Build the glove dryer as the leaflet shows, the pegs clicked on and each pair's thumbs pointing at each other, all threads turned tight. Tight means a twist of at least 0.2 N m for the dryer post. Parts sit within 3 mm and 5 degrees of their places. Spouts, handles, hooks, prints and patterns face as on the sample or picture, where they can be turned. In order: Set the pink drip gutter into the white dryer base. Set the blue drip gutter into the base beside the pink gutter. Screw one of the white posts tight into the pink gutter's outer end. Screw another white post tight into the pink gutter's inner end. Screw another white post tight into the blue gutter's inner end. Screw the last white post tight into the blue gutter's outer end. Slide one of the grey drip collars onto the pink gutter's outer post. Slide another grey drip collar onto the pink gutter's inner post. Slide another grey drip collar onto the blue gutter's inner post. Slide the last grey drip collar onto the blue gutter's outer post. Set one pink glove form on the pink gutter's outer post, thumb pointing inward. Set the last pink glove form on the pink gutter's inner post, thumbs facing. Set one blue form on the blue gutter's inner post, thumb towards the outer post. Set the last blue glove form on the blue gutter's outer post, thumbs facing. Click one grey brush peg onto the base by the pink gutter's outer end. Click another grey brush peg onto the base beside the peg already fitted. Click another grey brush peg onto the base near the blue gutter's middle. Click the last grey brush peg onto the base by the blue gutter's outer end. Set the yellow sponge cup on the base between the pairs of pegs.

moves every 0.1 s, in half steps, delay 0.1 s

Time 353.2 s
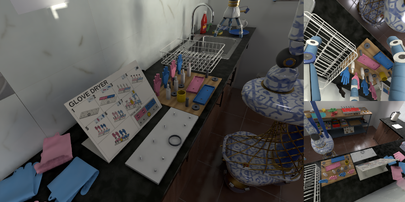C538 R608586519500600500463500407142t500418647i571541647m429541647e664518459

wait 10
R500494500
R500482500e500482500
R500466500e500464500
R500454500e500456500
R500448500e500458500
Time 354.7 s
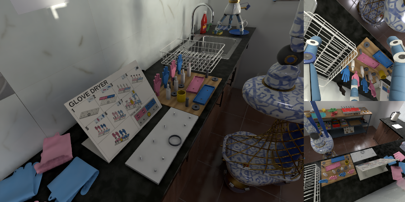C538 R608579519500600500463500407142t500418647i571541647m429541647e664512459

R500452500e500460500
R500460500e500460500
R500464500e500460500
R500472500e500460500
R500486500e498474501
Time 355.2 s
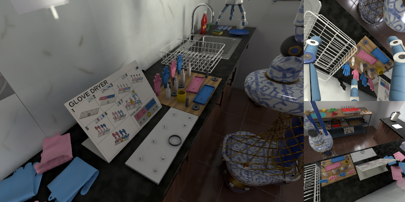C538 R608567519500600500463500407142t500418647i571541647m429541647e664501459

hold
hold
hold
hold
hold
B501504499
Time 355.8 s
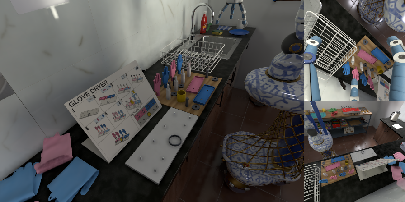C538 R608567519500600500463500407142t500418647i571541647m429541647e664500459

B503512496
B505522492
B507530489
B508538487
B510544485
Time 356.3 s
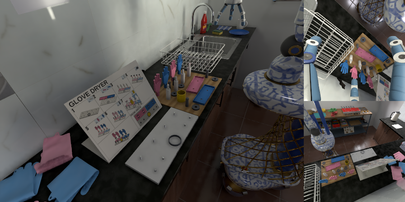C538 R603567511500600500460500408142t500418647i571541647m429541647e656500448

B512549482
B513553481
B513556480
B513557480
B513556481
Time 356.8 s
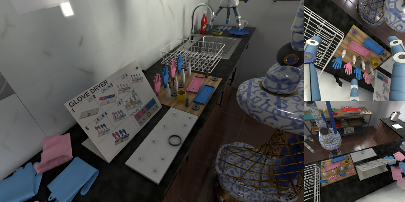C538 R590567491500600500454500411142t500418647i571541647m429541647e639500425

B513553482
B512549482
B510545484
B509538487
B507530489
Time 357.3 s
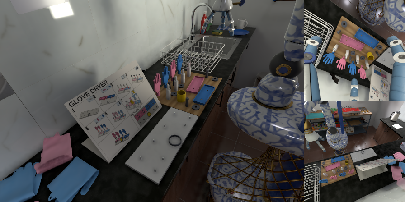C538 R577567475500600500448500415142t500418647i571541647m429541647e622500406

B505522492
B503513495
hold
hold
hold
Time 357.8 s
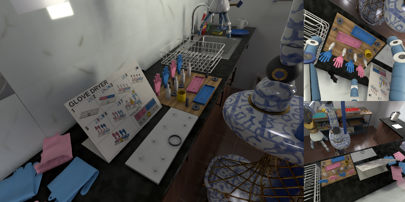C538 R574567472500600500447500415142t500418647i571541647m429541647e617500402

hold
hold
hold
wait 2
E501504
E505524
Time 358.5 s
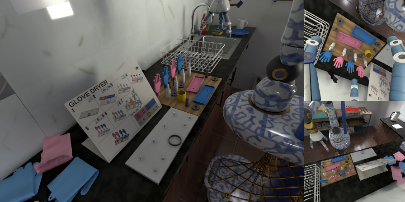C538 R574567472500600500447500415142t500418647i571541647m429541647e617500402

E511554
E516581
E518592
E516580
E510551
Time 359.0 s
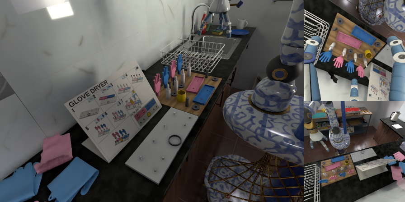C538 R574567472500600500447500415142t500418647i571541647m429541647e617500402

hold
hold
hold
hold
hold
hold
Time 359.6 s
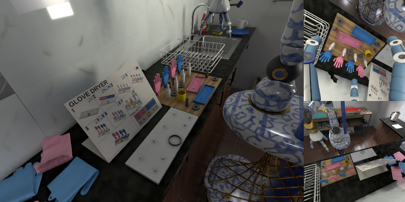C538 R574567472500600500447500415142t500418647i571541647m429541647e617500402

R496516505500502500500t500503500i497499500m503499500
R491534508500508500500t500509500i493496500m507496500
R485550513500518500500t500512500i490494500m510494500
R482564517500530500500t500510500i491494500m509494500
R479580522500546500500t500507500i491495500m509495500
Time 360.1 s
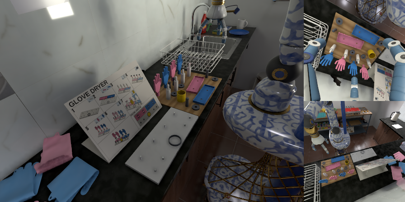C538 R571578474500600500436500424124t500430647i561535647m439535647e613500406

R475594524500560500500t500506500i497498500m503498500
R472602526501568502500t500505500i497498500m503498500
R470606528501574502500t500500501i499500500m501500500
R470608528503576501500t500506501i484491500m516491500
R469608526503576501500t500498499i499500499m501500499
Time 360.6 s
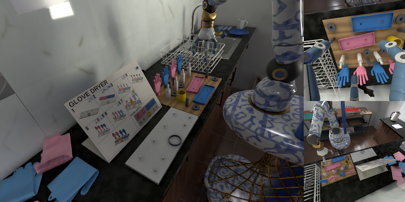C538 R564606482500600500402500478108t500436648i553531647m447531647e599505418

R471602525501572502500t500501499i498498500m502498500
R475594524501566502500t500500499i505503499m495503499
R477578520501556502500
R481562515501544502500
R486544512501532502500
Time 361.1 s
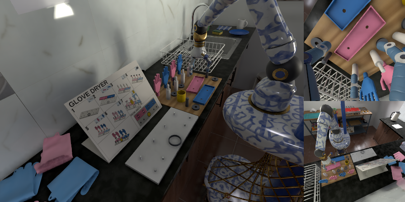C538 R557630487500600500406500535107t500438647i553531646m447531646e584515430

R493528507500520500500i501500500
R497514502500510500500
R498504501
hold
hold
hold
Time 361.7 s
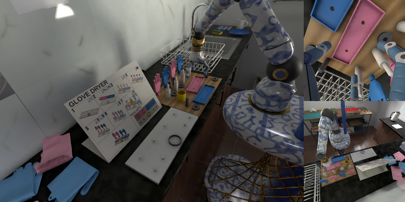C538 R556634489500600500410500544107t500438647i554531646m447531646e581518432

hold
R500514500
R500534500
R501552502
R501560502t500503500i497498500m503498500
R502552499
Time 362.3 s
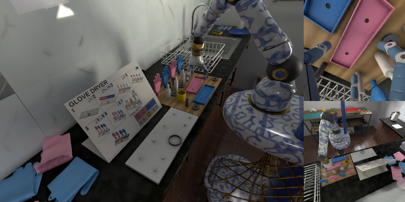C538 R556645489500600500410500544106t500439647i553530646m447531646e578523437

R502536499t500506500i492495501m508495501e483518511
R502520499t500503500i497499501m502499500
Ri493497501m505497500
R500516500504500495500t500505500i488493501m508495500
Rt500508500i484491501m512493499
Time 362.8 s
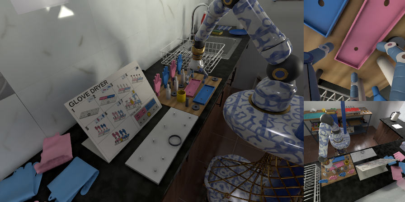C538 R556648489497600499410498544095t500444647i551529644m455526647e577524439

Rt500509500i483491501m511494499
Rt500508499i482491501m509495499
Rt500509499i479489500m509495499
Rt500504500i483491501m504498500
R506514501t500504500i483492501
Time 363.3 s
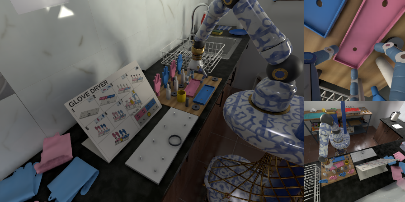C538 R556648488497600499410498544075t500455646i545525644m466520646e577524438

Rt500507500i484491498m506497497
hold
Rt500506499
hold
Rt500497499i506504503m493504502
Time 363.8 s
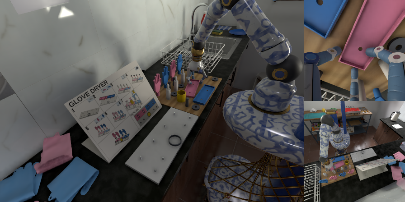C538 R556650489499600500410499544055t500461646i530517643m471517643e576525438

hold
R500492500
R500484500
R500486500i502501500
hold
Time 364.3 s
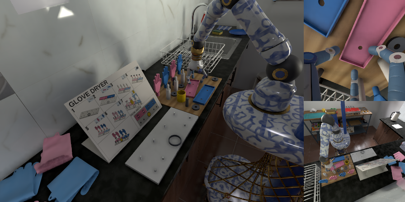C538 R556647489500600501410500544069t500457645i537521646m464522645e576524437

hold
R500486500t500498501i502501501m497501501
R499474498t500492501i507504501m493504501
R497470495t500487501i511506501m488506501
R493472490500498500500t500484501i514508501m485508501
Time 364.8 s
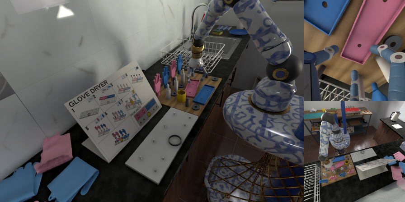C538 R556643488500600501410500544083t500450646i543525647m457525646e577521434

R489474488t500488500i511506500
R487474485500496500500
R485478481500494500500
R482482481500496500500
R481486479499496498500
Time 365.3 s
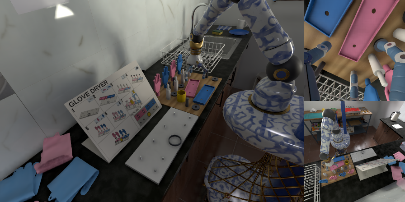C538 R552636484500600501409499541108t500438646i554531647m446531647e579518429

R481488479499494498500
R481494479500494500500
R484498480500494500500
R489500488
R497500495
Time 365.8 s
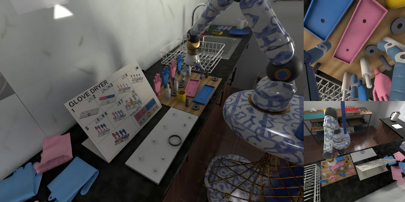C538 R547635479501600501407500536108t500438646i554531647m446531647e578517426

hold
hold
R500516500
R500534500
R500550500
R500556500t500505500i498499500m502499500
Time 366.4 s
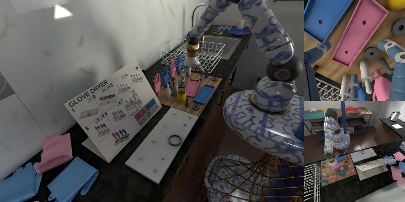C538 R547640478501600501407500537108t500438646i554531647m446531647e575520429

R498548501i496498500m504498500
R498536501i496498500
R500518500t500499500i498499500m501500500
Rt500503500i494497500m505497500
R502500499t500498500i499500500m500500499
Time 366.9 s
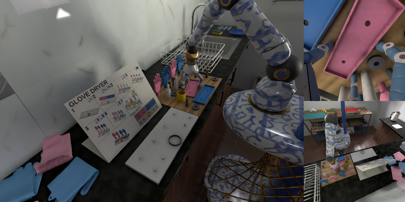C538 R547650479501600501407500537100t500442646i550529647m449529647e572524432

Rt500502500i495497500m505497500
Ri498499500m501499500
Rt500507500i493496500m506496500
Rt500511500i491495499m510494499
Rt500501500i499499500m501499500
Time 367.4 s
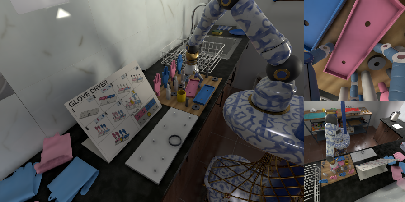C538 R548650478501600501407500536088t500446647i543526647m456526647e572524432

Rt500503500i497496500m504497500
Rt500507500i493493500m507494500
Rt500509500i491492499m509493499
Rt500513499i489492498m510492498
Rt500514499i490492498m508493499
Rt500513499i493492499m506492499
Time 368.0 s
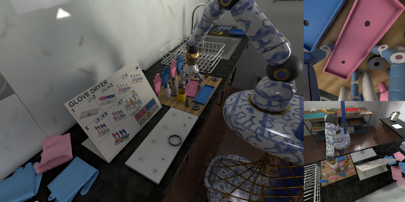C538 R548650478501600501407500536082t500446647i538525646m461525646e572524432

Ri495491499
hold
R500496500i495490499m505491499
R503482498
R512464492i496490499m504490499
R520446476
R528438459
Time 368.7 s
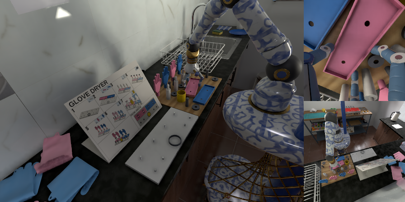C538 R549644477500600501407500536082t500445646i539524646m460524646e576519428

R520440440
R502448426i497490499m503491499
R477458414
R454466405
R439474401499502498500
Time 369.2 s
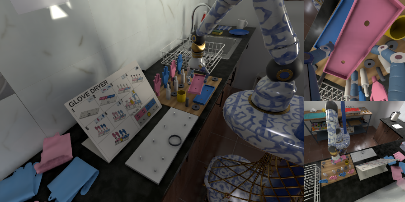C538 R549630458500600501407499537082t500445646i539523646m460524646e586508412

R431480402e491496451
R426486403497502499500
R426490403497504499500
R425496404498504501500
R426502403500506500500
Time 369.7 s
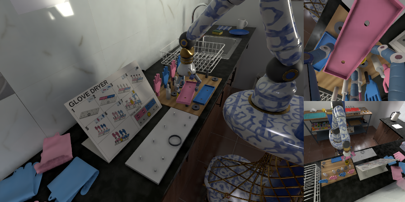C538 R529626431501600501408501539082t500445646i539523646m460524646e581509400

R428510402500508500500
R431514402498508501500
R431518402498508501500
R431520402498508501500
R431522402498508501500e454540451
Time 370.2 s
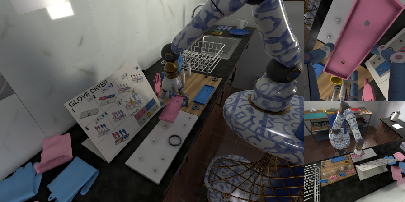C538 R509629403502600501411501546082t500445646i539523646m460524646e570516389

R432524404498506501500e455546448
R429528403499506503500
R431530407499506503500
R438528416498506501500
R445526431498504501500
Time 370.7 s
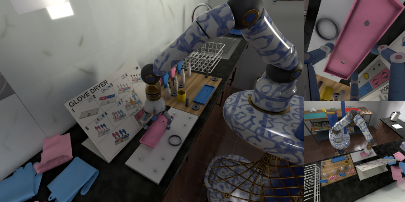C538 R490637376502600501414501552082t500445646i539523646m460524646e557531375

R460522452499504503500
R474516469
R488508486
R496502498498500501500
hold
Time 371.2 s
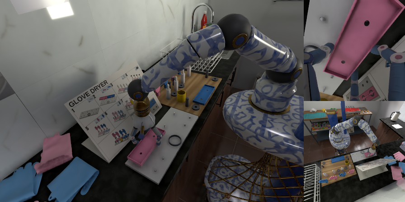C538 R483642366501600501416501554082t500445646i539523646m460524646e553538372

hold
hold
hold
R499500498
R497502495498502501500
R497504492
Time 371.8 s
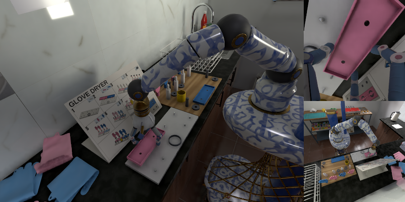C538 R482642365501600500416501554082t500445646i539523646m460524646e553538372

R498506494
hold
R500506500
R501508502
R500508500
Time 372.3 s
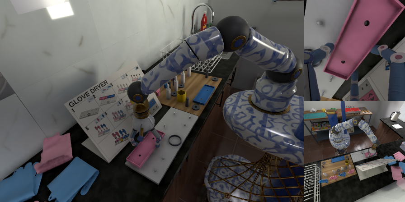C538 R482644365501600500416501554082t500445646i539523646m460524646e552540371

R500508500
R500512500i491494499m509494499
R500512500
R500496500
Ri495493499m506493499
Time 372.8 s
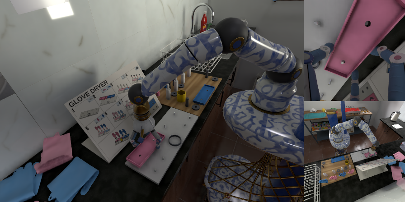C538 R482645365501600499416501554079t500445646i536524646m463524646e552540372

hold
Ri496491499m504493499
hold
hold
R500500500503500498500
R499502498509498492500
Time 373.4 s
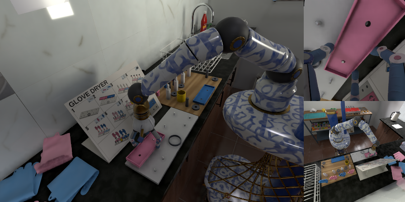C538 R482645365501600501416501554079t500445646i536524646m463524646e552541371

R499504498510498490500i497490499m504492499
R498508501
R500510500
R500510500i493494498m504496499
R500510500
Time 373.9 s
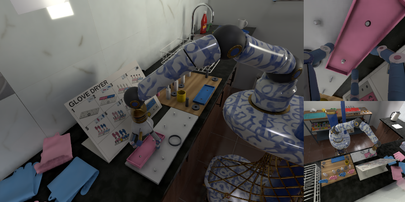C538 R482647364506600505416502554077t500445646i537524646m465522646e550545369

R500510500
R501508502
R501506502i496493499m502494500
R500498500
hold
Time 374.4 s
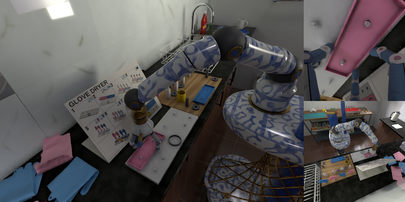C538 R482647364506600506416502554076t500445646i534524646m466523645e550545369

hold
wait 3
R501504502501500502500i497492499m501493500
R503506501507500503500
R502506499507500503500
hold
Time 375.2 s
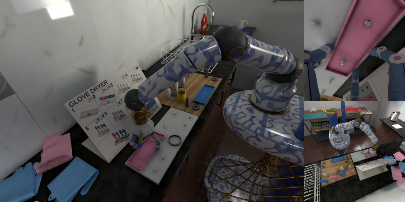C538 R482647364504599509416499554076t500445646i535524646m466523645e551545367

hold
R500504500500500500500
R501506502504500502500
R501508502505502504500
R501506502504502502500
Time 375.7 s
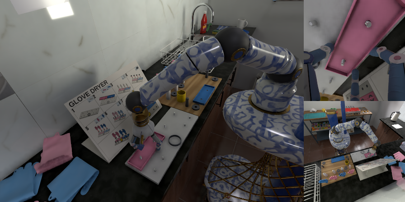C538 R482648364502599512416495554076t500445646i534524645m466523645e551545365

R501506502
Ri498492500m500492500
hold
R500500500
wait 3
R500500500
hold
hold
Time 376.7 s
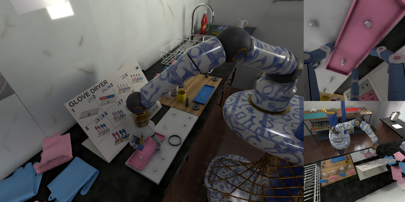C538 R482647364502599513416495554076t500445646i535524646m465522646e552545365

hold
R500500500
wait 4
Rt500507500i499496500m500496500
Rt500501500i500499500m500499500
Rt500499500i501500500m499500500
Rt500499500i502500500m498501500
Rt500498500i503501500m497501500
Rt500498500m497502501
Rt500493500i513505501m487506501
Rt500492500i515506500m485507500
Rt500495500i514505500m487505500
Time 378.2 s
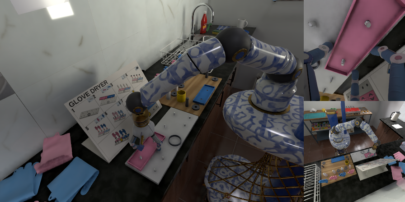C538 R482647364502599513416495554092t500438646i541527647m457527647e552545365

Rt500501500i512504499
Rt500503500i509502500
Rt500504500i507502500
R501494502t500501500i507502499m497501499
R501480502t500499500i505502499
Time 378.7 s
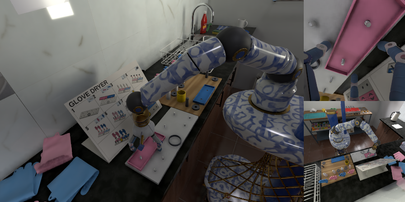C538 R482647364502599513416495554108t500438646i556532647m448530647e552544365

R508464509500498500500i500501500m498501500
R522450521500492500500i497499501
R541448542500486500500i496499501
R564454565497480499500
R581464583496472498500i498499500
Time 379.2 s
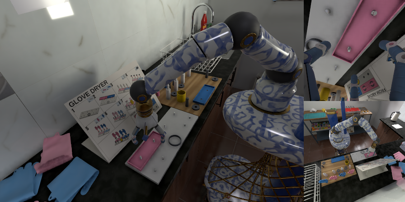C538 R489636371500599512412494547111t500437646i556532647m445531647e561529371

R589474592496466498500
R592484595496464498500
R593490597496464498500
R593494597496464498500
R593496597498462497500
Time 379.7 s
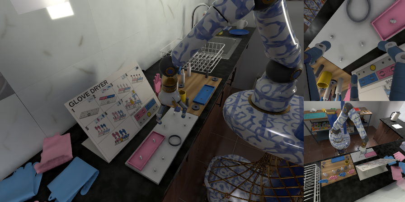C538 R513631396497600508402496517110t500437646i554531647m445531647e577512388

R593498597498462497500
R593498597497462495500
R593500597497464495500
R593502597498466497500
R593504597498468497500
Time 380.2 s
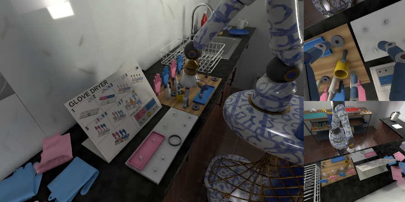C538 R539630423497600503402498482110t500437646i554531647m445531647e591505402

R592506595498470497500
R587510591499472496500
R578514582499476496500
R563516568499484496500
R544516550501490497500
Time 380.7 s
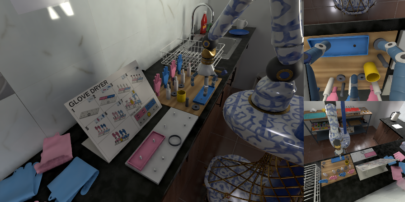C538 R562633446499600500410499457110t500437646i554531647m445531647e597504412

R526512531
R511506512
hold
hold
R500514500
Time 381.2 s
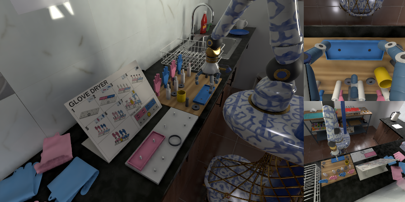C538 R567635452500600501411500454110t500437646i554531647m445531647e596505415

R500532500
R499548498
R500556500t500502500i497498500m502499500
R500550500t500505500i495497500m504498500
R500536500e473520521
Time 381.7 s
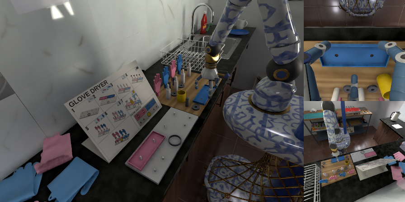C538 R567646452500600501411501454108t500438646i553531646m446531647e588511423

R500518500m504498500e485510510
Rt500502500e495502503
Rt500500501i496498500m503498500
Rt500504500i490494500m508495500
Rt500503500i496498500m504498500
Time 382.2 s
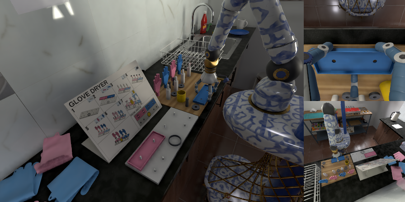C538 R567650452500600501411501454097t500442647i548528646m451528647e585512424

Rt500508500m500501500
Rt500510500i501501500m499501500
Rt500510500
Rt500500499i499500500
Rt500499500i494497500m507496500
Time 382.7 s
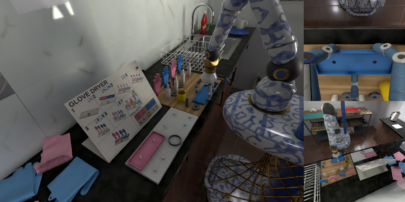C538 R567650452500600501411501454089t500452647i546526647m451529647e585512424

Rt500503499i490494499m512493499
Rt500508499i487493498m513492499
Ri489495499
Rt500510499i489497499m514492499
Ri490499499m515491499
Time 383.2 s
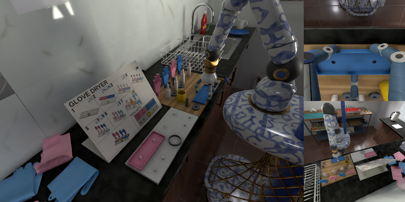C538 R567650452500600501411501454083t500452646i541521646m452527646e585512424

Rm514491499
R499496498m514490499
R499480491i490500499
R496460483
R487442460
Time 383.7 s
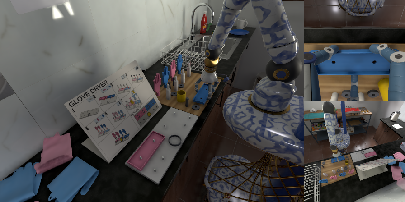C538 R567645450500600501411500454082t500454646i540521646m452528647e588509420

R476432436
R456434418
R437442412
R419456413i490500499m514489499
R405468415
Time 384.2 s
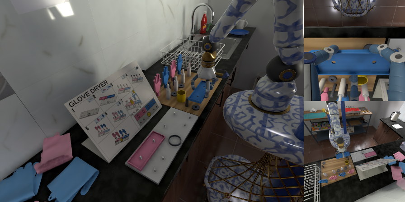C538 R553629429500600501411501454082t500454646i540522646m452527647e598503403

R399482416
R396496416i491495499m516492499
R397516417498502501500
R401534422
R412550434i490499499e415544471
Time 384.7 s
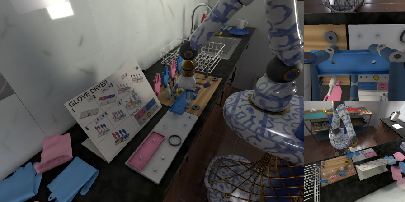C538 R525630406501600501411501455080t500455646i539519646m452528647e581509397

R426558449
R447550466
R466538479499502503500i490500499m515490499
R484522491
hold
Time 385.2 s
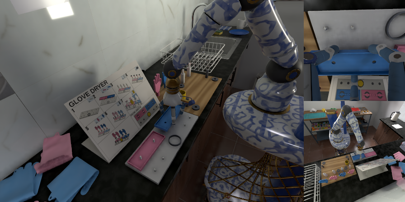C538 R513642397500600501410501456080t500455646i539519646m451528647e567518392

hold
R500498500
Ri490501499m515490499
hold
R500502500
R499504498
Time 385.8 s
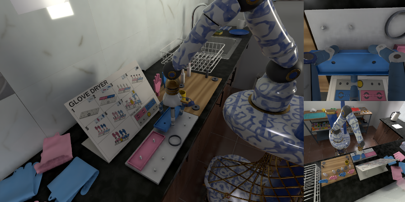C538 R513642397500600501410500456080t500455646i538520646m451527647e567518392

R499504498
R500504500
R500506500
R500508500
R500508500t500505500i490501499
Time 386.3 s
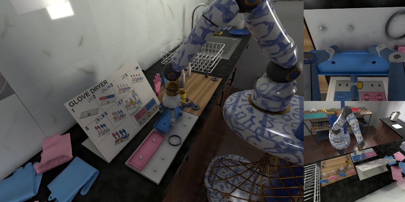C538 R512643397500600501410500456080t500455646i538520646m451527647e566519392

R500508500
R500510500
R498510501
R498510501
R500508500
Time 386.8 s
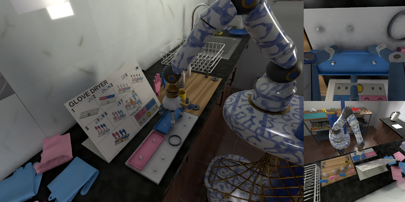C538 R512646397500600501410500456080t500455647i538520646m451527647e564520392

R500508500
R500510500i490502499
R499508503
hold
R500500500
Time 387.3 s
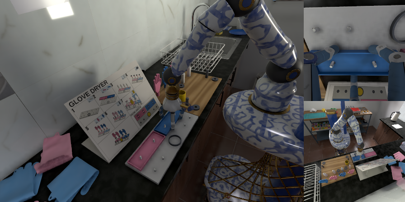C538 R512648397500600501410500456080t500455647i538520646m451527647e563521392

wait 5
Rt500503499i495501499m509494499
R499500503498500501500t500501500i499500500m502499500
Rt500499500i501500500m499500500
Rt500498500i501501500m499500500
R500500500t500498500i501502500m498500500
Rt500497500i502503500m498501500
Rt500489500i510508500m494504500
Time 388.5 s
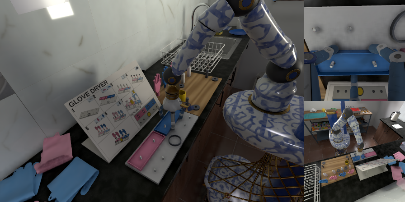C538 R512648397499600500410499456085t500453646i540520646m448529647e564521393

Rt500487500i516512500m491506500
Ri513510500m494504500
Ri505504500m499501500
R500494500t500508500i493497500m505498500
R500478500t500514500i490494500m510495500
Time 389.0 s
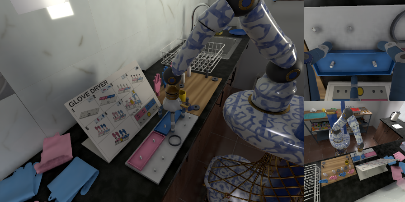C538 R512648397499600500410499456110t500440647i554531647m442533647e564521393

R501462504500498500500t500512500i490494500m510494500
R501454516500494500500t500504500i490494500m510494500
R501456526502490499500i490494496m510494500
R500462536500488500500t500501500i490494493m510494500
R501468543500486500500t500505499i490494488m510494495
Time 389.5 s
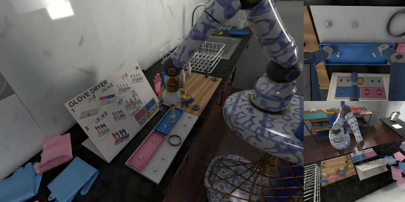C538 R512638401499600501413500451079t500452647i538522645m456525647e570515396

R501472548500482500500t500510493i490494489m510494491
R499476549500482500500t500512489i496498494m511494487
R499482552501482497500t500512488i497498497m509495490
R500484553502480499500t500504495m504498494
R500486553500480500500m502499498
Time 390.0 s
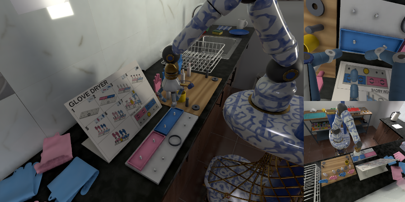C538 R512631415500600500423500437048t500467635i527515633m473516633e573514403

R500488553500480500500t500499500
R500488553500480500500t500502497
R500488553500480500500t500503499i499500500
R498488554502478499500i496498499m504498499
R496490554502478499500t500501500i499500500m501500500
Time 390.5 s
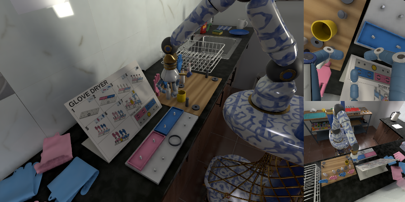C538 R512627430500600500437500423045t500468634i526515632m474515632e574514411

R496492554500478500500t500502498i497499499m503499499
R496494554500478500500t500501499i502501501m499501501
R493496553500478500500
R491500550500478500500
R492502542501482502500m499500500
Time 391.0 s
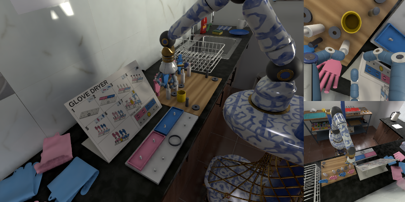C538 R511626445500600500455500411043t500470633i526515633m475515633e573517419

R495502528503488501500
R497500514502494499500
R498500504500498500500
hold
hold
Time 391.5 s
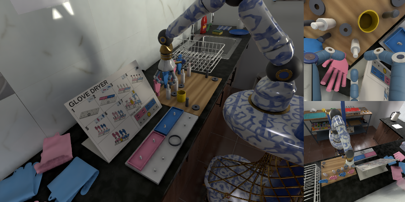C538 R510626450500600500462500407044t500470633i526515633m474515633e572519421

R502516496
R504536495
R503554498498500501500
R500562500t500504500i497498500m502499500
R500554500t500506500i495497500m504498500
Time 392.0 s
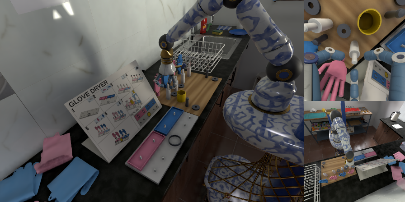C538 R510635450500600500462500407044t500470633i526515633m474515633e568523423

R500538500t500506500
R500520500t500500499i499499499m501499499
Rt500502498i496498497m504497498
Rt500501500i499499500m502499500
Rt500501500i497499500m502499500
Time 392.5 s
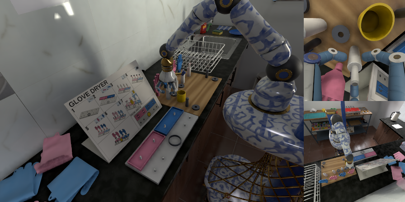C538 R510643450500600500462500407032t500476632i521512631m479512631e566525424

Rt500503499i494497498m506497498
Rt500503501i497498501m503498501
Rt500504501i497498501m503498501
Rt500499501i500500501m500500501
Rt500502497i494497496m505497496
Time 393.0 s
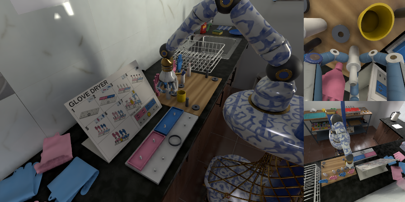C538 R510642450499600500462500407024t500479633i517510633m483510632e566525424

Rt500506495i489494492m510494492
Rt500509494i488493491m512493491
Rt500508496i490494493m511495493
Rm510495494
hold
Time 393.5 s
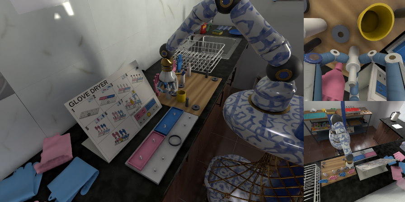C538 R510643450500600500462499407022t500479631i515509631m484509630e566525424

hold
R500480500
R501460497
R499450491500498500500
R495448482500492500500e515478475
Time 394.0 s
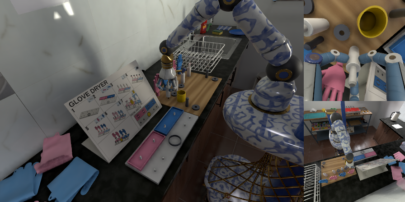C538 R510636449499600500463499407022t500480631i515509631m484509630e569522422

R485450457502478499500
R476456429502464499500
R468468403500454500500
R462482388500446500500
R459494380502442499500
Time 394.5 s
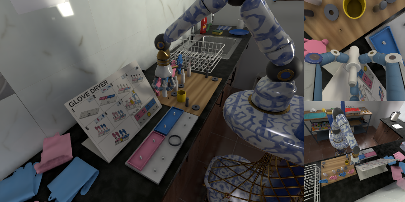C538 R503625428499600501498501400022t500480631i515509631m484509630e570517413

R460502377500440500500
R458504378500440500500
R459504380500440500500
R458502378499440503500
R458500378499440503500
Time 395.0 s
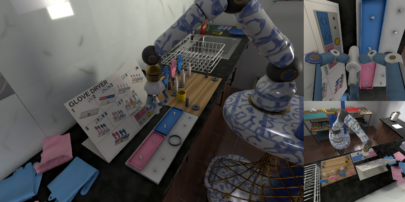C538 R491626394499600501553502415022t500480631i515509631m484509630e562522404

R461500379500442500500
R461504379498442501500
R462510381499442503500
R463516385499442503500e462552444
R467524402499448503500
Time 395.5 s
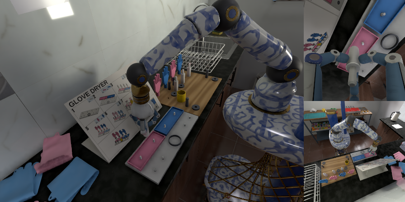C538 R480628361498600501590502457022t500480631i515509631m484509630e551535391

R476528422499458503500
R483524446498470501500
R489518466498480501500
R494510485
hold
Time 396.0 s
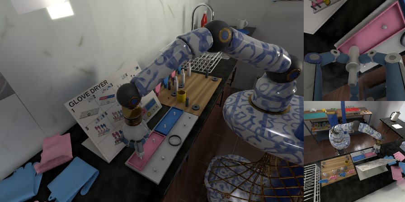C538 R476634347498600500598502482022t500480631i515509631m484509630e546545383

hold
hold
hold
R500500500
R502506499
R503508498497500499500
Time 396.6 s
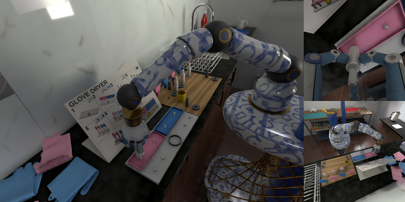C538 R476635347497600500598503481022t500480631i515509631m484509630e546545383

R504506499
R503506501
R500508500
R500508500
R501508502
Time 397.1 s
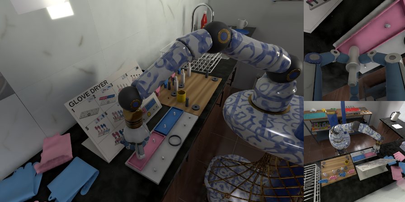C538 R477637346498600499598502481022t500480631i515509631m484509631e545545384

R500510500
R498510501
R500508500
hold
hold
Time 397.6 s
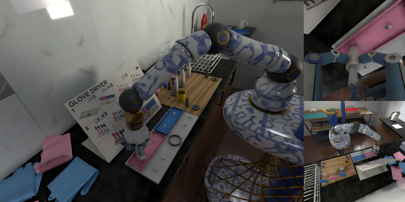C538 R477639347497600499598502481022t500480631i516509631m484509630e545546384

R499502498499548498500
R500502500499598498500
R500502500499616498500
R500502500497618499500
R500502500497618499500
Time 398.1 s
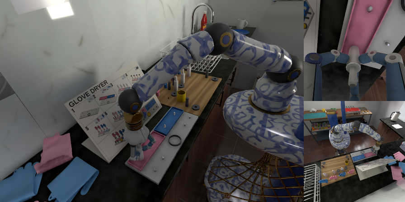C538 R476639346498600499555500416022t500480631i516509631m484509631e547545379

R500502500498618497500
R501502502498618497500
R501502502499618498500
R501502502499616498500i489493492
R503502501499616498500
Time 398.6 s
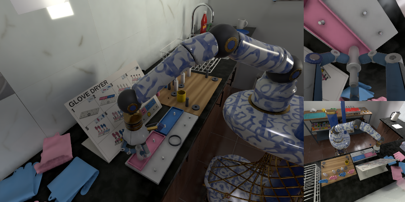C538 R476639346498600499449499414022t500480631i516509631m484510631e548545373

R503502501499618498500
R503502501499618498500
R503502501497618499500e510502472
R503502501497618499500
R504502499499616498500
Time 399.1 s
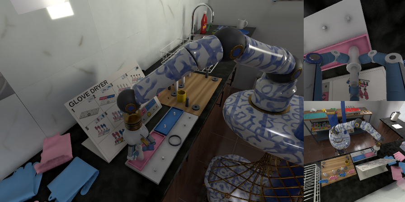C538 R476639347499600499400499508022t500480631i516509631m484510630e550546367

R504502499499616498500
R503502498499618498500
R503502498499618498500
R503502498499616498500
R503502498499616498500
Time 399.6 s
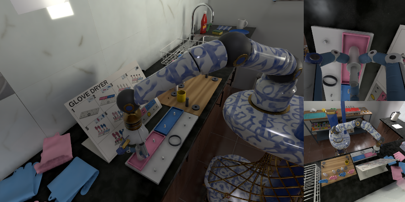C538 R476639347499600499462500593022t500480631i516509631m485510630e552548361

R502502499499618498500
R501502497501618497500
R501502497502618499500
R501502497502616499500t500505498i491495494m507495496
R501502497501616497500t500502499i497498498m503498499e507518476
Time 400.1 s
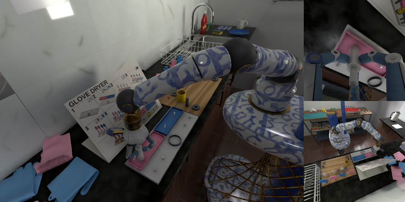C538 R476639347500600500566500575022t500480631i516509631m485510630e553550356

R501502497499610498500t500499500i501500500m499500500
R499502498500568500500t500498500m499501500
R500502500502524499500t500498500i501501500m498500500
Rt500497500i501501500m498501500
Rt500497500i502502500m497501500
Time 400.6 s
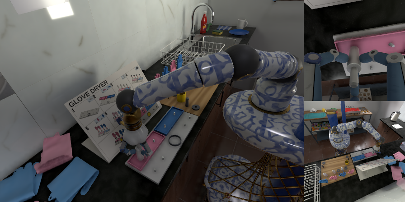C538 R476639347500600500595500531027t500477631i518510631m483511631e554553353

Rt500498500i502502500m498501500
R500500500500484500500i502501500
R500500500498440501500t500499501i502501501m498500501
R500500500498402501500i502501501
R500498500498386501500m498500501
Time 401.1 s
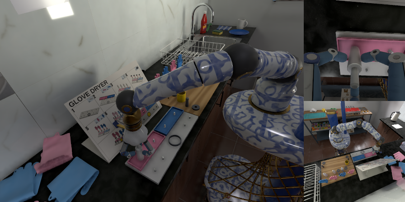C538 R476640347500600500575500567032t500475632i521512632m480512632e553551355

R500500500499384503500t500500501
R498500501501384502500m499501501
R500498500500384500500
R500498500500384500500
R501500502498384501500
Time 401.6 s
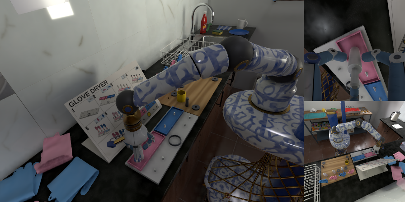C538 R476640347500600500473500596034t500475633i521512632m479513633e552548361

R500500500498384501500e496494515
R500498500500384500500
R502500499500384500500
R500500500500384500500
R498498501500384500500
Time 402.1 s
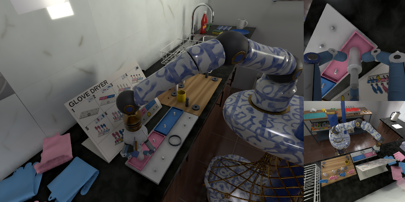C538 R476640347500600500402500519034t500475633i521512632m479513633e550547366

R500498500500384500500
R501500502500384500500
R500500500500384500500
R500500500500384500500
R500500500500384500500
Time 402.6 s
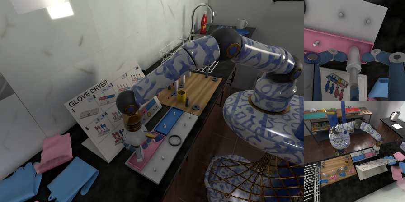C538 R476640346500600500440500420034t500475633i521512632m479513633e548546372

R500498500500384500500
R500498500500384500500
R500500500500384500500
R501500502500384500500t500504500i497498501m503498500
R500500500500384500500t500505500i496498501m504497500e494504516
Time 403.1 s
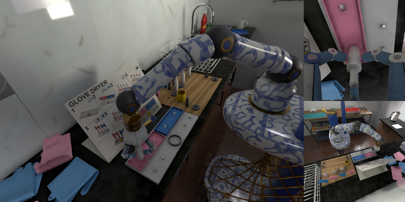C538 R476640346500600500545500411033t500476633i521512632m479513633e546547378

R500500500500398500500t500505500i496498500m504497500
R500500500500442500500t500504500i495497500m504497500
Rt500498500i500499500m504497500
Rm502499500
Rt500502498i495497497m504498497
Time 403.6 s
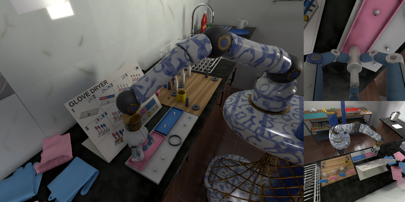C538 R476640346500600500581500442025t500478633i518511633m484509633e545548380

R500500500500516500500t500507496i491495494m507496494
R501500502500560500500m507496495
R500498500500598500500t500504498m506497496
R500498500500614500500t500505498i491495495m507496496
R500498500500616500500t500506497i490495494m509495494
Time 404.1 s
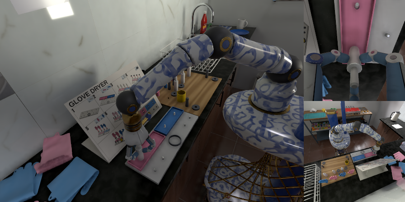C538 R476640346500600500530500405022t500480632i517510632m485509632e546547377

R502498499500616500500t500507496i488494493m510494493
R502498499500616500500t500508495i487494492m511494492
R502498499500616500500t500509495i487493492m512494492
R502498499500616500500
R502498499500616500500
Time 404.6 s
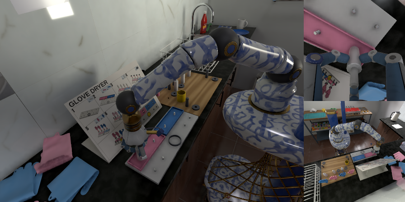C538 R476640347500600500428500430021t500481632i516509632m484508632e548547371

R502498499500618500500e510500472
R502498499500618500500
R501498497500616500500
R501498497500616500500
R501498497500616500500
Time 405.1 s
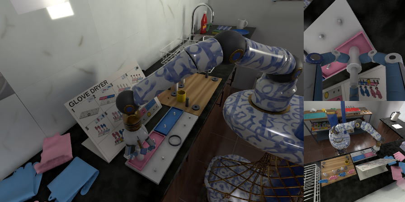C538 R476640347500600500406500534021t500481632i516509632m484508632e550547365

R501498497501616502500
R501498497501616502500
R499498496500616500500
R499498496500616500500
R499498498500616500500
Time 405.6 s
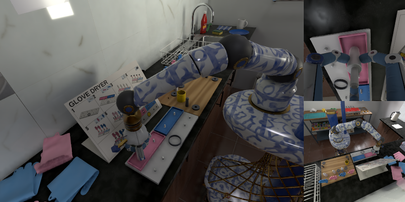C538 R476640347500600500489500599021t500481632i516510632m484509632e552549360

R499500498500616500500e509514474
R499500498500616500500
R499500498500616500500t500505497i491495495m509495495
R499500498500616500500t500501499i497499499m502499499
R499500498502602499500t500499500i501500500m499500500
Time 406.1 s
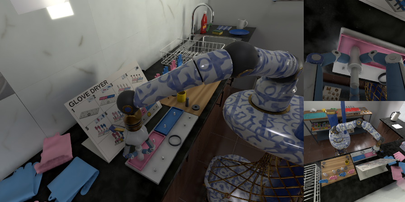C538 R476640346499600500584501554022t500481632i517511633m484510632e554552354

R500500500502558499500t500498500
Rt500498500i501500500m498500500
R500500500500502500500t500497500i501501500m498501500
Rt500496500i503503499m495503500
Ri504502499
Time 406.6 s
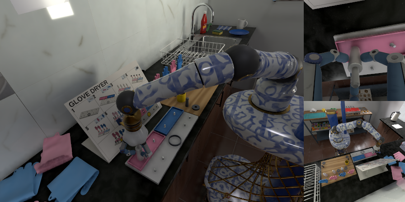C538 R476640346499600500595500531029t500477632i520512633m481511633e554553353

Rt500497501
R501500502500478500500i501500500
R501500502500430500500
R501498502500396500500
R500498500500386500500
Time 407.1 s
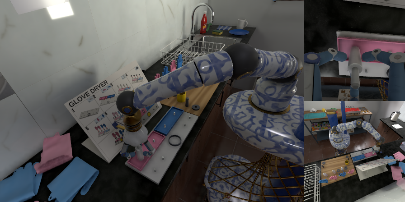C538 R476640346500600500571500570035t500474633i522513632m478513633e553551355

R500498500500384500500
R500498500500384500500
R501498502500384500500e497492514
R499500503500384500500
R500500500500382500500
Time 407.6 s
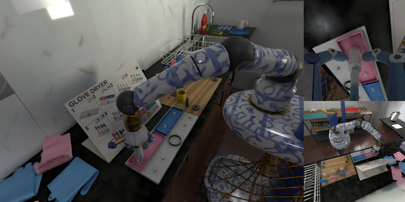C538 R476640347500600501469499595035t500474633i522513632m478513633e552549360

R500498500500384500500
R500498500499384498500
R501498502499384498500
R501498502498384501500
R500498500500384500500
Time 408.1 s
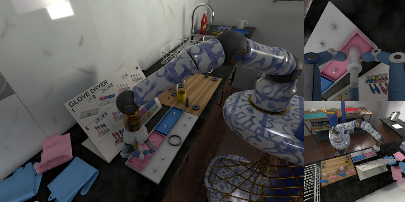C538 R476640347499600500401499514035t500474633i522513632m478513633e550546366

R500498500500384500500
R500500500500384500500
R501498502500384500500
R501500502500384500500e494500516
R500500500500384500500
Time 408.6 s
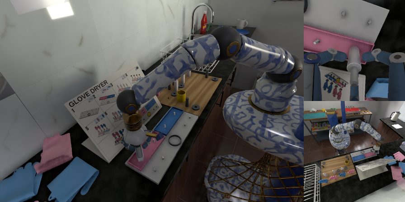C538 R476639347499600500444500417035t500474633i522513632m478513633e548546372

R500500500500384500500
R501500502500384500500
R501498502500384500500
R500498500500384500500t500506500i496498500m504497500
R500498500500384500500
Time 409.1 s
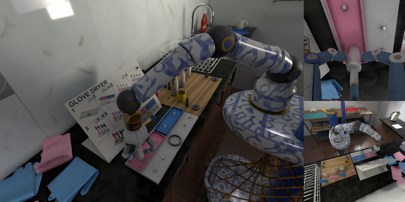C538 R476639347500600500549500413034t500476633i521513632m478513633e546547379

R500498500500406500500i496497500m504497500
R500500500500452500500t500503500i496497500m504498500
Rt500498500i496497500m505498500
Rt500499500i499500500m501500500
Rt500503498i496498497m505498497
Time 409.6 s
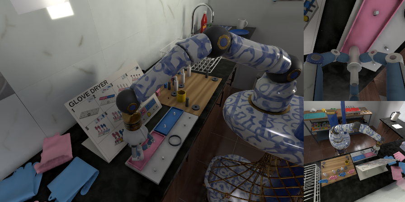C538 R476639347500600500581500442025t500478633i517510633m483509633e545547381

R500500500500524500500t500508495i490495493m510495493
R500500500500570500500t500510493i487493490m513493490
R500498500500604500500t500509494i487493491
R500498500500614500500t500508495i488494492m512493492
R503498501500616500500
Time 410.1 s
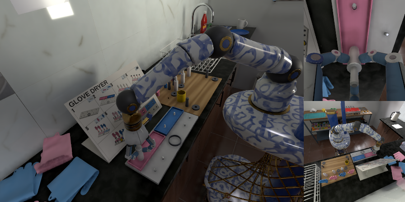C538 R476640347500600499526499404021t500481631i517509631m484510632e546547377

R503498501500616500500t500508496i487494492
R502498499502616499500m512492492
R502498499502616499500e510500469
R502498499500616500500
R503498501500616500500
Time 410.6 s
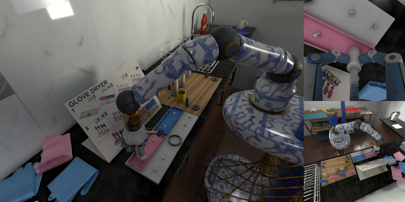C538 R476640347500600500425500434021t500481632i516509631m484509632e549546371

R501498502500616500500
R502498499500618500500
R502498499500618500500
R502498499500616500500
R502498499500616500500
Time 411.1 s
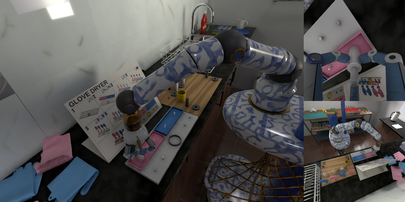C538 R476639347500600500408500538021t500481632i516509632m484510632e550547365

R503498501500616500500
R502498499500616500500
R502498499500616500500e510510472
R502498499500616500500
R502498499500616500500
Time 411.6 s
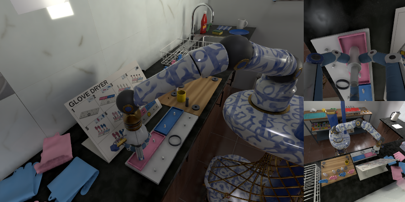C538 R476639347500600500493500600021t500481632i516509632m484510632e553549359

R502498499500616500500
R502498499502616499500
R502498499502616499500t500504497i493497496m507495495
R502498499501616502500t500501500i499500500m501500500
R502498499501594502500t500499500i500501500m499500500
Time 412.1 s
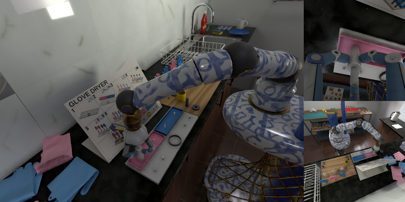C538 R476639347499600500586500551022t500481632i517509632m484510632e554552354

R500500500500548500500t500499500i501501500m498501500
Rt500498499i501501499m498501499
Rt500497499i501501499m497501499
Rt500495500i503503500m495502500
Rt500497501
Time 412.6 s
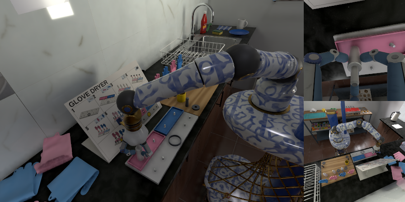C538 R476639347499600500595501531030t500477632i520511632m481512632e554552353

Rt500498501
R501498502500474500500
R500498500500426500500
R500500500500394500500
R501500502500386500500
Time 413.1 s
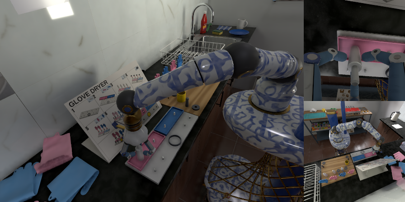C538 R476639347500600500570500572035t500475633i522513632m478513632e554551355

R500498500500384500500e496492512
R500498500500384500500
R500500500500384500500
R499500503500384500500
R501500502500384500500
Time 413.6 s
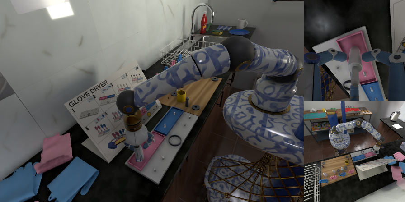C538 R476640347500600501467499594035t500475633i522513632m478513632e552548360

R500498500500384500500
R500498500499384498500
R500500500499384498500
R500500500500384500500
R500498500500384500500
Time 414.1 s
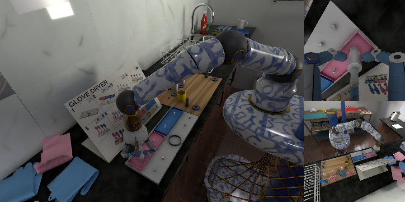C538 R476640347500600500401500512035t500475633i522513632m478513632e550546366

R500498500500384500500
R501500502500384500500
R501500502500384500500e494498516
R500500500500384500500
R500500500500384500500
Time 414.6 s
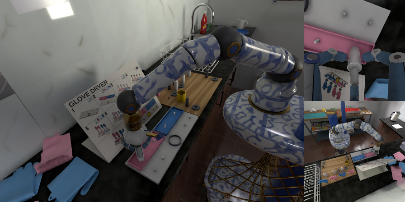C538 R476639347499600500445500416035t500475633i522513632m478513632e548546372

R500500500500384500500
R500500500500382500500
R500500500500384500500
R501498502500384500500t500506500i496498500m504497500
R501498502500384500500
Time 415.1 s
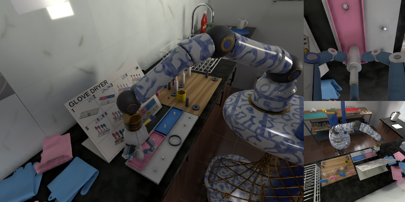C538 R476640347500600500551500414033t500476633i521512632m478513632e546546379

R500500500502410499500t500506500i496498500
R500500500500458500500t500504500i496498500m504498500
Rt500498499i496498500m504498500
R502500499500500500500t500499499i500499500m501500500
Rt500503498i496497497m505497497
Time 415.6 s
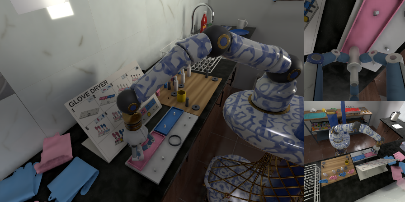C538 R476640347500600500581500442025t500479633i517510633m482510633e545547381

R500500500t500508495i491495493m509495493
R500500500500528500500t500511494i487493491m512493491
R500498500500574500500t500509495
R500498500500606500500m511493493
R500498500500614500500
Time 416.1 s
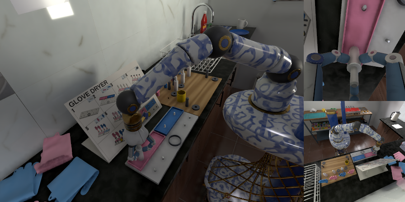C538 R476640347500600500545500411021t500481632i516509631m484509631e546547378

R500498500500616500500
R502498499500616500500e511496470
R502498499500616500500
R502498499500618500500
R500498500500616500500
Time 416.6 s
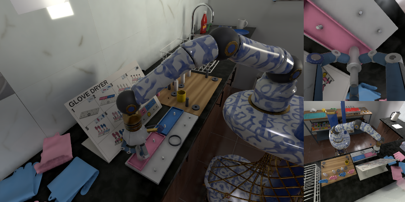C538 R476640347500600500440500420021t500481632i516509631m484509632e548546371

R500498500500616500500
R503498501500616500500
R503498501500616500500
R502498499500618500500
R502498499500616500500
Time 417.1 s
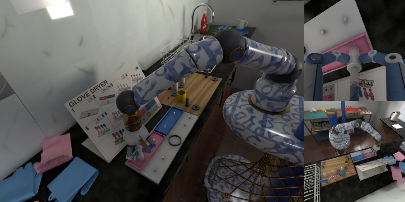C538 R476640347500600500402500519021t500481632i516509632m484509632e550547366

R502498499500616500500
R502498499500616500500
R502498499500616500500
R502498499500616500500
R502498499503616501500e510510472
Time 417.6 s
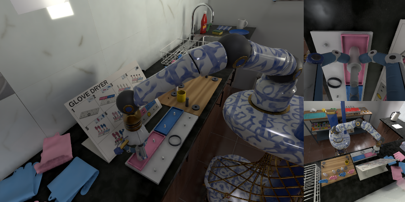C538 R476640347500600500473500596021t500481632i516509632m484509632e552548361

R502498499503616501500
R502498499500616500500
R502498499500616500500i488492492m511492492
R502498499500618500500t500504498i494496496m506496496
R502498499500618500500t500501500i499500500m501500500
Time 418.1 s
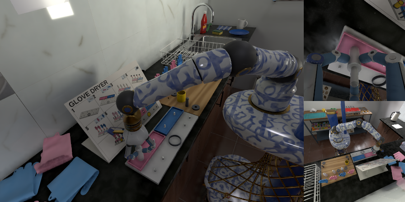C538 R476640347500600500575500566021t500481632i517509632m484509632e554551355

R502498499500590500500t500499500i500501500m499501500
R500498500501542502500t500498500i500501500m498501500
Rt500498499i501501499m498500499
Rt500497499i501501499m497501500
Rt500496500i503503499m496502500
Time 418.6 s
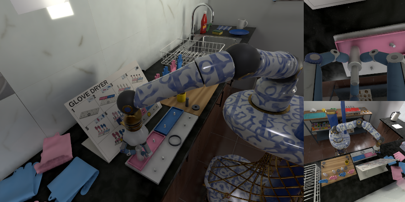C538 R476639346499600500595501531027t500478632i519511632m482511632e554552353

hold
Ri502502501
R501500502500464500500i501500501m499500501e497502499
R501500502502416499500
R500500500502392499500
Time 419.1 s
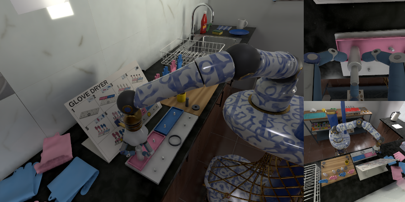C538 R476640347499600501581500558034t500475632i522513633m478513633e554552353

R500500500499386498500
R501500502499384498500
R500498500500382500500
R500498500498382501500
R501500502500384500500
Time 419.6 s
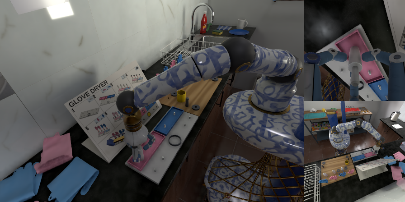C538 R476640347499600500484499599034t500475632i522513633m478512633e552549359

R500500500500384500500
R500498500499384498500
R500498500499384498500e494496516
R500500500500384500500
R500500500500384500500
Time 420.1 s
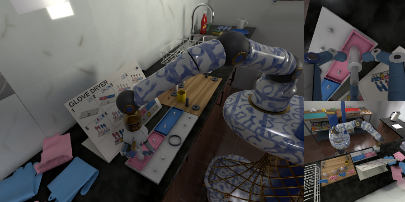C538 R476640347500600500404499529034t500475632i522513633m478512633e551547365

R501500502500384500500
R501498502500384500500
R500498500499384498500
R500500500499384498500
R500500500500384500500
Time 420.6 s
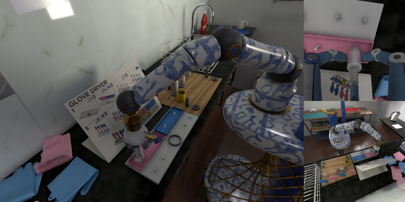C538 R476640347500600500431500427034t500475632i522513633m478512633e548546371

R500498500500384500500
R500500500500384500500
R500500500500384500500
R501500502500384500500
R501500502500384500500
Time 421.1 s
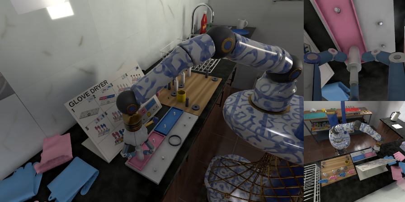C538 R476640347500600500535500406034t500475632i522513633m478512633e546547378

R500500500500386500500t500501500i499500500m501499500
R500498500500386500500t500505500i496498500m505497500e496504515
R500500500500386500500
R500500500500418500500t500504500i496497500m505497500
R500500500500466500500t500503500i496497500m505497500
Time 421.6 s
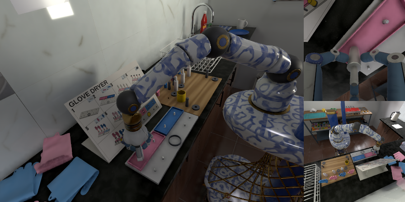C538 R476640347500600500598500479025t500479632i518511633m482510633e544548382

Rt500498500i496497500m501500499
Rt500501499i496498498m504498497
Rt500505496i492496494m509496493
R500500500500532500500t500509495i488494491m513493491
R500498500500574500500i488493491m513493491
R500498500500596500500t500508496
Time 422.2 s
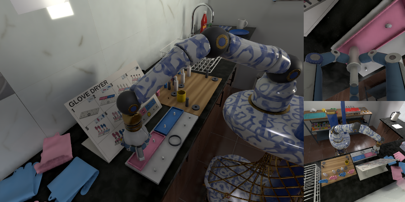C538 R476640347500600500594500465022t500480631i516509632m484509632e545548381

R500498500500602500500t500509495i486493490m515491490
R501498502500604500500t500511493i484492488m516490488
R501498502500602500500i483491487m517490487
R501498502500602500500
R501498502500602500500
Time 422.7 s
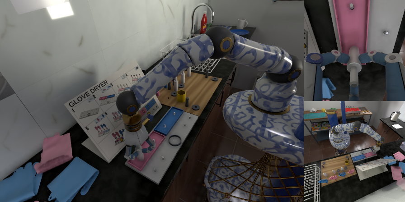C538 R476640347500600500524500403021t500481631i516509632m484509632e546547376

R501498502500602500500
R501498502500602500500
R503498501500604500500
R503498501500604500500
R503498501500602500500e509500474
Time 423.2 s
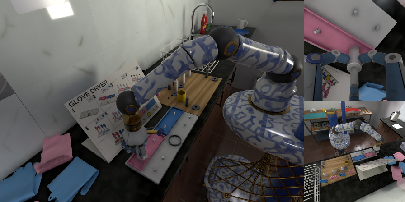C538 R476640347500600500432500427021t500481631i516509632m484509632e548546371

R503498501500602500500
R503498501500602500500
R503498501500602500500
R502498499500602500500
R502498499500602500500
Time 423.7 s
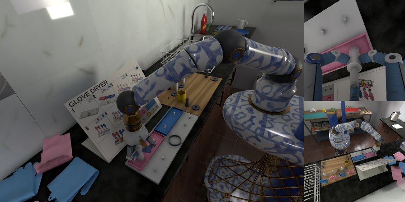C538 R476640347500600500401500515021t500481631i516509632m484509632e550547365

R502498499500602500500
R502498499500602500500
R502498499500602500500t500511493m517489487
R502498499500602500500
R502498499500588500500
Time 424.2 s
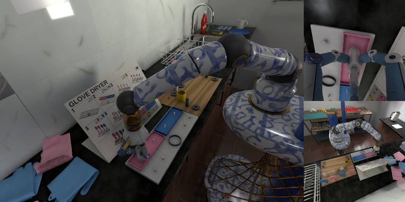C538 R476640347500600500457500590021t500481631i516509632m484509632e552548361

R502498499500568500500
R502498499500556500500t500510494i485493489m514489489
R501498497502552499500t500511493i483492487m516488487
R499498498502552499500i482493487e504510485
R499498498500552500500
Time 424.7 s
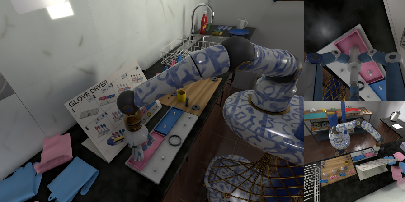C538 R476640347500600500517500598021t500481631i518508632m485510632e553550357

R499498498500552500500m515487487
R500498500500552500500
R500498500500542500500i480495486m513485487
R500498500500528500500i479497486m513484487
R500498500500520500500m512482487
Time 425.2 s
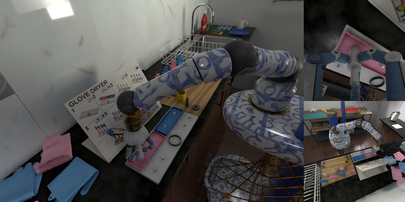C538 R476640347500600500557500582022t500481631i519505632m487512632e553551356

R500498500500518500500
R500498500500520500500i478499487m511481487
R500500500500494500500
Ri478500487m511480486
hold
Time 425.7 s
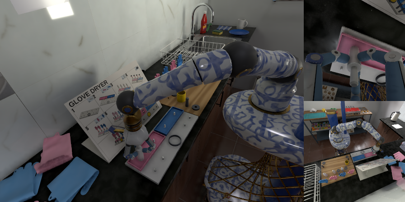C538 R476640347500600500561500579022t500481631i518505632m486512632e553551356

hold
Ri479500487m512480486
Rt500506496i488499493m508488493
Rt500501500i499500500m501499500
Rt500499500i501500500m499500500
Rt500498500i501501500m498501500
Rt500498500i501501500m497500500
Rt500497500i501501500m497501500
Rt500492500i506506500m492503500
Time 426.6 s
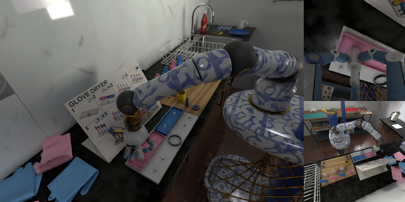C538 R476640347500600500561500579026t500478632i520507632m484513633e553551356

Rt500493501i507508500
Ri505507500m494501500
Ri502503500
R501490502i500501500
R501470502i499500500m499500500
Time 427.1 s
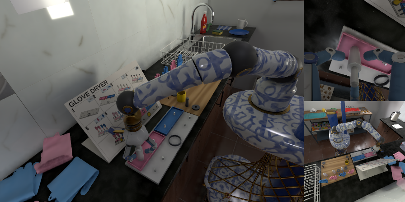C538 R476640347500600500561500579042t500471633i526514632m476515633e553551356

R500450500
R500432500
R503428505500498500500t500499500i501501500m499500500
R509438516500494500500
R516450538500486500500
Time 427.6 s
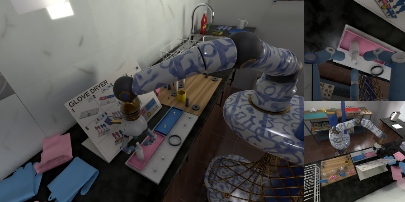C538 R477624348500600500560500580043t500470633i526515632m475515633e557543358

R528460566500474500500
R539470589499464498500
R547480608499458498500
R550488616502454499500
R552496619502452499500e528450548
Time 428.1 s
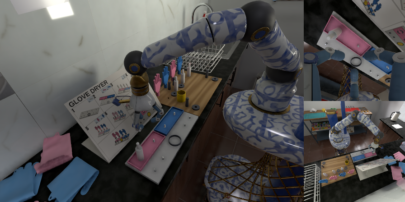C538 R486616370500600499534501594044t500470633i526515632m474515633e565525369

R552502619500452500500e525460551
R551506620500452500500
R551508620502452499500
R551508620502452499500
R551506618502452499500
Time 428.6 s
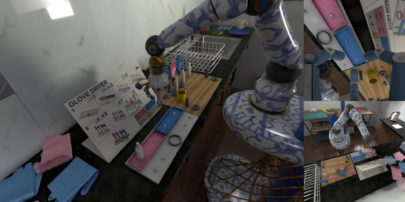C538 R501617403500600499488501599044t500470633i526515632m474515633e571516385

R551504618500452500500
R550504619500452500500
R550504619502452499500
R552506619502452499500
R550506619500452500500
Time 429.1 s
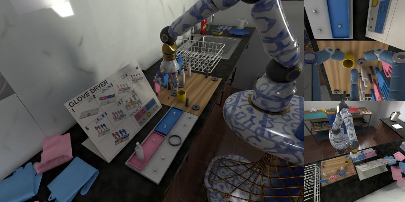C538 R515618437500600499445501584044t500470633i526515632m474515633e574513402

R550508619500452500500
R550510619503452501500
R550514619503452501500
R551518618500452500500
R547518611500456500500e497522563
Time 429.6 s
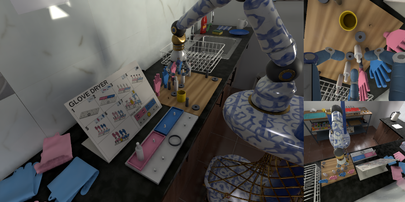C538 R529622470501600499414501551044t500470633i526515632m474515633e575516420

R541518595503462501500
R531518573503468501500
R522514553501478502500
R513508533501486502500
hold
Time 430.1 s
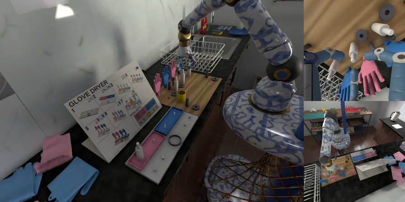C538 R538626491500600499403500523044t500470633i526515632m474515633e575521432

hold
hold
R500500500
R498506501
R494522502
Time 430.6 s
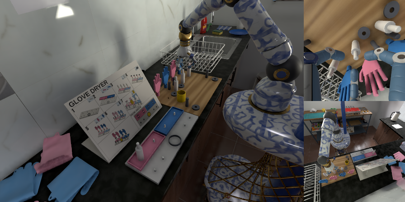C538 R539627492500600500402500522044t500470633i526515632m474515633e575522432

R491540501
R493558500
R498560501t500506500i496498500m504497500
R500548500
R502530499t500505500i496498500m504497500
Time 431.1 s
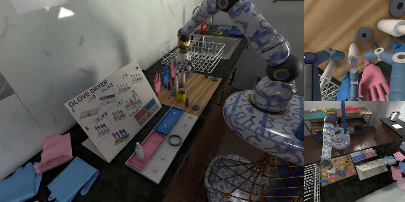C538 R537640492500600500402500522040t500473633i525515632m476514633e571528436

R502514499t500499500i499499500m501500500
Rt500501499i497498499m504498498
Rt500499500i499499500m501500500
Rt500504500i496498500m504498500
Ri497498501m504498501
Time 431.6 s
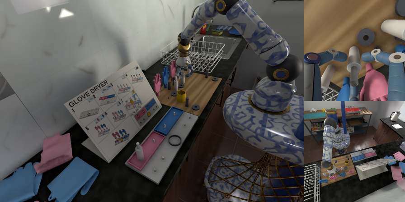C538 R537643492500600500402500522032t500476632i521512632m480511632e570529437

Rt500504500i496498500
Rt500504500i496498500m504498500
Ri496497500m501500500
Rt500500499i499499499m502499498
Rt500503497i494496496m507495495
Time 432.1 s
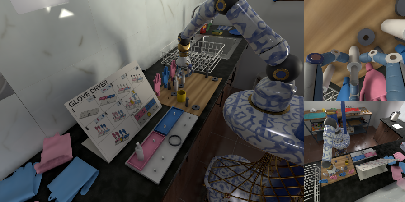C538 R537642492500600500402500522024t500480633i517510633m483510633e570529437

Rt500506496i491495494m511493493
Rm510494494
Rm509495495
hold
hold
R500480500
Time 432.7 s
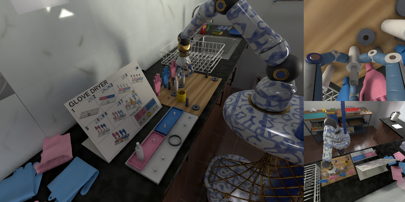C538 R537643492500600500402500522022t500480632i516509632m485509632e570529437

R499458498
R502448492499494498500
R499446481499486498500
R498446458500472500500
R496448430500454500500
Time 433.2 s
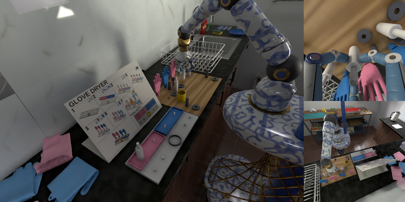C538 R537631489500600500401500514022t500480632i516509632m485509632e575521431

R488452404500438500500i491495494m509494494
R479460388499426498500t500507496i490495493m510494493
R469472381499420498500t500508495i489494492m512493492
R461480379499418498500t500509495
R454490379499418498500e503488459
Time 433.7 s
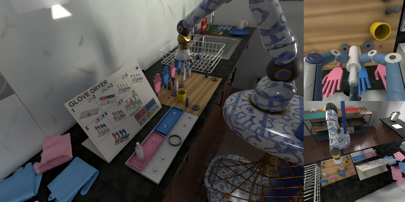C538 R531620460500600501413500451021t500480632i516509631m485509632e584510416

R449498380497418499500e492494464
R446504382497418499500
R447508384497418499500
R445512385499418498500
R444514383500418500500
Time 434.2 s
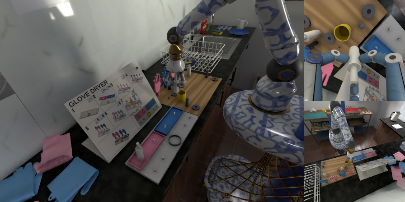C538 R517621427501600500474501403021t500480632i516509631m485509632e579511408

R444516383498418501500
R445516385497418499500
R445516385498420501500
R445518385498420501500
R449520387500420500500
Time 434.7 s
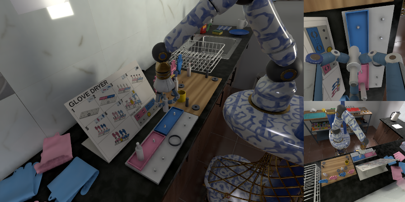C538 R502625395501600501550500414021t500480632i516509631m485509632e567518402

R452524395500424500500
R459528412498436501500
R468528432498448501500e465538473
R477524455499462503500
R486518473499476503500
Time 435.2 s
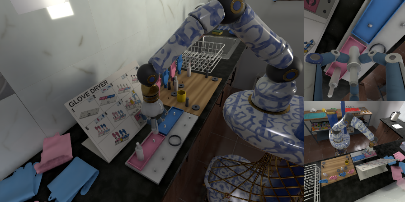C538 R490633370501600502591500459021t500480632i516509631m485509632e555529395

R494510487498488501500t500507496i491495494m510493493
Rt500505497i493496495m508494494
hold
Ri493496496
Rm508495495
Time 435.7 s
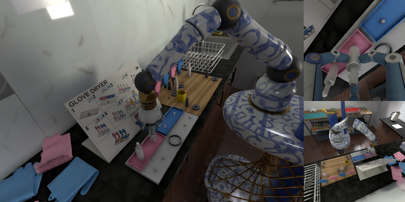C538 R489635367501600502594500467022t500480632i516509631m484508632e554531395

hold
R501500502498500501500
R503504501498500504500
R503506501
R500506500498500501500
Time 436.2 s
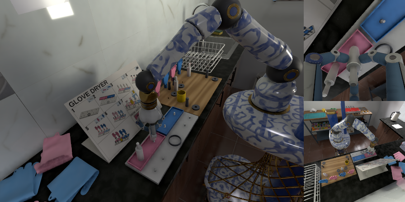C538 R489635368499600501594501467022t500480632i516509631m484508632e555530395

R500506500
R500508500
R500508500
R500508500
R501512502t500507497i492495495m509494494
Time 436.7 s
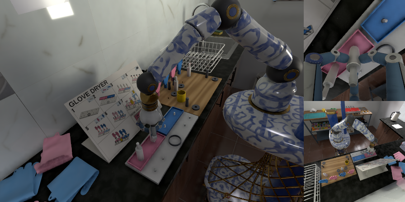C538 R489637367499600500594501467022t500480631i516509631m484508632e554531395

R500500500t500508496i490494494m511493493
Rt500509496i489494494m512493493
Rm512493492
hold
hold
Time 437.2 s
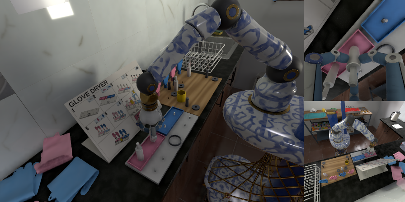C538 R489637367499600500594501467021t500480631i516509631m484508632e554531395

hold
R501500502
hold
R503498501
Rt500505497i493496496m508495495
R500500500
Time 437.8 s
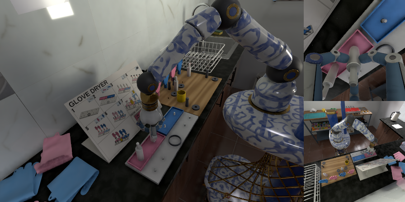C538 R490637367499600500594501467021t500480632i516509631m484508632e554530396

R500504500
R500506500t500506497
R500508500
R500508500
R500508500
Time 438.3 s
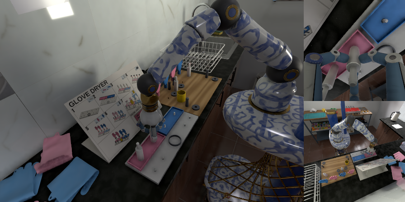C538 R490638368499600500594501467022t500480632i516509631m484508632e554531395

R500508500
Rm508494495
Rt500507497i491494495m509493494
Rt500508496i489494494m511493493
Rt500508495i489493493m512492492
R500504500500502500500
R500504500500536500500
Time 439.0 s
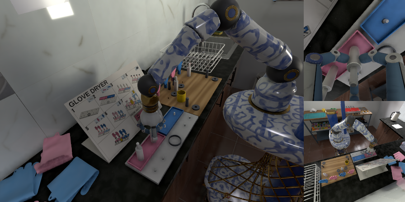C538 R490639368499600500594501466021t500480631i517509631m485509632e553531395

R497504499498584501500m511492492
R497504499497610499500
R500504500497616499500
R500504500499618498500
R500504500499618498500
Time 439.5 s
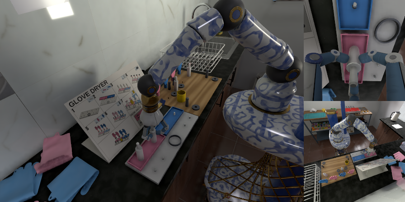C538 R489639368499600500527500404021t500480631i517509631m485508632e555530389

R500504500499618498500e507500461
R500504500499618498500
R502504499500618500500
R502504499500618500500
R502504499499618498500
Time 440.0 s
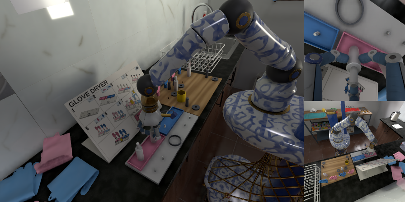C538 R489639368499600500425499433021t500480631i516509631m485508632e557530379

R502504499497618499500
R502504499498618501500
R503504498499618498500e506508459
R502504496499618498500
R502504496500618500500
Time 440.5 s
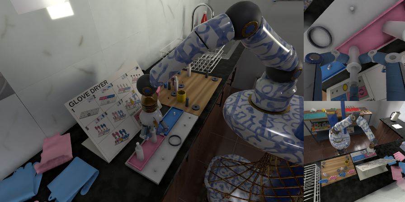C538 R489639368499600500407499537021t500480631i516509631m484508631e558532370

R502502496500618500500
R499504496499618498500
R499504496499618498500
R499502496500618500500
R499504496500618500500e508520463
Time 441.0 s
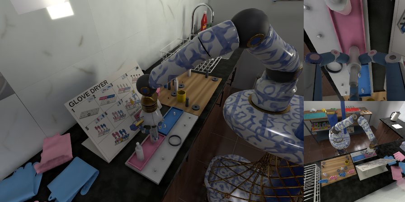C538 R489639368500600500493500600021t500480631i516509631m484509632e560535362

R499504496500618500500
R498502497500618500500
R498504497500616500500t500507496i490494494m511492493
R498504497500618500500t500503498i495497497m505496497
R496504498502616499500t500499500i500500501m501500500
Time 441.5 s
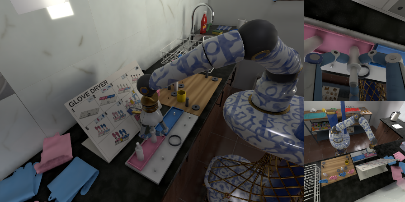C538 R489639368499600500586501551022t500480631i516509631m484509632e562540354

R496504498502582499500i501500500m499500500
R496502498500536500500t500498500i501501500m498500500e500514486
Rt500497500i502501500m498500500
R499502498t500496500i503502500m497501500
Rt500498500
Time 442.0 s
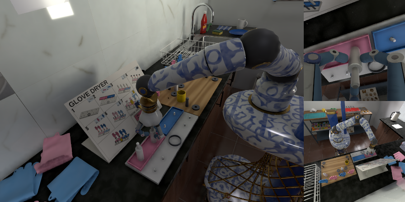C538 R489639368500600500599500516029t500476631i519511631m482511632e562543350

R500500500500494500500
R500500500500456500500m498501500
R500498500500410500500t500499501i501501501m498501500
R501498502498388501500
R501498502498384501500t500499501
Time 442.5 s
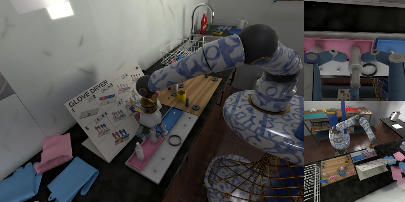C538 R489639368500600500574500567033t500475632i521512632m479512632e561540355

R500498500500384500500
R500498500500384500500e495486525
R500498500498384501500i501500500
R500498500498384501500
R500498500500384500500
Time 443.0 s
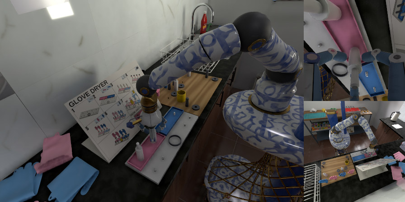C538 R489639368500600500473500596034t500474632i522512632m479512632e560535363

R500500500500384500500
R501498502500384500500
R501498502498384501500
R500498500498384501500e495492528
R500500500500384500500
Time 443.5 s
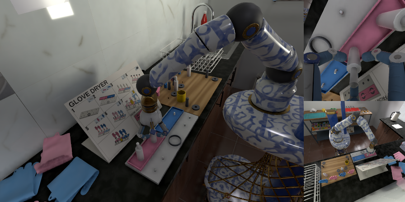C538 R489639368500600500402500518035t500474632i522512632m479512632e558532372

R500500500500384500500
R500498500500384500500
R501498502500384500500
R500498500500384500500
R500500500500384500500
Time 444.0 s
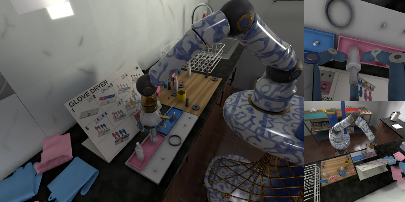C538 R489639368500600500440500420035t500474632i522512632m478512632e556530381

R501500502500384500500
R503500501500384500500e495500528
R500498500500384500500t500502500i498499500m501499500
R500498500500384500500t500505500i496498500m504498500
R500500500500390500500
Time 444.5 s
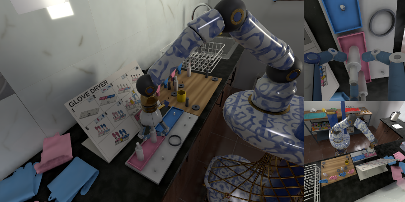C538 R489639368500600500546500411031t500476632i521512632m480512632e554531390

R500500500497430499500t500504500i496498500m504498500
R500500500498474501500t500503500i496498500m504498500
R500500500500496500500t500503500i500500501m504498500
Rt500498500i501500500m504498500
R500500500t500502498i495497497m504498497
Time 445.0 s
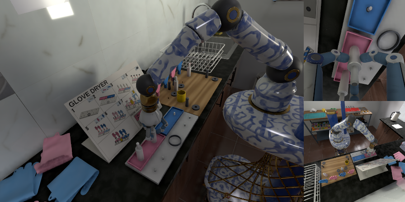C538 R489639368500600499571499430024t500480633i519511633m484509633e554531393

R503500501500506500500t500505497i490494494m507496495
R501500502500544500500t500507496i489494493m508495494
R500498500500590500500i491495495
R500498500500612500500i491495494e508494463
R500498500500616500500t500507496i490494493m509495493
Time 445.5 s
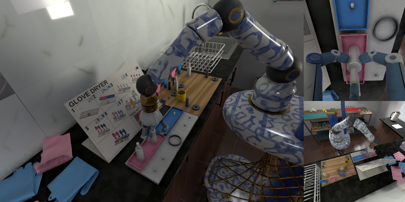C538 R489639368500600499522499403022t500480632i516510632m485509632e555531388

R502498499502618499500t500508495i488493492m511494492
R502498499502616499500t500509495
R502498499500616500500
R502498499500616500500
R502498499500616500500
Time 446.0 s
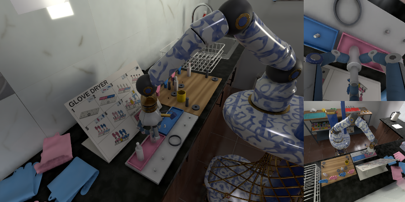C538 R489639368500600500422500437021t500480632i516510632m485509631e556531379

R503498498500616500500e508504463
R503500498500616500500
R502500496500616500500
R502500496500616500500
R501500497502616499500
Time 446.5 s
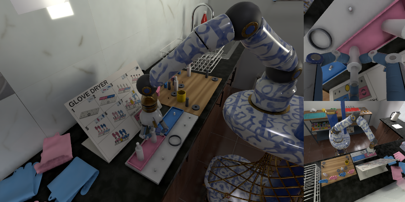C538 R489639368500600500409500542021t500481632i516510632m485509632e559532370

R501500497502616499500
R501500497500616500500e507512461
R501500497500616500500
R499500496500616500500i489491492m511493492
R501500497500616500500
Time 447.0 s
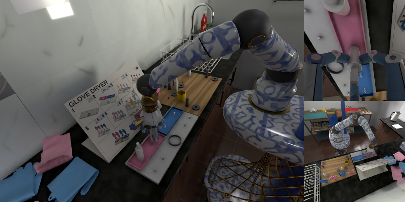C538 R489639368500600500497500600021t500481632i516510632m485509632e560535361

R501500497502616499500
R499500498502616499500
R499500498500618500500t500506496i490493494m509494494e506524467
R499500498500618500500t500502499i496497498m504497498
R499500498502610499500t500499500i500500501m499500500
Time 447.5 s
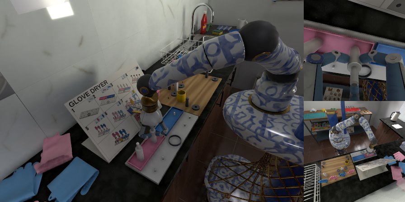C538 R489639368499600500589501546022t500481632i517510632m485509632e562541353

R499500498500572500500t500499500i501500500m499501500
R500502500500526500500t500498500i501501500m498501500
Rt500497500i501501499
Rt500495500i503502499m495502500
Ri504502499
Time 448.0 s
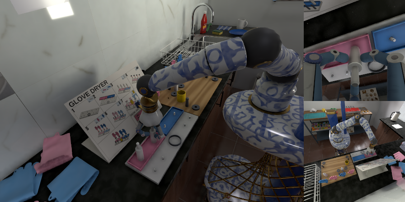C538 R489639368499600501599501516029t500477632i519512632m482511632e562542351

Ri503501500
hold
hold
R501498502
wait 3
R500500500500452500500
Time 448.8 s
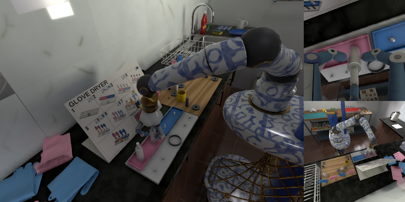C538 R489639368499600501599501517035t500474632i522513632m478513632e562542351

R500500500500402500500
R500498500500384500500e495480525
R500500500500384500500
R500500500500384500500
R501498502500384500500
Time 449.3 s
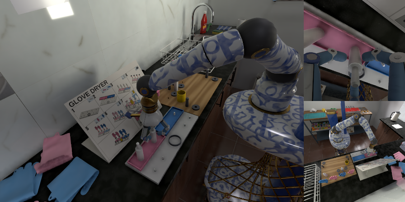C538 R489639368500600501536499593035t500474632i522513632m478513632e561537358

R500498500500384500500
R500498500499384498500e495488528
R500500500499384498500
R500500500498384501500
R501498502498384501500
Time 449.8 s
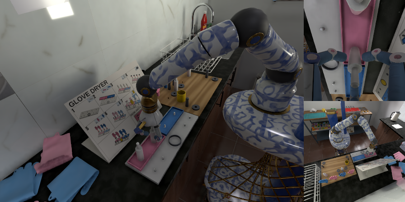C538 R489639368500600500433500574035t500474632i522513632m478513632e559533366

R501498502500384500500
R500500500500384500500
R500500500500384500500
R500500500500384500500e492496527
R500498500500384500500
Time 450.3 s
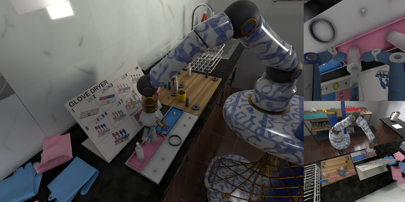C538 R489639368499600500404500472035t500474632i522513632m478513632e557531375

R500498500499384498500
R501500502499384498500
R500500500500384500500
R500500500500384500500
R500500500500384500500
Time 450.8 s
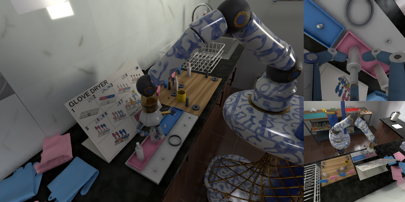C538 R490639368500600500483500401035t500474632i522513632m478513632e555530385

R500500500498384501500t500503500i498499500m502499500e494502526
R500500500498384501500t500505500i496498500m504498500
R501500502500392500500
R499498503500434500500t500504500i496498500m504498500
R500498500500478500500i496498500m504498500
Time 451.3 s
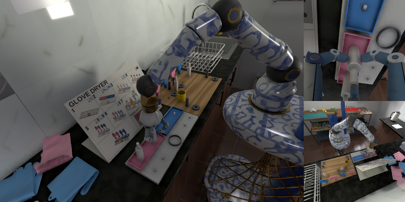C538 R489639368500600499570499429026t500479632i519511632m482511632e554531392

Rt500503500i496498500m504497500
R500500500t500500499i498499499m502499499
R500500500500510500500t500504497i493496495m507496495
R500502500500550500500t500507495i489494492m511494492
R500500500500594500500t500509495i487493491m512493491
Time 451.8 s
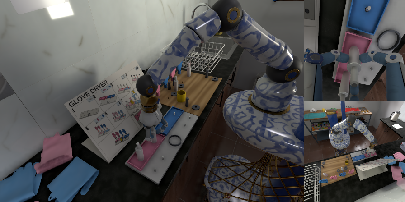C538 R489640368500600500559499419022t500481631i517509632m484509632e554531391

R500498500500612500500t500508496i488494492
R500498500500616500500
R500498500500616500500
R502498499500616500500e509498460
R502498499500618500500
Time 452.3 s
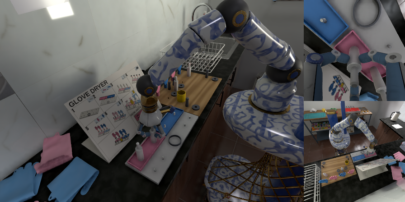C538 R489640368500600500455499411021t500481631i517509631m484509632e556530382

R502498499500616500500
R502498499500616500500
R502498499502616499500
R502498499500616500500
R502498499500616500500
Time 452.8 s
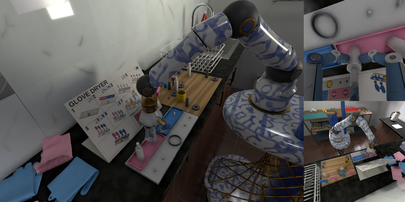C538 R489640368500600500400500501021t500481631i516509631m484509632e558531373

R502498499500616500500
R502500499500616500500e508512463
R502500499500616500500
R501498497500616500500
R501500497500616500500
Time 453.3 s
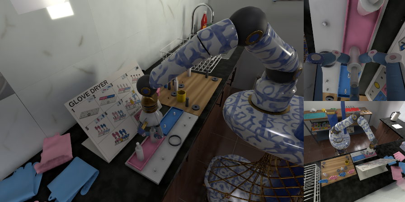C538 R489639368500600500457500590021t500481631i516509631m484510632e560534364

R502500499502616499500
R500500500502616499500
R500500500500616500500e507520464
R500500500500616500500
R499500498502618499500t500505497i491495495m509494495
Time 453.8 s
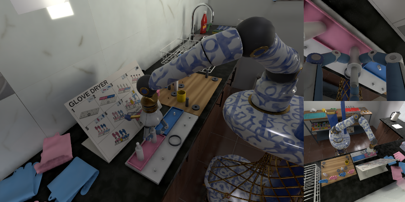C538 R489639368499600500561500579021t500481631i517509631m484510632e561539355

R500500500502616499500t500502499i497498498m503498498
R500500500500608500500t500499500i501500500m499500500
R500500500500568500500t500499500i501501500m499501500
Rt500498500i501501500m498501500
Rt500497500i501501500m498501500
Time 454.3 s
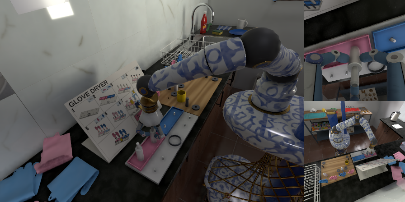C538 R489639368499600500599501516025t500480632i519510632m483511632e562543351

Rt500496500i502502500m497501500
R500500500500500500500i503502500
Ri502502500m498501500
R500500500500486500500t500499500m498501500
R501500502500440500500t500499501
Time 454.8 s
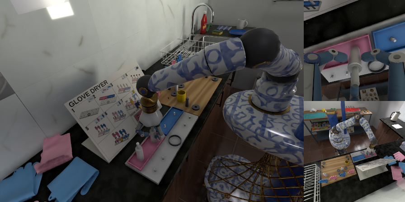C538 R489640368500600500598500520033t500476632i522512632m480512632e562542351

R501498502500400500500e498484518
R500498500500386500500m499500500
R502500499500384500500
R500498500498384501500
R500498500498384501500
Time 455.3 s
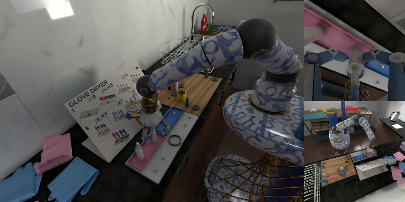C538 R489640368500600500532500595034t500475633i522512632m478513632e561537358

R500500500500384500500
R500500500500384500500
R500498500500384500500e495488525
R501498502500384500500
R501500502500384500500
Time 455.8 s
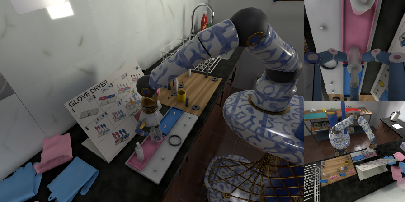C538 R489640368500600501429499571034t500475633i522512632m478513632e559533366

R500500500498384501500
R500498500500384500500
R500498500500384500500
R500500500499384498500
R501500502500384500500e493496529
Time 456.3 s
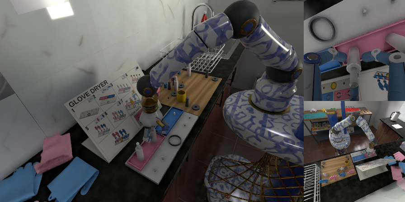C538 R489640368500600500405500467034t500475633i522512632m478513632e557531376

R501500502500384500500
R500498500500384500500
R500500500500384500500
R500500500500386500500
R500500500500386500500
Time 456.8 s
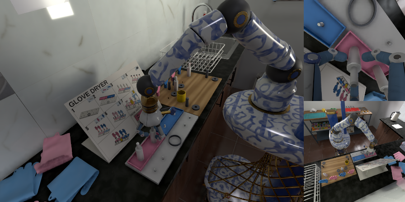C538 R489640368500600500487500401034t500475633i522512632m478513632e555530385

R500500500500384500500t500504500i497498500m503498500e495502528
R501500502500384500500t500505500i496498500m504498500
R501498502500398500500t500505500m504498500
R500498500500442500500t500504500i496498500m504498500
R500500500t500498500i496498500m504498500
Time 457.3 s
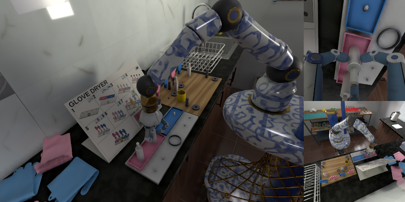C538 R489640368500600500571500429025t500480633i518510632m482511633e554531392

Ri499499500m504497500
Rt500502498i497498498m503498498
R500500500500516500500t500508496i492495494m508496494
R500500500500560500500t500509495i489494492m510495492
R500500500500598500500t500506497i491496494m508495494
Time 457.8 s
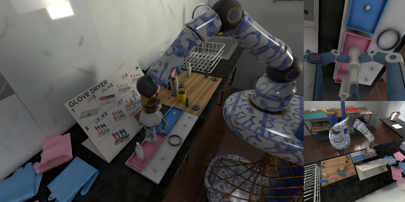C538 R489640368500600500556500417022t500481632i517509631m484510632e554531390

R500498500500614500500i490496494m508494494
R500498500500616500500t500507496i489495493m510493493
R500498500500616500500t500508495i488494492m511493492e508498463
R502498499500616500500
R502498499500616500500
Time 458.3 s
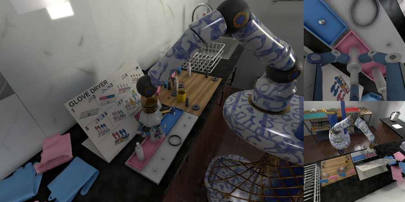C538 R489640368500600500451500413021t500481632i516509631m484509631e556531381

R502498499500616500500
R502498499500618500500
R502498499500616500500
R502498499500616500500e508506463
R502498499500616500500
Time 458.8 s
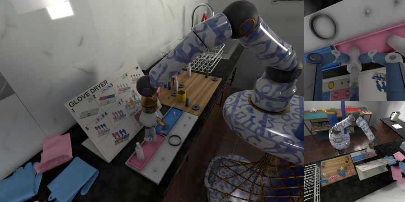C538 R489640368500600500400500506021t500481631i516509631m484509632e558532373

R502498499500616500500
R502498499500616500500
R502498499500616500500i488495492
R502498499500616500500e508514463
R502500499500616500500
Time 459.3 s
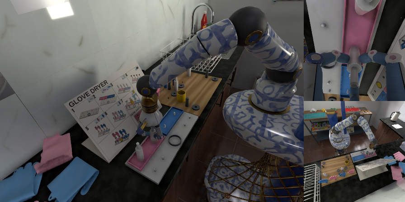C538 R489640368500600500461500592021t500481631i516509631m484510632e559535364

R502500499502616499500
R502500499502616499500
R502498499500616500500
R502500499500616500500
R502500499500616500500t500505497i491496495m508495495
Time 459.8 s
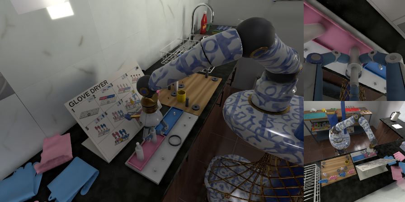C538 R489640368500600500565500576021t500481631i516509631m484510632e561539356

R502500499502616499500t500501499i498499499m502499499e505526465
R500500500502602499500t500499500i500501500m499500500
R500500500500558500500t500499500i501501500m498501500
Rt500498500i501501500
Rt500497500i501501500m498501500
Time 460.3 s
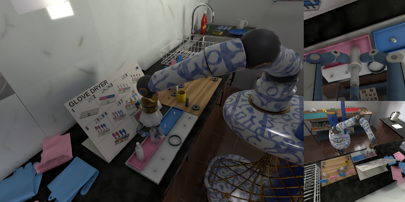C538 R489640368499600500599501516026t500479632i519510632m483511632e562543350

Rt500496500i502502500m497501500
Ri502502499
Rm498501500
R500498500500478500500i501501500m498501500
R500498500500432500500t500499501i501501501
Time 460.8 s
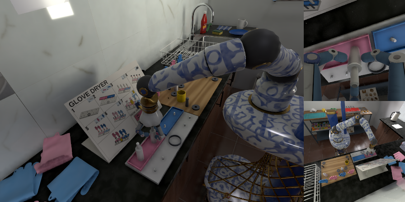C538 R489640368499600500597501523032t500475632i521512631m479512632e562542351

R500500500500396500500
R500500500500384500500i501500501m499500501
R500498500500384500500e497482524
R500498500498384501500
R502500499498384501500
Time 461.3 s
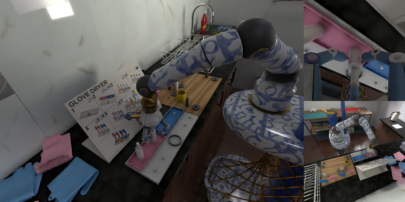C538 R489640368500600500528500596035t500475633i522512632m478513633e560537358

R501498502500384500500
R501498502500384500500
R500500500500384500500
R500500500500384500500e495490528
R498498501498384501500
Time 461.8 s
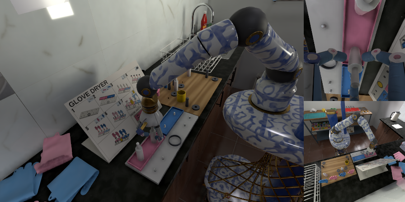C538 R489640368500600501426499568035t500475633i522512632m478513633e559533367

R500500500500384500500
R501500502500384500500
R500498500500384500500
R500498500499384498500
R500500500499384498500e492498527
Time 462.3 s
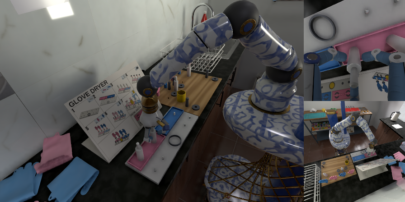C538 R489640368500600500407500464035t500475633i522512632m478513633e557531376

R501500502500384500500
R500498500500384500500
R500498500500384500500
R500500500500384500500
R500500500498386501500
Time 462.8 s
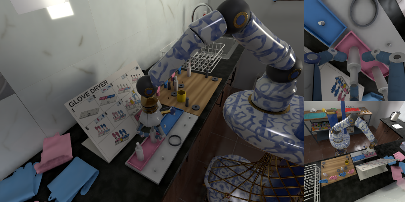C538 R489640368500600500492500400035t500475633i522512633m478513633e555531385

R501500502498386501500
R501500502500384500500
R500500500500384500500t500505500i496498500m505497500e494506526
R500500500500384500500
R500500500500406500500t500505500i496498500m505497500
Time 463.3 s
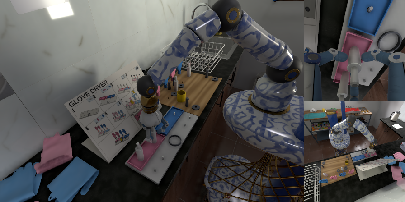C538 R490640368500600500585500448028t500478633i519511633m481511633e553532394

R500500500500452500500t500503500i496498500m505497500
Rt500503500i496497500m502499500
Rt500499499i498499499m503499498
Rt500503497i493496495m507496495
R500500500500520500500t500507495i489494492m512494492
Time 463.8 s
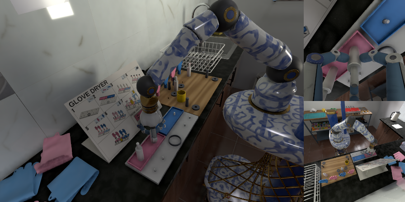C538 R490640368500600500594500467023t500480632i517510633m483509633e553532395

R500498500500562500500t500509495i488493491m513493491
R500498500500592500500
R501498502500602500500t500509494i486492490m513492490
R501498502500602500500t500510494i484492489m515491489
R501498502500602500500t500512493i483491487m517490487
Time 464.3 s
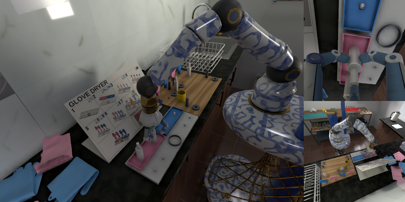C538 R489640368500600500542500409021t500481631i517509632m485509632e554531389

R501498502500602500500
R502498499500602500500t500511493e508498466
R502498499500602500500
R502498499500602500500
R502498499499602498500
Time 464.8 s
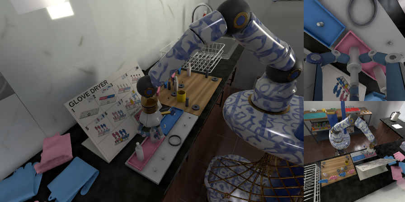C538 R489640368499600500448500414021t500481632i517509632m485509632e556531381

R502498499499602498500
R502498499500602500500
R502498499500602500500e510502464
R502498499500602500500
R502498499502602499500
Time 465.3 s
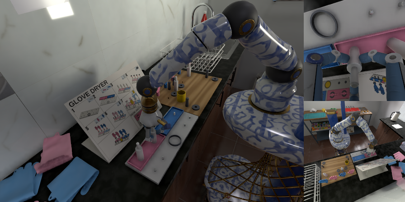C538 R489640368500600500400500495021t500481632i517509632m485509632e557532373

R502498499500602500500
R501498497500602500500
R501498497500602500500
R501498497500602500500
R501498497500602500500
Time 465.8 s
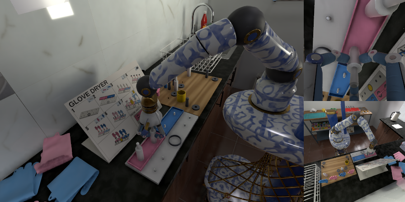C538 R489640368500600500440500580021t500481632i517509632m485509632e559534366

R501498497500602500500e508514466
R501498497500594500500
R499498498502572499500
R499498498502558499500
R499498498501552502500
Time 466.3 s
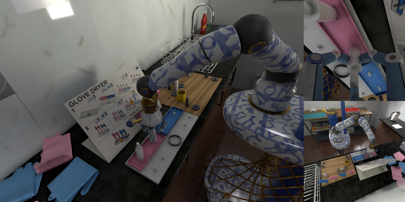C538 R489640368500600500515500599021t500481632i517509632m485509632e560537359

R499498498501552502500m516488487
R499498498500552500500
R497498499500552500500
R497498499500552500500i480493486m514486487
R499498498500546500500
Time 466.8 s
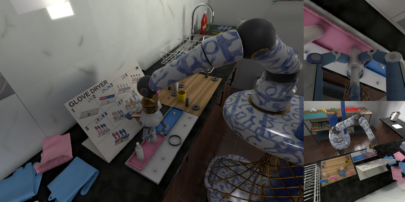C538 R490640368499600500560500580022t500481631i519506632m487512632e561539356

R497498499500532500500i479495486m512483487
R498498501500522500500
R500498500500518500500i478497486
R500498500500518500500i478498486m511481486
R500500500500494500500
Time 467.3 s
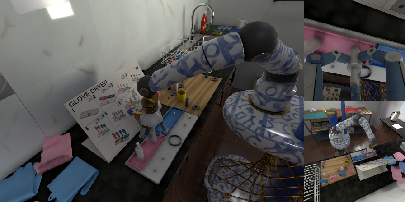C538 R489640368499600500576500565022t500481631i519505632m487513632e561540354

hold
Ri478499486m511480486
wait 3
Ri478500486m511479486
hold
hold
Rt500507496i487497492m509488491
Rt500501499i497500499m502498499
Rt500499500i501500500m500501500
Rt500498500i501501500m498500500
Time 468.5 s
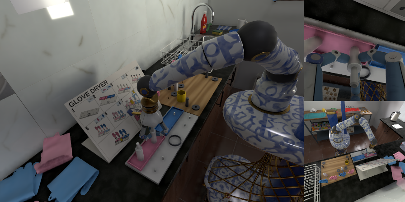C538 R489640368499600500572500569023t500480632i519507632m486513633e561539355

Rt500498500i501501500m497500500
Rt500497500i501501500m497500500
Rt500493500i505505500m491503500
Rt500493501i507508500m491502500
Ri505506500m493501500
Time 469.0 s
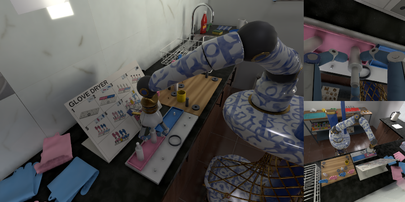C538 R489640368499600500572500569037t500473632i524511632m478515633e561540355

Ri502503500
R501492502
R501472502i499500500
R500452500
R500434500
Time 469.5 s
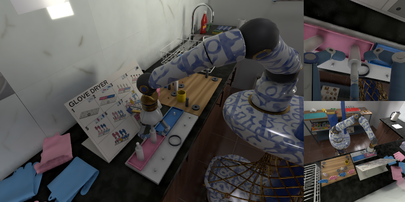C538 R489634368499600500572500569042t500471633i525514632m475515633e563537355

R502428503500498500500t500499500i500501500m499500500
R507436514500494500500
R515448536500486500500
R526458562499474498500i501500500
R538468588499464498500
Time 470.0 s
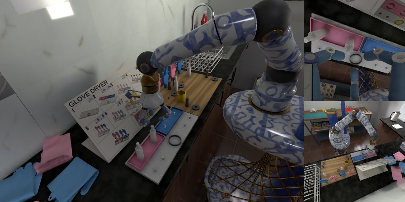C538 R493618376499600500564501577043t500470633i525515632m474515633e568527361

R546478607500456500500e519456550
R550490616500450500500
R550500619502448499500
R551506620502448499500
R550510619500448500500
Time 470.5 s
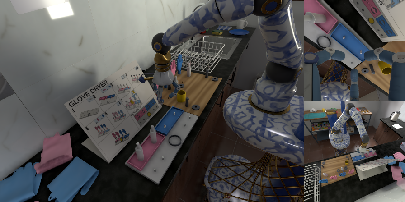C538 R506616408499600499523501597044t500470633i526515632m474515633e573516378

R550510619500448500500
R550510619503448501500
R550508619503448501500
R550504619500448500500
R551504620500448500500e496504558
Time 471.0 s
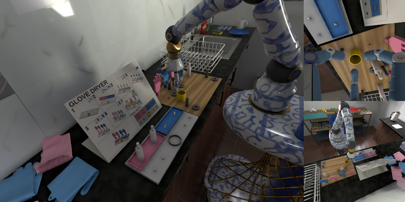C538 R520619441500600499474501596044t500470633i526515632m474515633e574513396

R550504619503448501500
R550504619503448501500
R548506620500448500500
R549510621500448500500
R550512619503448501500
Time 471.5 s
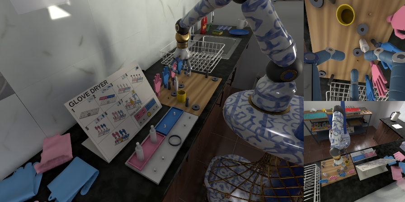C538 R534621474500600499431501572044t500470633i526515632m474515633e573517416

R550514619503448501500
R547518618503448501500
R545520612501452502500
R539516597501458502500
R533512577503466501500
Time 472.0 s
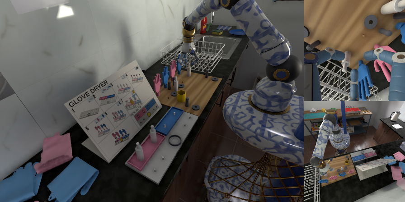C538 R547625505500600499406501534044t500470633i526515632m474515633e575526438

R523508555503476501500
R514506534501484502500
hold
R501500502
hold
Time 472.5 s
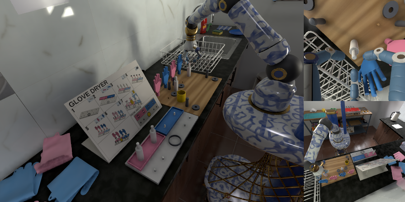C538 R550627513500600499402500521044t500470633i526515632m474515633e576529444

hold
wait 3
R499498498
hold
hold
hold
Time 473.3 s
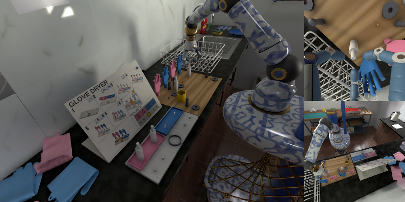C538 R550627513500600500402500521044t500470633i526515632m474515633e576529444

R501516502e488508501
R501536502502500499500e486516505
R500554500e488522511
R500560500t500504500i498499500m503498500
R500552500t500506500i496498500m504497500
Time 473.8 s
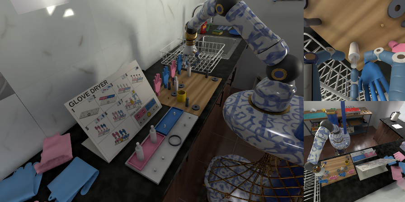C538 R550637513500600500402500521043t500471633i526515632m475515633e573534446

R500538500i496498500m504497500
R500520500i496498500m503498500
Rt500501499i497499499m503498498
Rt500499500i499499500m501499500
Rt500500499i498499499m503499499
Rt500504498i494496497m507496497
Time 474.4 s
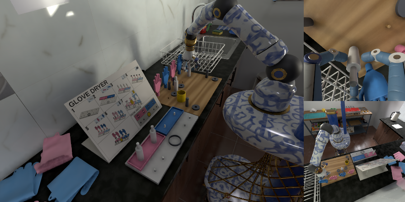C538 R550643513500600500402500521032t500476632i521512632m480511632e572536447

Rt500504501i497498501m504498501
Ri497499501m503498501
Rt500499501i501501501m500500501
Rt500503498i495497497m505497496
Rt500507495i490494493m510494492
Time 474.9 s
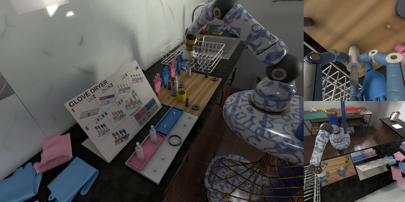C538 R550643513500600500402500521025t500478633i518510632m483510632e572536447

Rt500509494i489493492m512493491
Rt500506496i492496495m509495494
Rt500504498i494497497m507496496
hold
hold
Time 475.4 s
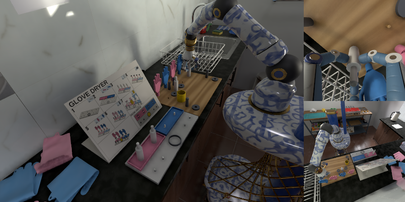C538 R550643513500600500402500521022t500480631i516509631m485509631e572536447

R500480500t500505497
R501460497
R499448491500496500500
R496446481500488500500
R491448458500472500500
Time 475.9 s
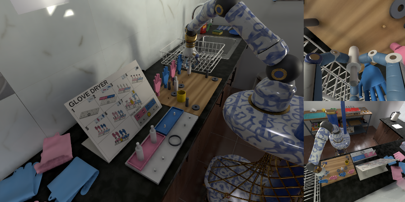C538 R550634512500600501402500519022t500480631i516509631m484509631e575530443

R487450431500458500500
R480456407500444500500m508495495
R472464388499430498500
R466472380499424498500t500506496i493496496m509494494
R462478378497422499500t500507496i491496496m510493493
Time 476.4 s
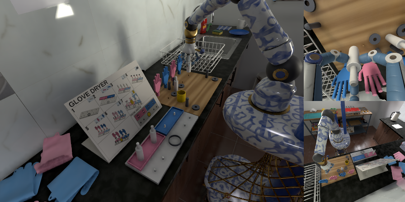C538 R545622489500600501405500469022t500480631i516509631m485509631e582515427

R460486377497422499500t500508495i491495495m511493492e519468443
R457490377499422498500
R452494377499422498500
R452498380498424501500
R449502382498424501500
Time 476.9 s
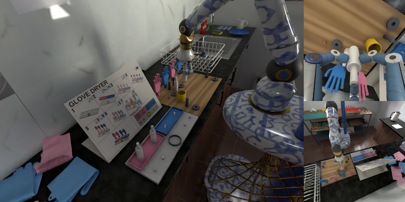C538 R532619455500600501452501412022t500480631i516509631m485509631e586508413

R447506384497422499500
R447508384497422499500
R447512384498424501500
R447518384498424501500
R448524385500424500500
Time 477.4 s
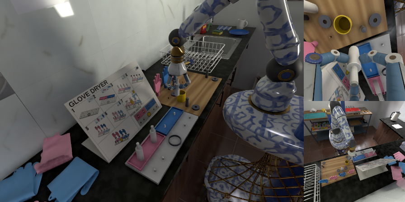C538 R518622422500600500524500403022t500480631i516509631m485509631e581510407

R450530391500426500500
R453532396498430501500e451526478
R460534413498438501500e455528477
R470532431498450501500
R478526454498464501500
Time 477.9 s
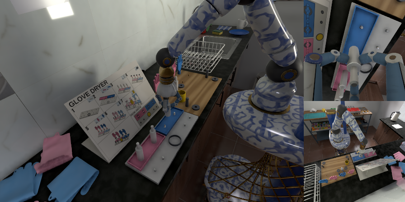C538 R505631394501600500579500438022t500480631i516509631m485509631e568518402

R485518471498476501500
R494510487498488501500t500506496i494497497m509493493
Rt500505497i496498498m507494494
hold
Rt500505497
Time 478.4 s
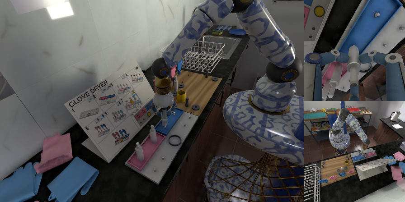C538 R503634389500600499587499451022t500480631i516509631m484509631e565520401

R500500500m507495495
R500502500502500499500
R499504503502500496500
R499504503
R500506500
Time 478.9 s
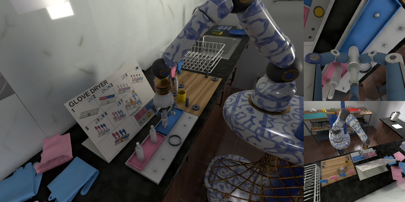C538 R503635389502600500587498451022t500480631i516510631m484509631e564521401

R500508500
R500508500
R500508500
R500508500
R500508500
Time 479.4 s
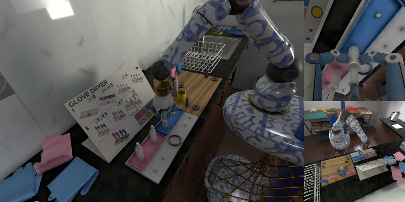C538 R503637389502600500587498451022t500480631i516510631m484509631e563522401

R500508500
hold
R500502500
Rt500506497i494497498m509494494
R500500500t500505497i495498498m507495494
R500500500500508500500t500506496i493496497m509493493
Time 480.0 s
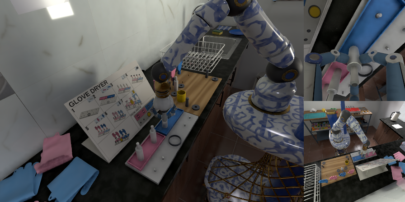C538 R503639389502600500587498451022t500480631i516510631m485509631e562522401

R500500500501548502500
R500500500501592502500
R500500500501614502500t500507496m510493493
R500500500503616501500t500508495i492496496m511493491e502498460
R500500500502616499500
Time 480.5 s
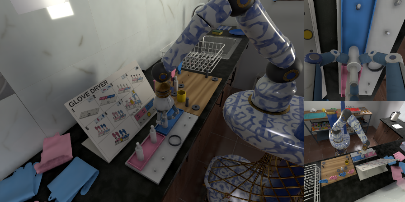C538 R503639389501600500535500406022t500480631i516509631m485509631e563521394

R500500500502616499500
R502500499503616501500
R502500499503616501500
R502500499501616502500e503502462
R502500499501616502500
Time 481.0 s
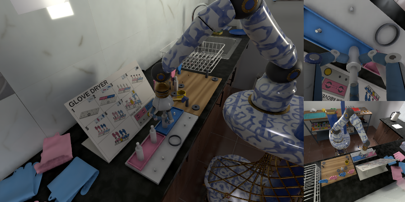C538 R502639389501600500432501427022t500480631i516509631m484509630e563522385

R503500498503616501500
R503500498502616499500
R503500498500616500500
R502500496500616500500e503512459
R502500496502616499500
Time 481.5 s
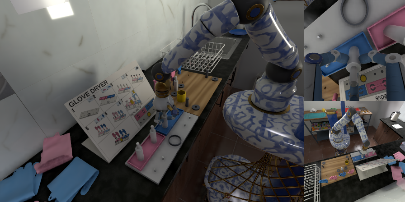C538 R502639390500600500404500529022t500480631i516509631m484509631e564524376

R502500496502616499500
R502502496501616502500
R502502496501616502500
R499502496500616500500e499520457
R499502496499616498500
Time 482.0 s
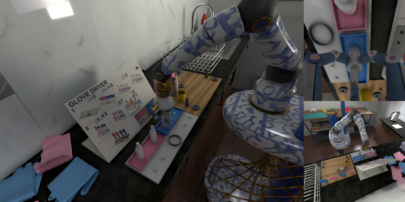C538 R503639390499600500484499599022t500480630i516510631m484510631e565528366

R499502496502616499500
R499502496502616499500m512491491
R499502496500616500500
R498502497500616500500t500505497i494496497m509493493e500530464
R499502498500616500500t500502499i498499499m503497498
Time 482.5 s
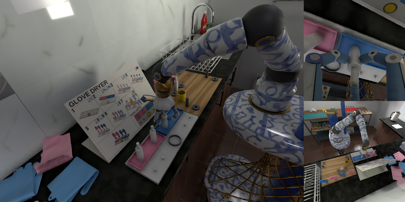C538 R503639390499600501581500558022t500481630i516510631m485510631e565534356

R499502498500608500500t500499500i499500500m499500500
R499502498500566500500t500499500i500501500
R499502498500522500500t500498500i501501500m498500500
Rt500497500i501501500m498501500
Rt500497500i502501500m497501500
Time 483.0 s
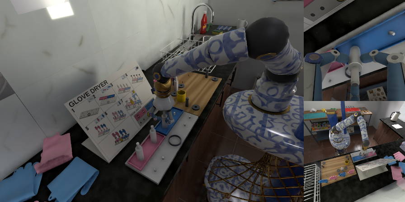C538 R502639389499600501600501499026t500479631i518512632m483511631e565538352

hold
R500500500499488498500
R500500500500446500500e500492510
R501500502500404500500
R503500501500388500500t500499500i501500500
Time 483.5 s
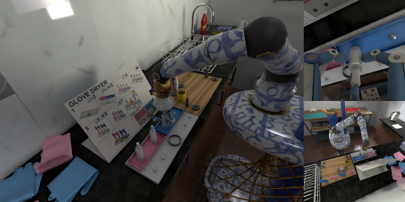C538 R502639389499600501596501527031t500477631i520512632m480512631e565536355

R501500502500384500500t500499501m499500501
R500498500500382500500m498501501e500476532
R500498500500384500500t500499501
R502500499498384501500t500499501i501500501
R500500500498384501500m499500501
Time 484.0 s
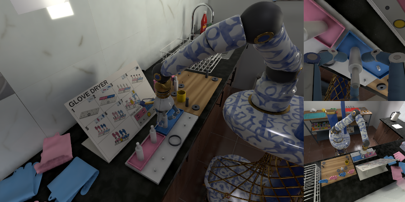C538 R502639389500600501518499598033t500475632i521512632m479513632e565529364

R500498500500384500500
R500498500500384500500e500484532
R501500502500384500500
R500500500500384500500
R500500500500384500500
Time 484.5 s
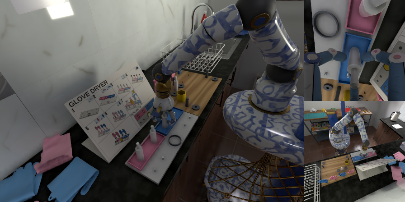C538 R503639389500600501420499560035t500475632i522512633m478513633e564524374

R500498500498384501500
R501498502498384501500
R501498502500384500500e499494530
R500500500500386500500
R500500500500386500500
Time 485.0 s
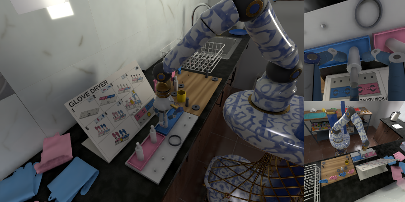C538 R503639389500600500411500454035t500475632i522512633m478513633e564522384

R501500502500384500500
R500500500500384500500
R500500500500384500500
R500498500500384500500t500504500i497498500m503498500
R501498502500384500500t500505500i496498500m504497500e499500527
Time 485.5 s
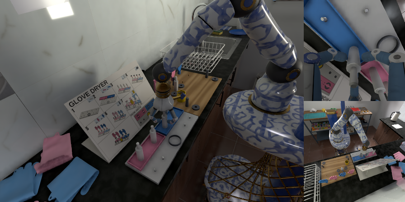C538 R503639389500600500501500400034t500475632i522512633m478513633e563521394

R501500502500396500500t500505500i495498500m505497500
R502500499498438501500t500503500i495498500m505498500
Rt500498500i496497500m505498500
R502500499500498500500t500499500i499499499m501499499
Rt500503497i495496495m506497495
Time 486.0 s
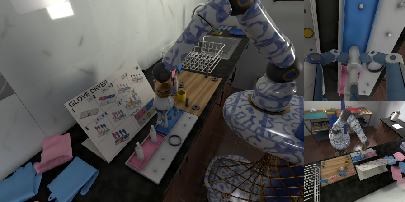C538 R503639389500600499558500419024t500478633i517510633m483509634e563521398

R498500501500512500500t500508496i489494492m511494492
R500500500500556500500t500510495i487493491m513494491
R500498500500598500500t500508496
R500498500500614500500m512493492
R500498500500616500500
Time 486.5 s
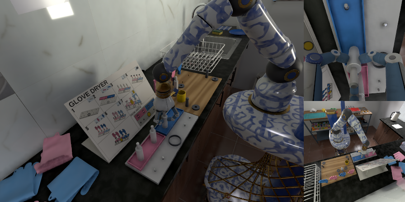C538 R503639389500600500512500401021t500480631i516509632m485509632e563521393

R502498499500616500500e502502460
R502498499499616498500
R502498499499616498500
R503498501500616500500
R502498499502616499500
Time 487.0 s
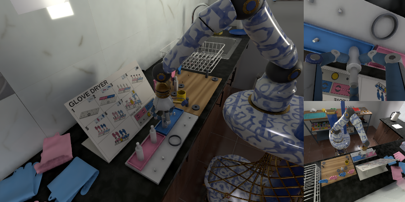C538 R502639389500600500416500446021t500480632i516509632m484509632e564522384

R502500499502616499500e502508457
R503500498500616500500
R503500498500616500500
R503500498500616500500
R503500498500616500500e502514457
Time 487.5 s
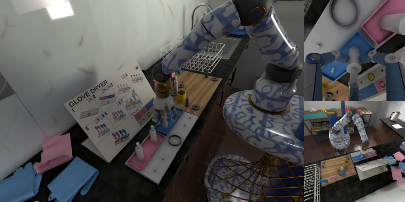C538 R502639390500600500414500551021t500480632i516509632m484509632e564524374

R502500496499616498500
R502500496502616499500
R502500496502616499500
R501500497500616500500
R501500497500616500500e502524460
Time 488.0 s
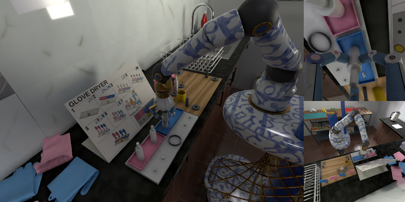C538 R503639390500600501508499600021t500481632i516510632m484509632e564529364

R501500497500616500500
R501500497500616500500
R501500497502616499500t500505497i491495495m508495495
R501500497502616499500t500502499i497499499m503498499e498534462
R499500498500604500500t500499500i500501500m499500500
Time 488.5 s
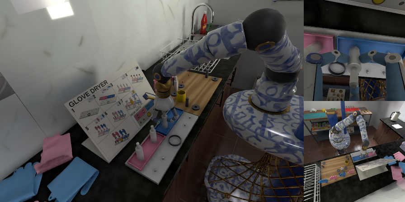C538 R503639390499600501593500537022t500481632i516510632m485509632e565536353

R499500498500562500500t500498500i501501500m499500500
R500502500m498500499
Rt500497499i501501499m498501499
Rt500496500i503502499m495502500
R500500500500500500500i504502499
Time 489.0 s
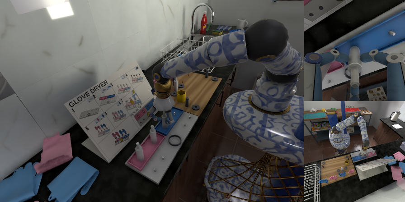C538 R502639389499600501600501500027t500477631i519511632m482511632e565538351

Rt500498501i503502500
R501500502500470500500
R501500502500422500500i500500501
R501498502500392500500e499476527
R500498500500384500500
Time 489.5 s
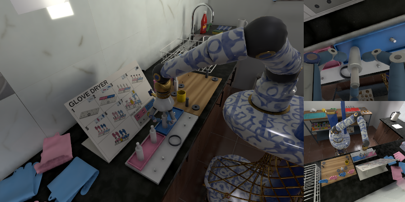C538 R502639389499600501593500537035t500475632i522513632m478512632e565535355

R502498499500384500500
R501498502500384500500
R500498500500384500500
R500498500500384500500e498482533
R500498500500384500500
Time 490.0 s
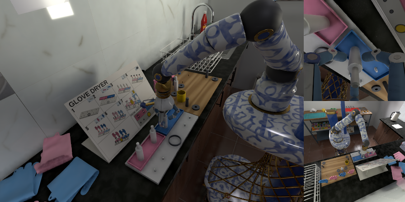C538 R503639389499600501508499600034t500475632i522513633m478512633e565528365

R500500500500384500500
R500498500499384498500
R501498502499384498500
R501498502498384501500e499488534
R500498500498384501500
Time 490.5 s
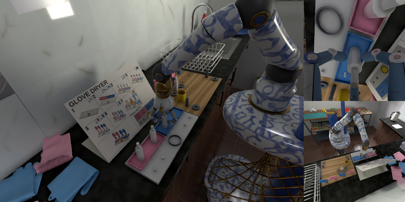C538 R503639389500600501414500551034t500475632i522513633m478512633e564524375

R500498500500384500500
R498500501500384500500
R500500500500384500500
R501498502500384500500
R501498502500384500500
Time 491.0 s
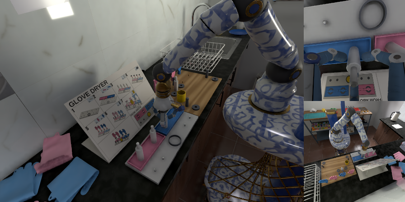C538 R503639389500600500416500445034t500475632i522513633m478512633e564521385

R500498500500384500500e498498528
R500500500500384500500
R500500500500384500500t500501500
R501498502500384500500t500505500i496497500m504498500
R501498502500386500500
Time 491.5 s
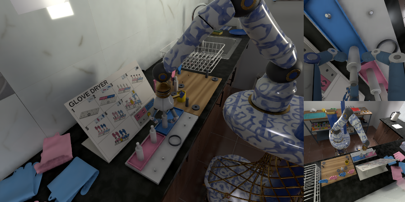C538 R503639389500600500513500401034t500475632i522513633m478512633e563521395

R500500500500416500500t500504500i495497500m504498500
R500500500500462500500t500503500i495497500m504497500
Rt500503500i495497500m504497500
Rt500500499i497498498m503499498
Rt500503497i493496494m507497495
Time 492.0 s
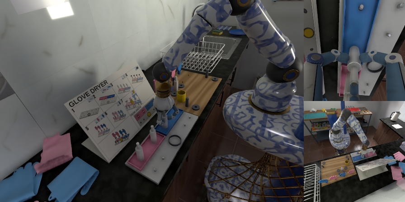C538 R503639389500600500558500419023t500480633i517509634m483509633e563521398

R500500500500532500500t500506495i490495492m510495493
R500500500500580500500t500506496e502498472
R500498500500608500500
R500498500500616500500t500506497i489495493m510494493
R500498500500616500500t500507496i488494492m511494492
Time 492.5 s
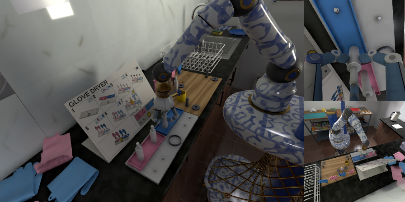C538 R503639389500600500489500401022t500481631i516509632m484509632e564521392

R500498500500616500500i487494492m512493492e503502462
R500498500500616500500
R500498500500616500500t500507496
R500498500500616500500
R502498499500616500500
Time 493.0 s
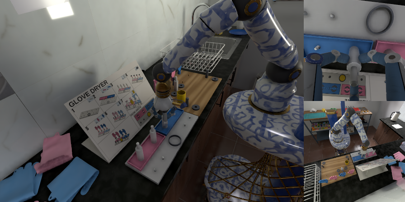C538 R502639389500600500406500465021t500481631i516508632m484509632e564522382

R502498499500616500500e502508460
R502498499500616500500
R502498499500616500500
R502498499500616500500
R502498499500616500500
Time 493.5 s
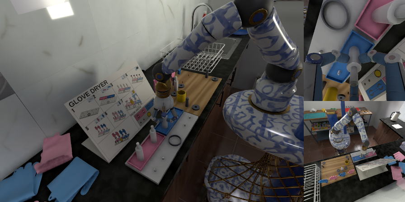C538 R502639390499600500427499569021t500481631i516509632m484509632e564525373

R502498499500616500500e502518457
R502498499499616498500
R502498499502616499500
R502498499502616499500
R501498497500616500500
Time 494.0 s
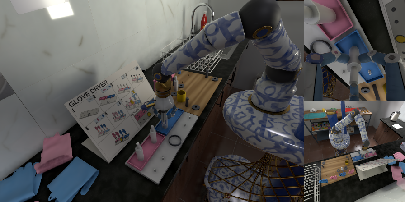C538 R502639390500600501530499596021t500481631i516509632m484509632e565530362

R501498497500616500500e502526460
R502498499500616500500i488493492
R501500497502616499500t500503498i494497496m506497496
R500500500502616499500t500499500i499500500m500500501
R499498498500586500500i500501500m499500500
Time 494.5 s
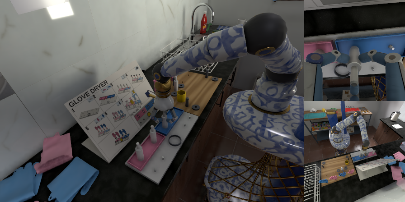C538 R502639390499600501599500516023t500481631i517509633m484510632e565537353

R500500500500538500500t500498500i501501500m498500500
Rt500498500i500501499m498501499
R502500499t500496500i501502499m497501499
Ri504503499m496502500
Rt500497501i504503500
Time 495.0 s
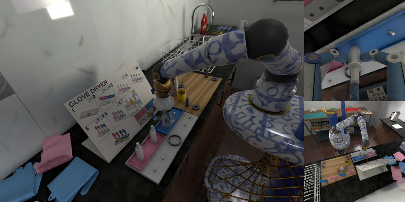C538 R502639389499600501600501499030t500476632i520511633m480512632e565538351

R501500502500496500500i503502500
R501500502500460500500i501501500e497496507
R500500500500414500500
R500500500500390500500i499500500
R500498500500384500500
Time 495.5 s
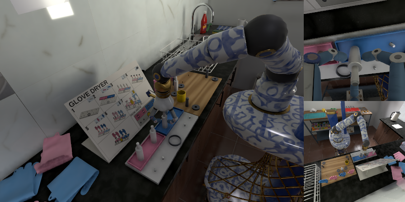C538 R503639389500600501586500551035t500475633i523513632m478513632e565534355

R500498500500384500500e499476534
R500500500500384500500
R501500502498384501500
R501498502497384499500e499478537
R500498500500384500500
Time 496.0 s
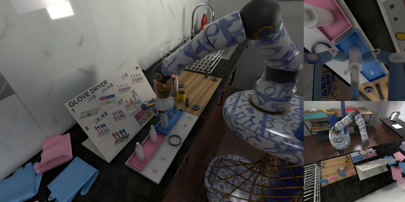C538 R503639389500600500492500600035t500475633i522513633m478513632e565528366

R500500500500384500500
R502498499500384500500
R500498500500384500500
R500500500500384500500e498490533
R500500500498384501500
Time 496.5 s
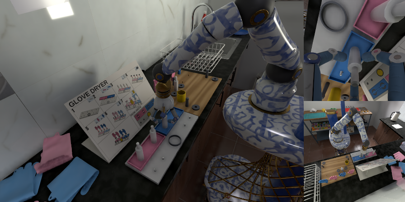C538 R503639389500600501407499537035t500475633i522513633m478513632e564524375

R501500502499384498500
R501498502500384500500
R500498500500384500500
R500500500500384500500e499496530
R500500500500384500500
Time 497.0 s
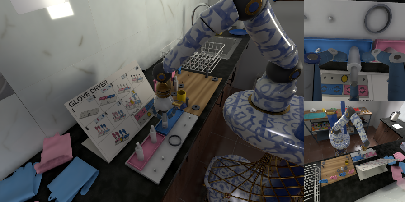C538 R503639389500600500426500433035t500475633i522513633m478513632e564522385

R500500500500384500500
R500498500500384500500
R500498500500384500500t500502500i499499500m501499500
R501500502500384500500t500505500i496497500m504498500
R501500502499388498500e496500529
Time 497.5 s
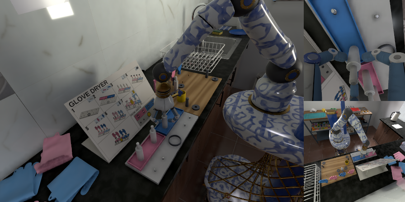C538 R503639389500600500528500404031t500477633i521512633m479512632e563521395

R500500500499426498500t500504500i496498500m504498500
R499500498498470501500t500503500i496498500m504498500
R502500499t500498500i496498500m504498500
Rt500499500i499500500m500499500
R500500500500506500500t500503498i496497497m504498497
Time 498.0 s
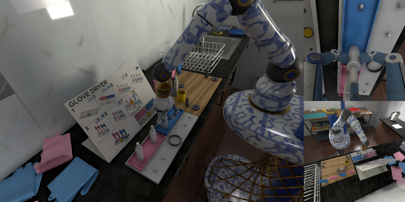C538 R503639389500600499559500419024t500478633i517510633m483509633e563521398

R500500500500542500500t500508496i491495494m509495494
R500500500502586499500t500511494i487493491m513493491
R500500500502610499500
R500498500500616500500
R502498499500616500500m511492492e503502462
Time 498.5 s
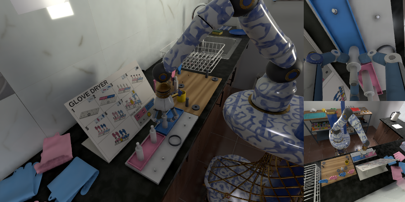C538 R503639389500600500485500401021t500480632i516509632m484510632e563521392

R502498499500616500500
R502498499500616500500
R502498499500616500500
R502498499500618500500e502506460
R502498499500616500500
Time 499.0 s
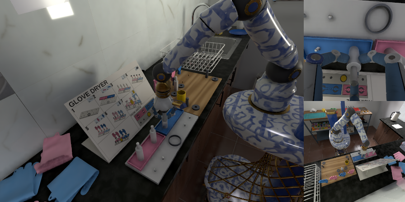C538 R502639389500600500405500470021t500481632i515509632m484509632e564522381

R502500499499616498500
R503500498499616498500
R503498498500616500500
R503500498502616499500e504514456
R503500498502616499500
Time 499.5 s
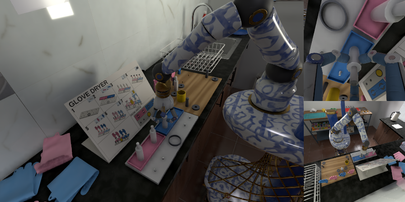C538 R502639389500600500431500572021t500481632i515509632m484510632e564525372

R503500498500616500500
R503500498500616500500
R503500498500616500500e502522457
R502500496500616500500
R502500496502616499500
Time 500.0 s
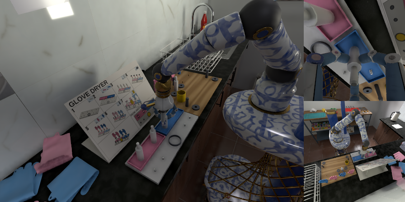C538 R502639390499600500534500594021t500481632i516509632m484510632e565530361

R502500496500616500500t500508495m511490491
R501500497500616500500t500507496i490493493m510492493
R501500497499616498500t500503498i495497497m504496497e500532464
R501500497500614500500t500499500i499500500m500501500
R501500497502576499500t500499500i500501500m499501500
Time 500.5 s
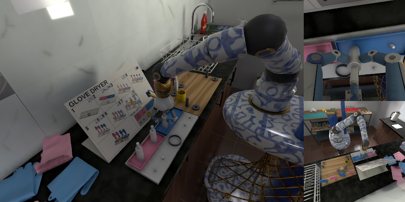C538 R503639389499600500599501512023t500480632i517510633m484511632e565538352

R502500499502530499500t500498500i501501500m498501500
Rt500498500m497500500
Rt500496500i503503499m496501500
Rt500496500i504503499m496501500
R500500500
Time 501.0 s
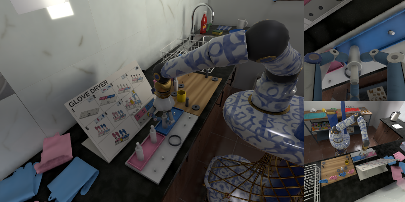C538 R503639389499600501600501499031t500476632i520512632m480512632e565539351

Ri502501500
R500500500499474498500
R500500500499426498500
R501500502500394500500m499500500e499474527
R501500502498384501500
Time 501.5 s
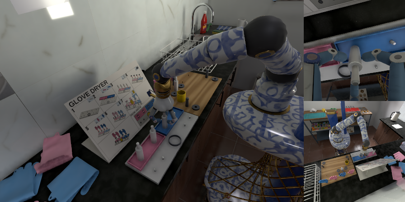C538 R503639389500600501589500545035t500475632i522513632m479513632e565535355

R500500500498384501500
R500498500500384500500e503476532
R500498500500384500500
R500498500498384501500
R501498502498384501500e499480534
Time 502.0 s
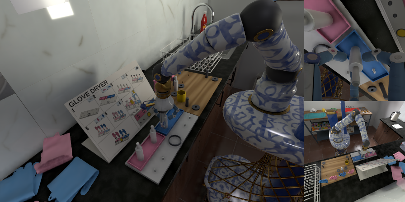C538 R503639389500600500499500600035t500474632i522513632m478513632e565528365

R501500502500384500500
R500500500500384500500
R500500500500384500500
R500498500498384501500
R500498500498384501500
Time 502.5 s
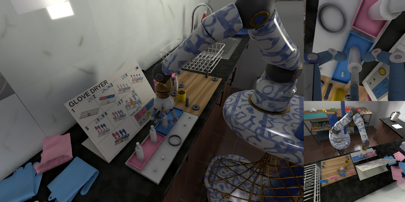C538 R503639389500600500410499543035t500474632i522513632m478513632e564524375

R500498500500384500500e497492531
R500500500500384500500
R500500500500384500500
R501500502500384500500
R501500502500384500500
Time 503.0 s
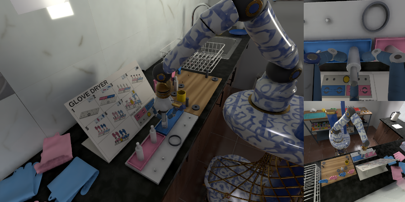C538 R503639389500600500422500438035t500474632i522513632m478513632e564522385

R500498500500386500500
R498498501500386500500e498498528
R498500501500384500500
R500500500500384500500
R501500502500384500500
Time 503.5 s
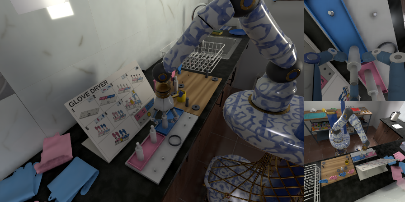C538 R502639389500600500521500402035t500474632i522513632m478513632e563521394

R501500502500384500500t500505500i496498500m504498500
R500500500500384500500
R500500500500412500500m504498500e500504522
R500500500498458501500t500503500i496498500m504498500
Rt500503500i496498500m504498500
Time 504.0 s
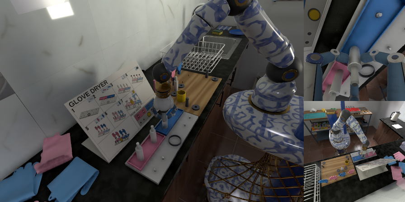C538 R503639389500600500587500451026t500480633i518511632m482510632e563522401

R500498500500500500500t500503500i499499500m504498500
Rt500500498i498498498m503499498
Rt500504496i493495495m508496494
R502500499500524500500t500507495i488493492m511493492
R500500500500566500500t500508496i487493492m512493492
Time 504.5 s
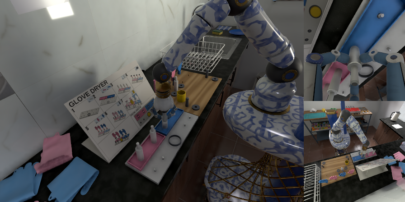C538 R503640389500600500584500445022t500481631i517509632m484509632e563522401

R500498500500594500500
R500498500500600500500t500509495i486493491m512492491
R500498500499602498500t500510494i485492489m514491489e501498466
R500498500499602498500t500512493i483491488m516490488
R502498499500602500500
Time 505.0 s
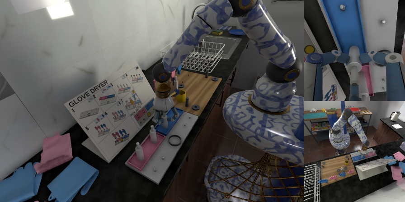C538 R503640389500600499505499400021t500481631i517509632m485509632e563521393

R502498499500602500500
R502498499500602500500
R502498499500602500500
R502498499499602498500
R502498499499602498500e501506463
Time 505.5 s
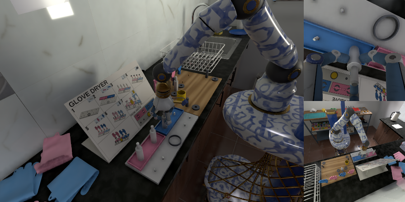C538 R503640389500600500420500440021t500481632i516509632m484509632e564522385

R502498499502602499500
R501498497502602499500
R501498497500602500500
R501498497500602500500
R501498497500602500500
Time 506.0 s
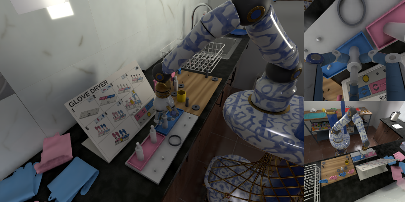C538 R503639390500600500406500533021t500481632i516509632m484509632e564524376

R501498497500602500500
R501498497500602500500e503514462
R501500497500602500500
R501500497502602499500
R499500498502602499500
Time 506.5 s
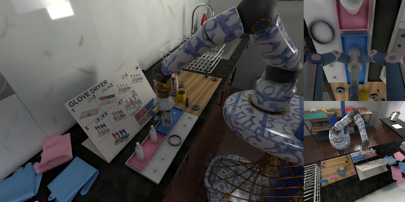C538 R503639390500600500475500597021t500481632i516510632m484509632e564528367

R499500498500592500500
R499500498500570500500
R499500498500556500500
R499500498500552500500e501514477
R499500498500552500500
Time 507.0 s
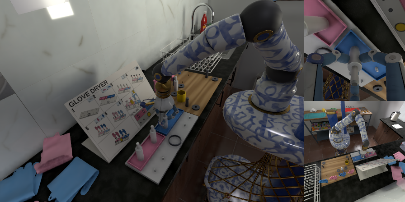C538 R503639389499600500541500591021t500482632i518508632m485511632e565531360

R499500498502552499500t500511493i482492486m515487487
R500500500502552499500
R500500500500552500500
R498500501499546498500i480495486m513484487
R498500501499532498500
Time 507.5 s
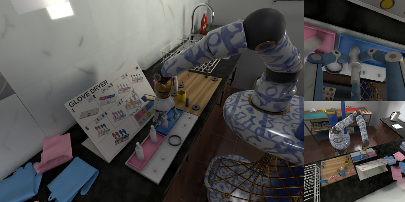C538 R503639389500600500578500562022t500482632i519506632m487513632e565534356

R500500500500522500500i478497486m511482487
R500500500500518500500
R500500500500498500500
Ri477499485m511481486
hold
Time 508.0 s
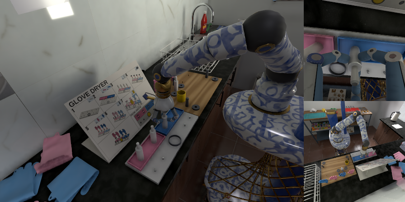C538 R502639389499600501582500557022t500482632i519506632m487513632e565534356

Ri478499486m511480486
hold
Rt500509494i480499488m512485487
Rt500504498i492499496m505494496
Rt500499500i500499500m500500501
Ri501500500m499500500
Rt500498500i501501500m498500500
Rt500498500i501502500m497500500
Rt500495500i503503500m495501500
Rt500492500i507508500m490502500
Ri505507500m491501500
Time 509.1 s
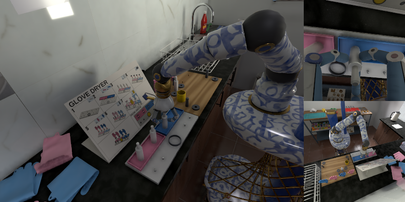C538 R502639389499600500583500556030t500477632i522508632m483515633e565534356

Ri502505500m494500500
hold
Rt500499501m499499500
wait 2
R500498500
R500482500
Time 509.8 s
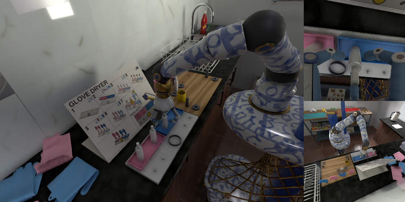C538 R502639389499600501583500556042t500471633i526514632m475514633e565534356

R501462502
R503444501
R500430500t500499500i500501500m499501500
R502432506500492500500
R503444512500482500500
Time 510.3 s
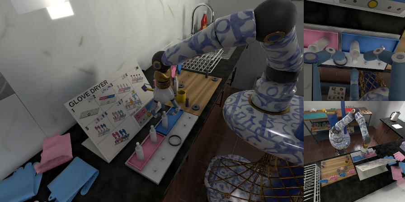C538 R503624390499600500581501558043t500470633i525515633m474515633e571527358

R508452526500460500500e513474523
R511456541500436500500
R516468555500418500500
R519482567500406500500
R521496573500398500500
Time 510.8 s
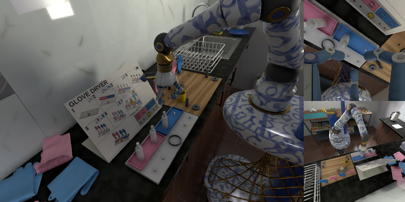C538 R506614402499600500531500595044t500470633i525515633m474515633e574518370

R522508575500396500500
R521514577500396500500
R521516577500398500500e494494555
R522516575501398502500e495496552
R522514575501396502500e497494553
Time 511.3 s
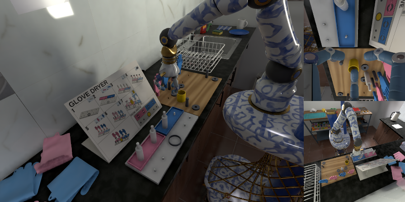C538 R512618423500600499438500578044t500470633i525515633m474515633e573514387

R522512575501396502500
R522510575500398500500
R522508575500398500500
R520508576501396502500
R520508576501396502500
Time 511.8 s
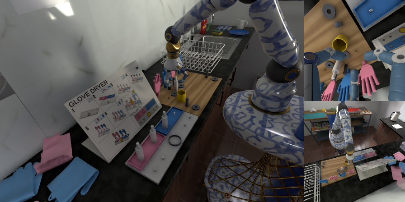C538 R518621444500600499400500491044t500470633i525515633m474515633e573514403

R519510574501398502500
R519514574501398502500e498510550
R516514574501400502500
R512514564501410502500
R511514555501424502500
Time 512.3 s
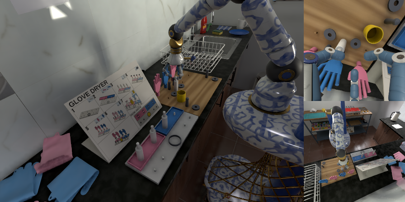C538 R523625464500600499449499414044t500470633i525515633m474515633e573517418

R508512540501444502500
R505508525502462499500
R502504513502480499500
hold
hold
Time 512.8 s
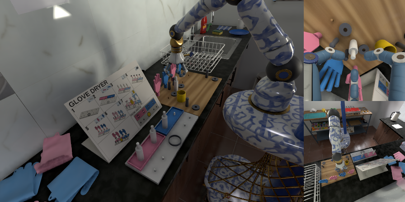C538 R524627471500600500478500402044t500470633i525515633m474515633e573519423

R498516501
R497534502
R498550501
R500560500t500504500i498498500m502498500
R500552500t500506500i496497500m504497500
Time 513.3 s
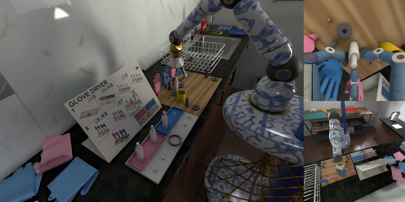C538 R524637471500600500478500403043t500471633i525515633m474515633e569523426

R498538501t500506500m504497500
R500520500t500500499i499500500m501500500
Rt500502498i496498498m504498498
Rt500501500i498499500m502499500
Rt500501500i497498499m503498499
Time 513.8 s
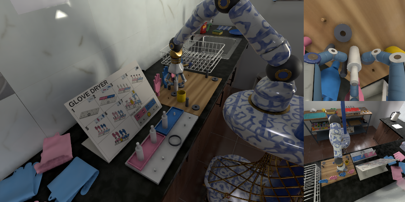C538 R524642471500600500478500403032t500476632i520512632m479512632e568525428

Rt500504498i494496497m507496497
Rt500503501i497498501m503498501
Rt500503501i497498501m503498501
Rt500499501i500500501m500500501
Rt500503497i495497496m506497496
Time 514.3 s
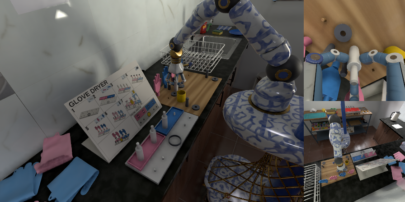C538 R524642471500600500478500403024t500479633i517510632m483510632e568525428

Rt500507495i490494492m511494492
Rt500508495i489494492m512493492
Rm510494493
Ri490495494
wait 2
R500480500
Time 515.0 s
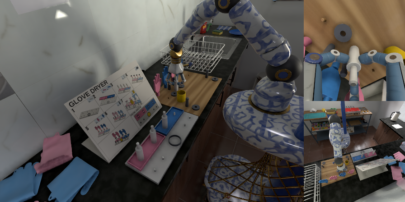C538 R524642471500600500478500403022t500480631i516509630m484509631e568525428

R502460499500498500500
R500450493500496500500e516478477
R495446482500492500500
R485444457500480500500
R478448433500466500500
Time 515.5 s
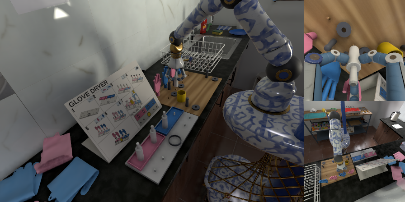C538 R523631468500600500483500401022t500480631i516509630m484509631e573519422

R473462407500454500500
R469476391500446500500
R475492382500442500500
R482506379500442500500
R491518380500444500500
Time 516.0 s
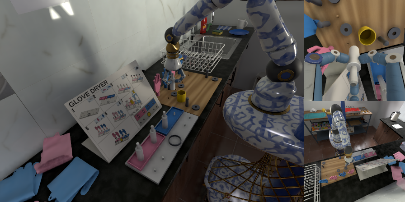C538 R516624440499600501530501405022t500480631i516509630m484509631e577513411

R497528386500446500500
R502532404498454501500e492498471
R506532423498462501500
R505528448500472500500
R503522466500482500500
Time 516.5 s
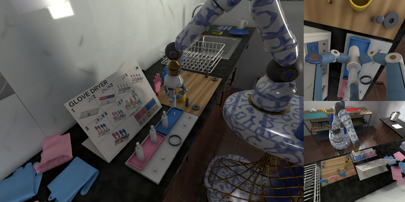C538 R516632413499600501568501427022t500480631i516509630m484509631e575513404

R501512484498492501500
hold
hold
hold
R500502500499500498500
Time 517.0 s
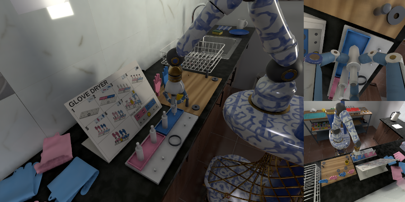C538 R516634410498600500572501431022t500480631i516509630m484509631e575513403

R501504502
R499506503
R500506500
R500506500
R500508500
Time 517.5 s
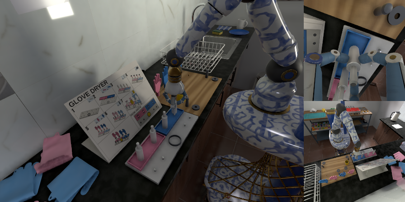C538 R516636410499600500572501431022t500480631i516509630m484509631e573514404

R500510500
R500510500
R500508500
R500508500
hold
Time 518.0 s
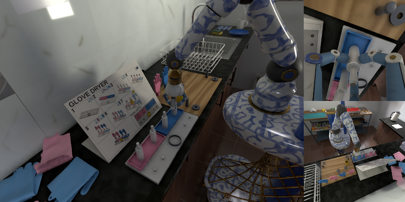C538 R516638410499600500572501431022t500480631i516509630m484509631e572515404

R499500498498500501500
hold
hold
R499502498500550500500
R499502498499598498500
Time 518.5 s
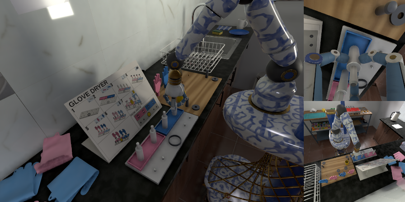C538 R516638410499600499569500427022t500480631i516509630m485509631e572515404

R499502498499616498500
R499502498499618498500e494504463
R500502500499618498500t500507497i489496494m509493493
R500500500499618498500
R500500500499618498500
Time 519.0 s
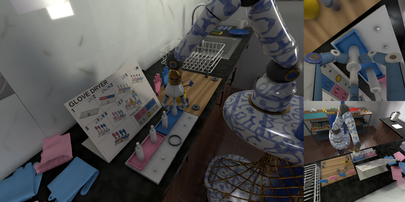C538 R516638410499600499467499406022t500480631i516509630m484509631e570516395

R499502498500616500500e493508461
R502502499500616500500
R502502499499616498500
R502502499499616498500
R502502499499616498500e491512458
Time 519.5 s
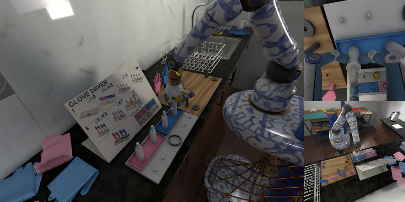C538 R516638411499600500401499488022t500480631i515509630m483509631e569518386

R501502497499616498500
R501502497500616500500
R501502497500616500500
R501502497499616498500e493520458
R501502497499616498500i491494494m512493493
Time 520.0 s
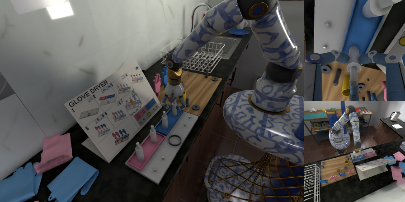C538 R516638411499600501445499584022t500480631i515510630m483509631e567522375

R501502497500616500500
R501502497500616500500e491526455
R501502497500616500500
R499502496500616500500
R498502497500616500500
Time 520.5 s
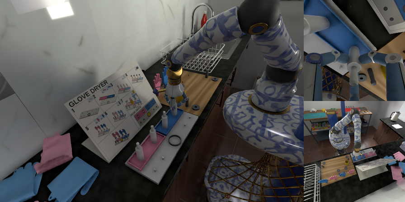C538 R516638411499600501551500586022t500481631i516510631m484510631e565529364

R498502497499616498500e490538461
R498502497499616498500t500504497i492495495m508494494
R498502497500618500500t500501499i497498498m503498498
R497502499500610500500t500499500i499500500m499500500
R497502499500566500500t500499500i500501500e494526480
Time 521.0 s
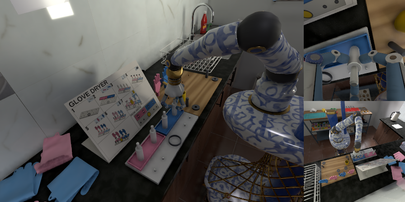C538 R516638411499600501600501493023t500480631i517510631m484510631e563537355

R497502499500522500500t500498500i501501500m498500500
R499502498t500497500i502501500m498500500
Rt500497500i502501500m497501500
Ri502501500
R500500500502484499500
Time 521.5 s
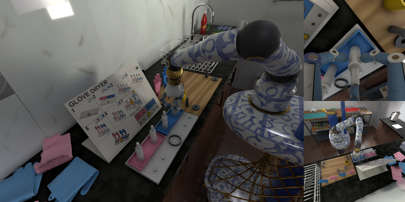C538 R515638411499600501597501474029t500477631i519511631m481512631e562539354

R500500500500440500500t500499500
R500500500500402500500t500499501
R501498502500386500500i501500501m499500501e506468530
R500498500500384500500t500499501
R502500499500384500500i501501501m498500501
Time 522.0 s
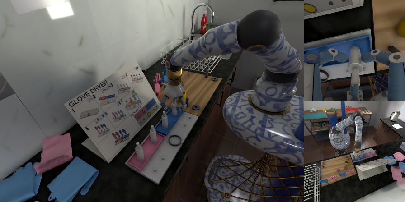C538 R515638411499600501588500547032t500475632i521512632m480512632e564532361

R501500502500384500500
R501498502500384500500e508474536
R500498500500384500500
R500500500500384500500
R500500500498384501500e506478537
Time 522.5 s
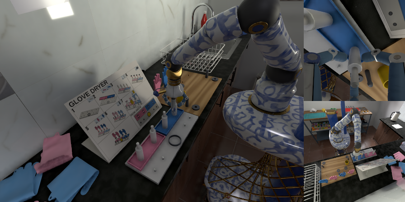C538 R516639411500600501497499600034t500475632i521513632m478512632e566524371

R500500500498384501500
R502498499500384500500
R501498502500384500500
R500500500500384500500
R500500500500384500500
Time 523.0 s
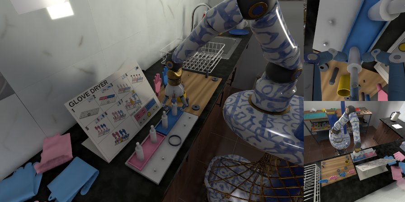C538 R516639411500600500409499542034t500475632i521513632m478512632e568519382

R500498500500384500500e504490531
R501498502500384500500
R500500500500384500500
R500500500500384500500
R500500500500384500500
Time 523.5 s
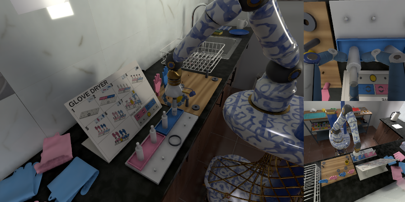C538 R516639411500600500423500437034t500475632i521513632m478512632e569516392

R500500500500384500500e505496528
R501500502500386500500t500504500i497498500m503499500
R501500502500386500500t500505500m504498500
R500498500500398500500i496497500
R500498500500442500500t500503500i496498500m504498500
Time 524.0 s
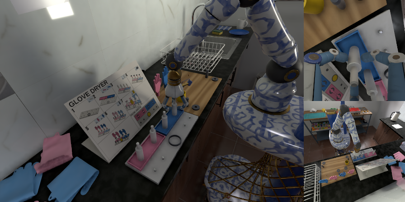C538 R516639411500600500521500402028t500479632i519511632m481511632e571516400

Rt500498500i496498500m504498500
Ri501500500m504498500
Rt500500499i499499499m501499499
R500500500500516500500t500505498i493496496m506497496
R501500502500560500500t500509496i488493492m510494492
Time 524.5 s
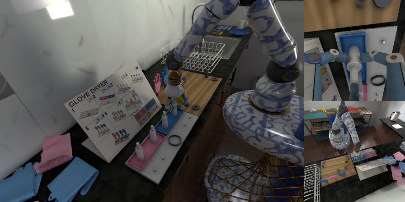C538 R516639410500600500535500406025t500478632i518510633m484509632e571515401

R501500502500598500500i489494493m510494493e494502470
R500500500499614498500m509494494
R502500499500616500500t500507496i489493493m510494493
R502500499500616500500t500508496i488493492m511493492
R502500499500616500500m512493492e496508462
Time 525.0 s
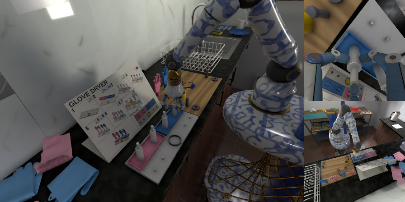C538 R516639411500600500444500417021t500481631i516510632m484509632e569516393

R502500499500616500500
R502500499500616500500
R502500499500616500500
R501500497500616500500e492512460
R501500497500616500500
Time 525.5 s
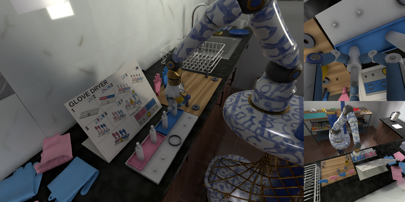C538 R516639411500600500401500514021t500481631i516510632m484509632e568519382

R501500497500616500500
R501500497500616500500
R501500497500616500500e494522456
R501500497500616500500
R501500497502616499500
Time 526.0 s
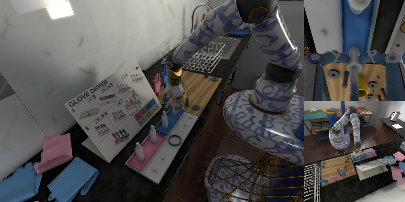C538 R516639411499600500469499595021t500481631i516510632m484509632e566524372

R501500497501616497500
R499500498500616500500e491530458
R499500498500616500500
R499500498500616500500
R500500500502616499500
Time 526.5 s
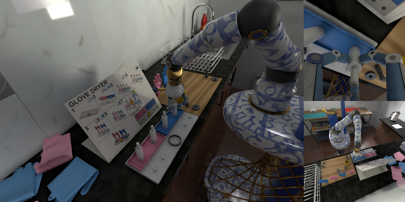C538 R516639411499600501571500570021t500481632i516510632m485510632e564531361

R500500500502616499500t500505497i492495495m508495495e491538462
R500500500500616500500t500501499i498499499m502499499
R500500500500602500500t500499500i500501500m499500500
R500502500499558498500t500498500i501501500m498500500
R500502500499518498500t500498500i501501500m498501500
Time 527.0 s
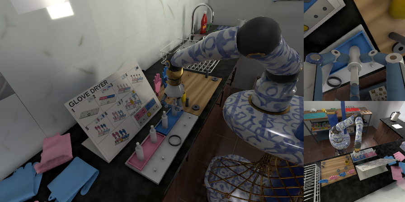C538 R516638411499600501597501477024t500480632i517511633m484511632e562539354

Rt500498500i502501500m498501500
Rt500496500i504502500m495502500
hold
Rt500497501
R500498500500478500500i501500500e502498499
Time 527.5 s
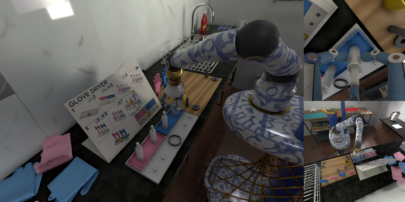C538 R516639411500600501597500474033t500475632i521513633m479512632e562539354

R500498500500430500500
R501500502500396500500
R501500502500386500500e508468529
R500498500500384500500
R500498500498384501500
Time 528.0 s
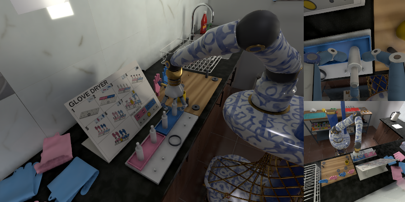C538 R516639411500600501586499551035t500474633i522513633m478513632e563532361

R500500500498384501500e508470536
R500500500500384500500
R500498500500384500500
R501498502498384501500
R501500502498384501500e508478536
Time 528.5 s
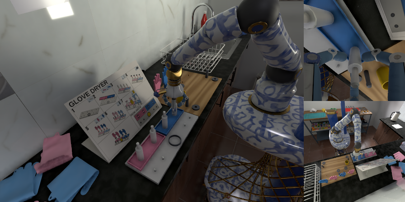C538 R516639411500600501493499600035t500474633i522513633m478513632e566524372

R500500500500384500500
R501500497500384500500
R500498500500384500500
R501498502500384500500
R500498500500384500500e505488535
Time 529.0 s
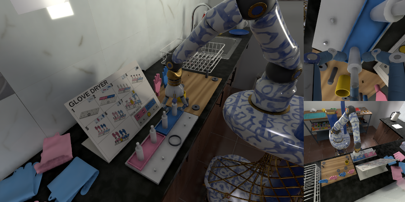C538 R516639411500600501407499538035t500474633i522513633m478513632e568519382

R500500500498384501500
R501500502500384500500
R501500502500384500500
R500500500500384500500e503494529
R500500500500384500500
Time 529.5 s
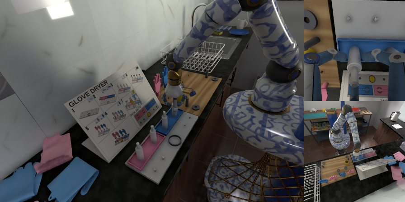C538 R516639411500600500425500433035t500474633i522513633m478513632e569516392

R500498500500384500500
R500498500500384500500t500506500i496497500m504498500
R501500502500384500500
R500500500500408500500t500505500i496497500m504498500
R500500500500454500500t500503500i495498500m504498500e502500506
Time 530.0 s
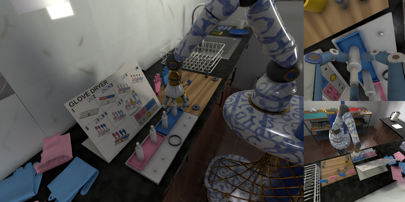C538 R516639411500600500525500403027t500479633i519510633m481511632e570515401

Rt500500499i495498500m504498500
Ri498499499m501499499
Rt500504497i494496495m506496496
R500500500500522500500t500508495i489494491m511494492
R500500500500568500500t500509495i487493491m513493491
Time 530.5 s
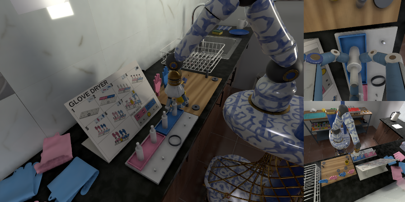C538 R516639411500600500534500406023t500480632i517509632m483510632e570516400

R500498500500604500500
R500498500500616500500
R500498500500616500500e494504463
R500498500500616500500
R500498500500616500500
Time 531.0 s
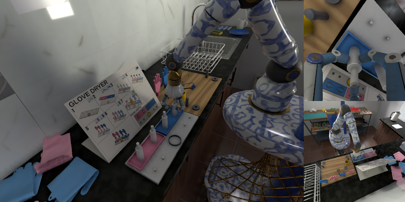C538 R516639411500600500440500420021t500481631i516509632m484510631e569517391

R502498499500616500500
R502498499500618500500e496510462
R502498499500616500500
R502498499500616500500
R502498499500616500500e495514460
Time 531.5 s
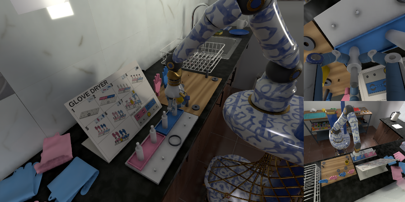C538 R516639411500600501402500519021t500481631i516509632m484510632e568519382

R502498499500616500500
R502498499500616500500
R500498500500616500500e492520457
R502498499502616499500
R502498499502616499500
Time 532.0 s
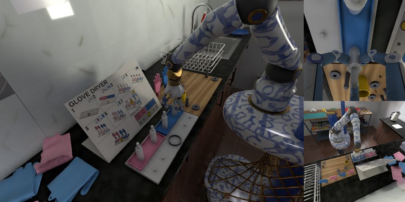C538 R516639411500600501473499596021t500482631i516509632m484510632e565525371

R502498499500616500500
R502498499500616500500e493530461
R502498499500616500500
R502498499500616500500
R502498499500616500500e491534462
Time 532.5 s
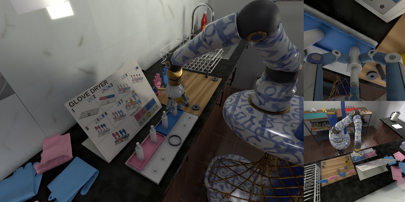C538 R516639411499600501575500567021t500482631i517509632m484510632e564532361

R500498500502616499500t500504498i492496495m506495496
R500498500502616499500t500501500i499500500m501500500
R501498502500594500500t500499500i501500500m499500500
R501500502500548500500t500498500i501501500m499501500
Rt500498499i501501499m498501499
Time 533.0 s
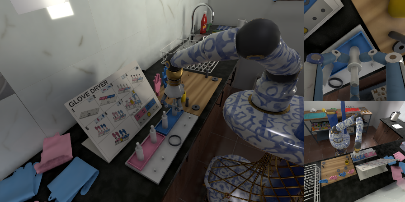C538 R516639411499600501597501476024t500480632i518509633m483511632e562539354

Rt500497499i502502499m498501499
Rt500496500i504503500m496502500
Rm497501501
Ri502502500
R502500499500470500500t500499501e501496504
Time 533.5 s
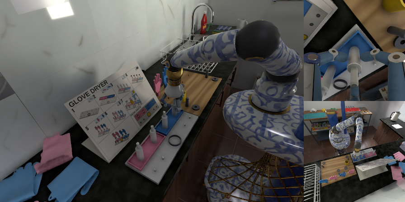C538 R516639411500600501597501475033t500476632i522512633m479513632e562539354

R502500499500422500500m499500500
R500498500500392500500
R500498500499384498500e507470532
R500500500500384500500
R500500500498384501500
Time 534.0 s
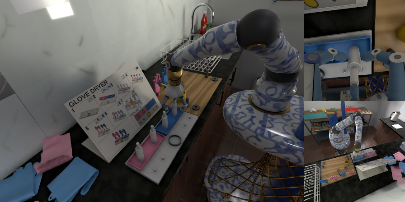C538 R516639411500600501584499555035t500475633i522512632m478513632e564532361

R500498500498384501500e505470535
R500498500500384500500
R500500500500384500500
R501498502500384500500
R501498502500384500500
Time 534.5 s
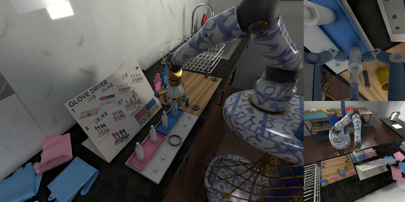C538 R516639411500600501488499599035t500475633i522513632m478513632e566524372

R500500500500384500500e508482536
R500500500500384500500
R500498500500384500500
R500498500497384499500
R500500500499384498500e504490534
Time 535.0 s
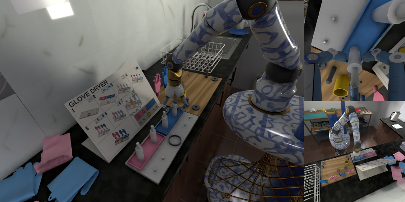C538 R516639411500600501406499533035t500475633i522513632m478513632e568519383

R498500501500384500500
R500498500500384500500
R501498502498384501500
R500500500498384501500e504492531
R502500499500384500500
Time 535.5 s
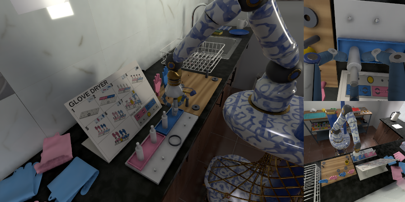C538 R516639411500600500429500430035t500475633i522513632m478513632e569517392

R500500500500384500500t500501500
R501500502500384500500t500505500i496498500m504498500
R500498500500386500500t500505500
R500498500500416500500t500504500i496498500m504498500
R500500500500462500500t500503500i496498500m504497500
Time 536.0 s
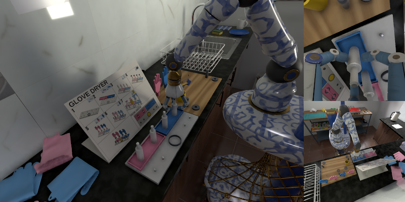C538 R516639410500600500528500404027t500479633i519511632m481511633e570516401

Rt500498500i496498500m504497500
Ri496498500m500499500
Rt500502498i497498498m503498498
R501500502500532500500t500507496i492496494m509496494
R500500500500580500500t500510495i489494492m512494492e496502473
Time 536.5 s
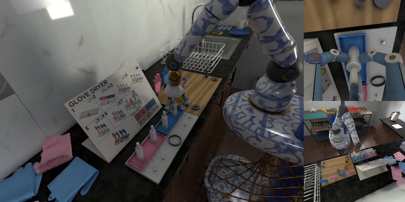C538 R516639410500600500527500404023t500480632i516509632m483510632e570516400

R500500500500608500500t500506497i492496495m509494494
R500498500500616500500t500506497i491496494m510493493
R500498500500616500500t500507496i489495493m511493492e495504465
R500498500500616500500t500508495i488494492m512492491
R500498500500616500500
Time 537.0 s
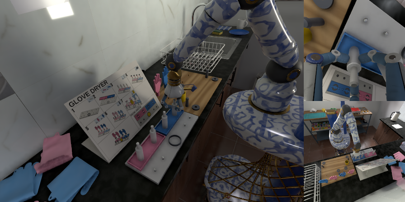C538 R516639411500600500428500430021t500481632i516508632m484510632e569517391

R502498499500616500500
R502498499500616500500i488495492e495510460
R503498501500616500500
R502498499500616500500
R502500499499616498500
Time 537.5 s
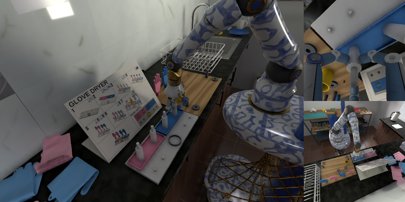C538 R516639411499600500406499534021t500481631i516509631m484510632e567519381

R502500499499616498500e492518457
R502498499502616499500
R502500499502616499500
R502500499500616500500
R502500499500616500500e493526458
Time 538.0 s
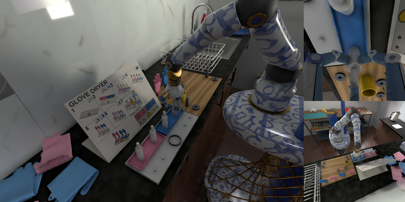C538 R516639411500600501489499599021t500481631i516509631m484510632e565525371

R502498499500616500500
R502498499502616499500
R502500499500616500500e493532458
R502500499500616500500
R502500499502616499500t500507496i488495493
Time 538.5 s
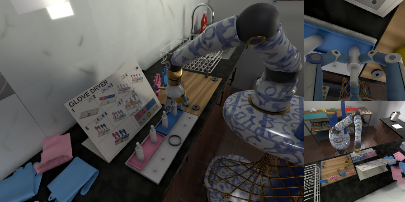C538 R516639411499600501584500554021t500481631i516509632m484510632e563533360

R502498499502616499500t500504498i494498497m506496496
R502498499500616500500t500499500i499500500m500500501e493536468
R500498500500586500500i501500500m499500500
R500500500500538500500t500498500i501501500m498501500
Rt500498499i501501499m498501499
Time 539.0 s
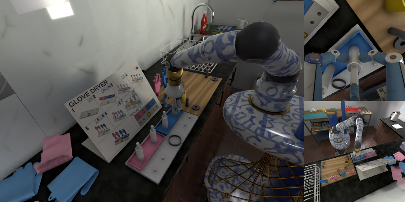C538 R516639411499600501597501475025t500479632i518509632m483511633e562540353

Rt500497499i502502499m497501499
Rt500497500i503503500m497501500
Ri502502500
R500498500500498500500i502501501
R500498500500460500500t500499501m498501501
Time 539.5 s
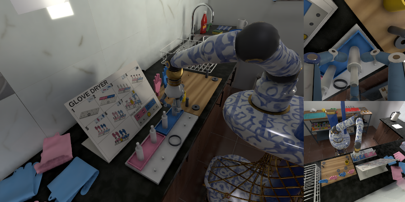C538 R516639411499600501597501475032t500476632i521512632m480512632e562540353

R500500500500414500500
R500500500500390500500i501501500m499500500e506470527
R500500500500384500500
R502500499500384500500
R500498500500384500500e507470534
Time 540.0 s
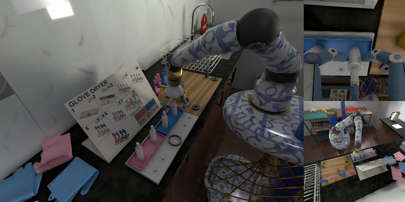C538 R516639411500600501575499567034t500475633i522513632m478512632e564532361

R500498500500384500500
R500500500498384501500
R501500502498384501500e506474537
R501498502500384500500
R500498500500384500500
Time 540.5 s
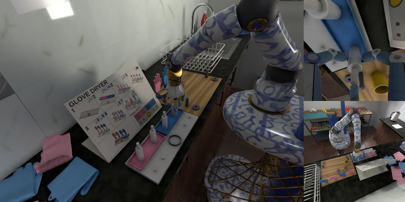C538 R516639411500600501473499596034t500475633i522513632m478512632e566524371

R500498500500384500500
R500500500500384500500
R500500500500384500500e505486535
R500498500498384501500
R500498500500384500500
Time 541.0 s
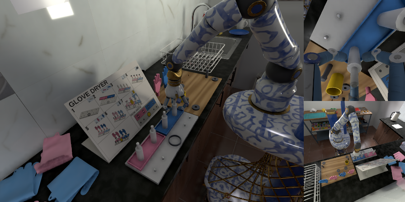C538 R516639411500600500402499518034t500475633i522513632m478512632e568519382

R500500500500384500500
R500500500499384498500e504492531
R500498500500384500500
R500498500500384500500
R501500502500386500500
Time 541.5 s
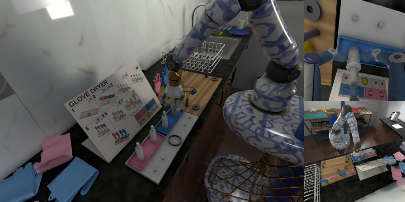C538 R516639410500600500440500420034t500475633i522513632m478512632e569517392

R501500502500386500500
R500500500500384500500e505496528
R500500500500384500500t500502500i499499500m501499500
R500500500500384500500t500505500i496498500m504498500
R501500502500388500500t500505500
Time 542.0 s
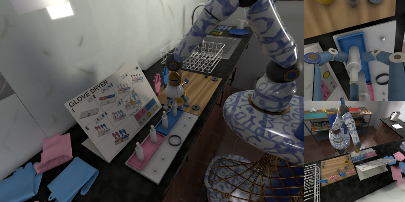C538 R516640410500600500545500411031t500477633i521512632m479512632e570516401

R500500500500424500500t500504500i496498500m504498500
R500500500499470498500t500503500i496497500m504498500
Rt500498500i496497500m504497500
R502500499498502501500t500500499i498499499m502499499
Rt500504497i494496495m507496495
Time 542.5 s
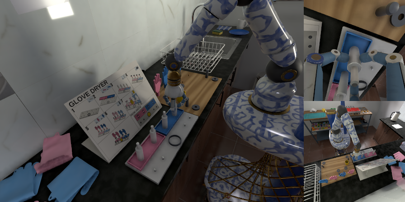C538 R516640410500600500573500431024t500479633i517510633m483509633e571516404

Rt500509495i489494492m511494492
R500500500500504500500t500511494i487493490m514493490
R500498500500536500500t500512493i484491488m516491488
R500498500500576500500e497500471
R500498500502596499500
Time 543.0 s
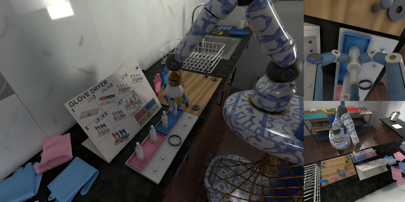C538 R516640410500600500550500413021t500481632i517509632m484509632e570516402

R500498500502602499500
R500498500500602500500i483491488
R502498499500602500500
R502498499500602500500
R502498499500602500500e495504467
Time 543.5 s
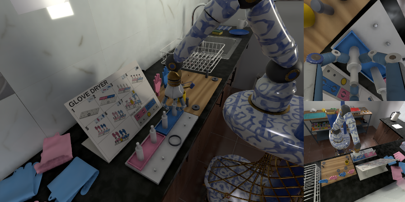C538 R516640411500600500456500410021t500481632i516509632m484509632e569516394

R502498499500602500500
R502498499500602500500
R502498499500602500500
R502498499500602500500e495510465
R502498499500602500500
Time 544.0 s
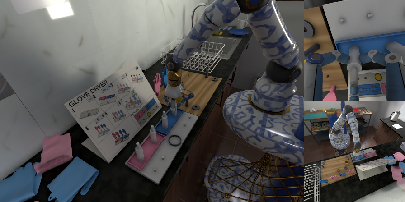C538 R516640411500600501401500487021t500481632i516509632m484509632e568518385

R502498499500602500500
R502498499500602500500
R502498499500602500500e496516462
R501498497500602500500
R501498497500602500500
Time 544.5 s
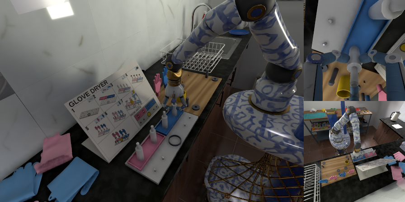C538 R516640411500600501434499575021t500481632i516509632m484509632e566522376

R501498497500602500500i484490487m516490487
R501498497500602500500e493520461
R501498497500602500500
R501498497502602499500
R499498498502586499500
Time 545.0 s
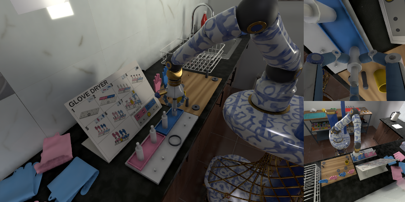C538 R516639411500600501525499597021t500481632i516509632m484509632e564528366

R500498500500564500500
R500498500500554500500e498516479
R499498498500552500500
R499498498500552500500
R500498500500552500500
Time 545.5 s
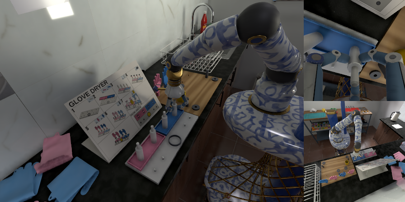C538 R516639411499600501572500569021t500481632i518508632m486511632e564532361

R498498501502552499500i481493487m513486487
R500498500502552499500
R500498500500542500500e494516485
R498498501500528500500i479496487m512484487
R500500500500520500500
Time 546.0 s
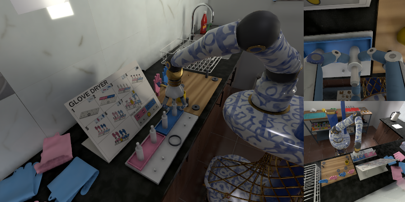C538 R516639411500600501593500536022t500481632i519505632m487513632e563535357

R500500500500498500500i479498487m511482487
hold
Ri478499487m511481487
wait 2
Rt500510494i481499489m509483489
Rt500504498i492499496m505494496
Rt500499500i501500500m500500501
Rm499500500
Rt500498500i501501500m498500500
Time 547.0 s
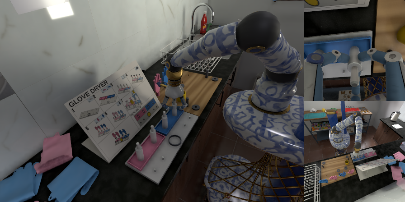C538 R516639411500600501593500537025t500480632i520505632m486514632e563535357

Rt500498500i501502500m497500500
Rt500495500i503503500m495502500
Rt500492500i507508500m490502500
Ri505507500
Ri502505500m494500500
R500498500
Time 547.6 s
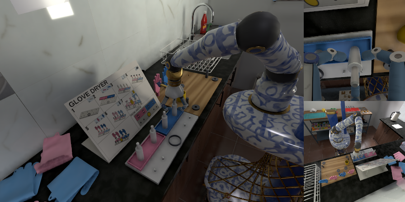C538 R516639411500600501593500537041t500472632i526513632m477516632e563535357

R500484500m499499500
R501464502
R503446501
R500434500t500499500i501501500m499500500
R501436502500494500500t500496502i504503502m496502502e526476499
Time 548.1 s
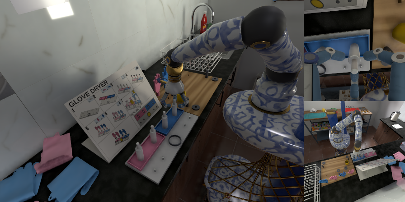C538 R516630411499600501593500536042t500471632i525514632m475515632e568530358

R505446504500486500500
R513456505499468498500t500497502
R521464510499448498500
R531482513500428500500
R537504516500412500500
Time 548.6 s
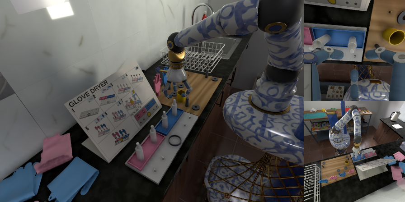C538 R519617412499600501577500564050t500467634i529517634m471517634e576520363

R541522518499406498500
R542532519499404498500e513472544
R541536518500402500500e512476545
R541536518500400500500e511478548
R542538519500400500500e508482548
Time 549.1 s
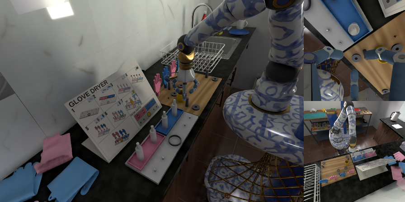C538 R531625417500600500497500600051t500467634i529517634m471517634e580512376

R542538519500400500500
R540538519501402502500
R538538517501404502500
R535534515502414499500
R528530512502426499500
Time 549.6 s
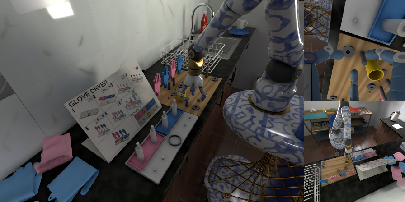C538 R542636422500600501418499557051t500467634i529517634m471517634e581509389

R521522510500444500500
R515514507500464500500
R508508504500480500500
hold
hold
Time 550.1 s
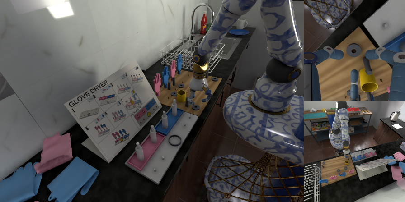C538 R546641425499600502402499521051t500467634i529517634m471517634e580509394

R500512500
R500528500
R501542502
R501548502499502498500t500503498i497498498m502499498
R501542502i497498499m502499499
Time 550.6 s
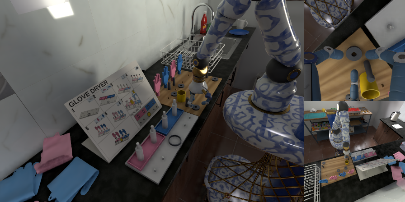C538 R547648425500600501402500522050t500467634i529517634m471517634e572514397

R500530500t500504498i495497498m505497498
R500516500t500503500i497498500m503498500
R498506501499500503500t500508500i495497500m505497500
Rt500508500i496498500m504497500
R500502500i495498500m505498500
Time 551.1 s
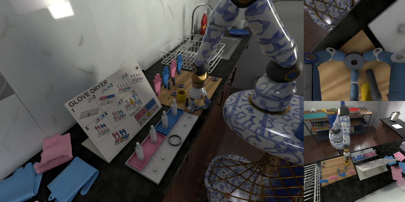C538 R547654425500600501403500523037t500474633i524513633m476514633e569516400

Rt500500498i497498498m502499498
Rt500502498i494496497m505497497
Rt500504497i492495495m508495495
Rm507496496
Rm507497497
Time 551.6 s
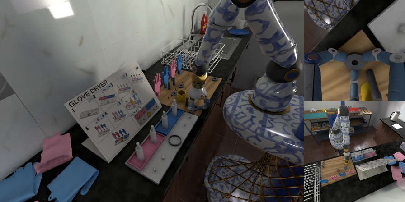C538 R547654425500600501403500523035t500475632i522513632m477513632e569516400

Ri493496497
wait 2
R500482493e511492478
R498462482
R493442458500496500500
R484432438499494498500
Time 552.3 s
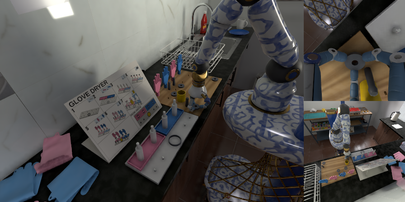C538 R546648422499600501402499522035t500475632i523513632m477513632e576512393

R466430419501492497500
R450434409502486499500
R435440404500482500500
R426446405499480498500e509504460
R420454407499478498500e491512458
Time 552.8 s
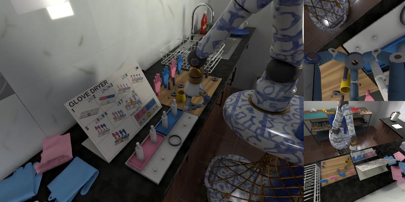C538 R533630398500600501401500510035t500475632i523513632m477513632e587508380

R415458408497476499500e480518463
R412462410497476499500
R407468413498474501500
R402476414498472501500
R400482418498472501500
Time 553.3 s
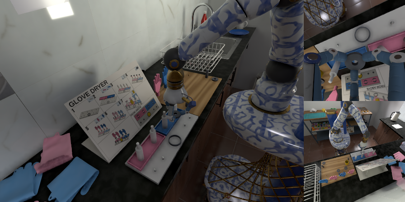C538 R509620373501600501401501486035t500475632i523513632m477513632e577516369

R397492420498472501500
R398504422497472499500e425578469
R407518431497474499500
R420526443497478502500
R442526462497484502500
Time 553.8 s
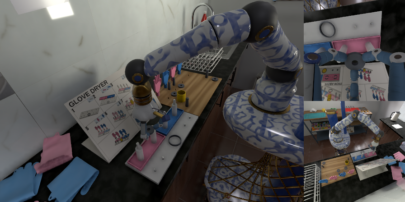C538 R483621352503600501408503462035t500475632i523513632m477513632e557537362

R464524476498488501500
R480514489
R493504497
R499500503498500504500
hold
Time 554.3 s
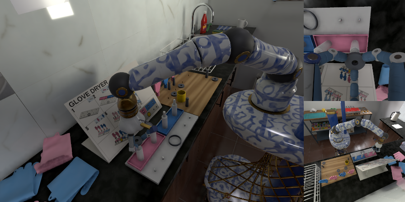C538 R476625347502600500411502455035t500475632i523513632m477513632e553544362

hold
R500500500
R500502500
R500504500501500502500
R500506500
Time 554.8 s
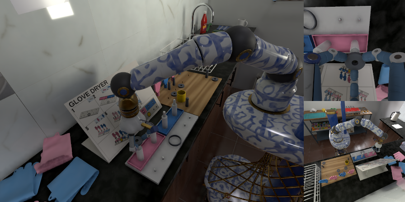C538 R476625347501600500411501455035t500475632i523513632m477513632e554543362

R500506500
R500508500
R500508500
R502510499
R500510500
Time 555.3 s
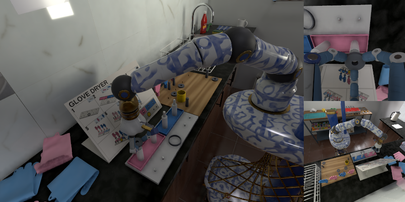C538 R476627347501600500411501455035t500475632i523513632m478513632e553544362

R500512500
R500512500i493495497
R500512500
R501510502
R501510502
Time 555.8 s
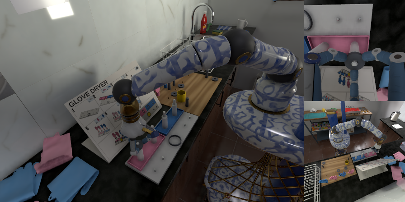C538 R476631347501600500411501455035t500475632i523512632m478513632e553545362

R500510500
R499510498
R500510500
R500510500
R500510500
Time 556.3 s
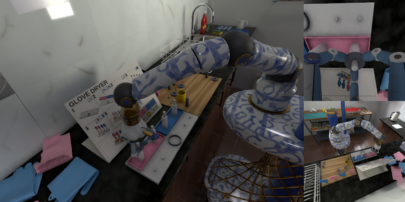C538 R476634347501600500411501455035t500475632i523512632m478513632e552546361

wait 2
Rt500504498i494497497m504498498
Rt500501499i498499499m502499499
Rt500499500i501500500m499500500
Rt500499500i501500500m499501500
Rt500498500i501501500m498501500
Rt500497500i502501500m498501500
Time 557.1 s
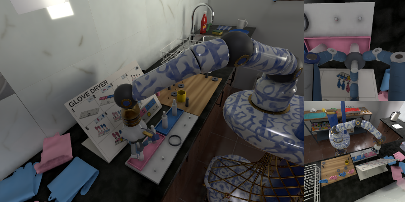C538 R476634347501600500411501455038t500473632i525513632m476513632e552547361

Rt500494501i505503502m495503502
Rt500494502
Ri503503502
hold
R500496500m499501501
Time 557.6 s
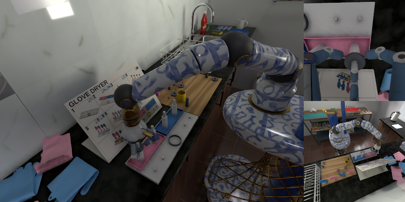C538 R476635347501600500411501455050t500467634i529516634m472516634e552547361

R501480502
R503460508
R509448528500502500500
R519444552
R528450583500504500500e531440527
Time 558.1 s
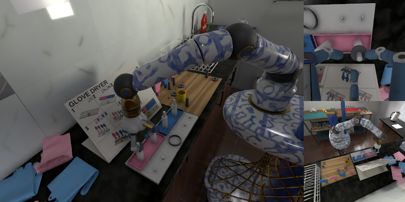C538 R478624353500600500410500456051t500466634i529517635m471517634e556539364

R533462608e531442535
R536478620502504499500
R538492627502506499500
R538502627502506499500
R540508625502506499500
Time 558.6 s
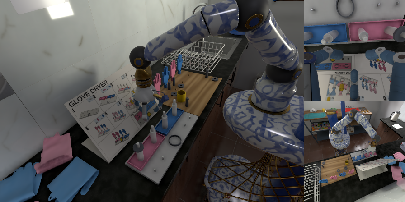C538 R488619386500600500408500460051t500466634i529517635m471517634e563525377

R545514622500506500500
R550518619500506500500e511480541
R554522618502506499500
R556526614502506499500
R560530612
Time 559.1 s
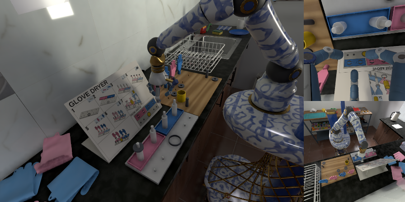C538 R502624419500600500406500465051t500466634i529517635m471517634e566519390

R560534609500504500500
R557538609500504500500e492506549
R552544608502504499500
R543546599502504499500
R535542587501504502500
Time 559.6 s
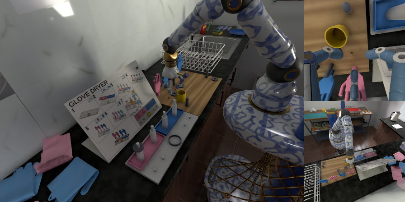C538 R517636449500600500405500469051t500466634i529517635m471517634e563522405

R524532564
R515522540502502499500
R506512520
hold
hold
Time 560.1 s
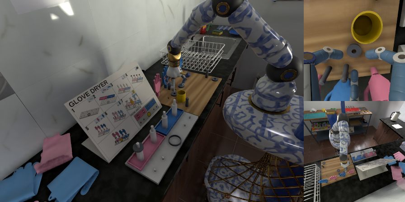C538 R521641459500600500405500470051t500466634i529517635m471517634e561525412

hold
R500514500
R501528502
R499540503501500502500
R498546501t500503498i498499498m502499498
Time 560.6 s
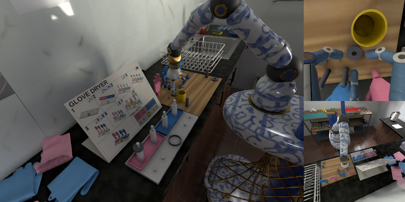C538 R520647459500600501405500470051t500466634i529517635m471517634e559528414

R500540500t500502499i498499499m502499499
R500528500t500504499i495497498m505497498
R500516500t500503500i497498499
R500506500t500508500i495497500m505497500
R500504500t500508500i496497500m504497500
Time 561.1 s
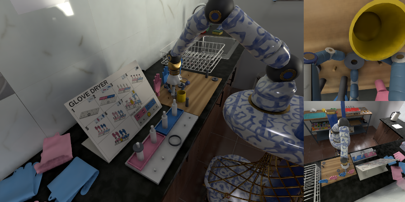C538 R520654459500600501405500470040t500472633i524514633m476514633e556531416

R502504499t500507500i496497500m504498500
Rt500501499i498499499m502499499
Rt500502498i495497497m505497497
Rt500504497i492495496m508495496
Rt500505497i492495496m508496496
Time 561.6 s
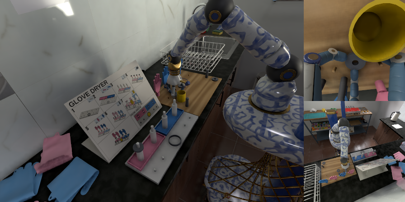C538 R521654459500600501405500470035t500475632i523513632m478513632e556531416

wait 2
R499484498e501494487
R497462492
R489442474
R481430455
R471426433
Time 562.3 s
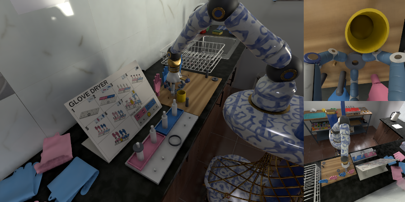C538 R519645455499600501405500470035t500475632i523513632m478513632e560525409

R464430416
R462438405
R462446398e520482438
R461454393
R459458390
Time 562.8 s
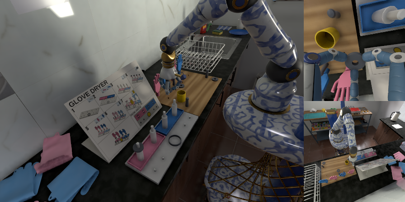C538 R509627430499600501405500470035t500475632i523513632m478513632e567518392

R458464393
R457468391
R460474389
R464482387500500500500e497514449
R469494383
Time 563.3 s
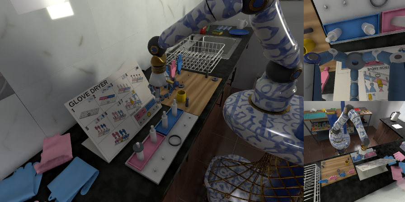C538 R497618399499600501404500470035t500475632i523513632m478513632e568519379

R471504384
R477518399
R481528416
R485528440
R491522462
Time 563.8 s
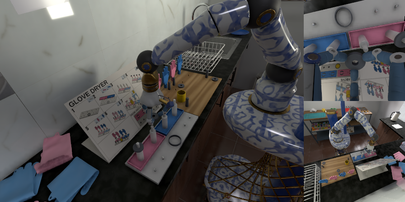C538 R491622372500600501404500470035t500475632i523513632m478513632e565526369

R498510482
R499502496
hold
hold
hold
R501500502
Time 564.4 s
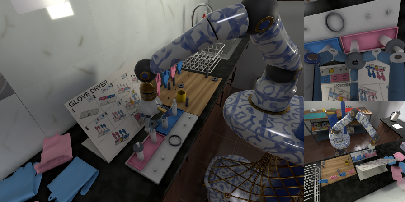C538 R490625368499600501405500470035t500475632i523513632m478513632e564527368

R499502503501500502500
R499504503
R499504503501500502500
R500506500
R500508500
R500510500
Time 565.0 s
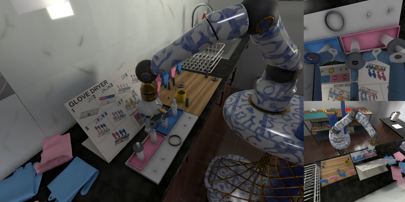C538 R490626368498600502405499470035t500475632i523513632m478513632e564527367

R500510500
R500510500
R500510500
R500510500
R500510500
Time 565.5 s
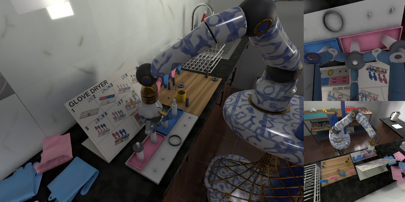C538 R490629368498600502405499470035t500475632i523513632m478513632e563528367

R500510500
R501510502
R501510502e498508489
R500510500e498508489
R502510499e496506498
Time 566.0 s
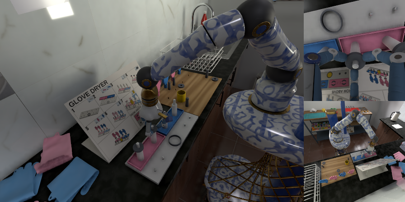C538 R490632369498600502404499470035t500475632i523513632m478513632e562530366

R500510500m508497496
R500510500
hold
hold
Rt500503499i495497498m506498497
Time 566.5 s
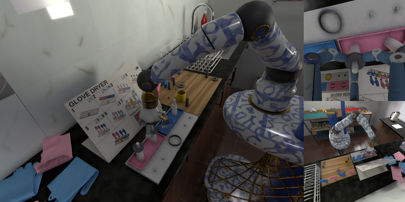C538 R490634368498600502405499470037t500474632i524514632m477513632e562531366

Rt500501499i498499499m502499499
Rt500499500i501500500m499500500
Rt500499500i501501500m499501500
Rt500498500i501501500m499501500
Rt500497500i502501500m498501500
Rt500494502i505503503m495503502
Rt500494502
Rt500496502i503502502
Rt500498501
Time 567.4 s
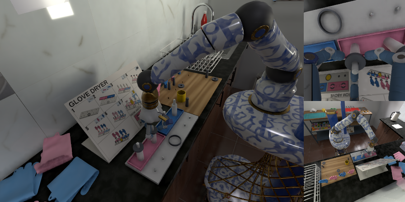C538 R490634368498600502405499470049t500468634i528517635m472516634e562531366

R500496500
R501480502
R505464507
R517452522500498500500
R533448541500494500500
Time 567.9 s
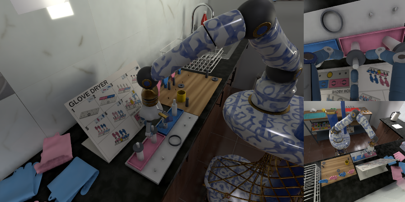C538 R490629370498600502405499470050t500467634i529517635m472517634e565526368

R552452566502490499500
R569462586501486497500
R577474598499486498500
R577486602499486498500e547456548
R577496602501484497500
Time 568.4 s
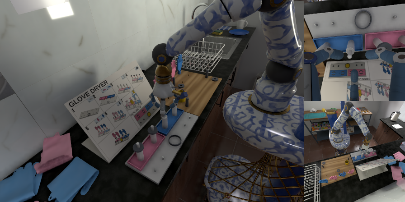C538 R507619391498600501408498460050t500467634i529517635m472517634e579512380

R577504602501484497500
R578510604502486499500
R578514604502486499500
R579518601501484497500
R578522599501484497500
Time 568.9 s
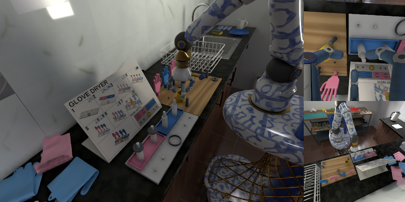C538 R529621419498600501415499447050t500467634i529517635m472517634e588506394

R579524598502484499500
R581526597502484499500e504500534
R583528596502484499500e495504535
R581528597502484499500
R581526597502484499500
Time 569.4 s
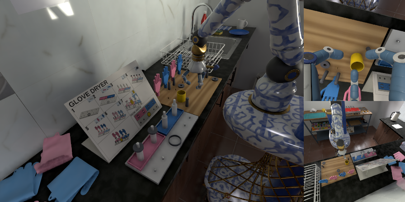C538 R551628446499600500425499434050t500467634i529517635m472517634e589506405

R579526598502484499500
R579526598502484499500
R579526598502484499500
R581526597502482499500
R578526597502484499500
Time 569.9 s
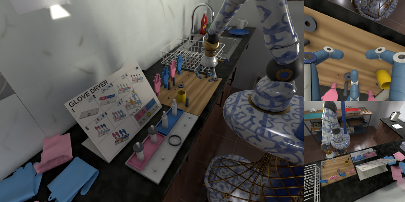C538 R574635473499600500436499423050t500467634i529517635m472517634e588511424

R571524590503486498500e503530568
R562520576503486498500e505528557
R546514553502490499500e508520543
R530510537502494499500e506514530
R514504520e502508513
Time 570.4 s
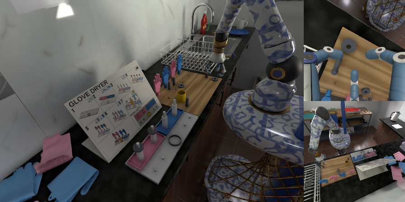C538 R591641493500600500446500416050t500467634i529517635m472517634e590517439

R503500505e501502502
Re501498497
hold
R500502500
R500514500
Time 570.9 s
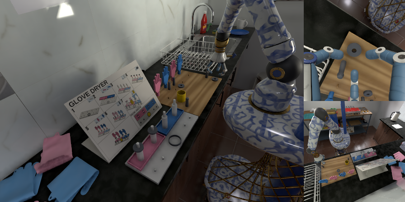C538 R592641495501600501446501416050t500467634i529517635m472517634e590517439

R500526500
R500540500
R500548500t500503498i498499498m502499499
R500542500t500502499i498499499
R500528500t500504498i495497498m505497498e507512522
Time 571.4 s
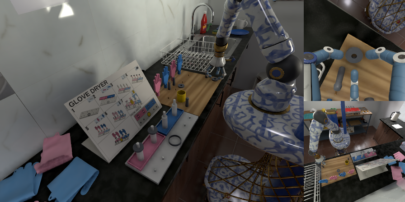C538 R592651495501600500446501416048t500469633i528517634m472516634e589523446

R500514500t500503499i497498499m503498499
R500506500t500508500i495497500m505497500
R500504500t500508500i496497500m504497500
R500504500i496497500m504497500
Rt500500499i498498498m502499498
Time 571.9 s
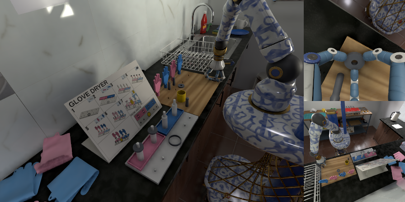C538 R592654495501600501446501416036t500476633i523514633m477514633e590524448

Rt500502498i495497497m505497497
Rt500504497i492496496m508495496
hold
Rt500505498
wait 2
R495484493
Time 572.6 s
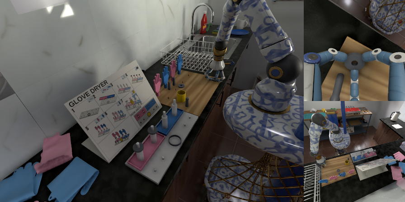C538 R592654495501600501446501416035t500475632i522513632m477513632e590524448

R486464483
R468452461
R450448442
R435448423
R427452412
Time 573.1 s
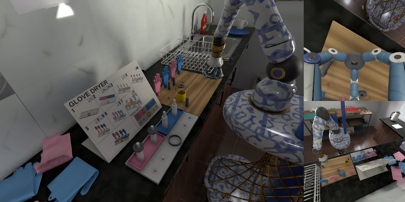C538 R581642482500600501446501416035t500475632i522513632m477513632e588514432

R424460407e495468414
R422466403e496474420
R419468403e503478430
R420470404e507482439
R420470404498500501500e509486446
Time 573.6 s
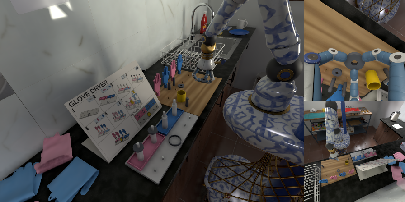C538 R559632456500600502446502416035t500475632i522513632m477513632e589507411

R420468404e509490450
R421468406
R421468406
R420468404
R418472406
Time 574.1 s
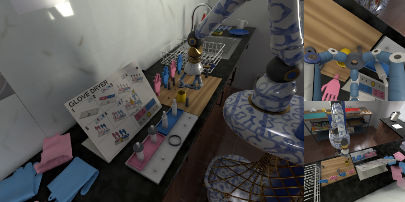C538 R537623429500600502446501416035t500475632i522513632m477513632e590505399

R417476404
R417482404
R417490404e460518459
R418500406
R426512413
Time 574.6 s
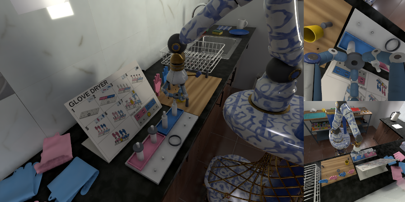C538 R514619402500600501446501416035t500475632i522513632m477513632e580510389

R436520428499500503500t500505497i494498498
R454522447
R470520467
R485512486
hold
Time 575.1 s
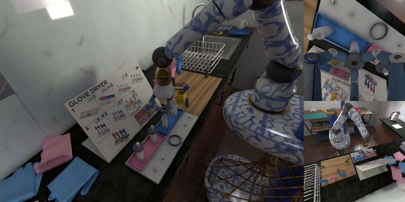C538 R503624389500600501446501416035t500475632i522513633m477513632e571516383

hold
hold
hold
hold
R499502503
R499504503503500501500
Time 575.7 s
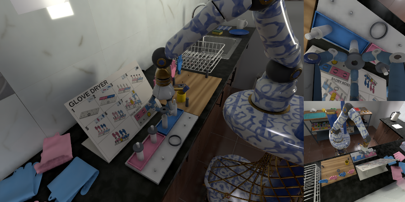C538 R503625389499600501446500416035t500475632i522513633m477513632e571516383

R498504501504500502500
R500504500
R501506502
R501508502
R500510500
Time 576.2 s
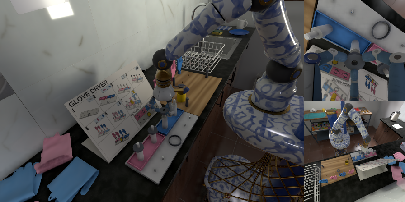C538 R503626390498600503446501416035t500475632i522513633m477513632e571516383

R500510500
R500512500
R500512500
R500510500
R500510500
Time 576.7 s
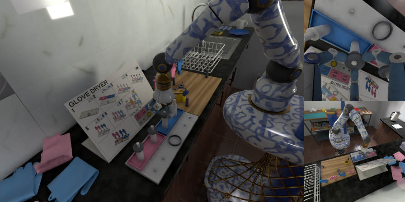C538 R503629389498600503446501416035t500475632i522513633m477513632e569517383

R500510500
R500510500
R501510502
R500510500
R500510500
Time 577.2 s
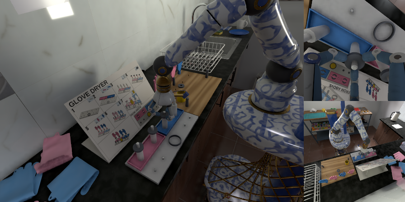C538 R503632390498600503446501416035t500475632i522513633m477513632e568519382

R500510500
R500508500
hold
hold
R500500500
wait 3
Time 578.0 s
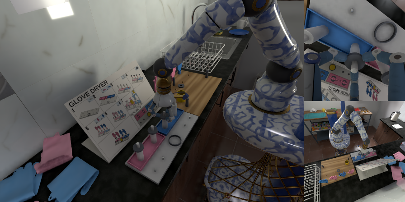C538 R503634390498600503446501416036t500475632i522513632m477513632e567519382

R500500500
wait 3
Rt500503498i496498498m505496497
Rt500501499i499499499m502499499
Rt500499500i501500500m500501500
Rt500499500i501501500m499501500
Rt500498500i501501500m498501500
Rt500497500i502502500m498501500
Rt500494502i505503502m495503502
Rt500494502m496502502
Rt500496502
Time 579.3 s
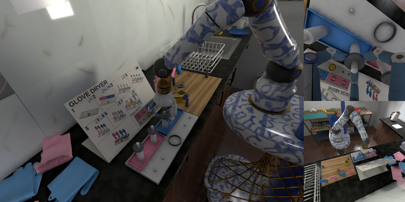C538 R503634390498600503446501416046t500470633i527516633m473516634e567519382

Rt500498501
R500496500
R501482502
R503468505500502500500
R509456523500506500500
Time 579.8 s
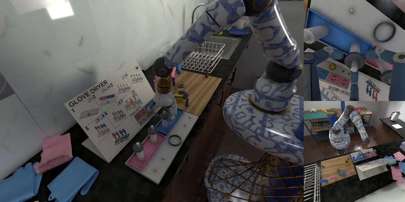C538 R503631390498600503446501416050t500467634i528517634m471517635e569517383

R516450548500510500500
R528456576499518498500
R536468599499526498500
R540484611499530498500
R541498613499530498500
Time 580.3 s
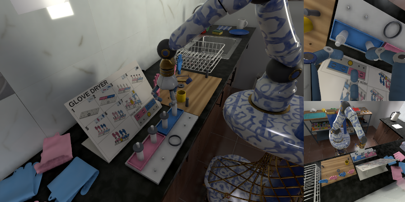C538 R510620409499600502433501426050t500467634i528517634m471517635e577511392

R539510614502532499500e497500531
R539520614502532499500e489506530
R540526611500532500500e482512537
R541532613500534500500
R541536610500534500500
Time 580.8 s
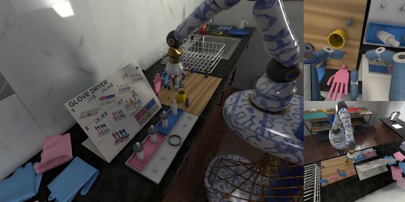C538 R521625440500600502413500450050t500467634i529517634m471517635e573513403

R540536608500532500500
R537538608500532500500
R533538606500532500500
R527538593500528500500
R520536576500522500500e476536543
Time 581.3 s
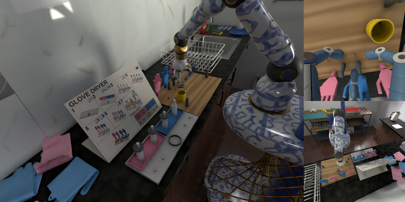C538 R531636470501600500402501479050t500467634i529517634m471517635e567522419

R512528553503516501500
R505520533503510501500
R503510515
R501502504
hold
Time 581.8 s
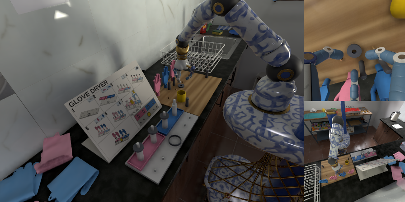C538 R534642481500600501401501489050t500467634i529517634m471517635e564527424

R500498500500500500500
hold
R500502500
R500514500
R500528500
R500540500
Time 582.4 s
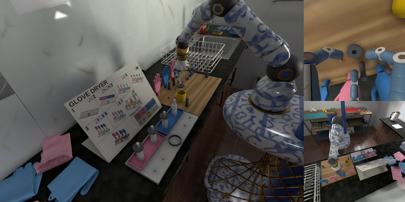C538 R534645481501600501401501489050t500467634i529517634m471517635e563528425

R500546500t500503498i498498498m502499498
R499540498t500503499i498498499m502499499
R500528500t500504498i495497498m505497498
R500514500t500504499i496498499m503498499
R500506500t500508500i495497500m505497500
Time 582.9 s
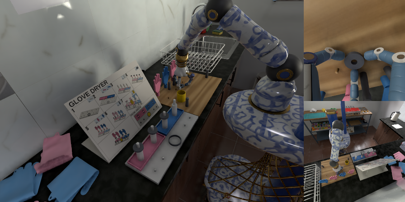C538 R534654481501600501401501489041t500471632i525514632m475514633e560533429

R500504500t500508500i496498500m504497500
Rt500503500i496498500m502499500
R500504500t500500499i498499499m503498499
Rt500502498i495497497m506497497
Rt500505497i493496496m508495496
hold
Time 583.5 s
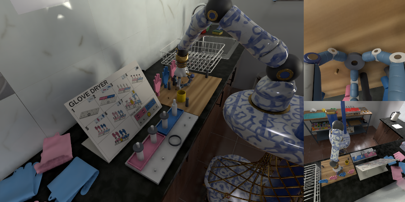C538 R533654481500600501401500489036t500475632i522513632m477513632e560533429

hold
Rm507496497
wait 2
R504484495
R508462487
R510442469
R510432447
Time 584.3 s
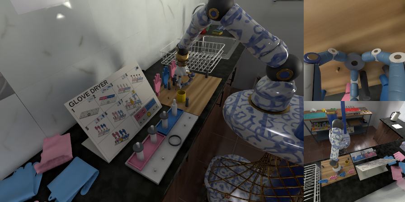C538 R535649479500600501401500489035t500475632i522513632m477513632e563528425

R497432422e528446428
R484436402
R472442391
R466448390
R463452389
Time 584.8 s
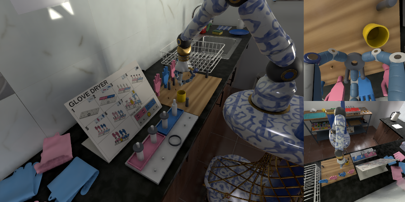C538 R531631454500600501401500489035t500475632i522513632m477513632e572514405

R462454388498500497500
R463460385
R464468387499500498500e519490446
R468486396
R471506408
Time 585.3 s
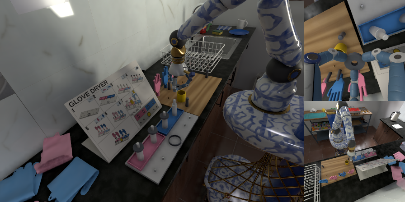C538 R520621423501600501401501490035t500475632i522513632m477513632e578510390

R478518435
R487518460
R495512482
hold
hold
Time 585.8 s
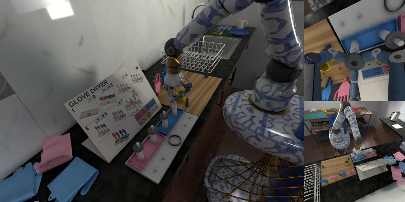C538 R516624410501600501401501490035t500475632i522513632m477513632e576512386

hold
hold
R501502502
R501504502
R498506501
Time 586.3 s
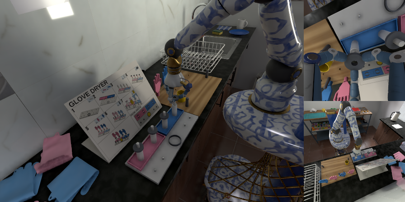C538 R516625410501600501401501489035t500475632i522513632m477513632e576512386

R498506501
R500508500
R502510499
R500510500
R501510502
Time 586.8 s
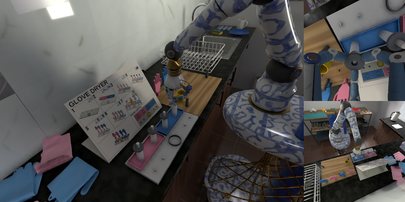C538 R516627410501600501401501489035t500475632i522513632m477513632e575513386

R501510502
R500510500
R500510500502500499500t500505497i493497497m506495497
R500510500
R500510500
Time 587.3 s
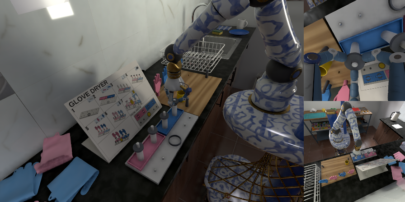C538 R516630411502600501401502490035t500475632i522513632m477513632e573514386

R500510500
R500510500
R500510500
R500512500
R502508499
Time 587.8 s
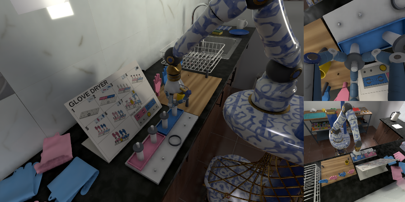C538 R516633411502600501401502490035t500475632i522513632m477513632e571516386

hold
R500500500
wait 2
Rt500503499i497498499m504498499
Rt500501500i499500500m501500500
Rt500499500i501501500m499500500
Rt500498500i501501500m499501500
Rt500497500i502501500m498501500
Rt500497500i503501500m498501500
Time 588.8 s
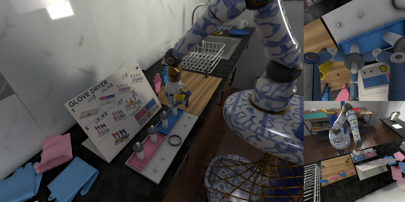C538 R516634410502600501401502490040t500472632i524514632m475514633e571516386

Rt500494502i505503502m495503503
Rm497502502
hold
Ri502501501
R500492500t500505499i497498499m504498498
R501476502t500505498
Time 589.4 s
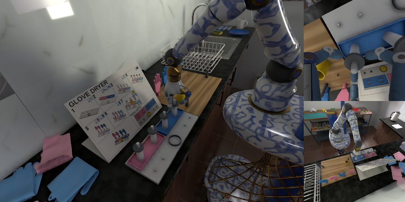C538 R516634410502600501401502490049t500467634i528517634m472516635e571515386

R497462509500498500500
R491452526500496500500i497498499m503499499
R479450548498490501500m502499500
R469452572498484501500t500497501
R460460590500480500500t500501500e474516532
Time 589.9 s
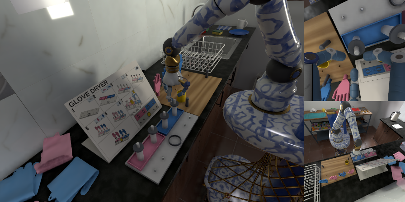C538 R513622418501600501401501484039t500472632i524514633m476514633e574513391

R456470598500478500500
R454476602499476503500
R456480605499476503500t500501500
R460488598501478502500
R464496583501482502500
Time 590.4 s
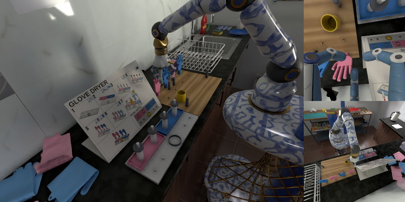C538 R501615446501600500407500463038t500473632i523513633m477513633e563522405

R474500564499486503500
R483502546499490503500
R491502526501494502500
R497502509
hold
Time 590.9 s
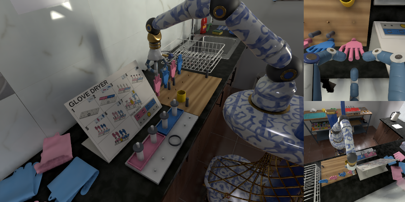C538 R496615459500600500412500453038t500473633i523513633m477513633e558528413

R500500500
hold
R499506498
R499520498
R500538500
R498554501
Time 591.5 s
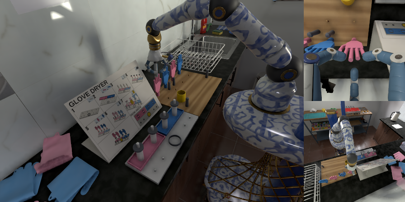C538 R495618459500600500412500453038t500473633i523513633m477513633e557529413

R500564500e480524499
R500564500
R500554500t500505500i496498500m504497500
R500540500
R500524500i496498500m505497500
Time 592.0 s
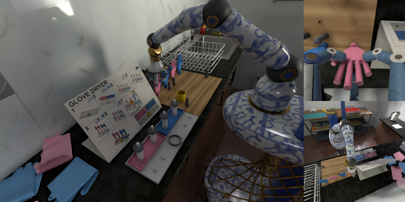C538 R495634459500600500412500453034t500475633i522513633m478512633e553535414

R500510500t500503500i496497500m505498500
Rt500503500i496497500m504498500
Rt500503500
Rt500503500i495498500m505497500
Rt500504500i495498500
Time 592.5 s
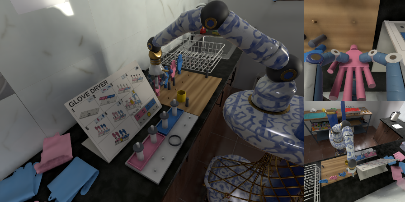C538 R495637459500600500412500453022t500480633i516509633m484509633e552536414

Rt500504500i495498500m502499500
Rt500504500i500500499m500500499
Rt500505500i501501499
Rt500505499
Rt500500499i497499499m503498498
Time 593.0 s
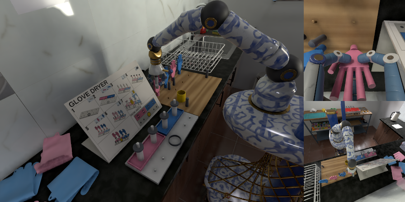C538 R495636459500600500412500453017t500486633i515508633m485509633e552536414

Rt500501498i494497498m506496497
Rt500503497i492496496m509494495
hold
Rt500505497
Ri494500497
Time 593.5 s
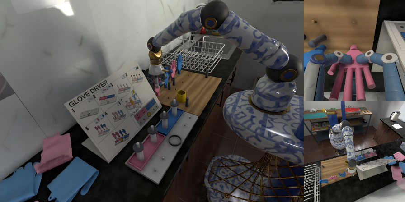C538 R495637459500600500412500453013t500486632i512505631m486508633e552536414

hold
hold
R500480500i495501498
R502460499
R505448494i494502498m507494495
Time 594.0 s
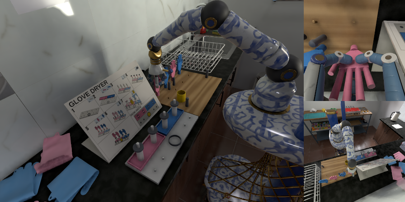C538 R495634459500600500412500453012t500487632i512504631m486509633e554534414

R510442483502498499500
R519436458
R527434430500500500500
R529440408
R521450393e548452438
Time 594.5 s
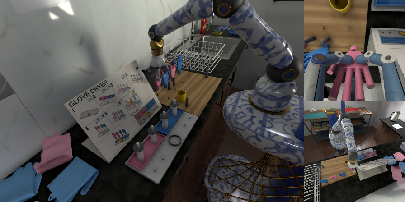C538 R500617448499600501412499453012t500487632i511505632m485508633e565520404

R503460387
R485470382
R471480384499502498500
R460484385
R455486385
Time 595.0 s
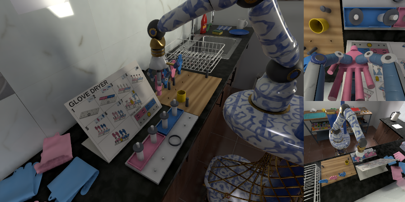C538 R497608416499600501411500454012t500487632i511505632m485508633e569516390

R458486386500500500500e486518451
R461484386t500503498i495503498m508493494
R463482385498502501500
R465484386498502501500
R469488383i495498496m509496495
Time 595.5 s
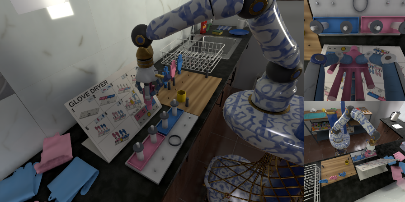C538 R486604384499600501411500455012t500487632i511505632m484508633e565522378

R470496382
R471502387501502502500
R475510396
R481516411
R489516437i495500498m508495495
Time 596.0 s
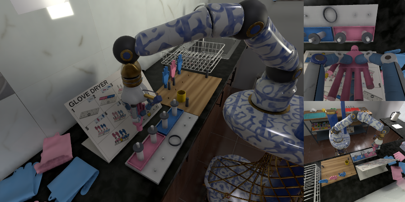C538 R478604353499600502410500455012t500487632i511504631m485508633e558534367

R493514458
R498508479
hold
R501498502498500501500
hold
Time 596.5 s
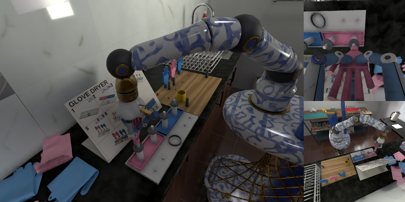C538 R477607345499600502411500455012t500487632i511504631m485508633e557537364

Rt500504497i495501498m508494495
hold
R499502503499500496500
R499504503500500493500
R499506503
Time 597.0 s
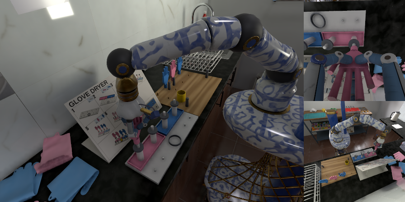C538 R477607345501600501411501455012t500487632i511504631m485508633e555539365

R500506500
R502506499
R500508500
R500508500i495502498
R501510502e502504492
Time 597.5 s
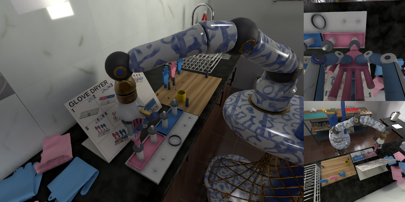C538 R477609345502600501411502455012t500487632i511504631m485508633e555539365

R501510502
R500510500
R500512500
R500512500
R500512500
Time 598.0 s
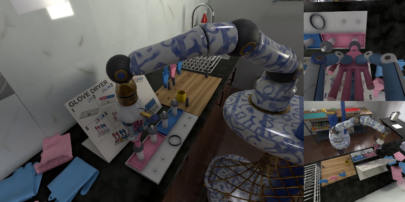C538 R477612345502600501411502455012t500487632i510504631m485508633e555540364

R498514501
R500514500t500503498i495502498m508493495
R500514500
R501514502
R499512503
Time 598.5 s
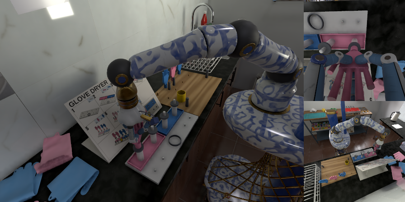C538 R477614345502600501411502455012t500487632i510504631m485508633e555541363

R498510501
hold
R500508500i496503499
hold
R500500500
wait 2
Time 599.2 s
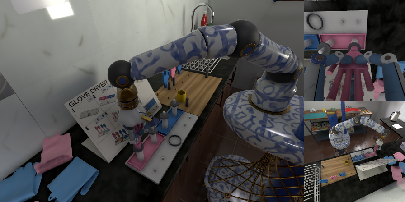C538 R477615345502600501411502455012t500487631i510504630m484507632e555541363

hold
R500500500
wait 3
Ri497502499
Rt500501499i498502500m504497498
Rt500499500i500501500m501500500
Ri501501500m499500500
Rt500498500i502501500m499501500
Rt500497500i502502500m498501500
Rt500496500i503502500m497502500
Rt500491501i509506501m492505500
Ri509506502m495504500
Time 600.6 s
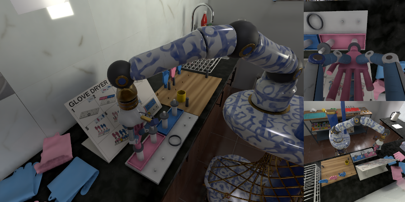C538 R477615345502600501411502455019t500483632i513506631m481509633e555541363

Rm498503500
Rt500497500i503503501m501501500
hold
Rt500499500i501501500
R501490502
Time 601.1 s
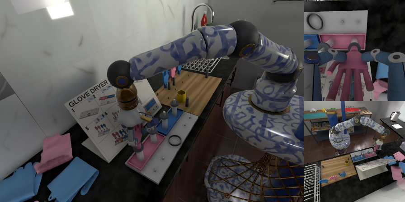C538 R477615345502600501411502455034t500475632i521512632m478513633e555541363

R501474502
R501450502
R501424502
R499418503t500498500i502501500m499501500
R501432504
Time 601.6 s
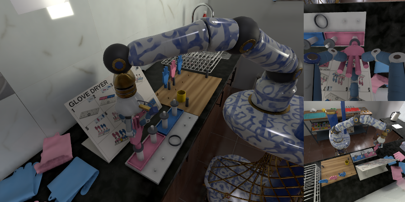C538 R477600346501600501411502455035t500474632i522513632m478513633e555538366

R508446519
R515454543
R524464573
R532476599
R537490615
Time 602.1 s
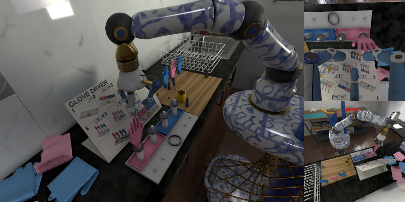C538 R482588361501600501411502455038t500473632i523513632m477514633e562527373

R538504622500500500500e543448538
R535516622
R534524620
R534528620
R535528619501498502500
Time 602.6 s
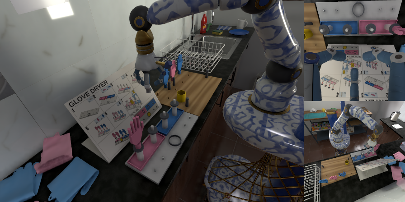C538 R492593395501600500411501455038t500473632i523513632m477514633e571516384

R535526619
R535524622
R535522622e500498536
R534520620e496502537
R534520620500500500500e492504542
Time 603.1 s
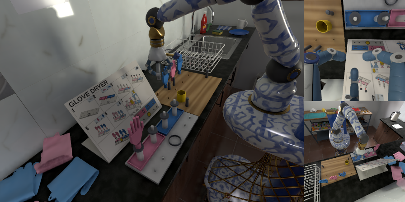C538 R501600428500600500411501454038t500473632i523513632m477514633e573514396

R535520622e490508546
R535520622e488512547
R535522622e486516551
R534522620501498502500e485520556
R534524620e485526559
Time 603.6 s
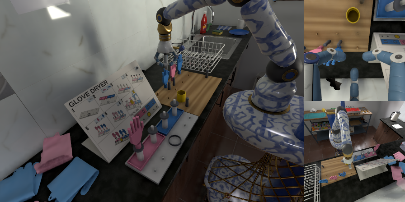C538 R511606462500600500411500454038t500473632i523513632m477514633e569518410

R534524620
R534526620
R532526614
R530524601
R523518579
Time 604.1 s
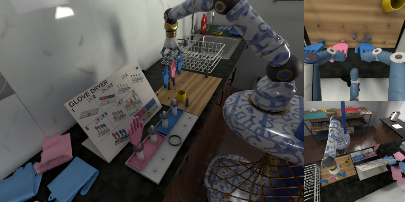C538 R520613494500600500412500453038t500473632i523513632m477514633e565528430

R515514553
R508508529
R502502511
hold
hold
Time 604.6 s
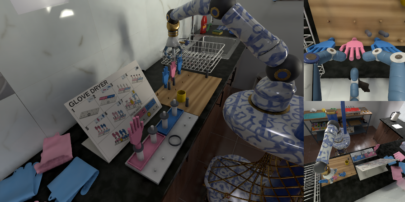C538 R522615502500600500411500453038t500473632i523513632m477514633e565532435

R499514498
R497530499
R497546499
R500560500e484518501
R500566500
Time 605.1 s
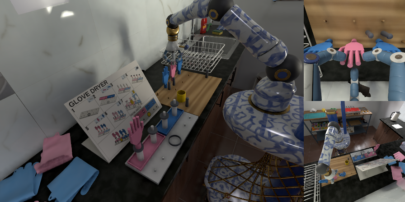C538 R522625502500600500412500453038t500473632i523513632m477514633e563535436

R500562500t500504500i498499500m502498500
R500548500t500506500i496498500m504497500
R502532499i496498500m504497500
R500516500t500504500i496498500m505498500
R500504500i496498500m505498500
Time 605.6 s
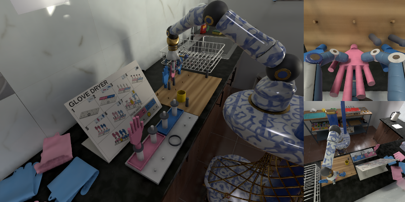C538 R522637502500600500411500453028t500479632i520511632m481511633e560540438

Rt500503500i496498500
Rt500503500i496498500m504497500
Rt500504500i496497500m504497500
Rt500504500i496497500m504497500
Rt500504500i500500499m500500499
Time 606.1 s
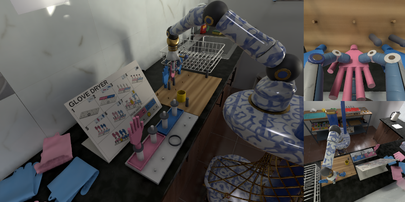C538 R522636502500600500411500453018t500483633i515508633m486508634e561540438

Rt500500498i497500498m503498497
Rt500502497i495498496m506496495
Rt500503497i493497496m509495495
Rm508496495
Ri494499498m508496496
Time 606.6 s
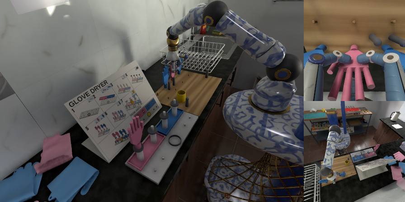C538 R522636502500600500411500453015t500484632i513506631m486508632e561540438

hold
Ri495501498m507495496
R500496500
R500480500i495501498
R502462499
R504450495500504500500
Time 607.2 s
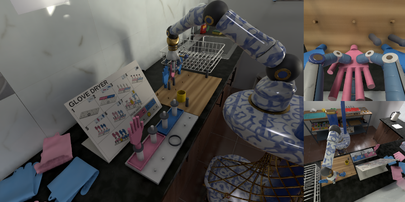C538 R522634502500600500411500453014t500484632i513505631m486508633e562538437

R507444485500510500500
R510440464500524500500
R513438440500542500500
R511444417499560498500i495502498m507495495e512446422
R503454398499572498500e511452410
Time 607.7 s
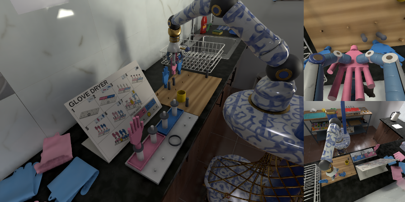C538 R524618492500600501403500477014t500484632i513506631m486508633e566525424

R485466386499578498500
R473478383499580498500
R463486382499580498500
R459490383496578498500
R455490385497578499500e495500426
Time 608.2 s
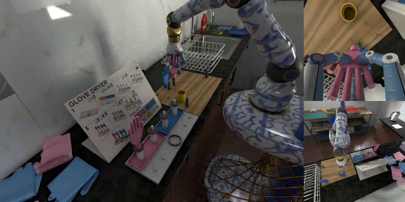C538 R518610461500600501413499549014t500484632i513506631m486508632e568517401

R455488388499580498500e496504423
R455486385499580498500e499506428
R458484386497580499500e501506431
R459482387498580501500e503510430
R461482386500580500500i495503498m508494494
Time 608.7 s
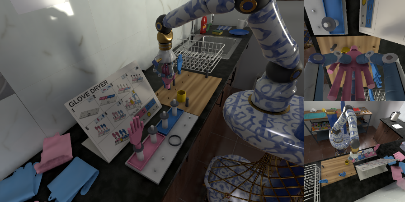C538 R506606429500600500470500595014t500484632i512506631m486508632e568519380

R463484385499580498500
R463484385499580498500
R463488385500580500500i495498497m508496496
R465492386500578500500e499534435
R469500388500574500500e499538438
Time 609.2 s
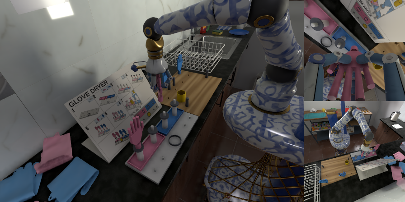C538 R495602396500600500544500590014t500484632i513506631m486508632e569526362

R472508395498570501500e499538445
R479514413498562501500
R485516432500550500500
R492516452500536500500
R496512469498522501500
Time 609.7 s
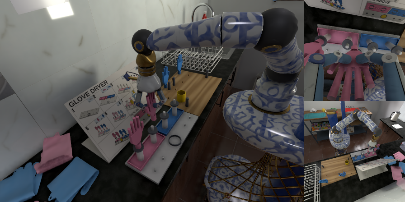C538 R489605372499600501586500552014t500484632i512505631m486508632e568535351

R497506485498510501500i495501497
hold
R501498502
hold
hold
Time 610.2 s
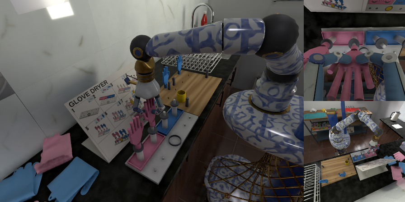C538 R489607369499600500589501546014t500484632i512505631m486508632e568535350

R500502500499500503500
R499506498499502506500i495501498m507495495
R499506498
R500504500
R500506500
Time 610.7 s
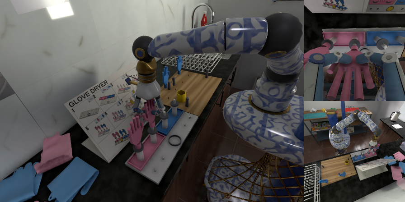C538 R489608369496600500589503545014t500484632i512505631m486508632e569535349

R500508500
R501510502
R501510502
R502510499
R499510498i495502498m507494495
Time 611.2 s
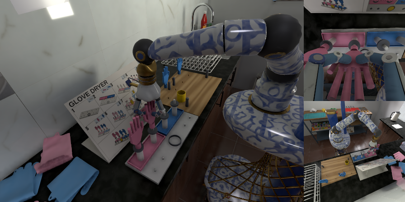C538 R489610369496600500589503545014t500485631i512505631m486508632e569536349

R499512498
R500514500
R500514500
R500514500
R500514500
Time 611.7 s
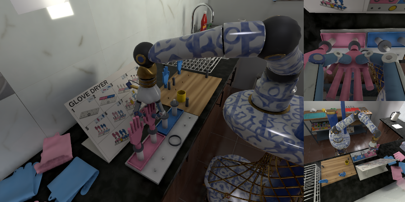C538 R489613369496600500589503545014t500485631i512505630m485507632e569537348

R502512499
R502512499i495503499m508495496
R500512500
R500510500
hold
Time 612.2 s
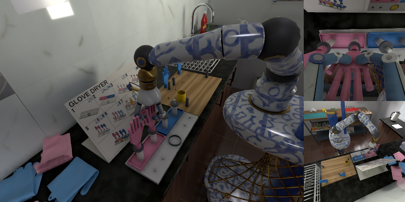C538 R489615369496600500589504545013t500485631i512505630m485507632e568537348

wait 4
R500500500
hold
hold
hold
R500500500
hold
hold
hold
Rt500502499i497502500m506496497
Rt500501500i499501500m502499499
Rt500499500i501500500m499500500
Rt500498500i501501500m499501500
Rt500497500i502502500m498501500
Rt500497500i503502500m498501500
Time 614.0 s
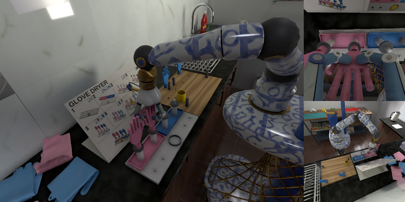C538 R489615369496600500589503545017t500483632i513505631m484508632e568537348

Rt500494500i507505500m495503500
Rt500493500i508506501m495504500
hold
Rt500497501i503503501
Ri501502501
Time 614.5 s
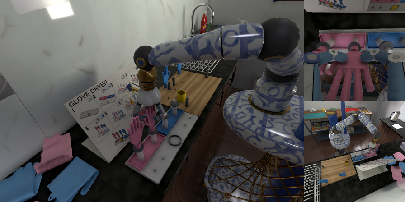C538 R489615369496600500589503545034t500475632i521512632m478512632e568537348

hold
R500496500
R500484500
R500466500
R500440500
R501422502t500498500i502501500m498501500
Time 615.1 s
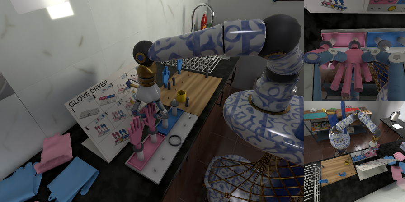C538 R488607369496600500589503545034t500475633i521512632m478512632e570534350

R501424502500498500500
R502436506500494500500m499501500
R504448519500484500500
R508456536500470500500
R511468558499452498500e500478532
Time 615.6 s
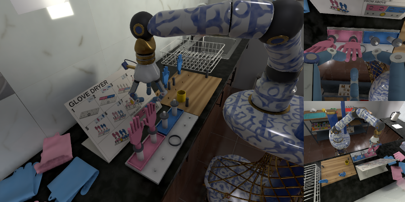C538 R489590373496600500583504556038t500473633i523513633m477513632e572527356

R514482577499436498500
R518502597500420500500
R520518610500410500500
R520530615502406499500
R520536615503406501500
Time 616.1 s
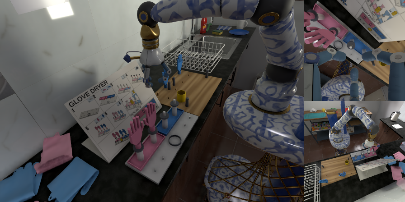C538 R494592400499600497521503598038t500473633i523513633m477514632e570520371

R520536615501406502500e485492559
R521534616501406502500e480498560
R521532616503404501500
R521530616503402501500
R521530616501402502500
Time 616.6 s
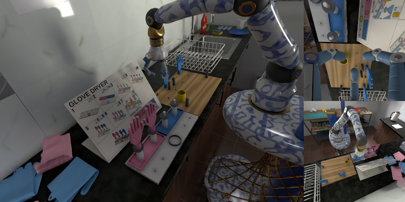C538 R500601432501600499436502577038t500473633i523513633m477514632e565519389

R520530617501404502500
R520530617501404502500
R520532615501406502500e485520571
R520530607502412503500e487522567
R517528595502420503500
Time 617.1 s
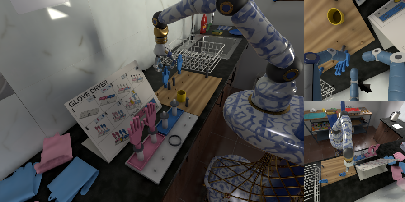C538 R506610464501600499400501498038t500473633i523513633m477514632e561524410

R515522579501432502500
R511518563501446502500
R508512543501462502500
R505508528503476501500
R503502515
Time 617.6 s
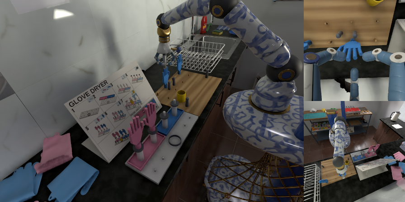C538 R509615480500600500411500454038t500473633i523513633m477514632e561528422

R501500504500498500500
hold
hold
R501512497
R501530497
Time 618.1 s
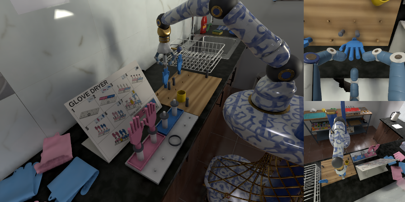C538 R509616480500600500412500453038t500473633i523513633m477514632e561529422

R497548499
R498560501
R501564502
R502562499501500502500t500504500i498499500m502499500
R500548500t500506500i496498500m504498500
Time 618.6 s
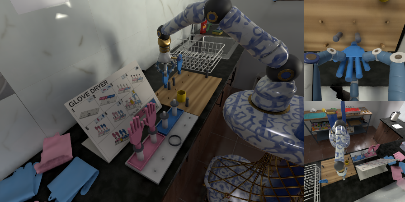C538 R509632480500600500412500453037t500474633i523513632m477513632e557534424

R500532500
R500514500t500504500i496498500m504497500e493508497
Ri496497500m504497500
R500500500t500503500i496498500m504498500
Rt500499499i499499499m501499499
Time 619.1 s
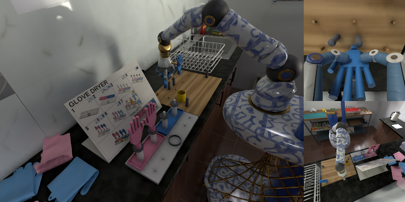C538 R509636480500600501412500453023t500480633i517510633m483510632e556536424

Rt500502499i496498498m504498498
Rt500504500i496498500m504498500
hold
Rt500504501i501501501m499501501
Rt500504500m498501500
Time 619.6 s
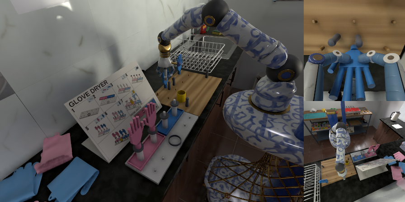C538 R509636480500600501412500453017t500484633i514508633m485509633e556536424

Rt500505500
Rt500500499i497498499m503498499
Rt500501498i494496497m507496497
Rt500500498i495497498m506496497
Ri496499498
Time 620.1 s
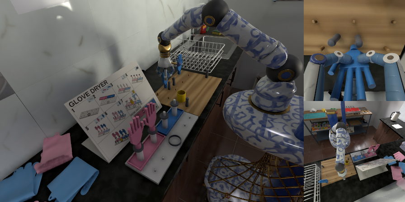C538 R509637480500600501412500453015t500486632i513506632m485509632e556536424

Rt500502498m505497497
Rm506497497
hold
hold
R500480500i496501498
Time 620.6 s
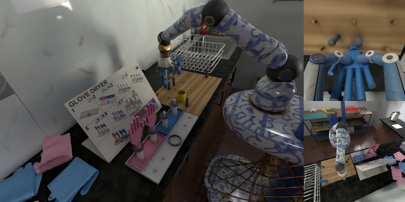C538 R509637480500600501412500453014t500486632i513506632m485508632e556536424

R502460499
R497450492i495501498m506496496
R490444482
R482442456t500503499
R480440429
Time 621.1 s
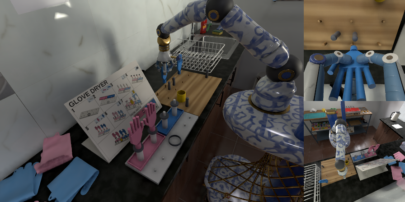C538 R506623475500600501412500453014t500486632i513506632m485508632e559530420

R485446404500502500500
R494456388t500503498i495500497m507496496e526454429
R501464381e532456430
R504470378497502499500e538460435
R502472380
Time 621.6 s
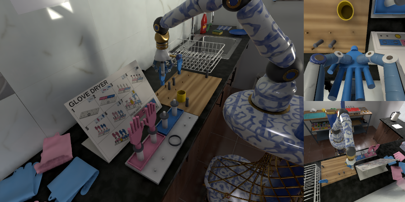C538 R505611445499600501411499455014t500486632i512507631m485508632e568517402

R500474379
R496476377498500501500
R494476378
R496480377
R498486380499502498500
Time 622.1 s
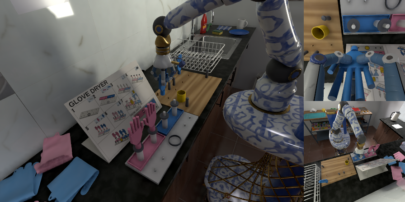C538 R504605411498600500411498455014t500486632i512507631m485508632e578511389

R499496392e515498461
R499506406
R499512431
R499514457
R501508480
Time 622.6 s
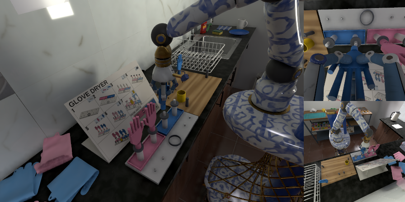C538 R503606389498600500410499456014t500486632i512507631m485508632e579511381

hold
hold
hold
R500500500
R501504502501496494500i495501498
R502506503502496492500
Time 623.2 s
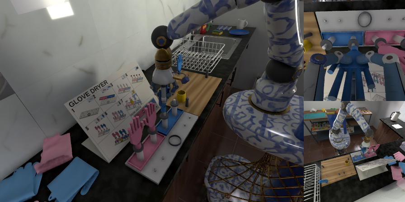C538 R504607388499600500410499456014t500486632i512507631m485508632e579512381

R499506503
R499506503
R501506502
R500508500
R500510500
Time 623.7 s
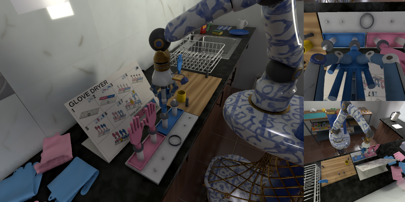C538 R504609388502600500411502454014t500486632i512507631m485508632e577513381

R500510500
R500510500
R500510500
R500512500
R502514499
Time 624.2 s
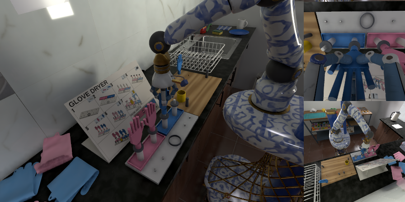C538 R504611388502600500411502454014t500486632i512507631m485508632e576513380

R502514499
R500514500
R500514500
R500512500
R500512500
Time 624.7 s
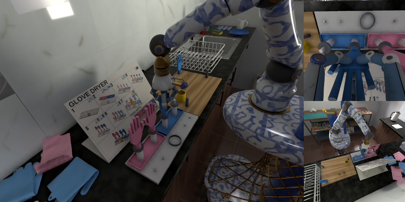C538 R504614388502600500411502455014t500486632i512507631m485508632e575514380

R500512500
hold
hold
hold
R500500500
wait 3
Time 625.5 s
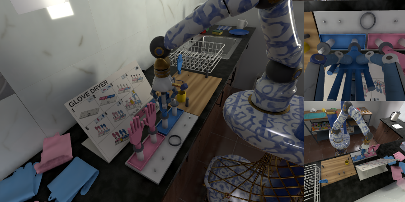C538 R504614388502600500411502454014t500486632i512506631m484508632e575514380

R500500500
hold
Rt500501499i496502499m508495495
hold
Ri497502499m506497497
Rt500501500i499501500m502499500
Rt500499500i501500500m499500500
Ri501501500m499501500
Rt500497500i502501500m498501500
Rt500497500i503502500m498501500
Rt500492501i507504500m495504500
Rt500492501i507505501m494504501
Ri506504501m497503500
Rt500497500m499501500
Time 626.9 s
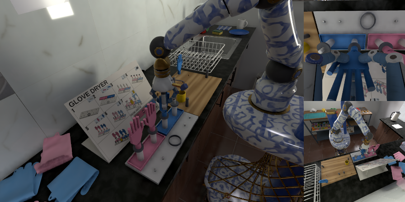C538 R504615388502600500411502454030t500477632i519510632m478512632e575514380

hold
Rt500499500
R500496500
R500482500
R500464500
R503440501
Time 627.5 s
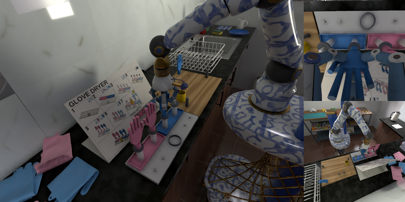C538 R503612388502600501411502454034t500475632i521512632m478513632e576513381

R503424501t500501500
R501430502
R501444504
R503454515
R508458533
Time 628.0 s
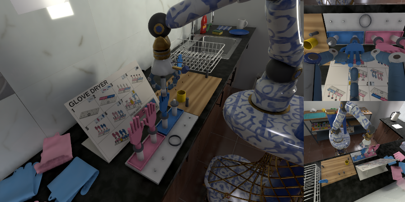C538 R504594389502600500411502454033t500476632i521512632m478513632e582509384

R515468560t500499500
R519480584
R524498602500500500500
R527514614
R528524619e495500525
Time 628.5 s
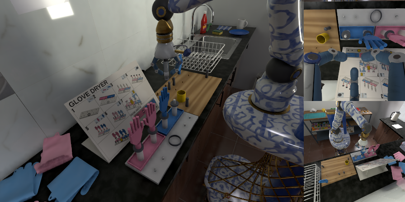C538 R509589410502600500411501454034t500475633i521512632m478513632e585507392

R525528618501500502500e488504525
R526528616e484508530
R527528617e479512534
R527526617501498502500e474514537
R527526617
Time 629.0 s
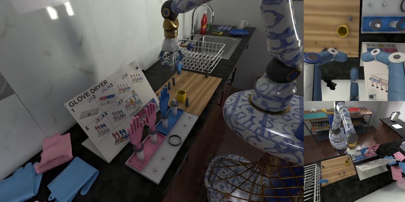C538 R516597443501600500411501454034t500475633i521512632m478513632e580510401

R527526617
R526526620
R527526617
R527526617501500502500
R527526617
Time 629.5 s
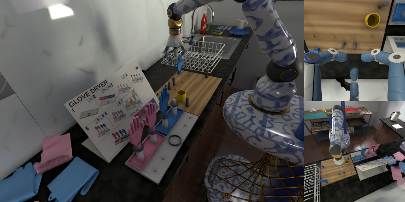C538 R524604476501600500412500453034t500475633i521512632m478513632e571518417

R525528618
R525528618e480554577
R526526616e487558577
R525524604e498558574
R519520589e504554565
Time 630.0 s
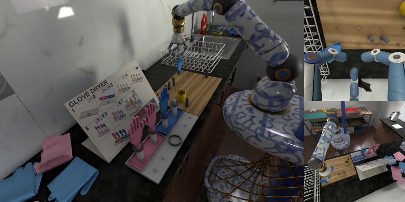C538 R532612508501600499412500453034t500475633i521512632m478513632e568533440

R512514564e504544548
R508508540
R504504519
hold
hold
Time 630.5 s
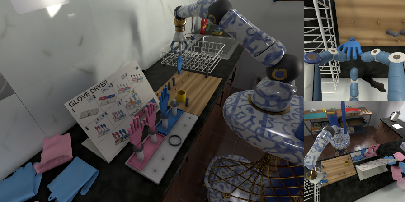C538 R535615521500600500412500453034t500475633i521512632m478513632e568541448

R499498498
R500502500
R501514502
R502530503
R501548504
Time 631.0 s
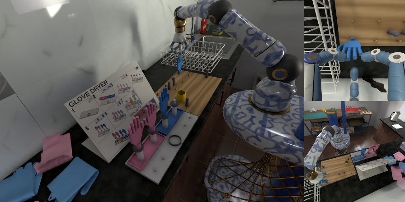C538 R535618521500600500412500453034t500475633i521512632m478513632e568542448

R499560503
R500564500
R500560500t500503500i498499500m502499500
R500548500t500505500i496498500m504498500
R500532500501500502500
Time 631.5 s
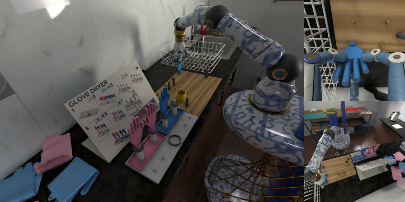C538 R535634522500600500412500453031t500477632i520511632m479512632e566547451

R502514499t500504500i496498500m504498500
Rt500499500i499500500m500499500
Rt500501499i497498499m503498499
R500500500t500501500i498499500m502499500
Rt500504500i496498500m504498500
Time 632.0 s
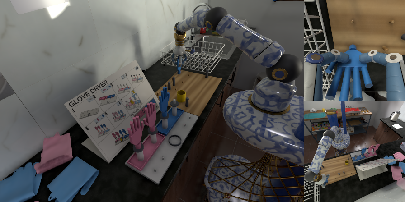C538 R535636522500600500412500453023t500480632i516509632m483510632e566547451

Rt500504501i497498501m503498501
Rt500504500i496498500m504498500
Rt500504500i501501500m499500500
Rt500505500i501501500
Rt500505500
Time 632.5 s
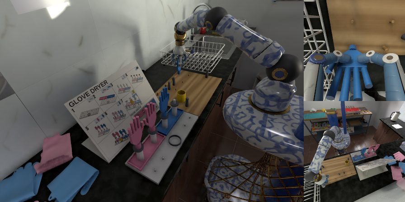C538 R535636522500600501412500453017t500485633i514508633m484509633e566547451

Rt500500499i499500499m502499499
Rt500501498i496498498m505497497
Rt500503496i493496496m508495495
Rm508495495
Rt500504497
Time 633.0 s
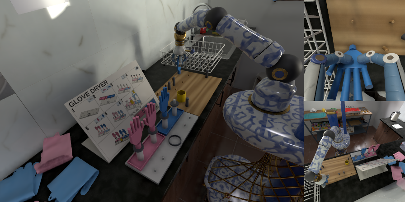C538 R535637522500600500412500453013t500487632i512506631m485509632e566547451

Ri495500498
hold
hold
R500480500i496502498m507495496
R499462498
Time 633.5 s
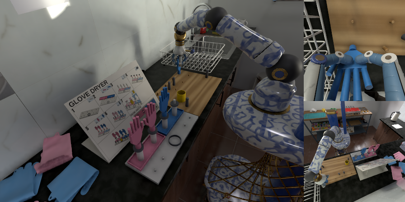C538 R535636522500600500412500453012t500487631i511504631m485509632e566547450

R500462493500504500500
R498472487500512500500
R497476471500526500500
R495474450500540500500e486462451
R492470428500558500500e483454432
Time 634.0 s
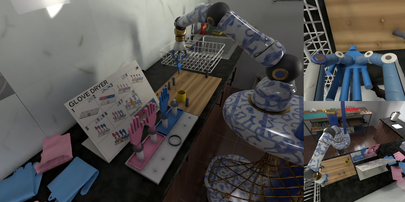C538 R534627517499600501406500467012t500488631i511505631m485509632e565539443

R489464410499574498500e486446420
R491460395497588499500e491444405
R488458383497598499500t500503499i496502499m507494496
R486458376499602498500
R483460376499604498500
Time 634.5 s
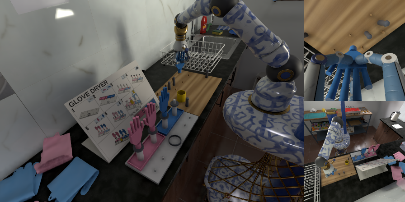C538 R531617490499600501410499544012t500488632i511505631m485509632e564524416

R480468375499604498500e504472393
R476476373498604497500e503484394
R474478373498604497500e508490398
R473476376499604498500e513496399
R475474374499604498500e515504398
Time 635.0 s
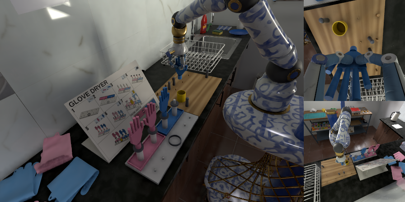C538 R525609455500600502488498599012t500488632i511505631m484508632e567518387

R475476374499604498500i496503499m508494495e514514401
R475482382498598497500e512522407
R474488392498592497500e508528417
R479500410499578498500t500503497i496498497m508496496e505530429
R483508429499562498500
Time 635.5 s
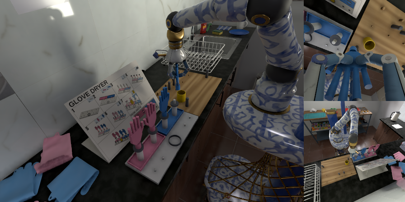C538 R518604423501600501571499570012t500488632i511506631m484508632e571524362

R488510450499546498500
R491510470499530498500
R497508485500514500500
R499502496498504501500
hold
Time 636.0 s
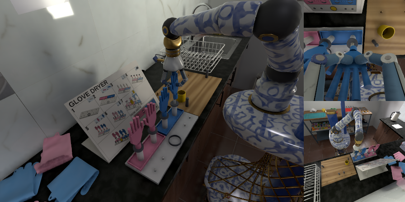C538 R516606413502600500590498544012t500488632i511504631m485509632e571528356

Ri496501498
hold
hold
R500500500501500502500
R499504498502500506500
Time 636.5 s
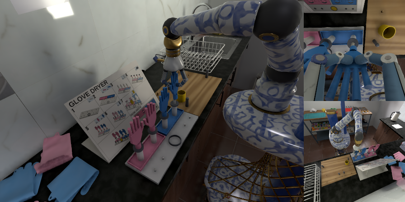C538 R515606413501600500590499544012t500488632i511504631m485509632e571528356

R499504498501500509500
R499504498m507494496
R499506498
R500508500
R501508502
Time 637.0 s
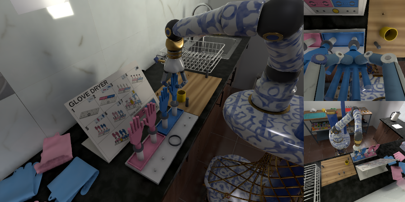C538 R515608412497600500590502544012t500488632i511504631m484508632e572527355

R500508500i496502498m507494495
R500510500
R500512500
R500512500
R502512499
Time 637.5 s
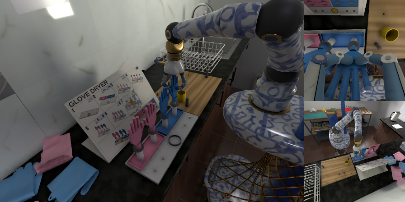C538 R515610413497600500590503544011t500488631i510505630m484508632e571528355

R502512499
R500512500
R500512500
R500514500
R500514500
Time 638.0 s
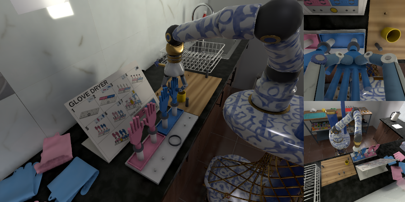C538 R515613413497600500590503544011t500488631i510505630m484508632e571529355

R500514500
R500510500
Rt500503499i496503500
hold
hold
R500500500
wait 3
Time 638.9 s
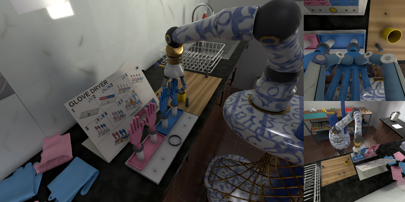C538 R515614413497600500590502544012t500488632i510505631m483508632e570529355

R500500500
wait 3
Rt500502499i497502499m506496497
Rt500501500i499501500m502499500
Rt500499500i501500500m499500500
Rt500498500i501501500m499501500
Rt500497500i502501500m498501500
Rt500497500i503502500m498501500
Rt500492500i507505501m494503500
Rt500490500i509506501m494505500
Ri508505501m496503500
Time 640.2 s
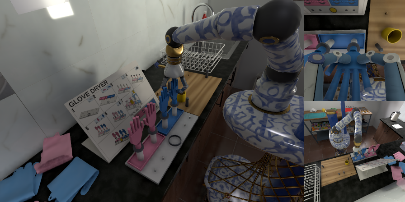C538 R515614413497600500590502544027t500479632i517509631m478511632e570529355

Rt500496501m500501501
Ri502502501
hold
R500496500m501500500
R500482500
R502464499
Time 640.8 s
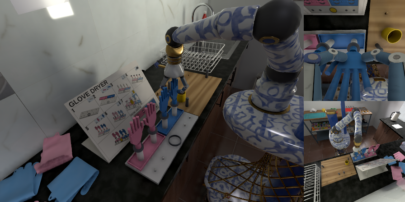C538 R515613413497600500590502544034t500475633i521512633m478513633e571528355

R502438499
R500422500t500501500i499499500m501499500
R501428502500498500500i499500500
R501440502500494500500
R507448503499480498500m501500500e516482513
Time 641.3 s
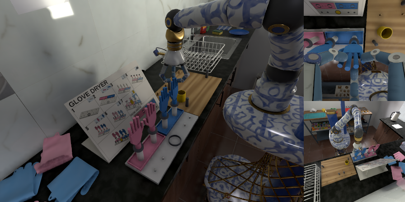C538 R515596412497600500589503546032t500476633i520512633m479512633e577522357

R516454509499462498500e521474520
R523468513500440500500e530464530
R531486517500422500500e538460537
R538508520500410500500i501500500e540460545
R542524522500402500500e541460549
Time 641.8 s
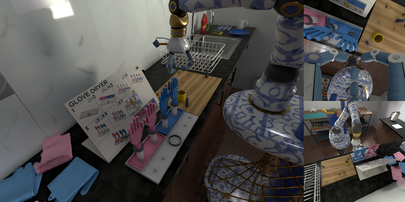C538 R521588416498600499554502584032t500476633i520512633m479512633e586513366

R545532523500400500500
R545536520500400500500
R545538520502398499500
R542538519502398499500
R537542518500400500500
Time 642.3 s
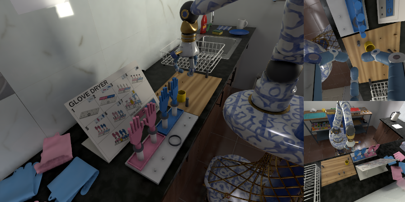C538 R534597422500600498461502592032t500476633i521512633m479512633e597504382

R531546517501400502500
R522552514501400502500
R511560512501400502500
R501568512501400502500
R493570512501400502500
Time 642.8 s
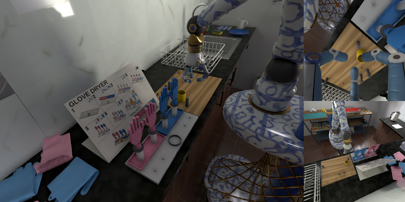C538 R540613426501600500402501521032t500476633i521512633m479512633e594504389

R486572512501402502500e436524502
R483572511501406502500
R482562510501418502500
R487550509499434503500
R490534507499452503500
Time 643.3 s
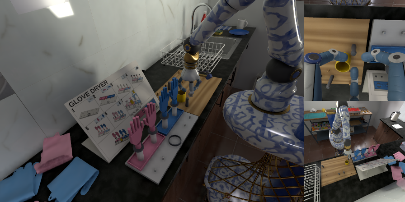C538 R536632429501600501420501440032t500476633i521512633m479512633e578510393

R493520505501468502500
R498510501
R500502500500496500500
hold
hold
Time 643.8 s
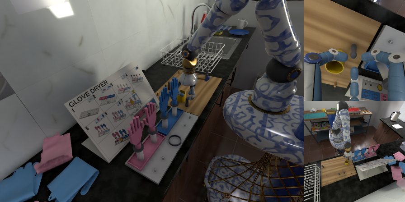C538 R535636430500600501434501425032t500476633i521512633m479512633e576511395

R501512502
R502526503498502501500
R501540502
R501546502t500503500i498499500m502498500
R500540500t500505500i496497500m504497500
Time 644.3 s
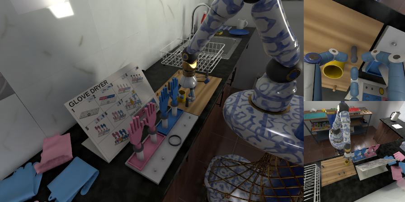C538 R535643430500600501433500426032t500476633i521512633m479512633e571515397

R500528500m504497500
R500514500t500504500i496497500m504498500
Rt500504497i493496496m507496496
Rt500501500i498499500m502499500
Rt500502498i495498497m505497497
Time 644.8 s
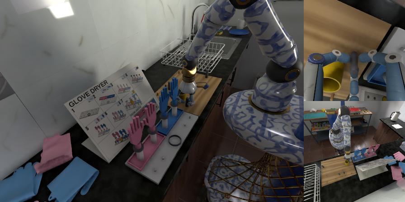C538 R535648430499600501433500426016t500483631i514508631m486508631e568517399

Rt500509495i487493491m513493491
Rt500503501i497499501m503499501
Rt500503499i496498498m504498498
Rt500511492i485491487m515491487
Rt500519484i476486474m524486473
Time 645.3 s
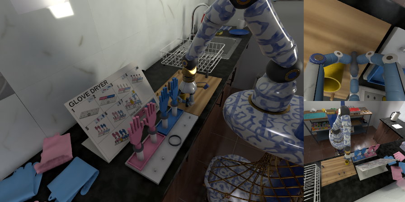C538 R535648430499600501433500426012t500486632i512507631m489507631e568517399

Rt500520483i475485473m525485472
hold
hold
R504482492
R511466478e530478472
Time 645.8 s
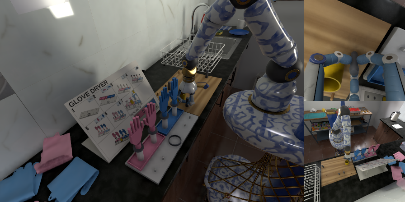C538 R535648430499600501433500426011t500486631i512507631m489507631e570516398

R523460448500498500500
R530460419500494500500
R523466395501494497500
R508476381501494497500
R481484377499492498500
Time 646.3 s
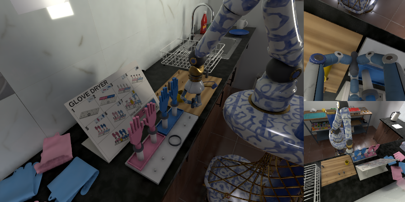C538 R540638409499600501436501424011t500486631i512507631m489507631e584508386

R462486381499492498500e508508444
R446490382500492500500e494518438
R435492384498492501500e485524442
R433494388497494499500
R432496389498494501500
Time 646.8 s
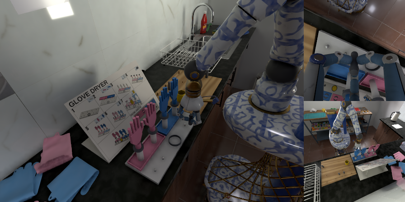C538 R527634377500600502441501419011t500486631i512507631m489507631e583513369

R427500390498494501500
R425502391498494501500
R419510396498494501500e457560444
R415516401e451570446
R416524417498496501500e447574461
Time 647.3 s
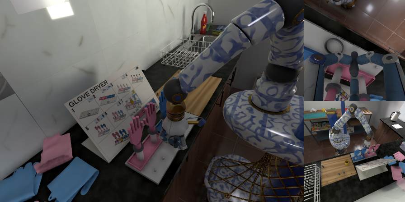C538 R507636346500600502446502416011t500486631i512507631m489507631e572528354

R421528438e447574476
R437526461e457562486
R457520476
R477510491
hold
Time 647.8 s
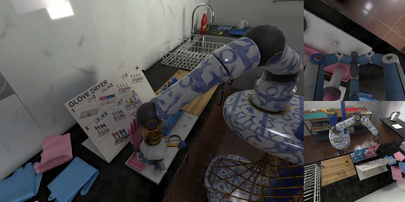C538 R491642333500600502447502415011t500486631i512507631m489507631e562542350

hold
R498500501498500501500
hold
R498504501
R498506501
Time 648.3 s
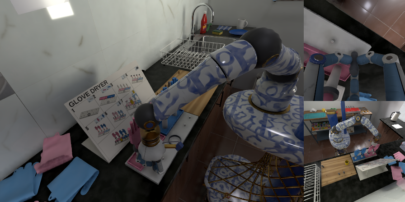C538 R491642333499600501447500415011t500486631i512507631m489507631e562542350

R498506501
R501504502502500499500
R501506502
R500508500
R500508500
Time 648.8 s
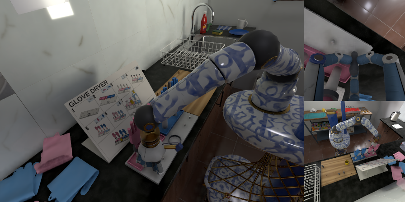C538 R491644333500600502447501415011t500486631i512507631m489507631e561544350

R500508500
R500510500
R500512500
R500498500
hold
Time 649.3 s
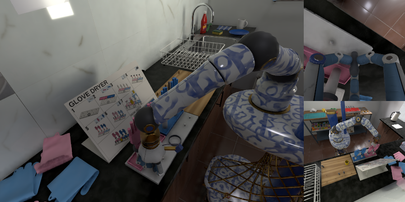C538 R491645333500600502447501415011t500486631i512507631m489507631e561544350

hold
hold
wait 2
R501502502
R501506502
R500512500
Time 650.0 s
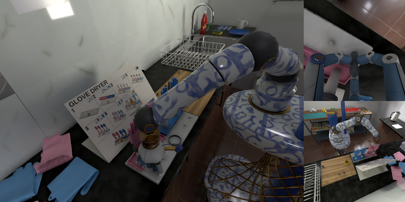C538 R491645333500600502447501415011t500486631i512507631m489507631e561544350

R500514500
R500516500
R500520500500500500500
R500524500
R500526500
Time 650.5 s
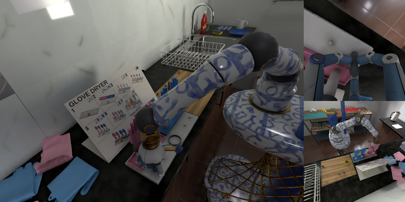C538 R491646333499600501447501415011t500486631i512507630m489507631e561545350

hold
hold
R500512500
R500506500
R501502502
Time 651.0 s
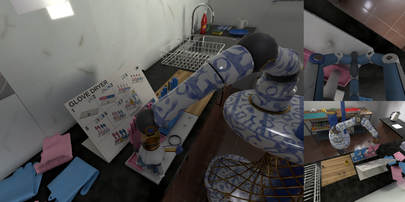C538 R491647333499600501447501415011t500486631i512507630m489507631e561545350

R501498502
R500496500
hold
hold
R500498500
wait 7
Rt500514489i481489483m520489482
Rt500505497i493496496m507496496
R500500500t500499500i500500501m499500500
Rt500498500i501501500m499501500
Rt500498500i502501500m498501500
Rt500498500i502502500m498501500
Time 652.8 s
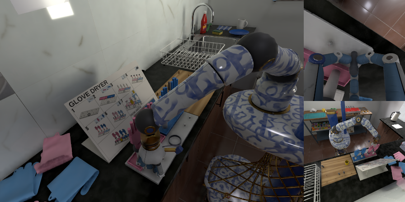C538 R491647333500600501447501415014t500484631i513507631m487507631e561545350

Rt500494500i506504500m494504500
Rt500494501i506504501m494504501
Rm495503501
hold
R501494502
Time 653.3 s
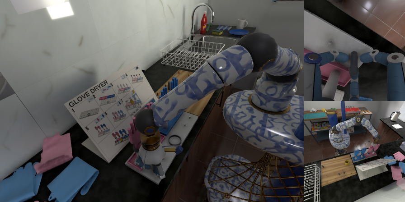C538 R491647333500600501447501415028t500477632i519511632m481511632e561545350

R501476502i501500501
R501458502t500499500m498501500
R501446502i501501500
R506442505
R523444516
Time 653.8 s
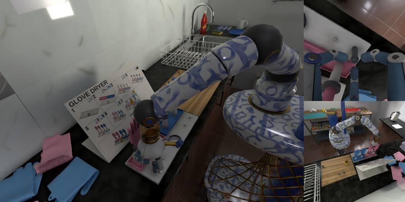C538 R491635334499600501447501415031t500476632i520512632m479512632e564539352

R543452531500502500500i501500500
R564462555500506500500
R580472574502508499500e562428530
R586484587501510497500e561434536
R586496594501512497500e552442544
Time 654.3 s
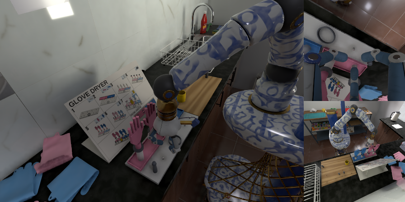C538 R509626350499600501442500418032t500476632i521512632m479512632e578520360

R581504600501514497500e544450547
R577508602502516499500e537458547
R574510605502518499500e534464550
R571510607501518497500e529470550
R567508609501520497500e527476550
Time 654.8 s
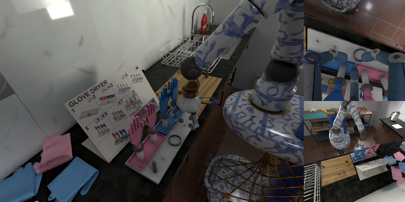C538 R530628378499600500431500428032t500476632i521512632m479512632e589508374

R562504612502520499500e524478549
R551502618502520499500e516484548
R536502620502518499500e502492542
R520504625502516499500e485502535
R505504628502514499500e465510531
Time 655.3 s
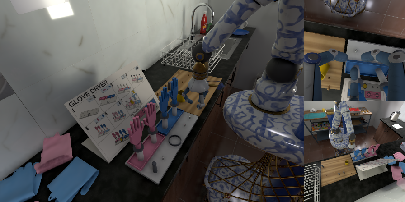C538 R542628410499600500419499441032t500476632i521512632m479512632e592505387

R490504628502512499500e448518531
R479504628502510499500
R470508627503508501500
R464510624503508501500
R458510623503506501500
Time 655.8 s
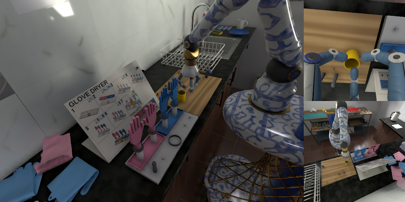C538 R536630444500600500414500449032t500476632i521512632m479512632e575512398

R458512623501506502500
R458514623e439556563
R459516620501504502500
R461518606503504501500
R470516591504504502500
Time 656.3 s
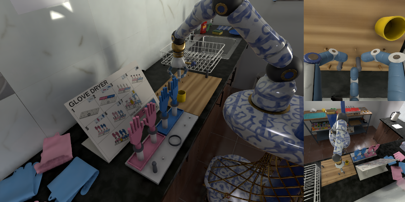C538 R525634476501600500412501452032t500476632i521512632m479512632e559528416

R479512568
R487510545501502502500
R493506522
hold
R500498500
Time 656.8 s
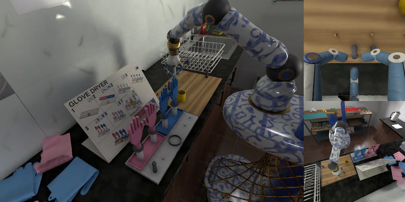C538 R522637487500600500412500453032t500476632i521512632m479512632e557534424

hold
R500502500
R500514500
R499526498
R499538498
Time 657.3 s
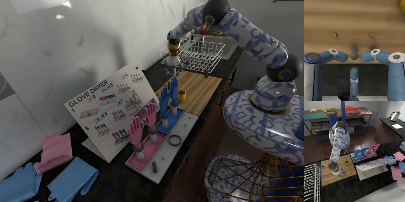C538 R522640486500600500412500453032t500476632i521512632m479512632e556535424

R500544500t500503500i497499500m502499500
R500538500t500505500i496498500m504498500
R500528500
R502514499t500504500i496498500m504498500
Rt500501499i496498498m503498498e497504495
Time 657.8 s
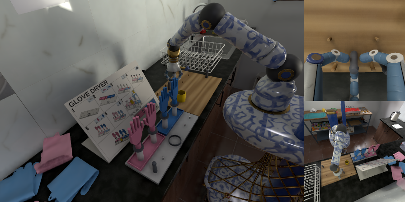C538 R522648486500600500412500453023t500481632i517510632m483510632e554539427

Rt500508495i488493492m512493492
Rt500503501i497498501m503498501
Rt500502502i499499503m501499503
Rt500503498i495497497m505497497
Rt500512490i483490484m517490484
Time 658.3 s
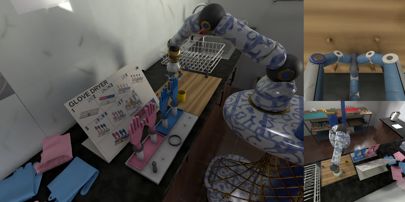C538 R522648486500600501412500453013t500485632i512507632m488507632e554540426

Rt500519483i475486472m525486472
hold
hold
Rt500518485
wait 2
R503482493
R506464481
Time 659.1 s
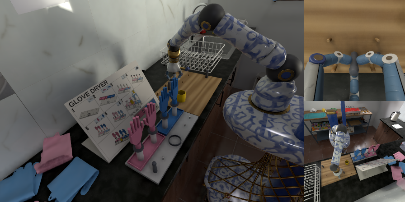C538 R522647486500600501412500453011t500486631i511507630m488507630e554539425

R512452458
R520446433500500500500
R527446411
R534450397e545432423
R535458389e551438422
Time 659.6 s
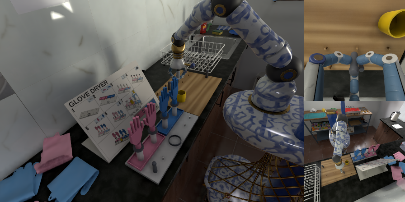C538 R528633467499600501412500453011t500486631i511507630m488507630e564522410

R537468385e558444429
R539478384
R538486382
R534494380
R529500379
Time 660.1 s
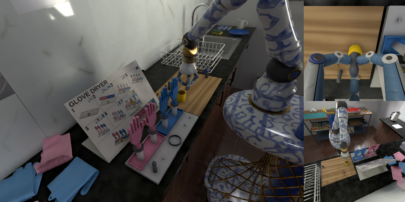C538 R538627434499600501411500454011t500486631i511507630m488507630e582508393

R521504379
R513508377e539488458
R500510376e523496455
R487510378e508504456
R469510383e495512450
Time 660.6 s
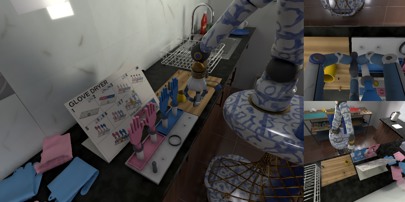C538 R539630401499600502411500454011t500486631i511507630m488507630e591506381

R455510385e483520444
R446510389
R438510392498500501500
R433512395
R430514398
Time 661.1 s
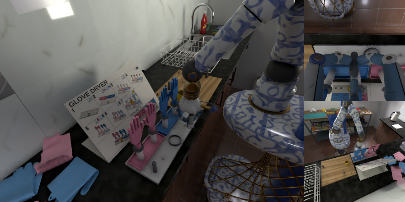C538 R525633370499600502411500454011t500486631i511507630m488507630e584514365

R422518403e459554441
R417522411
R420526426
R427528446t500517486i475486472
R443524466
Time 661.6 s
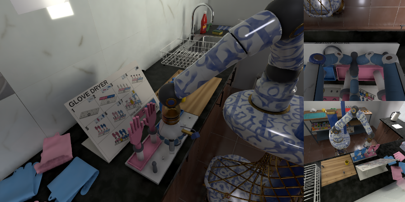C538 R504639348500600502412500453011t500486631i511507630m488507630e572530352

R460518481499500503500
R480510492
Rm525487472
hold
hold
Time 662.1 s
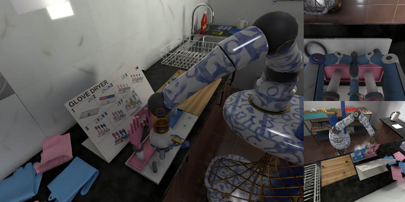C538 R499642346499600501412499453011t500486631i511507630m488507630e568534351

hold
R497502499
R498504501
R498506501
R500506500
R500506500502500499500
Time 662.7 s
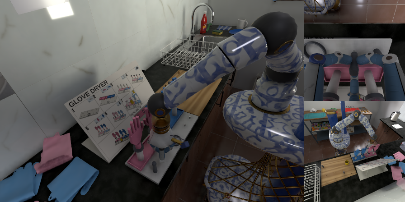C538 R499643346498600501412499453011t500486631i511507630m488507630e568535351

R500508500
R500508500
R501508502
R501508502
R500510500
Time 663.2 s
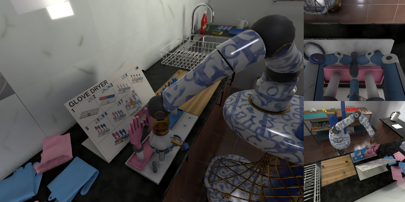C538 R499644346499600502412500453011t500486631i511507630m488507630e567536351

hold
R500496500t500517487i474487472m526487472
hold
hold
hold
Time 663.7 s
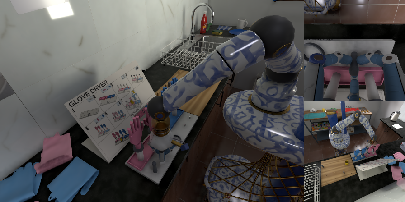C538 R499645346499600502412500453011t500486631i511507630m488507630e567536351

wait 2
R500502500
R500508500
R500514500
R500518500
R500522500
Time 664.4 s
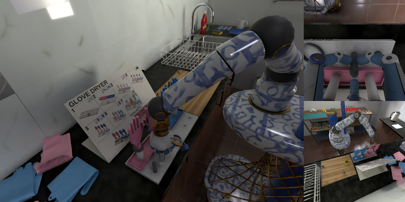C538 R499646346499600502412500453012t500486630i511507630m488507630e566537351

R500524500499500498500t500517489
R500522500t500518485i476485475m524486475
R500516500
R500510500
R500504500
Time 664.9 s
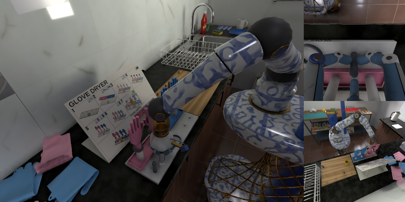C538 R499647346499600501411500453012t500486630i511507630m488507630e566537351

R500500500
R500496500
hold
R500496500
hold
hold
R500500500
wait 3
Rt500512491i483490486m517491486
Rt500502499i497498498m503498498
Rt500499500i501500500m499500500
Rt500498500i501501500m499501500
Rt500498500i502501500m498501500
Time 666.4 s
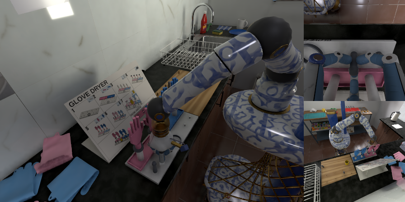C538 R498646346499600501412500453014t500484631i512507631m487507631e566537351

Rt500497500i502502500m498502500
Rt500493501i506504501m494504501
Rt500494501i506504501
Ri505503501
Rm498501501
R501490502
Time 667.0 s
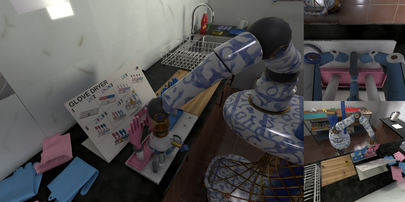C538 R498647346499600501412500453028t500477632i519511632m481511632e566537351

R501470502i501500501
R503454501t500499500i502501500m499501500
R503446501
R511442505i501500500m499501500
R531446513
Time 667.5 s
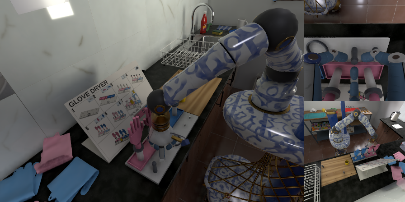C538 R499636346499600501411500453031t500476632i521512632m480512632e570530354

R554456529500498500500
R573470554e555442530
R584482576e556442539
R585494592e548448549
R582502602501500497500e540454555
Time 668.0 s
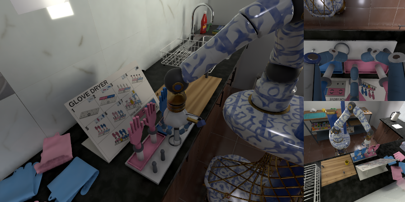C538 R517627360498600501412499453032t500476632i521512632m480512632e585514364

R578506607e532462558
R572506608e528468558
R564504614e522474557
R554504618e516480555
R541504624e502490549
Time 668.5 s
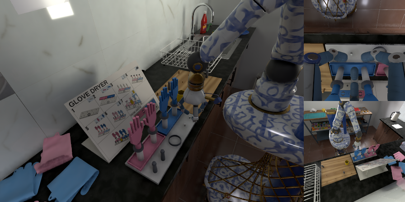C538 R536628390499600500412499453032t500476632i521512632m480512632e592505380

R525506628500498500500e485498542
R504506630500496500500
R484506629502496499500
R465506626502496499500
R451508623503494501500
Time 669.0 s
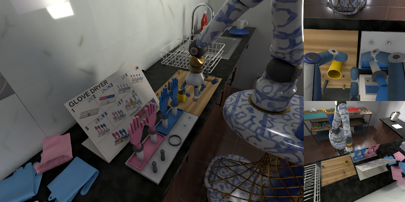C538 R538630424500600499413499450032t500476632i521512632m480512632e582508392

R443510622503492501500
R439512619503492501500
R435514617501492502500e427558557
R437516613501492502500
R444518602501490502500
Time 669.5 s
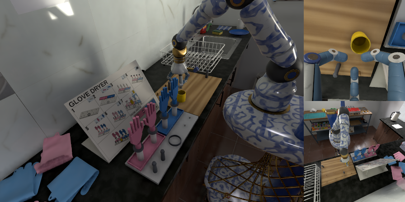C538 R523633457500600499417500444032t500476632i521512632m480512632e562523407

R456518584502492503500
R470516562502494503500
R481510540
R491504518501498502500
hold
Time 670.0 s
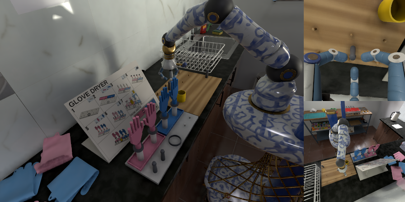C538 R514637474500600500421500439032t500476632i521512632m480512632e556532418

hold
R499512498
R500526500
R500538500
R500544500t500503500i498499500m502499500
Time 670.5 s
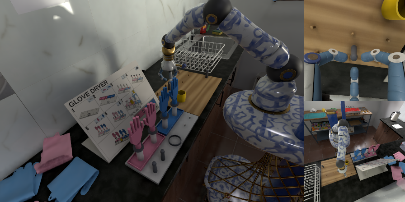C538 R514641474500600500421500439032t500476632i521512632m480512632e555534419

R500540500t500505500i496498500m504497500
R500528500i496498500e487518499
R500514500t500504500i496498500m504498500e492510496
Rt500501499i497498498m503498498
Rt500507496i489494493m511494493
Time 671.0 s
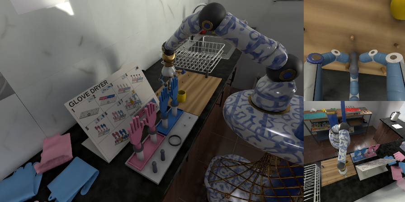C538 R513648474500600500421500439021t500481632i516509632m484509632e552538419

Rt500502501i497498501m503498501
Rt500502502i498499502m502499502
Rt500503499i496498498m504498498
Rt500512491i483491485m516491485
Rt500519483i476486473m524486473
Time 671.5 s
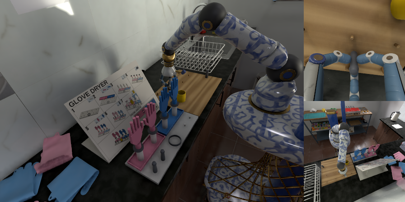C538 R514648474499600500421500439012t500485631i512507631m489507631e552538419

Rt500519484i475486473m525486473
hold
hold
hold
R504482495
R510464486
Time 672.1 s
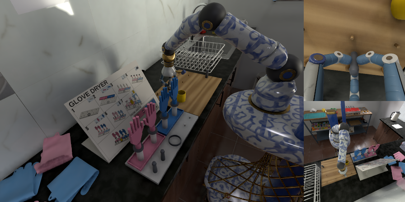C538 R514647474499600500421500439011t500486631i512507631m489507631e553537419

R521450466
R529440446
R540438427
R549442413
R557454403e566436433
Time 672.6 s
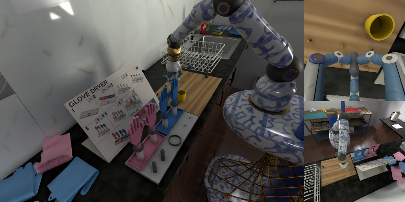C538 R523632458499600501421499439011t500486631i512507631m489507631e565520407

R558470397
R558488393
R558500393
R551510390
R541514387
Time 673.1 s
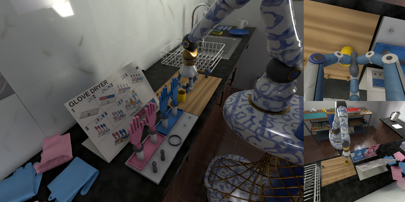C538 R538629429498600501421499439011t500486631i512507631m489507631e584507393

R527518384e533488460
R511522386
R487526395
R463528411
R447532430
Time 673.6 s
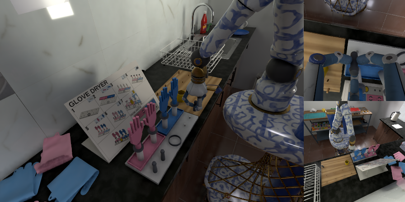C538 R538635399499600501421500439011t500486631i512507631m489507631e586508382

R441532446
R450526466498500501500
R465520480
R480510492
hold
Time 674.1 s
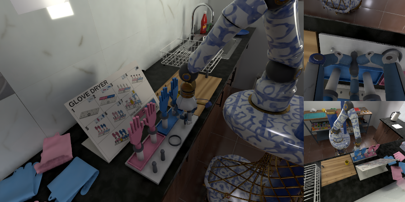C538 R527642390499600501421500439011t500486631i512507631m489507631e576515376

hold
hold
R500502500
R499504503
R499504503
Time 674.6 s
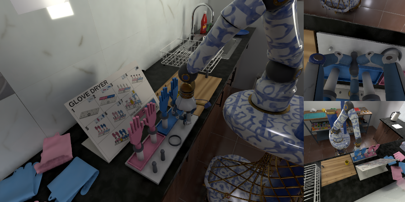C538 R526642391499600500421499439011t500486631i512507631m489507631e575515376

R501504502
R500506500
R500508500
R500508500
R500506500
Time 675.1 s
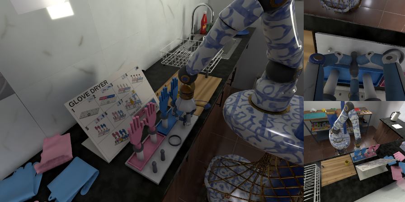C538 R526644391499600500421499439011t500486631i512507631m489507631e574516376

R500508500
R500512500502500499500
R500498500500500500500
Rt500517486
hold
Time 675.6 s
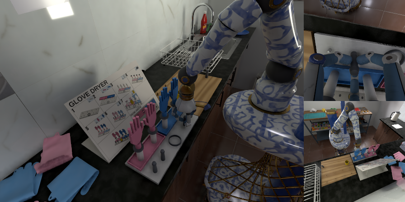C538 R526644391499600500421499439011t500486631i512507631m489507631e574516376

R500498500
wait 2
R500502500
R500506500502500499500
R500510500
R500514500
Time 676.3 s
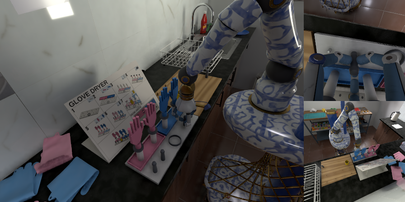C538 R526645391499600501421500439011t500486631i512507631m489507631e573516376

R500516500
R500518500500500500500
R500522500t500518485i476486475m524486474
R501524502
hold
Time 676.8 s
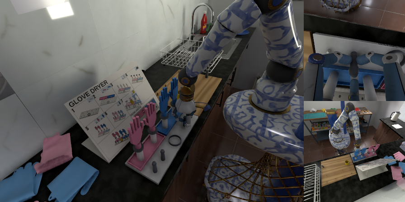C538 R526647391499600501421500439012t500485630i512507630m488507630e572517376

hold
R500510500
R500504500
R501500502
R501496502
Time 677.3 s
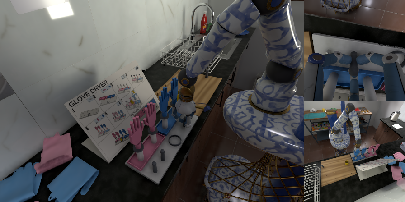C538 R526646391499600501421500439011t500485630i512507630m489506630e572517376

R501494502
hold
hold
R500500500
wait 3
Rt500512491i483490486m517490486
Rt500502499i496498498m503498498
Rt500499500i501500500m499500500
Rt500498500i501501500m499501500
Rt500498500i502501500m498501500
Rt500497500i502501500m498501500
Rt500494501i506504501m494504501
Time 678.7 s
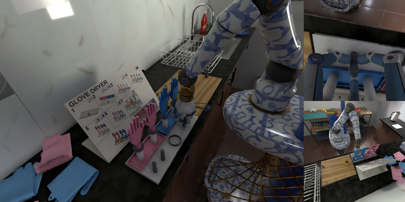C538 R526646391499600501421500439015t500483631i513507631m487507631e572517376

Rm494504501
Ri505503501m495503501
Ri503501501
R501492502t500499501
R501472502m499500501
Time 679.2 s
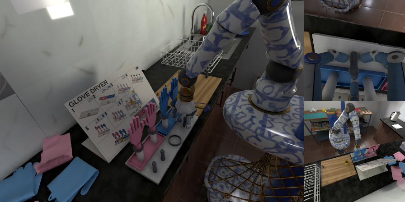C538 R526646391499600501421500439029t500477632i519511632m481511632e573517376

R500454500t500499501i501501501m498501501
R502446499t500499500
R509446503
R526450514
R545458527502502499500
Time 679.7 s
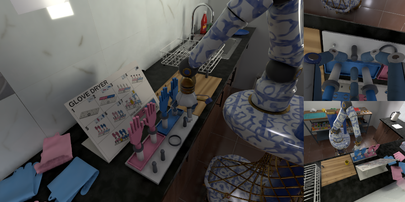C538 R528633391499600501421499439032t500476633i520512633m479512633e584509379

R563468549502504499500
R569480572503506498500
R563494595505508497500e531486535
R555506605505510497500e511494526
R548512613506510498500
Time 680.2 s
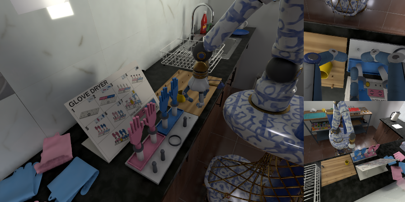C538 R544627410500600503418501443032t500476633i520512633m479512633e595503389

R544514618508510497500
R542514619508510497500
R541514617508512497500
R542512619507512495500
R542510619508510497500
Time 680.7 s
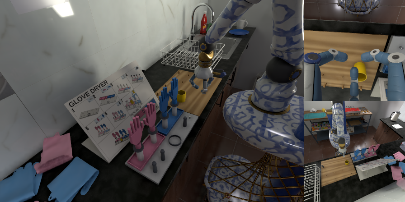C538 R557631442502600508412505452032t500476633i520512633m479512633e588506399

R542510619508510497500e458520545
R542510619508512497500e457526551
R544510620508512497500e463528559
R544510620508510497500
R544510620507510495500
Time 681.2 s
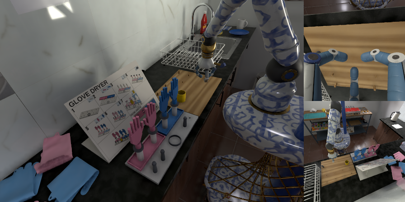C538 R569633474506599512408510462032t500476633i520512633m479512633e579512414

R542510614507510495500
R537510603508510497500
R530510583506508498500
R522508560
R513504537504502499500
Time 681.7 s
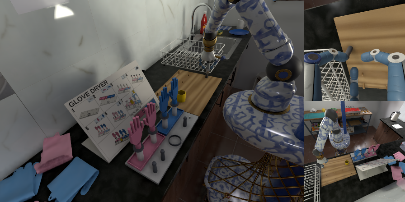C538 R579636501510598515406514470032t500476633i520512633m479512633e576520431

R507500517
hold
hold
hold
R500512500
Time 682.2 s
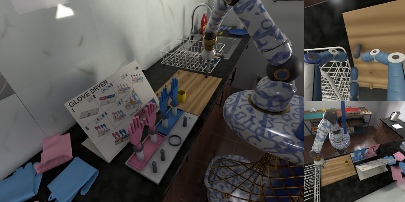C538 R580636504510598517406515471032t500476633i520512633m479512633e576521432

R500526500e485516510
R500540500e482522517
R499546498t500503500i497498500m503499500e489522522
R500538500t500506500i495497500m505497500
R500526500
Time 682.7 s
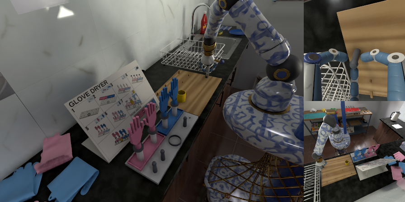C538 R580646504510598517406515471027t500479633i518510633m481511633e573526436

R500514500t500501500i499499500m502499500
R500504500t500504498i493496496m507496496
Rt500501500i499499500m501499500
Rt500502498i495497497m504497497
Rt500509494i487493491m513493491
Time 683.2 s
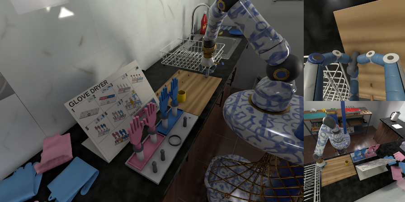C538 R580648504510598517406515471016t500483632i513507631m486508631e573527437

Rt500504501i497498501m503499501
Rt500501501i498499500m502499500
Rt500509494i486492489m513492490
Rt500518485i477487475m523486476
Rt500520483i474485471m525485472
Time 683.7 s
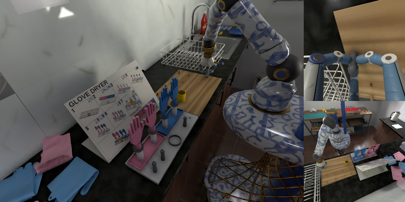C538 R580648504510598517406515470011t500485631i511506631m488507631e573527437

Rt500519484
hold
hold
R497484492500498500500m526485472
R492466481500496500500
R481458455498488501500
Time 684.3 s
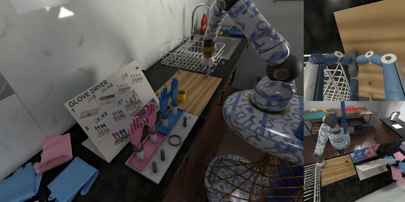C538 R579644502510598517406515469011t500486631i511507631m488507631e574524434

R472460427497480502500
R463466404496474501500
R458476388496468501500
R453490382496466501500e524464428
R453498382494464502500e521474435
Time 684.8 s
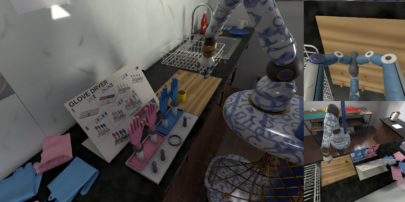C538 R569636476504599516417513446011t500486631i511507631m488507631e580512415

R454500379494464502500e524478443
R454502379493464500500e523480448
R455500381493464500500e521484452
R453498382493464500500
R453498382493464500500
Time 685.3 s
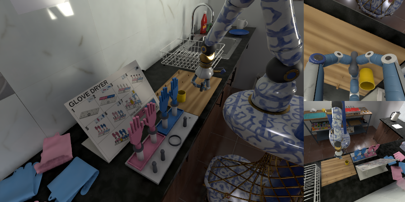C538 R556636443499599512440509420011t500486631i511507631m488507631e586506400

R453498382493464500500
R449500382493464500500
R445506387493466500500
R443512403494470499500t500518485i474485470
R449518421496476501500e467518469
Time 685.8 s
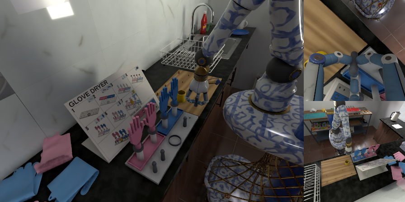C538 R541638412497600507469505405011t500486631i511507631m488507631e585507391

R457516444496484501500
R469512465496490501500
R484508484
R495502496498498501500
hold
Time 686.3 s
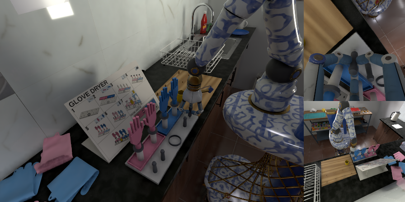C538 R534641403496600504477503403011t500486631i511507631m488507631e580510387

hold
R500500500
R500504500499500498500
R500506500498500497500
R500506500
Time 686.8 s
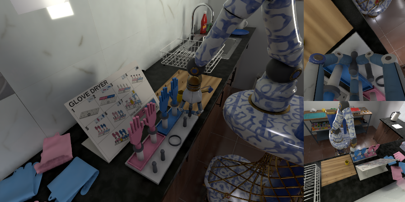C538 R534642403497600503478503403011t500486631i511507631m488507631e579510388

R500506500
R500506500
R500506500
R500508500
R500508500t500518486i474486469m526486471
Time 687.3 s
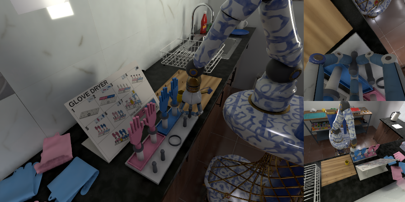C538 R535643403498600503478502403011t500486631i511507631m488507631e578511388

R500500500
hold
hold
hold
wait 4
R500496500
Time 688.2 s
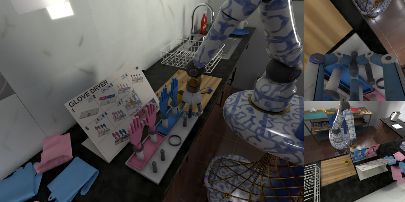C538 R535643403498600503478503403011t500486631i511507631m488507631e578511388

hold
hold
R500504500
R500508500
R500510500
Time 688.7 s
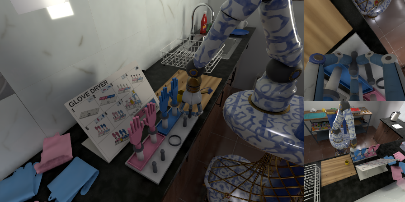C538 R535643403498600503478503403011t500486631i511507631m488507631e577511388

R500512500t500517487i473486469
R500512500
R498496501
hold
hold
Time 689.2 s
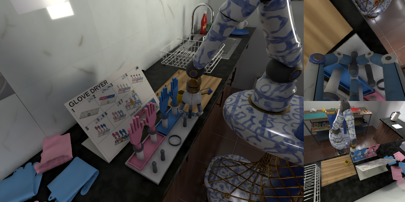C538 R535644403498600503478503403011t500486631i511507631m488507631e577512388

hold
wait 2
R499502498
R499506498
R500510500
R500514500
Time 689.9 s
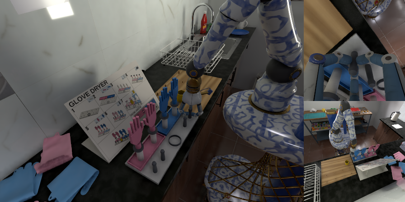C538 R535645403497600503478503403011t500486631i511507631m488507631e576512388

R500516500
R500520500
R500522500t500519485i475485474m526485474
R500524500
hold
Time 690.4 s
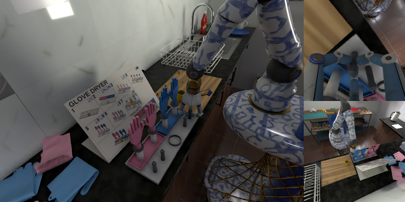C538 R535646403497600503477502403012t500486630i511507630m488507630e575513388

hold
R498512501
R498506501
R498502501
R498498501
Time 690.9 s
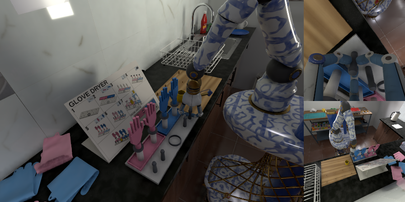C538 R535646403497600503477502403011t500486630i511507631m488507631e576512388

R498498501
Rt500519484i475485472m526486472
hold
hold
R500500500
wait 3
Rt500512491i483490485m518490485
Rt500502499i496498498m504498498
Rt500499500i501500500m499500500
Rt500498500i501501500m499501500
Rt500498500i502501500m498501500
Rt500497500i502501500m498501500
Rt500493500i508504500m493504500
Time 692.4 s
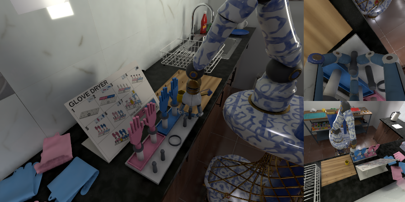C538 R535646403497600503478502403016t500483631i512507632m486508632e576512388

Rt500494501i507504501m494504501
hold
Rt500499501
R500492500
R500474500
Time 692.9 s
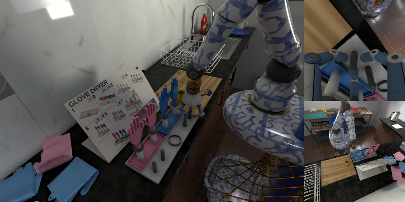C538 R535645403497600503478502403029t500477632i519511632m480511632e576512388

R500456500t500496500i504502500m496502500
R501446502t500491501i509505501m492505501
R505446507500504500500t500488505i513507507m487507507
R514450517500510500500t500487509i512507509m488507509
R526460531499520498500t500492507
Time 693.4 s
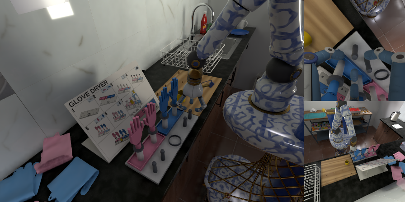C538 R536632405497600503474502403055t500465637i531518639m469518639e588506390

R538474552499532498500
R538488566499540498500t500499501
R518500575499544498500t500499501
R492510583499550498500t500499500
R464516593499554498500e426530509
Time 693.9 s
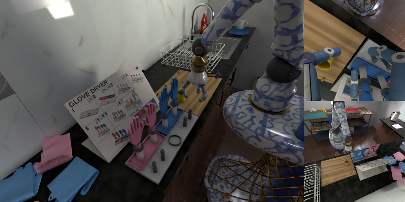C538 R542629423499600502439501420064t500460642i535520642m465520642e590505396

R450520593499554498500
R448520579500548500500
R456518564500538500500
R469514543500526500500
R479508526501516502500
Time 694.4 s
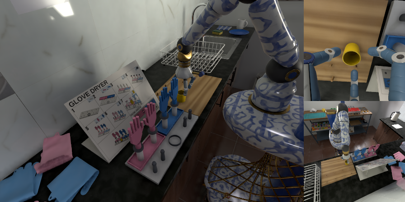C538 R530634443501600500413501451064t500460642i535520642m465520642e571515400

R491504511501508502500
hold
hold
R502512499
R502526499
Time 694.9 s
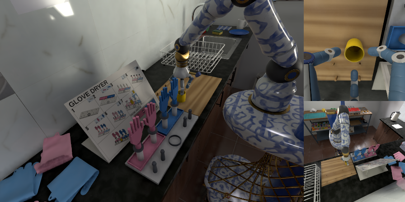C538 R529636445500600501411501454064t500460642i535520642m465520642e569516401

R500538500
R500544500t500502499i497499497m503498497
R500538500t500505495i497498496
R500528500t500504499i496498499m504498499
R500514500t500500499i499499498m501499498
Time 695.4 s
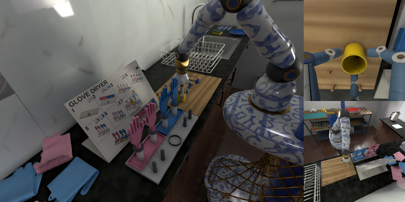C538 R529646445501600501411501454056t500464639i532518639m468518639e564521404

Rt500501499i500500499m500500499
Rt500500501i497498499m502499499
Rt500499500i499499498m501500498
R500500500t500502496i497498495m503498495
Rt500504493i498499495m503498495
Ri497499497m503498497
Rt500503498i497498499m503498499
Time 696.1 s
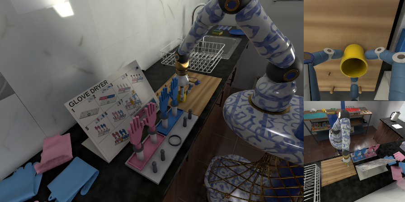C538 R529646445500600501411501454049t500467634i528516633m472516634e564521404

Rt500500502i501500500m499500500
Rt500500503i498499499m502499499
hold
Rt500501499i496498498m503498498
Rt500503497m504498498
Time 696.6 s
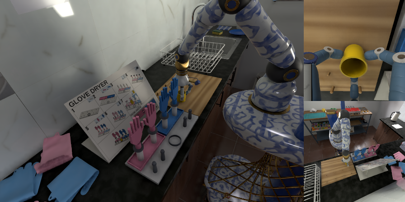C538 R529646445500600501411501454047t500467636i527515633m473515633e564521404

hold
hold
R504482495500502500500
R507464485500506500500t500501500i497498499e522480475
R516450463500518500500e537468458
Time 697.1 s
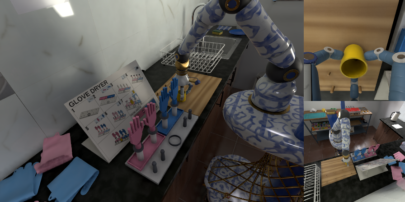C538 R529644444500600501411501455046t500468634i526515632m474515632e566519401

R523444441500528500500e553460449
R532442420499538498500e568456444
R537446402499548498500e580458443
R528454389499552498500e579464446
R516462382498552497500
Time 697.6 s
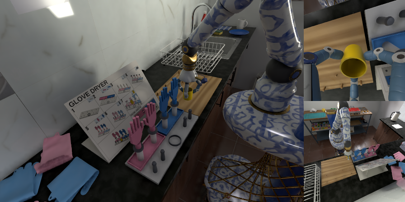C538 R536629423499600501401500488045t500467634i526514632m474515632e586507387

R494472381499548496500
R474482380501542497500
R458492381499540498500
R446504386497538499500e479528430
R437528398497534499500
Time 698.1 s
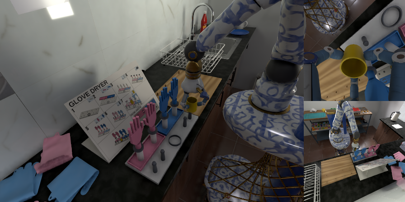C538 R531623390501600501405501530045t500467634i526514632m474515632e590509372

R433548410498530501500
R437558429498524501500
R447560447498518501500
R460550467498512501500
R472536480498508501500
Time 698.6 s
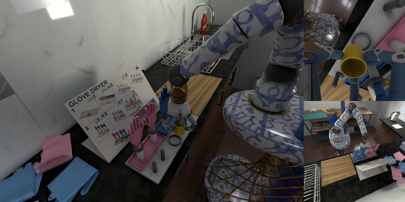C538 R515637370502600500414501552045t500467634i526514632m474515632e576523357

R486518490
R496506498
hold
Rm502498499
hold
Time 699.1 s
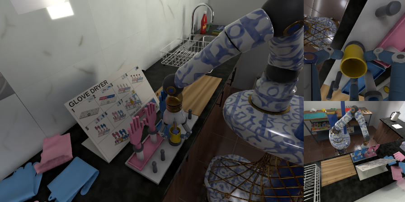C538 R513640368501600500416501554045t500467634i526514632m474515632e574525356

R498502501499500503500
R498504504501500504500
R499506503
R500506500
R500508500
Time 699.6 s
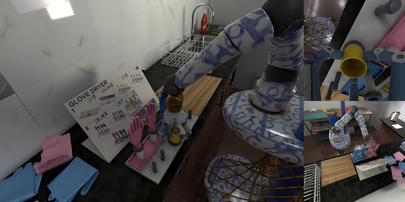C538 R512641369499600500416499554045t500467634i526514632m474514632e574526356

R500508500
R500508500
R500508500
R500510500
R501508502
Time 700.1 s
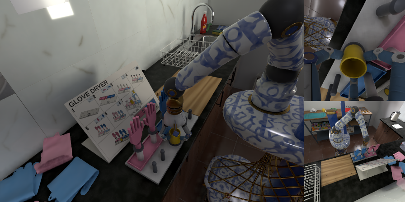C538 R512644368499600500416499554045t500467634i526514632m474514632e572527356

R501504502
hold
R500500500
hold
Rm502499499
Rt500501500i499500500m501500500
Rt500499501i501500500m499500500
Ri501501500m499501500
Rt500497503i502501501m498501501
Ri502501502m498501502
Rt500495506i506504508m494503508
Rt500496504i506504507m494504507
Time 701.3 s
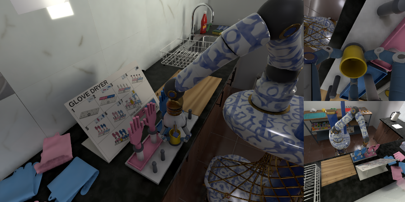C538 R512645369499600500416499554051t500464638i528515634m471515634e572527356

Rm496503505
Ri502501502
Rm500501501
hold
R500496500
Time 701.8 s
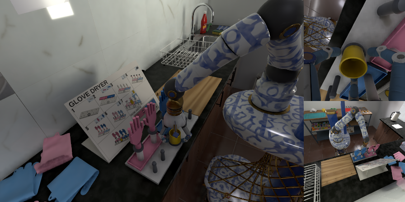C538 R512645369499600500416499554062t500461641i534519641m466519641e572527356

R500480500
R500460500t500498503i502502503m498501503e521484498
R506432498t500492506i507504506m493504506e536472502
R512408492t500492505i507504505m493504505
R524392486
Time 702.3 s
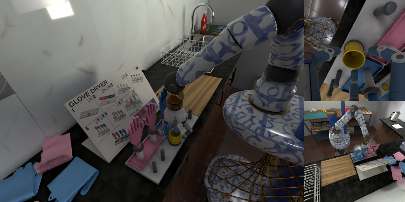C538 R513633368499600500416499554073t500455646i539522645m461522645e580520357

R537388480
R545402474
R548422472e567464524
R542452473
R534478479
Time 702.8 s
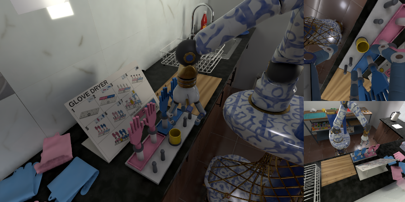C538 R523607361498600499416499554079t500452647i541524646m459524646e599508365

R519492489
hold
hold
hold
R500500500
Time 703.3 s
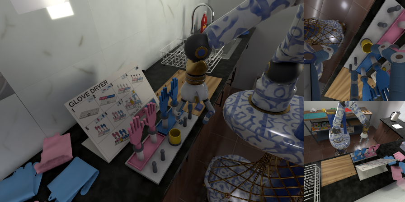C538 R527606359499600500416499554079t500452647i541524646m459524646e601507366

hold
hold
hold
hold
hold
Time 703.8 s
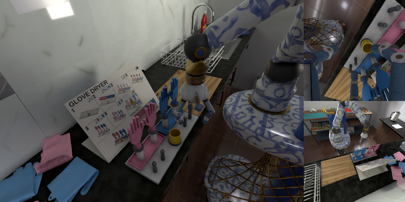C538 R527606359499600500416499554079t500452647i541524646m459524646e601507366

hold
hold
hold
hold
hold
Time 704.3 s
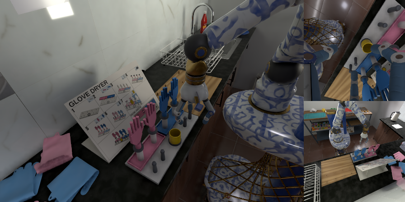C538 R527606359499600500416499554079t500452647i541524646m459524646e601507366

done
